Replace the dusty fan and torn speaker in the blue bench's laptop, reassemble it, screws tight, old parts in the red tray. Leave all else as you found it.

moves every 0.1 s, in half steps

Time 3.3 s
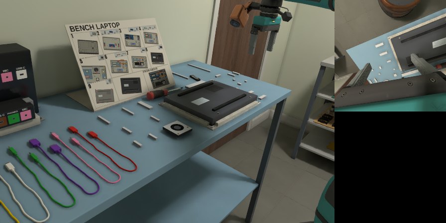C526 R592562515500600500422500437110

R499498497500500500488
R492496488
R479494472500496500463
R460492446500494500500
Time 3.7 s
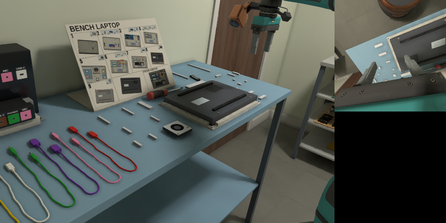C526 R591562513500600500423500437073

R438490421500490500472
R422488402500488500500
R415486392500488500473
R412486389500486500500
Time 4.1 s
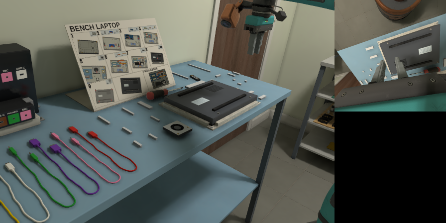C526 R580560500501600500426500432025

R412488389499486502485
R419488398499488502500
R431490412499490502500
R453492437
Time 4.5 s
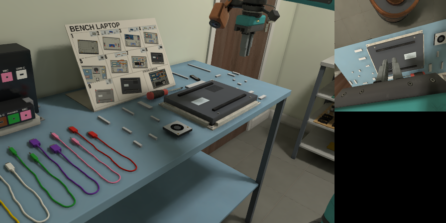C526 R568559485500600500431500428012

R473494462
hold
R496498494
hold
hold
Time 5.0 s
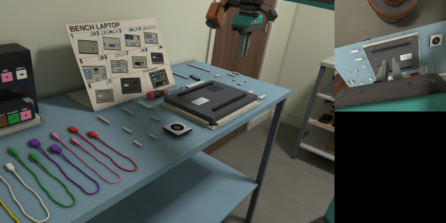C526 R565559482500600500431500427012

hold
hold
hold
R502496496
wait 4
B505501500
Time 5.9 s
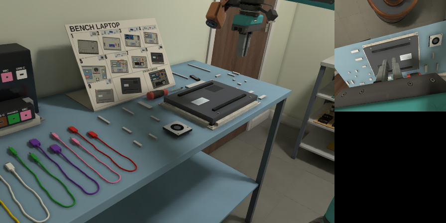C526 R565558482500600500431500427012

B518503500
B535506500
B545507500
B543507500
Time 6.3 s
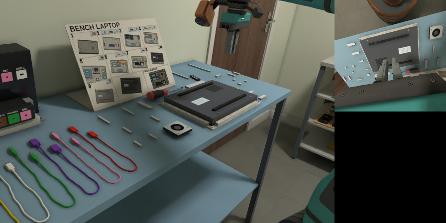C526 R557559489500600500431500427012

B531505500
hold
hold
hold
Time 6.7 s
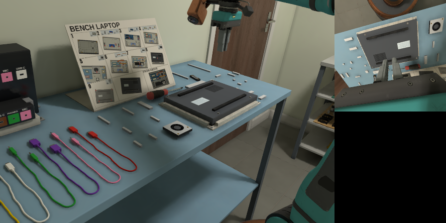C526 R551558494500600500431500427012

hold
hold
hold
hold
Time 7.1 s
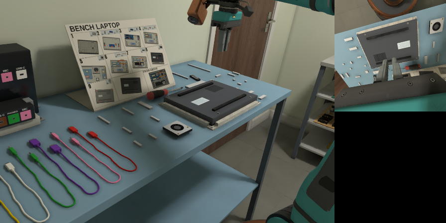C526 R551558494500600500431500427012

R503506508500520500500
R503514519500546500500
R504528536500582500500
R507538551500610500500
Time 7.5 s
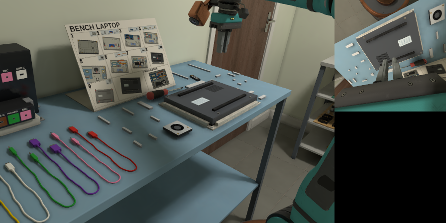C526 R551561498500600500416500446012

R508544558500630500500
R508548562501638498500
R508548564501642498500
R509548565501644498500
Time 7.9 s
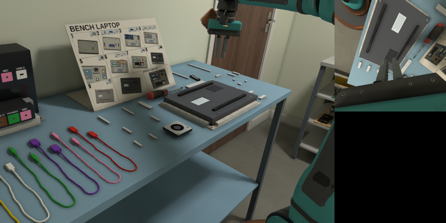C526 R552568507500600499401500514012

R509548565503644499500
R509548565503644499500
R509548565503644499500
R508550564500644500500
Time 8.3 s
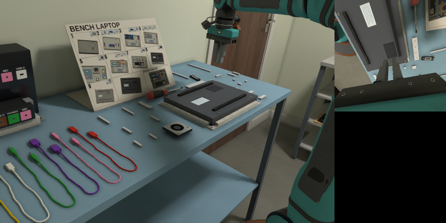C526 R554576517500600500437500578012

R508550564500644500500
R508550564500644500500
R508548564501644498500
R508548564501644498500
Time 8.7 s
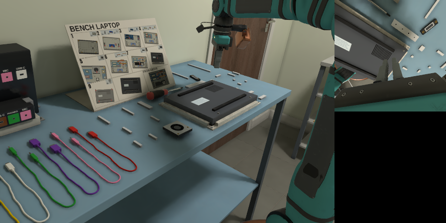C526 R555584527500600500507500600012

R508548564501644498500
R508548564500640500500
R507542555500622500500
R505534544500598500500
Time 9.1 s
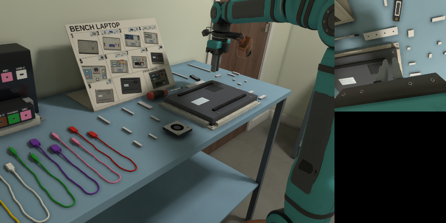C526 R556591537500600500570500572012

R504520526500564500500
hold
hold
R500498500
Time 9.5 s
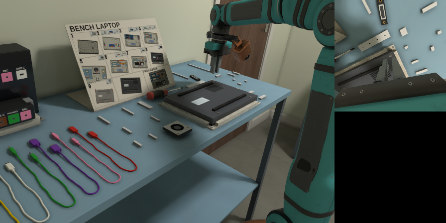C526 R556593539500600500583500555012

hold
hold
R501510498
R501522498
R501538498
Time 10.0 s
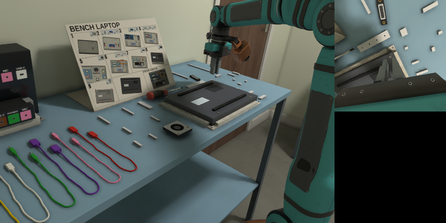C526 R556595540500600500583500555012

R499546497
R499544497
R499534497
hold
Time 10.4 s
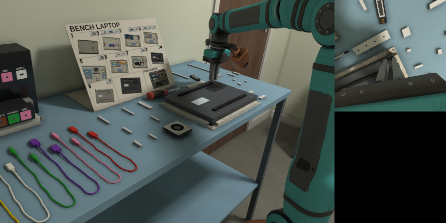C526 R556602539500600500583500555012

R501508498
hold
hold
R501498498500502500488
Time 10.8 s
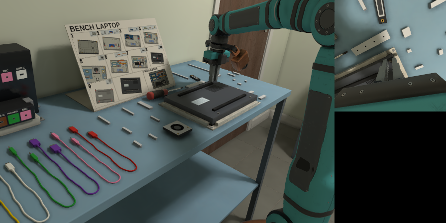C526 R556602540500600500583500555012

hold
hold
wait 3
R501498498500454500500
R501498498502410501500
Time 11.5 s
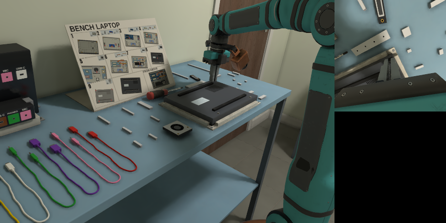C526 R556602540500600500582500557006

R501498498502368501500
R501498498502352501500
R501498498503346499500
R501498498503346499500
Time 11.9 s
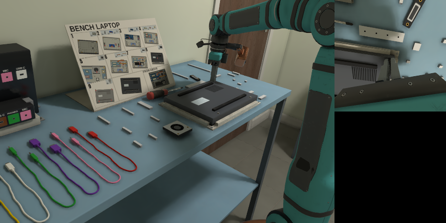C526 R556602540500600500526501597006

R501498498503344499500
R501498498500344500500
R501498498500344500500
R501498498500344500500
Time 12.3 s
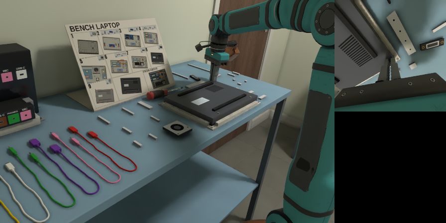C526 R556602540500600500457500590006

R501498498502344501500
R499498497502344501500
R499498497502344501500
R499498497500346500500
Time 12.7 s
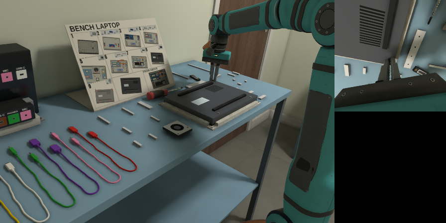C526 R556602540500600500402500521006

R501498498499346502500
R501498498499344502500
R501498498499344502500
R501498498500344500500
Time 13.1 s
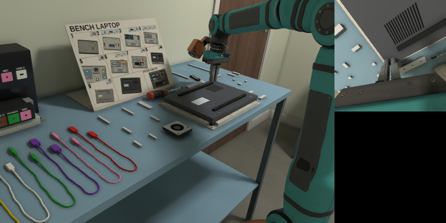C526 R556602540500600500417500444006

R501498498500344500500
R501498498500344500500
R501498498500344500500
R501498498500344500500
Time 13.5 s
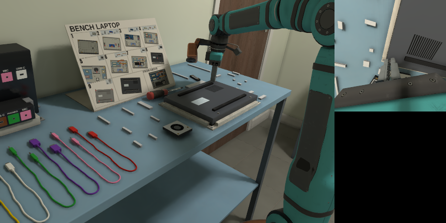C526 R556602540500600500484500401006

R501498498500344500500
R501498498498344499500
R501498498499344497500
R501498498501344498500
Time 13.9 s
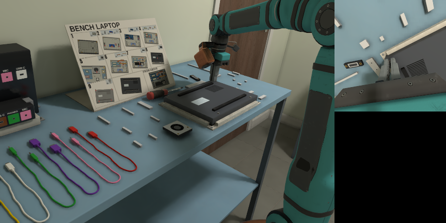C526 R556602540500600500561500420006

R501498498501344498500
R501498498500344500500
R501498498500366500500
R501498498500408500500
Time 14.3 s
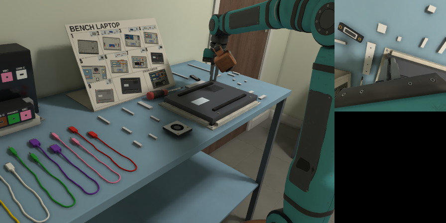C526 R556602540500600500599500488006

hold
R501498498501480498500
hold
hold
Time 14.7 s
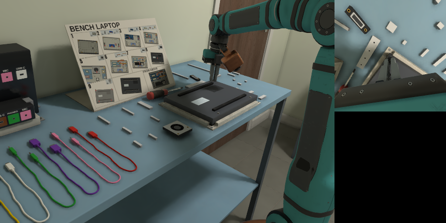C526 R556602540500600500600500509006

hold
R501498498500500500510
R501498498500500500507
hold
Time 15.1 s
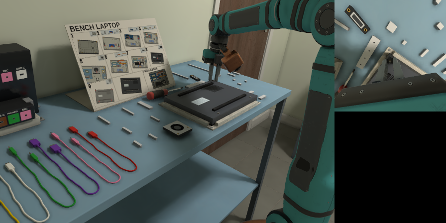C526 R556602540500600500600500510013

hold
R499498497500522500500
R499498497500564500500
R499498497500610500500
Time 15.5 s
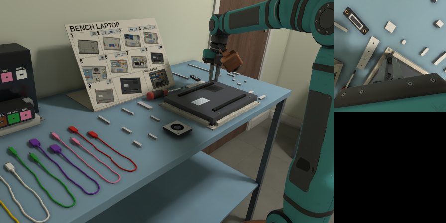C526 R556602540500600500600500501013

R499498497500640500500
R501498498502654501500
R501498498502658501500
R501498498500660500500
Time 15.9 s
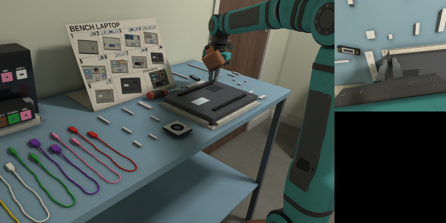C526 R556603540500600500574500433013

R501498498500660500500
R501498498500660500500
R501498498500660500500
R501498498500660500500
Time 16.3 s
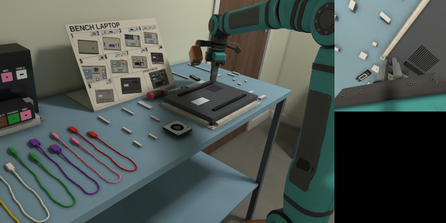C526 R556602540500600500501500400013

R501498498502660501500
R501498498502660501500
R501498498501660498500
R500498496500640500500
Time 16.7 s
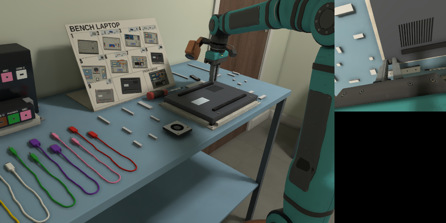C526 R556603540500600500426500432013

R499498497500596500500
R499498497500552500487
hold
hold
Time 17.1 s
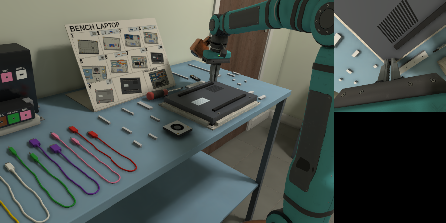C526 R556602540500600500405499467006

hold
R501498498500478500500
R501498498502434501500
R501498498502390501500
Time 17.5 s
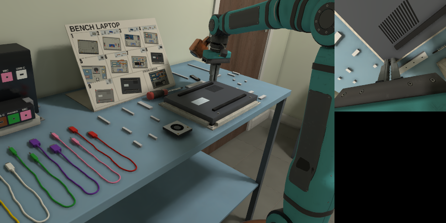C526 R556602540500600499408500461006

R501498498502360501500
R501498498500348500500
R501498498500342500500
R501498498500340500500
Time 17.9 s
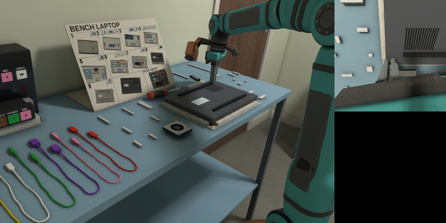C526 R556602540500600500459500409006

R501498498500340500500
R501498498500340500500
R501498498500340500500
R501498498500340500500
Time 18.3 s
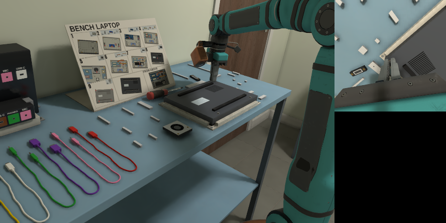C526 R556602539500600500540500408006

R501498498501340498500
R500498500501340498500
R500498500501340498500
R500498500500362500500
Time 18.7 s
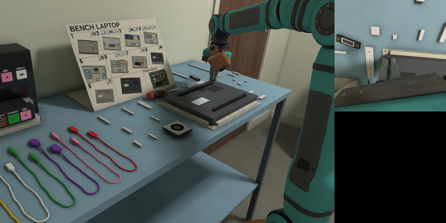C526 R556602539500600500595500468006

R500498500500404500500
hold
hold
hold
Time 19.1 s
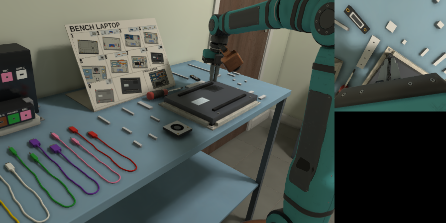C526 R556602539500600499600500509006

hold
hold
R500498500502502501510
R500498500502502501507
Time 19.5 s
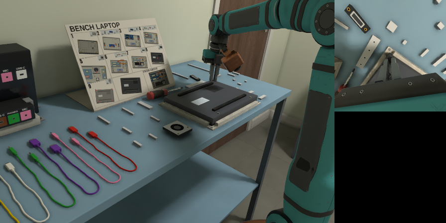C526 R556602539500600499600500510016

hold
hold
R501498498500520500500
R501498498500562500500
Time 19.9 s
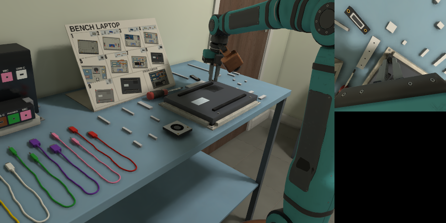C526 R556603540500600500600500506013

R501498498500606500500
R499498497500636500500
R499498497500650500500
R499498497500654500500
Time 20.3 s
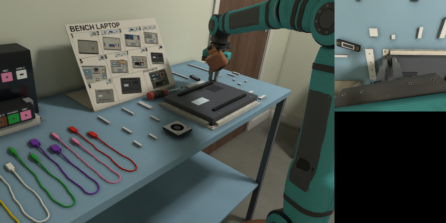C526 R556603540500600500582500443013

R501498498500656500500
R501498498500656500500
R501498498500656500500
R501498498500656500500
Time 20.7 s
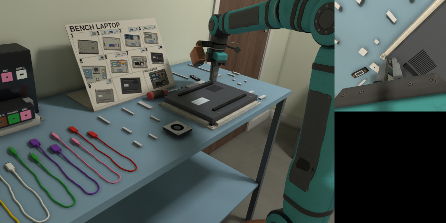C526 R556602540500600499515499401013

R502498496500656500500
R502498496501656498500
R502498496501656498500
R501498498501656498500
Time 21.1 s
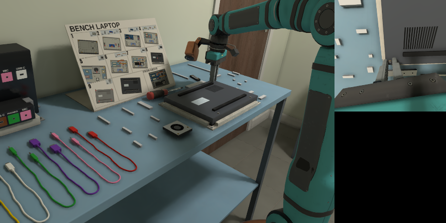C526 R556602539500600499439499421013

R501498498502656501500
R501498498502656501500
R501498498502656501500
R499498497501656498500
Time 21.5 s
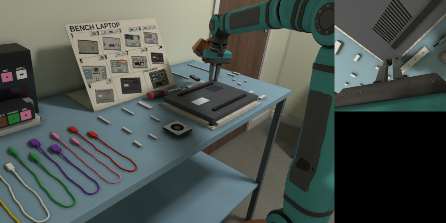C526 R556602540499600500400499490013

R499498497501656498500
R499498497501656498500
R499498497500656500500
R501498498500656500500
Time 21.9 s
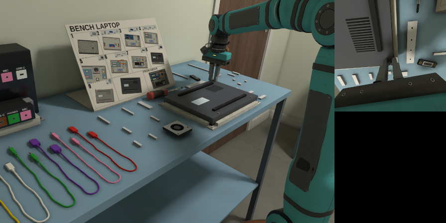C526 R556603540500600500424500565013

R501498498500656500500
R501498498500656500500
R499498497500656500500
R499498497500656500500
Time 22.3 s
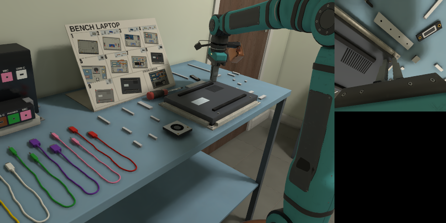C526 R556602540500600500495500600013

R499498497500656500500
R499498497500656500500
R499498497500652500500
R499498497500618500500
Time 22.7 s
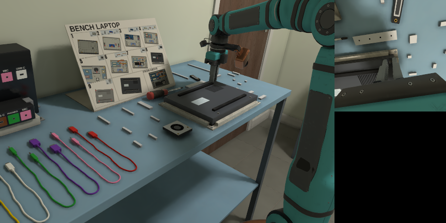C526 R556602540500600501569500573013

R501498498500574500487
hold
hold
hold
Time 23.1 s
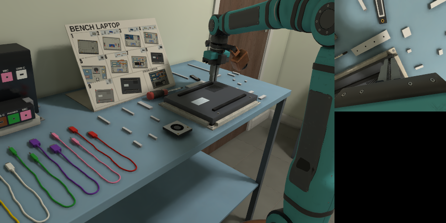C526 R556602540500600500583500555006

R501498498500498500500
R501498498500464500500
R501498498500420500500
R501498498500380500500
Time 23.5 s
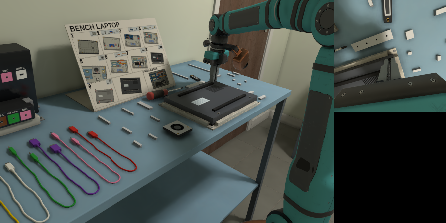C526 R556602540500600500570500571006

R501498498500358500500
R501498498500348500500
R501498498500346500500
R501498498500344500500
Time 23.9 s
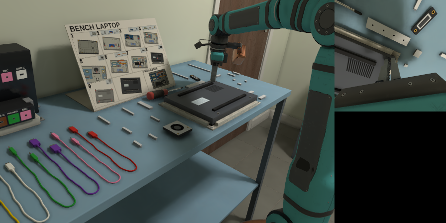C526 R556602539500600499500501600006

R501498498502344501500
R501498498502344501500
R501498498502344501500
R501498498502344501500
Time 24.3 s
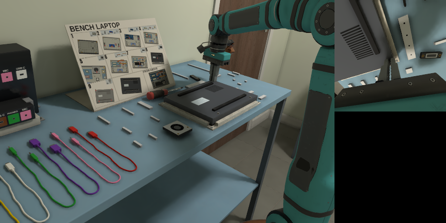C526 R556602539500600500427500569006

R500498500502344501500
R500498500500344500500
R500498500500344500500
R500498500500344500500
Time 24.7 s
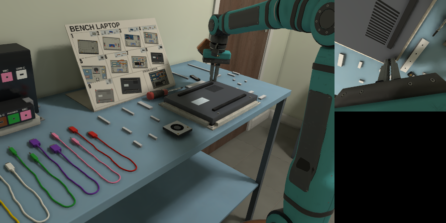C526 R556602539501600500400501495006

R500498500499344502500
R500498500499344502500
R500498500499344502500
R500498500499344502500
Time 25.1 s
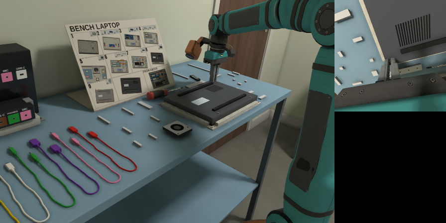C526 R556602539501600500435500424006

R500498500499344502500
R501498498499346502500
R501498498499346502500
R499498497500344500500
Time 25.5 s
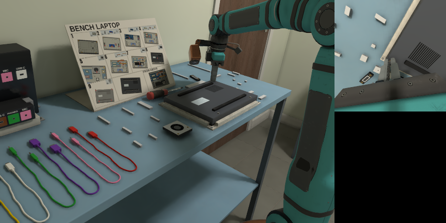C526 R556602540500600500510500400006

R499498497500344500500
R499498497500344500500
R499498497500344500500
R499498497500344500500
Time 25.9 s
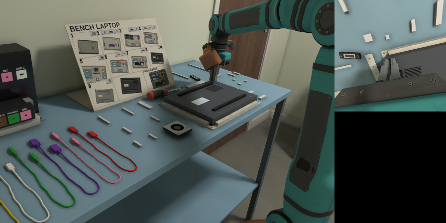C526 R556602540500600500579500439006

R501498498500344500500
R501498498500358500500
R501498498500398500500
hold
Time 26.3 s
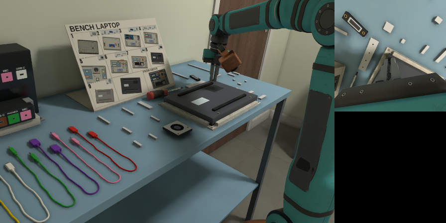C526 R556602540500600500600500503006

hold
hold
hold
hold
R501498498501500498510
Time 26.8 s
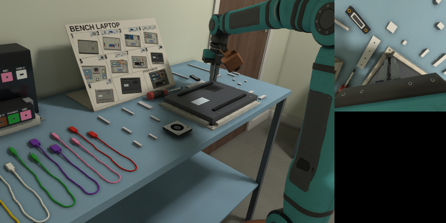C526 R556602540500600500600500509006

R501498498501500498507
hold
R499498497500500500500
R499498497500512500500
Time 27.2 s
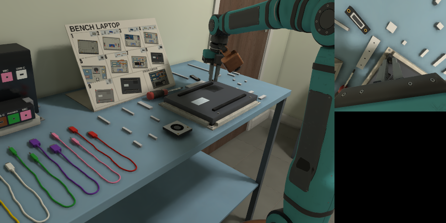C526 R556602540500600500600500509013

R499498497500554500500
R501498498500598500500
R501498498500632500500
R501498498500648500500
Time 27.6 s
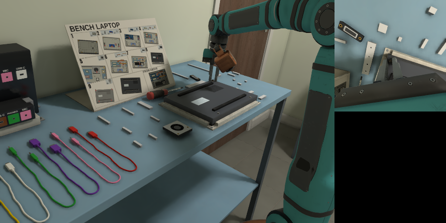C526 R556602540500600500598500481013

R501498498500652500500
R501498498500654500500
R501498498502656501500
R501498498502656501500
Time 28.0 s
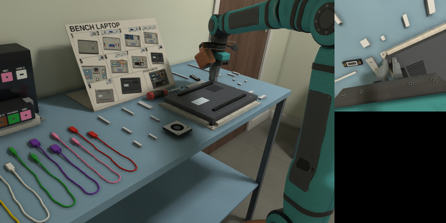C526 R556602540500600499548499412013

R501498498502656501500
R501498498500656500500
R499498497500656500500
R499498497500656500500
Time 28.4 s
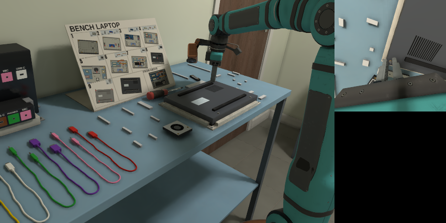C526 R556602540500600499469499405013

R500498496500656500500
R502498496502656501500
R502498496501656498500
R501498498501656498500
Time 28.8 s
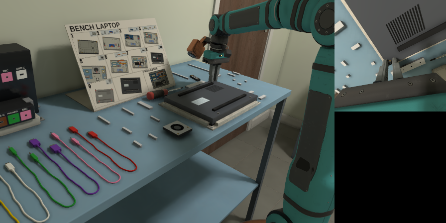C526 R556602540500600500410499457013

R501498498501656498500
R499498497500656500500
R501498498502656501500
R499498497500656500500
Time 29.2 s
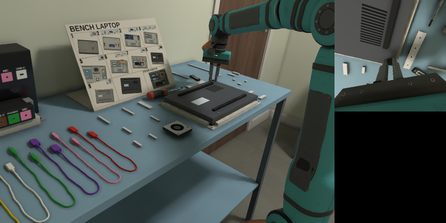C526 R556602540499600500407500536013

R501498498501656498500
R499498497501656498500
R499498497501656498500
R499498497500656500500
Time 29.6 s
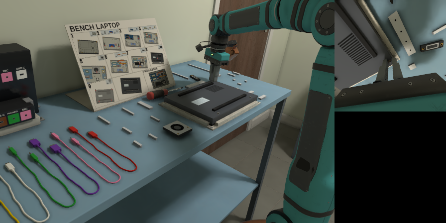C526 R556602540500600500462500592013

R499498497500656500500
R501498498500656500500
R501498498500656500500
R501498498500654500500
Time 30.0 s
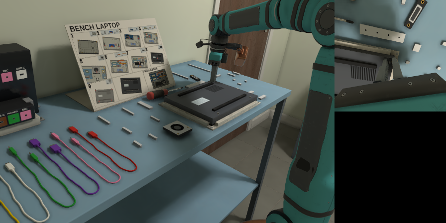C526 R556602540500600500541500591013

R499498497500628500500
R499498497500584500487
hold
hold
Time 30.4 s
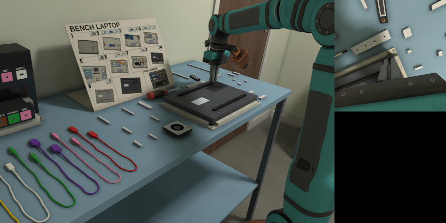C526 R556602540500600500582500557006

hold
hold
R501498498500472500500
R501498498500428500500
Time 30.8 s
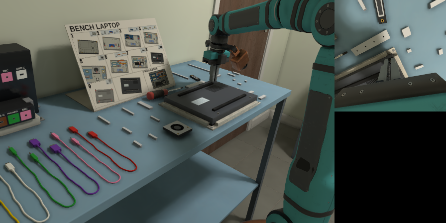C526 R556602540500600500583500555006

R501498498500386500500
R501498498500360500500
R501498498500350500500
R501498498500346500500
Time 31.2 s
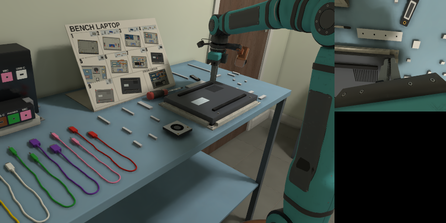C526 R556602539500600500543500590006

R501498498500344500500
R501498498502344501500
R501498498502344501500
R501498498502344501500
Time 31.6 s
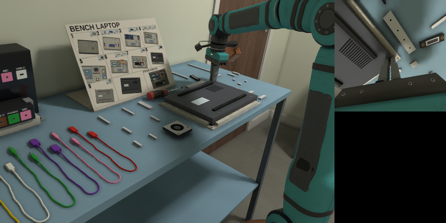C526 R556602539500600500455500589006

R501498498500344500500
R501498498500344500500
R501498498500344500500
R501498498499344502500
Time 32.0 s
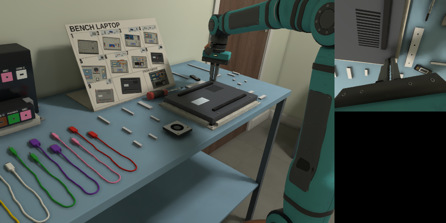C526 R556602539501600500404501529006

R501498498499344502500
R500498500499344502500
R500498500499344502500
R500498500499346502500
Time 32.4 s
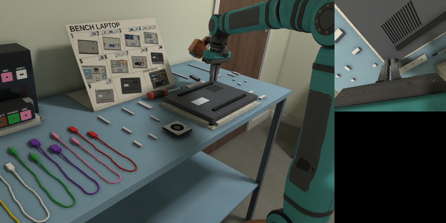C526 R556602539500600500413500450006

R500498500500346500500
R501498498500344500500
R501498498500344500500
R499498497500344500500
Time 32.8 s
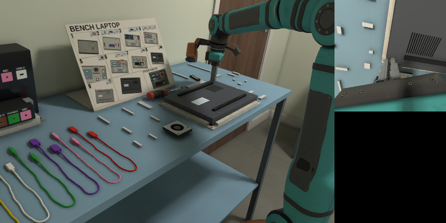C526 R556602539500600500476500403006

R499498497499344502500
R499498497499344502500
R501498498500344500500
R501498498500344500500
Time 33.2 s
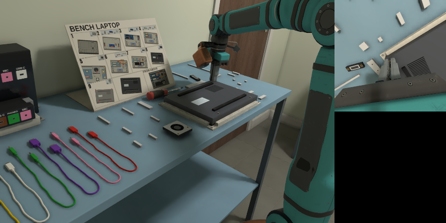C526 R556602539500600500545500411006

R501498498500344500500
R501498498500344500500
R501498498501352498500
R501498498501390498500
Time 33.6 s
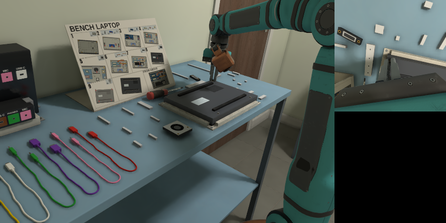C526 R556602540499600500596501471006

R501498498501434498500
hold
hold
hold
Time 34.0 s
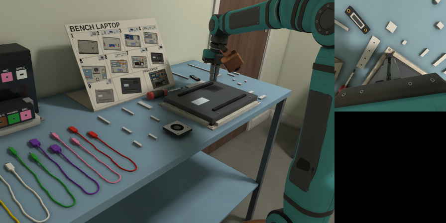C526 R556602540500600500600500509006

hold
R501498498500500500510
R501498498500500500507
hold
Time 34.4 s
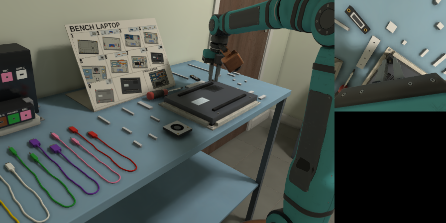C526 R556602540500600500600500509016

R499498497
R499498497500508500500
R499498497500544500500
R501498498500588500500
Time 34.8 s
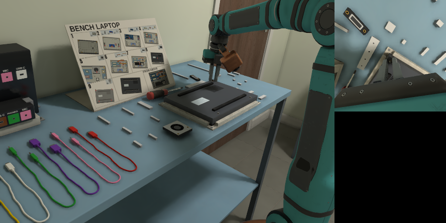C526 R556603540500600500600500505013

R501498498500626500500
R501498498500646500500
R501498498500654500500
R501498498500656500500
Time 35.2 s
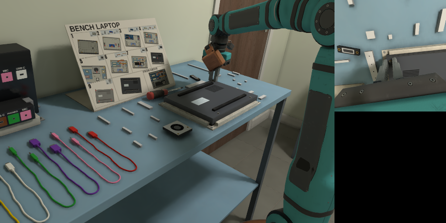C526 R556603540500600500574500433013

R501498498500656500500
R501498498500656500500
R499498497500656500500
R499498497500656500500
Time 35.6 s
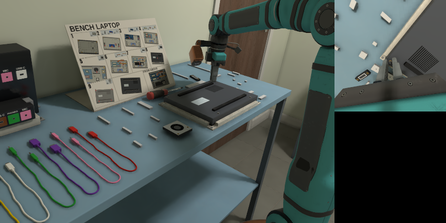C526 R556602540500600499513499401013

R499498497502656501500
R501498498503656499500
R501498498503656499500
R501498498500656500500
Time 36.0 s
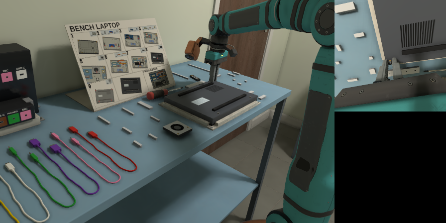C526 R556603540500600500429500429013

R501498498500656500500
R501498498500656500500
R501498498500656500500
R499498497501656498500
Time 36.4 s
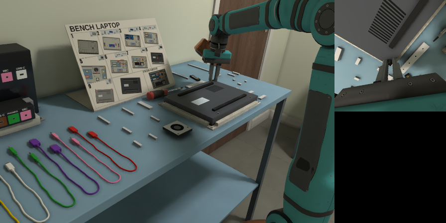C526 R556602540500600500400500502013

R499498497501656498500
R500498496501656498500
R500498496500656500500
R501498498500656500500
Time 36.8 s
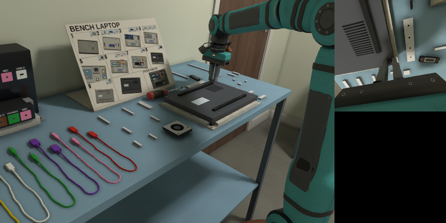C526 R556603539500600500433500574013

R501498498500656500500
R501498498500654500500
R499498497500654500500
R499498497500656500500
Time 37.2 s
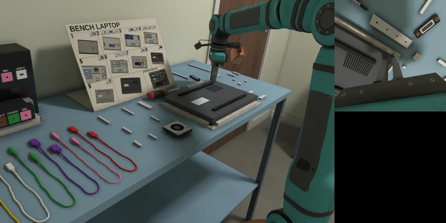C526 R556602540500600500507500600013

R499498497500656500500
R501498498498656499500
R501498498500636500500
R501498498500594500500
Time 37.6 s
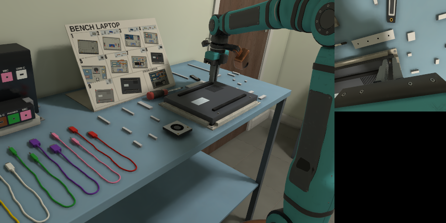C526 R556603540500600500570500572013

R501498498500550500487
hold
hold
hold
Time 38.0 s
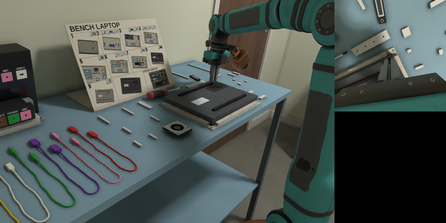C526 R556603540500600500584500555006

R499498497500480500500
R499498497500436500500
R499498497500394500500
R499498497500364500500
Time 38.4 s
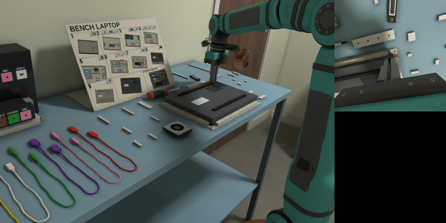C526 R556602540500600500562500578006

R499498497500352500500
R501498498500346500500
R501498498502344501500
R501498498502344501500
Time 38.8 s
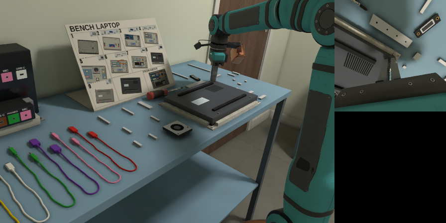C526 R556602539500600500488500599006

R501498498502344501500
R501498498500344500500
R498498499500344500500
R498498499500344500500
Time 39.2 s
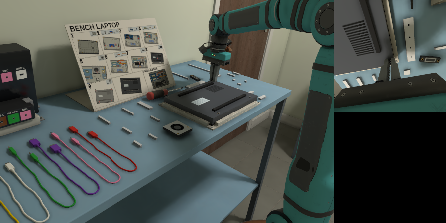C526 R556602539501600500420501559006

R498498499501344503500
R500498500499344502500
R501498498499344502500
R501498498499344502500
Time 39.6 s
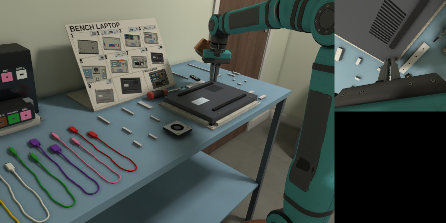C526 R556602539501600500402500482006

R501498498499346502500
R501498498499346502500
R499498497499344502500
R499498497499344502500
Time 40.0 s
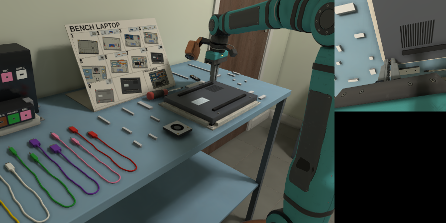C526 R556602539500600500445500417006

R499498497500344500500
R499498497500344500500
R499498497500344500500
R499498497500344500500
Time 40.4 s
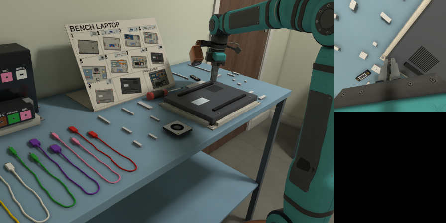C526 R556602540500600500522500402006

R499498497500344500500
R499498497500344500500
R499498497498344499500
R499498497498344499500
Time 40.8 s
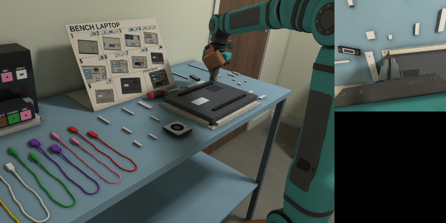C526 R556602540500600500586500449006

R499498497498348499500
R499496497500382500500
R501494498500426500500
R501492498
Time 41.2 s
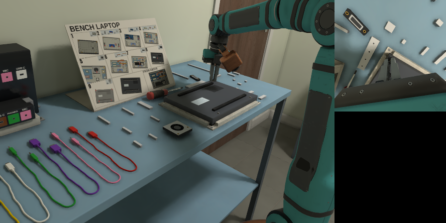C526 R556602540500600500600500506006

R501490498
hold
hold
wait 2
R499490497
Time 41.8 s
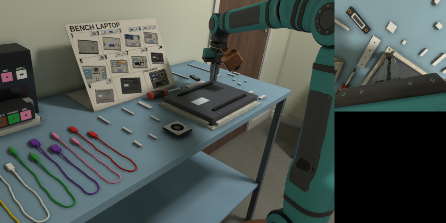C526 R556601540500600500600500509006

R499484497
R499474497
R501468498500502500500
R500472500500520500500
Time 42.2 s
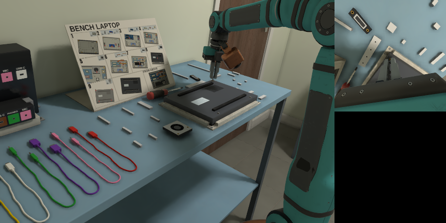C526 R556599540500600500600500509006

R497478503500546500500
R492486509500586500500
R487492514500618500500
R487496516500640500500
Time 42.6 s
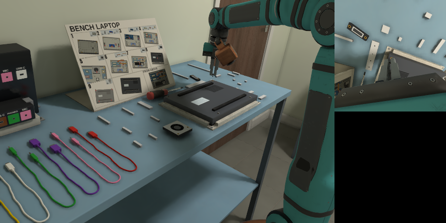C526 R555596541500600500597500475006

R487498516500650500500
R486498518500654500500
R486498518502656501500
R486498518502656501500
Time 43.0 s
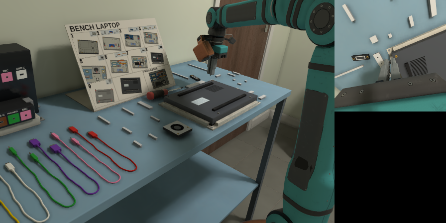C526 R553596544500600499551499414006

R486498518502656501500
R486498518500656500500
R486498518500656500500
R486498518500656500500
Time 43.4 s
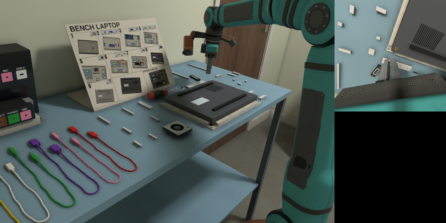C526 R551596547500600499473499404006

R486496518503656499500
R487496516503656499500
R486496518501656498500
R484498517500656500500
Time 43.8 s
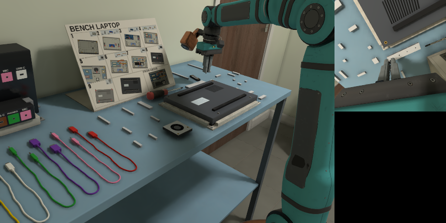C526 R549596550500600500411500454006

R484498517500652500500
R487504514500632500500
R491506511503604499500
R495506507503568499500
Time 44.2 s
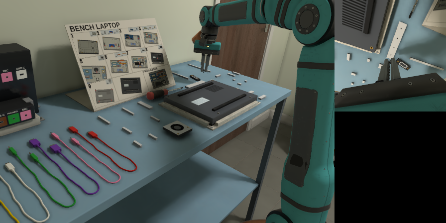C526 R547597553500600499403500524006

hold
hold
R499498497500504500500
hold
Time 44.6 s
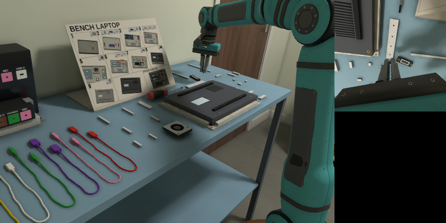C526 R546598553500600500408500539006

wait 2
R500510496
R500524496
R501540494
R500548496
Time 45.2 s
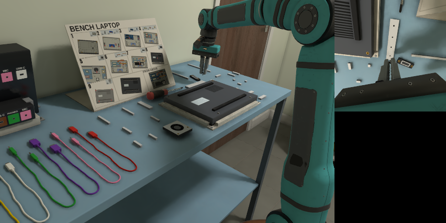C526 R546600553500600500408500539006

R500542496
R500532496
R500522496
R501514498
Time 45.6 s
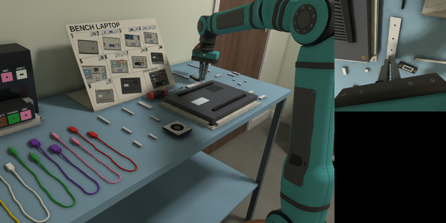C526 R546606552500600500408500539006

R501508498
hold
hold
hold
hold
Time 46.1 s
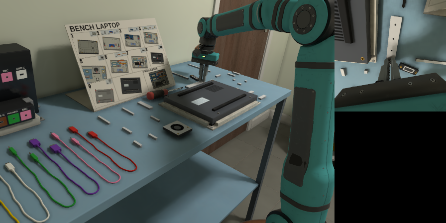C526 R546608552500600500408500539006

R499500497
R499502497
hold
R499500497500502500510
R501498498500502500507
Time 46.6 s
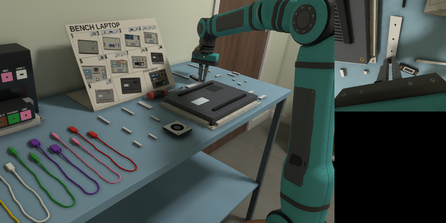C526 R546608552500600500408500539016

R501496498
R501486498500500500500
R499472497
R497450492500502500500
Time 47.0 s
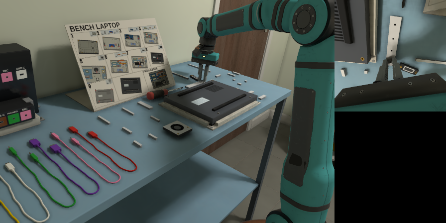C526 R546607552500600500408500540013

R490432483500510500500
R470428448500536500500
R447434410500564500500
R426452373500590500500
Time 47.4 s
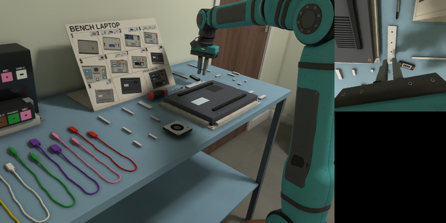C526 R543598547500600500414500551013

R413468352500606500500
R408482344500612500500
R405490340500616500500
R405492340500616500500
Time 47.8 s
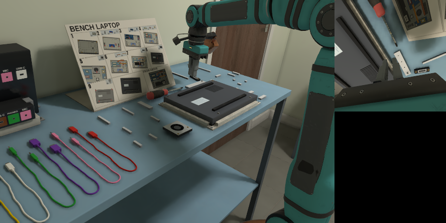C526 R530594525500600501454500589013

R406494338499616502500
R406494338499616502500
R407494341499614502500
R420494362497600501500
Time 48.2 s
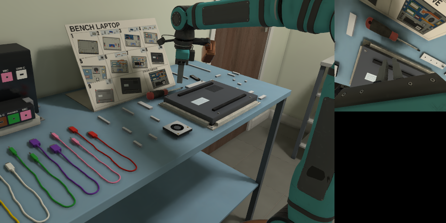C526 R516593502500600501513499599013

R435496388497580501500
R459496428497552501500
hold
hold
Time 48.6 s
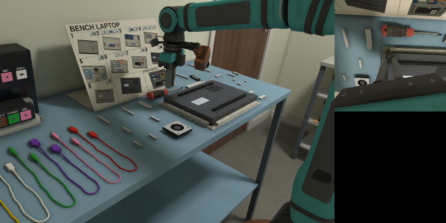C526 R507593488500600501547499588013

R498498495
hold
hold
R501510498
R503524499
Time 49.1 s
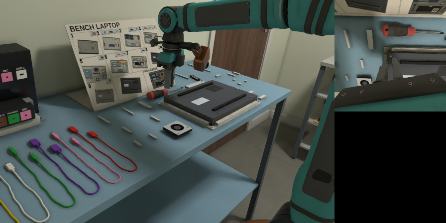C526 R507593487500600500548500588013

R502540501
R502548501
R502544501
R503534499
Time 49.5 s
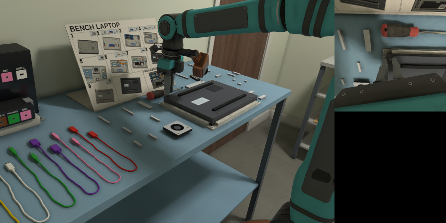C526 R507600487500600500548500588013

R503520499
hold
hold
hold
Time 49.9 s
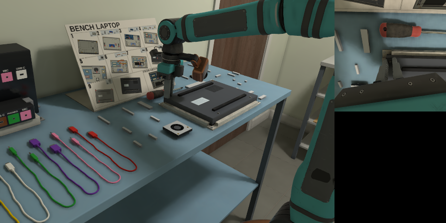C526 R507602487500600500548500588013

R501498498500500500487
hold
hold
hold
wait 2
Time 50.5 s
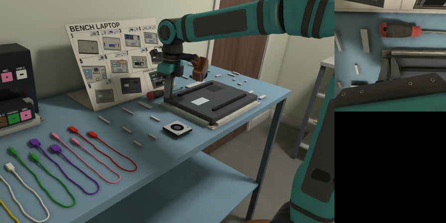C526 R507602487500600500548500588006

R501498498500456500500
R501498498500410500500
R501498498500370500500
R501498498500352500500
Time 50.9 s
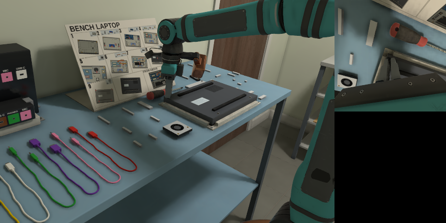C526 R507602487500600500507500600006

R501498498499346502500
R501498498500344500500
R501498498499344502500
R501498498500344500500
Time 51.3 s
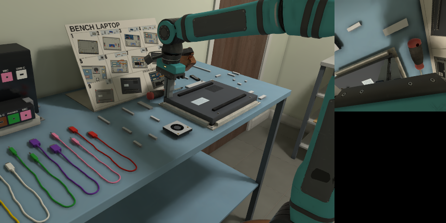C526 R507602487500600500433501574006

R501498498499344502500
R501498498499344502500
R501498498499344502500
R501498498499344502500
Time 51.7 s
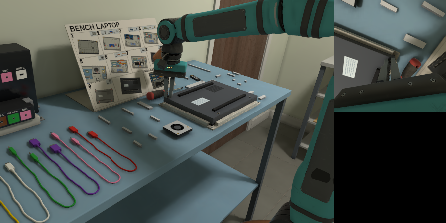C526 R507602487501600500400501502006

R501498498499344502500
R501498498499344502500
R501498498499344502500
R501498498500344500500
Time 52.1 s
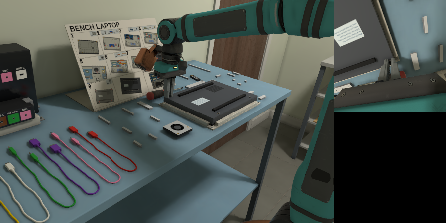C526 R507602487500600500430500429006

R501498498500344500500
R501498498500344500500
R501498498498344499500
R501498498498344499500
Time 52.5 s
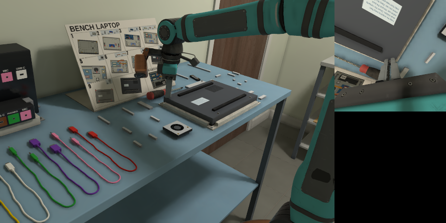C526 R507602487500600501503501400006

R501498498498346499500
R501498498498346499500
R501498498498344499500
R501498498500344500500
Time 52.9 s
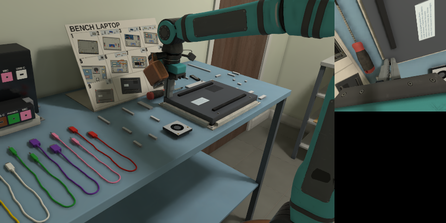C526 R507602487500600500574500433006

R501498498500344500500
R501498498500344500500
R501498498500344500500
R501498498500344500500
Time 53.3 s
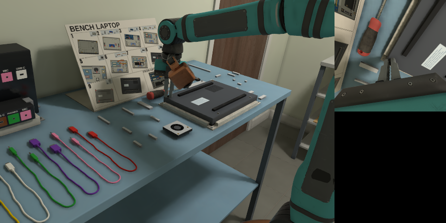C526 R507602487500600500600500508006

R501498498500364500500
R501498498500406500500
hold
hold
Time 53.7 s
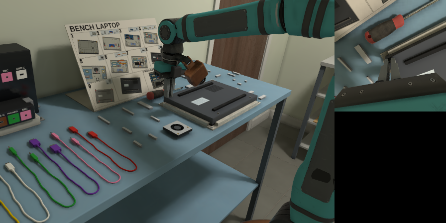C526 R507602487499600500584500554006

hold
hold
hold
R501498498500500500510
R501498498500500500507
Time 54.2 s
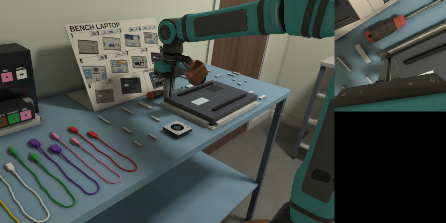C526 R507602487500600500583500556010

hold
hold
R502498501500522500500
R502498501500564500500
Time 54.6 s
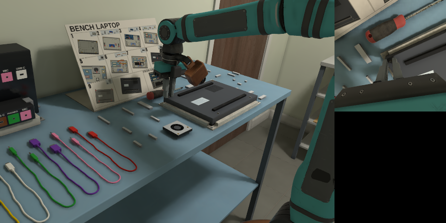C526 R507602487500600500584500555013

R502498501500610500500
R501498498500640500500
R501498498500654500500
R501498498500658500500
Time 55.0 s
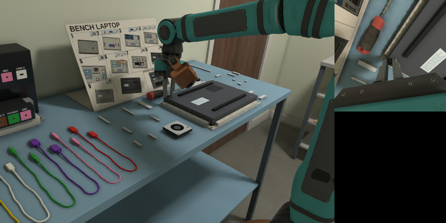C526 R507602487500600500600500497013

R503498499500660500500
R503498499500660500500
R503498499500660500500
R501498498502660501500
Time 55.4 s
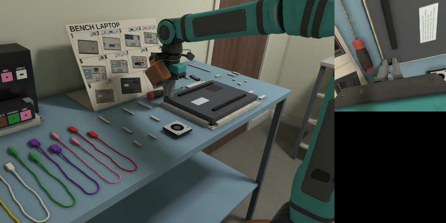C526 R507602487501600500565499424013

R501498498502660501500
R501498498502660501500
R503498499502660501500
R503498499502660501500
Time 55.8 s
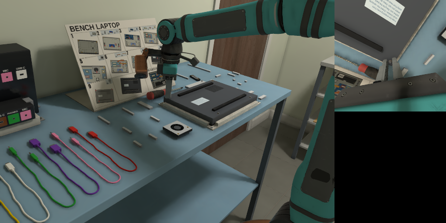C526 R507602487501600500487500401013

R503498499502638501500
R501498498502596501500
R501498498500550500487
R501498498500520500500
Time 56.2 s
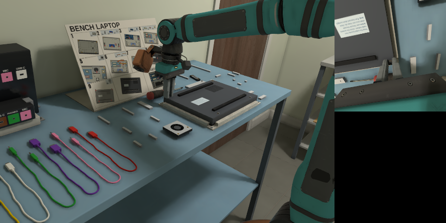C526 R507602487501600500433500425007

hold
hold
R501498498499478502500
R501498498499436502500
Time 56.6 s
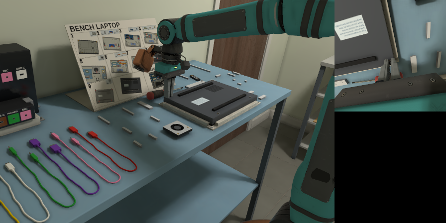C526 R507602487501600500432500426006

R501498498499390502500
R501498498500360500500
R501498498500346500500
R501498498500342500500
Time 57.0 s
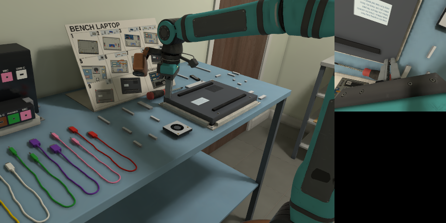C526 R507602487500600500487500401006

R501498498500342500500
R501498498498342499500
R501498498498340499500
R501498498498340499500
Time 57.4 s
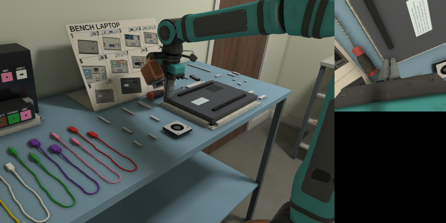C526 R507602487500600501564500423006

R501498498498340499500
R501498498498340499500
R501498498500340500500
R501498498500340500500
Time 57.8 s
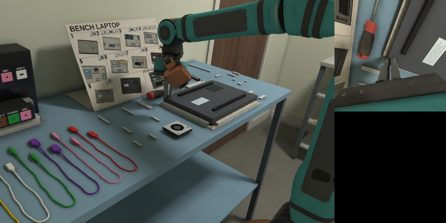C526 R507602487500600500600500496006

R501498498500360500500
R501498498500404500500
hold
hold
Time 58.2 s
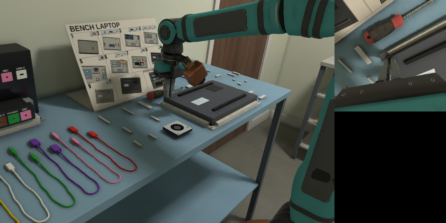C526 R507602487500600500585500553006

hold
hold
hold
R501498498500500500510
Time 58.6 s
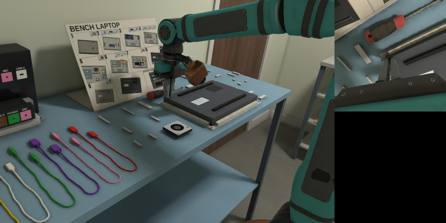C526 R507602487500600500583500555006

R501498498500500500507
hold
hold
R503498499500520500500
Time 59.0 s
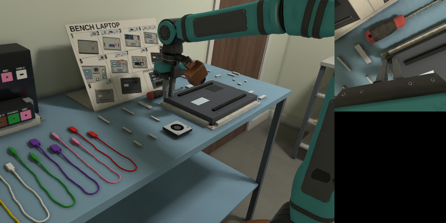C526 R507602487500600500583500555013

R503498499500562500500
R503498499500606500500
R502498501500636500500
R500498500500650500500
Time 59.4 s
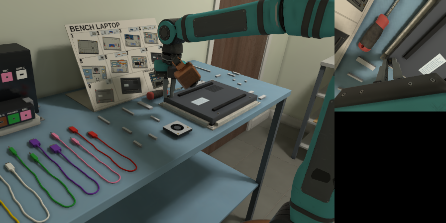C526 R507602487500600500598500518013

R500498500500654500500
R501498498500656500500
R503498499500656500500
R503498499500656500500
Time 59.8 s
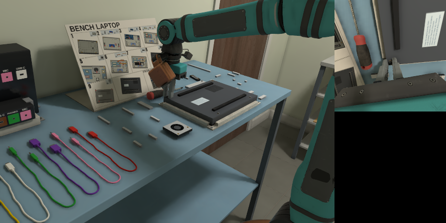C526 R507602487501600500575500434013

R503498499502656501500
R503498499502656501500
R501498498502656501500
R501498498502656501500
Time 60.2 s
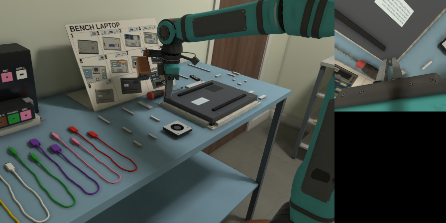C526 R507603487501600500503500400013

R501498498502656501500
R503498499502656501500
R503498499500656500500
R503498499500656500500
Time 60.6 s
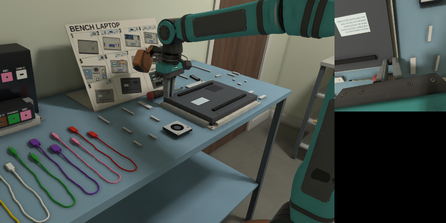C526 R507602487501600500437500422013

R501498498500656500500
R501498498502656501500
R501498498502654501500
R501498498502654501500
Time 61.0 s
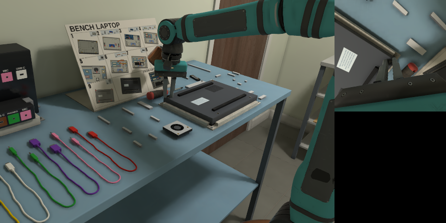C526 R507603487500600500400500492013

R501498498500656500500
R500498500500656500500
R502498501500656500500
R502498501501656498500
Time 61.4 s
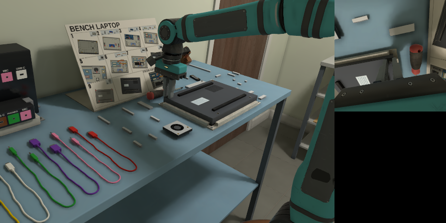C526 R507602487499600500432500573013

R503498499501656498500
R501498498500656500500
R501498498500656500500
R501498498500652500500
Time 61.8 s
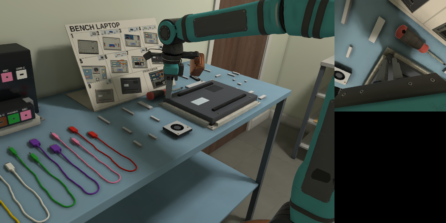C526 R507602487500600500496500600013

R501498498500620500500
R501498498500576500487
hold
hold
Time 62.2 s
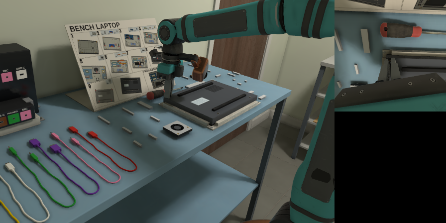C526 R507602487500600500547500588006

hold
R501498498500496500500
R501498498500462500500
R501498498500418500500
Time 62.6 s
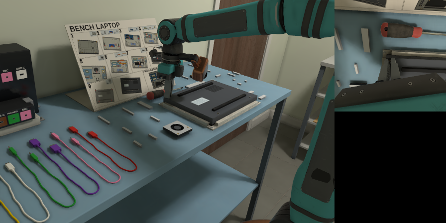C526 R507602487500600500541500591006

R501498498498380499500
R501498498498358499500
R501498498500348500500
R501498498499346502500
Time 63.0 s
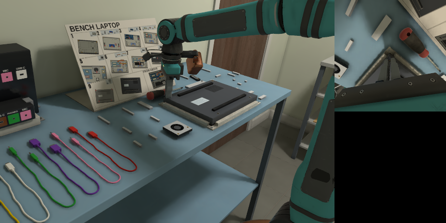C526 R507602487501600500471500596006

R501498498499344502500
R501498498499344502500
R501498498499344502500
R501498498499344502500
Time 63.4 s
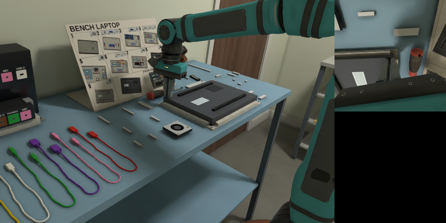C526 R507602487500600500416501554006

R501498498499344502500
R501498498499344502500
R503498499499344502500
R503498499500344500500
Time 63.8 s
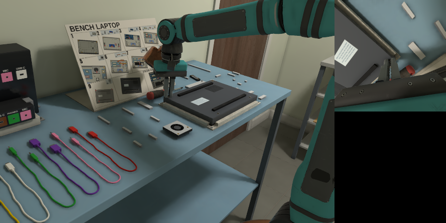C526 R507602487500600500406500466006

R503498499500344500500
R503498499500344500500
R503498499500344500500
R503498499498344499500
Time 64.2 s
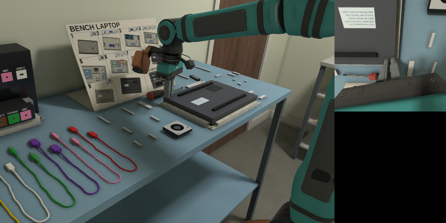C526 R507602487500600501460501409006

R503498499498346499500
R503498499498346499500
R503498499498344499500
R503498499500344500500
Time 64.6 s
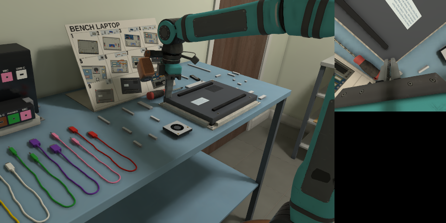C526 R507602487500600500528500404006

R503498499500344500500
R503498499500344500500
R503498499501344498500
R503498499501344498500
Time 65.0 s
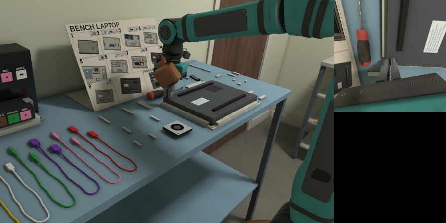C526 R507602487499600500593501464006

R503498499501344498500
R503498499501344498500
R503498499501358498500
R503498499500398500500
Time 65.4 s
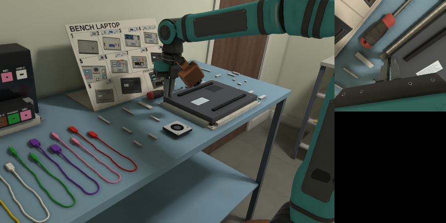C526 R507602487500600500594500533006

hold
R503498499500476500500
hold
hold
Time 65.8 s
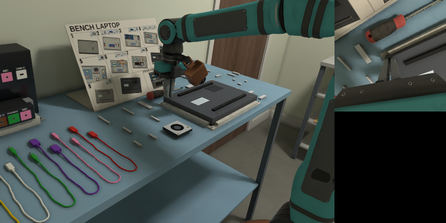C526 R507602487500600500583500556006

hold
R503498499500500500510
R503498499500500500507
hold
R500498500
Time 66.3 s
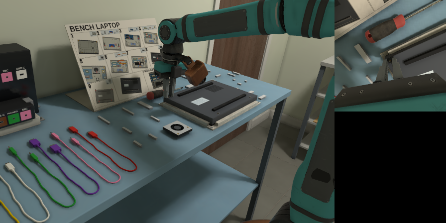C526 R507602487500600500583500556013

R500498500500514500500
R500498500500554500500
R501498498500598500500
R501498498500632500500
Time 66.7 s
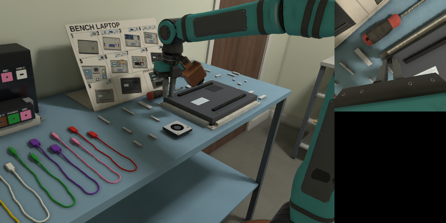C526 R507602487500600500592500538013

R501498498500648500500
R503498499500654500500
R503498499500654500500
R503498499500656500500
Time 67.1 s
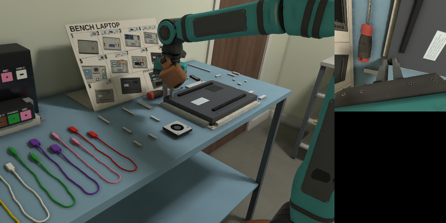C526 R507602487500600500593500463013

R503498499500656500500
R501498498500656500500
R501498498500656500500
R501498498502656501500
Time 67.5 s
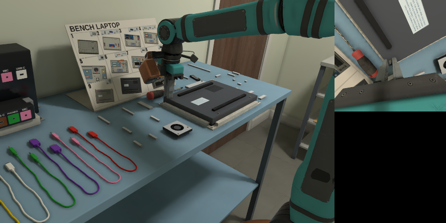C526 R507602487500600500546500411013

R503498499502656501500
R503498499502656501500
R503498499500656500500
R501498498500656500500
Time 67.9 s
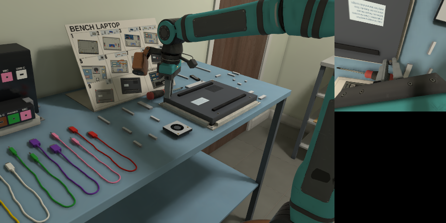C526 R507602487500600500458500409013

R500498500500656500500
R501498498502656501500
R503498499502656501500
R503498499502654501500
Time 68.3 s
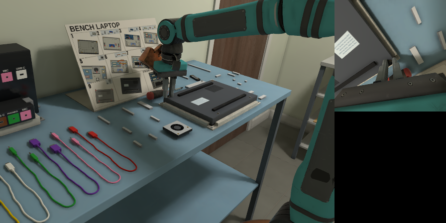C526 R507603487500600500405500468013

R503498499500654500500
R501498498500656500500
R501498498500656500500
R501498498500656500500
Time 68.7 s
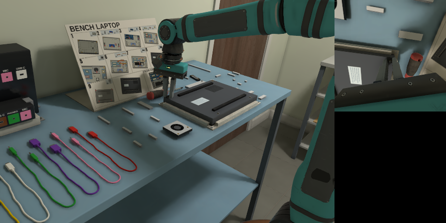C526 R507602487500600500407500537013

R501498498500656500500
R500498500500656500500
R500498500498656499500
R500498500498656499500
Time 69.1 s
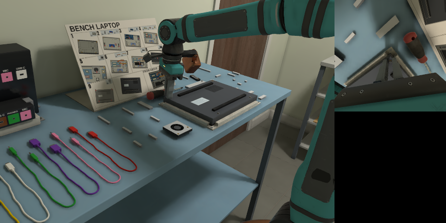C526 R507602487499600500473500596013

R501498498498656499500
R501498498500628500500
R503498499500584500487
hold
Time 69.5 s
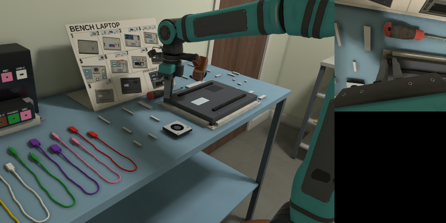C526 R507602487500600500542500591009

hold
hold
hold
R503498499500472500500
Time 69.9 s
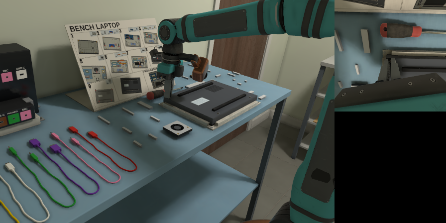C526 R507603487499600500548500588006

R503498499500428500500
R503498499500386500500
R503498499500360500500
R503498499501350498500
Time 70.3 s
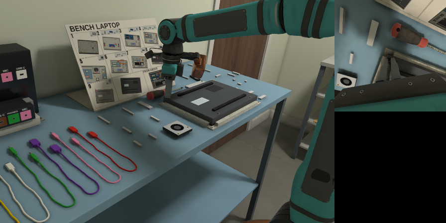C526 R507602487499600499505501600006

R503498499502346501500
R503498499502344501500
R503498499502344501500
R502498501502344501500
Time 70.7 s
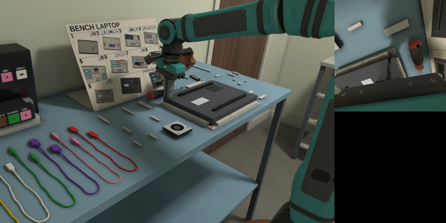C526 R507602487500600499431500573006

R502498501500344500500
R502498501500344500500
R502498501500344500500
R502498501500344500500
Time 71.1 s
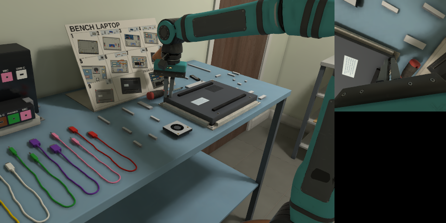C526 R507602487501600500400501500006

R503498499499344502500
R503498499499344502500
R503498499499344502500
R503498499499344502500
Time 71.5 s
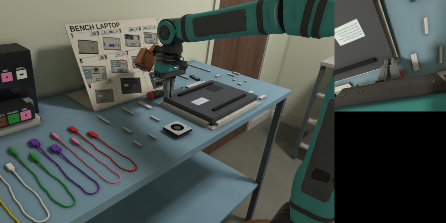C526 R507602487501600500431500428006

R501498498500344500500
R501498498500344500500
R501498498500344500500
R501498498500344500500
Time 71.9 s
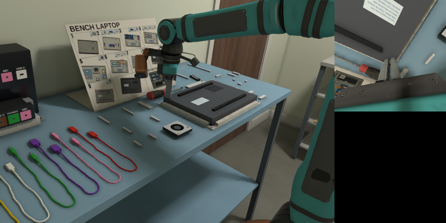C526 R507602487500600501505501400006

R501498498498344499500
R501498498498344499500
R501498498498346499500
R501498498498346499500
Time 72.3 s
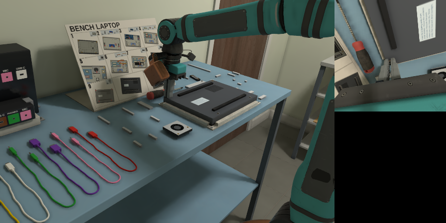C526 R507602487500600501569500427006

R501498498500344500500
R501498498500344500500
R501498498500344500500
R501498498500352500500
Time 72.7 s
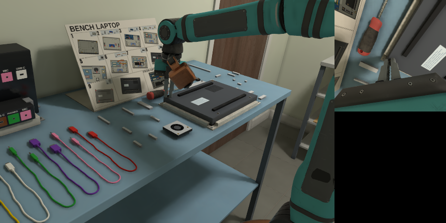C526 R507602487500600500600500510006

R501498498500390500500
R503498499500434500500
hold
hold
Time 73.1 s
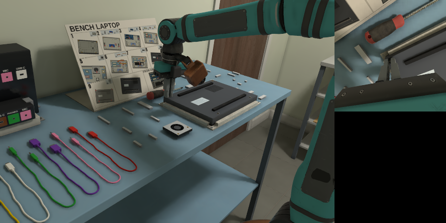C526 R507602487500600500584500554006

hold
hold
R501498498500500500510
R501498498500500500507
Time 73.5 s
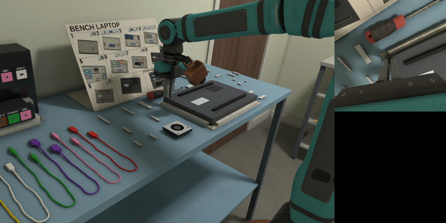C526 R507602487500600500583500555015

hold
hold
R503498499500506500500
R503498499500544500500
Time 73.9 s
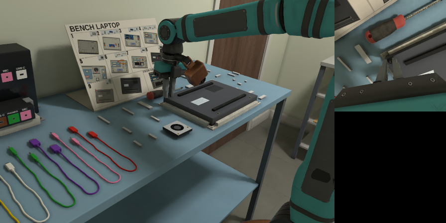C526 R507602487500600500584500554013

R503498499500588500500
R501498498500626500500
R501498498500646500500
R500498500500654500500
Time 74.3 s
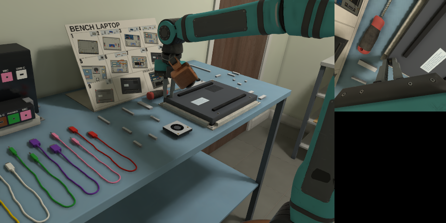C526 R507602487500600500600500496013

R502498501500656500500
R502498501500656500500
R503498499500656500500
R503498499500656500500
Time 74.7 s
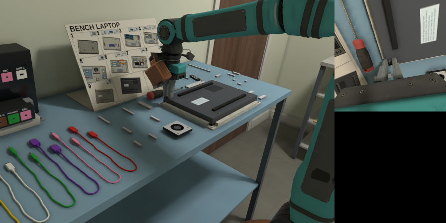C526 R507602487501600500566500425013

R501498498502656501500
R501498498502656501500
R501498498502656501500
R503498499502656501500
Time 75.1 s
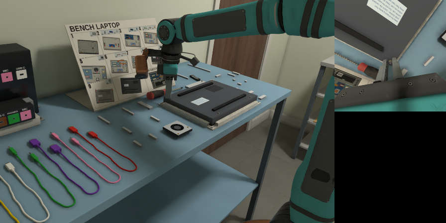C526 R507602487501600500491500400013

R503498499502656501500
R503498499502656501500
R501498498502656501500
R501498498502654501500
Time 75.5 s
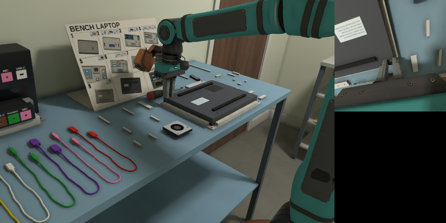C526 R507602487501600500422500438013

R501498498500654500500
R501498498500656500500
R501498498500656500500
R501498498502656501500
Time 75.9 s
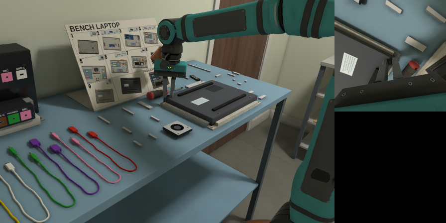C526 R507602487500600499401500514013

R503498499502656501500
R503498499500656500500
R502498501500656500500
R500498500500656500500
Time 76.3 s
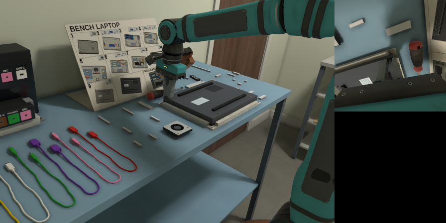C526 R507603487500600500442500581013

R500498500500656500500
R501498498500656500500
R501498498500656500500
R501498498498634499500
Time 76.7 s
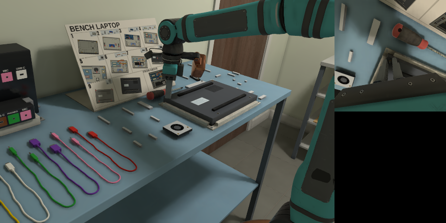C526 R507602487500600500519500598013

R501498498498592499500
R501498498498550499487
hold
R503498499500506500500
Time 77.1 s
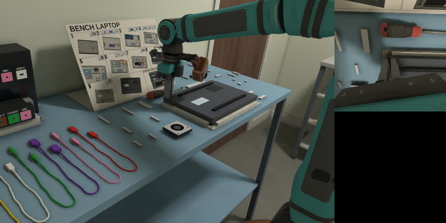C526 R507603487500600500547500588006

hold
R503498499500478500500
R503498499500436500500
R503498499500394500500
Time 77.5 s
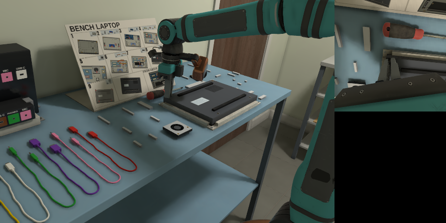C526 R507602487500600500534500594006

R503498499500364500500
R503498499500352500500
R503498499500346500500
R503498499500346500500
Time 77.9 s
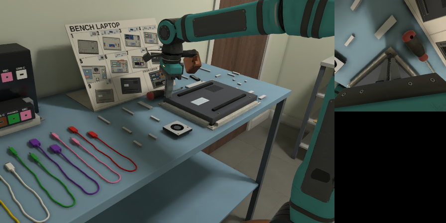C526 R507602487500600500469500595006

R503498499500344500500
R503498499500344500500
R503498499500344500500
R503498499499344502500
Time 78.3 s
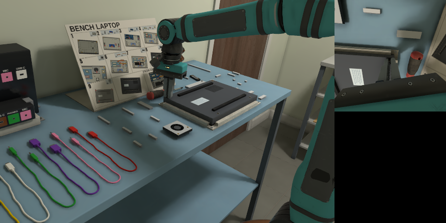C526 R507602487501600500406501534006

R503498499499344502500
R503498499499344502500
R503498499500344500500
R503498499500344500500
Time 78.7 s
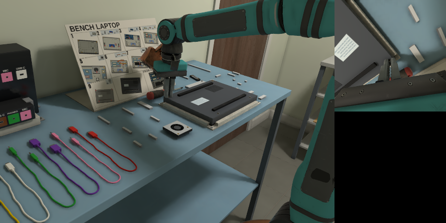C526 R507602487500600500406500465006

R503498499500344500500
R503498499500344500500
R503498499500344500500
R503498499500344500500
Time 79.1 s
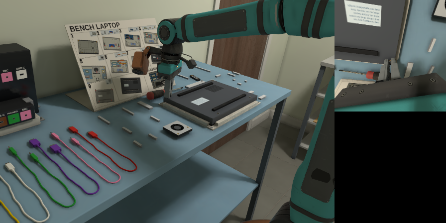C526 R507602487500600501471501404006

R503498499498344499500
R503498499498344499500
R503498499498344499500
R503498499500344500500
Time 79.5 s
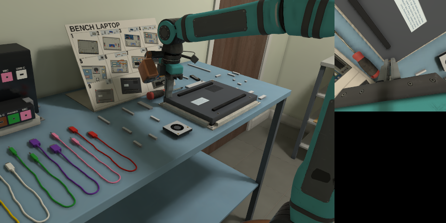C526 R507602487500600500549500413006

R503498499500344500500
R503498499500344500500
R503498499501346498500
R503498499501346498500
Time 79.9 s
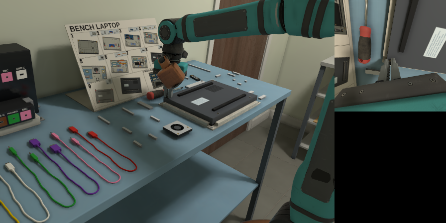C526 R507602487499600500597501476006

R503498499501344498500
R503498499501346498500
R501496498500380500500
R501494498500426500500
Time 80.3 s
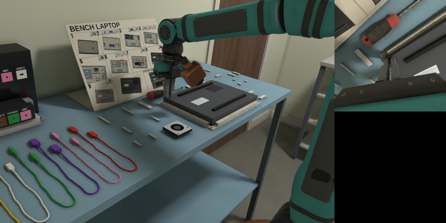C526 R507602487500600500588500548006

R501492498500466500500
R502490501
hold
hold
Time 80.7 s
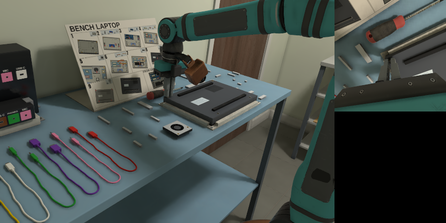C526 R507601487500600500583500555006

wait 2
R501498498
R501496498
R501490498
R503482499
R503472499
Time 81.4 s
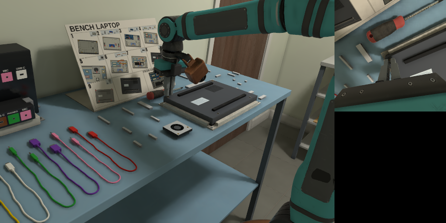C526 R507600487500600500583500555006

R504468502500508500500
R508474512500526500500
R517482527500554500500
R527490544500588500500
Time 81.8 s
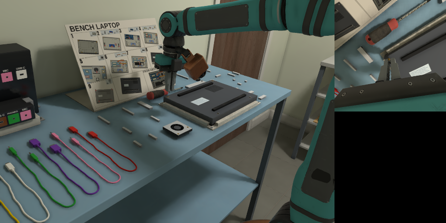C526 R508597489500600500591500542006

R536494559500616500500
R541496567500632500500
R542498570500640500500
R544498571502642501500
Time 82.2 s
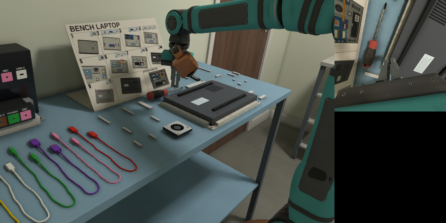C526 R514596499500600500597500477006

R544496571503644499500
R544496571503646499500
R544498571500646500500
R543500573500646500500
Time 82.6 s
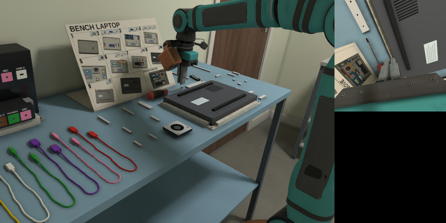C526 R520596510500600500555500416006

R543498573502644501500
R543498573502644501500
R544498571503644499500
R544498571500646500500
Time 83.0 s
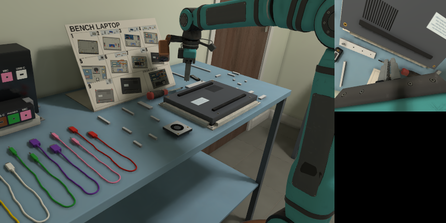C526 R526596521500600500483500401006

R542496570500646500500
R542498570500646500500
R542498570501644498500
R544498571503644499500
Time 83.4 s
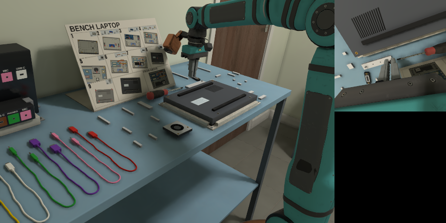C526 R532596531500600499426499433006

R544498571503644499500
R544498571503646499500
R539498567501636498500
R533504555501614498500
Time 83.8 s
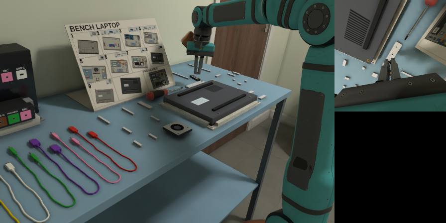C526 R539596543500600500401500510006

R524506541501584498500
R515506521501552498500
R507502509
R503500503500510500500
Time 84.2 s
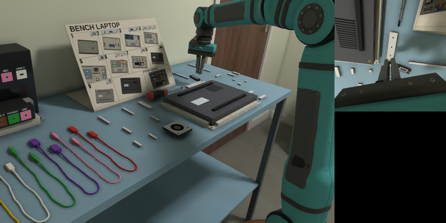C526 R541597547500600500408500538006

R500498500
hold
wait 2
R501510498
R501524498
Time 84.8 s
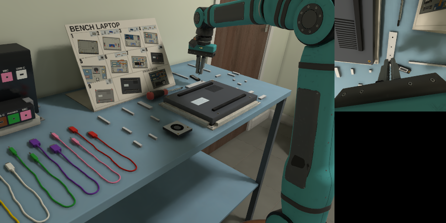C526 R541598547500600500408500539006

R501540498
R501550498
R502544496
R502532496
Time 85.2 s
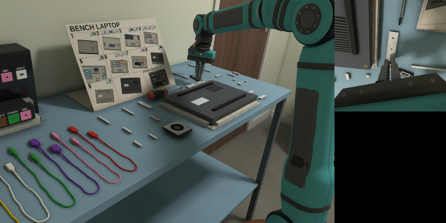C526 R541605547500600500408500539006

R500520496
R499512497
R499508497
hold
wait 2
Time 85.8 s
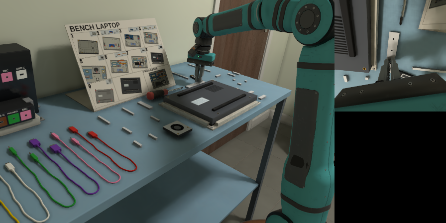C526 R541607547500600500408500539006

R501498498
R501492498
R500492500
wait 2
R501498498
R499500497
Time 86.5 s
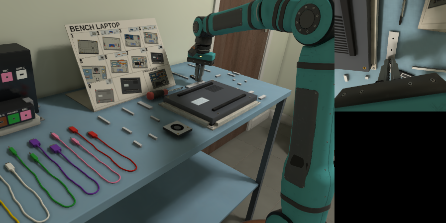C526 R541607547500600500408500539006

R499502497
R499504497
R501504498
hold
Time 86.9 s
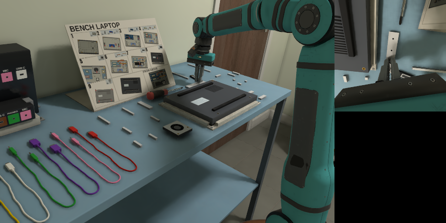C526 R541607547500600500408500539006

hold
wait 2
R499500497
R499502497
hold
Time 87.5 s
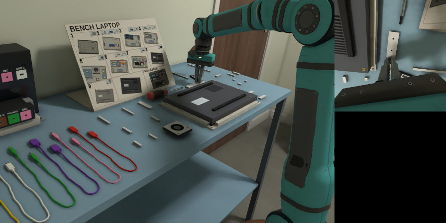C526 R541608547500600500408500539006

R501502498502500501510
R501500498502500501507
hold
hold
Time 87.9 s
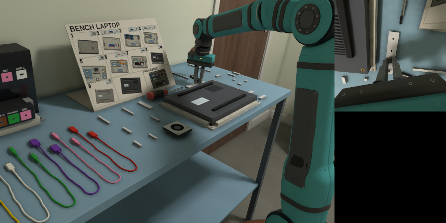C526 R541608547500600500408500539013

R501496498
R501486498
R500472496
R501450494500504500500
R502432481500510500500
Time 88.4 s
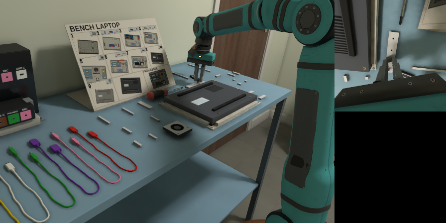C526 R541606547500600500408500539013

R505428443500532500500
R509434397500558500500
R512452355500580500500
R515470331500594500500
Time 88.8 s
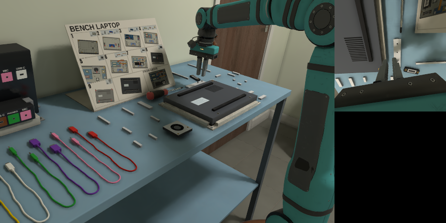C526 R542596536500600500419500559013

R515484322500600500500
R516492320498602499500
R516494318498604499500
R516494318498604499500
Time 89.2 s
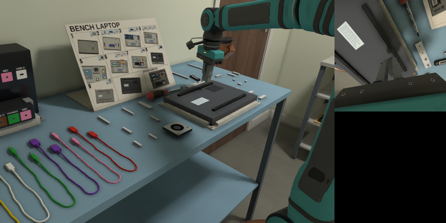C526 R544594513500600501454499589013

R517494316500604500500
R517494316500604500500
R517494316497604501500
R517496322497600501500
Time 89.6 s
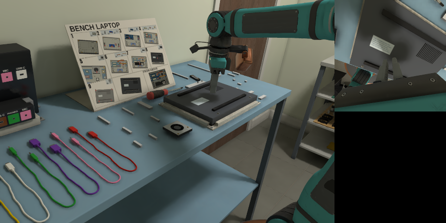C526 R547593482500600501513499599013

R515496346497588501500
R514496375498570499500
R508498419498546499500
hold
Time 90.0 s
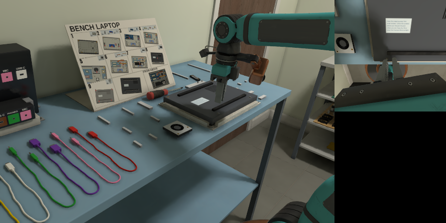C526 R549593463500600501549499587013

hold
R501498494
hold
hold
R501510498
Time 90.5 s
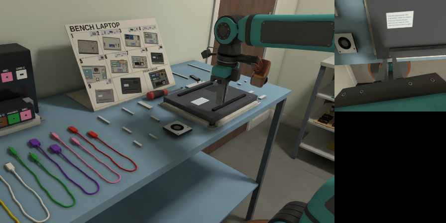C526 R549593459501600500555500583013

R501524498
R501540498499500502500
R501548498
R501546498
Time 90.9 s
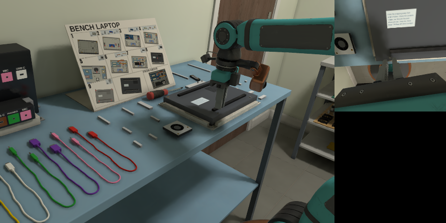C526 R549598459500600500555500583013

R501534498
R501520498
hold
R501502498
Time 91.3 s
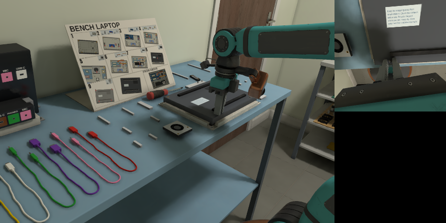C526 R549602459500600500555500583013

hold
R501500498500500500487
hold
R501498498
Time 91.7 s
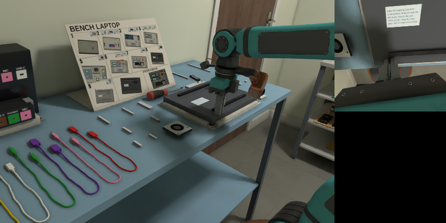C526 R549602459500600500555500583006

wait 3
R501498498500456500500
R501498498500410500500
R501498498500370500500
R501498498500352500500
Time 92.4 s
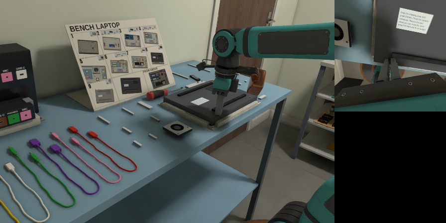C526 R549602459500600499525501597006

R501498498500346500500
R501498498500344500500
R501498498499344502500
R501498498499344502500
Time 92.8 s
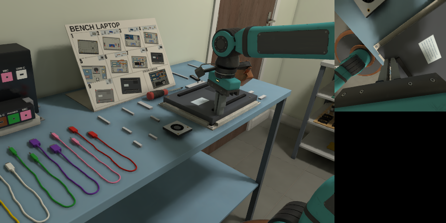C526 R549602459501600499448501585006

R501498498499346502500
R502498496501344503500
R502500496501344503500
R502500496499344502500
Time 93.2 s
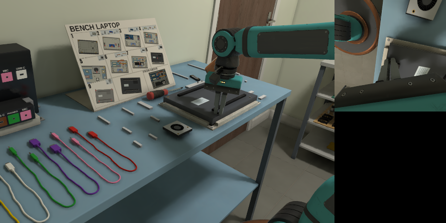C526 R549602459500600500402500521006

R502500496500344500500
R502500496500344500500
R502500496500344500500
R502500496500344500500
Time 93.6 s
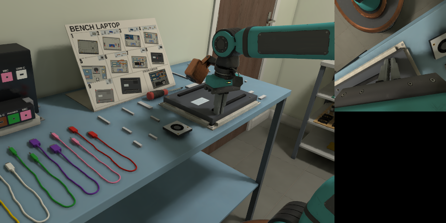C526 R549602459500600500412500453006

R502500496498344499500
R503500497498344499500
R503500497498344499500
R503500499498346499500
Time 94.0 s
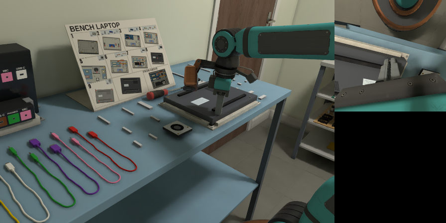C526 R549602459500600501484501401006

R503500499498346499500
R503500499498346499500
R503500499500344500500
R503500499500344500500
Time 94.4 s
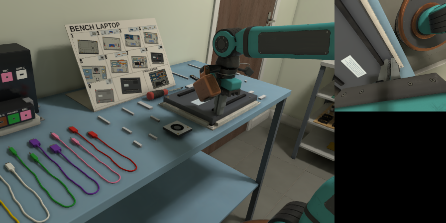C526 R549602459500600500560500420006

R503500499501344498500
R503500499501344498500
R503500499501344498500
R502500501501344498500
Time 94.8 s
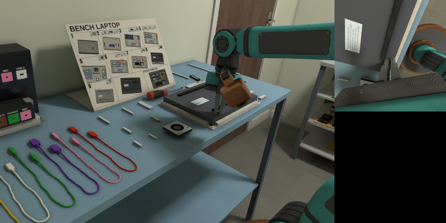C526 R549602459499600500599501488006

R500500500500364500500
R500500500500406500500
hold
hold
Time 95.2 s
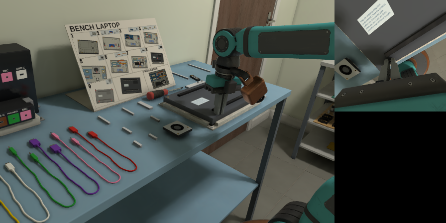C526 R549602459500600500590501543006

hold
hold
hold
R500500500502502501510
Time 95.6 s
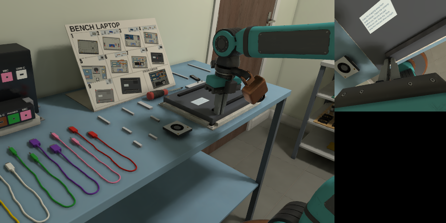C526 R549602459500600499588500548006

R500500500502502501507
hold
R501498498500500500500
R501494498
R501486498
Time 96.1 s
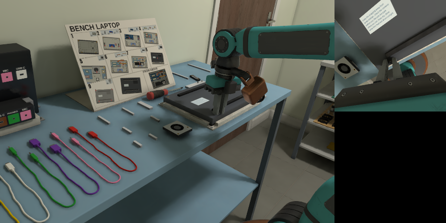C526 R549602459500600500588500548013

R503480499500522500500
R503482499500564500500
R503488499500610500500
R501496498500640500500
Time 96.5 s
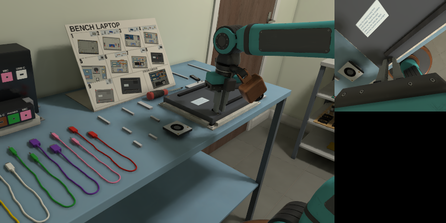C526 R549600459500600500597500526013

R501498498500654500500
R501498498500658500500
R501498498500660500500
R500498500500660500500
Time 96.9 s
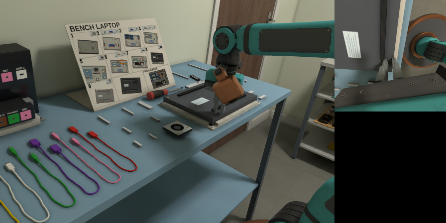C526 R549600459500600500586500448013

R500498500500660500500
R501498498500660500500
R503498499502660501500
R503500499502660501500
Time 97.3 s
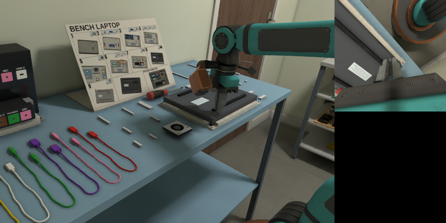C526 R549600459501600500519500402013

R503500499502660501500
R501498498502660501500
R501502498500638500500
R501510498500596500500
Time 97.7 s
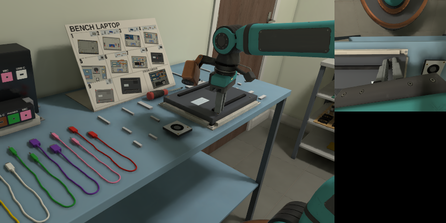C526 R549600459500600500442500419013

R501516498
R501514498
hold
hold
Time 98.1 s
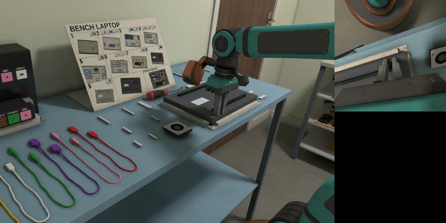C526 R549602459500600500425500434013

hold
R501498498502500501487
hold
hold
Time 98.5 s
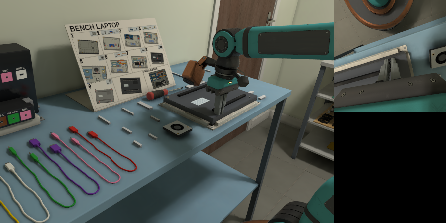C526 R549602459500600500425500434006

R501498498500500500500
R501498498500494500500
R501498498500458500500
R501498498500412500500
R501498498500372500500
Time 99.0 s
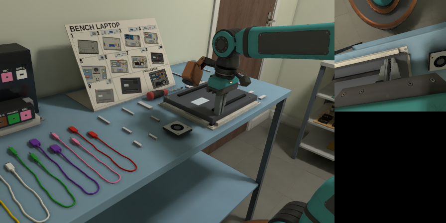C526 R549602459500600500436500423006

R501498498500352500500
R501498498500344500500
R501498498498342499500
R501498498498340499500
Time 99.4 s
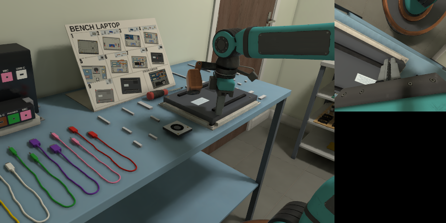C526 R549602459500600501509501400006

R501498498498340499500
R501498498498340499500
R501498498500340500500
R501498498500340500500
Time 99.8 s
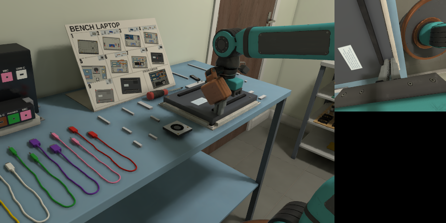C526 R549602459500600500579500439006

R501498498500340500500
R501498498500340500500
R501498498501346498500
R501498498501382498500
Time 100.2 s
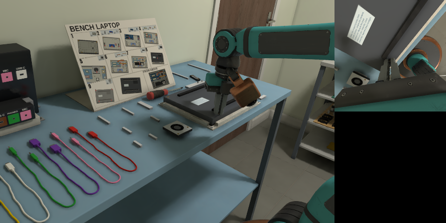C526 R549602459499600500598501518006

R501498498501428498500
hold
R501498498500488500500
hold
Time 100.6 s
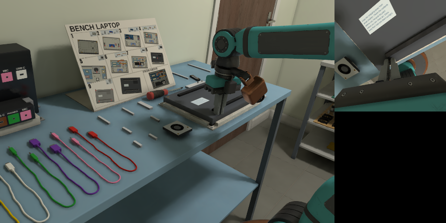C526 R549602459500600500588500547006

hold
hold
R501498498500500500510
R501498498500500500507
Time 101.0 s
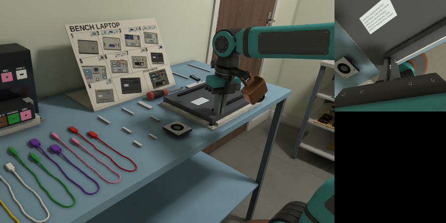C526 R549602459500600500588500548012

hold
hold
hold
R501490498
R501482498500506500500
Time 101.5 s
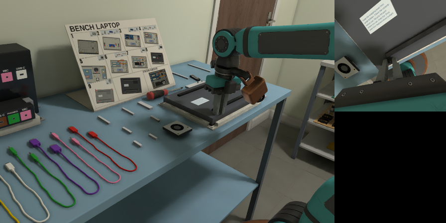C526 R549602459500600500588500548013

R501482498500542500500
R503486499500586500500
R503494499500624500500
R503496499500644500500
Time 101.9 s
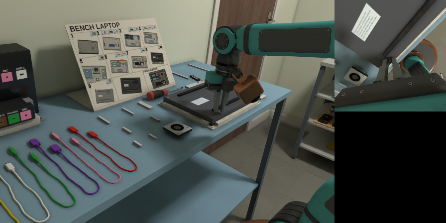C526 R549600459500600500600500508013

R501498498500652500500
R501498498500654500500
R501498498500656500500
R500498500502656501500
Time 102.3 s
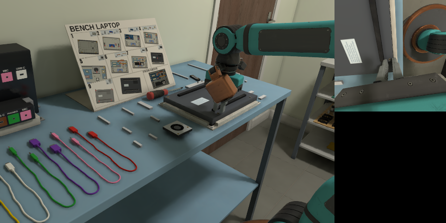C526 R549600459500600500582500442013

R500498500502656501500
R501498498502656501500
R503498499500656500500
R503498499500656500500
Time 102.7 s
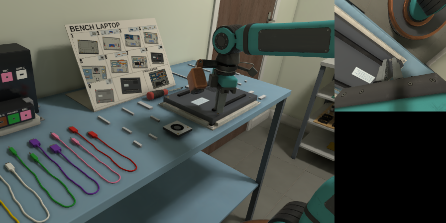C526 R549600459501600500504500400013

R503498499500656500500
R501500498502656501500
R501500498502656501500
R501498498502656501500
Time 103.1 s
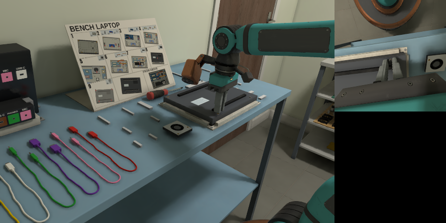C526 R549600459500600500430500428013

R501498498502656501500
R501498498500656500500
R501498498500654500500
R501498498500654500500
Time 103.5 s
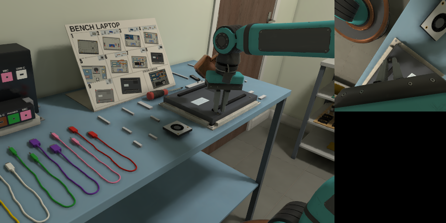C526 R549600459500600499400500501013

R501498498501654498500
R501498498501656498500
R501498498501656498500
R501498498500656500500
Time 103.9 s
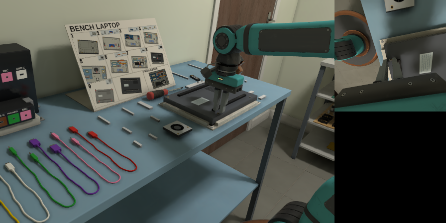C526 R549600459500600500431500573013

R501498498500656500500
R501498498500656500500
R500498500500656500500
R500498500500656500500
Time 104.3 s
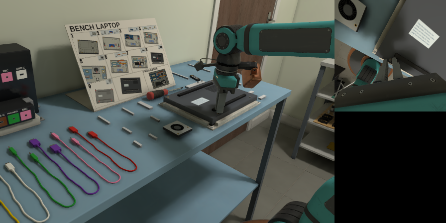C526 R549600459500600500506500600013

R500502500500640500500
R501510498500598500500
R501516498
hold
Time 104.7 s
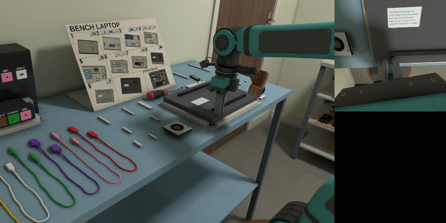C526 R549602459500600500554500584013

hold
hold
R503500499500500500487
hold
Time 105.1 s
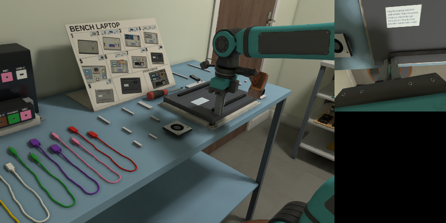C526 R549602459500600500555500583006

hold
hold
R501500498500484500500
R501500498500442500500
R501500498500398500500
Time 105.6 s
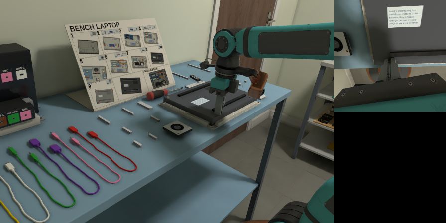C526 R549602459500600500550500587006

R501500498500366500500
R501500498500350500500
R501500498500346500500
R501500498500344500500
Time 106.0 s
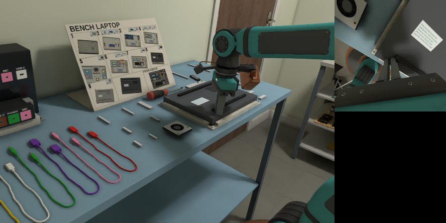C526 R549602459500600500481500598006

R501500498500344500500
R501500498500342500500
R501500498500342500500
R501500498502342501500
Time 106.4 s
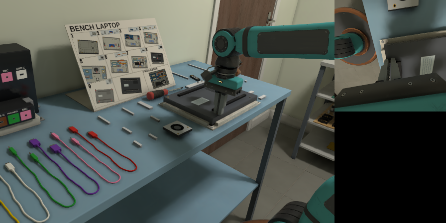C526 R549602459500600499416501554006

R501500498502344501500
R501500498499344502500
R501500498499344502500
R501500498499342502500
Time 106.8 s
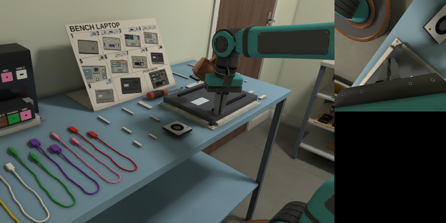C526 R549602459501600500403501476006

R501500498500342500500
R501500498500344500500
R501500498500344500500
R501500498498344499500
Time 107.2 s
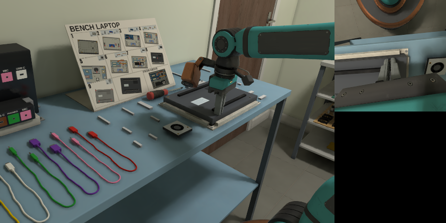C526 R549602459500600501451501413006

R501500498498344499500
R501500498498344499500
R501500498498344499500
R501500498498344499500
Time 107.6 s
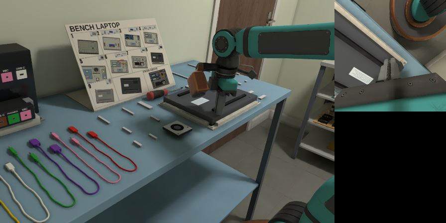C526 R549602459500600501529501404006

R501500498498344499500
R501500498500344500500
R501500498500344500500
R501500498500342500500
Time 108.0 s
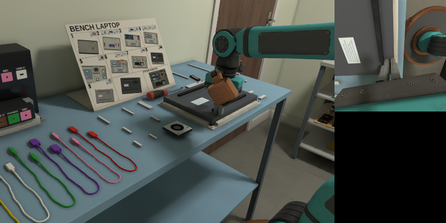C526 R549602459500600501584500446006

R501500498500342500500
R501500498498344499500
R501500498500376500500
R501500498501420498500
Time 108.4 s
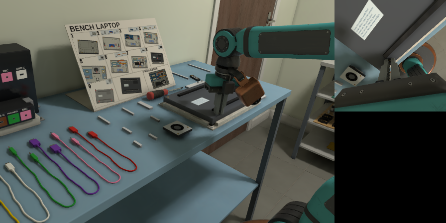C526 R549602459499600500595501532006

hold
hold
R501500498500496500500
hold
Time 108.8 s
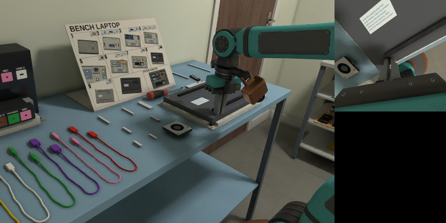C526 R549602459500600500588500548006

hold
R501500498500500500510
R501500498500502500507
hold
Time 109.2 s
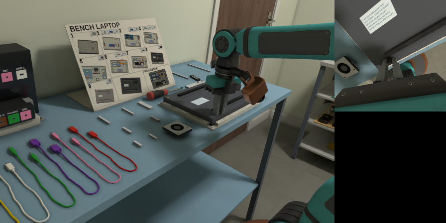C526 R549602459500600500588500548013

hold
R501498498500500500500
R501492498
R501482498500500500500
R502480501500532500500
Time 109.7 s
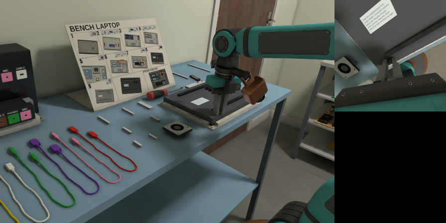C526 R549602459500600500588500548013

R502484501500576500500
R502492501500618500500
R501496498500642500500
R501498498500652500500
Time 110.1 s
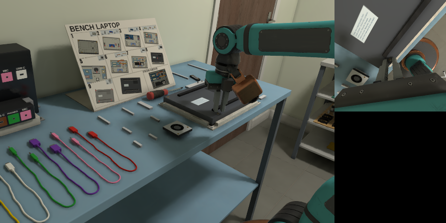C526 R549600459500600500600500503013

R501498498500654500500
R501498498499656502500
R501498498501656503500
R501498498502656501500
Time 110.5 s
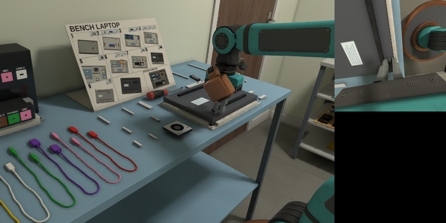C526 R549600459500600500571500430013

R501498498500656500500
R501500498500656500500
R503500499500656500500
R503498499502656501500
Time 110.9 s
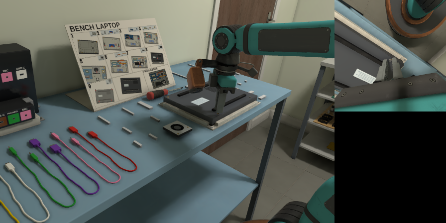C526 R549600459501600500498500400013

R503498499502656501500
R501498498502656501500
R501498498502656501500
R501498498500656500500
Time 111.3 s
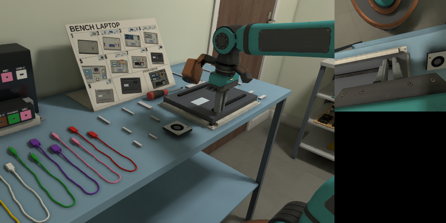C526 R549600459500600500426500433013

R501498498500656500500
R501498498500654500500
R501498498500654500500
R501498498501654498500
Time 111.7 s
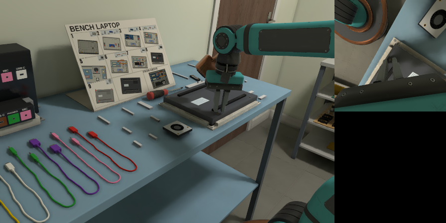C526 R549600459500600499400500507013

R501498498501656498500
R501498498501656498500
R500498500500656500500
R501498498500656500500
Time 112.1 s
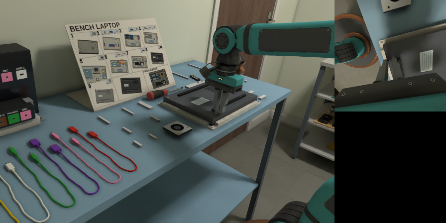C526 R549600459500600500436500577013

R500498500500656500500
R501498498500656500500
R501498498500656500500
R501500498500646500500
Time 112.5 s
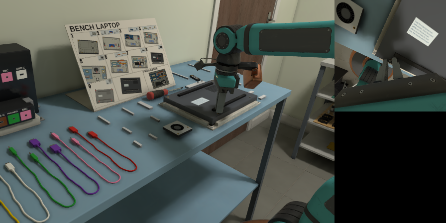C526 R549600459499600500512500599013

R501508498500606500500
R500516500500562500500
hold
hold
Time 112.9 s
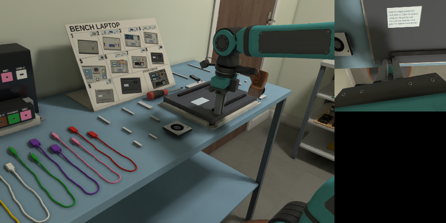C526 R549602459500600500555500584013

R503502499
R503500499500500500487
hold
R501498498
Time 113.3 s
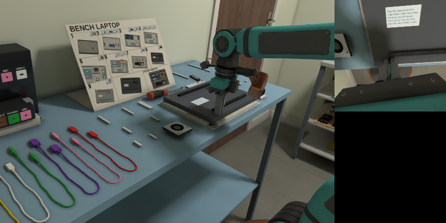C526 R549602459500600500555500583006

hold
R501498498500490500500
R501498498500450500500
R501498498500406500500
R501498498500370500500
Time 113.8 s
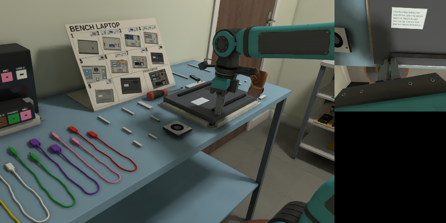C526 R549602459500600500540500592006

R501498498500354500500
R501498498500348500500
R501498498500346500500
R501498498500344500500
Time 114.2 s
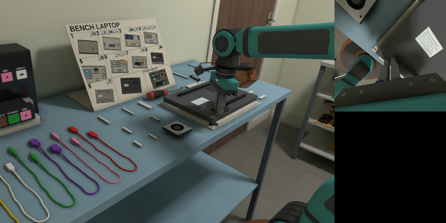C526 R549602459500600499474501597006

R501498498500344500500
R501498498500344500500
R501498498499344502500
R501498498499344502500
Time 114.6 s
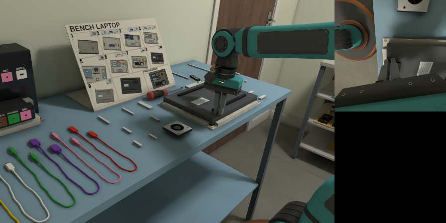C526 R549602459501600500408501539006

R501498498499344502500
R501498498499344502500
R501498498499346502500
R501498498499346502500
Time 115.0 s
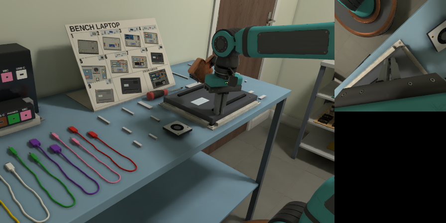C526 R549602459501600500408501460006

R501498498499344502500
R501498498499344502500
R501498498500344500500
R501498498500344500500
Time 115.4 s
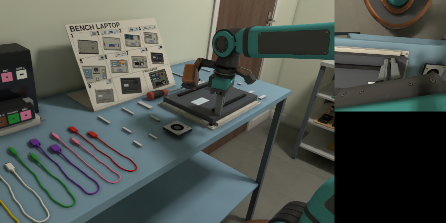C526 R549602459500600500466500406006

R501500498500344500500
R501500498498344499500
R501500498498344499500
R501500498498344499500
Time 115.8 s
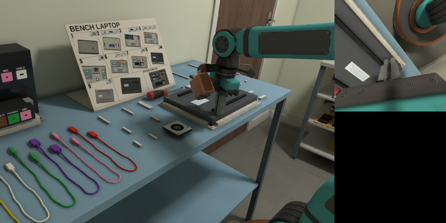C526 R549602459500600501545501411006

R501500498500344500500
R501500498500344500500
R501500498500344500500
R501500498500344500500
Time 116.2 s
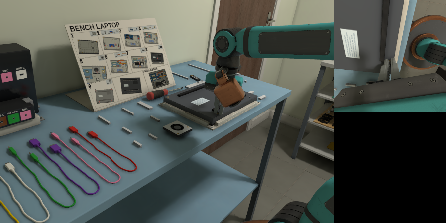C526 R549602459499600500596501471006

R501500498501344498500
R501500498501368498500
R501500498501412498500
hold
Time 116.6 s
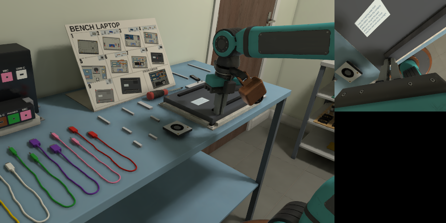C526 R549602459500600500591500541006

hold
hold
hold
hold
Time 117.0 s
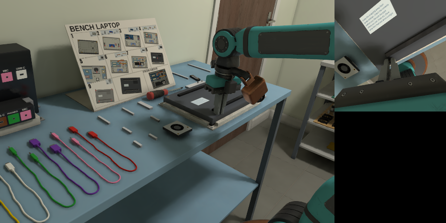C526 R549602459500600500588500548006

R501500498500500500510
R501500498500500500507
hold
hold
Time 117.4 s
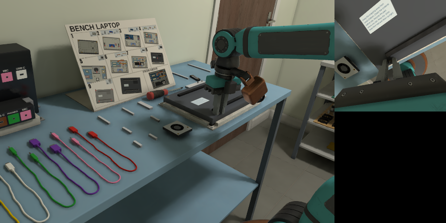C526 R549602459500600500588500548013

R501492498
R501484498
R501480498500524500500
R502484501500568500500
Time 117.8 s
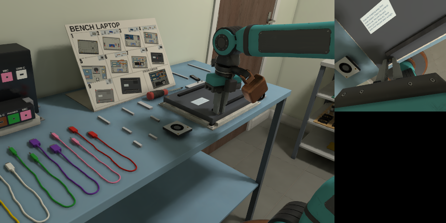C526 R549601459500600500590500544013

R502490501500610500500
R502496501500638500500
R501498498500650500500
R501498498500654500500
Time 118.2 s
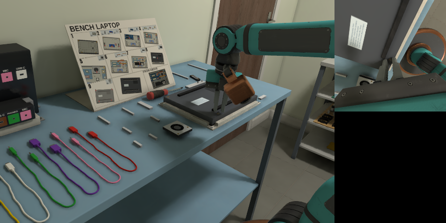C526 R549600459501600500597500477013

R501498498502656501500
R501498498502656501500
R501498498502656501500
R501498498501656503500
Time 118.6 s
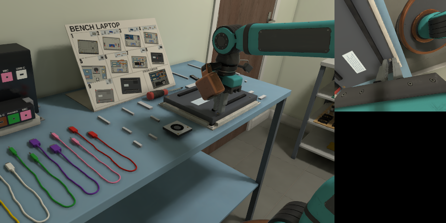C526 R549600459501600500551500414013

R503498499501656503500
R503498499501656503500
R503498499500656500500
R501498498500656500500
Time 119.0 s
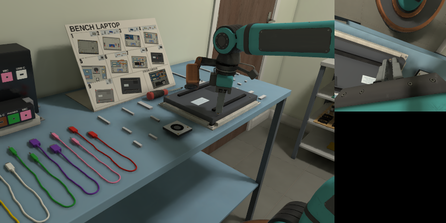C526 R549600459500600500472500404013

R501498498500656500500
R501498498500656500500
R501498498502656501500
R501498498500656500500
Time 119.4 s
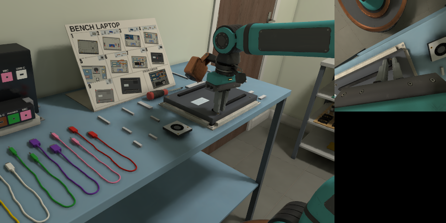C526 R549600459500600500411500454013

R501498498500656500500
R501498498500656500500
R501498498501654498500
R501498498501654498500
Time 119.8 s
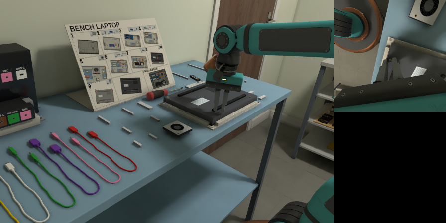C526 R549600459500600499405500533013

R501498498501654498500
R500498500500656500500
R501500498500656500500
R501500498500656500500
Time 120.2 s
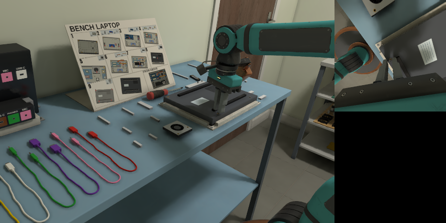C526 R549600459500600500449500586013

R501500498501656498500
R500498500501656498500
R500498500500652500500
R500506500500616500500
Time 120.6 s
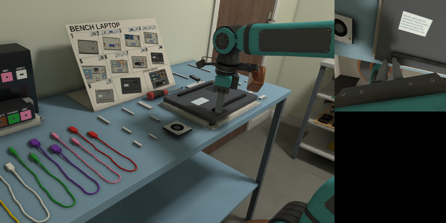C526 R549600459500600500527500596013

R501514498
R501514498
R501510498
hold
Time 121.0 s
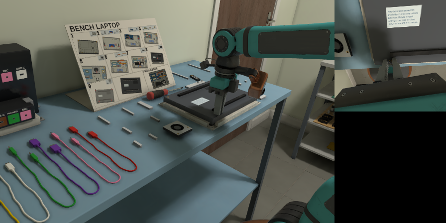C526 R549602459500600500555500583013

R503500499500502500487
hold
hold
hold
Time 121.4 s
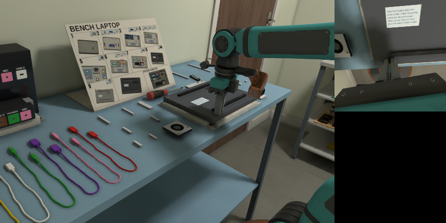C526 R549602459500600500556500583006

R501498498500494500500
R501498498500458500500
R501498498500414500500
R501498498500376500500
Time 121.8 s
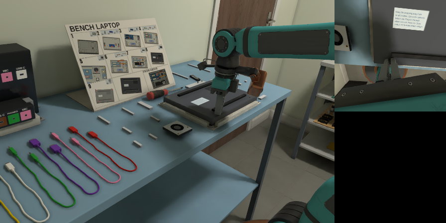C526 R549602459500600500535500594006

R501498498500356500500
R501498498500348500500
R501498498500346500500
R501498498500344500500
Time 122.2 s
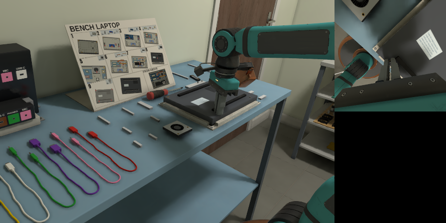C526 R549602459500600500459501591006

R501498498500344500500
R501498498499344502500
R501498498499344502500
R501498498499344502500
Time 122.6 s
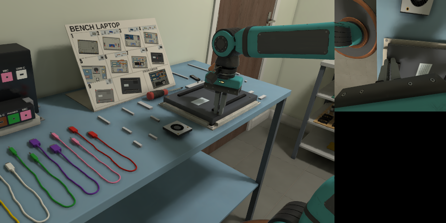C526 R549602459501600500406501533006

R501498498499344502500
R501498498499344502500
R501498498499344502500
R501498498499344502500
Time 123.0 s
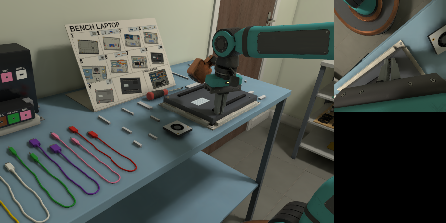C526 R549602459501600500407501463006

R501498498499346502500
R501498498500346500500
R501498498500344500500
R501498498500344500500
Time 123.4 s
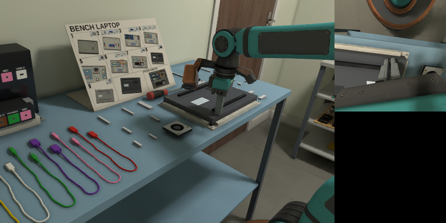C526 R549602459500600501472501404006

R501498498498344499500
R501498498498344499500
R501498498498344499500
R501498498498344499500
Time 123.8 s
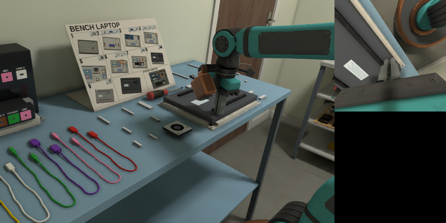C526 R549602459500600501541501409006

R501498498498344499500
R501498498500344500500
R501500498500344500500
R501500498500344500500
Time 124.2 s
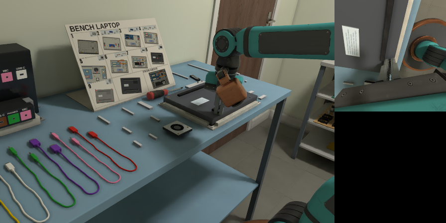C526 R549602459499600500597501477006

R501500498500344500500
R501498498501362498500
R501496498501402498500
R501494498
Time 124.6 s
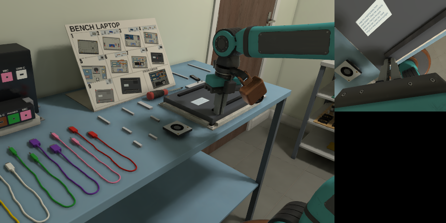C526 R549602459500600500590500543006

R501492498
R501492498
hold
hold
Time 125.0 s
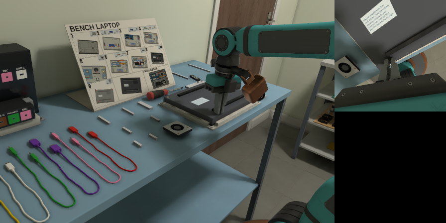C526 R549601459500600500588500548006

hold
R501492498
R501484498
R501474498
R501468503500504500500
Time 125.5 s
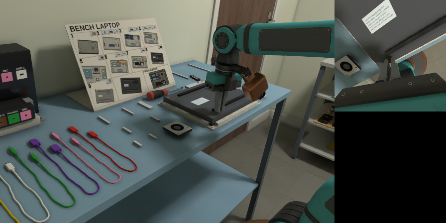C526 R549599459500600500588500548006

R500472515500522500500
R497478533500546500500
R492486560500584500500
R487492581500616500500
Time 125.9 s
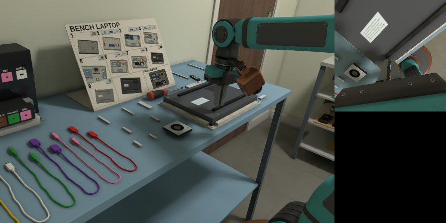C526 R548596464500600500597500524006

R485496598500640500500
R483498606502650501500
R484500609502654501500
R486498609502656501500
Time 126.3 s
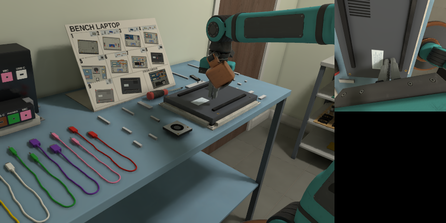C526 R546596478500600500591499458006

R485498611502656501500
R485498611502656501500
R484498610502656501500
R484498609502656501500
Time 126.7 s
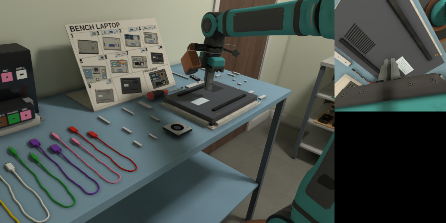C526 R543596497500600500523500403006

R484498609502656501500
R484498609503656499500
R484498609501656498500
R484498609501656498500
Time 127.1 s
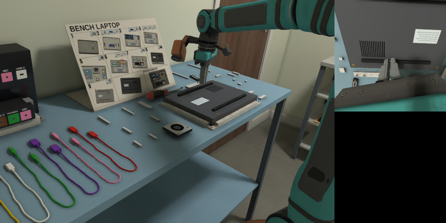C526 R541596511500600500453500412006

R484500609502656501500
R484498609503656499500
R484498609503658499500
R483498606503652499500
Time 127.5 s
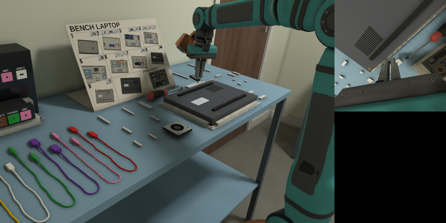C526 R538596530500600499401500483006

R485504591502632501500
R490506570502604501500
R495506543500566500500
hold
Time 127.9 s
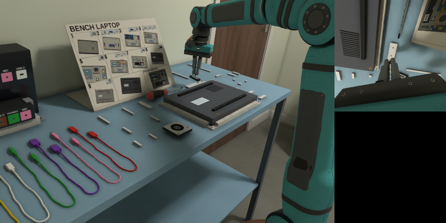C526 R536597541500600500407500536006

hold
hold
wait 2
R501512498
R501526498
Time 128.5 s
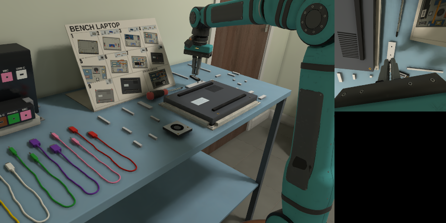C526 R536597541500600499408500539006

R499542497
R498550499502500501500
R499544497
R501534498
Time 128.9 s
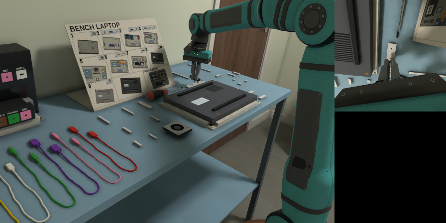C526 R536604542500600500408500539006

R501520498
R501514498
hold
R501504498
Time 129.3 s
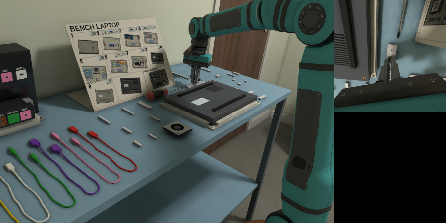C526 R536607542500600500408500539006

hold
hold
hold
R499500497
R499502497
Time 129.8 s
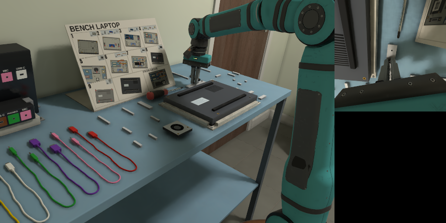C526 R536608542500600500408500539006

hold
R501502498500500500510
R501500498500500500507
R501498498
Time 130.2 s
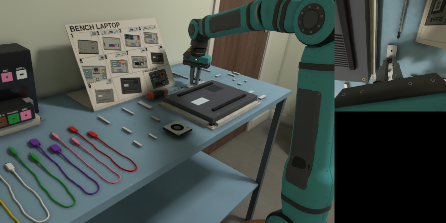C526 R536608542500600500408500539013

hold
R501494498
R501486498
R501472498
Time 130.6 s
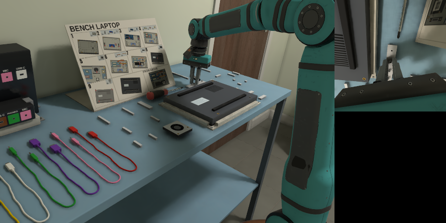C526 R536608542500600500408500539013

R504450495500506500500
R512434488500516500500
R542428463500552500500
R572434437500590500500
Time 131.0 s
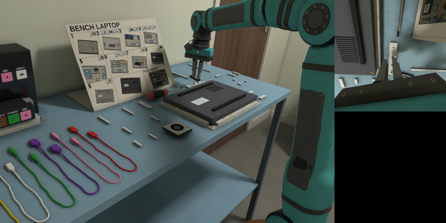C526 R539599539500600500414500550013

R599452414501624498500
R613470402501642498500
R616484400501650498500
R620490397500654500500
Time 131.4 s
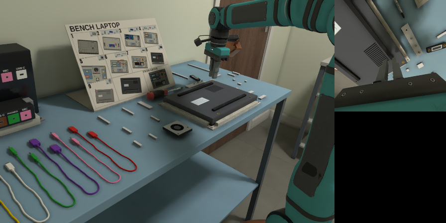C526 R555594526500600500468500595013

R620492397500654500500
R621494395498654499500
R621494395498654499500
R617496398498650499500
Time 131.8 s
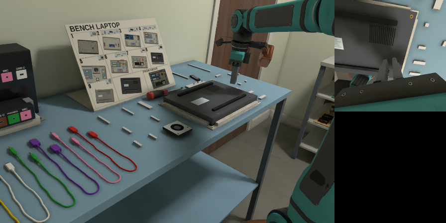C526 R573593511499600500546500589013

R604496409498632499500
R585496427498608499500
R555498452499570497500
R531498474499538497500
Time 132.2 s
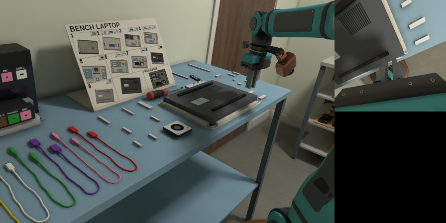C526 R585593500500600500586500552013

hold
hold
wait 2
R501510498
R503524499
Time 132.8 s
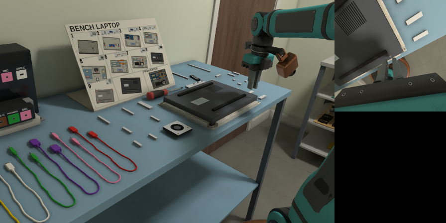C526 R586593499500600500587500548013

R503540499
R503546499
R501544498
R501534498
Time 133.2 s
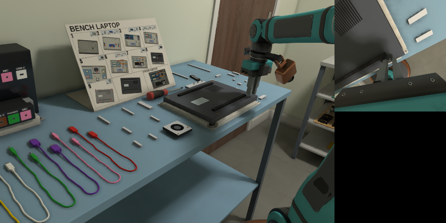C526 R587600499500600500587500549013

hold
hold
R501502498
hold
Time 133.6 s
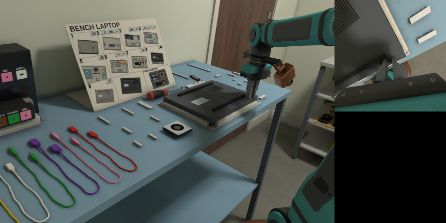C526 R587602499500600500587500549013

R501498498500500500487
R501498498
hold
hold
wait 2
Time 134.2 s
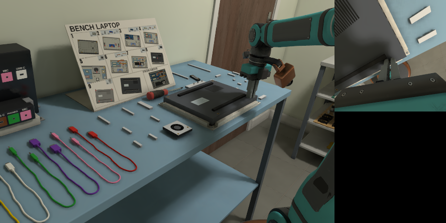C526 R587602499500600500587500549006

R501498498500454500500
R501498498500408500500
R501498498500366500500
R501498498500348500500
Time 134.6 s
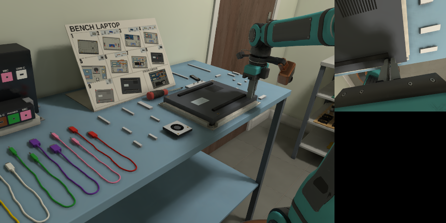C526 R587602499500600500558500581006

R501498498500342500500
R501498498500340500500
R501498498499338502500
R501498498499338502500
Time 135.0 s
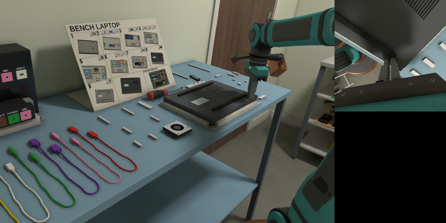C526 R587602499501600499479501598006

R501498498499338502500
R501498498502340501500
R501498498502340501500
R501498498501340503500
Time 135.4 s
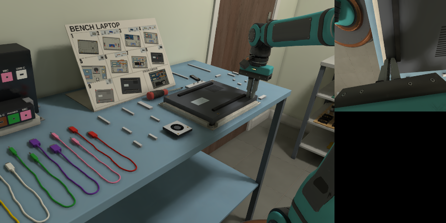C526 R587602499501600500414501550006

R501498498499338502500
R501498498499338502500
R501498498500338500500
R501498498500340500500
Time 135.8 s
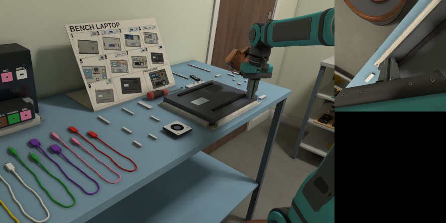C526 R586602499500600500405501469005

R501498498500340500500
R501498498499340502500
R501498498499338502500
R501498498498346499500
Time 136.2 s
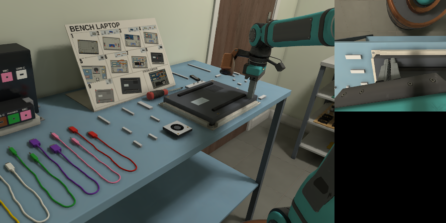C526 R586602499500600501459500409005

R501500498500384500500
hold
hold
hold
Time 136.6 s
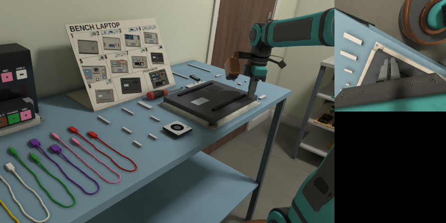C526 R586602499500600501498501400005

hold
hold
R501500498500500500510
R501500498500500500507
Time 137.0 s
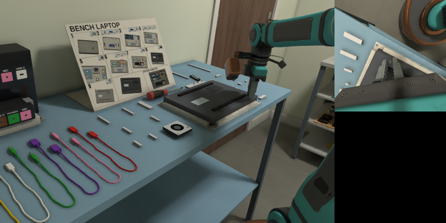C526 R586602499500600500498500400015

R501498498
R501488498
R501480498500506500500
R501480498500540500500
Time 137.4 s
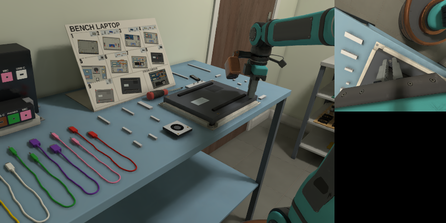C526 R586601499500600500497500400012

R501486498500578500500
R501494498500610500500
R501496498500626500500
R501498498500630500500
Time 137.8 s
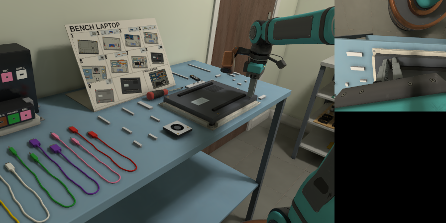C526 R587600499500600500447500415012

R501500498500626500500
R501508498500594500500
R501514498500558500500
R501514498
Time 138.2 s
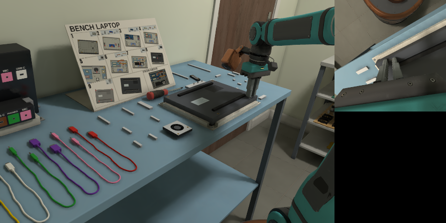C526 R587601499500600500413500450012

hold
hold
R501500498
R501498498500500500488
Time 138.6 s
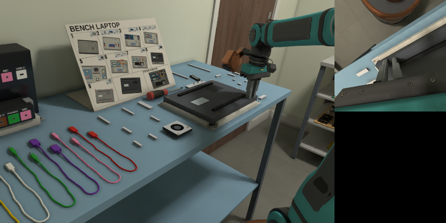C526 R587602499500600500412500452011

hold
R501498498
hold
R501498498502492501500
R501498498502460501500
R501498498500422500500
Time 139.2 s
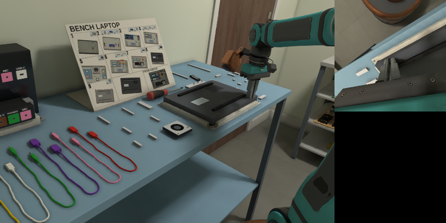C526 R587602499500600500414500448006

R501498498500392500500
R501498498500376500500
R501498498500370500500
R501498498500374500500
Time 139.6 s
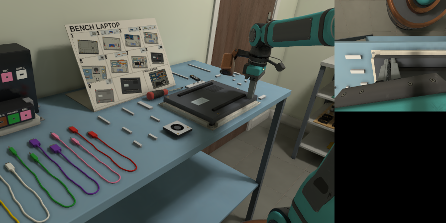C526 R587602499500600500457500409006

R501498498500404500500
hold
hold
hold
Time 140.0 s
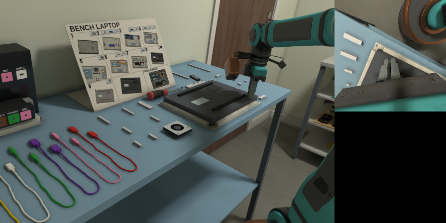C526 R587602499500600500497500400006

hold
hold
R501498498500500500510
R501498498500500500507
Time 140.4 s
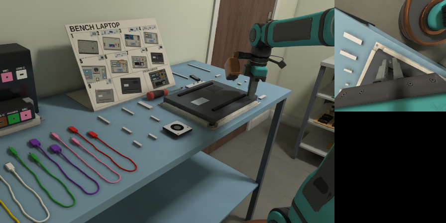C526 R587602499500600500498500400014

hold
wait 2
R501490498
R501482498500506500500
R501480498500544500500
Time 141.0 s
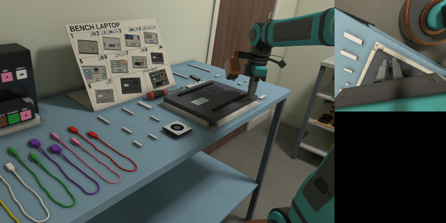C526 R587602499500600500498500400013

R501486498500590500500
R501492498500628500500
R501496498500648500500
R501498498500654500500
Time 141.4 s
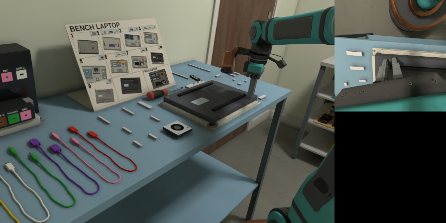C526 R587600499500600500448500415013

R501498498500658500500
R501498498500658500500
R501498498500658500500
R501498498501658498500
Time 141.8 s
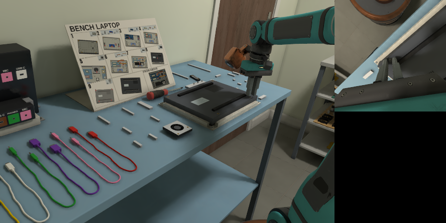C526 R587600499500600499402500480013

R501498498501658498500
R501498498501658498500
R501498498503658499500
R501498498501658498500
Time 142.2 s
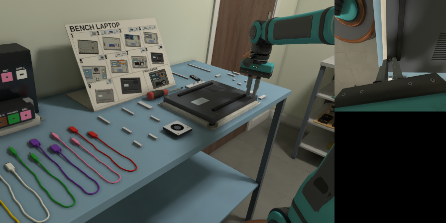C526 R587600499500600500418500558013

R501498498500658500500
R501498498500658500500
R501498498500658500500
R501498498500656500500
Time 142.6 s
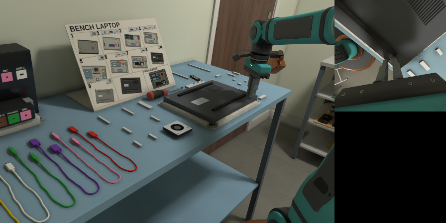C526 R587600499500600500487500599013

R501498498500656500500
R501498498500658500500
R501500498500650500500
R501508498498612499500
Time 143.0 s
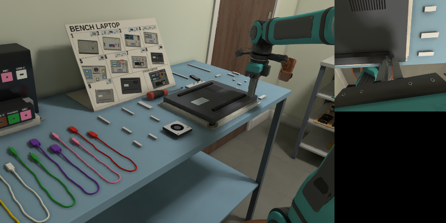C526 R587600499500600500555500584013

R501514498498568499500
R501514498
R501510498500510500500
hold
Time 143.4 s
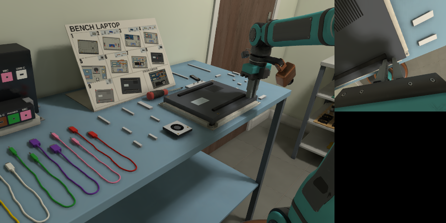C526 R587602499500600500583500556013

hold
hold
R501498498500500500487
hold
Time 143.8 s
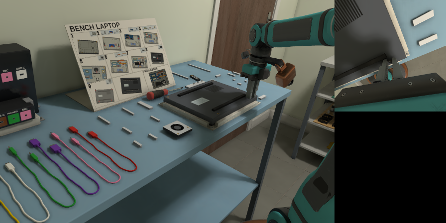C526 R587602499500600500583500556007

hold
hold
R501496498500492500500
R500496500500454500500
R500496500500410500500
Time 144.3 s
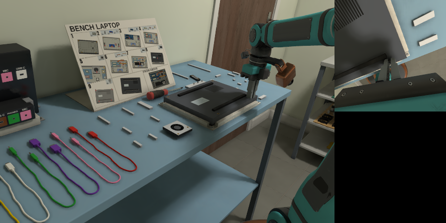C526 R587602499500600500581500559006

R500496500500372500500
R501496498500352500500
R501498498502346501500
R499498497502342501500
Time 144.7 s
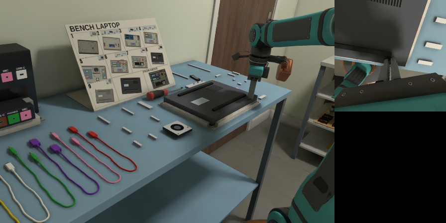C526 R587602499500600499524501597006

R499498497502342501500
R499498497500342500500
R499498497499342502500
R499498497499342502500
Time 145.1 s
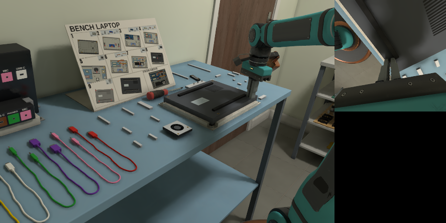C526 R587602500501600500445501584006

R499498497499342502500
R499498497499342502500
R500498496499342502500
R500498496499344502500
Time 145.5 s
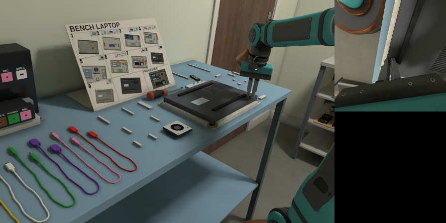C526 R587602500501600500401501517006

R502498496499344502500
R502498496499344502500
R502498496499342502500
R501498498500342500500
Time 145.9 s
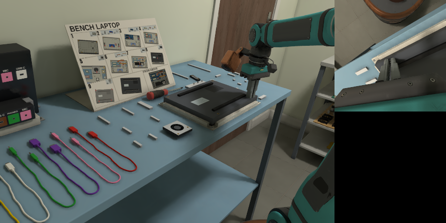C526 R587602500500600500414500448006

R501498498500342500500
R501498498500350500500
R501498498500388500500
R501498498498432499500
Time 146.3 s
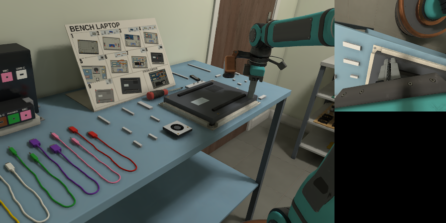C526 R586602499500600501485500401006

hold
hold
hold
hold
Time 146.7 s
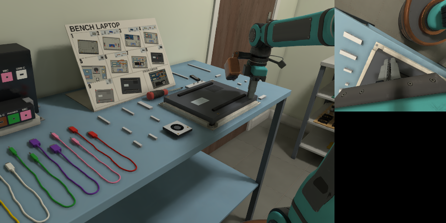C526 R586602499500600500498500400006

R501498498500500500510
R501498498500500500507
hold
hold
R501496498
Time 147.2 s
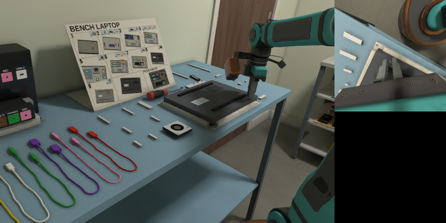C526 R586602499500600500498500400013

R501488498
R501482498502508501500
R501482498502546501500
R501486498500592500500
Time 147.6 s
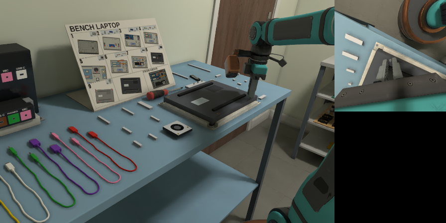C526 R586600499500600500489500401013

R501492498500632500500
R501496498500652500500
R501498498500658500500
R501498498500660500500
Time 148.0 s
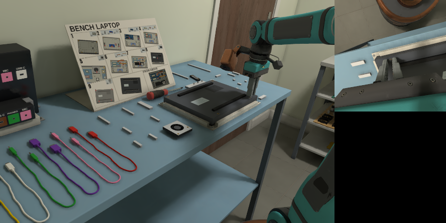C526 R587600499500600500430500428013

R501498498500660500500
R501498498501660498500
R501498498501660498500
R501498498501662498500
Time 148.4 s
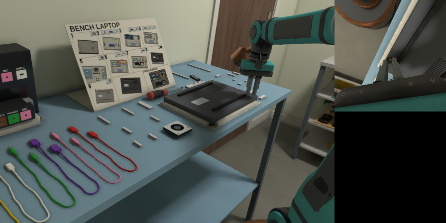C526 R587600499500600499400500503013

R501498498501662498500
R501498498501662498500
R501498498500660500500
R501498498500660500500
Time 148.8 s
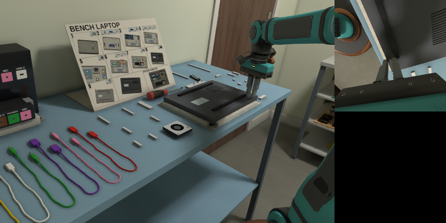C526 R587600499500600500444500583013

R501498498500660500500
R501498498501662498500
R501498498501662498500
R501498498501662498500
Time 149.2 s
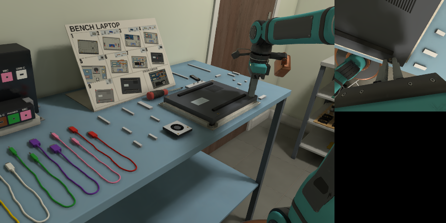C526 R587600499500600500524500597013

R501498498500662500500
R501500498500654500500
R501506498500614500500
R501514498500568500500
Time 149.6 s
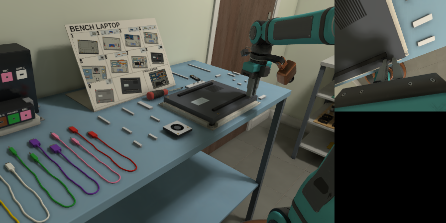C526 R587600499500600500584500555013

R501514498
hold
hold
R501500498500500500487
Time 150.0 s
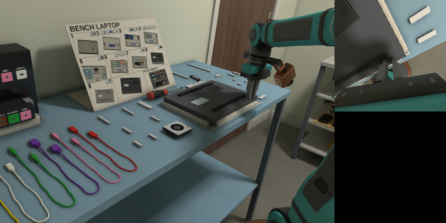C526 R587602499500600500587500548011

hold
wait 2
R501498498500492500500
R501498498500454500500
R501498498500408500500
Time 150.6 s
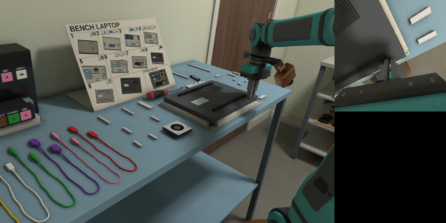C526 R587602499500600500585500552006

R501498498500370500500
R501498498500350500500
R501498498500342500500
R501498498500340500500
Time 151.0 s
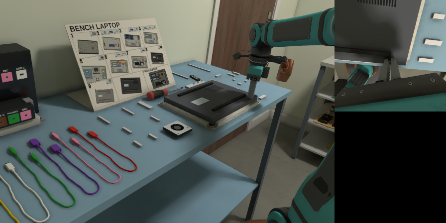C526 R587602499500600500531500595006

R501498498500340500500
R501498498500340500500
R501498498499338502500
R501498498499338502500
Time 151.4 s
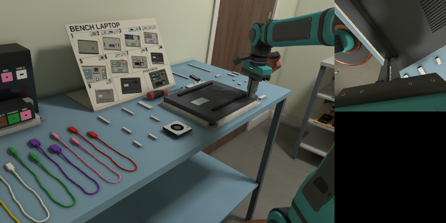C526 R587602499501600500450501587006

R501498498499338502500
R501498498501340503500
R501498498501340503500
R501498498499340502500
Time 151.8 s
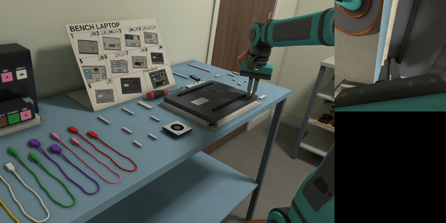C526 R587602499500600500405500531006

R501498498500338500500
R501498498500338500500
R501498498500338500500
R501500498500340500500
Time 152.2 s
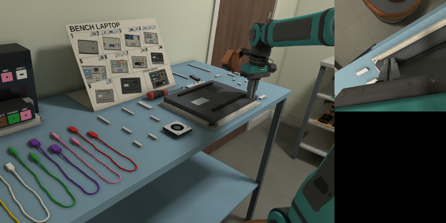C526 R587602499500600500419500441006

R501500498500340500500
R501500498500346500500
R501500498498384499500
hold
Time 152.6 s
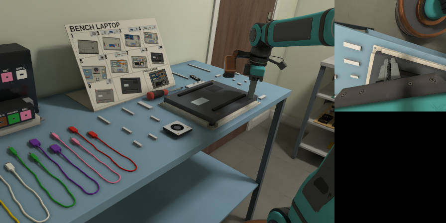C526 R587602499500600501485501401006

hold
hold
hold
hold
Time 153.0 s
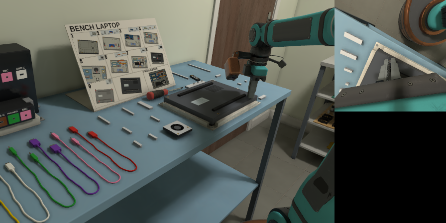C526 R587602499500600500498500400006

R501500498500500500510
R501500498500500500507
R501496498
R501488498
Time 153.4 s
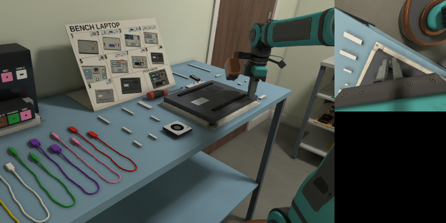C526 R587602499500600500499500400013

R501480498500508500500
R501480498500548500500
R501486498500594500500
R501494498502632501500
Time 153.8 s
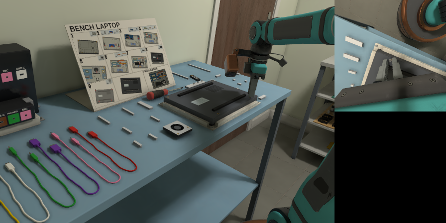C526 R587600499500600500482500402013

R501498498502650501500
R501498498502658501500
R501498498500660500500
R501498498500662500500
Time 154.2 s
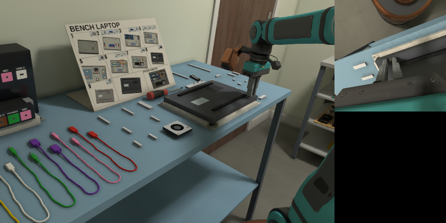C526 R587600499500600500423500436013

R501498498500660500500
R501498498501660498500
R501498498501660498500
R501498498501662498500
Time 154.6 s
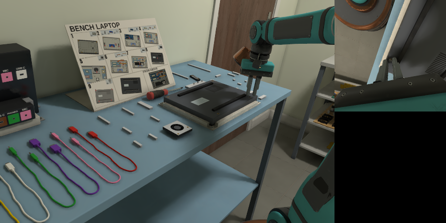C526 R587600499500600500403500524013

R501498498500662500500
R501498498500662500500
R501498498500660500500
R501498498501660498500
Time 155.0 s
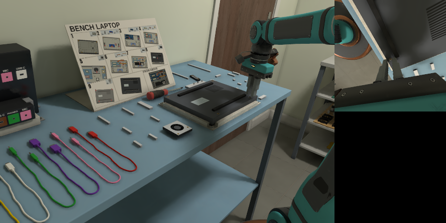C526 R587600499500600500453500588013

R501498498501660498500
R501498498501662498500
R499498497500662500500
R499498497500662500500
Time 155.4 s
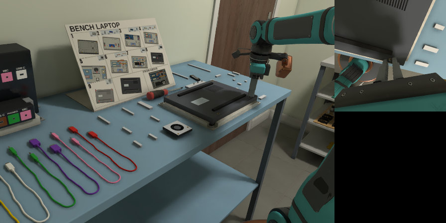C526 R587600499500600500534500594013

R501498498500654500500
R501506498500614500500
R501514498500568500500
R501516498
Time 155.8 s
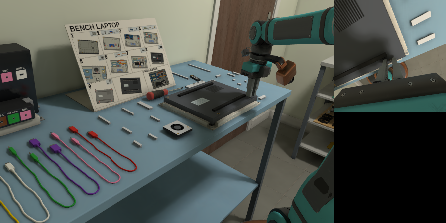C526 R587601499500600500585500552013

hold
hold
R501498498500500500487
hold
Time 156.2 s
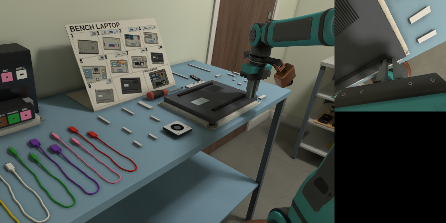C526 R587602499500600500587500549013

hold
hold
R500498500500492500500
R500498500500454500500
R500498500500408500500
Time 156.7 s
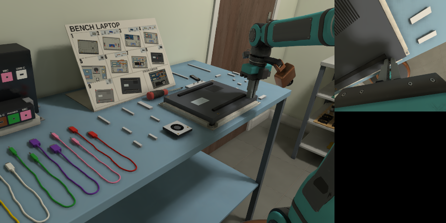C526 R587602499500600500585500552006

R500498500499370502500
R500498500499350502500
R501498498500342500500
R501498498502338501500
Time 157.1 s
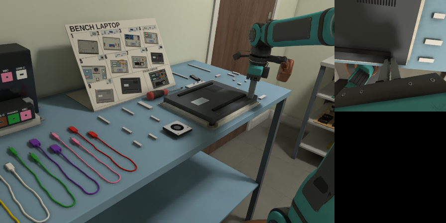C526 R587602499500600499531501595006

R501498498502338501500
R501498498502338501500
R499498497500340500500
R499498497499340502500
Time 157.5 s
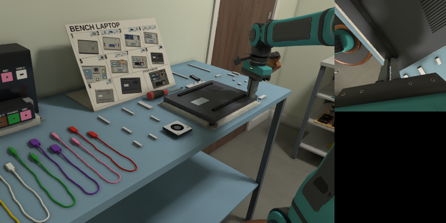C526 R587602499501600500450500587006

R499498497499340502500
R499498497499338502500
R501498498499338502500
R501498498499338502500
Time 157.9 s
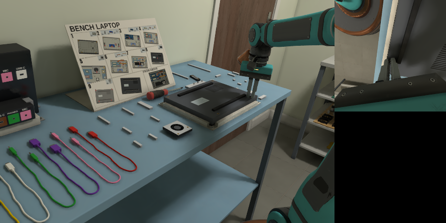C526 R587602500501600500402501521006

R501498498499340502500
R501498498499340502500
R501498498500340500500
R501498498500338500500
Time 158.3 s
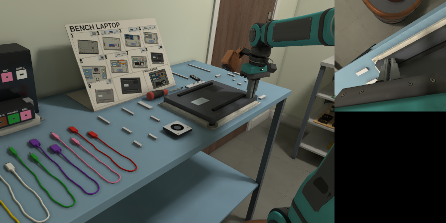C526 R587602499500600500419500441006

R501498498500338500500
R501498498500346500500
R501498498500386500500
R501498498498432499500
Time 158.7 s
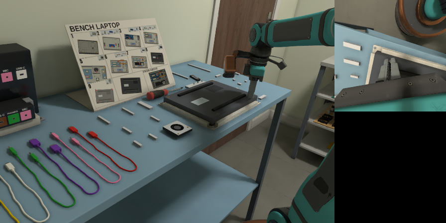C526 R586602499500600501485501401006

R501498498498470499500
hold
hold
hold
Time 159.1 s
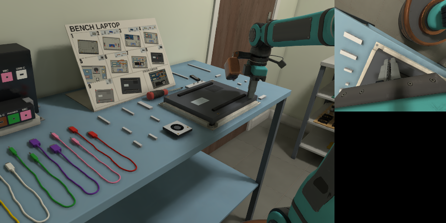C526 R586602499500600500498500400006

R501498498500500500510
R501498498500500500507
hold
hold
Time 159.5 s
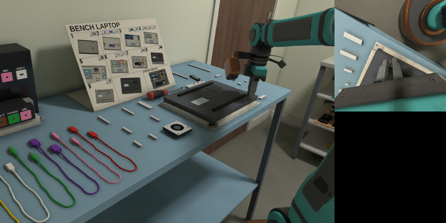C526 R586602499500600500498500400013

R501496498
R501490498
R501482498500508500500
R501482498500546500500
R501486498500592500500
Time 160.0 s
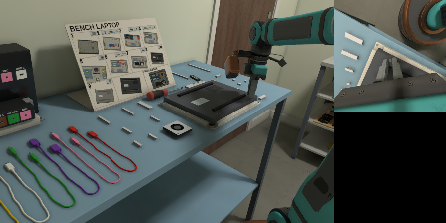C526 R586600499500600500494500400013

R501492498500632500500
R501496498502652501500
R501498498502658501500
R501498498503660499500
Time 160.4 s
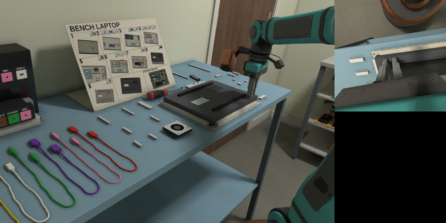C526 R586600499500600500438500421013

R501498498500660500500
R501498498500660500500
R501498498500660500500
R501498498501662498500
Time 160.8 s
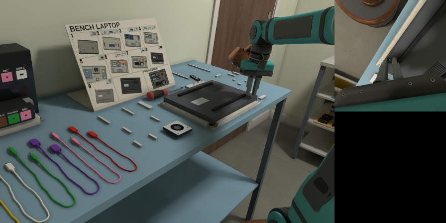C526 R587600499500600500400500503013

R501498498501662498500
R501498498501662498500
R501498498500660500500
R501498498500660500500
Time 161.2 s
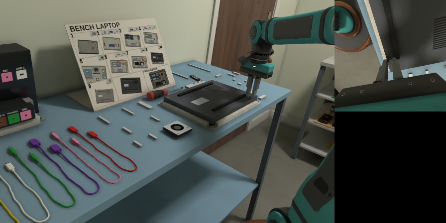C526 R587600499500600500436500577013

R501498498500660500500
R501498498500662500500
R501498498500662500500
R501498498500662500500
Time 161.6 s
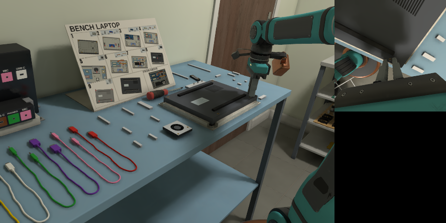C526 R587600499500600500514500599013

R501498498500662500500
R501500498498654499500
R501506498498614499500
R501514498498568499500
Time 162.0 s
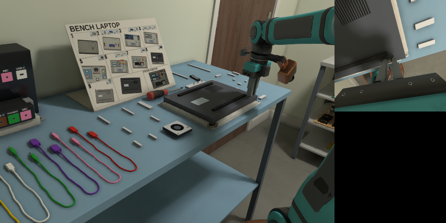C526 R587600499500600500581500559013

R501514498
hold
hold
R501500498500500500487
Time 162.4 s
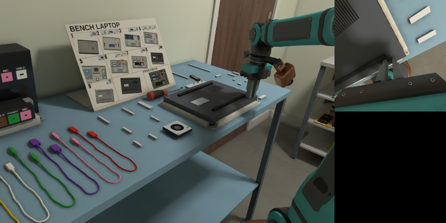C526 R587602499500600500587500549013

hold
hold
hold
hold
hold
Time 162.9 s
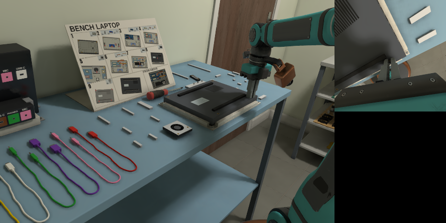C526 R587602499500600499587500549006

R501498498502492501500
R501498498502454501500
R501498498500408500500
R501498498500370500500
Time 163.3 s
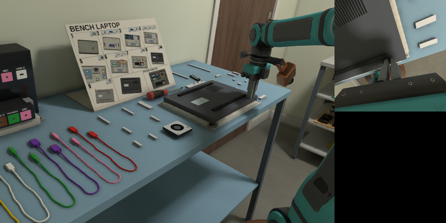C526 R587602499500600500578500563006

R501498498500350500500
R501498498500342500500
R501498498500340500500
R501498498500340500500
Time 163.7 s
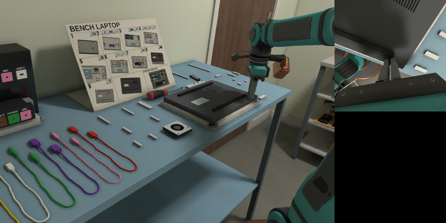C526 R587602499500600499500501600006

R501498498500340500500
R501498498502338501500
R501498498501338503500
R501498498499338502500
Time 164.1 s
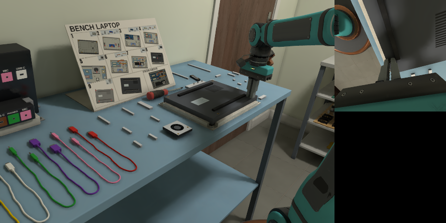C526 R587602499500600500426500567006

R501498498499340502500
R501498498500340500500
R501498498500340500500
R501498498500338500500
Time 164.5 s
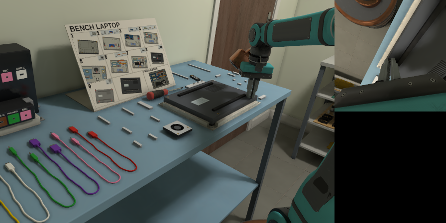C526 R587602499501600500401501490006

R501498498499338502500
R501498498499338502500
R501498498499340502500
R501498498500340500500
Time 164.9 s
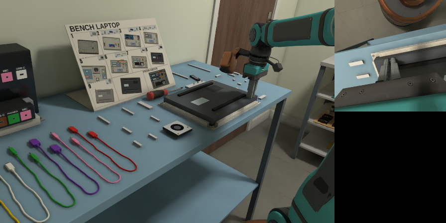C526 R587602499500600500441500419006

R501498498500346500500
R501498498500386500500
R501498498500430500500
hold
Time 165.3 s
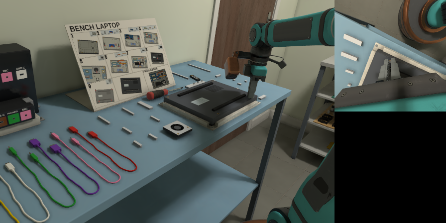C526 R587602499500600500496500400006

hold
hold
hold
R501498498500500500510
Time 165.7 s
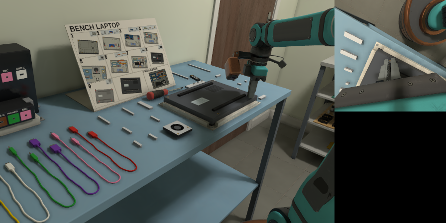C526 R587602499500600500499500400006

R501498498500500500507
hold
hold
R501496498
R501490498
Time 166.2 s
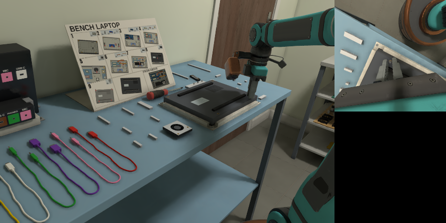C526 R587602499500600500499500400013

R501482498500508500500
R501482498500548500500
R501486498500592500500
R501492498500632500500
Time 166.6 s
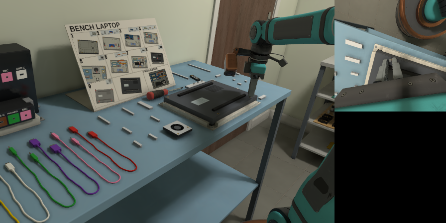C526 R587600499500600500482500402013

R501496498500650500500
R501498498500658500500
R501498498500660500500
R501498498500662500500
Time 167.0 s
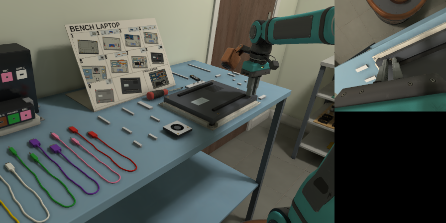C526 R587600499500600500412500453013

R501498498500662500500
R501498498500662500500
R501498498501660498500
R501498498501660498500
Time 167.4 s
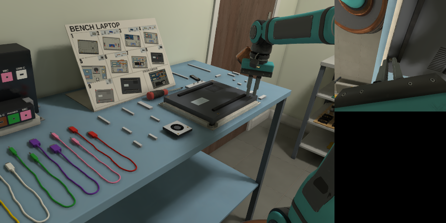C526 R587600499500600500403500524013

R501498498501660498500
R501498498500662500500
R501498498500662500500
R501498498500662500500
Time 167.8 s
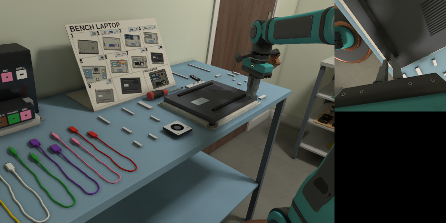C526 R587600499500600500463500593013

R501498498501660498500
R501498498501660498500
R501498498500660500500
R501498498500662500500
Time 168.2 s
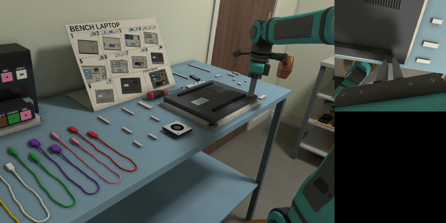C526 R587600499500600500544500590013

R501500498500654500500
R501506498500614500500
R499514497500568500500
R501514498
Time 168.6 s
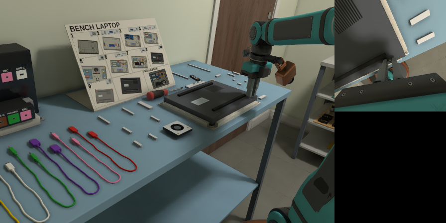C526 R587601499500600500586500551013

hold
hold
R501500498499500502487
hold
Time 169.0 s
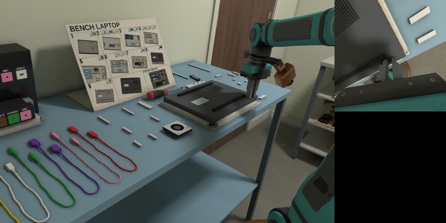C526 R587602499500600500587500549007

hold
R501498498500500500500
R501498498500492500500
R501498498500454500500
R501498498500408500500
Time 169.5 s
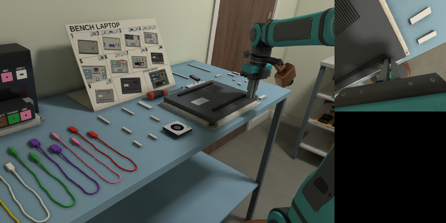C526 R587602499500600500587500550006

R501498498500370500500
R501498498500350500500
R501498498500344500500
R501498498502340501500
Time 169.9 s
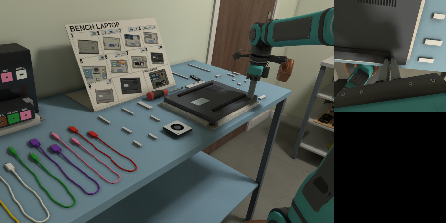C526 R587602499500600499540501591006

R501498498502340501500
R501498498502338501500
R501498498502338501500
R499498497500338500500
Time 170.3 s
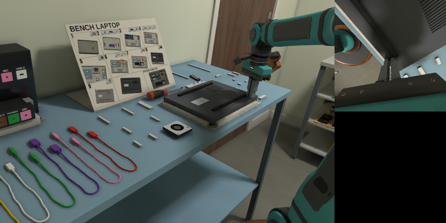C526 R587602499500600500450500587006

R499498497500340500500
R499498497500340500500
R501498498499340502500
R501498498499338502500
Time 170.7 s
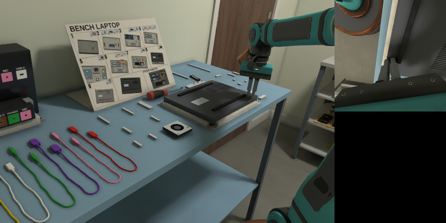C526 R587602500501600500402501521006

R501498498499338502500
R501498498499338502500
R501498498499340502500
R501498498500340500500
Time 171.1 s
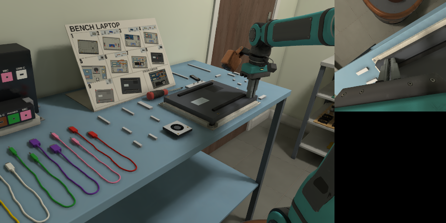C526 R587602499500600500419500441006

R501498498500340500500
R501498498500346500500
R501496498500384500500
R501494498
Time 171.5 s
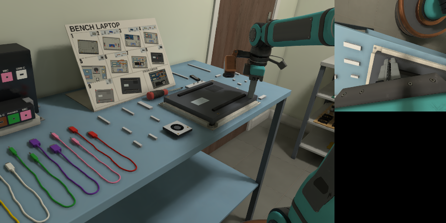C526 R587602499500600501485500401006

R501492498
R501492498
hold
hold
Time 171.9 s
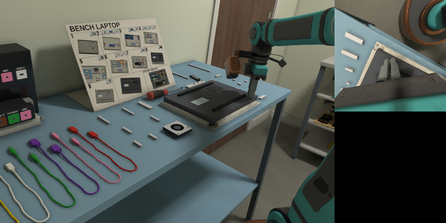C526 R587601499500600500498500400006

hold
R501492498
R501484498
R501474498
R497468501500502500500
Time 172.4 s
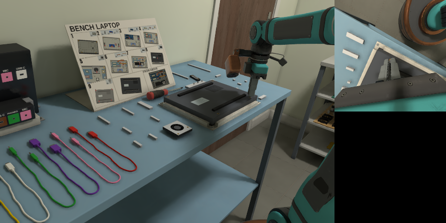C526 R587599499500600500498500400006

R480472511500520500500
R456478527500544500500
R425488549500576500500
R401494564500600500500
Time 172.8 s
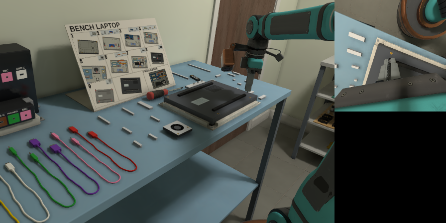C526 R582596502500600500481500402006

R385498577500616500500
R376498582502626501500
R371498584502632501500
R366498586502636501500
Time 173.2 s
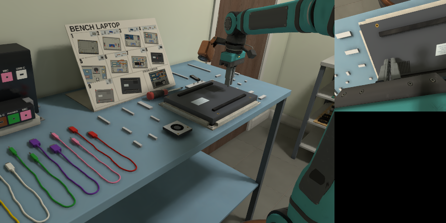C526 R567596513501600500434500425006

R362498589502638501500
R361498591502638501500
R363500587502636501500
R381502576502620501500
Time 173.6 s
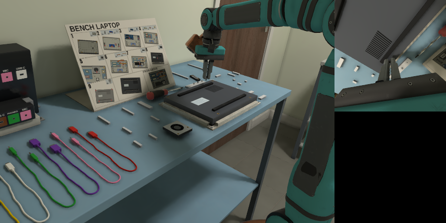C526 R544596528501600499400501496006

R405506560502596501500
R439506537502564501500
R468504519
hold
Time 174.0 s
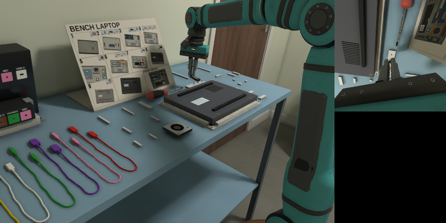C526 R531597536501600500407501537006

hold
hold
hold
R501512498
R500526500
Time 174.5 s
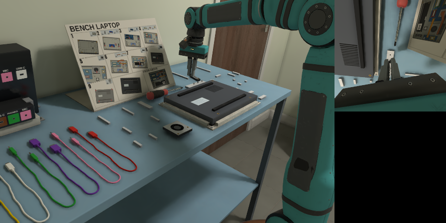C526 R531597536500600500408500539006

R500542500
R500552500
R501544498
R501534498
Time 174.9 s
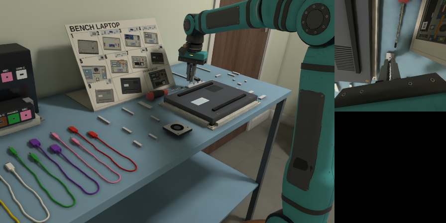C526 R531604536500600500408500539006

R501520498
R501514498
hold
R501504498
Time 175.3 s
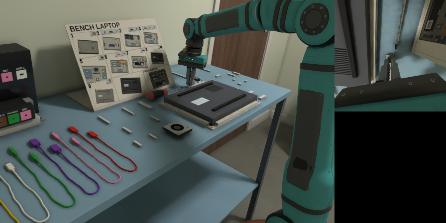C526 R531607536500600500408500539006

hold
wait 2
R501500498
R501502498
hold
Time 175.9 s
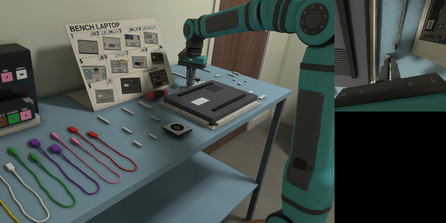C526 R531608536500600500408500539006

R501502498500500500510
R501500498500500500507
R501498498
R501486498
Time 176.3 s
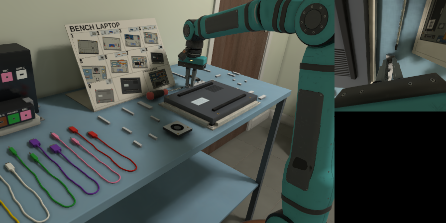C526 R531609536500600500408500539013

R501472498
R502452494
R507436488500502500500
R523426462500506500500
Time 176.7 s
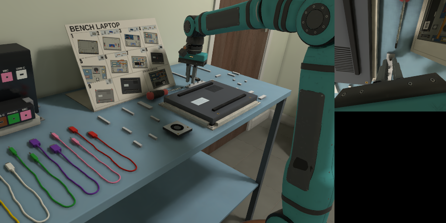C526 R531603536500600500408500539013

R540424432500512500504
R559434401500518500500
R572448381500522500503
R578462372500524500500
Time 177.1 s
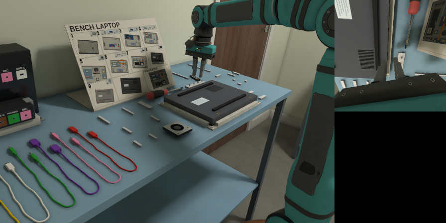C526 R538593525500600500411500546019

R580470367500524500503
R579474366500526500500
R581474365500526500500
R581474365500526500500
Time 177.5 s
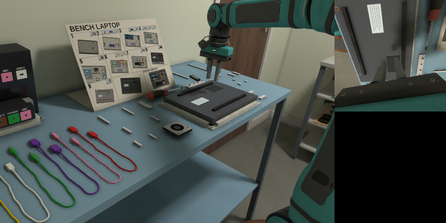C526 R550589505500600500418500557022

R580474369500524500504
R568476386500520500500
R556482409498516499500
R537488439498510499500
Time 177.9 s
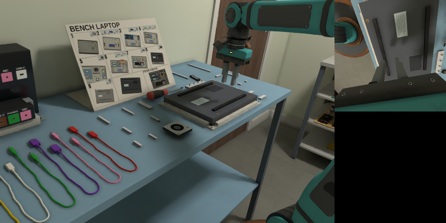C526 R561586487500600501425499566026

hold
hold
hold
hold
hold
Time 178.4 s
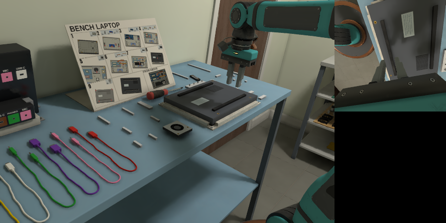C526 R564585483500600500427500568026

R501510498
R501526498
R501552498
R501568498
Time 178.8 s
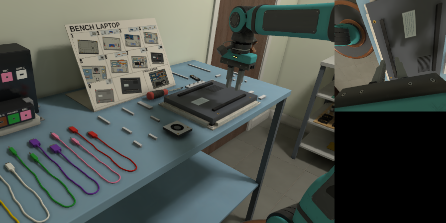C526 R564590483500600500427500568026

R503572499
R503566497
R503552499
R501538498
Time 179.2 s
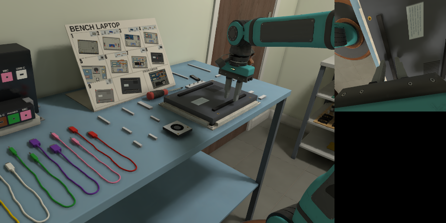C526 R564600483500600500427500568026

R501524498
hold
hold
R501500498
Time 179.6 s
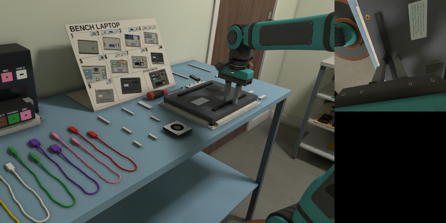C526 R564602483500600500427500568026

R501498498500500500474
hold
R501498498
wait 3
R501496498
R501492498
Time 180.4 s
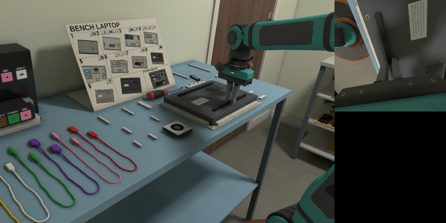C526 R564602483500600500427500568011

R501486498
R503478503500498500500
R515468521502488501500
R529462545502474501500
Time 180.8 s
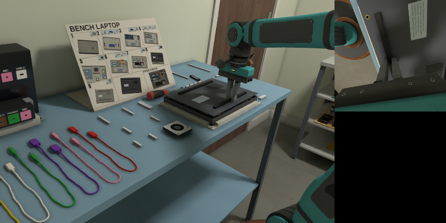C526 R565599484500600500425501566011

R549470575502458501500
R563478598500446500500
R572490613500436500500
R577494620501432503500
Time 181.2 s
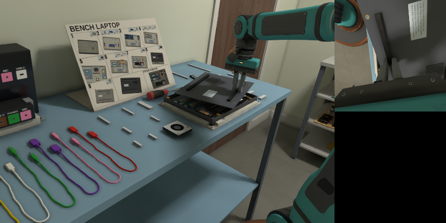C526 R572596496500600499412501547011

R578496622501432503500
R578496622501432503500
R578496622502432501500
R578498622502432501500
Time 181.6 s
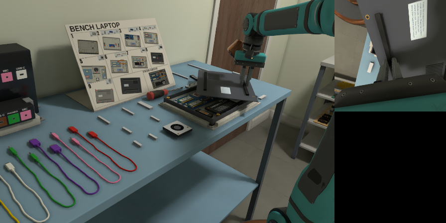C526 R585596517500600499400500508011

R578498622502432501500
R578498622502430501500
R578498622502430501500
R577496622502430501500
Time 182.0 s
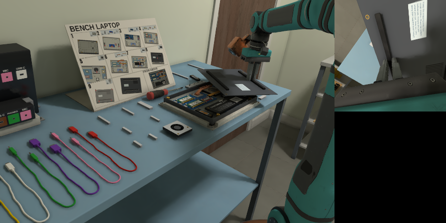C526 R596596536500600499404499472011

R577496622501432503500
R577498622499432502500
R574502618499434502500
R571512610500438500500
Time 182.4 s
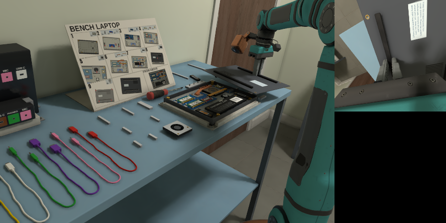C526 R608597554499600499420498440011

R553530581502452501500
R535548552502470501500
R517554522
R506550507
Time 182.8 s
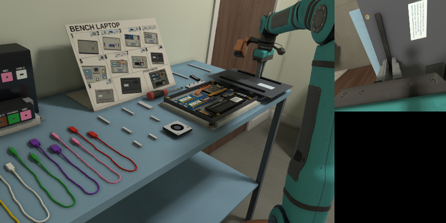C526 R613603563499600500431499427011

R502540501500498500500
R499530497
R499518497
hold
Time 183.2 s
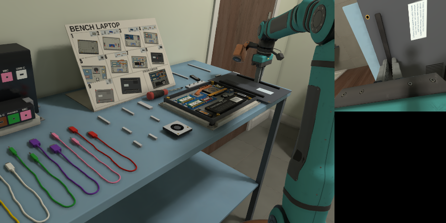C526 R613608563499600500432499427011

hold
hold
R501498498
R501496498
hold
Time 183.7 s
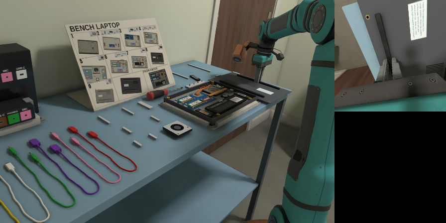C526 R613608563499600500432499427011

R499498497501500498515
R499498497
hold
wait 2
R501490498
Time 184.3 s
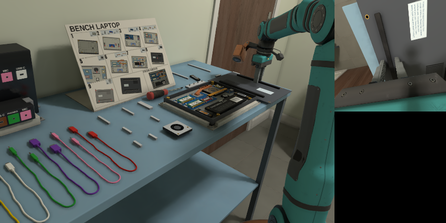C526 R613608563499600500432499427026

R501484498
R501476498
R499472497
R496456494500502500500
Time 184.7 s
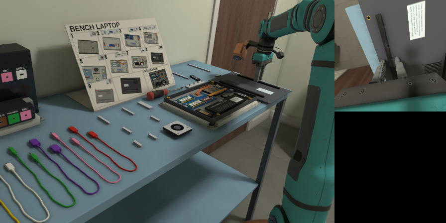C526 R613606564499600500432499427026

R488442486500508500500
R463434465500528500500
R435438438500550500500
R407454413500572500500
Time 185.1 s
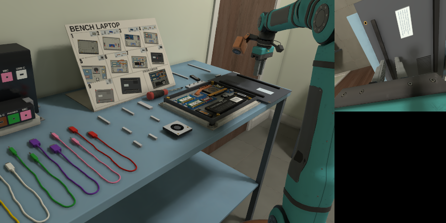C526 R609598560499600500425499434026

R391470397500584500500
R383484392500590500500
R382492389500592500500
R380494388500592500500
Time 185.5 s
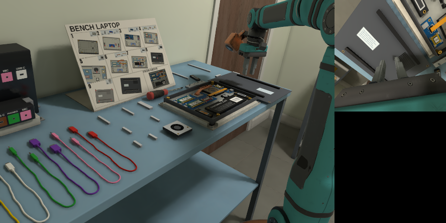C526 R595595547500600500405500467026

R380494388500594500497
R380492388500594500497
R380494388500594500500
R380494388500594500500
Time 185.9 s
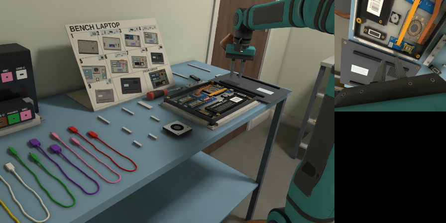C526 R575594529500600500402500521023

R383494392500590500500
R399494405499580502500
R419494424499564502500
R448496450499542502500
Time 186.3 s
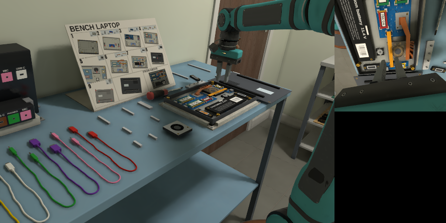C526 R559593514501600500420500561023

hold
hold
hold
hold
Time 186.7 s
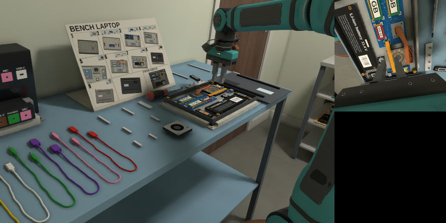C526 R555593510500600500427500568023

hold
R501512498
R501528498
R501548498
R501558498
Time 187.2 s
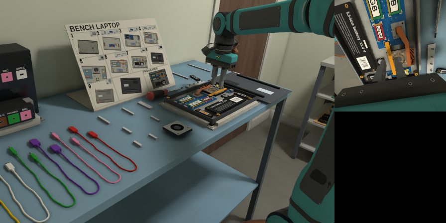C526 R555598510500600500427500568023

R501554498
R501544498
R501528498
hold
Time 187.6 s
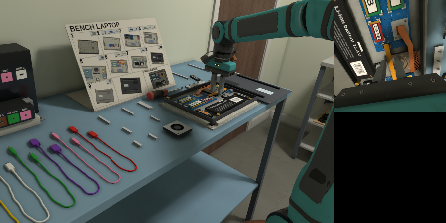C526 R555605510500600500427500568023

hold
hold
R501498498500500500485
hold
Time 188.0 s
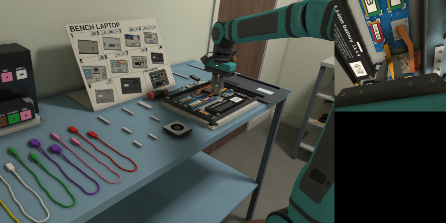C526 R555605510500600500427500568011

hold
hold
hold
R501498498500500500496
R501498498500500500504
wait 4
R501494498
R501490498
R501482498
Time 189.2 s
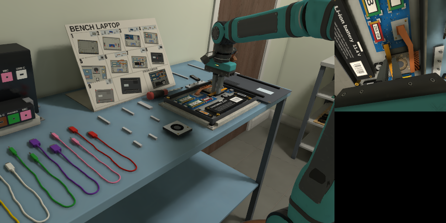C526 R555604510500600500427500568011

R503472499
R510456507502492501500
R525446517500480500500
R558452547500452500500
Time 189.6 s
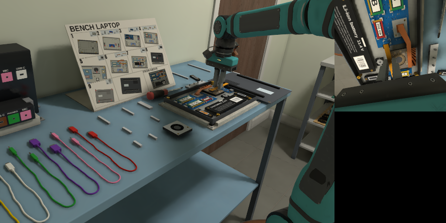C526 R557598512500600500423500564011

R594468575500422500500
R624484598500400500500
R639494609500388500500
R646496612503384499500
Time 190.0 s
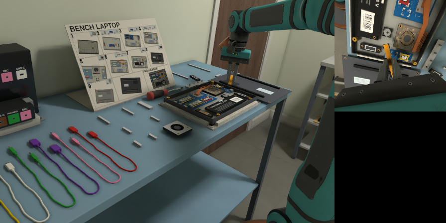C526 R574596526499600499402500520011

R647498614503382499500
R647498614503382499500
R645500614501382498500
R637514608501388498500
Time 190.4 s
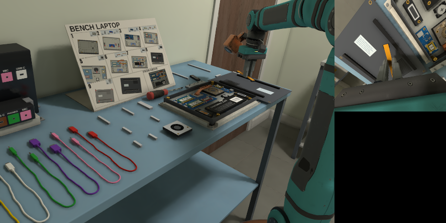C526 R595596543500600500408499460011

R624530596501398498500
R590546569500424500500
R556554541500454500500
R525548517500478500500
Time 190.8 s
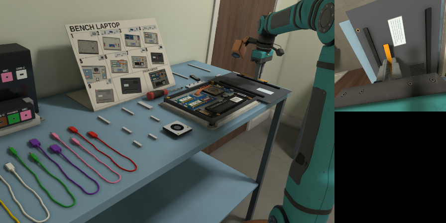C526 R609603554500600499430499428011

R509534504
R503524499
R501516498
R499512497
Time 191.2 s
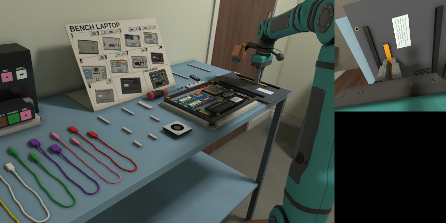C526 R610607555500600499432499427011

hold
hold
hold
R499498497
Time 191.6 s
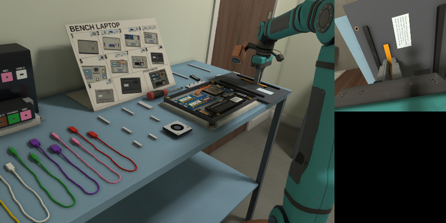C526 R610607555499600500432499427011

hold
hold
R499498497501500498513
hold
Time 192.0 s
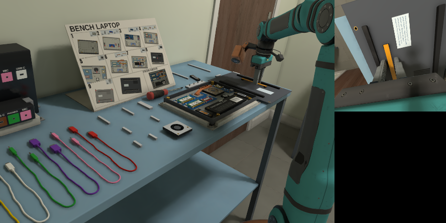C526 R610608555500600500432500427024

hold
hold
R502494496
R502490496
R501482498
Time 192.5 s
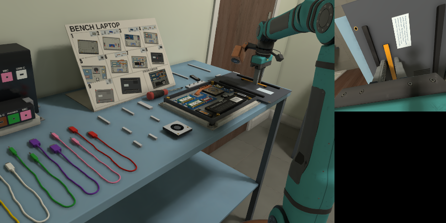C526 R610607555500600500432500427024

R499478497
R499472497
R495458496500502500500
R487444490500508500500
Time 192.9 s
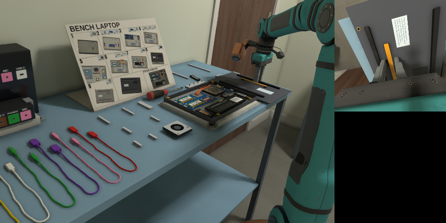C526 R610604555500600500432500427024

R455438472500530500500
R420444453500552500500
R387460435500574500500
R371474426502584501500
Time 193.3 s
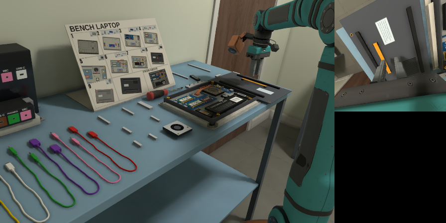C526 R601596550500600500418500442024

R362486420500590500500
R361490419502592501500
R359492418499592502500
R359492418501592503500
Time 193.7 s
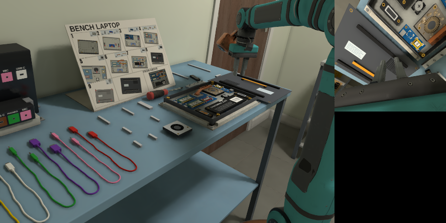C526 R580594538501600500401501486024

R359494418499592502500
R359494418500594500500
R361494419500594500500
R363494423500592500500
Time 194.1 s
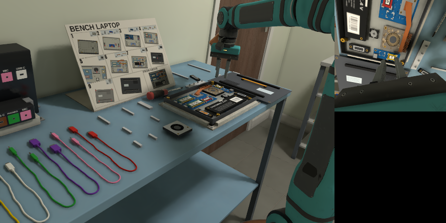C526 R559594526501600500406501533024

R380494430499580502500
R403494442499564502500
R438496463499542502500
R467496480
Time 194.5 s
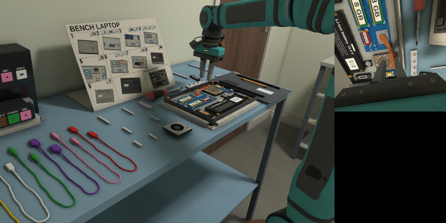C526 R543593517500600500424500565024

hold
hold
hold
hold
R501514498
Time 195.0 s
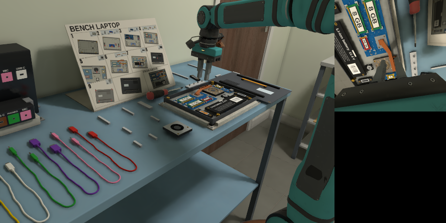C526 R541593516500600500427500568024

R501530498
R503550499
R503560499
R503556499
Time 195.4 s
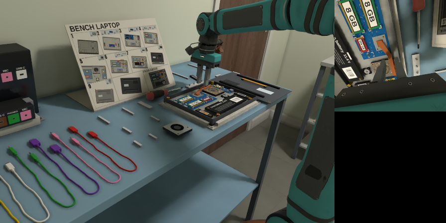C526 R541600516500600500427500568024

R501546498
R501528498
hold
hold
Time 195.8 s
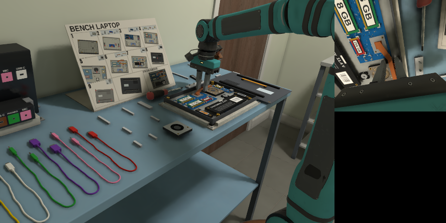C526 R541605516500600500427500568024

hold
R501500498500500500484
hold
hold
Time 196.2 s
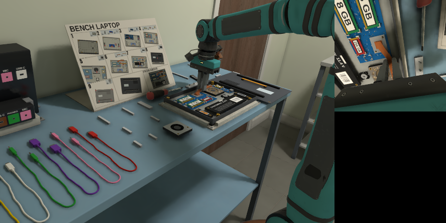C526 R541605516500600500427500568011

hold
hold
R501500498500500500496
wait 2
R501496498
R501492498
R501484498
R502472501
R509456504500492500500
R522446514500482500500
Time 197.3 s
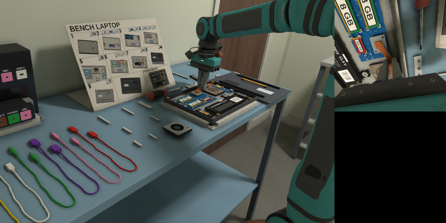C526 R541602517500600500427500568011

R554452536500452500500
R589466562500422500500
R615482581500398500500
R631492590500386500500
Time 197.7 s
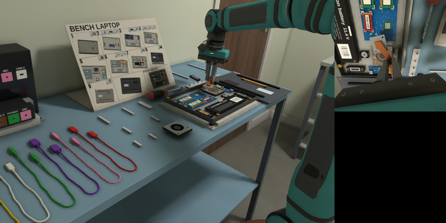C526 R552596524500600499409500542011

R636496595502380501500
R638498595502378501500
R638498595503378499500
R637500593503380499500
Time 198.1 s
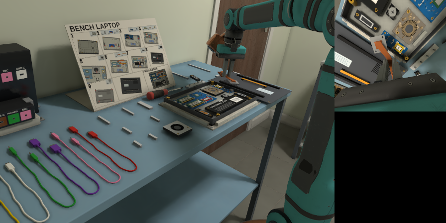C526 R572596538499600500402499481011

R626518586501388498500
R611534575501400498500
R580550553501428498500
R546554530501456498500
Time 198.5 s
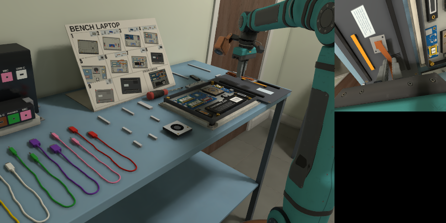C526 R589600551500600500426500433011

R521546511
R506532502
R503522499
R501518498
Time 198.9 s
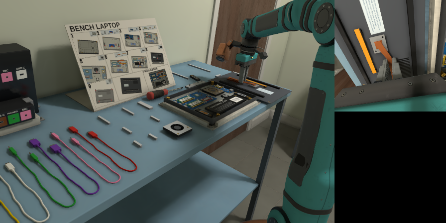C526 R592606553500600500432500427011

hold
hold
R499502497
R499502497500500500500
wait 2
R499500497
R499498497
hold
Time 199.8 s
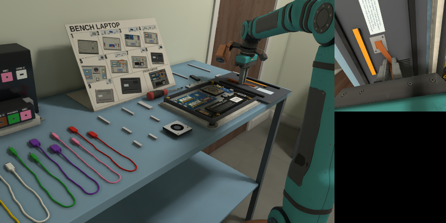C526 R592607553500600500432500427011

R499498497500500500513
hold
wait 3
R499492497
R499484497
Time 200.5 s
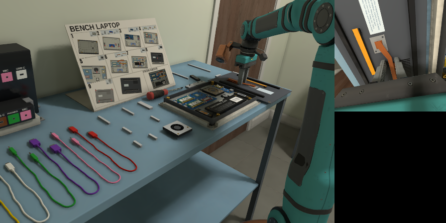C526 R592607553500600500432499427024

R501478498
R499472497
R498460495
R490446487500500500510
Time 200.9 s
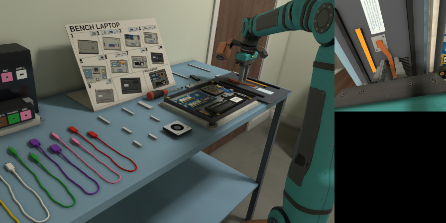C526 R592604553500600500432500427024

R465438464
R437442439500500500511
R410458414
R396474402500500500510
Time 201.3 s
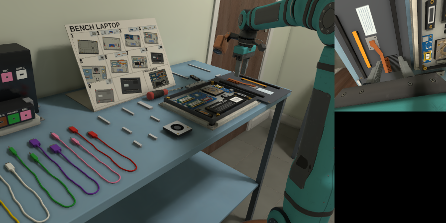C526 R585596546500600500432500427045

R390484397
R387492393500500500511
R387492393
R389494394500500500505
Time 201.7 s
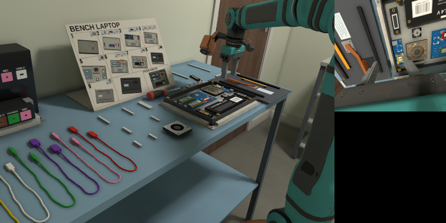C526 R568594531501600500432500427066

R403494407
R422496423
R451496451
R475498472
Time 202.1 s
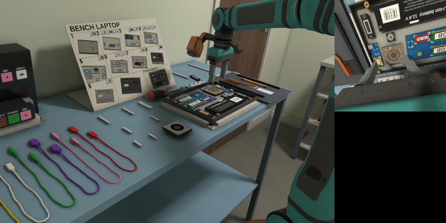C526 R555594518501600500432501427071

hold
hold
hold
hold
R500512500
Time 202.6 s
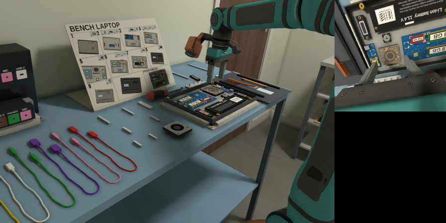C526 R554594517500600500432500427071

R500528500
R501548498501500503500
R501560498
R502556496
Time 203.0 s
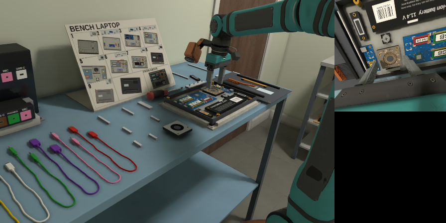C526 R554601517500600500432500427071

R501546498
R501528498
hold
hold
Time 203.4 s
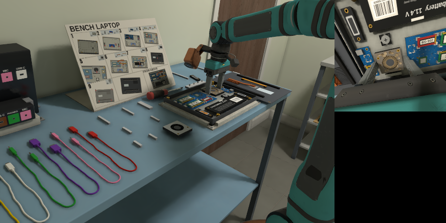C526 R554606517499600500432500427071

hold
R501498498500500500489
hold
hold
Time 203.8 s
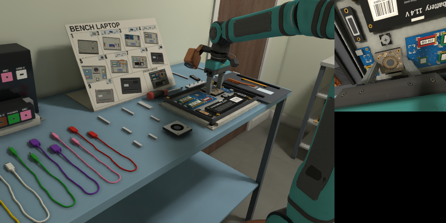C526 R554606517499600500432500427065

hold
hold
R499498497500500500494
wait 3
R501494498
R501490498
R501480498
R500470496
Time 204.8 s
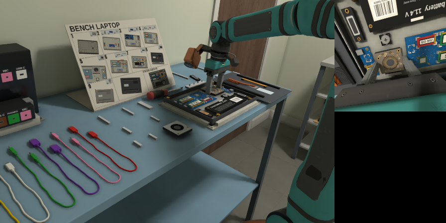C526 R554605517499600500432499427065

R495452491
R485440479
R461440444
R432454404
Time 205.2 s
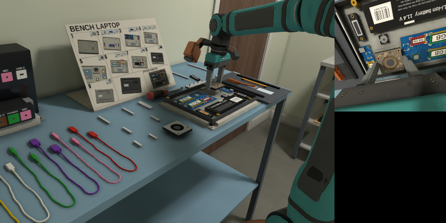C526 R552598515499600500432500427065

R409468372
R398480357500500500500
R394486351
R392490350
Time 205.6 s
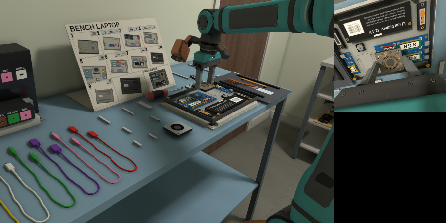C526 R538594496500600501432501427065

R393490348
R393492348
R393492348
R391490347
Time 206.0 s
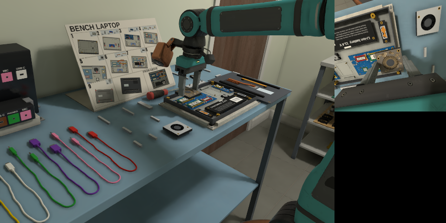C526 R522593473500600501432501427065

R391490347
R390490349
R392490350
R392490350
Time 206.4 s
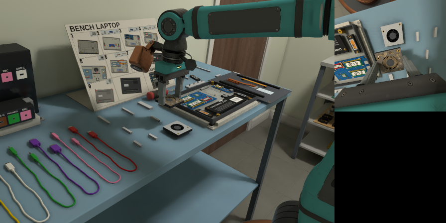C526 R505591451500600501432501427065

R393490348
R391492347
R391492347
R391492347
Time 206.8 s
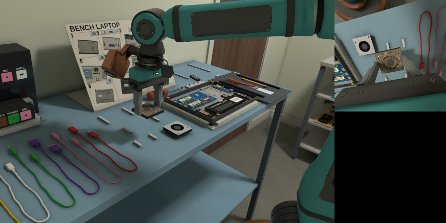C526 R491590432500600501432501427065

R391492347
R391490347
R391490347
R393490348
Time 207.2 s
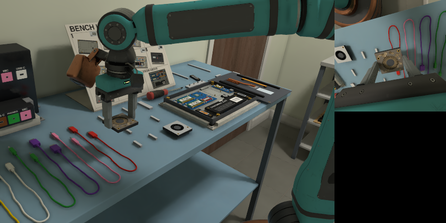C526 R473589406500600501432501427065

R393492348
R392492350
R392492350
R390490349
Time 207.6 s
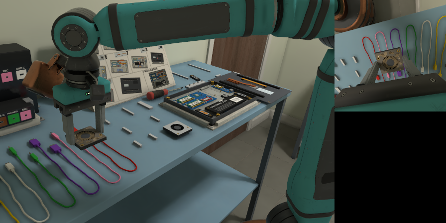C526 R459588387500600501432500427065

R391490347
R391490347
R393492348
R392492350
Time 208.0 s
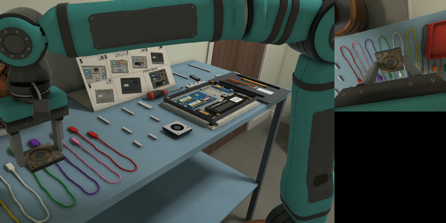C526 R441586361500600501432500427065

R392492350
R392490350
R392490350
R397490354
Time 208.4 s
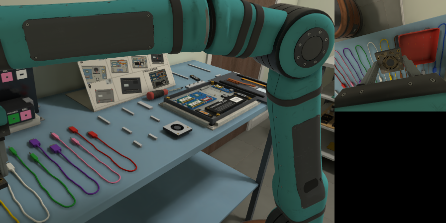C526 R426585342500600501432500427065

R411492371
R429494396
R455494433
hold
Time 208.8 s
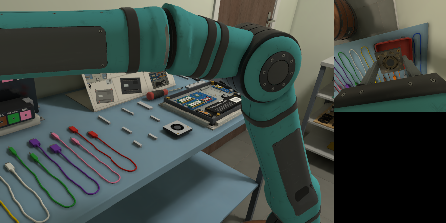C526 R412585322500600500432500427065

R493496486
hold
hold
hold
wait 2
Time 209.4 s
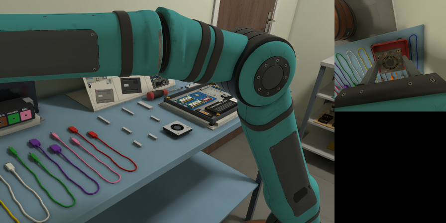C526 R410585320500600500432500427065

R504496502
hold
hold
R501516503500502500500
R498540504
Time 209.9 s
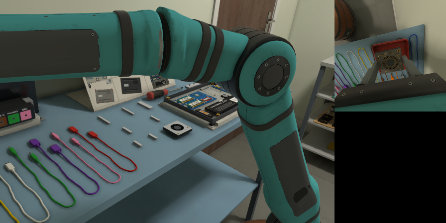C526 R410585320500600500432500427065

R493576506500506500500
R490600509500506500500
R491608507500506500500
R494602504
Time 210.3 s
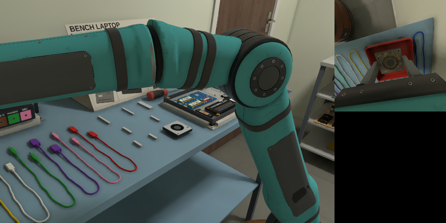C526 R409600321500600500430500429065

R499580502
R502556501
R503530499
R503514499
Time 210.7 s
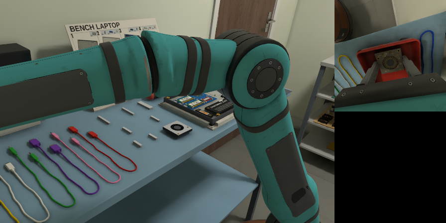C526 R408609321500600500429500429065

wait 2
R503498499
R502496501
hold
R502496501500500500510
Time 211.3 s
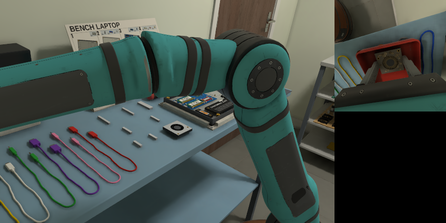C526 R408609321500600500429500429066

R504496500500500500506
hold
hold
R503492499
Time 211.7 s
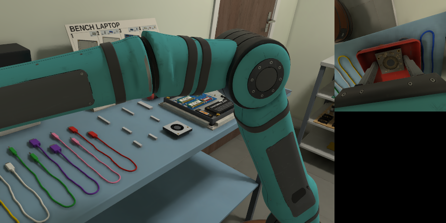C526 R408609321500600500429500429071

R502476501
R502458501
R502442501
R504434502
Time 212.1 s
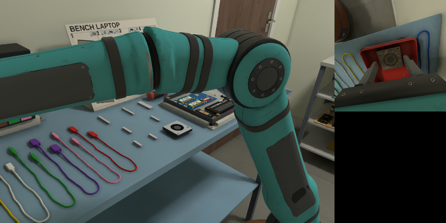C526 R408604322500600500429500429071

R513434510
R528438527
R559454560
R586472593
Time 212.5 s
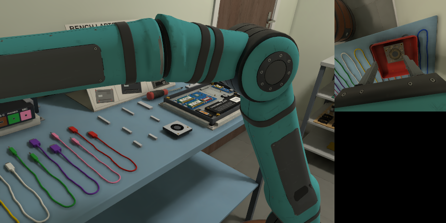C526 R413596326500600500429500429071

R609486618
R621494630
R624496633
R626498634502500501503
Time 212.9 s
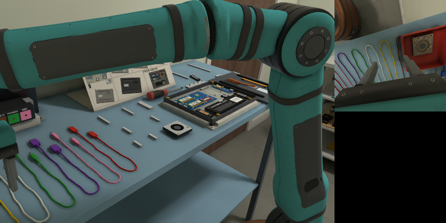C526 R430595345500600500429500429072

R624498633
R626498634
R626498634
R626496634
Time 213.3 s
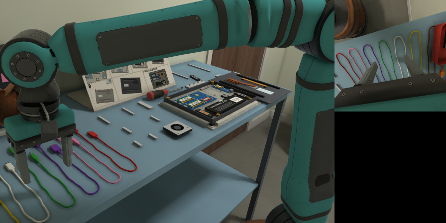C526 R448595365499600500429499429074

R626496634
R624496633
R624496633
R624498633501498498503
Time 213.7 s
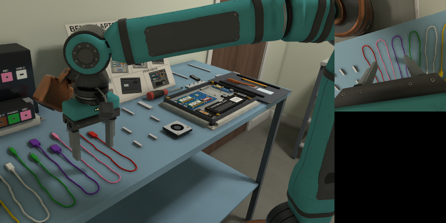C526 R466595386499600500429499429074

R623498635
R625498636
R625498636
R626496634
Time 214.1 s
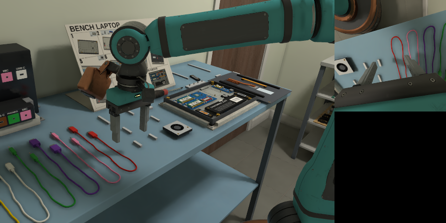C526 R484595406500600499430499429077

R624496633
R624496633
R623496635
R620498631
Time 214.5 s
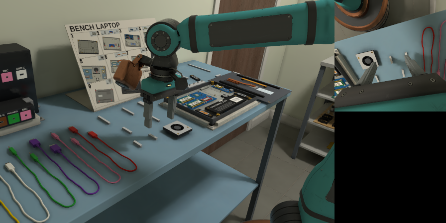C526 R503595426500600499430499429077

R603504611
R579508586
R550508552
hold
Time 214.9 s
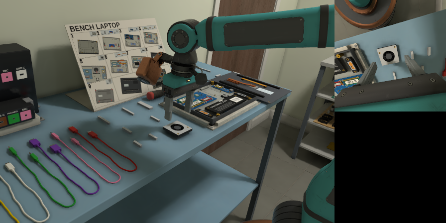C526 R514596439500600499430499429077

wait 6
R500498500
hold
hold
R501514498
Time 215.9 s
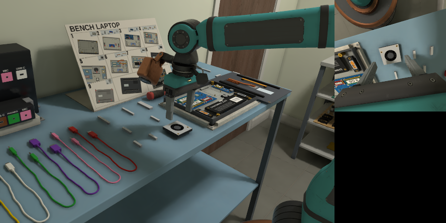C526 R515596440500600500430500429077

R501530498
R501552498
R501562498
R501558498
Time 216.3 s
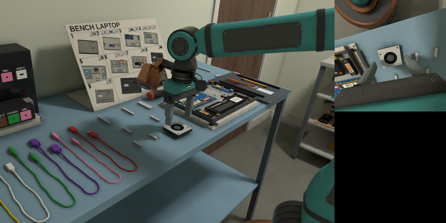C526 R515602440500600500430500429077

R501546498
R501528498
hold
hold
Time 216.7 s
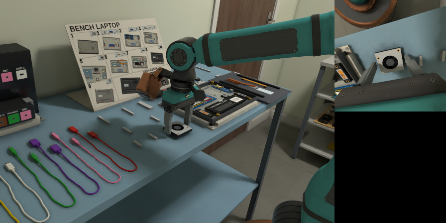C526 R515608440500600500430500429077

hold
R500500500499500502483
hold
hold
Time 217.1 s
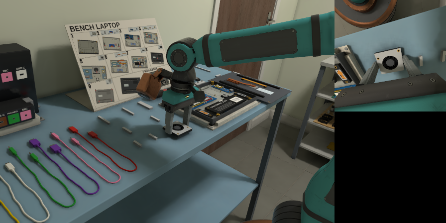C526 R515609440500600500430500429067

R503498499
hold
R503498499500498500494
hold
hold
R501498498500500500500
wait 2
R503494499
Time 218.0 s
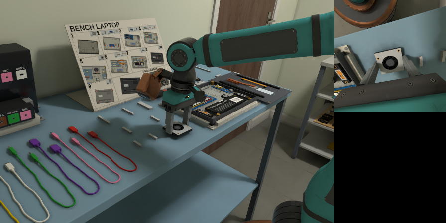C526 R515609440500600500430500428065

R502490501
R502480501
R502472501
R503452503
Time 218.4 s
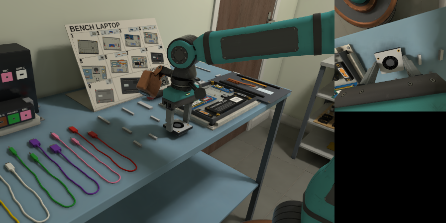C526 R515606440500600500430499428065

R509436515
R526430550
R548440592
R567458628
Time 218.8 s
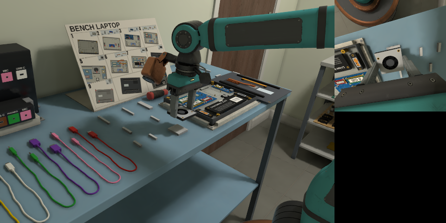C526 R518597448499600499430499428065

R578478650501498498500
R584490660503498499500
R585496662
R587498665503498499500
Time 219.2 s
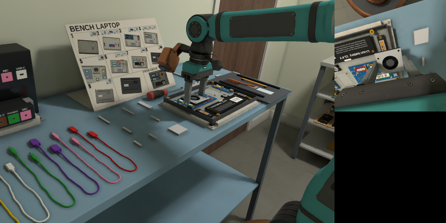C526 R530595471499600499431499428065

R587498665
R587498665
R587500665503498499500
R587500665
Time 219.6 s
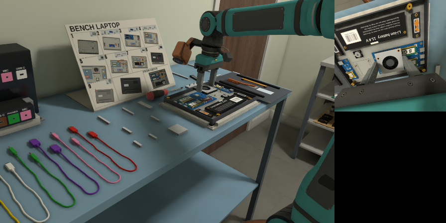C526 R542595496499600499431499427065

R584502660
R570510632501498498500
R553522596
R531538555
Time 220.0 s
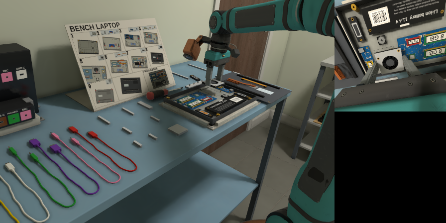C526 R552597515499600499432499427065

R517548527
R507540509
hold
R501510498
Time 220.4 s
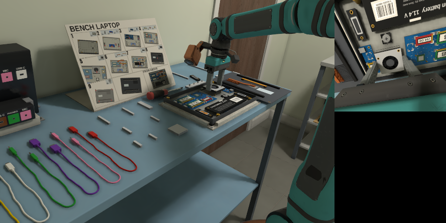C526 R554603518500600500432499426065

hold
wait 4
R501498498
R501502498
R501506498
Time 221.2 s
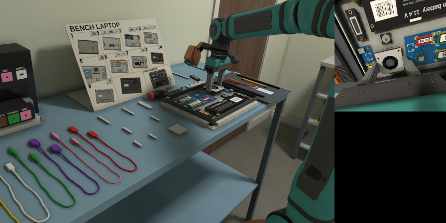C526 R554603517500600500432499426065

R501510498
R501512498
R501514498
hold
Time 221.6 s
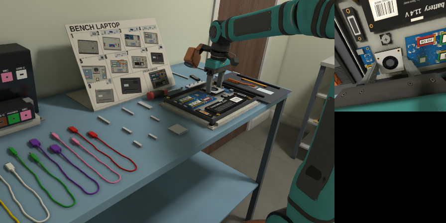C526 R554605517500600500432499426065

hold
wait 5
R501496498
hold
R501496498503500499510
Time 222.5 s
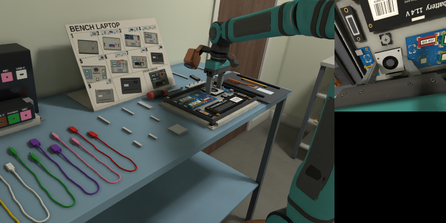C526 R554606517500600500432499427065

R501496498503500499505
hold
R501498498500500500500
hold
R501490498
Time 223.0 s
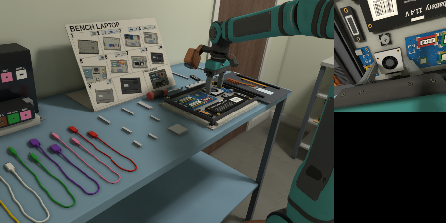C526 R554606517500600500432500427070

R501482498
R501476498
R499470497
R497458492
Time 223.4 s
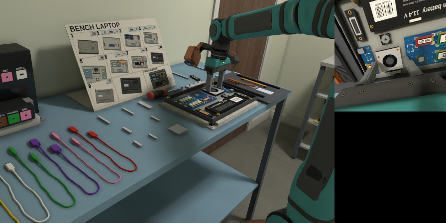C526 R554603517500600500432500427070

R493446480500500500489
R483446443
R472456403500500500489
R462470369
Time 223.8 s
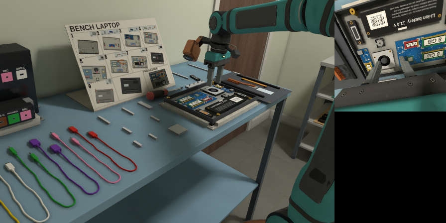C526 R551596509500600500432500427051

R458482352500500500490
R457490345
R455492344500500500491
R454492342
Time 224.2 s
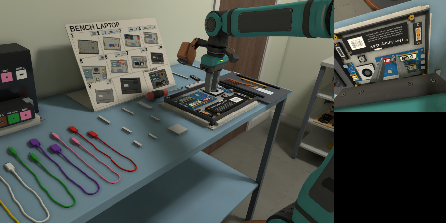C526 R544594486500600501432501426032

R456494347499500502495
R462494364
R470496392
R480496429
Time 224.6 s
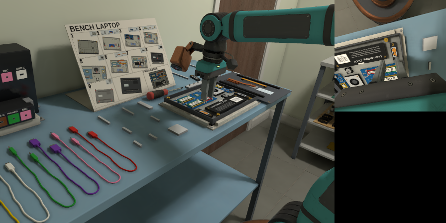C526 R539593467500600501432501426027

hold
hold
hold
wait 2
R501514498
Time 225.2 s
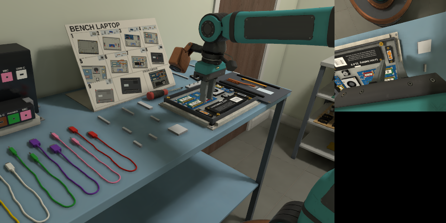C526 R538593464500600500432500427027

R501532498
R502554501
R502566501498502499500
R502562501
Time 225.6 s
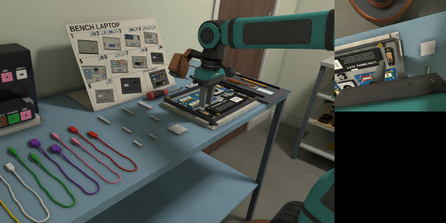C526 R538599464500600500432500427027

R503550499
R503530499
hold
hold
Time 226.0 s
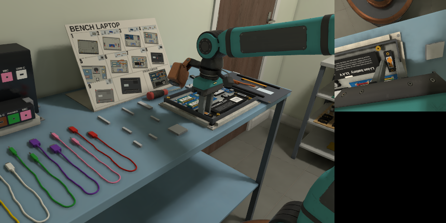C526 R538606464500600499432500427027

hold
R501498498502500501487
hold
R501498498
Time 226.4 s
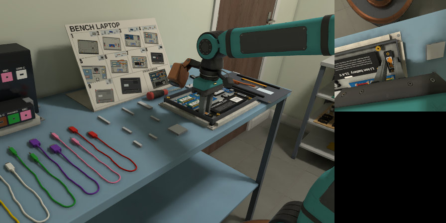C526 R538606464500600500431500427019

hold
hold
R501498498500500500494
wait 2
R501494498
R501490498
R501482498
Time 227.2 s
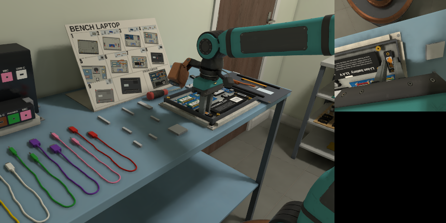C526 R538606464500600500431500427019

R499472497
R494454493500502500500
R485440485500506500500
R454440454500516500500
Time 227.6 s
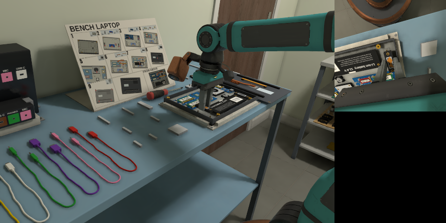C526 R537599463500600500430500428019

R420448423500528500500
R392466396500536500500
R376476382500542500500
R372486376499544502500
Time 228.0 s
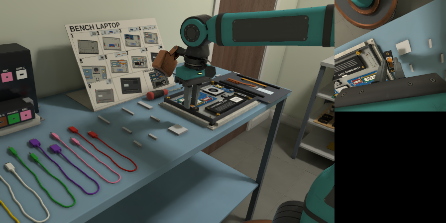C526 R522594449501600501419501442019

R371488374497546501500
R369490373497546501500
R369490373497546501500
R367490372499546502500
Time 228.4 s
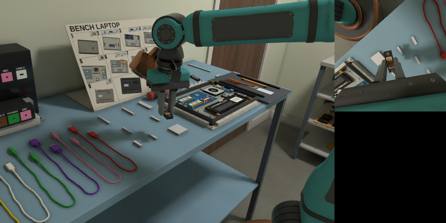C526 R502592430501600501407501462019

R369488373499546502500
R370488371499546502500
R369488373497546501500
R369490373497546501500
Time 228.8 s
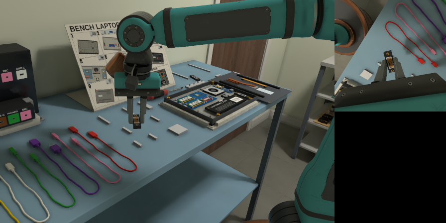C526 R482591411500600501401500485019

R369490373497546501500
R369490373499546502500
R369490373499546502500
R368490375499546502500
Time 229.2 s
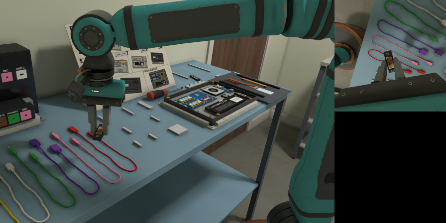C526 R463589393500600501400500509019

R368490375498546499500
R370490375498546499500
R370490375498546499500
R370488375499544502500
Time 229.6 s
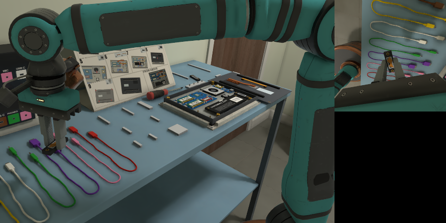C526 R443588374501600500405500532019

R370488375499544502500
R371488374499544502500
R370488375499546502500
R372488376499546502500
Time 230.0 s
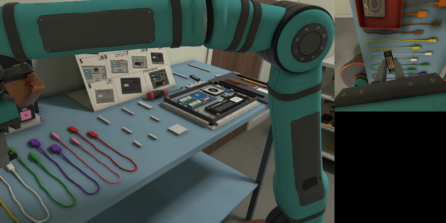C526 R423586355500600501416500554019

R376488378499544502500
R391490393497538501500
R413492413497530501500
R445494446497520501500
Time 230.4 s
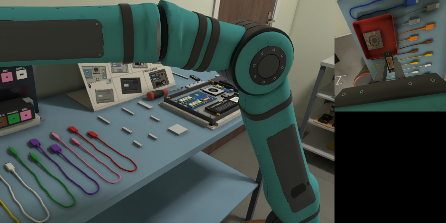C526 R406585339500600500428500569019

R473494471
hold
R499498497500502500500
hold
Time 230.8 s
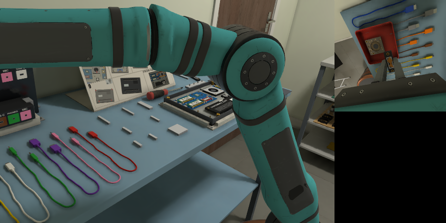C526 R404585337500600500430500571019

hold
R495516491
R487536484
R473570471
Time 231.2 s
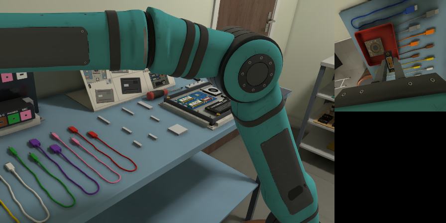C526 R403588336500600500430500572019

R465594464
R470608468
R482606477
R492584488
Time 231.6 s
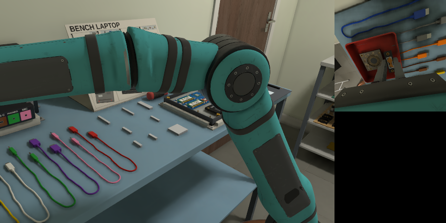C526 R398604331500600500430500572019

R500560496
hold
hold
hold
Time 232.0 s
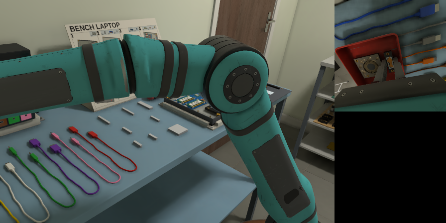C526 R398610331500600500430500572019

R503500499
R503500499500498500500
hold
hold
R503500499500500500500
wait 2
R502498501
hold
R502498501500500500510
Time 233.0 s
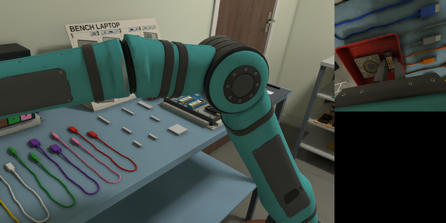C526 R398610331500600500430500571019

R503498499500500500506
hold
R503496499
R503492499
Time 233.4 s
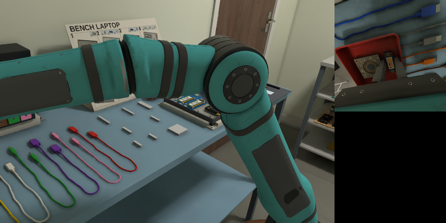C526 R398610331500600500430500571025

R502476501
R502458501
R502440501
R506434502
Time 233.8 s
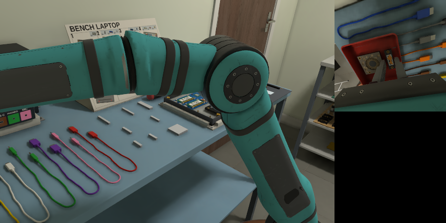C526 R398604331500600500430500571025

R511432511
R521438528
R544452566500498500500
R565470603500496500500
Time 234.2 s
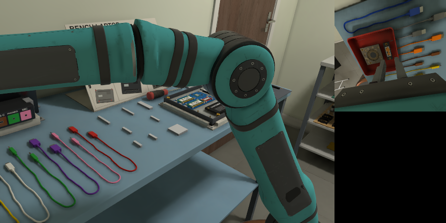C526 R401596336500600500430500571025

R583484633
R592492648500496500500
R595496651500494500500
R596498654
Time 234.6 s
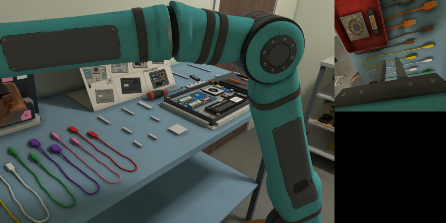C526 R414595358500600499428500569025

R596498654502494501500
R596496654
R596496652502496501500
R596496652
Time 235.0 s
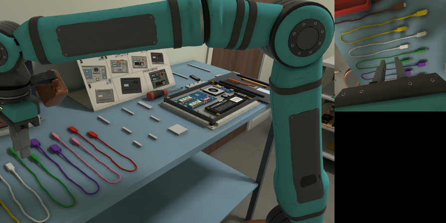C526 R428595381499600499426500567025

R596498652
R596498654503498499500
R596496654
R596496654
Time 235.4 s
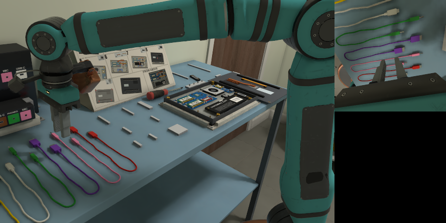C526 R442595404500600500425500567025

R596496654
R596496652
R596496654
R594496653
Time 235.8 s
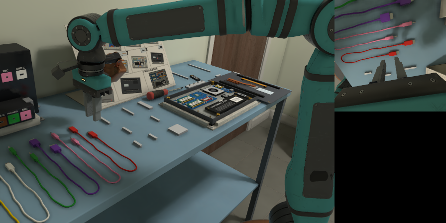C526 R456595427500600500425500566025

R594496653
R594498653
R596496654
R596498654
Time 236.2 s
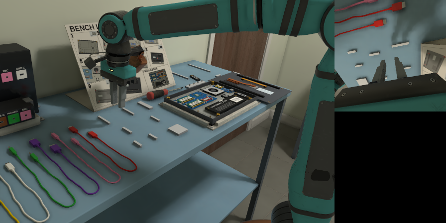C526 R469595450500600500425500566025

R596496654
R596496654
R593496655
R595498655
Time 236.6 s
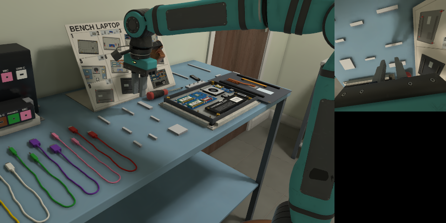C526 R483595473500600500425500566025

R593498655
R595498655500498500500
R593498655500492500500
R595496655501484498500
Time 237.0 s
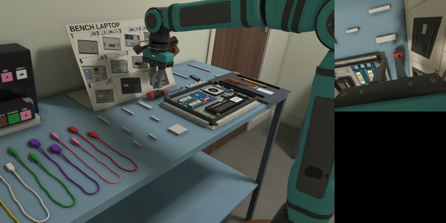C526 R497595496499600499424500565025

R595496655503470499500
R595496655503454499503
R595498655503438499500
R593498655503424499500
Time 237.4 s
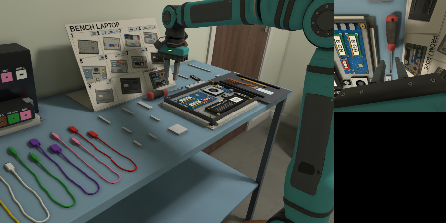C526 R511595519500600499411500546028

R593498655503414499500
R593498655502408501500
R595498655500406500500
R595498655500406500504
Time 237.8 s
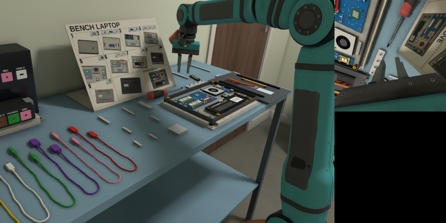C526 R523595539499600500400499507028

R595498655501406498500
R590500647502410501500
R574512618502428501500
R553524581502450501500
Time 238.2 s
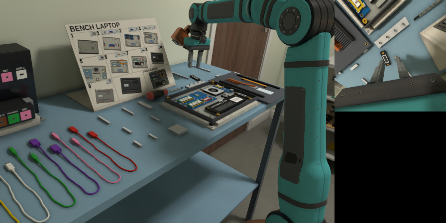C526 R537596563499600499409499458032

R530524543503472499500
R512514518
hold
R500500500500498500500
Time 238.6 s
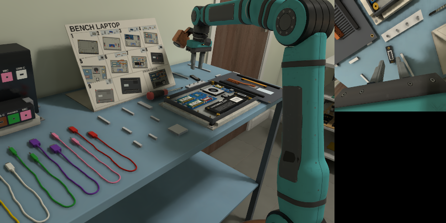C526 R540599567500600500413500450032

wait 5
R499496497
hold
R498496495
hold
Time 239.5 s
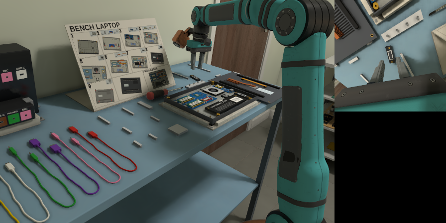C526 R540599567500600500413499450032

hold
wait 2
R501512498
R501528498
R501548498
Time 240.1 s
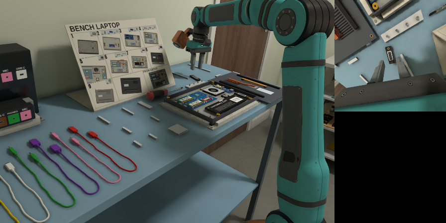C526 R540600567500600500413499450032

R499558497
R500554496
R500544496
R500528496
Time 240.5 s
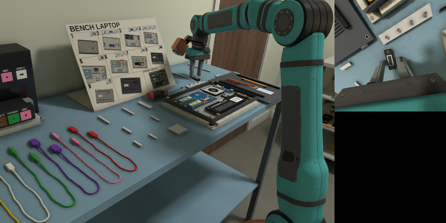C526 R540609567500600499413499450032

hold
hold
hold
R501498498501500498482
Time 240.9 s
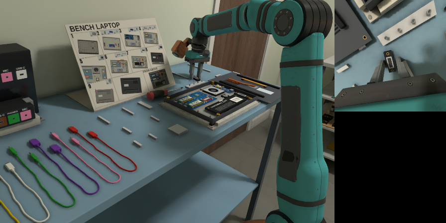C526 R539611567500600500413499450032

hold
hold
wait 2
R499496497502500501494
hold
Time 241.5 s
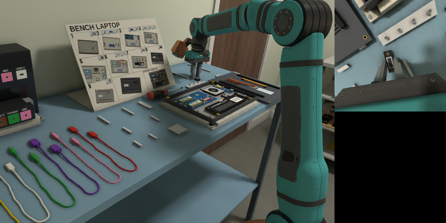C526 R540611567500600500413500450019

hold
R501496498500500500500
hold
hold
R499494497
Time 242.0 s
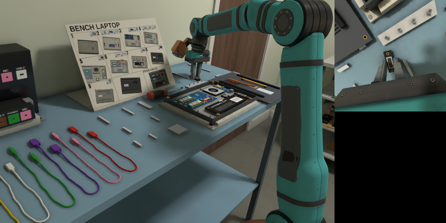C526 R540611567500600500413500450019

R499488497
R499480497
R500470496
R501452494
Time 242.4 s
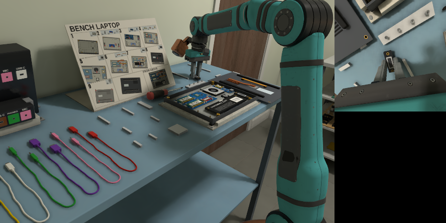C526 R540609567500600500413500450019

R500436485
R498424454500496500500
R497424414500494500500
R497440375500490500500
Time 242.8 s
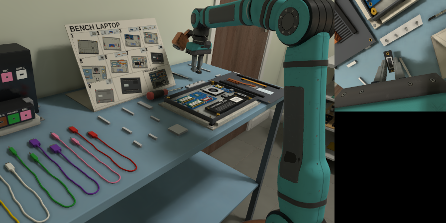C526 R539599562500600500414500449019

R497462349500488500500
R498482336500486500500
R498494332500486500500
R496498329500486500500
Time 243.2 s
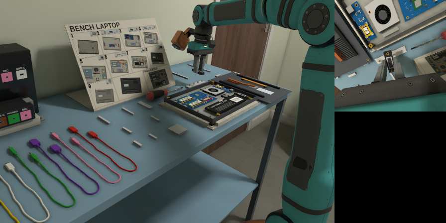C526 R539595540500600501418501443019

R496498329499486502500
R496498329497486501500
R498498330497486501500
R498498330498486499500
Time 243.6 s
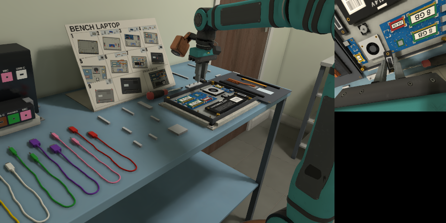C526 R539595514500600500422500437019

R498498330500486500500
R498496330500486500500
R498496330499486502500
R498498330497486501500
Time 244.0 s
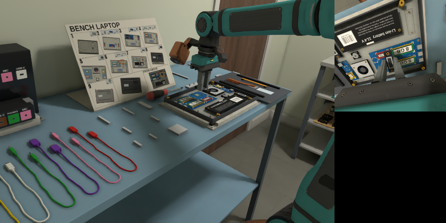C526 R538595489500600501427501432019

R498500336497488501500
R499510365497490501500
R499522404
R499538445499496502500
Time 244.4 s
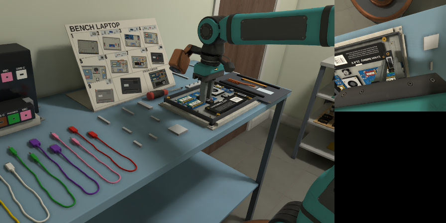C526 R538596467500600501431500428019

R498548473
R500538489500498500500
R502524494
hold
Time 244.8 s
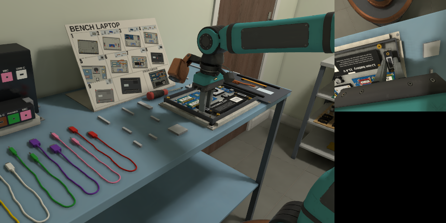C526 R538603464500600500432500427019

hold
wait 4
R502498501
hold
hold
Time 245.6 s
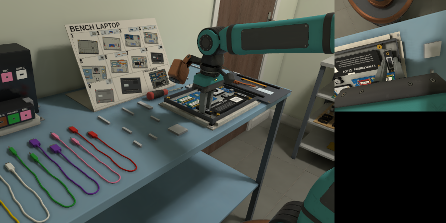C526 R538603464500600500432500427019

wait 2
R501502498
R501506498
R501512498
R501514498
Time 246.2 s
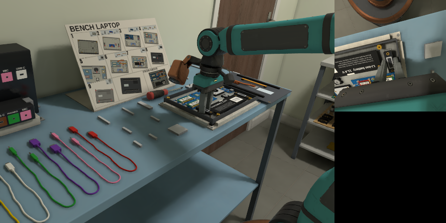C526 R538604464500600500432500427019

R501516498
R500514500
R500510500
hold
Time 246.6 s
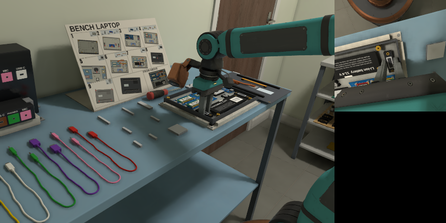C526 R538606464500600500432500427019

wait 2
R503500499
R503498499
hold
R501498498500502500510
R501498498500502500507
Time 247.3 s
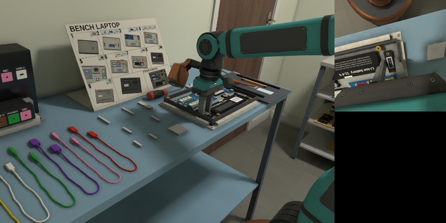C526 R538606464500600500432500427028

hold
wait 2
R501490498
R503482499
R503476499
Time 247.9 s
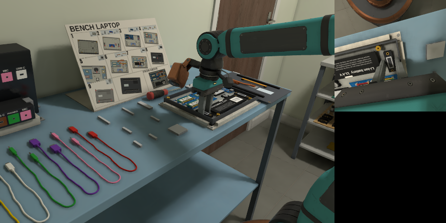C526 R538606464500600500431500427026

R502470501
R506456507
R513444521
R537446557
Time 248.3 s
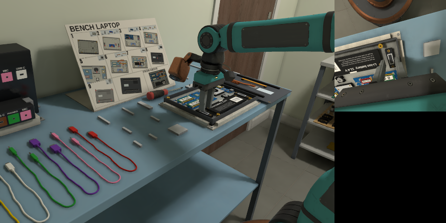C526 R539600465500600500431500427026

R561458597
R582478630
R592490648
R597496654
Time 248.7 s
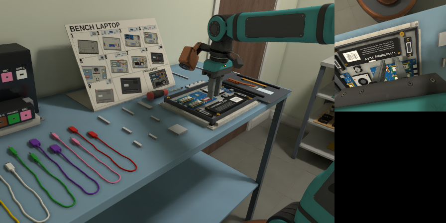C526 R548595481499600499431499427026

R599498655
R599498655
R599500655
R599498657
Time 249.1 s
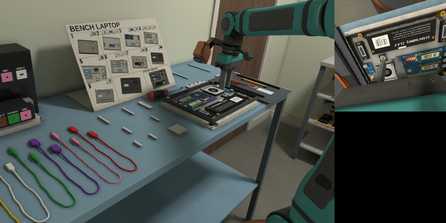C526 R562595504499600499431499427026

R599500657
R599500657
R599500655
R599500655
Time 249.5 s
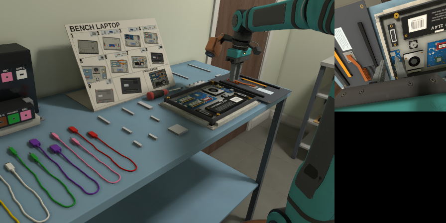C526 R575595525499600499431499427026

R596500652
R582504630
R564510599
R540508560
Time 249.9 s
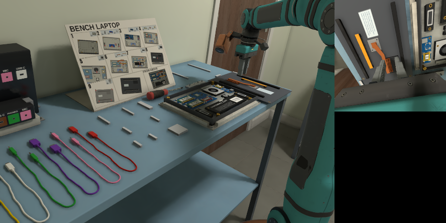C526 R589596549499600499431499427026

hold
hold
hold
hold
hold
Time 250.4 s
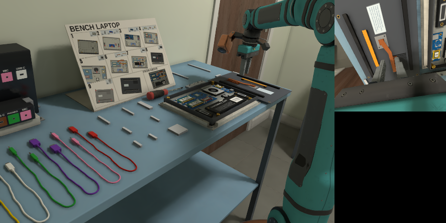C526 R592597553500600500431500427026

hold
R499498497
R497498497
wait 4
R499510497
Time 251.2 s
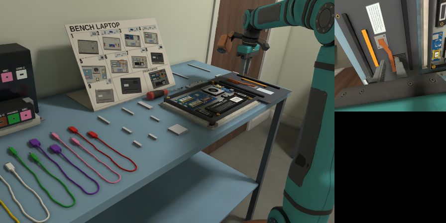C526 R592597553500600500431500427026

R499526497
R500544496500498500500
R500554496
R500552496
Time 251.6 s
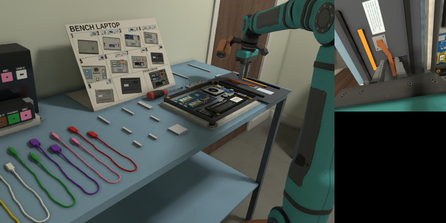C526 R592603552500600500432500427026

R499542497
R499526497
hold
hold
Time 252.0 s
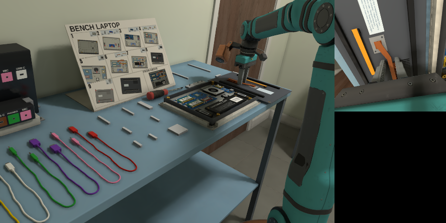C526 R592607552500600500432500427026

R501500498500500500482
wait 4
R501500498500500500496
hold
hold
R501496498
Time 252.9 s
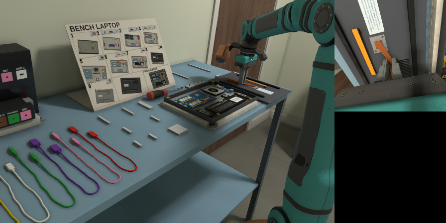C526 R592607553500600500432500427011

R501492498
R499482497
R499470497
R494450493501506498500
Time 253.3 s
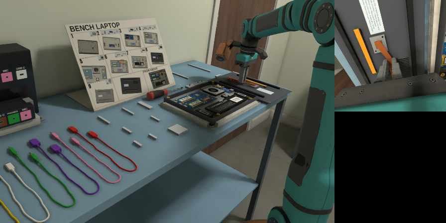C526 R592605553500600500432500427011

R484436487500514500500
R449434461500546500500
R411442434502578501500
R381462412500604500500
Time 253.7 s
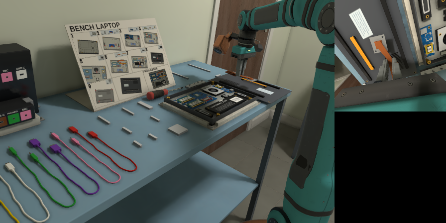C526 R584596547500600500416500445011

R368480403500616500500
R364490401500620500500
R364496401500622500500
R363496398500624500500
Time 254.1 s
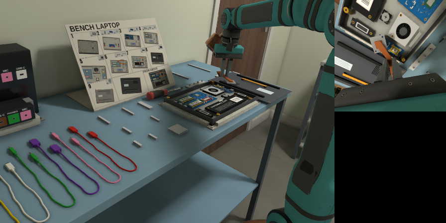C526 R566595535501600500400501496011

R363498398500624500500
R374500408502614501500
R394504422499596502500
R424516444499570502500
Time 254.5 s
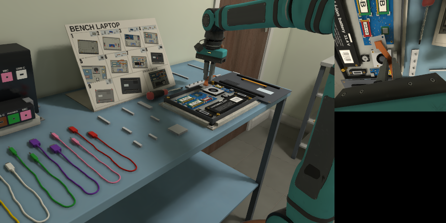C526 R545595519501600500418500558011

R456532466499542502500
R479540482
R492532492
hold
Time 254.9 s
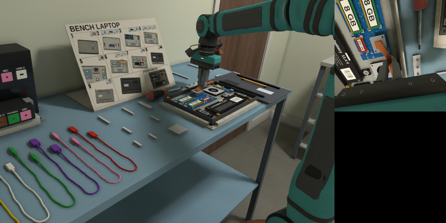C526 R541601516500600500427500568011

R501504498
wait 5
R503498499
hold
hold
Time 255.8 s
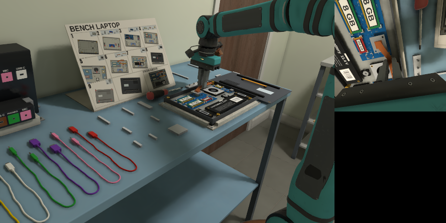C526 R541601516500600500427500568011

R503500499
R502504501500498500500
R500508500
R500512500
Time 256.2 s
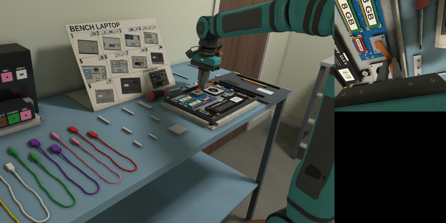C526 R542602517500600500426500567011

R501514498
R501514498
hold
R501504498
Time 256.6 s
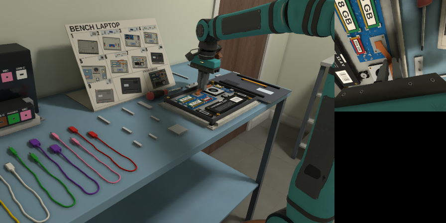C526 R542605517500600500426500567011

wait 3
R501496498
hold
R501496498502500501510
R501496498500500500507
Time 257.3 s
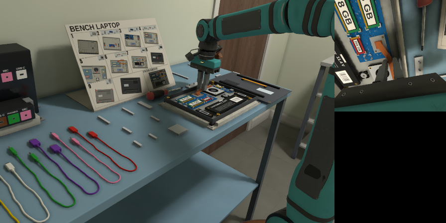C526 R542604517500600500426500567021

hold
hold
hold
R501490498
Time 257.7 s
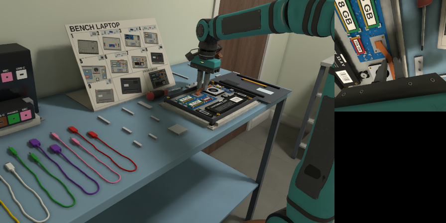C526 R542604517500600500426500567018

R501482498
R501476498
R503470499
R511460505500492500500
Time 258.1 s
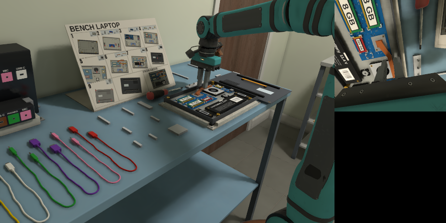C526 R542601517500600500426500567018

R529450514502480501500
R569456538502456501500
R610470558500430500503
R642486575500410500500
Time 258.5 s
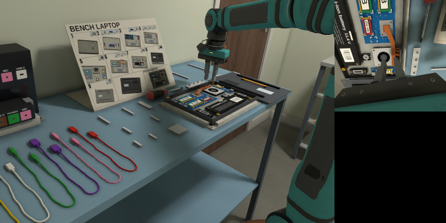C526 R552595522500600500413500549021

R656494583500400500500
R661496588500396500500
R663498587503394499500
R665500587503394499500
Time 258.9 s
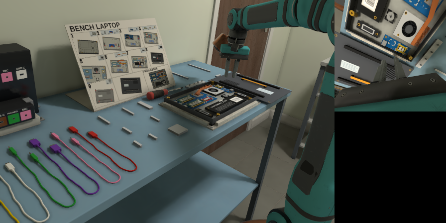C526 R572595534499600499400499504021

R665498587503394499503
R665498587501394498500
R659500585501398498500
R636502573501412498500
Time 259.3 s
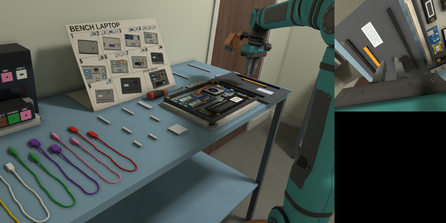C526 R599595549499600500416499446024

R605506555501432498500
R565506532501456498500
hold
R514500504
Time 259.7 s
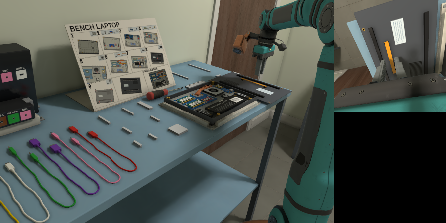C526 R610596555500600500431500428024

hold
hold
hold
R498512499
R496526498
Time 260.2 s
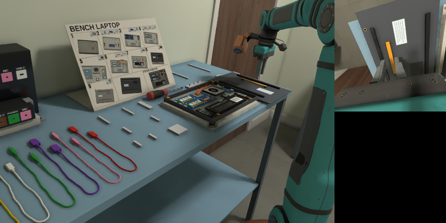C526 R610596555500600500432500427024

R496544498
R497552497
R499550497
R499540497
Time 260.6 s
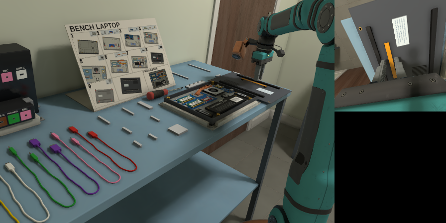C526 R610604555500600500432500427024

R499526497
hold
hold
hold
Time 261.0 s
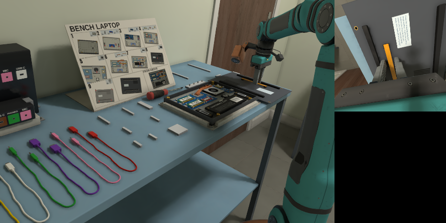C526 R610607555500600500432500427024

R499498497500502500484
hold
hold
R501496498500500500500
hold
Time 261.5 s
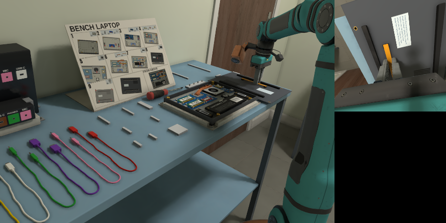C526 R610607555500600500431500427011

R501496498500500500496
R499498497500500500504
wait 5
R502494496
R502488496
R501480498
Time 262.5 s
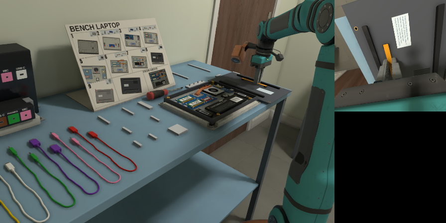C526 R610607555500600500431500427011

R499470497
R495452496500504500500
R486438487500512500500
R455436462500536500500
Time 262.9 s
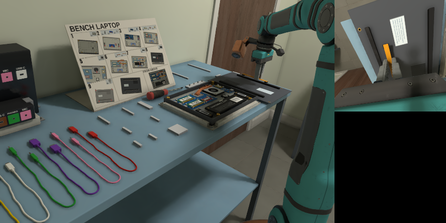C526 R609600554500600500429500429011

R420448433500564500500
R391464408500588500500
R375480395502602501500
R369490390502608501500
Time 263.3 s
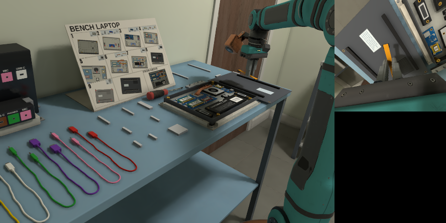C526 R594595542500600500406500465011

R367496389500612500500
R367496389500612500500
R367498389499612502500
R367498389499612502500
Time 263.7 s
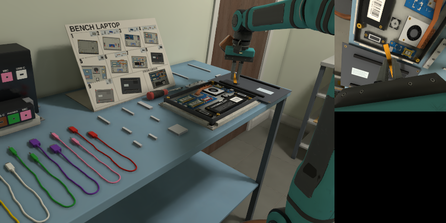C526 R574595526501600500403501522011

R370500391499610502500
R391504408500592500500
R417514430500570500500
R451530457500542500500
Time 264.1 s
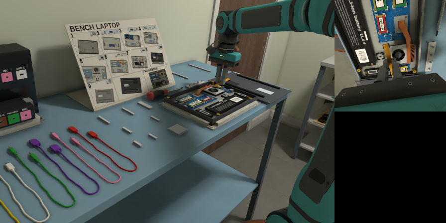C526 R559596513501600500421500562011

R474542478
R491538492
hold
hold
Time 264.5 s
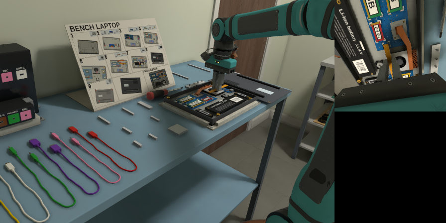C526 R555601511501600500427501569011

hold
hold
R503502499
R503504499
R503510499501500503500
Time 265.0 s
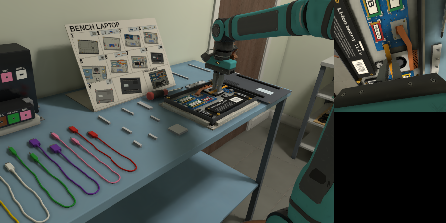C526 R555602511500600500427500569011

R501512498
R501514498
R501514498500500500500
hold
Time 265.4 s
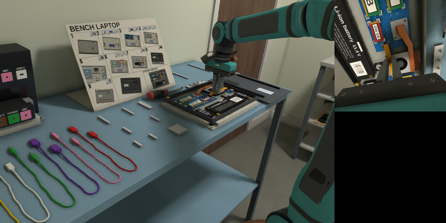C526 R555604511499600500427499569011

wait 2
R501500498
R501498498
hold
R501498498500500500510
R501498498500500500507
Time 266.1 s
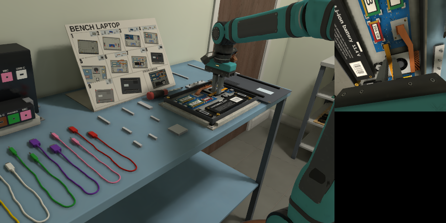C526 R555605511500600500427500569020

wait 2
R501496498
R501490498
R501482498
R501476498
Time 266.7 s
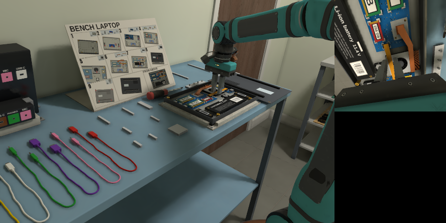C526 R556604511500600500427500569018

R503470499502498501500
R508458506500492500500
R523446518500482500503
R555450549500458500500
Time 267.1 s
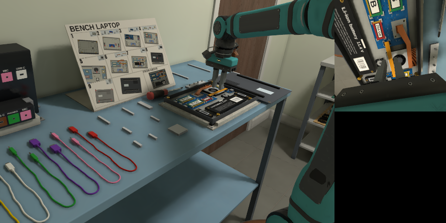C526 R556599512500600500425500566021

R590462579500432500500
R617476604500410500500
R629484616500400500500
R635488618500396500500
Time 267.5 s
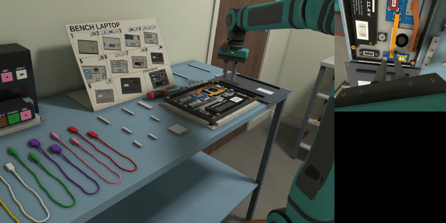C526 R568594523500600500408500539021

R636488619502394501503
R638488619502394501500
R638488621503394499500
R638490621501394498500
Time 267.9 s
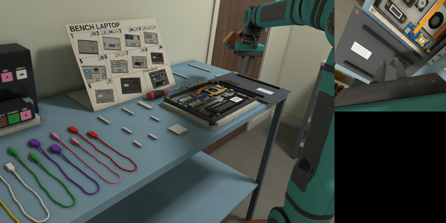C526 R591592543499600500402499479024

R633490617501396498500
R618492602501410498500
R594492581501426498503
R561492552501452498500
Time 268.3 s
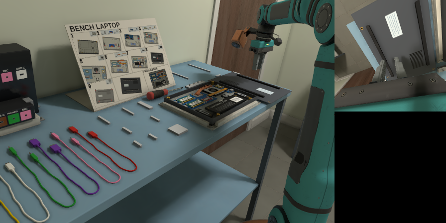C526 R609592560499600499424499435027

hold
hold
hold
hold
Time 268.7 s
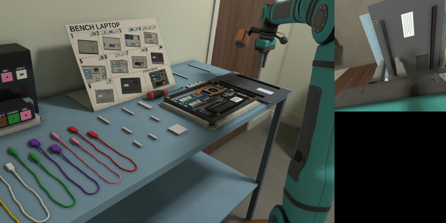C526 R613591564500600499432500427027

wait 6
R498496495
hold
hold
hold
R501498498
hold
R501500498
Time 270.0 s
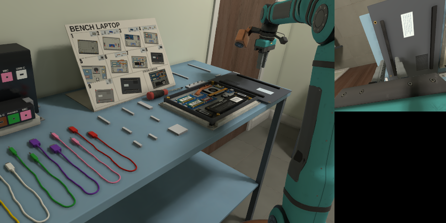C526 R613591563500600499432500427027

R501510498
R499526497
R501550498
R501566498502500501500
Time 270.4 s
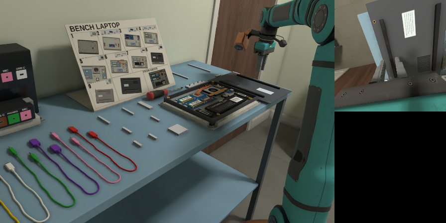C526 R613596563500600499432500427027

R501572498
R501564498
R501552498
R499538497
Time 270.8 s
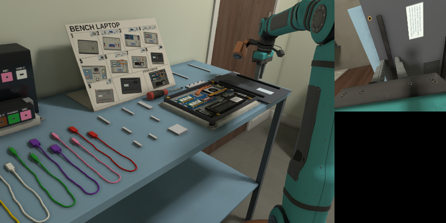C526 R613606564500600500432500427027

R499524497
hold
hold
hold
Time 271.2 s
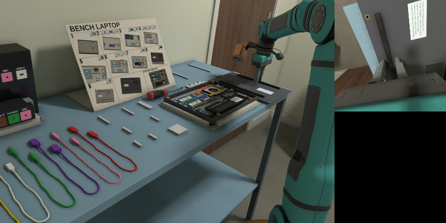C526 R613608564500600500432500427027

R501498498500500500473
hold
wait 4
R499494497
R499490497
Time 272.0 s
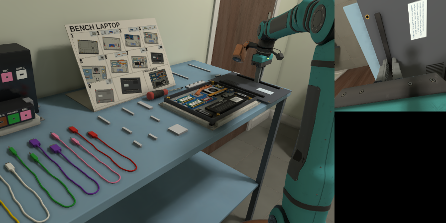C526 R613608564500600500432500427011

R499484497
R500474496
R498454495
R493436486499506502500
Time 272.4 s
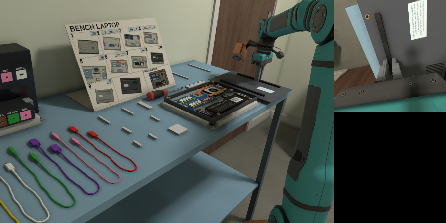C526 R613606564500600500432500427011

R478432460499520502500
R458442430499538502500
R440462401499554502500
R428480383499564502500
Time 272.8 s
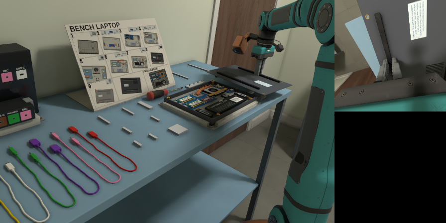C526 R609597556500600500421500438011

R423490374499568502500
R422494371499570502500
R421496369499570502500
R421496369499570502500
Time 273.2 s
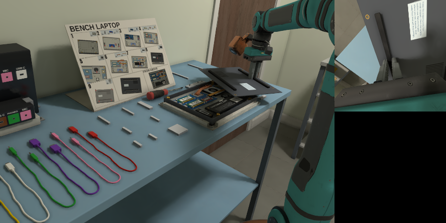C526 R597596538500600501405500470011

R421496369499570502500
R421496369499570502500
R420496371499572502500
R422496371499572502500
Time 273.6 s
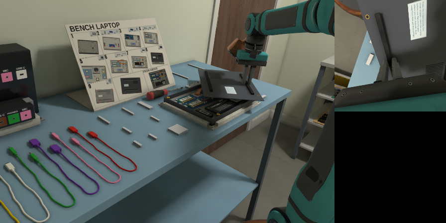C526 R585596518500600501400500507011

R422496371501572503500
R423496370500572504500
R421496369500570504500
R423498374498568504500
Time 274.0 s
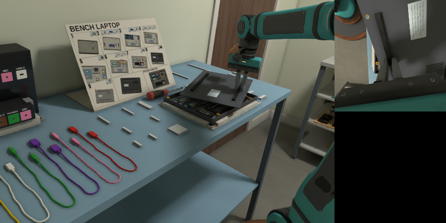C526 R574596499500600501410499544011

R433510391499560502500
R449524415499548502500
R469524445499530502500
hold
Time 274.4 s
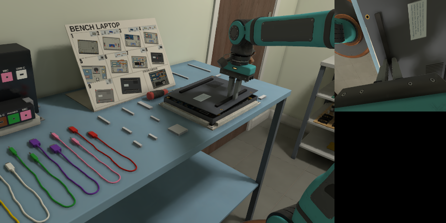C526 R565598485500600501424499566011

hold
hold
hold
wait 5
R502502501501500503500
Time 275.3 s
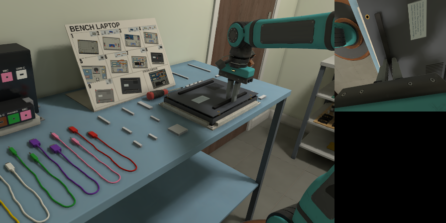C526 R564600483499600500427499569011

R502508501
R502512501
R503512499501500503500
hold
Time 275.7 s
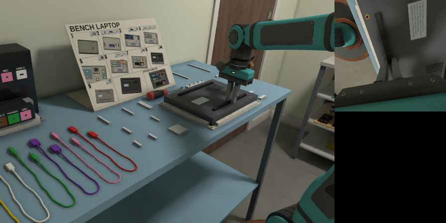C526 R564602483498600500427499569011

R501502498
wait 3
R500498500
hold
R501498498500500500513
hold
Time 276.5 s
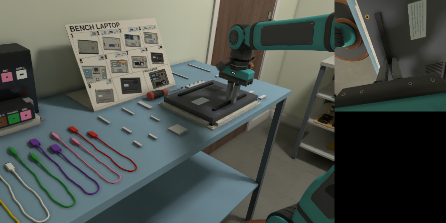C526 R564602483498600501427498568018

hold
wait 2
R503492499
R502484501
R502478501
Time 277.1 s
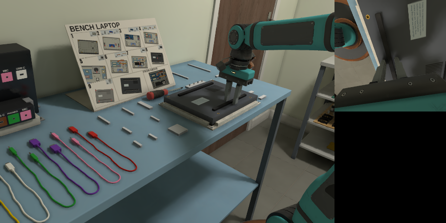C526 R564602483498600500427498568024

R499474502500496500500
R496472514500482500500
R491470531500460500497
R483476565500424500500
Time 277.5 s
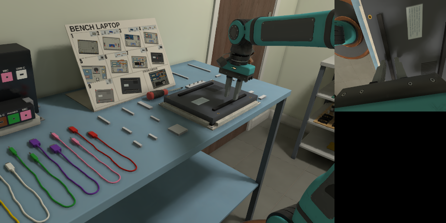C526 R564598485498600500423498563023

R478484593502392501497
R473492615503368499500
R469496624503358499500
R468498626503352499500
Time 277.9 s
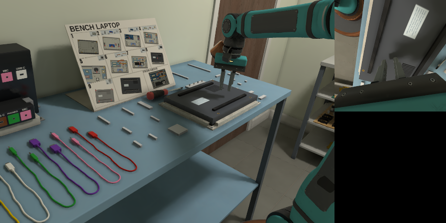C526 R560596500499600500400499509020

R468498627502350501497
R469500628502348501500
R468498632502346501500
R468500632502344501500
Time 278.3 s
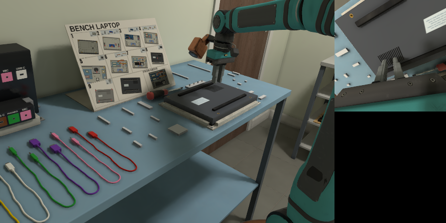C526 R555596520499600500423499436017

R465498633502344501496
R465500633500344500500
R465498633500344500500
R472502618500362500500
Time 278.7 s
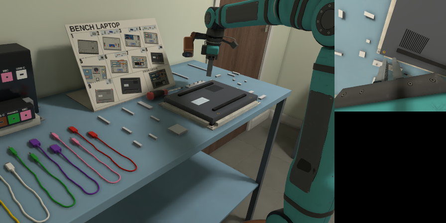C526 R550596540499600499494499400013

R477506595500386500500
R485506561502424501500
R491504531
hold
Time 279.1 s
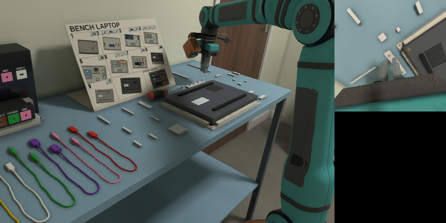C526 R547597552500600499543499410013

R499498502501494498500
hold
hold
R499512497500500500500
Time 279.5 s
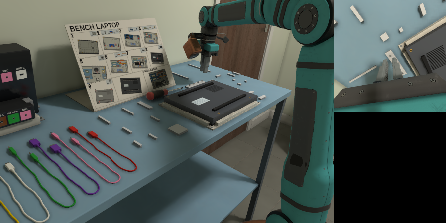C526 R546597553500600499545499411013

R499526497
R499546497
R499556497502500501500
R499552497
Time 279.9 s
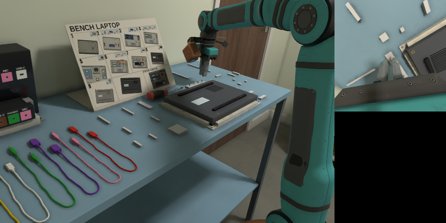C526 R546603553500600499545499411013

R499540497
hold
hold
hold
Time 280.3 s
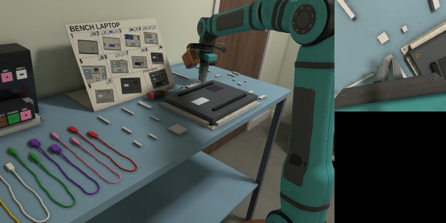C526 R546608553500600500545500411013

hold
R499498497500500500487
hold
hold
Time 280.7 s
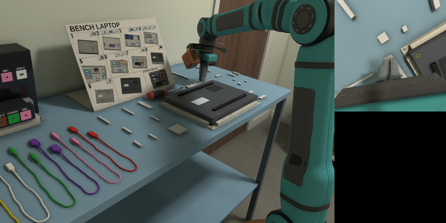C526 R546608553500600500545500411006

hold
hold
R501498498
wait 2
R501494498
R501490498
R499482497
R500472496
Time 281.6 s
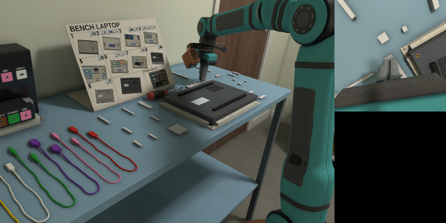C526 R546607553500600500545500411006

R502454494500492500500
R507438488500478500500
R516432477500442500500
R527436462500406500500
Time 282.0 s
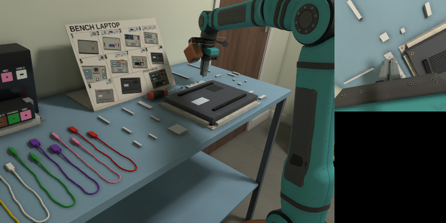C526 R547600552500600500553500415006

R536450450500378500500
R540466445500364500500
R541480444501360498500
R538486447501366498500
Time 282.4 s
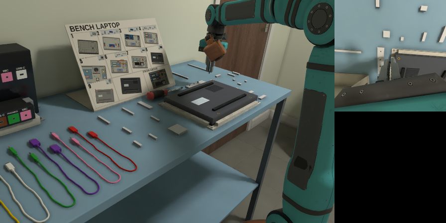C526 R552594544499600500594500465006

R528490460501400498500
R517494475500440500500
hold
R502498494500490500500
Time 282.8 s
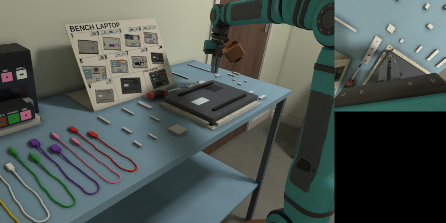C526 R556593540500600500600500507006

R502496496
hold
hold
R501508498
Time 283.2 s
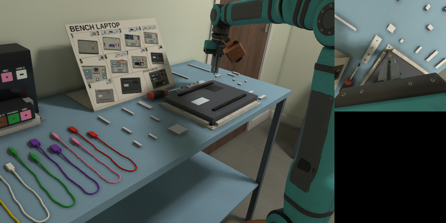C526 R556593540500600500600500510006

R499520497
R499532497
R499538497
R499532497
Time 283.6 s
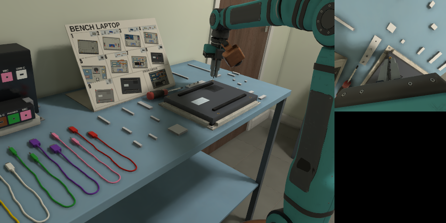C526 R556598540500600500600500510006

R501522498
R501516498
R501510498
R501508498
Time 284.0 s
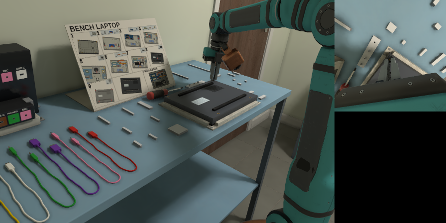C526 R556601540500600500600500510006

hold
hold
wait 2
R499500497
R499502497
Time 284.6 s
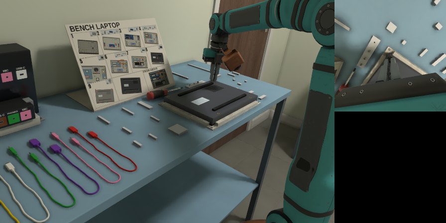C526 R556601540500600500600500510006

R499504497
R501502498500508500500
R501500498500546500500
R501500498500590500500
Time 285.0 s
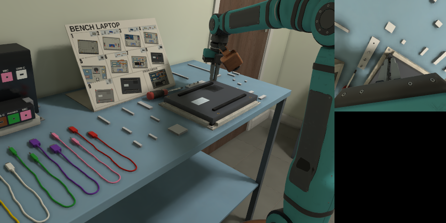C526 R556602540500600500600500500006

R501500498500626500500
R501500498500646500500
R499500497500654500500
R499500497500656500500
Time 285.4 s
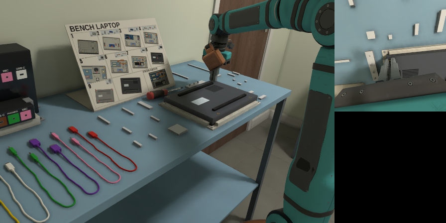C526 R556602540500600500575500433006

R499500497500656500500
R499500497500656500500
R499500497500656500500
R499500497502658501500
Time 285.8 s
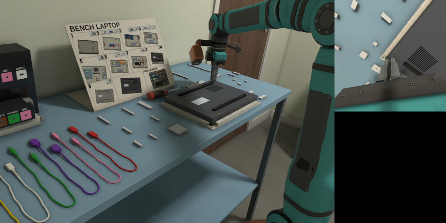C526 R556602540500600499504499400006

R501500498502658501500
R501500498502658501500
R500500500502656501500
R500498500502656501500
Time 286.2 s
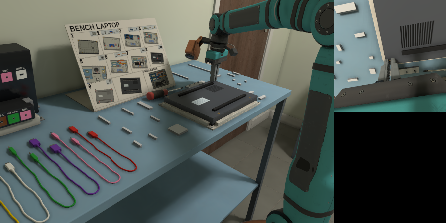C526 R556602540500600499430499429006

R500498500502656501500
R500498500502658501500
R500498500501658498500
R501498498501658498500
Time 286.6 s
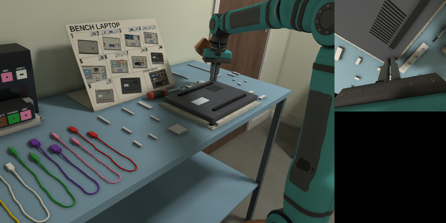C526 R556602540499600499400499502006

R501498498501656498500
R501498498501656498500
R501498498501656498500
R501498498501656498500
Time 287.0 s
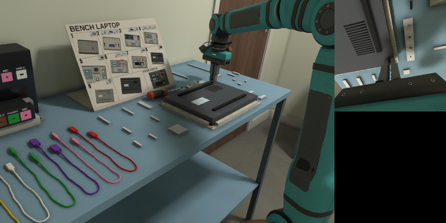C526 R556602540499600500426500567006

R501498498501656498500
R501498498501656498500
R501498498500656500500
R501498498500656500500
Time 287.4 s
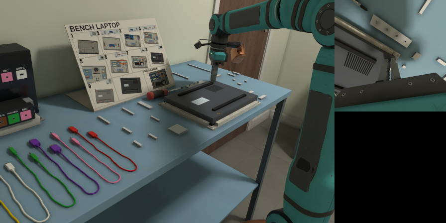C526 R556602540500600501507500600006

R501498498500656500500
R501498498498656499500
R501498498498636499500
R501498498498592499500
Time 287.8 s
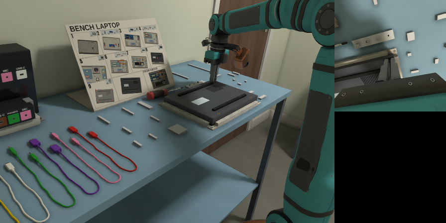C526 R556602540500600500575500566006

R501498498500550500500
hold
hold
hold
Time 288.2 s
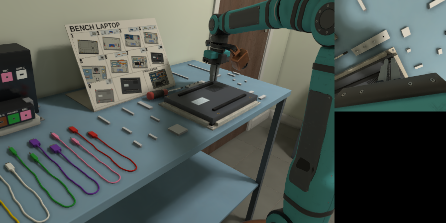C526 R556602540500600500584500555006

hold
R501498498500500500510
R501498498500500500507
hold
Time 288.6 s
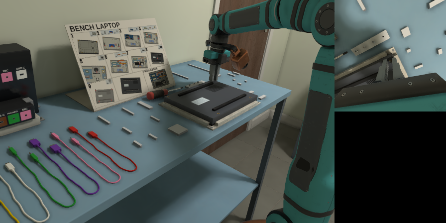C526 R556602540500600500584500555013

hold
R499498497500478500500
R499498497500436500500
R499498497500394500500
R501496498500364500500
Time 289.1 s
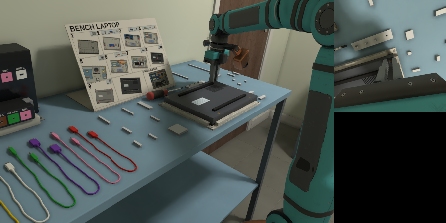C526 R556602540500600500569500572013

R501496498500352500500
R501496498502346501500
R501498498502344501500
R499498497502344501500
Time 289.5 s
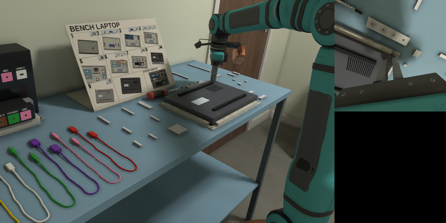C526 R556602540500600500508500600013

R499498497500344500500
R499498497500344500500
R501498498500344500500
R501498498502344501500
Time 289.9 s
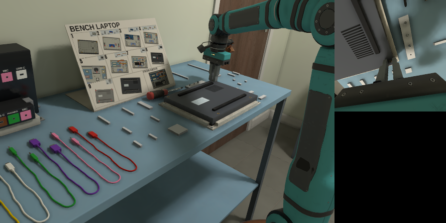C526 R556602540500600500426500567013

R501496498502346501500
R502496496500346500500
R502496496500344500500
R501498498500344500500
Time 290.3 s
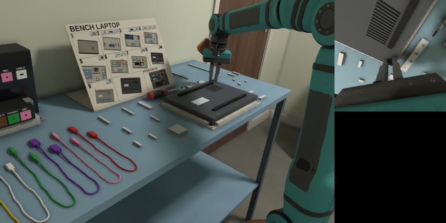C526 R556602540500600500400500493013

R499498497499344502500
R499498497499344502500
R499498497499344502500
R501498498500344500500
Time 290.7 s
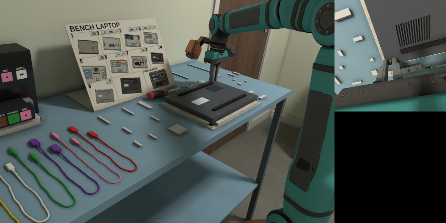C526 R556602540500600500436500423013

R501498498500366500500
R501496498500408500500
R501496498500450500487
hold
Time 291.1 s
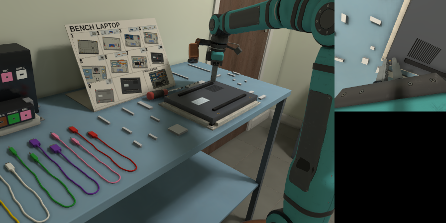C526 R556602540500600500487500401012

hold
hold
R501498498500522500500
R501498498500564500500
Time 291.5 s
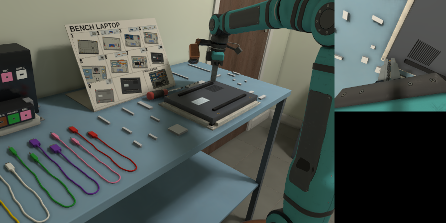C526 R556602540500600500491500400006

R501498498500606500500
R501498498500636500500
R501498498500648500500
R501498498500654500500
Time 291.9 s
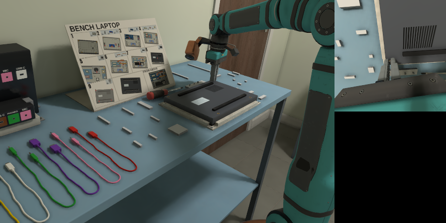C526 R556602540500600499444499417006

R501498498501654498500
R501498498501656498500
R501498498501656498500
R501498498501656498500
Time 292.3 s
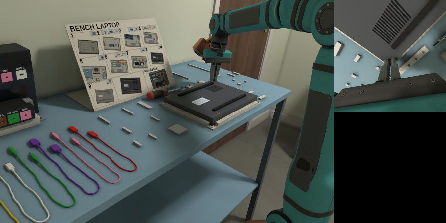C526 R556602540499600500400499493006

R501498498501656498500
R501498498501656498500
R501498498501656498500
R501496498501654498500
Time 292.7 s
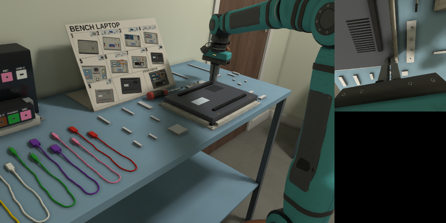C526 R556602540499600500426500567006

R501496498501654498500
R501496498501654498500
R501496498500656500500
R501496498500656500500
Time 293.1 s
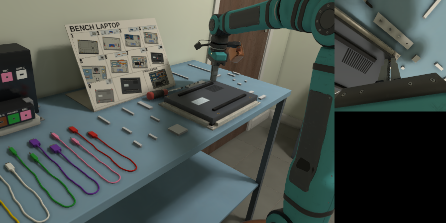C526 R556602540500600500487500599006

R501496498500656500500
R501496498500656500500
R501496498500636500500
R501496498500594500500
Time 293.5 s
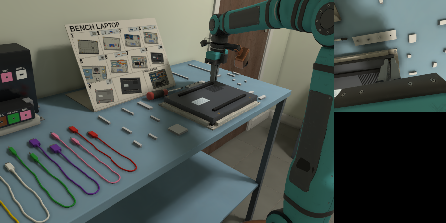C526 R556602540500600501563499578006

hold
hold
hold
hold
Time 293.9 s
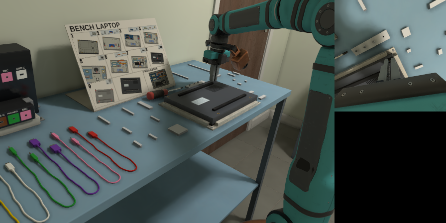C526 R556602540500600500584500555006

hold
R501496498500500500510
R501496498500500500507
hold
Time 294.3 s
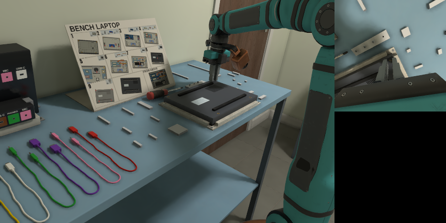C526 R556602540500600500584500555013

hold
R499498497500480500500
R499498497500438500500
R499498497500394500500
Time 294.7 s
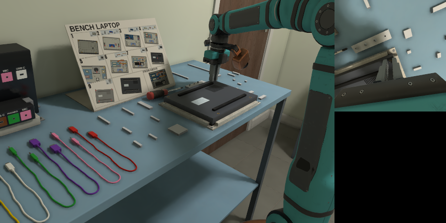C526 R556602540500600500575500566013

R501498498500364500500
R501498498500350500500
R501498498500346500500
R499498497500344500500
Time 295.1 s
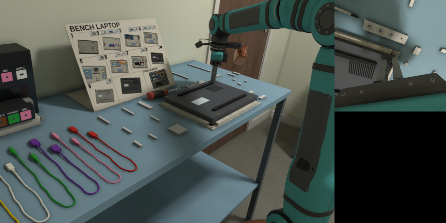C526 R556602540500600500518500598013

R499498497502344501500
R499496497502344501500
R501496498502344501500
R501496498500344500500
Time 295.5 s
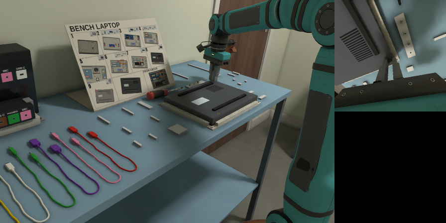C526 R556602540500600500433500575013

R501498498500344500500
R501498498500344500500
R501498498502344501500
R501498498501344503500
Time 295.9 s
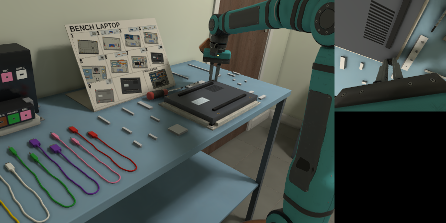C526 R556602540500600500400500503013

R500498496499344502500
R500498496500344500500
R499498497500344500500
R501496498500344500500
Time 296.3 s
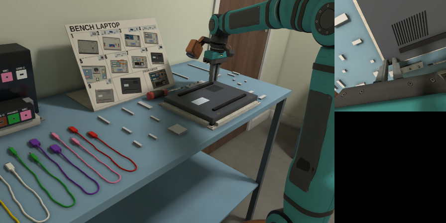C526 R556602539500600500429500429013

R501496498500344500500
R501496498500346500500
R501498498500346500500
R501498498500344500500
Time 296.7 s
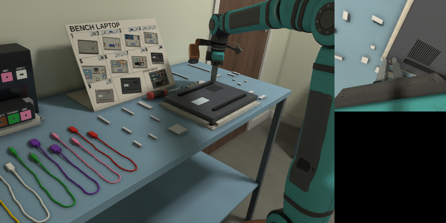C526 R556602540500600500492500400013

R501498498498344499500
R501498498498344499500
R499498497498344499500
R499498497500344500500
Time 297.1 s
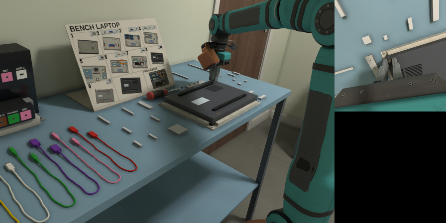C526 R556602540500600500574500433013

R499496497500344500500
R501496498500348500500
R501496498500380500500
R501498498500424500487
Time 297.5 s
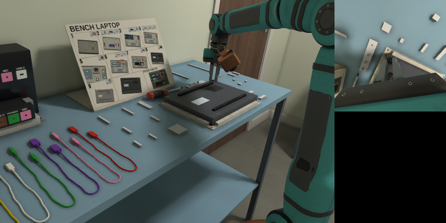C526 R556602540500600500600500500013

hold
hold
hold
R499498497500504500500
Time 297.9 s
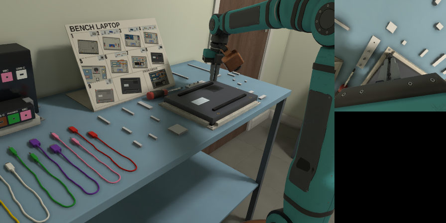C526 R556602540500600500600500510006

R499498497500538500500
R499498497500582500500
R499498497500620500500
R499498497500642500500
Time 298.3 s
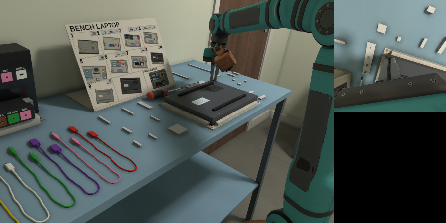C526 R556602540500600500596500471006

R499498497500652500500
R499498497500654500500
R499498497500656500500
R499498497500656500500
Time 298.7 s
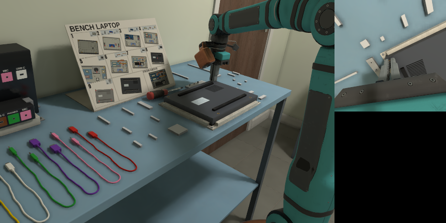C526 R556602540501600499546499411006

R499498497502656501500
R499498497502656501500
R499498497502656501500
R499498497502656501500
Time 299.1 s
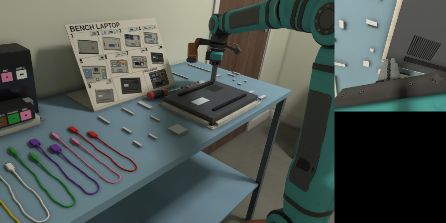C526 R556602540500600499467500406006

R499498497502656501500
R499498497502656501500
R499498497502656501500
R499498497502656501500
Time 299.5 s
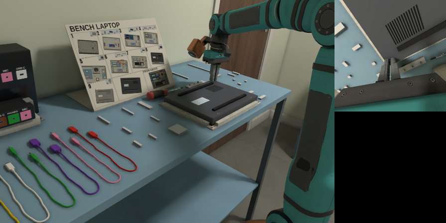C526 R556602540500600500409500459006

R499498497500656500500
R499498497500656500500
R501498498500656500500
R501498498501654498500
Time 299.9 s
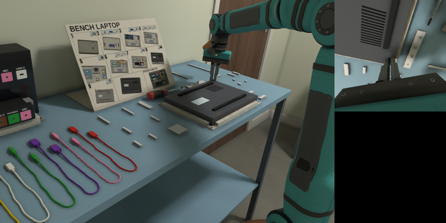C526 R556602540499600500408499538006

R501498498501654498500
R501498498501656498500
R499498497500656500500
R499498497500656500500
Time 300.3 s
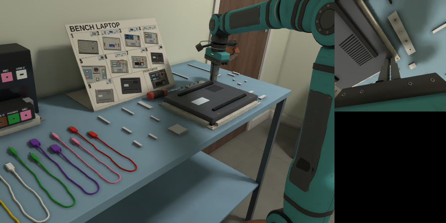C526 R556602540500600500464500593006

R499498497500656500500
R501498498500656500500
R501498498500656500500
R501498498500656500500
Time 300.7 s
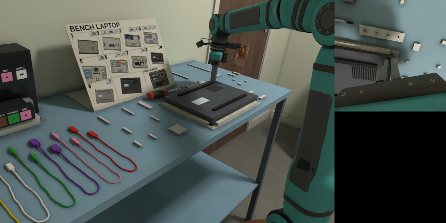C526 R556602540500600501533500594006

R501498498500642500500
R501498498498602499500
hold
hold
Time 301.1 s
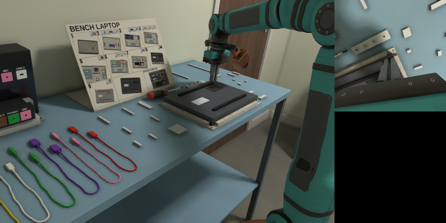C526 R556602540500600500582500558006

R501498498500508500500
hold
hold
hold
R501498498500500500510
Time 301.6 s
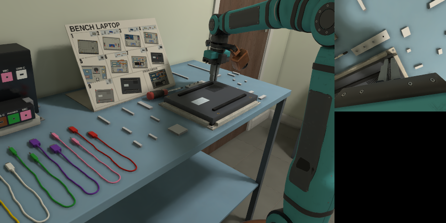C526 R556602540500600500584500555006

R501498498500500500507
hold
hold
R499496497500486500500
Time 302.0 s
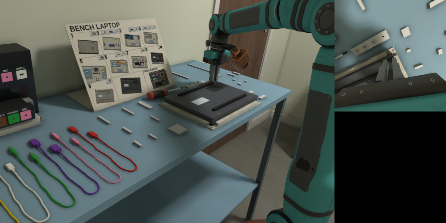C526 R556602540500600500584500555013

R499496497500446500500
R499496497500402500500
R499498497502368501500
R501498498502352501500
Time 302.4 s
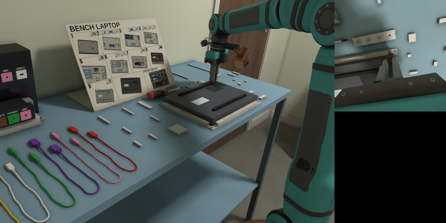C526 R556602540500600499565500576013

R501498498502346501500
R501498498500344500500
R499498497500344500500
R499498497500344500500
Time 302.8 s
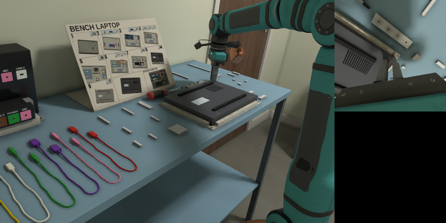C526 R556602540500600500482500598013

R499496497502344501500
R501496498502344501500
R501496498502344501500
R501498498500346500500
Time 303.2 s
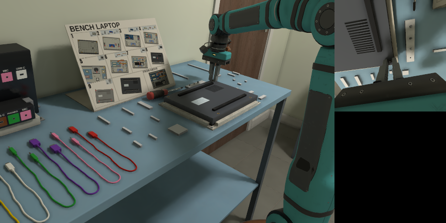C526 R556602540500600500416500554013

R501498498500346500500
R501498498500344500500
R501498498499344502500
R500496496499344502500
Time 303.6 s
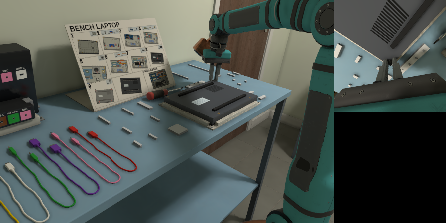C526 R556602540500600500403500477013

R500496496499344502500
R499496497500344500500
R501498498500344500500
R501498498500344500500
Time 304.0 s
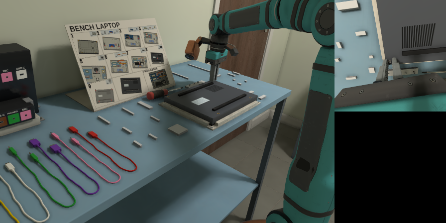C526 R556602540500600500450500414013

R501498498500344500500
R501498498499344502500
R501498498500344500500
R501498498500344500500
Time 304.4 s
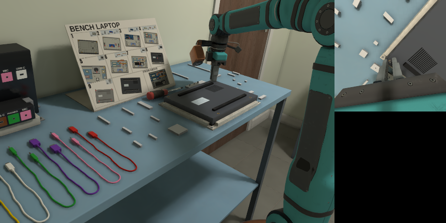C526 R556602540500600500528500404013

R501498498500344500500
R499496497498344499500
R499496497498346499500
R499498497500346500500
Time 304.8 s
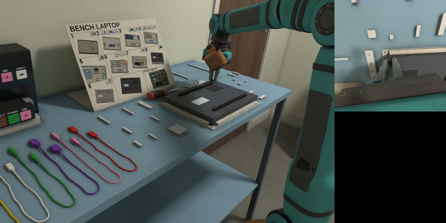C526 R556602540500600500589500454013

R501498498500374500500
R501498498500416500487
hold
hold
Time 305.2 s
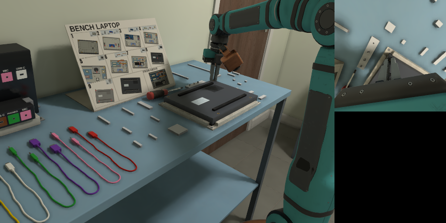C526 R556602540500600500600500506006

hold
hold
R499498497502528501500
R499498497502572501500
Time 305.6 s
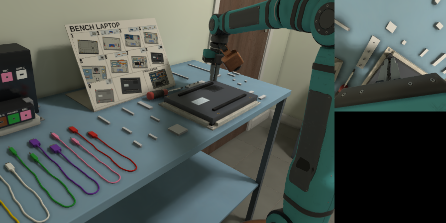C526 R556602540500600499600500508006

R499498497500614500500
R499498497500640500500
R499498497500650500500
R499498497500654500500
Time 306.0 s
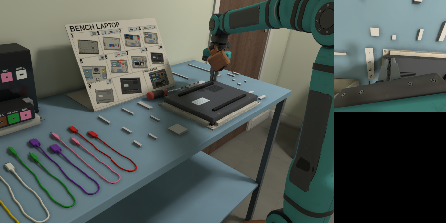C526 R556602540500600500585500447006

R499498497500654500500
R499498497500656500500
R499498497502656501500
R499498497502656501500
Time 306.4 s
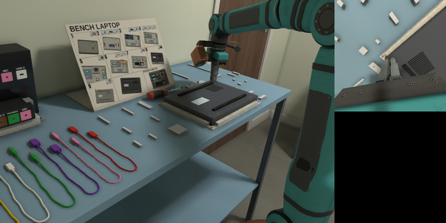C526 R556602540500600499531499405006

R499498497502656501500
R499498497502656501500
R499498497502656501500
R499496497502656501500
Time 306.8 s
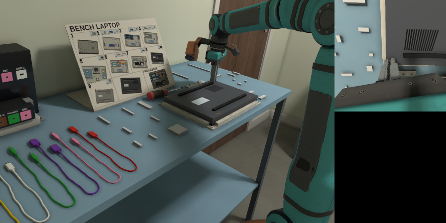C526 R556602540500600499443500418006

R499496497502656501500
R499496497500656500500
R499496497500656500500
R499496497500656500500
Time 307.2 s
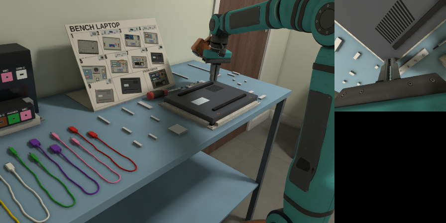C526 R556602540500600500401499484006

R499496497501656498500
R499496497501656498500
R501496498501654498500
R501496498501654498500
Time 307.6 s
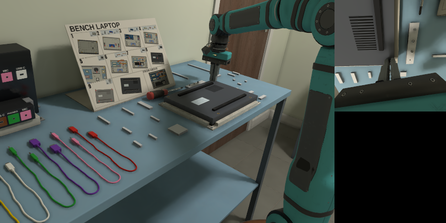C526 R556602540500600500421500561006

R501496498500656500500
R501496498500656500500
R499496497500656500500
R501496498500656500500
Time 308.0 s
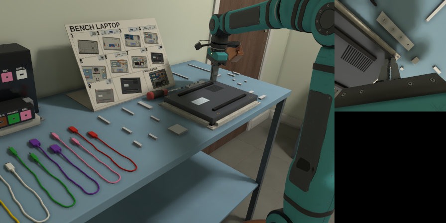C526 R556602540500600500489500599006

R499496497500656500500
R501496498500656500500
R501496498500648500500
R501496498500610500500
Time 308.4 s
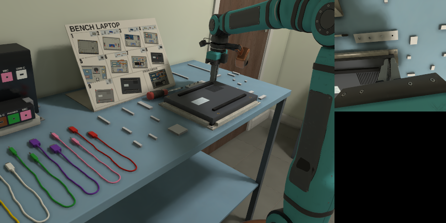C526 R556602540500600501564500577006

R501496498500566500500
hold
hold
hold
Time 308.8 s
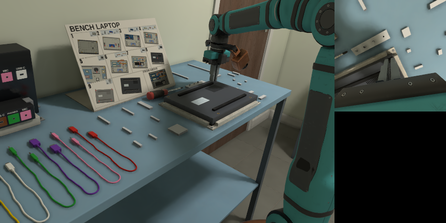C526 R556602540500600500583500555006

hold
R501496498500500500510
R501496498500500500507
hold
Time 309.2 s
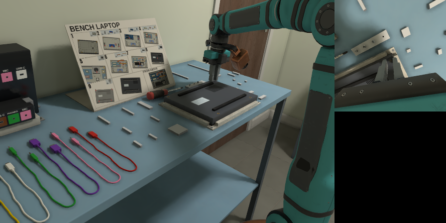C526 R556602540500600500583500555016

R499498497
R499498497500494500500
R499498497500456500500
R499498497500412500500
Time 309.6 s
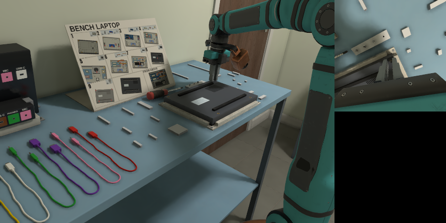C526 R556602540500600500581500558013

R501498498500374500500
R501498498500354500500
R501498498500346500500
R499496497500344500500
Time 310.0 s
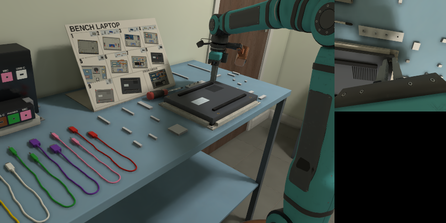C526 R556602540500600500526500597013

R499496497500344500500
R499496497502344501500
R501498498502344501500
R501498498502344501500
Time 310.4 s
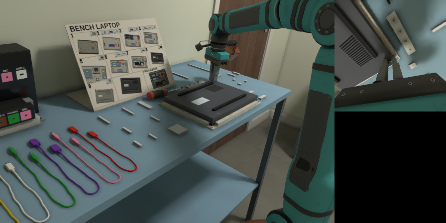C526 R556602540500600500448500585013

R501498498502344501500
R501498498500344500500
R499498497500344500500
R501498498500344500500
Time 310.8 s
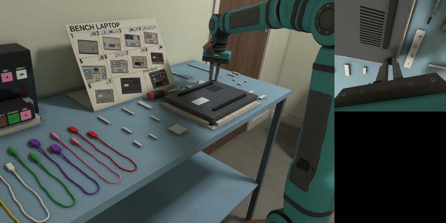C526 R556602540500600500402500521013

R499496497499344502500
R501496498499344502500
R501496498499344502500
R501498498500346500500
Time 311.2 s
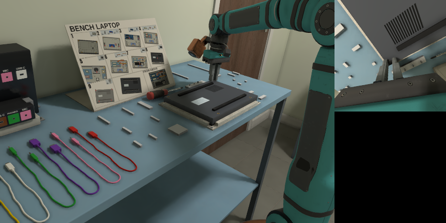C526 R556602540500600500418500443013

R501498498500346500500
R499498497500344500500
R499498497500344500500
R501498498499344502500
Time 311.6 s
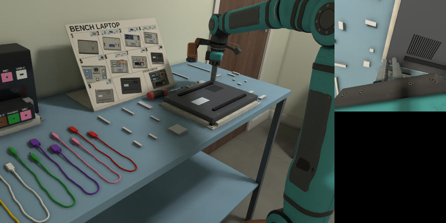C526 R556602540500600500484500401013

R501498498500344500500
R501496498500344500500
R501496498500344500500
R500496496500344500500
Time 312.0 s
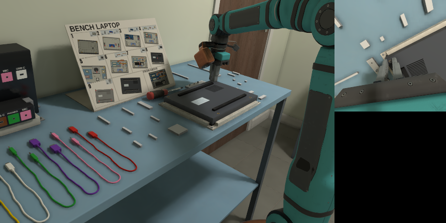C526 R556602540500600500560500420013

R501498498498344499500
R499498497500344500500
R501498498500366500500
R499498497500408500500
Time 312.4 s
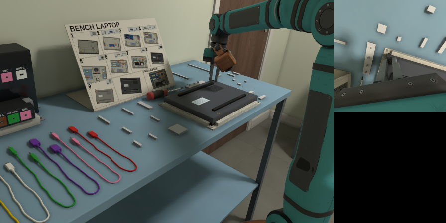C526 R556602540500600500599500488013

R501498498501450498487
hold
hold
hold
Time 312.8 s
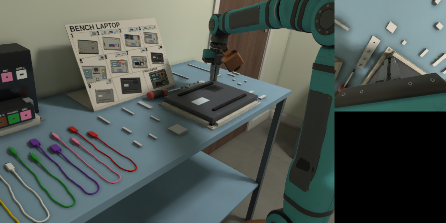C526 R556602540500600500600500510006

R501498498500522500500
R501498498500564500500
R501498498500606500500
R499498497500636500500
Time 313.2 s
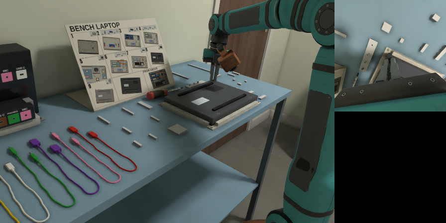C526 R556602540501600500599499487006

R499498497500648500500
R499498497500654500500
R499498497502656501500
R501498498502656501500
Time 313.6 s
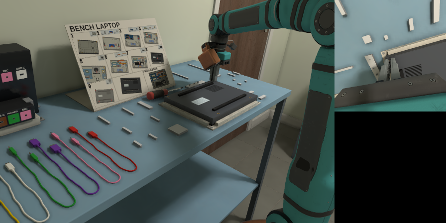C526 R556602540501600499561499421006

R501498498502656501500
R501498498502656501500
R501498498502656501500
R499496497502656501500
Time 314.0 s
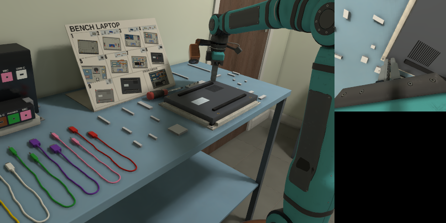C526 R556602540500600499484499401006

R499496497500656500500
R499496497500656500500
R499496497500656500500
R501496498501654498500
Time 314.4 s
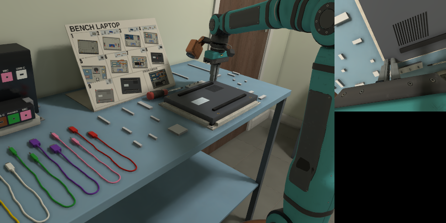C526 R556602540500600499424499435006

R501496498501654498500
R501496498501656498500
R501496498501656498500
R501496498501656498500
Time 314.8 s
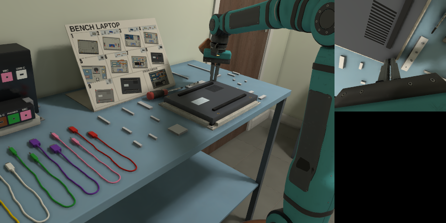C526 R556602540499600499402500520006

R499496497501656498500
R499496497501656498500
R499496497501656498500
R501496498501656498500
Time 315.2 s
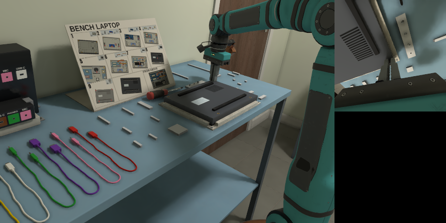C526 R556602540500600500439500579006

R501496498500656500500
R501496498500656500500
R501496498500656500500
R499496497500656500500
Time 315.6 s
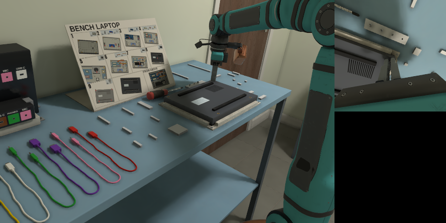C526 R556602540500600500525500597006

R499496497500654500500
R499496497500620500500
R501496498500576500500
hold
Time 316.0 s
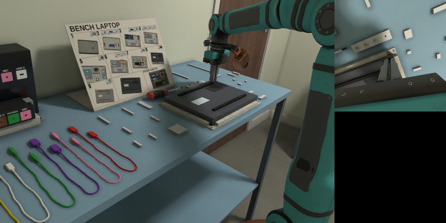C526 R556602540500600500580499560006

hold
hold
R501496498500502500500
hold
R501496498500500500510
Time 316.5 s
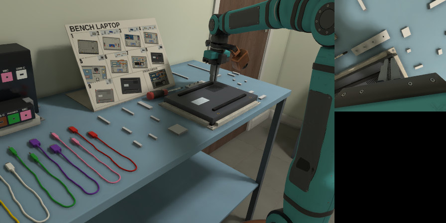C526 R556602540500600500583500555005

R501496498500500500507
hold
R499498497
hold
R499494497
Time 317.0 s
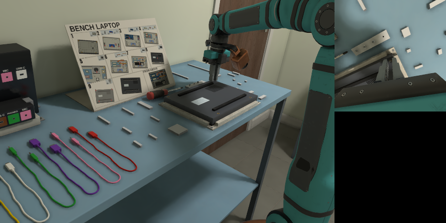C526 R556602540500600500583500555012

R499488497
R501480498
R501474498
R498470499500486500500
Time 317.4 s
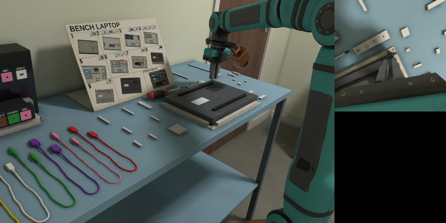C526 R556600540500600500583500555012

R493466501500468500500
R482472506500434500500
R476478510500402500500
R470488514500378500500
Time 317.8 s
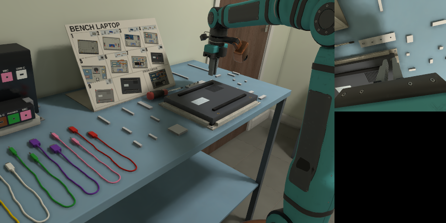C526 R554596541500600500561500580012

R468494515500366500500
R466498514500362500500
R465498516502360501500
R466498514502360501500
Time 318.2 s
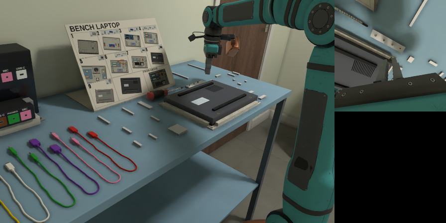C526 R549596543500600500494500600012

R466496514502360501500
R466496514500360500500
R465498516500360500500
R470502514500376500500
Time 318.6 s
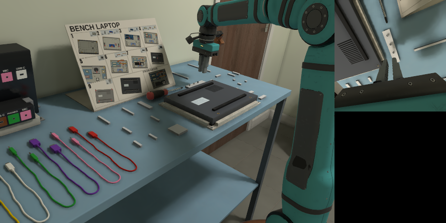C526 R544596546501600500429500570012

R476506510499400502500
R487506505501434503500
hold
R497500501
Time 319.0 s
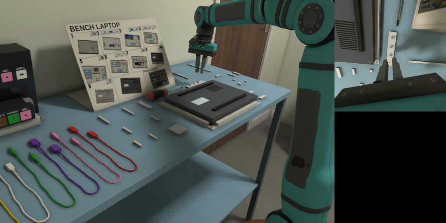C526 R541597547500600500408500540012

R498498499500496500500
hold
hold
R501512498
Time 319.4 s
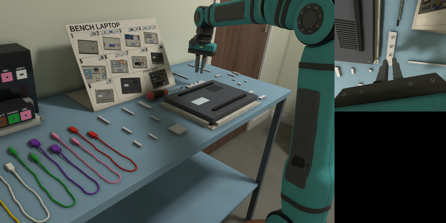C526 R541597547500600500408500539012

R502526496
R502548496
R500558496
R499554497
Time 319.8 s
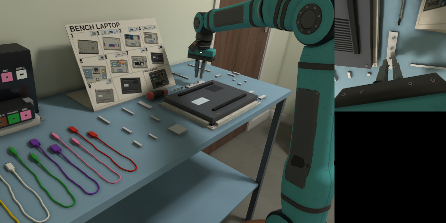C526 R541604547500600500408500539012

R499540497
R501522498
hold
R501502498
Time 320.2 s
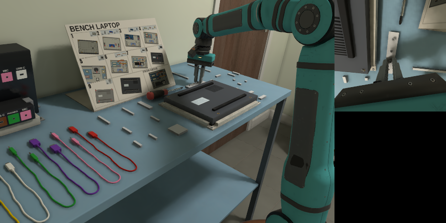C526 R541608547500600500408500539012

hold
R499498497500500500488
hold
hold
hold
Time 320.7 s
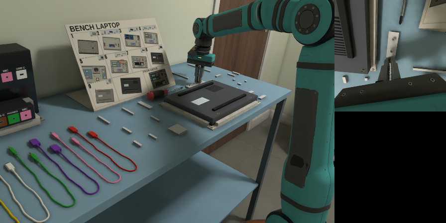C526 R541608547500600500408500539006

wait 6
R500492496
R500488496
R500480496
R498472495500498500500
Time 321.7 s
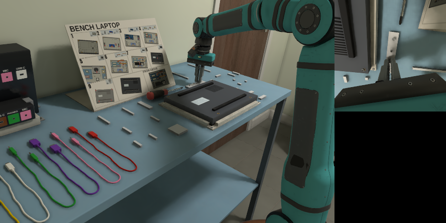C526 R541607547500600500408500539006

R496454494500492500500
R493438486500478500500
R483434469500442500500
R472440449500404500500
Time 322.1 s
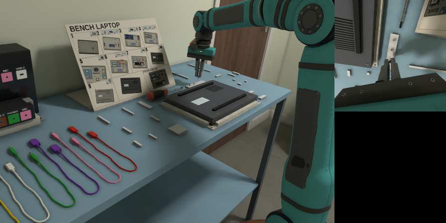C526 R540600546500600500405500530006

R463458434500374500500
R460474426500360500500
R460486425499354502500
R458492424499352502500
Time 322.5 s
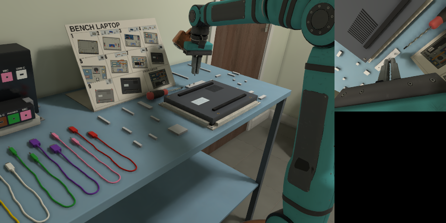C526 R534595536501600500407501464006

R458494424499352502500
R458494424499352502500
R458494424500352500500
R458494424500352500500
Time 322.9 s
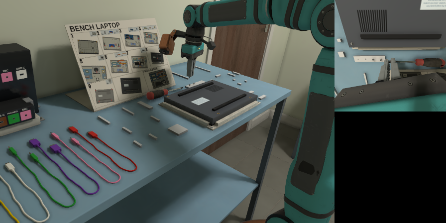C526 R529594526500600500450500414006

R458496424500352500500
R458496426498352499500
R458496424498352499500
R458494426498352499500
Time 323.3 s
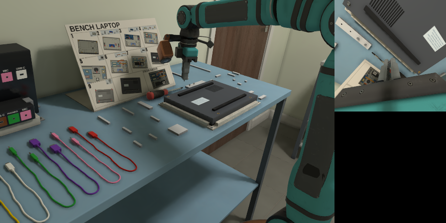C526 R522594513500600501533501406006

R458494424498352499500
R458494424497352501500
R460496425498352499500
R460496426498352499500
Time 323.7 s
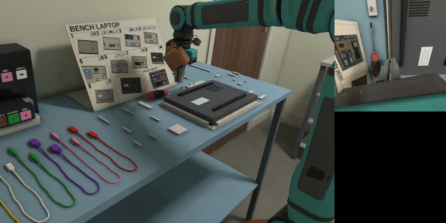C526 R516593504500600500585500447006

R458496424500352500500
R460494426500356500500
R465496435499374502500
R472496447500398500500
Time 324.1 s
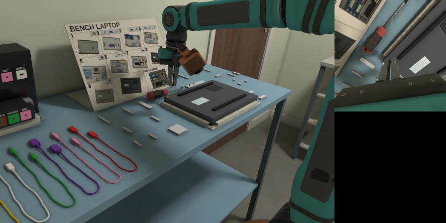C526 R509593491500600500596500529006

R484498467498434499500
hold
hold
hold
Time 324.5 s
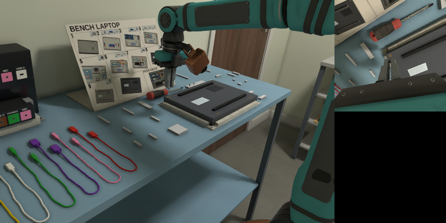C526 R507593487501600500584500554006

R501496498
hold
hold
R501498498
hold
R503500499
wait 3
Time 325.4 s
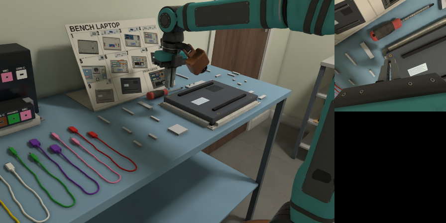C526 R507593487501600500584500555006

R503508499
R502520501
R502532501501498503500
R502538501
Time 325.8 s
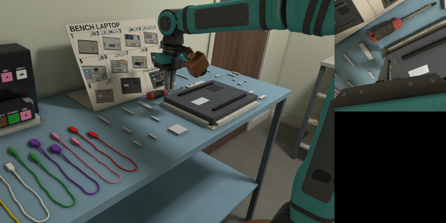C526 R507596488500600500583500555006

R503532499
R503524499
R501516498
R501512498
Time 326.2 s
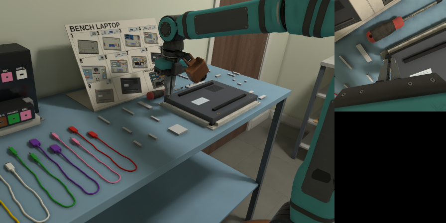C526 R507600488500600500583500556006

hold
hold
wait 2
R503502499
R503504499
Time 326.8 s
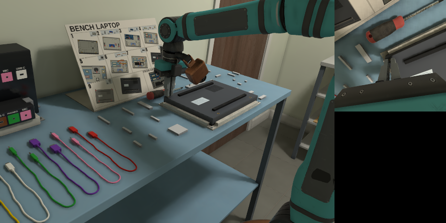C526 R507601487500600500583500556006

hold
R503502499500508500500
R500500500500546500500
R500500500500590500500
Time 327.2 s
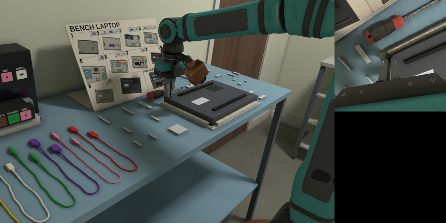C526 R507602487499600500586500552006

R500500500500628500500
R502500501500646500500
R502500501500652500500
R502500501500654500500
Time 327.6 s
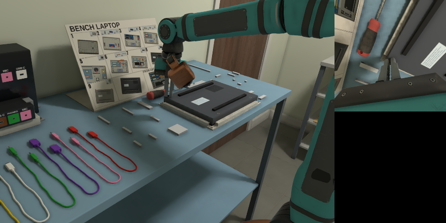C526 R507602487500600500599500486006

R502500501500656500500
R503500499502656501500
R503500499502658501500
R503500499502656501500
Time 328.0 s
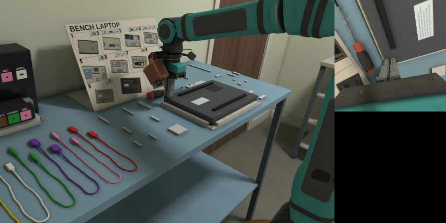C526 R507602487501600500559500419006

R503500499502656501500
R503500499500656500500
R503500499500658500500
R503500499500658500500
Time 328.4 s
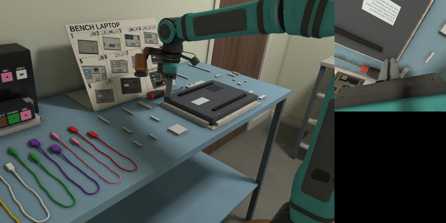C526 R507602487500600500482500402006

R503500499502658501500
R503500499503656499500
R503500499501656498500
R503500499501656498500
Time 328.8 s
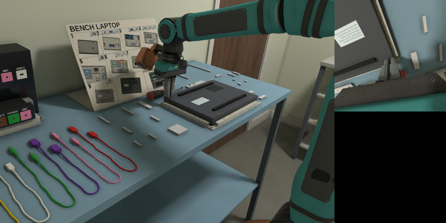C526 R507602487500600500416500446006

R503500499500656500500
R503500499500656500500
R503500499500656500500
R501500498501656498500
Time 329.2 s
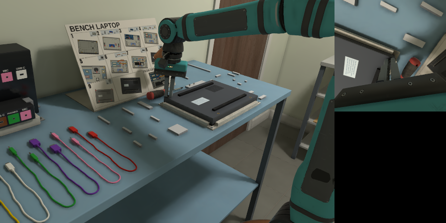C526 R507602487499600499403500523006

R501500498501656498500
R501500498501658498500
R501500498500658500500
R501498498500656500500
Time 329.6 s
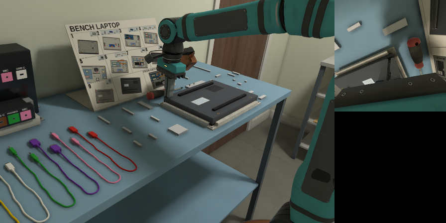C526 R507602487500600500450500587006

R501498498500656500500
R501498498498656499500
R501498498500636500500
R501498498500594500500
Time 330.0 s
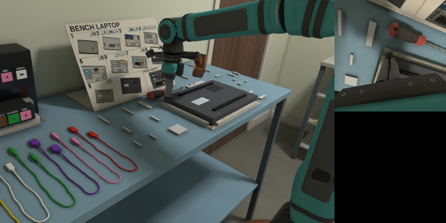C526 R507602487500600500528500596006

hold
hold
hold
hold
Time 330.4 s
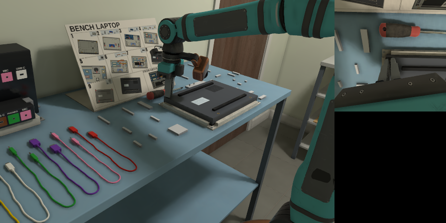C526 R507602487500600501548500588006

hold
R500498500499500502510
R500498500499500502507
hold
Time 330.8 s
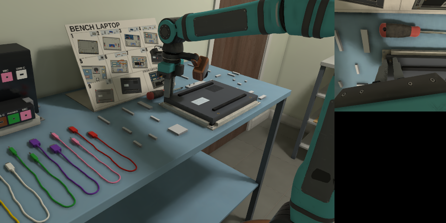C526 R507602487500600500548500588014

R503498499
R503498499500480500500
R503498499500436500500
R503498499500394500500
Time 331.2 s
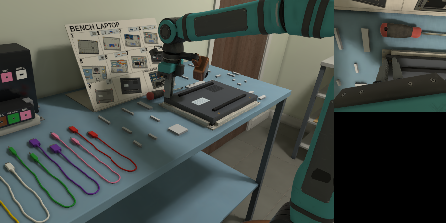C526 R507602487499600500541500591013

R501498498500364500500
R501498498500352500500
R501498498500346500500
R503498499500344500500
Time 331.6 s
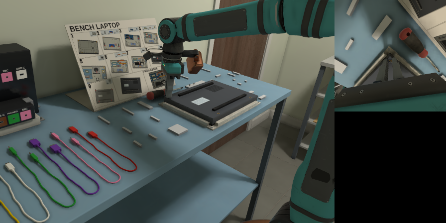C526 R507602487500600499470501595013

R503498499502344501500
R503498499502344501500
R501498498502344501500
R501498498500344500500
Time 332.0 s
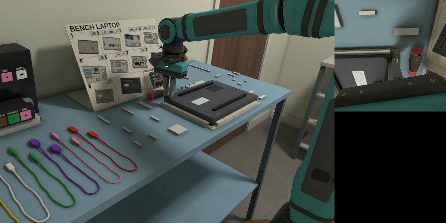C526 R507602487500600500410500544013

R501498498500344500500
R503498499500344500500
R503498499499344502500
R503496499499344502500
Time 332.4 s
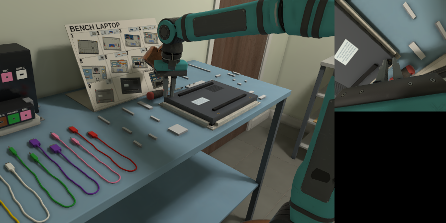C526 R507602487501600500406501465013

R502498501499344502500
R500498500500346500500
R501498498500346500500
R501498498500344500500
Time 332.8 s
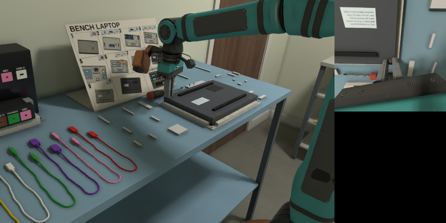C526 R507602488500600500461500408013

R503498499500344500500
R503498499500364500500
R502498501500408500500
R501496498498450499487
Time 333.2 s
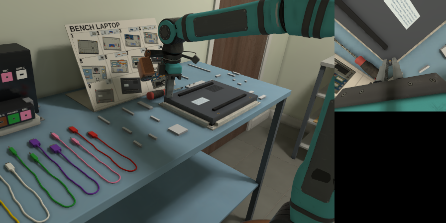C526 R507602487500600501532501405013

hold
hold
hold
R501498498500520500500
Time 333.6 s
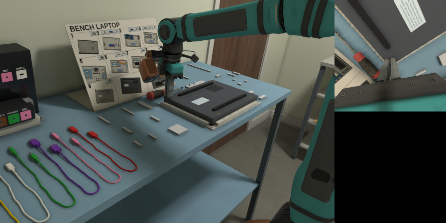C526 R507602487501600500540500408006

R501498498500564500500
R501498498502606501500
R501498498502636501500
R501498498502648501500
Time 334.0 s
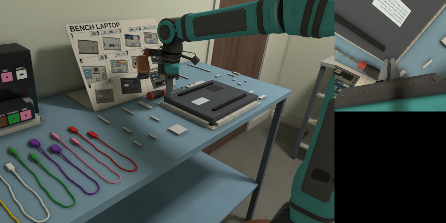C526 R507602487501600500509500400006

R500496500502654501500
R500496500502656501500
R500496500502656501500
R500496500502656501500
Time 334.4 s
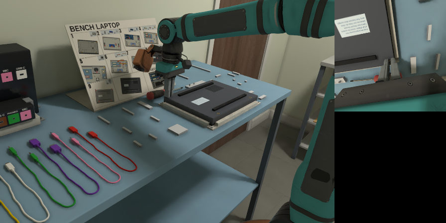C526 R507602487501600499428500430006

R501496498502656501500
R503496499502656501500
R503496499502656501500
R503496499500656500500
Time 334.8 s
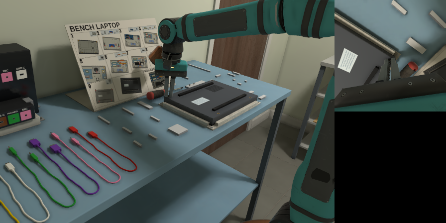C526 R507602487500600500400500504006

R503496499501656498500
R503496499501654498500
R503496499501654498500
R503496499500654500500
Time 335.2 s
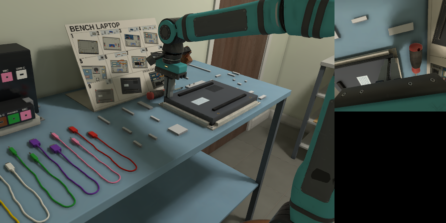C526 R507602487500600500434500575006

R503496499498656499500
R503496499498656499500
R503496499498656499500
R503496499498636499500
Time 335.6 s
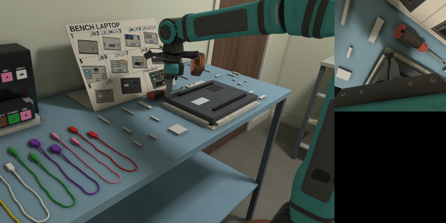C526 R507602487499600500509500600006

R503496499500594500500
hold
hold
hold
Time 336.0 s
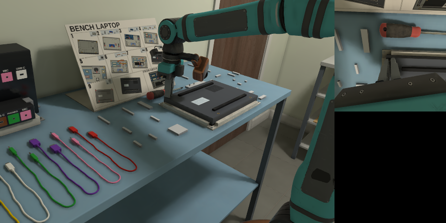C526 R507602487500600500547500588006

hold
hold
R503496499498500499510
R503496499498500499507
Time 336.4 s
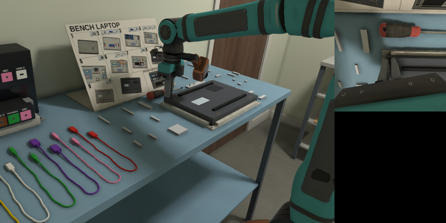C526 R507602487500600500548500588016

hold
hold
R501498498500478500500
R501498498500436500500
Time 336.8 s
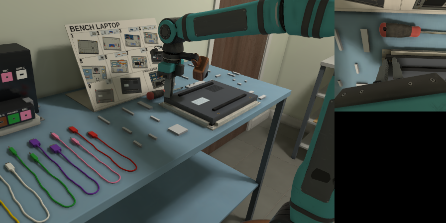C526 R507602487500600500544500590013

R501498498500394500500
R501498498500364500500
R500498500502352501500
R503498499502346501500
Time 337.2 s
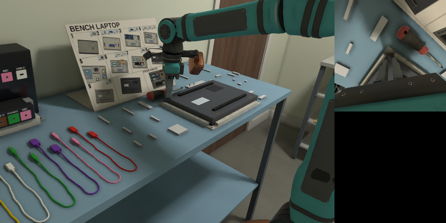C526 R507602487500600499479501598013

R503498499502344501500
R503498499500344500500
R501498498500344500500
R501498498500344500500
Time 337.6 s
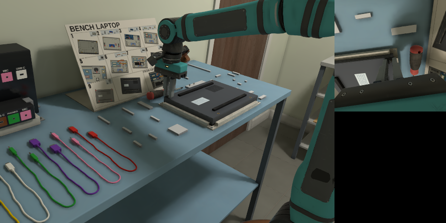C526 R507602487501600500415501552013

R501498498499344502500
R503498499499344502500
R503498499499344502500
R502498501500344500500
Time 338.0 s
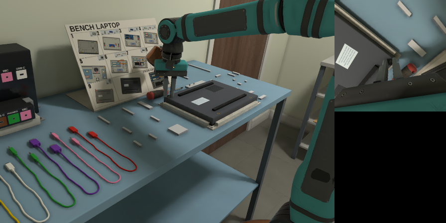C526 R507602487500600500403500474013

R503498499500344500500
R500498500500344500500
R501498498499344502500
R501496498499344502500
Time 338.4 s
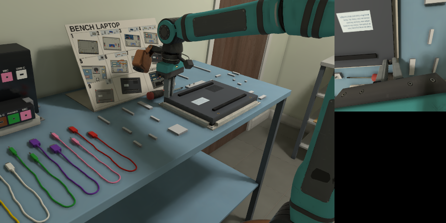C526 R507602487501600500452500412013

R503496499499346502500
R503496499500346500500
R502498501500344500500
R500498500500344500500
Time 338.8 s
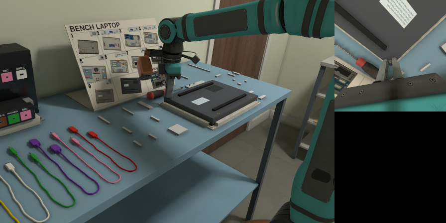C526 R507602487500600500530500405013

R500498500500344500500
R501498498500344500500
R501498498500344500500
R503498499500344500500
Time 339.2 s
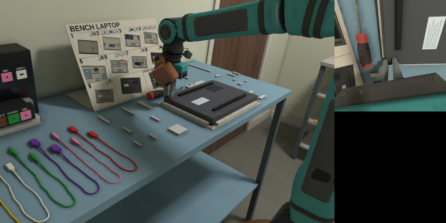C526 R507602487499600500590501456013

R503498499500344500500
R503498499501344498500
R501498498501348498500
R501498498501382498500
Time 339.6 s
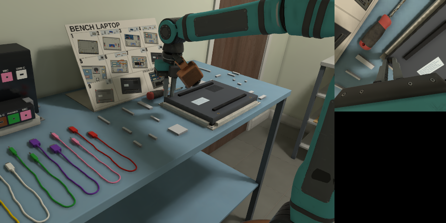C526 R507602487500600500594500535013

R500498500500426500487
hold
R501498498500488500500
hold
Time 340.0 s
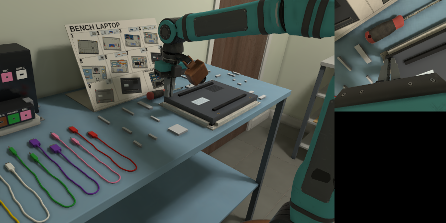C526 R507602487500600500584500555005

R501498498500502500500
R503498499500536500500
R503498499500580500500
R503498499500620500500
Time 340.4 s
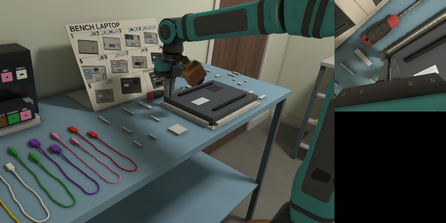C526 R507602487500600500590500544005

R503498499500644500500
R501498498500652500500
R501498498500654500500
R501498498500654500500
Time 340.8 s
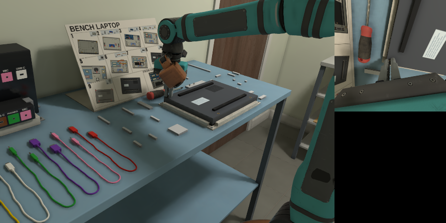C526 R507602487500600500592500461005

R501498498500656500500
R503498499502656501500
R503498499502656501500
R503498499502656501500
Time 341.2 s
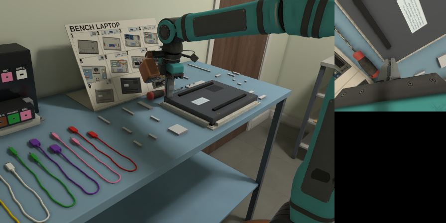C526 R507602487501600500535500406005

R503498499502656501500
R501498498502656501500
R501498498502656501500
R501498498502656501500
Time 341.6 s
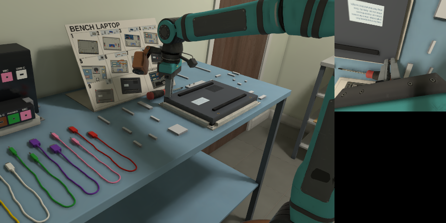C526 R507602487501600500456500410005

R501498498502656501500
R501498498502656501500
R503498499502656501500
R503498499500656500500
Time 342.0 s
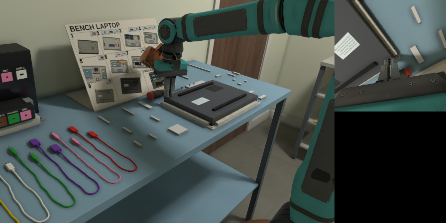C526 R507602487500600500405500470005

R503498499500656500500
R503498499500656500500
R501498498501656498500
R501498498501656498500
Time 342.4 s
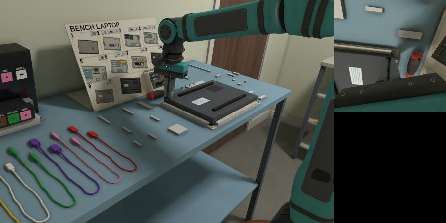C526 R507602487500600500413500549005

R501498498500654500500
R501498498500654500500
R503496499500656500500
R503496499498656499500
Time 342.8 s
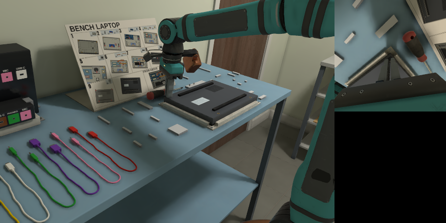C526 R507602487500600500465500594005

R503496499498656499500
R503496499498642499500
R501496498500602500500
R501496498500558500500
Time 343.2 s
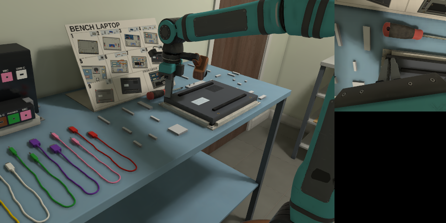C526 R507602487500600500542500591005

hold
hold
hold
hold
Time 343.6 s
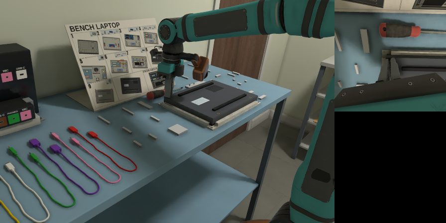C526 R507602487500600500548500588005

R503496499500500500510
R503496499500500500507
hold
hold
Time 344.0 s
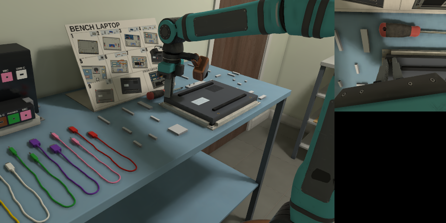C526 R507602487500600500548500588012

R500500500500486500500
R500498500500446500500
R500498500500402500500
R501498498500368500500
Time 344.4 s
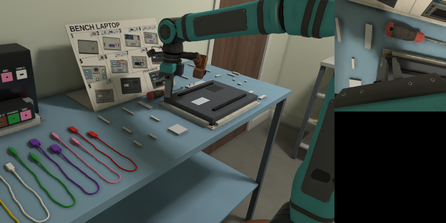C526 R507602488500600500521500598012

R503498499500352500500
R503498499500348500500
R503498499500346500500
R501498498500344500500
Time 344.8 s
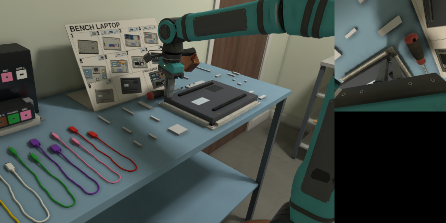C526 R507602488500600500446500584012

R501498498500344500500
R501498498499344502500
R503498499499344502500
R503498499499344502500
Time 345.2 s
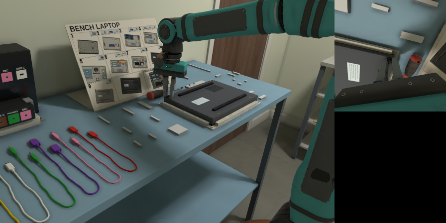C526 R507602487500600499404501528012

R503498499500344500500
R501498498500344500500
R501498498500344500500
R501498498499344502500
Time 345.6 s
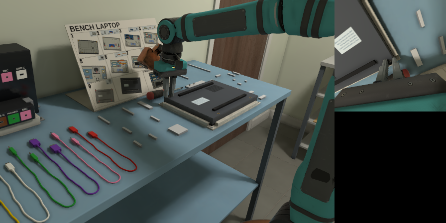C526 R507602487501600500419501441012

R503496499499344502500
R503496499499344502500
R502496501500346500500
R500498500500346500500
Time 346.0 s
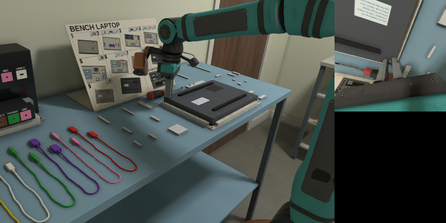C526 R507602487500600500486500401012

R500498500500344500500
R501498498500344500500
R503498499498344499500
R503498499498344499500
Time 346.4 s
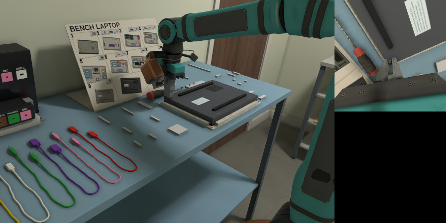C526 R507602487500600501562500422012

R503498499498344499500
R501498498500344500500
R501498498500344500500
R501498498500344500500
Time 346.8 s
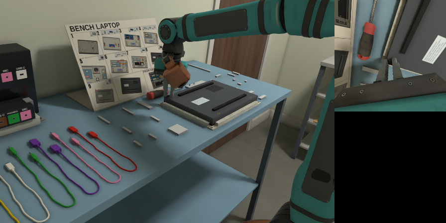C526 R507602487500600500600500491012

R500498500500346500500
R500498500500372500500
R502498501500416500488
R503498499
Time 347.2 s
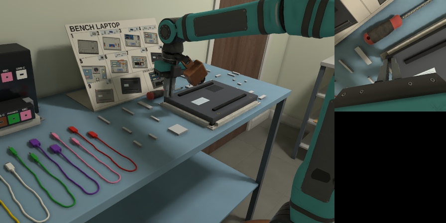C526 R507602488499600500585501552006

hold
hold
hold
R503498499500528500500
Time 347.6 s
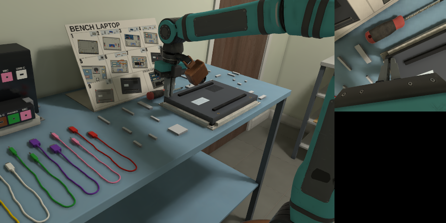C526 R507602488499600500583500555005

R503498499500572500500
R503498499500614500500
R503498499500640500500
R501498498500650500500
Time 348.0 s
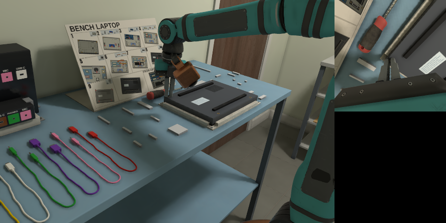C526 R507602488500600500600500504005

R501498498500654500500
R501498498500656500500
R501498498500656500500
R501498498499656502500
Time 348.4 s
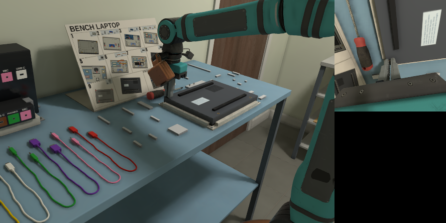C526 R507602488501600500572500430005

R501498498501656503500
R501498498501656503500
R501498498502656501500
R500498500502656501500
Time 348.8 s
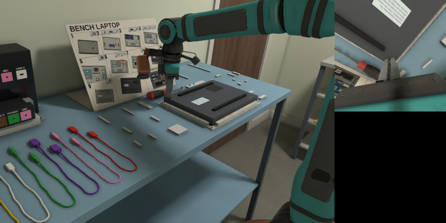C526 R507602487501600500499500400005

R500498500500656500500
R500498500502656501500
R500498500502656501500
R500498500502656501500
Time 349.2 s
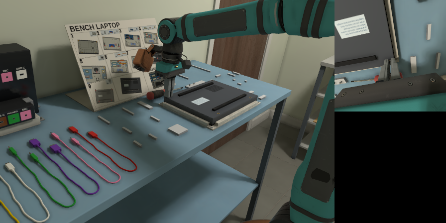C526 R507602487500600499427500432005

R500496500502656501500
R500496500502656501500
R502496501502656501500
R503496499500656500500
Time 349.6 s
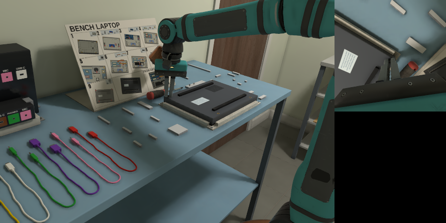C526 R507602487500600500400500506005

R503496499500656500500
R503496499501656498500
R503496499501656498500
R503496499501654498500
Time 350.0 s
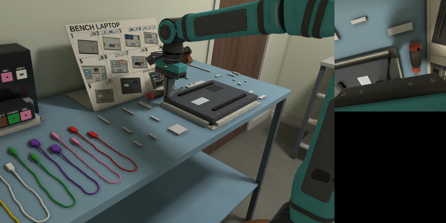C526 R507602487499600500436500577005

R503496499498654499500
R503496499498656499500
R503496499498656499500
R503496499498648499500
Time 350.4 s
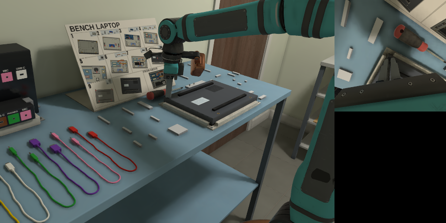C526 R507602487499600500511500599005

R503496499498610499500
R503496499500566500500
hold
hold
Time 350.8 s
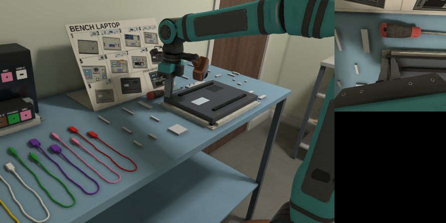C526 R507602488499600500547500588005

hold
hold
R503496499498500499510
R503496499498500499507
hold
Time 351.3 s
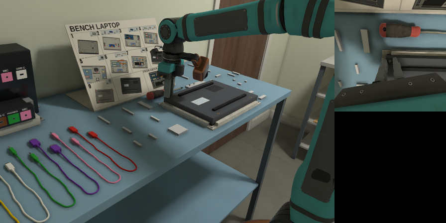C526 R507602487499600500548500588012

hold
R501498498501494498500
R501498498500456500500
R501498498502412501500
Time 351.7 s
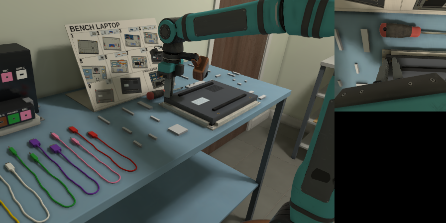C526 R507602487500600500544500590012

R503498499500372500500
R503498499500354500500
R503498499500346500500
R501498498500346500500
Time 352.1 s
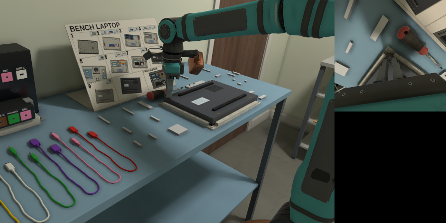C526 R507602488500600499477501597012

R501498498502344501500
R501498498502344501500
R503498499499344502500
R503498499499344502500
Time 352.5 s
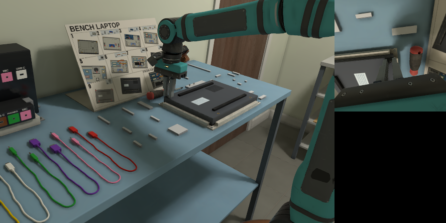C526 R507602487500600500414500551012

R503498499499344502500
R501498498500344500500
R501498498500344500500
R501498498500344500500
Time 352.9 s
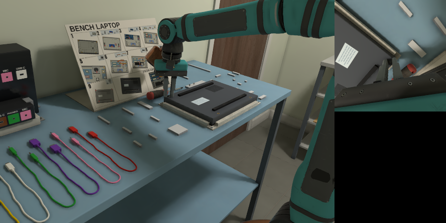C526 R507602487501600500404501472012

R502498501499344502500
R502498501499344502500
R502496501499344502500
R501498498500344500500
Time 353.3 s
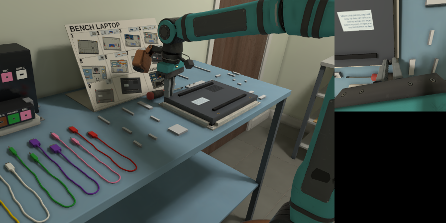C526 R507602488500600500454500411012

R501498498500344500500
R501498498500346500500
R503498499500346500500
R503498499500344500500
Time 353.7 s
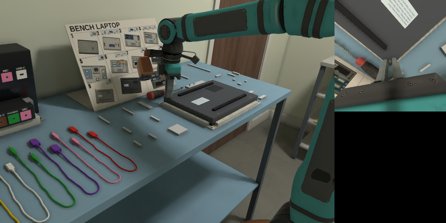C526 R507602487500600501532501405012

R503498499500344500500
R500498500498344499500
R500498500498344499500
R500498500498344499500
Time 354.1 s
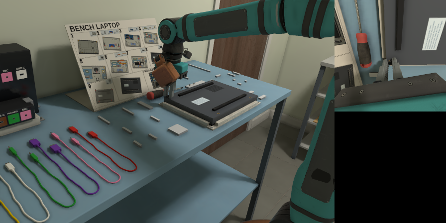C526 R507602488500600500591500458012

R501498498500344500500
R503496499500344500500
R503496499500366500500
R503498499500408500500
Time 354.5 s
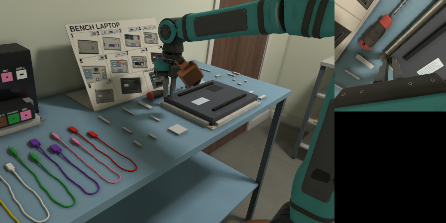C526 R507602487500600500596500527012

R501498498500450500488
hold
hold
hold
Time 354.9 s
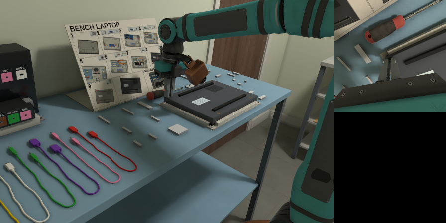C526 R507602487500600500583501555006

R503498499500520500500
R503498499500564500500
R503498499500606500500
R503498499500636500500
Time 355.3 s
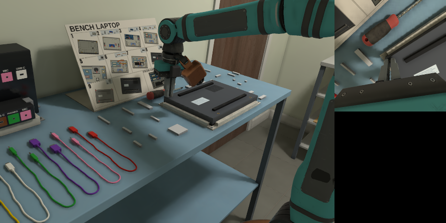C526 R507602487500600500594500535006

R503498499500650500500
R501498498500654500500
R501498498500656500500
R501498498500656500500
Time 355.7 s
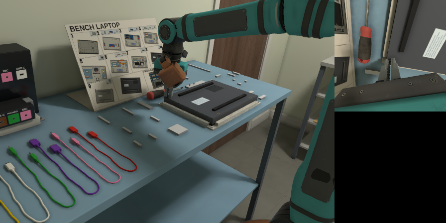C526 R507602487500600500591500459006

R501498498500656500500
R503498499500656500500
R503498499502656501500
R503498499502656501500
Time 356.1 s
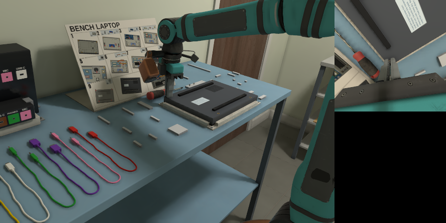C526 R507602487501600500542500409006

R503496499502656501500
R501496498502656501500
R501496498500654500500
R501496498500654500500
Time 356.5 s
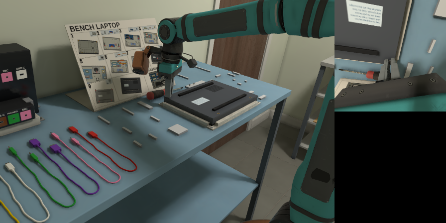C526 R507602487500600500454500411006

R501496498500656500500
R503496499502656501500
R502496501503656499500
R502496501501656498500
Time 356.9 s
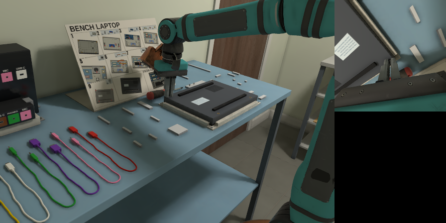C526 R507602487500600500404500472006

R503496499501656498500
R503496499500656500500
R503496499501656498500
R503496499500656500500
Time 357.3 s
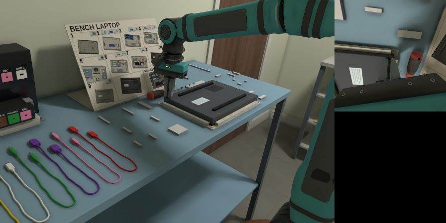C526 R507602487499600500413500550006

R501496498501656498500
R501496498500656500500
R501496498500656500500
R501496498498656499500
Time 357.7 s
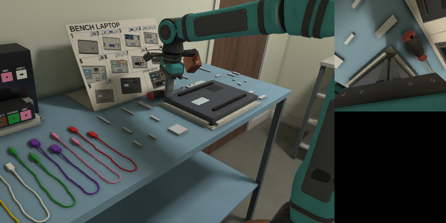C526 R507602487500600500476500597006

R503496499498654499500
R503496499498620499500
R503496499500576500500
hold
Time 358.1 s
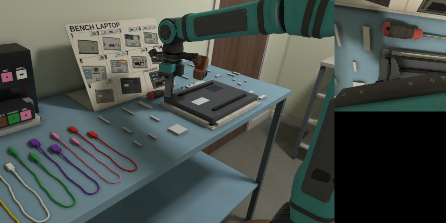C526 R507602487500600500543500590006

hold
hold
hold
R500498500500500500510
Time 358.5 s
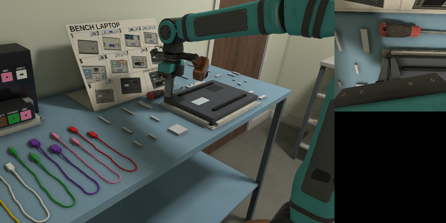C526 R507602487500600500547500588006

R500498500500500500507
hold
hold
hold
R503492499
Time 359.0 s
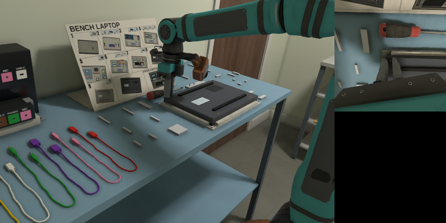C526 R507602488500600500548500588013

R503486499
R503480499
R503476499
R507470509500490500500
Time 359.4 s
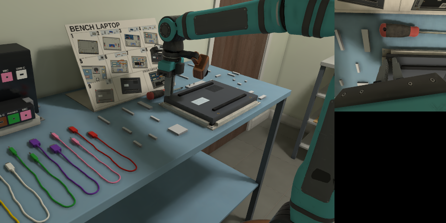C526 R507600488500600500547500588013

R517464527500476500500
R533470560500446500500
R552478594500418500500
R565490619500394500500
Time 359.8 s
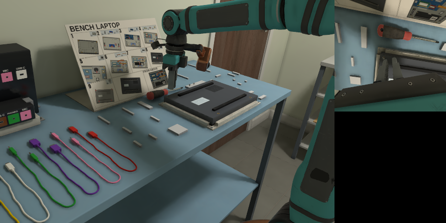C526 R511596494500600500528500596013

R574496633500382500500
R578496639502376501500
R581498643502372501500
R582498645502372501500
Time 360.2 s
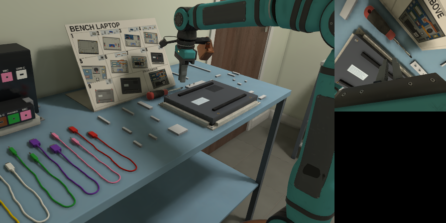C526 R521595514499600499467501594013

R582498645503372499500
R577500635503380499500
R565504612503398499500
R548506581502424501500
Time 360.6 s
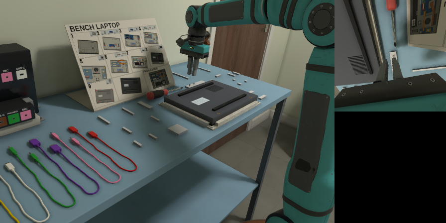C526 R533595535500600499417500556013

R529506549
R514502523502478501500
hold
hold
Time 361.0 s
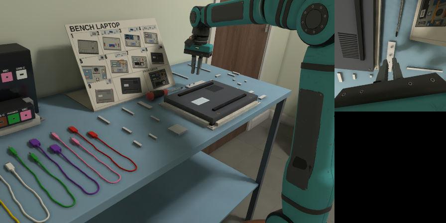C526 R536597542500600500408500539013

hold
hold
R499512497
R499528497
R499548497
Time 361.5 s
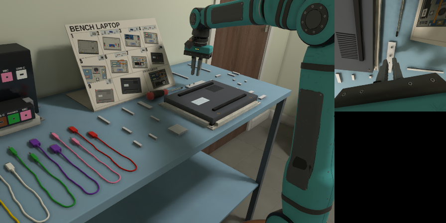C526 R536599542500600500408500539013

R499560497
R499554497
R499542497
hold
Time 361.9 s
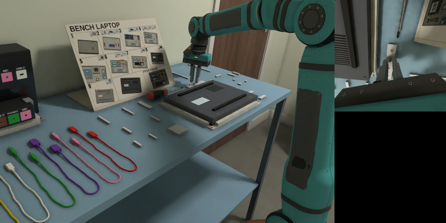C526 R536607542500600500408500539013

hold
R501502498
hold
R501498498501500498487
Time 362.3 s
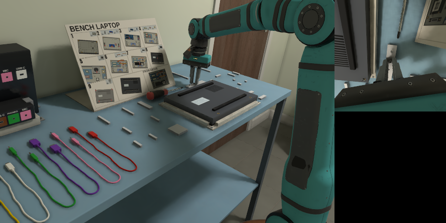C526 R536608542500600500408500539013

hold
hold
R499498497500500500500
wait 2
R501494498
R501490498
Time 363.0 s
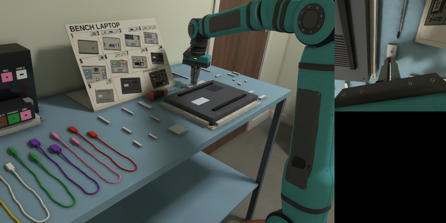C526 R536608542500600500408500539005

R501482498
R500472496
R501454494500494500500
R503438484500482500500
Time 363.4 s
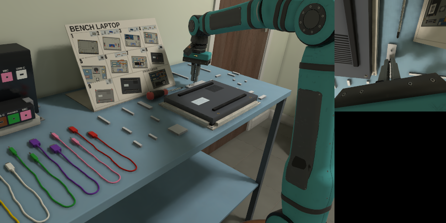C526 R536604541500600500407500538005

R506434459500446500500
R511438433500408500500
R514456410500378500500
R516474400500364500500
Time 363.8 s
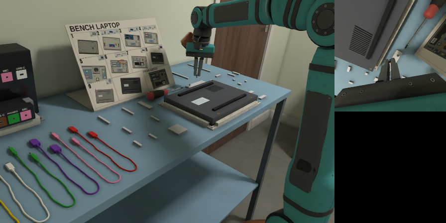C526 R537596534500600500400500503005

R516486396500358500500
R516492396500356500500
R516494396498354499500
R516496396498354499500
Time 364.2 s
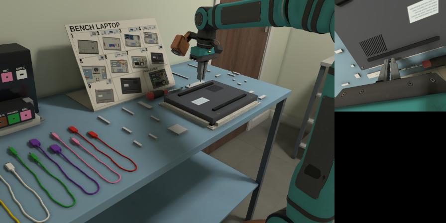C526 R540594517501600501431501428005

R518496397498354499500
R518496397497354501500
R518494397497354501500
R518496397497356501500
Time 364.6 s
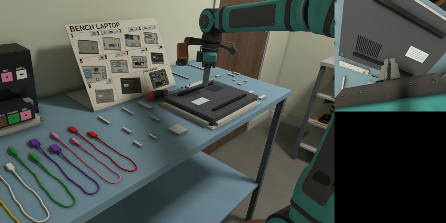C526 R542594502500600501500501400005

R516496396498356499500
R516496396500356500500
R517494394500354500500
R516494396498354499500
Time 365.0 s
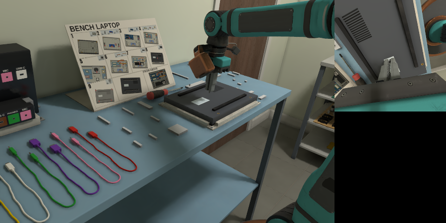C526 R545594486500600501568501427005

R518494397498354499500
R518496397498354499500
R518496397498354499500
R518496397500358500500
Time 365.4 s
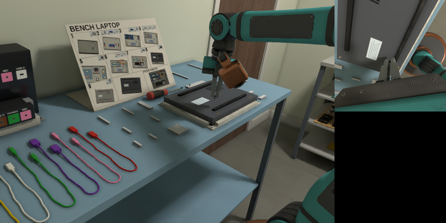C526 R547593471500600500600500494005

R514496410500376500500
R511496429500400500500
R509496454498436499500
R505498474498464499500
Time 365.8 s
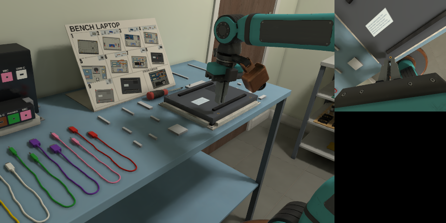C526 R549593460500600500590500544005

hold
hold
hold
hold
R502510501
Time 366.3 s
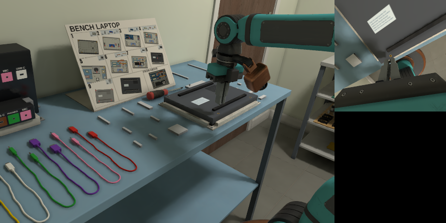C526 R549593459500600500588500548005

R503520499
R503534499
R503538499
R503534499
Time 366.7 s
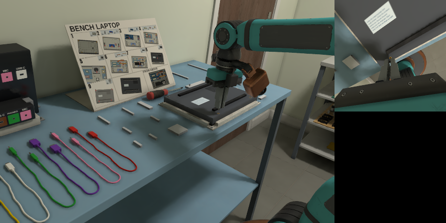C526 R549598460500600500588500548005

R503524499
R501516498
R501512498
R501508498
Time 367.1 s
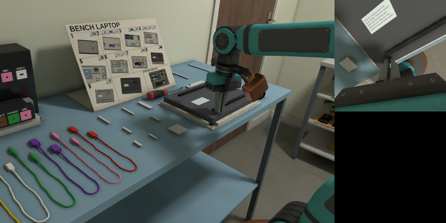C526 R549600460500600500588500548005

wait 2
R501496498
R501490498
hold
R503490499
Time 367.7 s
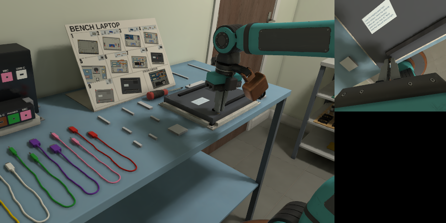C526 R549600459500600500588500548005

hold
R503498499
R501502498
R501506498
R501508498
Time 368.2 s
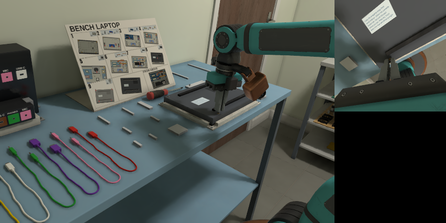C526 R549600459500600500588500548005

R501508498
hold
hold
hold
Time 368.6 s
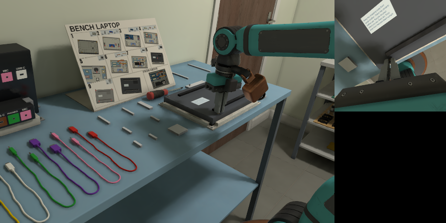C526 R549601459500600500588500548005

hold
R501502498
R501506498
hold
R501502498502508501500
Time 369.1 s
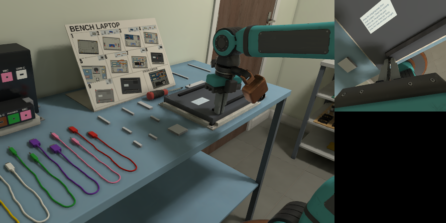C526 R549602459500600500588500548005

R501500498502546501500
R501500498502590501500
R501500498500626500500
R500500500500646500500
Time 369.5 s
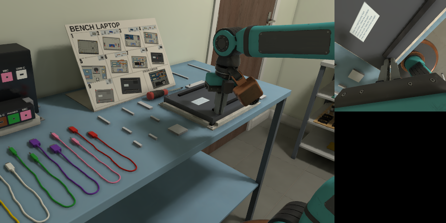C526 R549602459500600501600500507005

R500500500500652500500
R502500501500656500500
R502500501499656502500
R503500499501658503500
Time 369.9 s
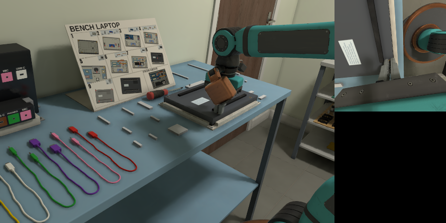C526 R549602459500600500574500433005

R503500499502656501500
R503500499502656501500
R503500499500656500500
R503500499500658500500
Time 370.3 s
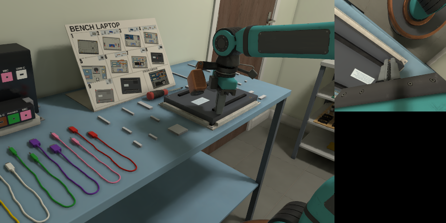C526 R549602459500600500503500400005

R503500499500658500500
R503500499500658500500
R503500499500656500500
R503500499501656498500
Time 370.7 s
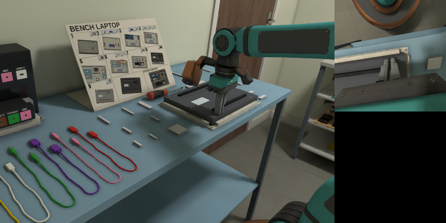C526 R549602459500600499429499429005

R503500499501656498500
R503500499501656498500
R503500499501656498500
R503500499501656498500
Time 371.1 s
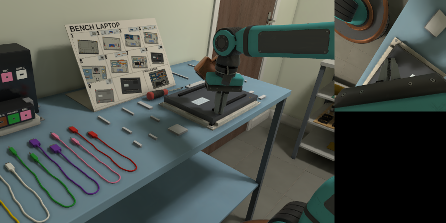C526 R549602459500600499400500502005

R503500499501656498500
R501500498501658498500
R501500498500656500500
R501500498500656500500
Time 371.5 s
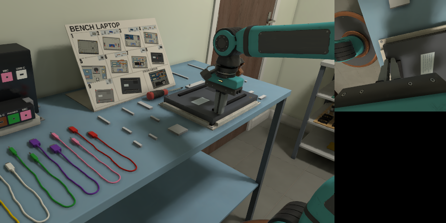C526 R549602459500600500433500574006

R501500498500656500500
R501500498500656500500
R501500498498656499500
R501500498498656499500
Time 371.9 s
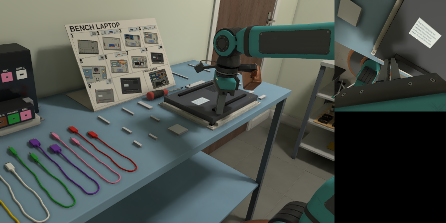C526 R549602459500600500508500600006

R501500498498636499500
R501500498500594500500
hold
hold
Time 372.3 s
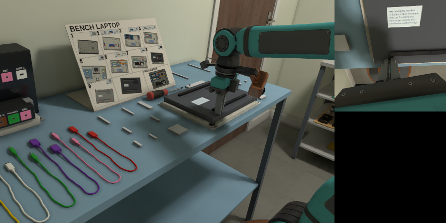C526 R549602459500600500555500584006

hold
hold
hold
R501500498500498500510
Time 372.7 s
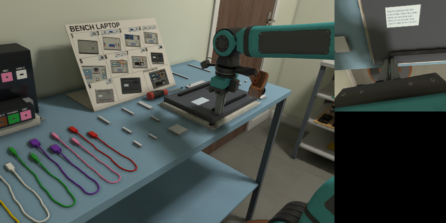C526 R549602459500600500556500583006

R501500498500498500507
hold
hold
R503492499
R503484499
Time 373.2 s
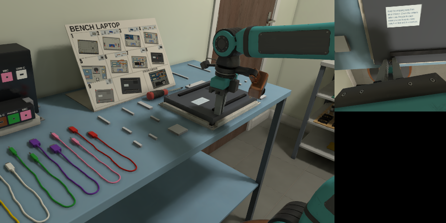C526 R549602459500600500555500583013

R503480499500480500500
R500482500500438500500
R500490500500394500500
R500496500500364500500
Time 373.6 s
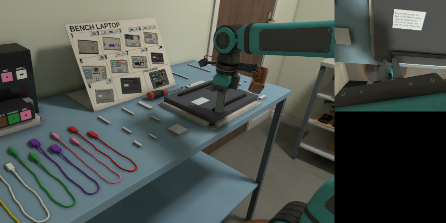C526 R549600459500600500536500593013

R501498498500350500500
R501498498500346500500
R501498498500344500500
R501498498500344500500
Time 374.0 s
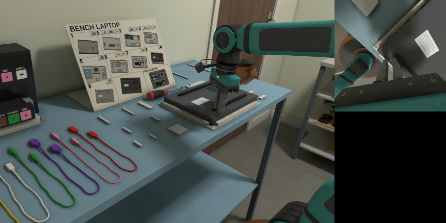C526 R549600459500600500459500591013

R501498498500342500500
R501498498500342500500
R503498499499342502500
R503498499499344502500
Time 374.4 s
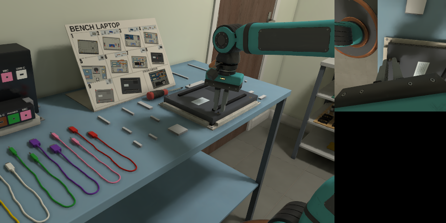C526 R549600459501600500405501532013

R503498499499344502500
R501498498500344500500
R501498498500344500500
R501498498500344500500
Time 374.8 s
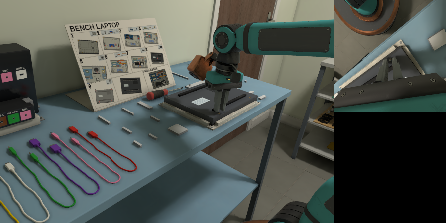C526 R549599459501600500407501463013

R501498498499344502500
R503498499499344502500
R503498499499344502500
R503498499500344500500
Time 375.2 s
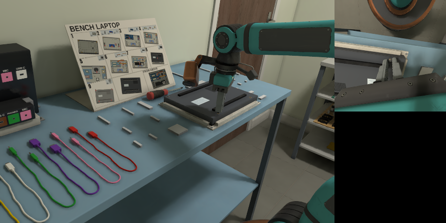C526 R549599459500600500473500404013

R500498500500344500500
R500498500500342500500
R500498500500342500500
R501498498500342500500
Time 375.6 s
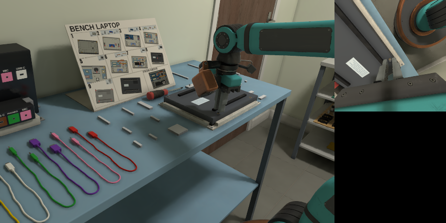C526 R549599459500600501551500414013

R501500498500344500500
R501500498498344499500
R501500498498352499500
R501508498500388500500
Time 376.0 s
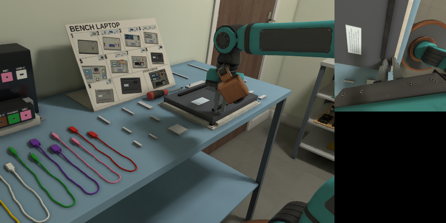C526 R549600459500600500598500478013

R501516498
R501516498
hold
R500504500501498498500
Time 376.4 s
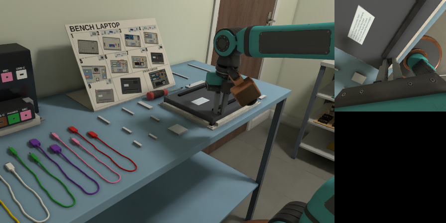C526 R549602459499600500600501507013

R503500499501500498487
hold
R503498499500500500500
hold
R503498499500508500500
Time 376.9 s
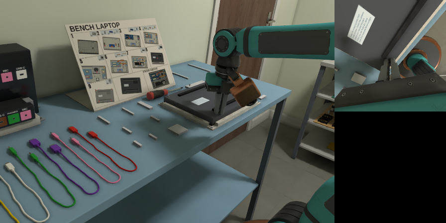C526 R549602459500600500600500507006

R503498499500546500500
R503498499500590500500
R503498499500628500500
R503498499500646500500
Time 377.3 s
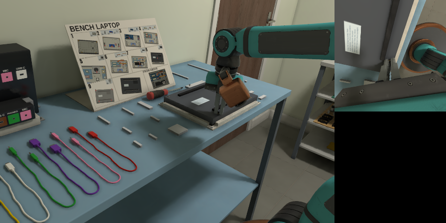C526 R549602459500600500594500465006

R503498499500654500500
R503498499500656500500
R503498499500658500500
R503498499500658500500
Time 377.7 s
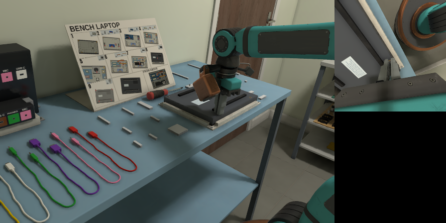C526 R549602459500600500540500408006

R503498499500658500500
R503498499502658501500
R503498499502658501500
R501498498503658499500
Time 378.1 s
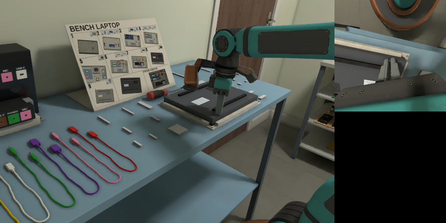C526 R549602459500600500461500408006

R501498498500658500500
R501498498500658500500
R501498498500656500500
R501498498501656498500
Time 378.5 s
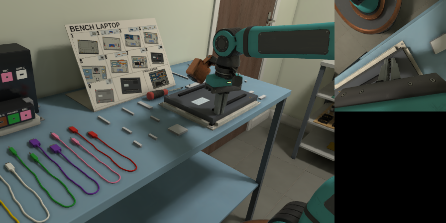C526 R549602459500600500410500457006

R501498498501656498500
R501498498501656498500
R501498498500656500500
R501498498500656500500
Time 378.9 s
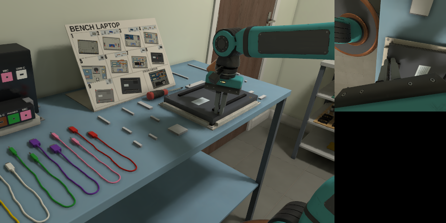C526 R549602459500600500406500535006

R501498498500658500500
R501498498500658500500
R501498498500658500500
R501498498500656500500
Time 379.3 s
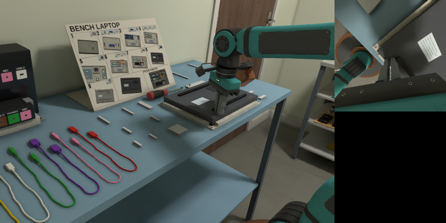C526 R549602459499600500462500593006

R501498498498656499500
R501498498498656499500
R501498498498628499500
R501498498500584500500
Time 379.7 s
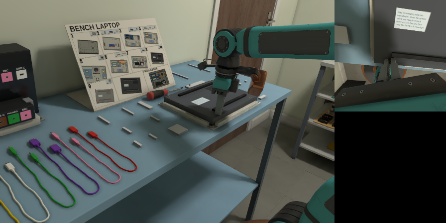C526 R549602459500600500546500589006

R501498498500542500500
hold
hold
hold
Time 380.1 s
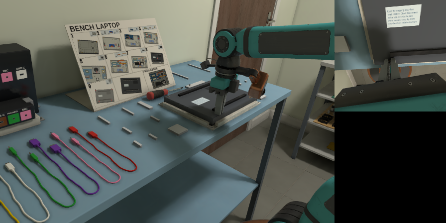C526 R549602459500600500556500583006

R501496498500500500510
R501496498500500500507
hold
R501492498
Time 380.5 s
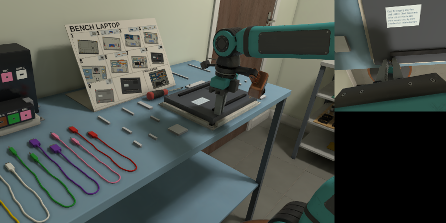C526 R549602459500600500556500583013

R501484498
R500482500500472500500
R502484501500428500500
R502492501500384500500
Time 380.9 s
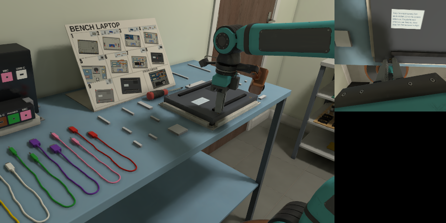C526 R549600459500600500547500588013

R501496498500358500500
R501498498500348500500
R501498498500346500500
R501498498500344500500
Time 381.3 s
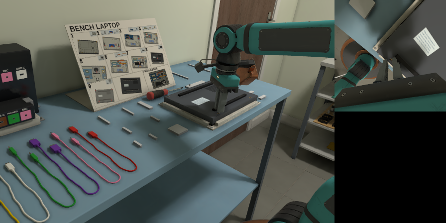C526 R549600459500600500474500597013

R501498498500344500500
R501498498500342500500
R503498499500344500500
R503498499499344502500
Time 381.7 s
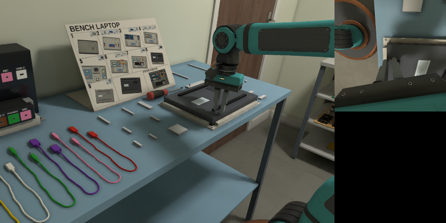C526 R549600459501600500412501547013

R503498499499344502500
R501498498499344502500
R501498498500342500500
R501498498500342500500
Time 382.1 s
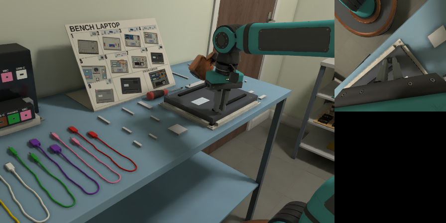C526 R549600459501600500409501459013

R501498498500342500500
R503498499499344502500
R503500499499344502500
R503500499499344502500
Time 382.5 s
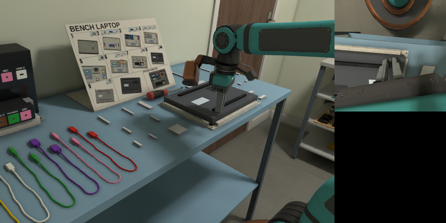C526 R549600459500600500467500406013

R501498498500344500500
R500498500500344500500
R500498500500344500500
R500498500500344500500
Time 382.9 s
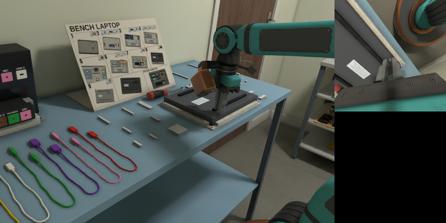C526 R549600459500600501546501411013

R501498498498344499500
R501498498500344500500
R501498498500342500500
R501502498500356500500
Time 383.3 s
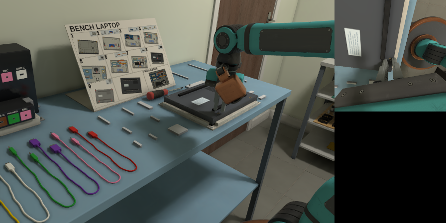C526 R549600459499600500596501473013

R501510498500396500500
R501516498
hold
R503508499
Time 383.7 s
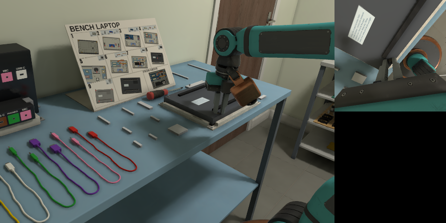C526 R549602459499600500600501507013

hold
R503500499500500500487
hold
hold
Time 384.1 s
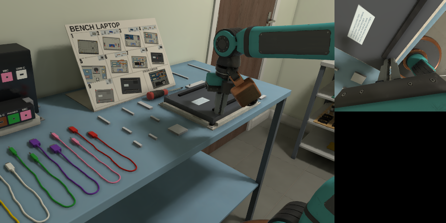C526 R549602459499600500600501507006

hold
R500498500500514500500
R500498500500554500500
R500498500500598500500
R500498500500632500500
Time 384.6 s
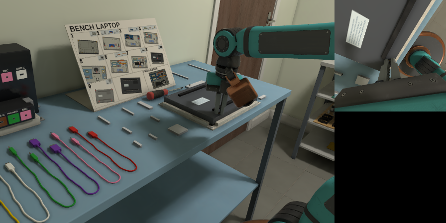C526 R549602459500600500600500495006

R500498500500648500500
R500498500500654500500
R500498500500656500500
R501498498502656501500
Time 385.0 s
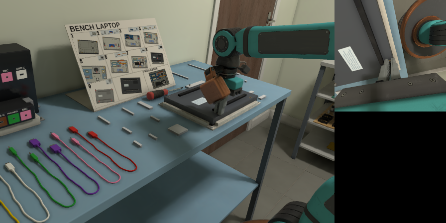C526 R549602459500600500570500428006

R501498498502656501500
R501498498502656501500
R501498498502656501500
R501498498500658500500
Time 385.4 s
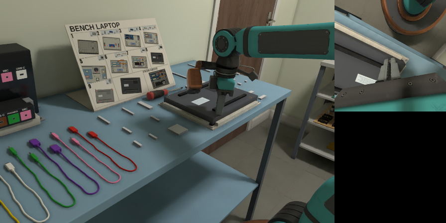C526 R549602459500600500486500401006

R501498498500658500500
R501498498500658500500
R501498498500656500500
R501498498501656498500
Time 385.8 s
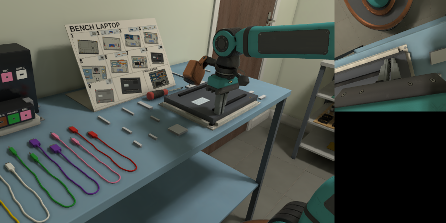C526 R549602459500600499418500443006

R501498498501656498500
R501498498501656498500
R501498498501656498500
R501498498500656500500
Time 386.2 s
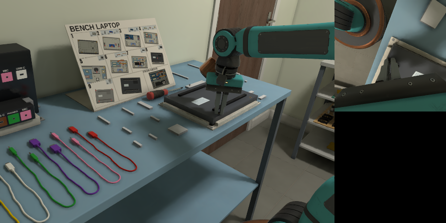C526 R549602459500600499400500510006

R501498498500656500500
R501498498500656500500
R501498498501656498500
R501498498501658498500
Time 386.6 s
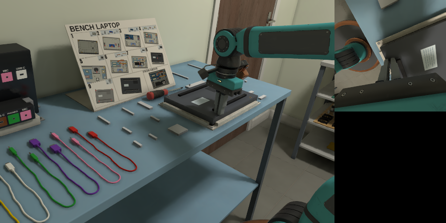C526 R549602459499600500447500585006

R501498498500658500500
R501498498500658500500
R501498498500654500500
R501498498500620500500
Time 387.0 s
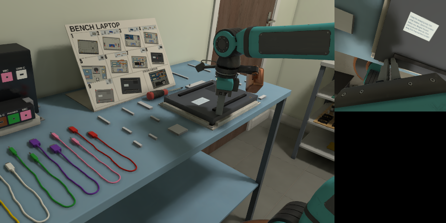C526 R549602459500600500526500597006

hold
R501498498498534499500
hold
hold
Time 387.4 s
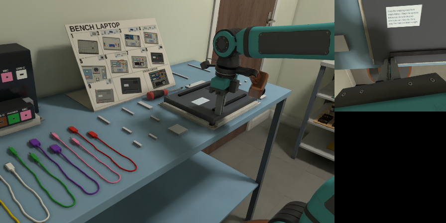C526 R549602459500600500555500584006

hold
R500498500499500502510
R500498500499500502507
R500496500
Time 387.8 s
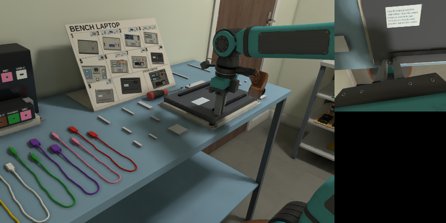C526 R549602459500600500556500583013

R501490498
R501482498500498500500
R501480498502464501500
R501486498502420501500
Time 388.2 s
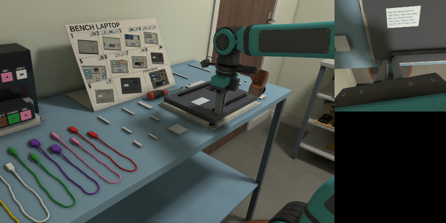C526 R549600459500600499553501584013

R501492498502378501500
R501496498500356500500
R501498498500346500500
R501498498500344500500
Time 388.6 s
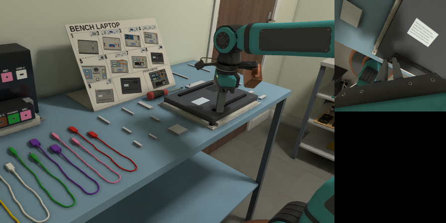C526 R549600459500600499490501600013

R503500499500344500500
R503498499502344501500
R503498499502344501500
R501498498502344501500
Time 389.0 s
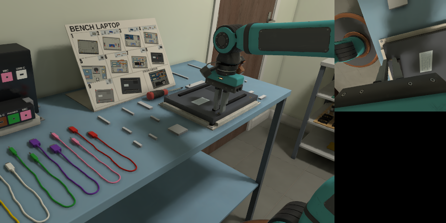C526 R549600459500600499421500561013

R501498498500344500500
R501498498500344500500
R501498498500342500500
R501498498499342502500
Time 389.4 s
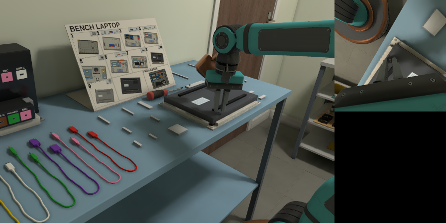C526 R549600459501600500401501485013

R501498498499342502500
R503498499499344502500
R503498499500344500500
R503498499500344500500
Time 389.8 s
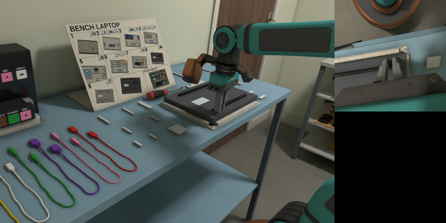C526 R549600459500600500444500417013

R500498500500344500500
R500498500500344500500
R500498500500344500500
R501498498500344500500
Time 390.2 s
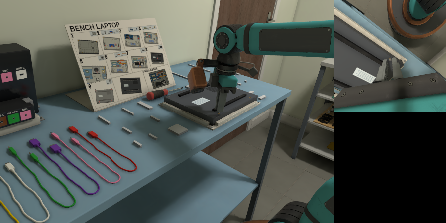C526 R549600459500600501521501402013

R501500498498344499500
R501500498498344499500
R501500498498342499500
R500498500500342500500
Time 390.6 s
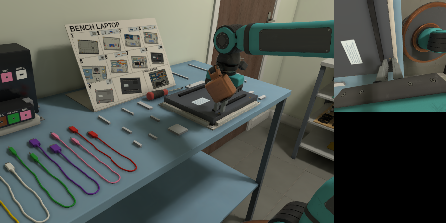C526 R549600459500600500586500448013

R501502498500364500500
R501510498500406500500
R503516499
hold
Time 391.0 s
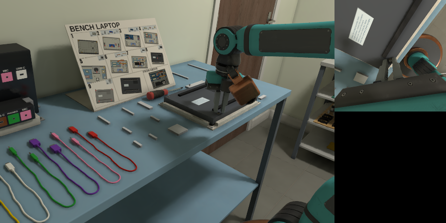C526 R549601459500600500600500505013

hold
R501502498
R501500498500500500487
hold
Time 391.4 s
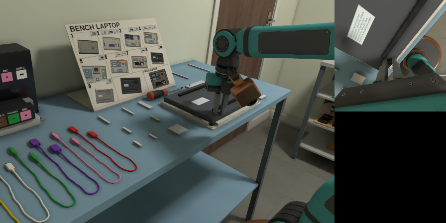C526 R549602459500600500600500507013

hold
hold
R500498500500520500500
R500498500500564500500
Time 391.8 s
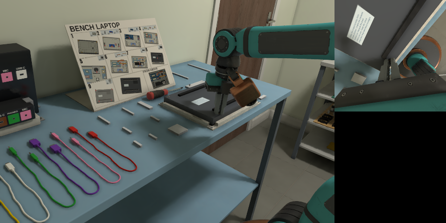C526 R549602459500600500600500504006

R500498500500606500500
R500498500502638501500
R501498498502650501500
R501498498502654501500
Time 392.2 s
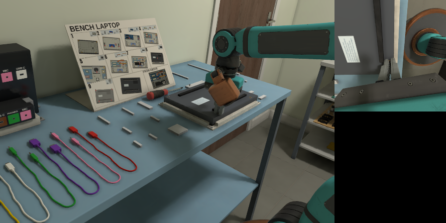C526 R549602459500600500586500449006

R501498498502656501500
R501498498500656500500
R501498498500656500500
R501498498500656500500
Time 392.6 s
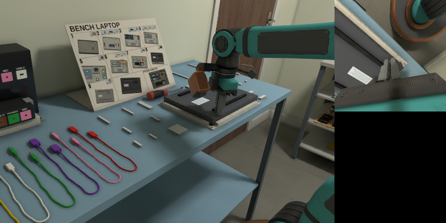C526 R549602459501600500512500401006

R501498498502656501500
R501498498502658501500
R501498498502658501500
R501498498502658501500
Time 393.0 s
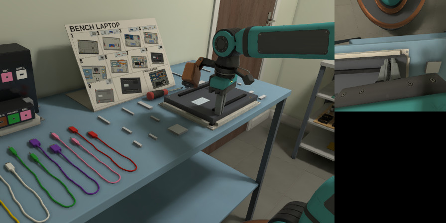C526 R549602459500600499436500423006

R501498498502656501500
R501498498500656500500
R501498498500656500500
R501498498500656500500
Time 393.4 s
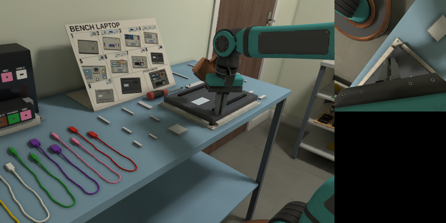C526 R549602459500600499400500494006

R501498498501656498500
R501498498501656498500
R501498498501656498500
R501498498500656500500
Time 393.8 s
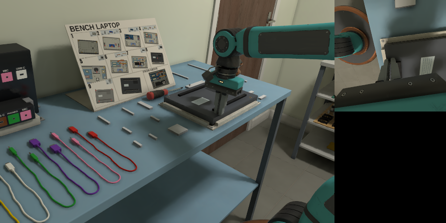C526 R549602459500600500427500568006

R501498498500656500500
R501498498500658500500
R501498498500658500500
R501498498500658500500
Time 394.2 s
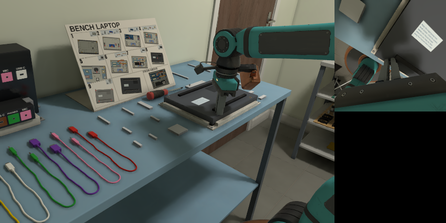C526 R549602459500600500500500600006

R501498498500650500500
R501498498498610499500
R501498498497566501500
hold
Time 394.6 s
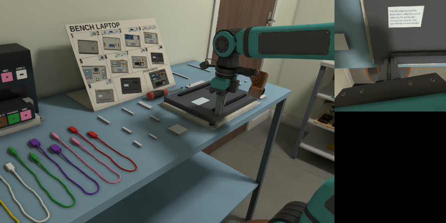C526 R549602459500600500554500584006

hold
R501496498500504500500
hold
hold
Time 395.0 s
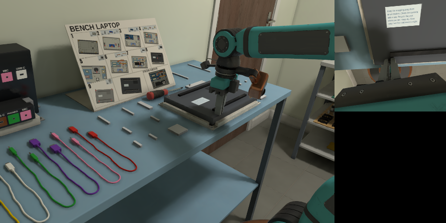C526 R549602459500600500556500583006

hold
R501496498500500500510
R501498498500500500507
hold
hold
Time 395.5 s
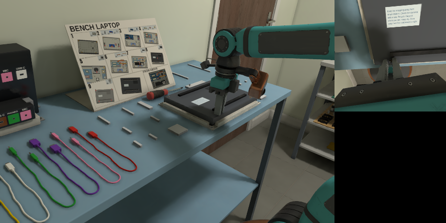C526 R549602459500600500556500583013

R500496500
R500488500
R500480500500492500500
R501482498500454500500
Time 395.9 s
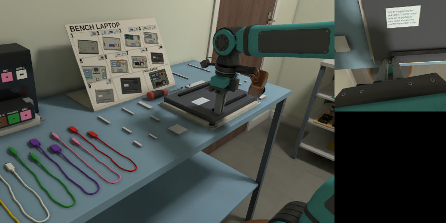C526 R549601459500600500555500584013

R501488498500410500500
R501494498500372500500
R501496498500354500500
R503498499500346500500
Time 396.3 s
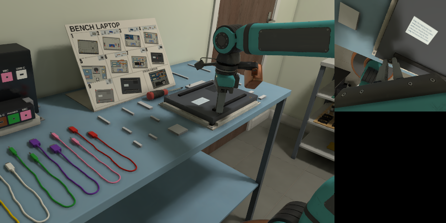C526 R549600459500600500496500600013

R503498499500344500500
R503498499499344502500
R501498498499344502500
R501498498499344502500
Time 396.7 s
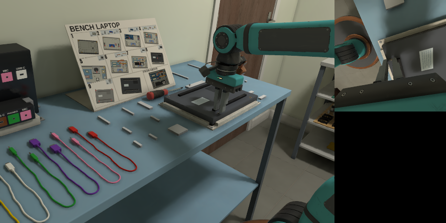C526 R549600459500600499432501573013

R501498498502342501500
R501498498502342501500
R501498498502342501500
R501498498499344502500
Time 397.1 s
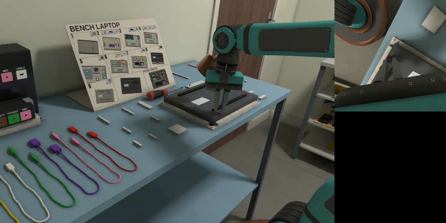C526 R549600459501600500400501490013

R503498499499344502500
R503498499500344500500
R503498499500344500500
R501500498500344500500
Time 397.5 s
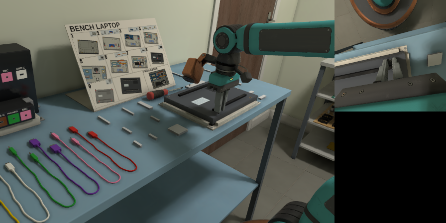C526 R549600459501600500439501421013

R500500500500344500500
R500498500500344500500
R500498500500344500500
R501498498498344499500
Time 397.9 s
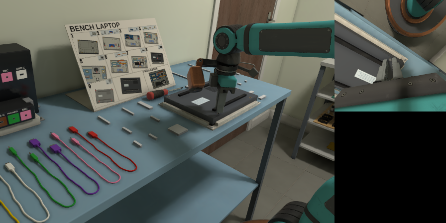C526 R549600459500600501515501401013

R501498498498342499500
R503498499498342499500
R503498499500342500500
R501498498500344500500
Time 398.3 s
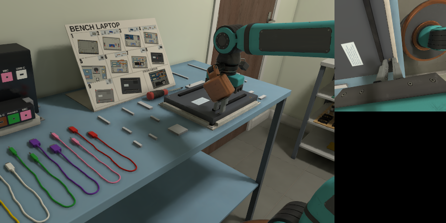C526 R549600459500600500583500444013

R501498498500344500500
R501504498500372500500
R500514500500416500500
R501518498
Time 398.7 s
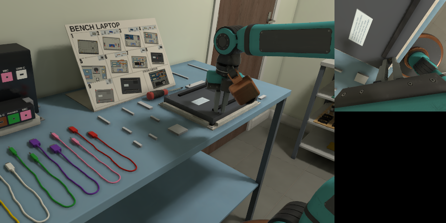C526 R549600459499600500600501501013

hold
hold
R501500498500498500487
hold
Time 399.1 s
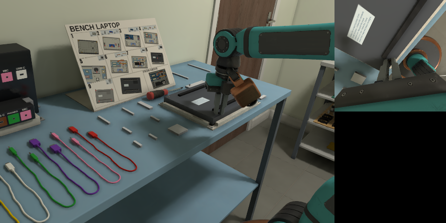C526 R549602459500600500600500507006

hold
hold
R500498500500502500500
R500498500500530500500
R500498500500572500500
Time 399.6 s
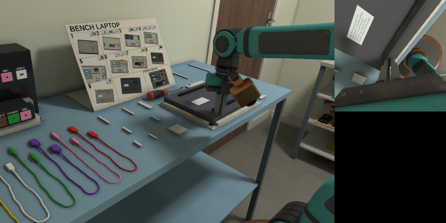C526 R549602459500600500600500502006

R500498500500614500500
R500498500500640500500
R502498501500652500500
R502498501500656500500
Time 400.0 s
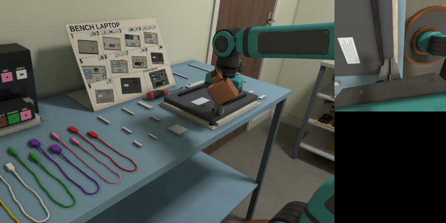C526 R549602459500600500578500438006

R502498501502656501500
R503498499502656501500
R503498499502656501500
R503498499502656501500
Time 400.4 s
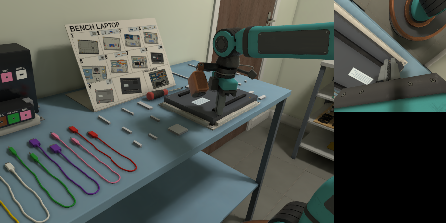C526 R549602459500600500508500400006

R503498499500658500500
R503498499501658498500
R503498499501658498500
R503498499501656498500
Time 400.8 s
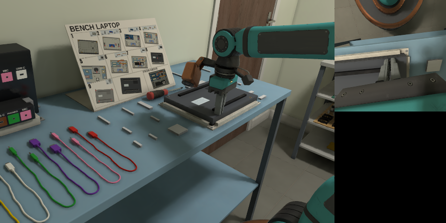C526 R549602459500600499433500426006

R501498498501656498500
R501498498501656498500
R501498498501656498500
R501498498502656501500
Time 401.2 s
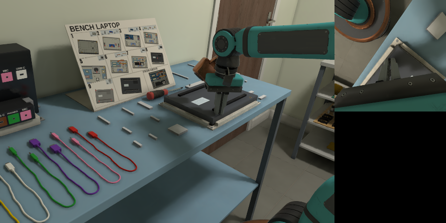C526 R549602460500600499400500498006

R501498498502656501500
R501498498500658500500
R501498498500658500500
R501498498498658499500
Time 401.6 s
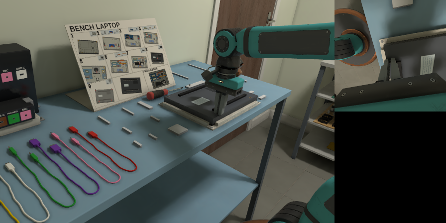C526 R549602459499600500430500571006

R501498498501656498500
R501498498498656499500
R501498498500656500500
R501498498500658500500
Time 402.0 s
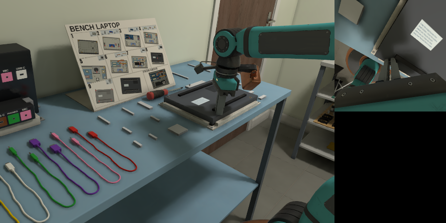C526 R549602459499600500503500600006

R501498498500644500500
R501498498498604499500
hold
hold
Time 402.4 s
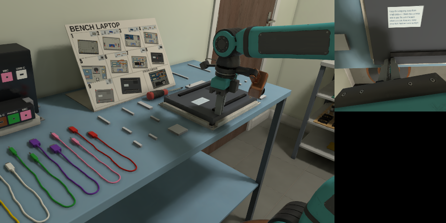C526 R549602459500600500553500585006

R501498498500508500500
hold
hold
hold
R501498498500500500510
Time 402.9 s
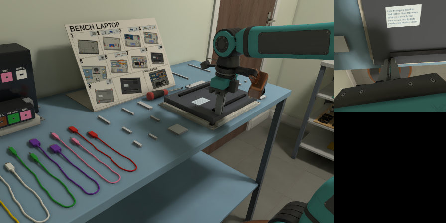C526 R549602459500600500556500583006

R501498498500500500507
hold
hold
hold
R501492498
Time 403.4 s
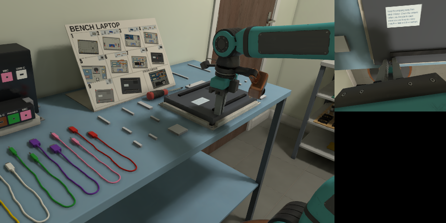C526 R549602459500600500556500583013

R501486498
R501478498
R500472504500496500500
R498468521500486500500
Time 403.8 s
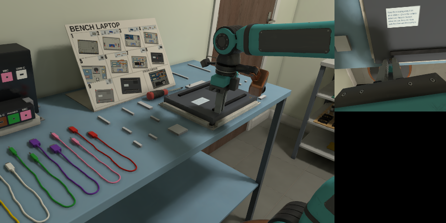C526 R549600459500600500556500583013

R490466548500468500500
R478474593500440500500
R470484633500414500500
R463494660500396500500
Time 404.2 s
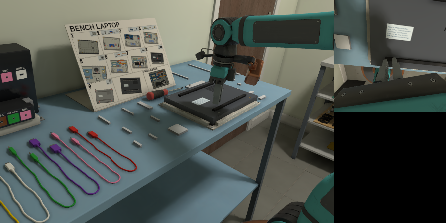C526 R547596470500600500534500594013

R462498673500388500500
R460498676502384501500
R461498679502382501500
R459498678502382501500
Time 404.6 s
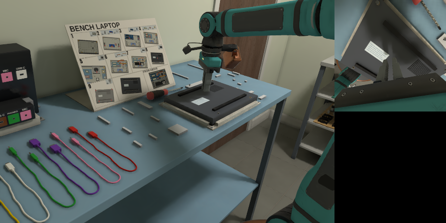C526 R540595496500600499476501597013

R461500679502382501500
R459500678502384501500
R463502669502390501500
R468504641502408501500
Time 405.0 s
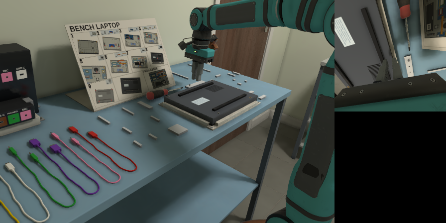C526 R534596522500600499425501566013

R477508605502430501500
R487506562502458501500
R494502530502478501500
hold
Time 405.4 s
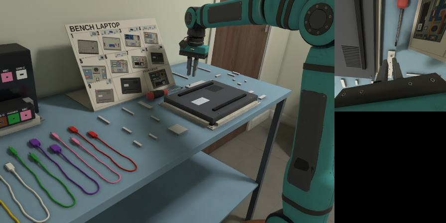C526 R531597536500600499409501540013

hold
hold
hold
R499512497
R499528497
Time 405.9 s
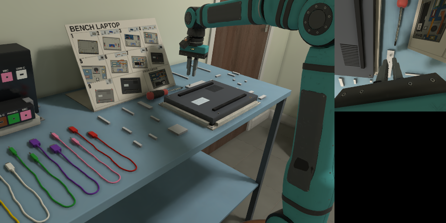C526 R531597536500600500408500539013

R499548497
R498558499
R498552499
R500540500
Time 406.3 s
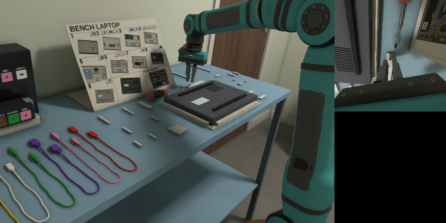C526 R531605536500600500408500539013

R501522498
hold
hold
hold
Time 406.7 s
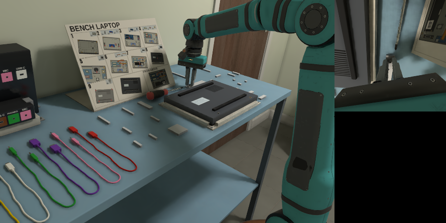C526 R531608536500600500408500539013

R501498498502500501487
hold
hold
R501498498500500500500
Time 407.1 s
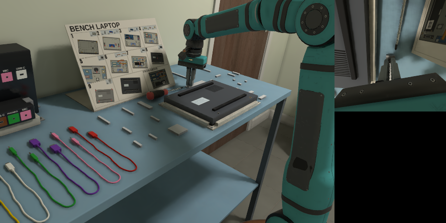C526 R531608536500600500408500539006

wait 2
R501494498
R501490498
R499482497
R501472498
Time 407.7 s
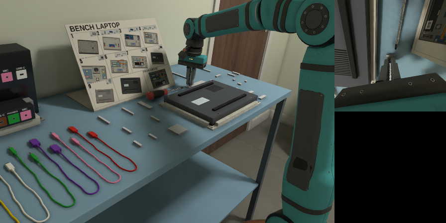C526 R531607536500600500408500539006

R504456495500496500500
R513440490500488500500
R541434470500458500500
R575438447500424500500
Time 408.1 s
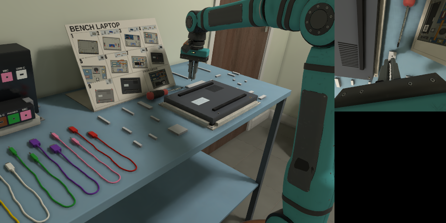C526 R532600535500600500406500534006

R607454428500392500500
R625470416500374500500
R633482413500366500500
R634490409500362500500
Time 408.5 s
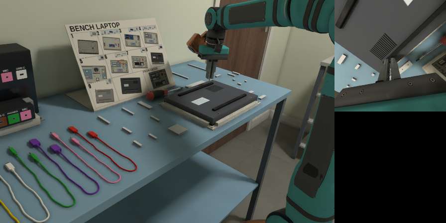C526 R552594523500600500405500468006

R634492409500362500500
R631492410500364500500
R631492412501366498500
R628492413499368497500
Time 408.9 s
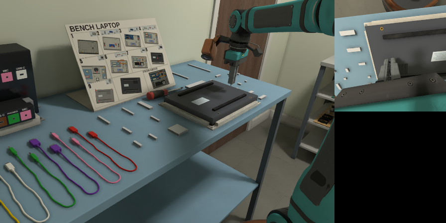C526 R571593510499600501449500414006

R616494421499382497500
R595494434499402497500
R565496454498432499500
hold
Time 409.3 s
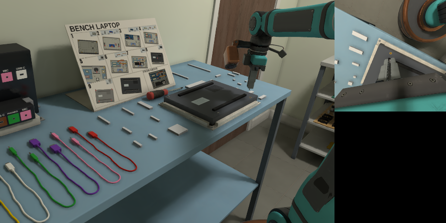C526 R585593500500600500497500400006

hold
R506498496
hold
hold
R501510498
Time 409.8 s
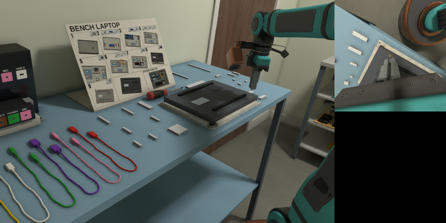C526 R587593500500600500501500400006

R501520498
R500534500
R500536500
R500532500503500499500
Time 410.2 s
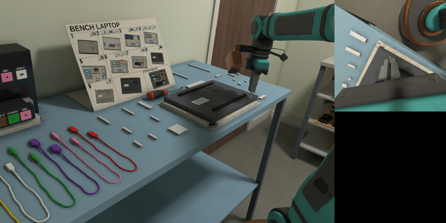C526 R587597500500600500501500400006

R501524498
R501516498
R501512498
hold
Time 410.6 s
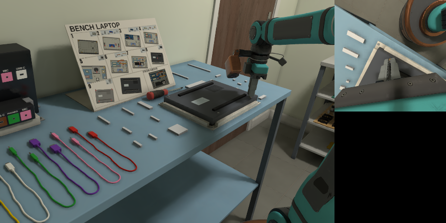C526 R587600500500600501501501400006

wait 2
R501496498
R501490498
hold
R502490496
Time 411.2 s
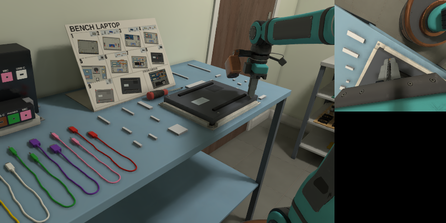C526 R587600500500600500501500400006

hold
R501498498
R501502498
R501504498
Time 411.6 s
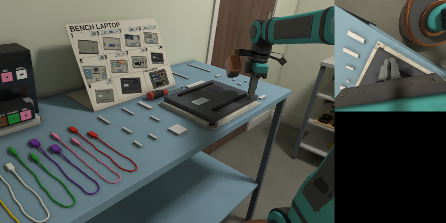C526 R587600500500600500501500400006

R501506498
R501506498
R501506498
hold
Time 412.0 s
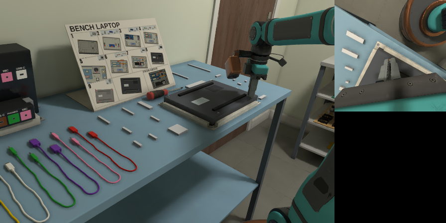C526 R587601500500600500501500400006

hold
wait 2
R501502498
R501504498
hold
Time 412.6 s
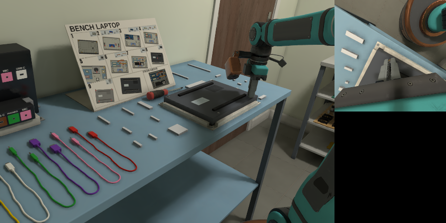C526 R587601500500600500501500400006

R501502498500508500500
R500500500500544500500
R500500500500588500500
R500500500500626500500
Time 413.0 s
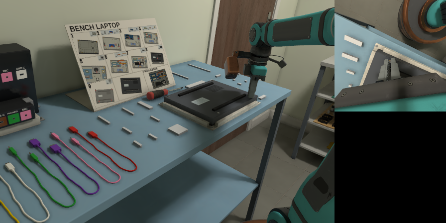C526 R587602499501600500486500401006

R500500500502644501500
R500500500502652501500
R500500500502654501500
R500500500502656501500
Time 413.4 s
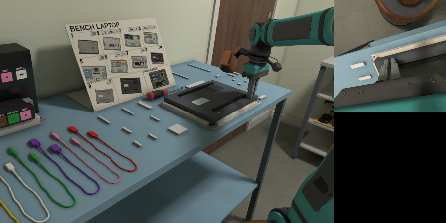C526 R587602500500600500422500438006

R500500500502656501500
R501500498500656500500
R501500498500656500500
R501500498501656498500
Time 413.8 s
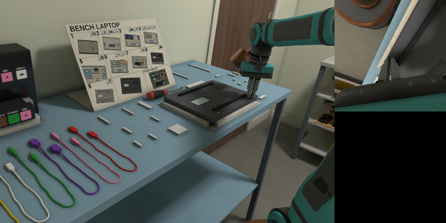C526 R587602500500600499401500513006

R501500498501656498500
R501500498501656498500
R501500498501656498500
R501500498500656500500
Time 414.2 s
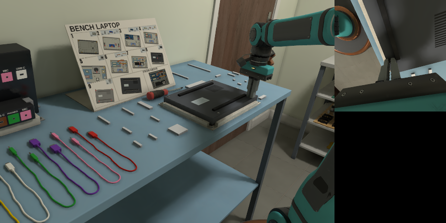C526 R587602500500600500441500581006

R501500498500654500500
R501500498500654500500
R501500498500654500500
R501502498500656500500
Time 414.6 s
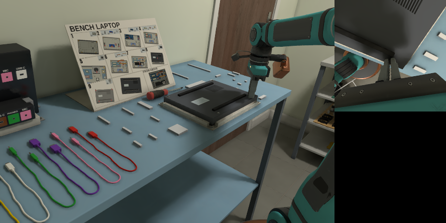C526 R587602500500600500518500598006

R501502498500656500500
R501502498498648499500
R501500498498610499500
hold
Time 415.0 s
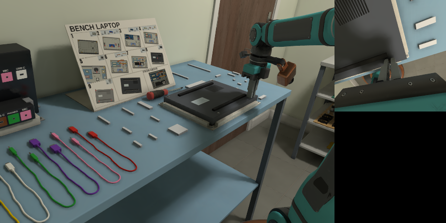C526 R587602499500600500576500564006

hold
R501500498500510500500
hold
hold
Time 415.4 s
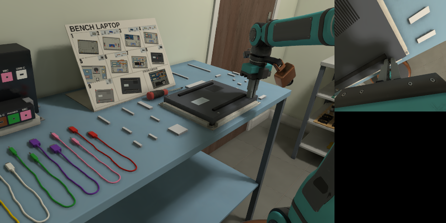C526 R587602499500600500588500548006

hold
R501500498500498500510
R501500498500498500507
hold
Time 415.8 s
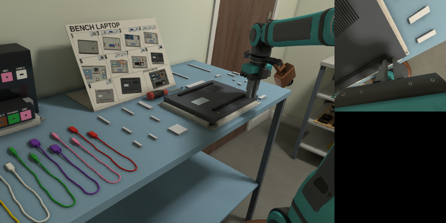C526 R587602499500600500588500548013

R501490498
R501482498500492500500
R501480498500456500500
R501486498500414500500
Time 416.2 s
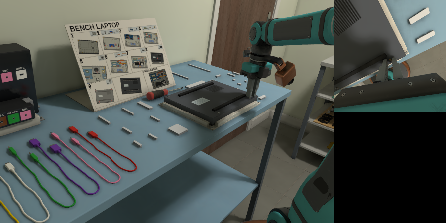C526 R587601499500600500586500552013

R501492498499378502500
R501496498499360502500
R501498498500352500500
R501498498502350501500
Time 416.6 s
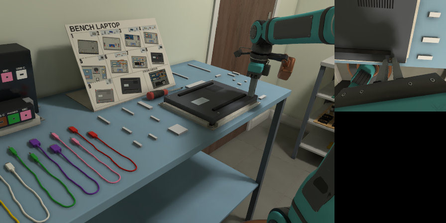C526 R587600499500600499545501589013

R501498498502348501500
R501498498502348501500
R501498498500350500500
R501498498500350500500
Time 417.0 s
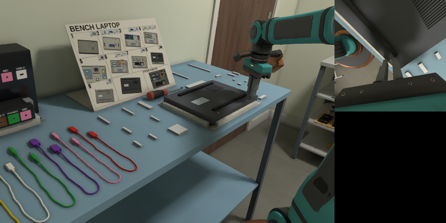C526 R587600499500600500468500595013

R501498498500350500500
R501498498500348500500
R501498498502348501500
R501498498501348503500
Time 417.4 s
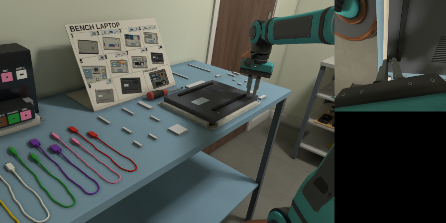C526 R587600499501600499407501536013

R503498499499350502500
R503500499500356500500
R503506499500394500500
R501514498500436500500
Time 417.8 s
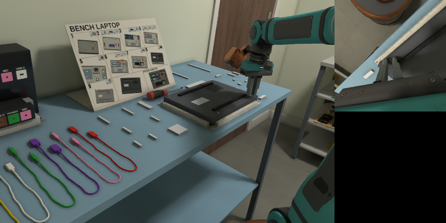C526 R587600500501600500407501463013

R501514498
hold
hold
R501500498500500500487
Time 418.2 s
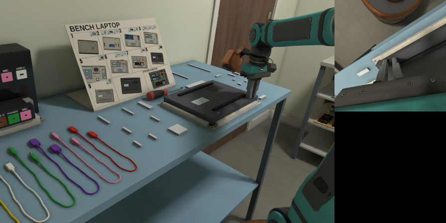C526 R587602500501600500412500452013

R501498498
hold
hold
R501498498500506500500
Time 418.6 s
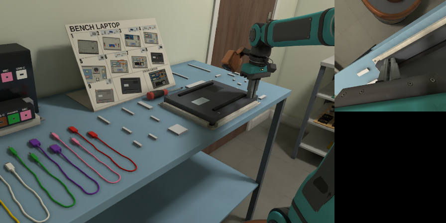C526 R587602500501600500412500452006

R501498498500544500500
R501498498502586501500
R501498498502624501500
R501498498500640500500
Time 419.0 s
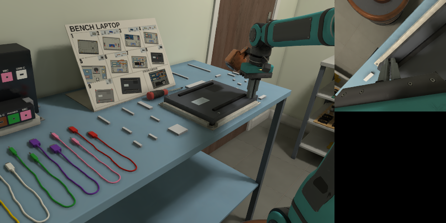C526 R587602500500600500402500483006

R501498498500648500500
R501498498500650500500
R501498498501650498500
R501498498501650498500
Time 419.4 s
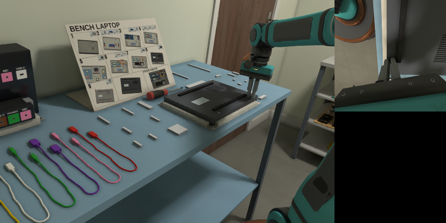C526 R587602500499600500417500556006

R501498498499650497500
R501498498500652500500
R501498498500652500500
R501498498500652500500
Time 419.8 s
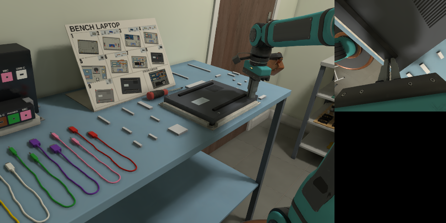C526 R587602500500600500481500598006

R501498498498650499500
R501498498498650499500
R501498498498650499500
R501498498500644500500
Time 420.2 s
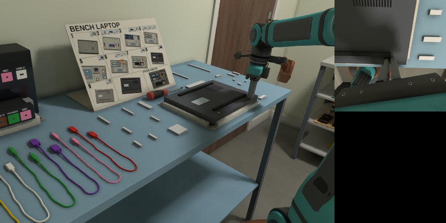C526 R587602500500600500556500583006

R502498496500608500500
hold
hold
hold
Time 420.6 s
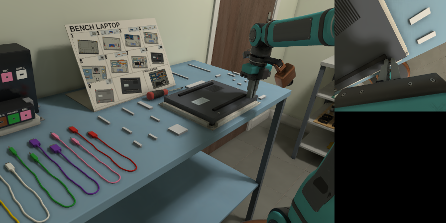C526 R587602500500600500587500549006

hold
hold
R501498498500500500510
R501498498498500499507
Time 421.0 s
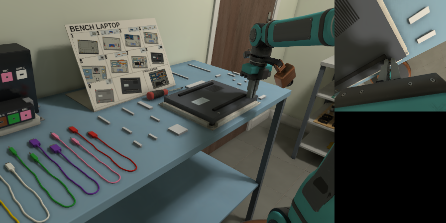C526 R587602500500600500588500548014

hold
hold
R501496498
R501488498
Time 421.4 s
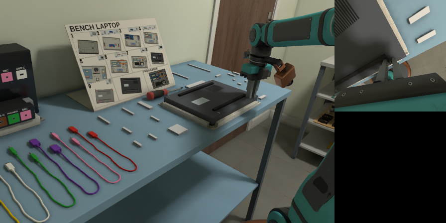C526 R587602500500600500588500548013

R501480498502492501500
R501480498502456501500
R501486498500414500500
R501494498500378500500
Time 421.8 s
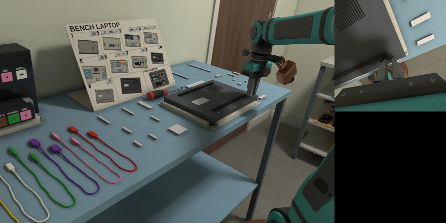C526 R587600500500600500579500561013

R501498498500358500500
R501498498500352500500
R501498498500350500500
R501498498500350500500
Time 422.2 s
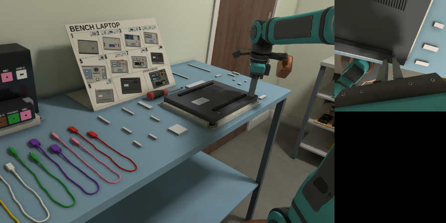C526 R587600500500600500517500599013

R501498498500350500500
R501498498500348500500
R501498498500348500500
R501498498500348500500
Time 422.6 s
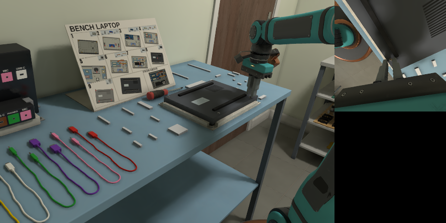C526 R587600500501600499442501582013

R501498498501350503500
R501498498501350503500
R501498498499350502500
R501498498500348500500
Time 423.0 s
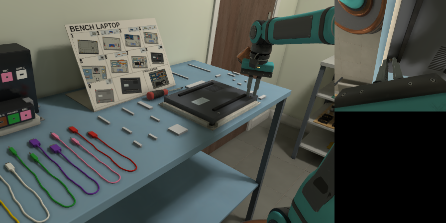C526 R587600500500600500401500517013

R501498498500356500500
R501506498500392500500
R501514498
R501514498
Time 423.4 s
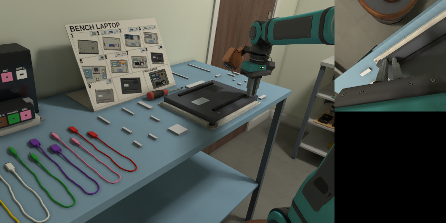C526 R587601500501600500411501455013

R501510498
hold
hold
R501498498500500500487
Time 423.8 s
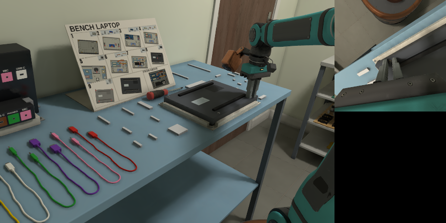C526 R587602500501600500412501452013

R501498498
hold
hold
R501498498502506501500
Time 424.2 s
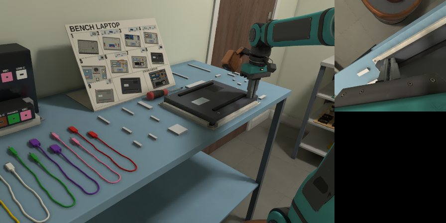C526 R587602500501600500412501452006

R501498498502542501500
R501498498502586501500
R501498498500622500500
R501498498500642500500
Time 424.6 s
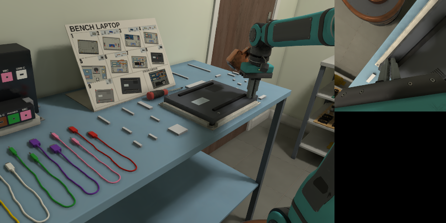C526 R587602500500600500400500491006

R501498498500648500500
R501498498500650500500
R501498498500650500500
R501498498500650500500
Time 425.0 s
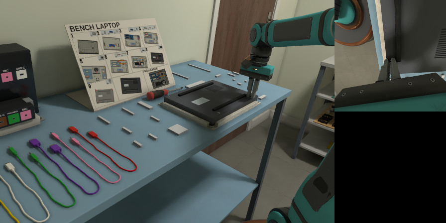C526 R587602500500600500417500556006

R501498498500650500500
R501498498500652500500
R501498498498652499500
R501498498498652499500
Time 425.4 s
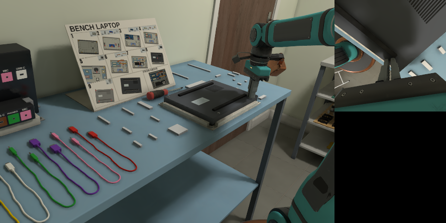C526 R587602500499600500481500598006

R501498498498650499500
R501498498498650499500
R501498498500650500500
R501498498500644500500
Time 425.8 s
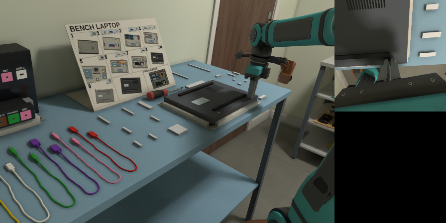C526 R587602500500600500564500577006

R501498498500608500500
hold
hold
hold
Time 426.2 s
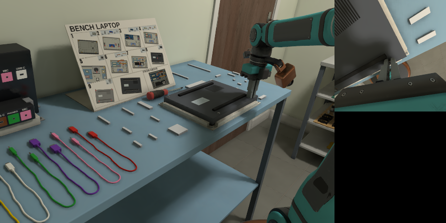C526 R587602500500600500587500549006

hold
R501498498500502500500
hold
hold
hold
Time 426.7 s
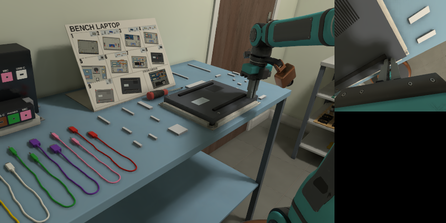C526 R587602500500600500588500548006

R501498498500500500510
R501498498500500500507
R501496498
R501488498
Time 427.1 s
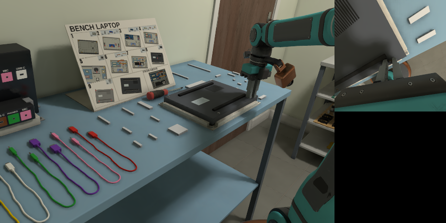C526 R587602500500600500588500548013

R501480498500492500500
R501480498500454500500
R501486498500410500500
R501494498500374500500
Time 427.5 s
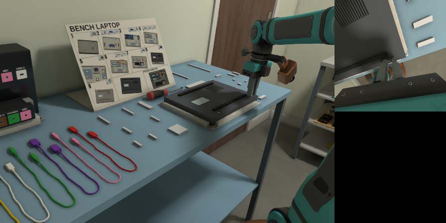C526 R587600500500600500573500568013

R501498498500354500500
R501498498500348500500
R501498498500346500500
R501498498500344500500
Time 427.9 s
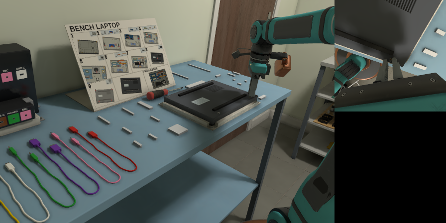C526 R587600500500600499504501600013

R501498498502344501500
R501498498502344501500
R501498498502344501500
R501498498500344500500
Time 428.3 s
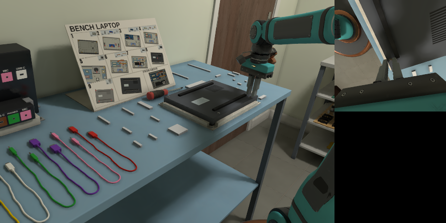C526 R587600500500600500438500578013

R501498498500344500500
R501498498500344500500
R501498498500344500500
R501498498499346502500
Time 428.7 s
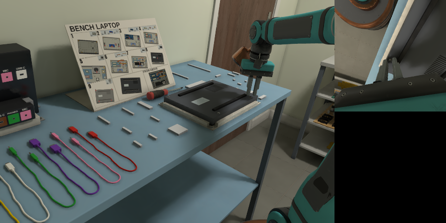C526 R587600500501600500400501499013

R501498498499346502500
R501498498499346502500
R501498498499344502500
R501498498500344500500
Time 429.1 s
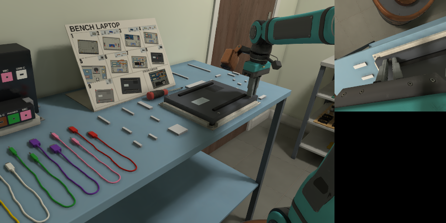C526 R587600499500600500432500427013

R501500498500352500500
R501506498500388500500
R501514498
R501514498
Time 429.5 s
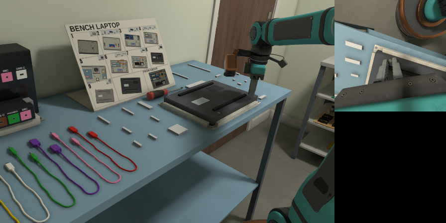C526 R587601499501600500480500402013

hold
R501504498
hold
R501500498500500500487
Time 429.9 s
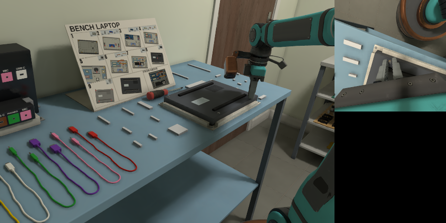C526 R587602499501600500484500401013

hold
hold
R501498498
R501498498500508500500
R501498498502544501500
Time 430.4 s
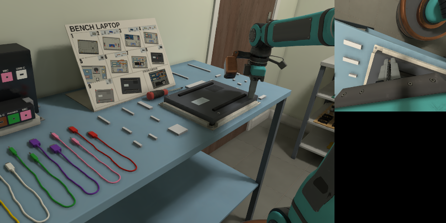C526 R587602499501600500483500402006

R501498498502588501500
R501498498502626501500
R501498498500646500500
R501498498500652500500
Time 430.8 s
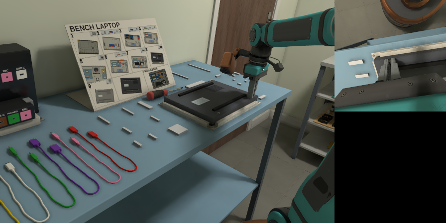C526 R587602499500600500437500423006

R501498498500654500500
R501498498500656500500
R501498498501656498500
R501498498501656498500
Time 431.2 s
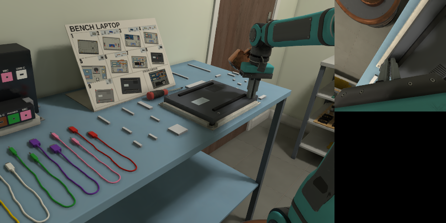C526 R587602499500600499400500502006

R501498498501656498500
R501498498501656498500
R501498498501656498500
R501498498501656498500
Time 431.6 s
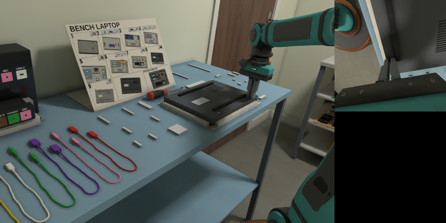C526 R587602499500600499433500574006

R501498498501656498500
R501498498500656500500
R501498498500656500500
R501498498500654500500
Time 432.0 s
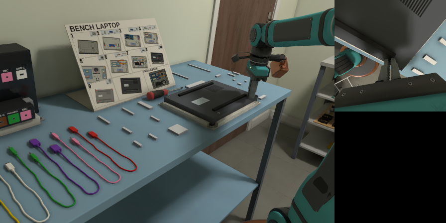C526 R587602499500600500508500600006

R501498498500654500500
R501498498500656500500
R501498498498648499500
R501496498498612499500
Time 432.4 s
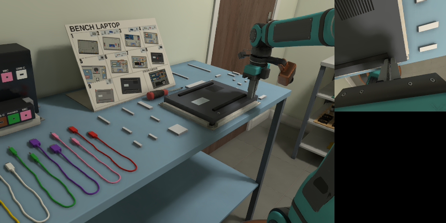C526 R587602500500600500576500565006

hold
hold
hold
hold
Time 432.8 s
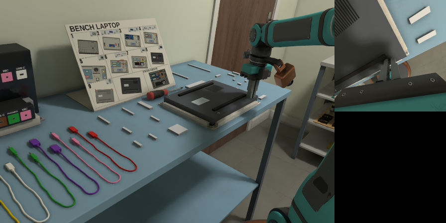C526 R587602500500600500587500548006

hold
R501496498502500501510
R501496498502500501507
hold
hold
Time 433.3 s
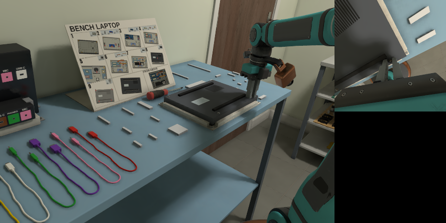C526 R587602499500600500588500548013

hold
R501490498
R501482498500494500500
R501480498500456500500
R501486498500412500500
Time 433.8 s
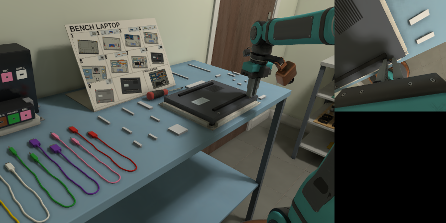C526 R587600500500600500583500556013

R501494498500374500500
R501498498500356500500
R501498498500348500500
R501498498500346500500
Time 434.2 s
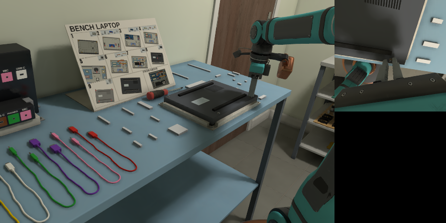C526 R587600500500600500525500597013

R501498498500346500500
R501498498500346500500
R501498498502346501500
R501498498502344501500
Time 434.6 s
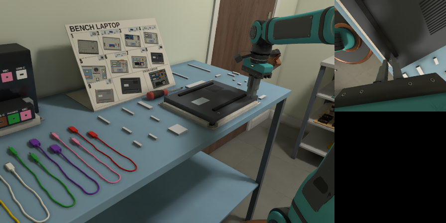C526 R587600500500600499456501590013

R501498498502344501500
R501498498500344500500
R501498498500346500500
R501498498500346500500
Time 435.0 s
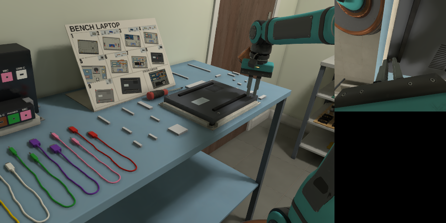C526 R587600500501600500402501521013

R501498498500346500500
R501498498499346502500
R501498498499346502500
R501498498499346502500
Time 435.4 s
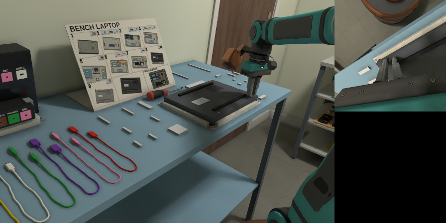C526 R587600500500600500417500444013

R501498498500346500500
R501498498500346500500
R501498498500352500500
R501506498500390500500
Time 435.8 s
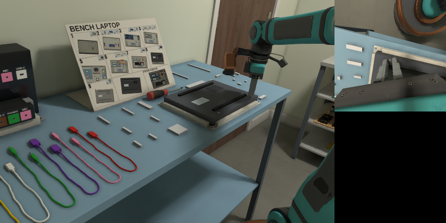C526 R587600499501600500472501404013

R501514498500434500500
R501516498
hold
hold
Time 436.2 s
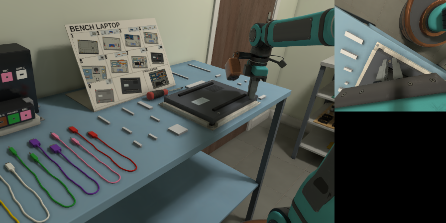C526 R587602499500600500501500400013

R501500498500500500487
hold
hold
R501498498
R501498498500506500500
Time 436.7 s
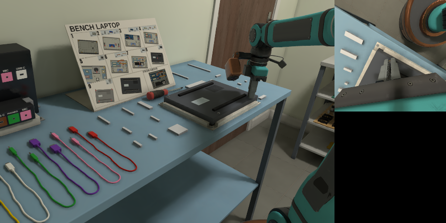C526 R587602499500600500501500400006

R501498498500544500500
R501498498500588500500
R501498498500626500500
R501498498500644500500
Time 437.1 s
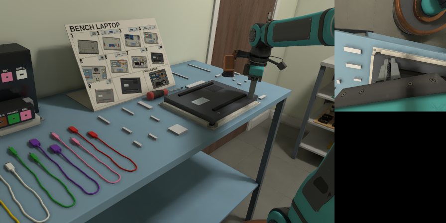C526 R587602499501600500460500408006

R501498498502652501500
R501498498502654501500
R501498498502654501500
R501498498500654500500
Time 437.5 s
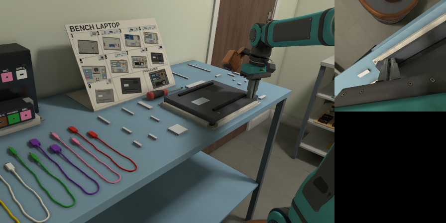C526 R587602499500600500406500465006

R501498498500654500500
R501498498501654498500
R501498498501654498500
R501498498501654498500
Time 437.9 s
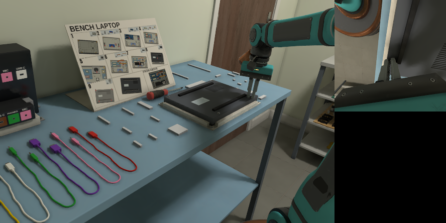C526 R587602499500600500410500543006

R501498498501654498500
R501498498500656500500
R501498498500656500500
R501498498500656500500
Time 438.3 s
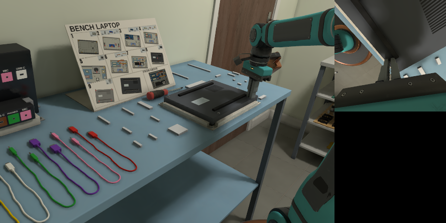C526 R587602499500600500459500591006

R501498498500654500500
R501498498498654499500
R501498498498654499500
R501498498498654499500
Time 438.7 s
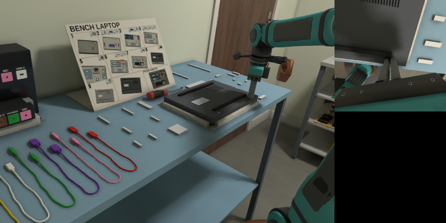C526 R587602499500600500546500589006

R501498498500648500500
R501498498500610500500
R501498498500566500500
hold
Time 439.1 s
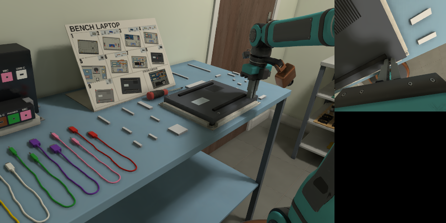C526 R587602499500600500586500550006

hold
hold
hold
R501498498500500500510
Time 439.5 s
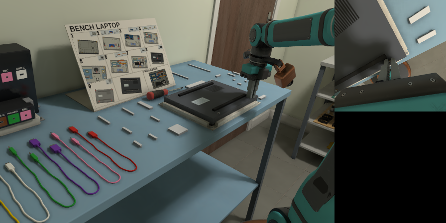C526 R587602499500600500588500548006

R501498498500500500507
hold
hold
R501496498
R501488498
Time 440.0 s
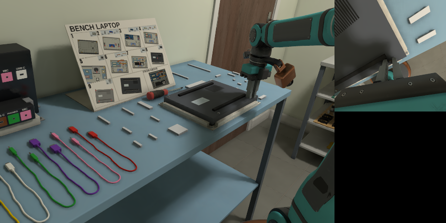C526 R587602499500600500588500548013

R501480498500494500500
R501480498500456500500
R501486498500412500500
R501494498500374500500
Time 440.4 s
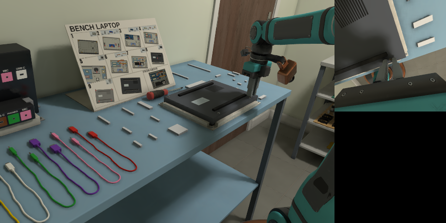C526 R587600499500600500574500568013

R501496498500356500500
R501498498500348500500
R501498498500346500500
R501498498500344500500
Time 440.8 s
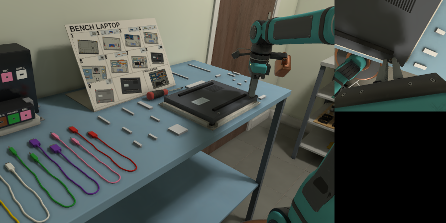C526 R587600500500600499505501600013

R501498498500346500500
R501498498500346500500
R501498498500346500500
R501498498501346503500
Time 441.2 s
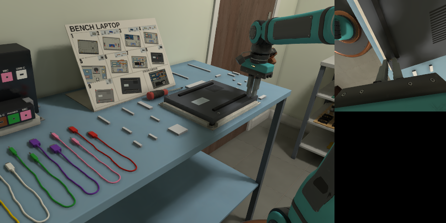C526 R587600500501600499431501573013

R501498498501344503500
R501498498499344502500
R501498498500344500500
R501498498500346500500
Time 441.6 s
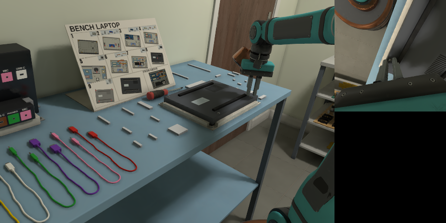C526 R587600500501600500400501501013

R501498498500346500500
R501498498499346502500
R501498498499346502500
R501498498499346502500
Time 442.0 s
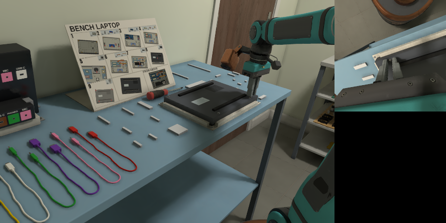C526 R587600499500600500430500429013

R501498498500346500500
R501500498500352500500
R501508498500390500500
R501516498500434500500
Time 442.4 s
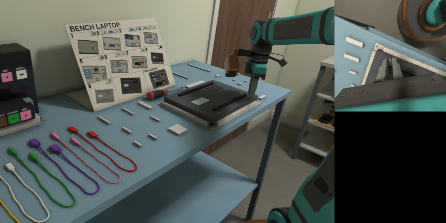C526 R587601499500600500494500400013

hold
R501510498
hold
R501500498500500500487
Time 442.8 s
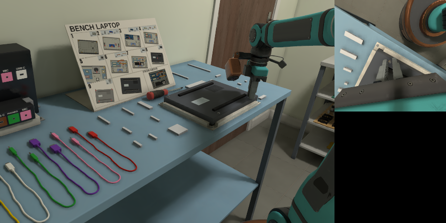C526 R587602499500600500501500400012

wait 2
R501498498
R501498498500508500500
R501498498500544500500
R501498498500588500500
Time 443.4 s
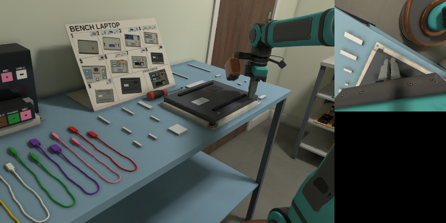C526 R587602499500600500497500400006

R501498498500626500500
R501498498500644500500
R501498498502650501500
R501498498502654501500
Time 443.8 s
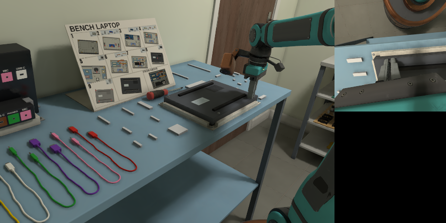C526 R587602499500600500435500424006

R501498498502654501500
R501498498500654500500
R501498498500654500500
R501498498501654498500
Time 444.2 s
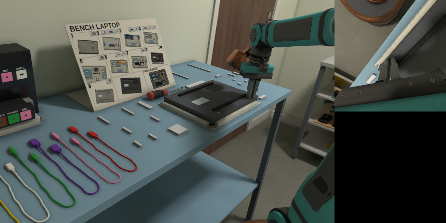C526 R587602499500600500400500494006

R501498498501656498500
R501498498501656498500
R501498498501654498500
R501496498500654500500
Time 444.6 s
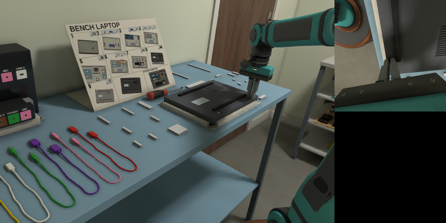C526 R587603499500600500427500568006

R501496498500654500500
R501496498500654500500
R501496498500656500500
R501496498500656500500
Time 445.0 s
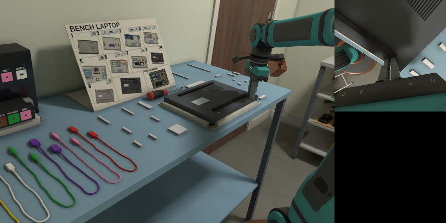C526 R587603499500600500497500600006

R501496498500656500500
R501496498500654500500
R501496498500648500500
R501496498500610500500
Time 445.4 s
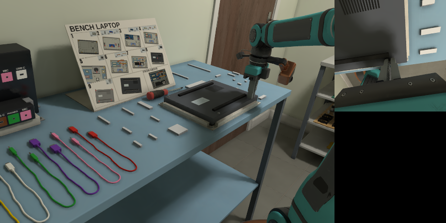C526 R587603499500600500570500571006

R501496498500566500500
hold
hold
hold
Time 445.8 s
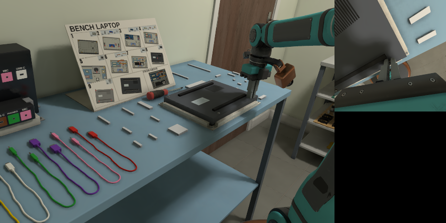C526 R587603499500600500587500549006

hold
R501496498500500500510
R501496498500500500507
hold
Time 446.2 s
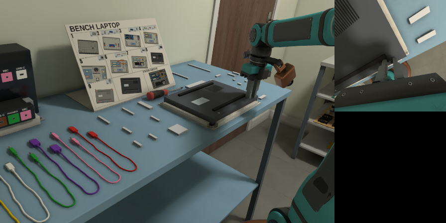C526 R587602499500600500588500548016

R501490498
R501482498500494500500
R501482498500456500500
R501486498500412500500
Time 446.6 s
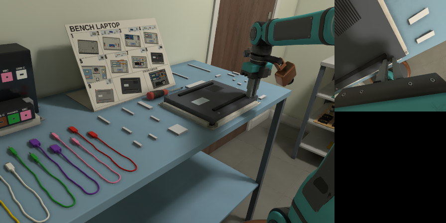C526 R587601500500600500586500552013

R501494498500374500500
R501496498500356500500
R501498498500348500500
R501498498500346500500
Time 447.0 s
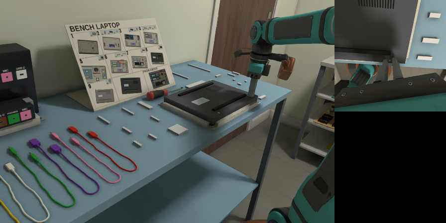C526 R587600500500600500534500594013

R501498498500344500500
R501498498500346500500
R501498498500346500500
R501498498500346500500
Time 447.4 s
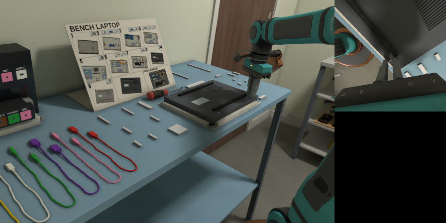C526 R587600500500600499456501590013

R501498498501346503500
R501498498501344503500
R501498498499346502500
R501498498500346500500
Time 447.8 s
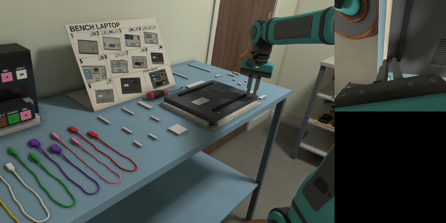C526 R587600500500600500405500530013

R501498498500346500500
R501498498500344500500
R501498498499344502500
R501498498499344502500
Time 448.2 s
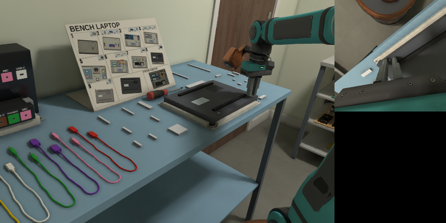C526 R587600499501600500412501452013

R501498498499346502500
R501498498500346500500
R501500498500354500500
R501508498500390500500
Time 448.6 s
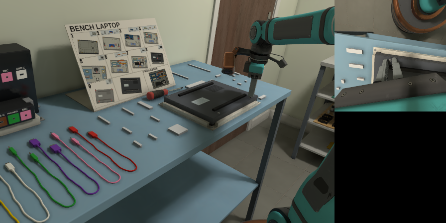C526 R587600499501600500473500404013

R501514498
R501514498
R501510498
hold
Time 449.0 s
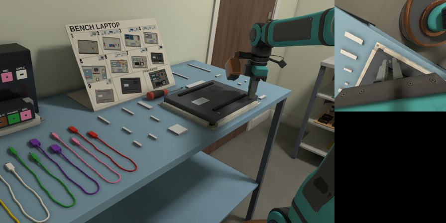C526 R587602499500600500501500400013

R501500498500500500487
hold
hold
hold
R501498498500506500500
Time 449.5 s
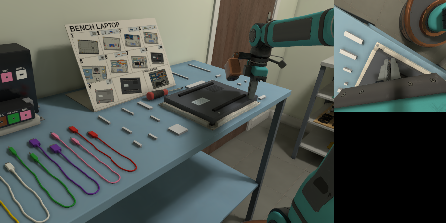C526 R587602499500600500501500400006

R501498498500544500500
R501498498500588500500
R501498498500626500500
R501498498500644500500
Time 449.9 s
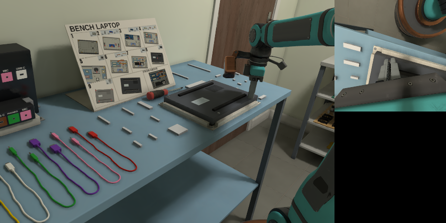C526 R587602499500600500469500405006

R501498498502650501500
R501498498502654501500
R501498498503654499500
R501498498501654498500
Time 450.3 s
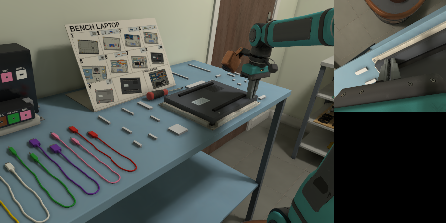C526 R587603499500600500415500447006

R501498498501654498500
R501498498500656500500
R501498498500656500500
R501498498500656500500
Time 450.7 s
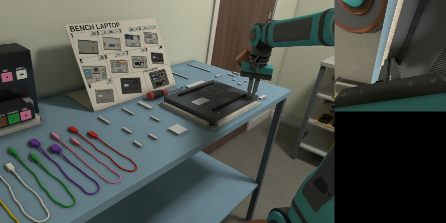C526 R587603499500600500406500534006

R501498498500654500500
R501498498500654500500
R501498498500654500500
R501498498498656499500
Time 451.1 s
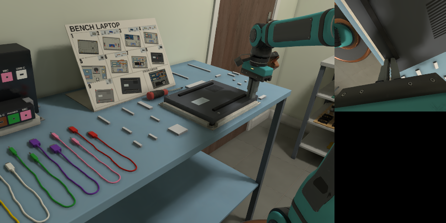C526 R587603499500600500458500591006

R501498498498656499500
R501498498498656499500
R501498498500656500500
R501498498500654500500
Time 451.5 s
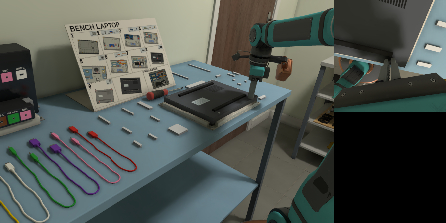C526 R587603499500600500537500593006

R501498498500648500500
R501498498500610500500
hold
R500498500500530500500
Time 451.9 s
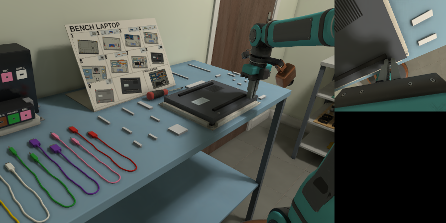C526 R587603499500600500585500552006

hold
hold
hold
hold
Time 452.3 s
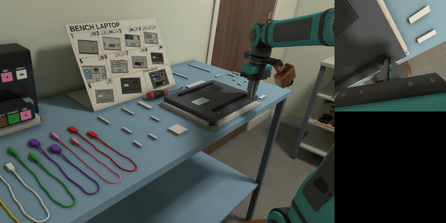C526 R587603499500600500588500548006

R501498498500500500510
R501498498500498500507
R501498498
hold
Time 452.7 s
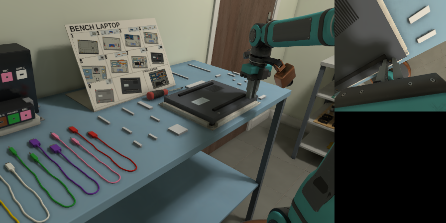C526 R587603500500600500588500548013

R501496498
R501492498
R501486498
R501480498
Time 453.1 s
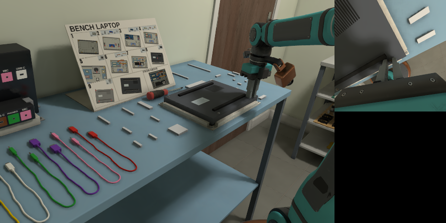C526 R587602500500600500587500548013

R499474497500498500503
R494462498500486500500
R489450495500466500508
R475444494500432500500
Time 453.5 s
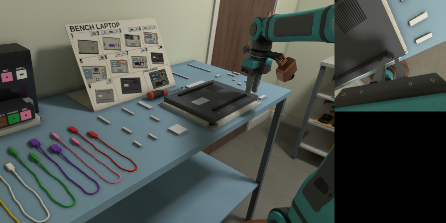C526 R586596499500600500583500556024

R463442489499400502508
R453446487499376502500
R451448488499364502508
R449450487500358500500
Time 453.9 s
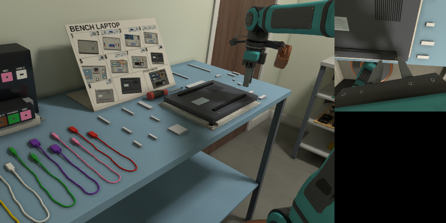C526 R579588498500600499535501594040

R449450487502358501508
R447452486502356501500
R449452487499358502508
R449450487499358502500
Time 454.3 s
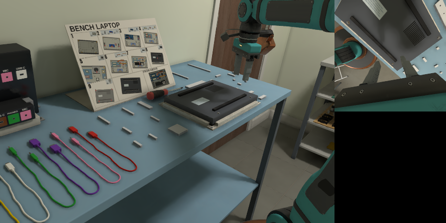C526 R572581496500600500462501593056

R449452487499358502508
R449450487499358502500
R448450484502358501508
R449450487500358500500
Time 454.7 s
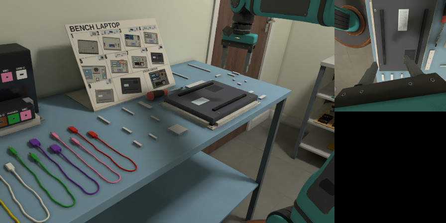C526 R564574494501600500410501543072

R450450485500358500508
R449450487499356502500
R451454488499364502500
R463464491499398502500
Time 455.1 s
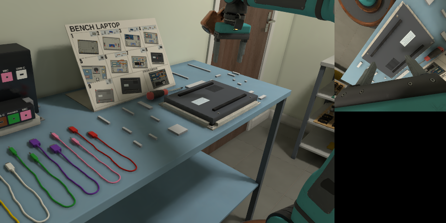C526 R556567493501600500404501472080

hold
hold
hold
hold
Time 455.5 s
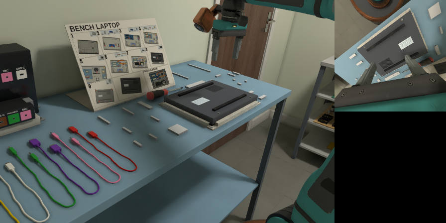C526 R554565492501600500411501455080

hold
hold
hold
hold
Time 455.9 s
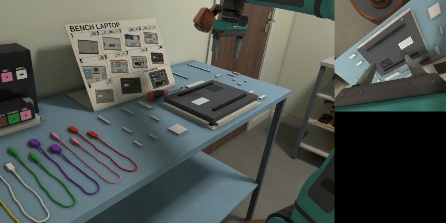C526 R554565492500600500411500455080

hold
hold
hold
hold
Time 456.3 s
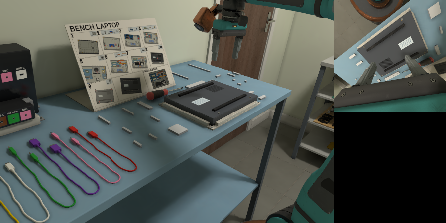C526 R554565492500600500411500455080

done
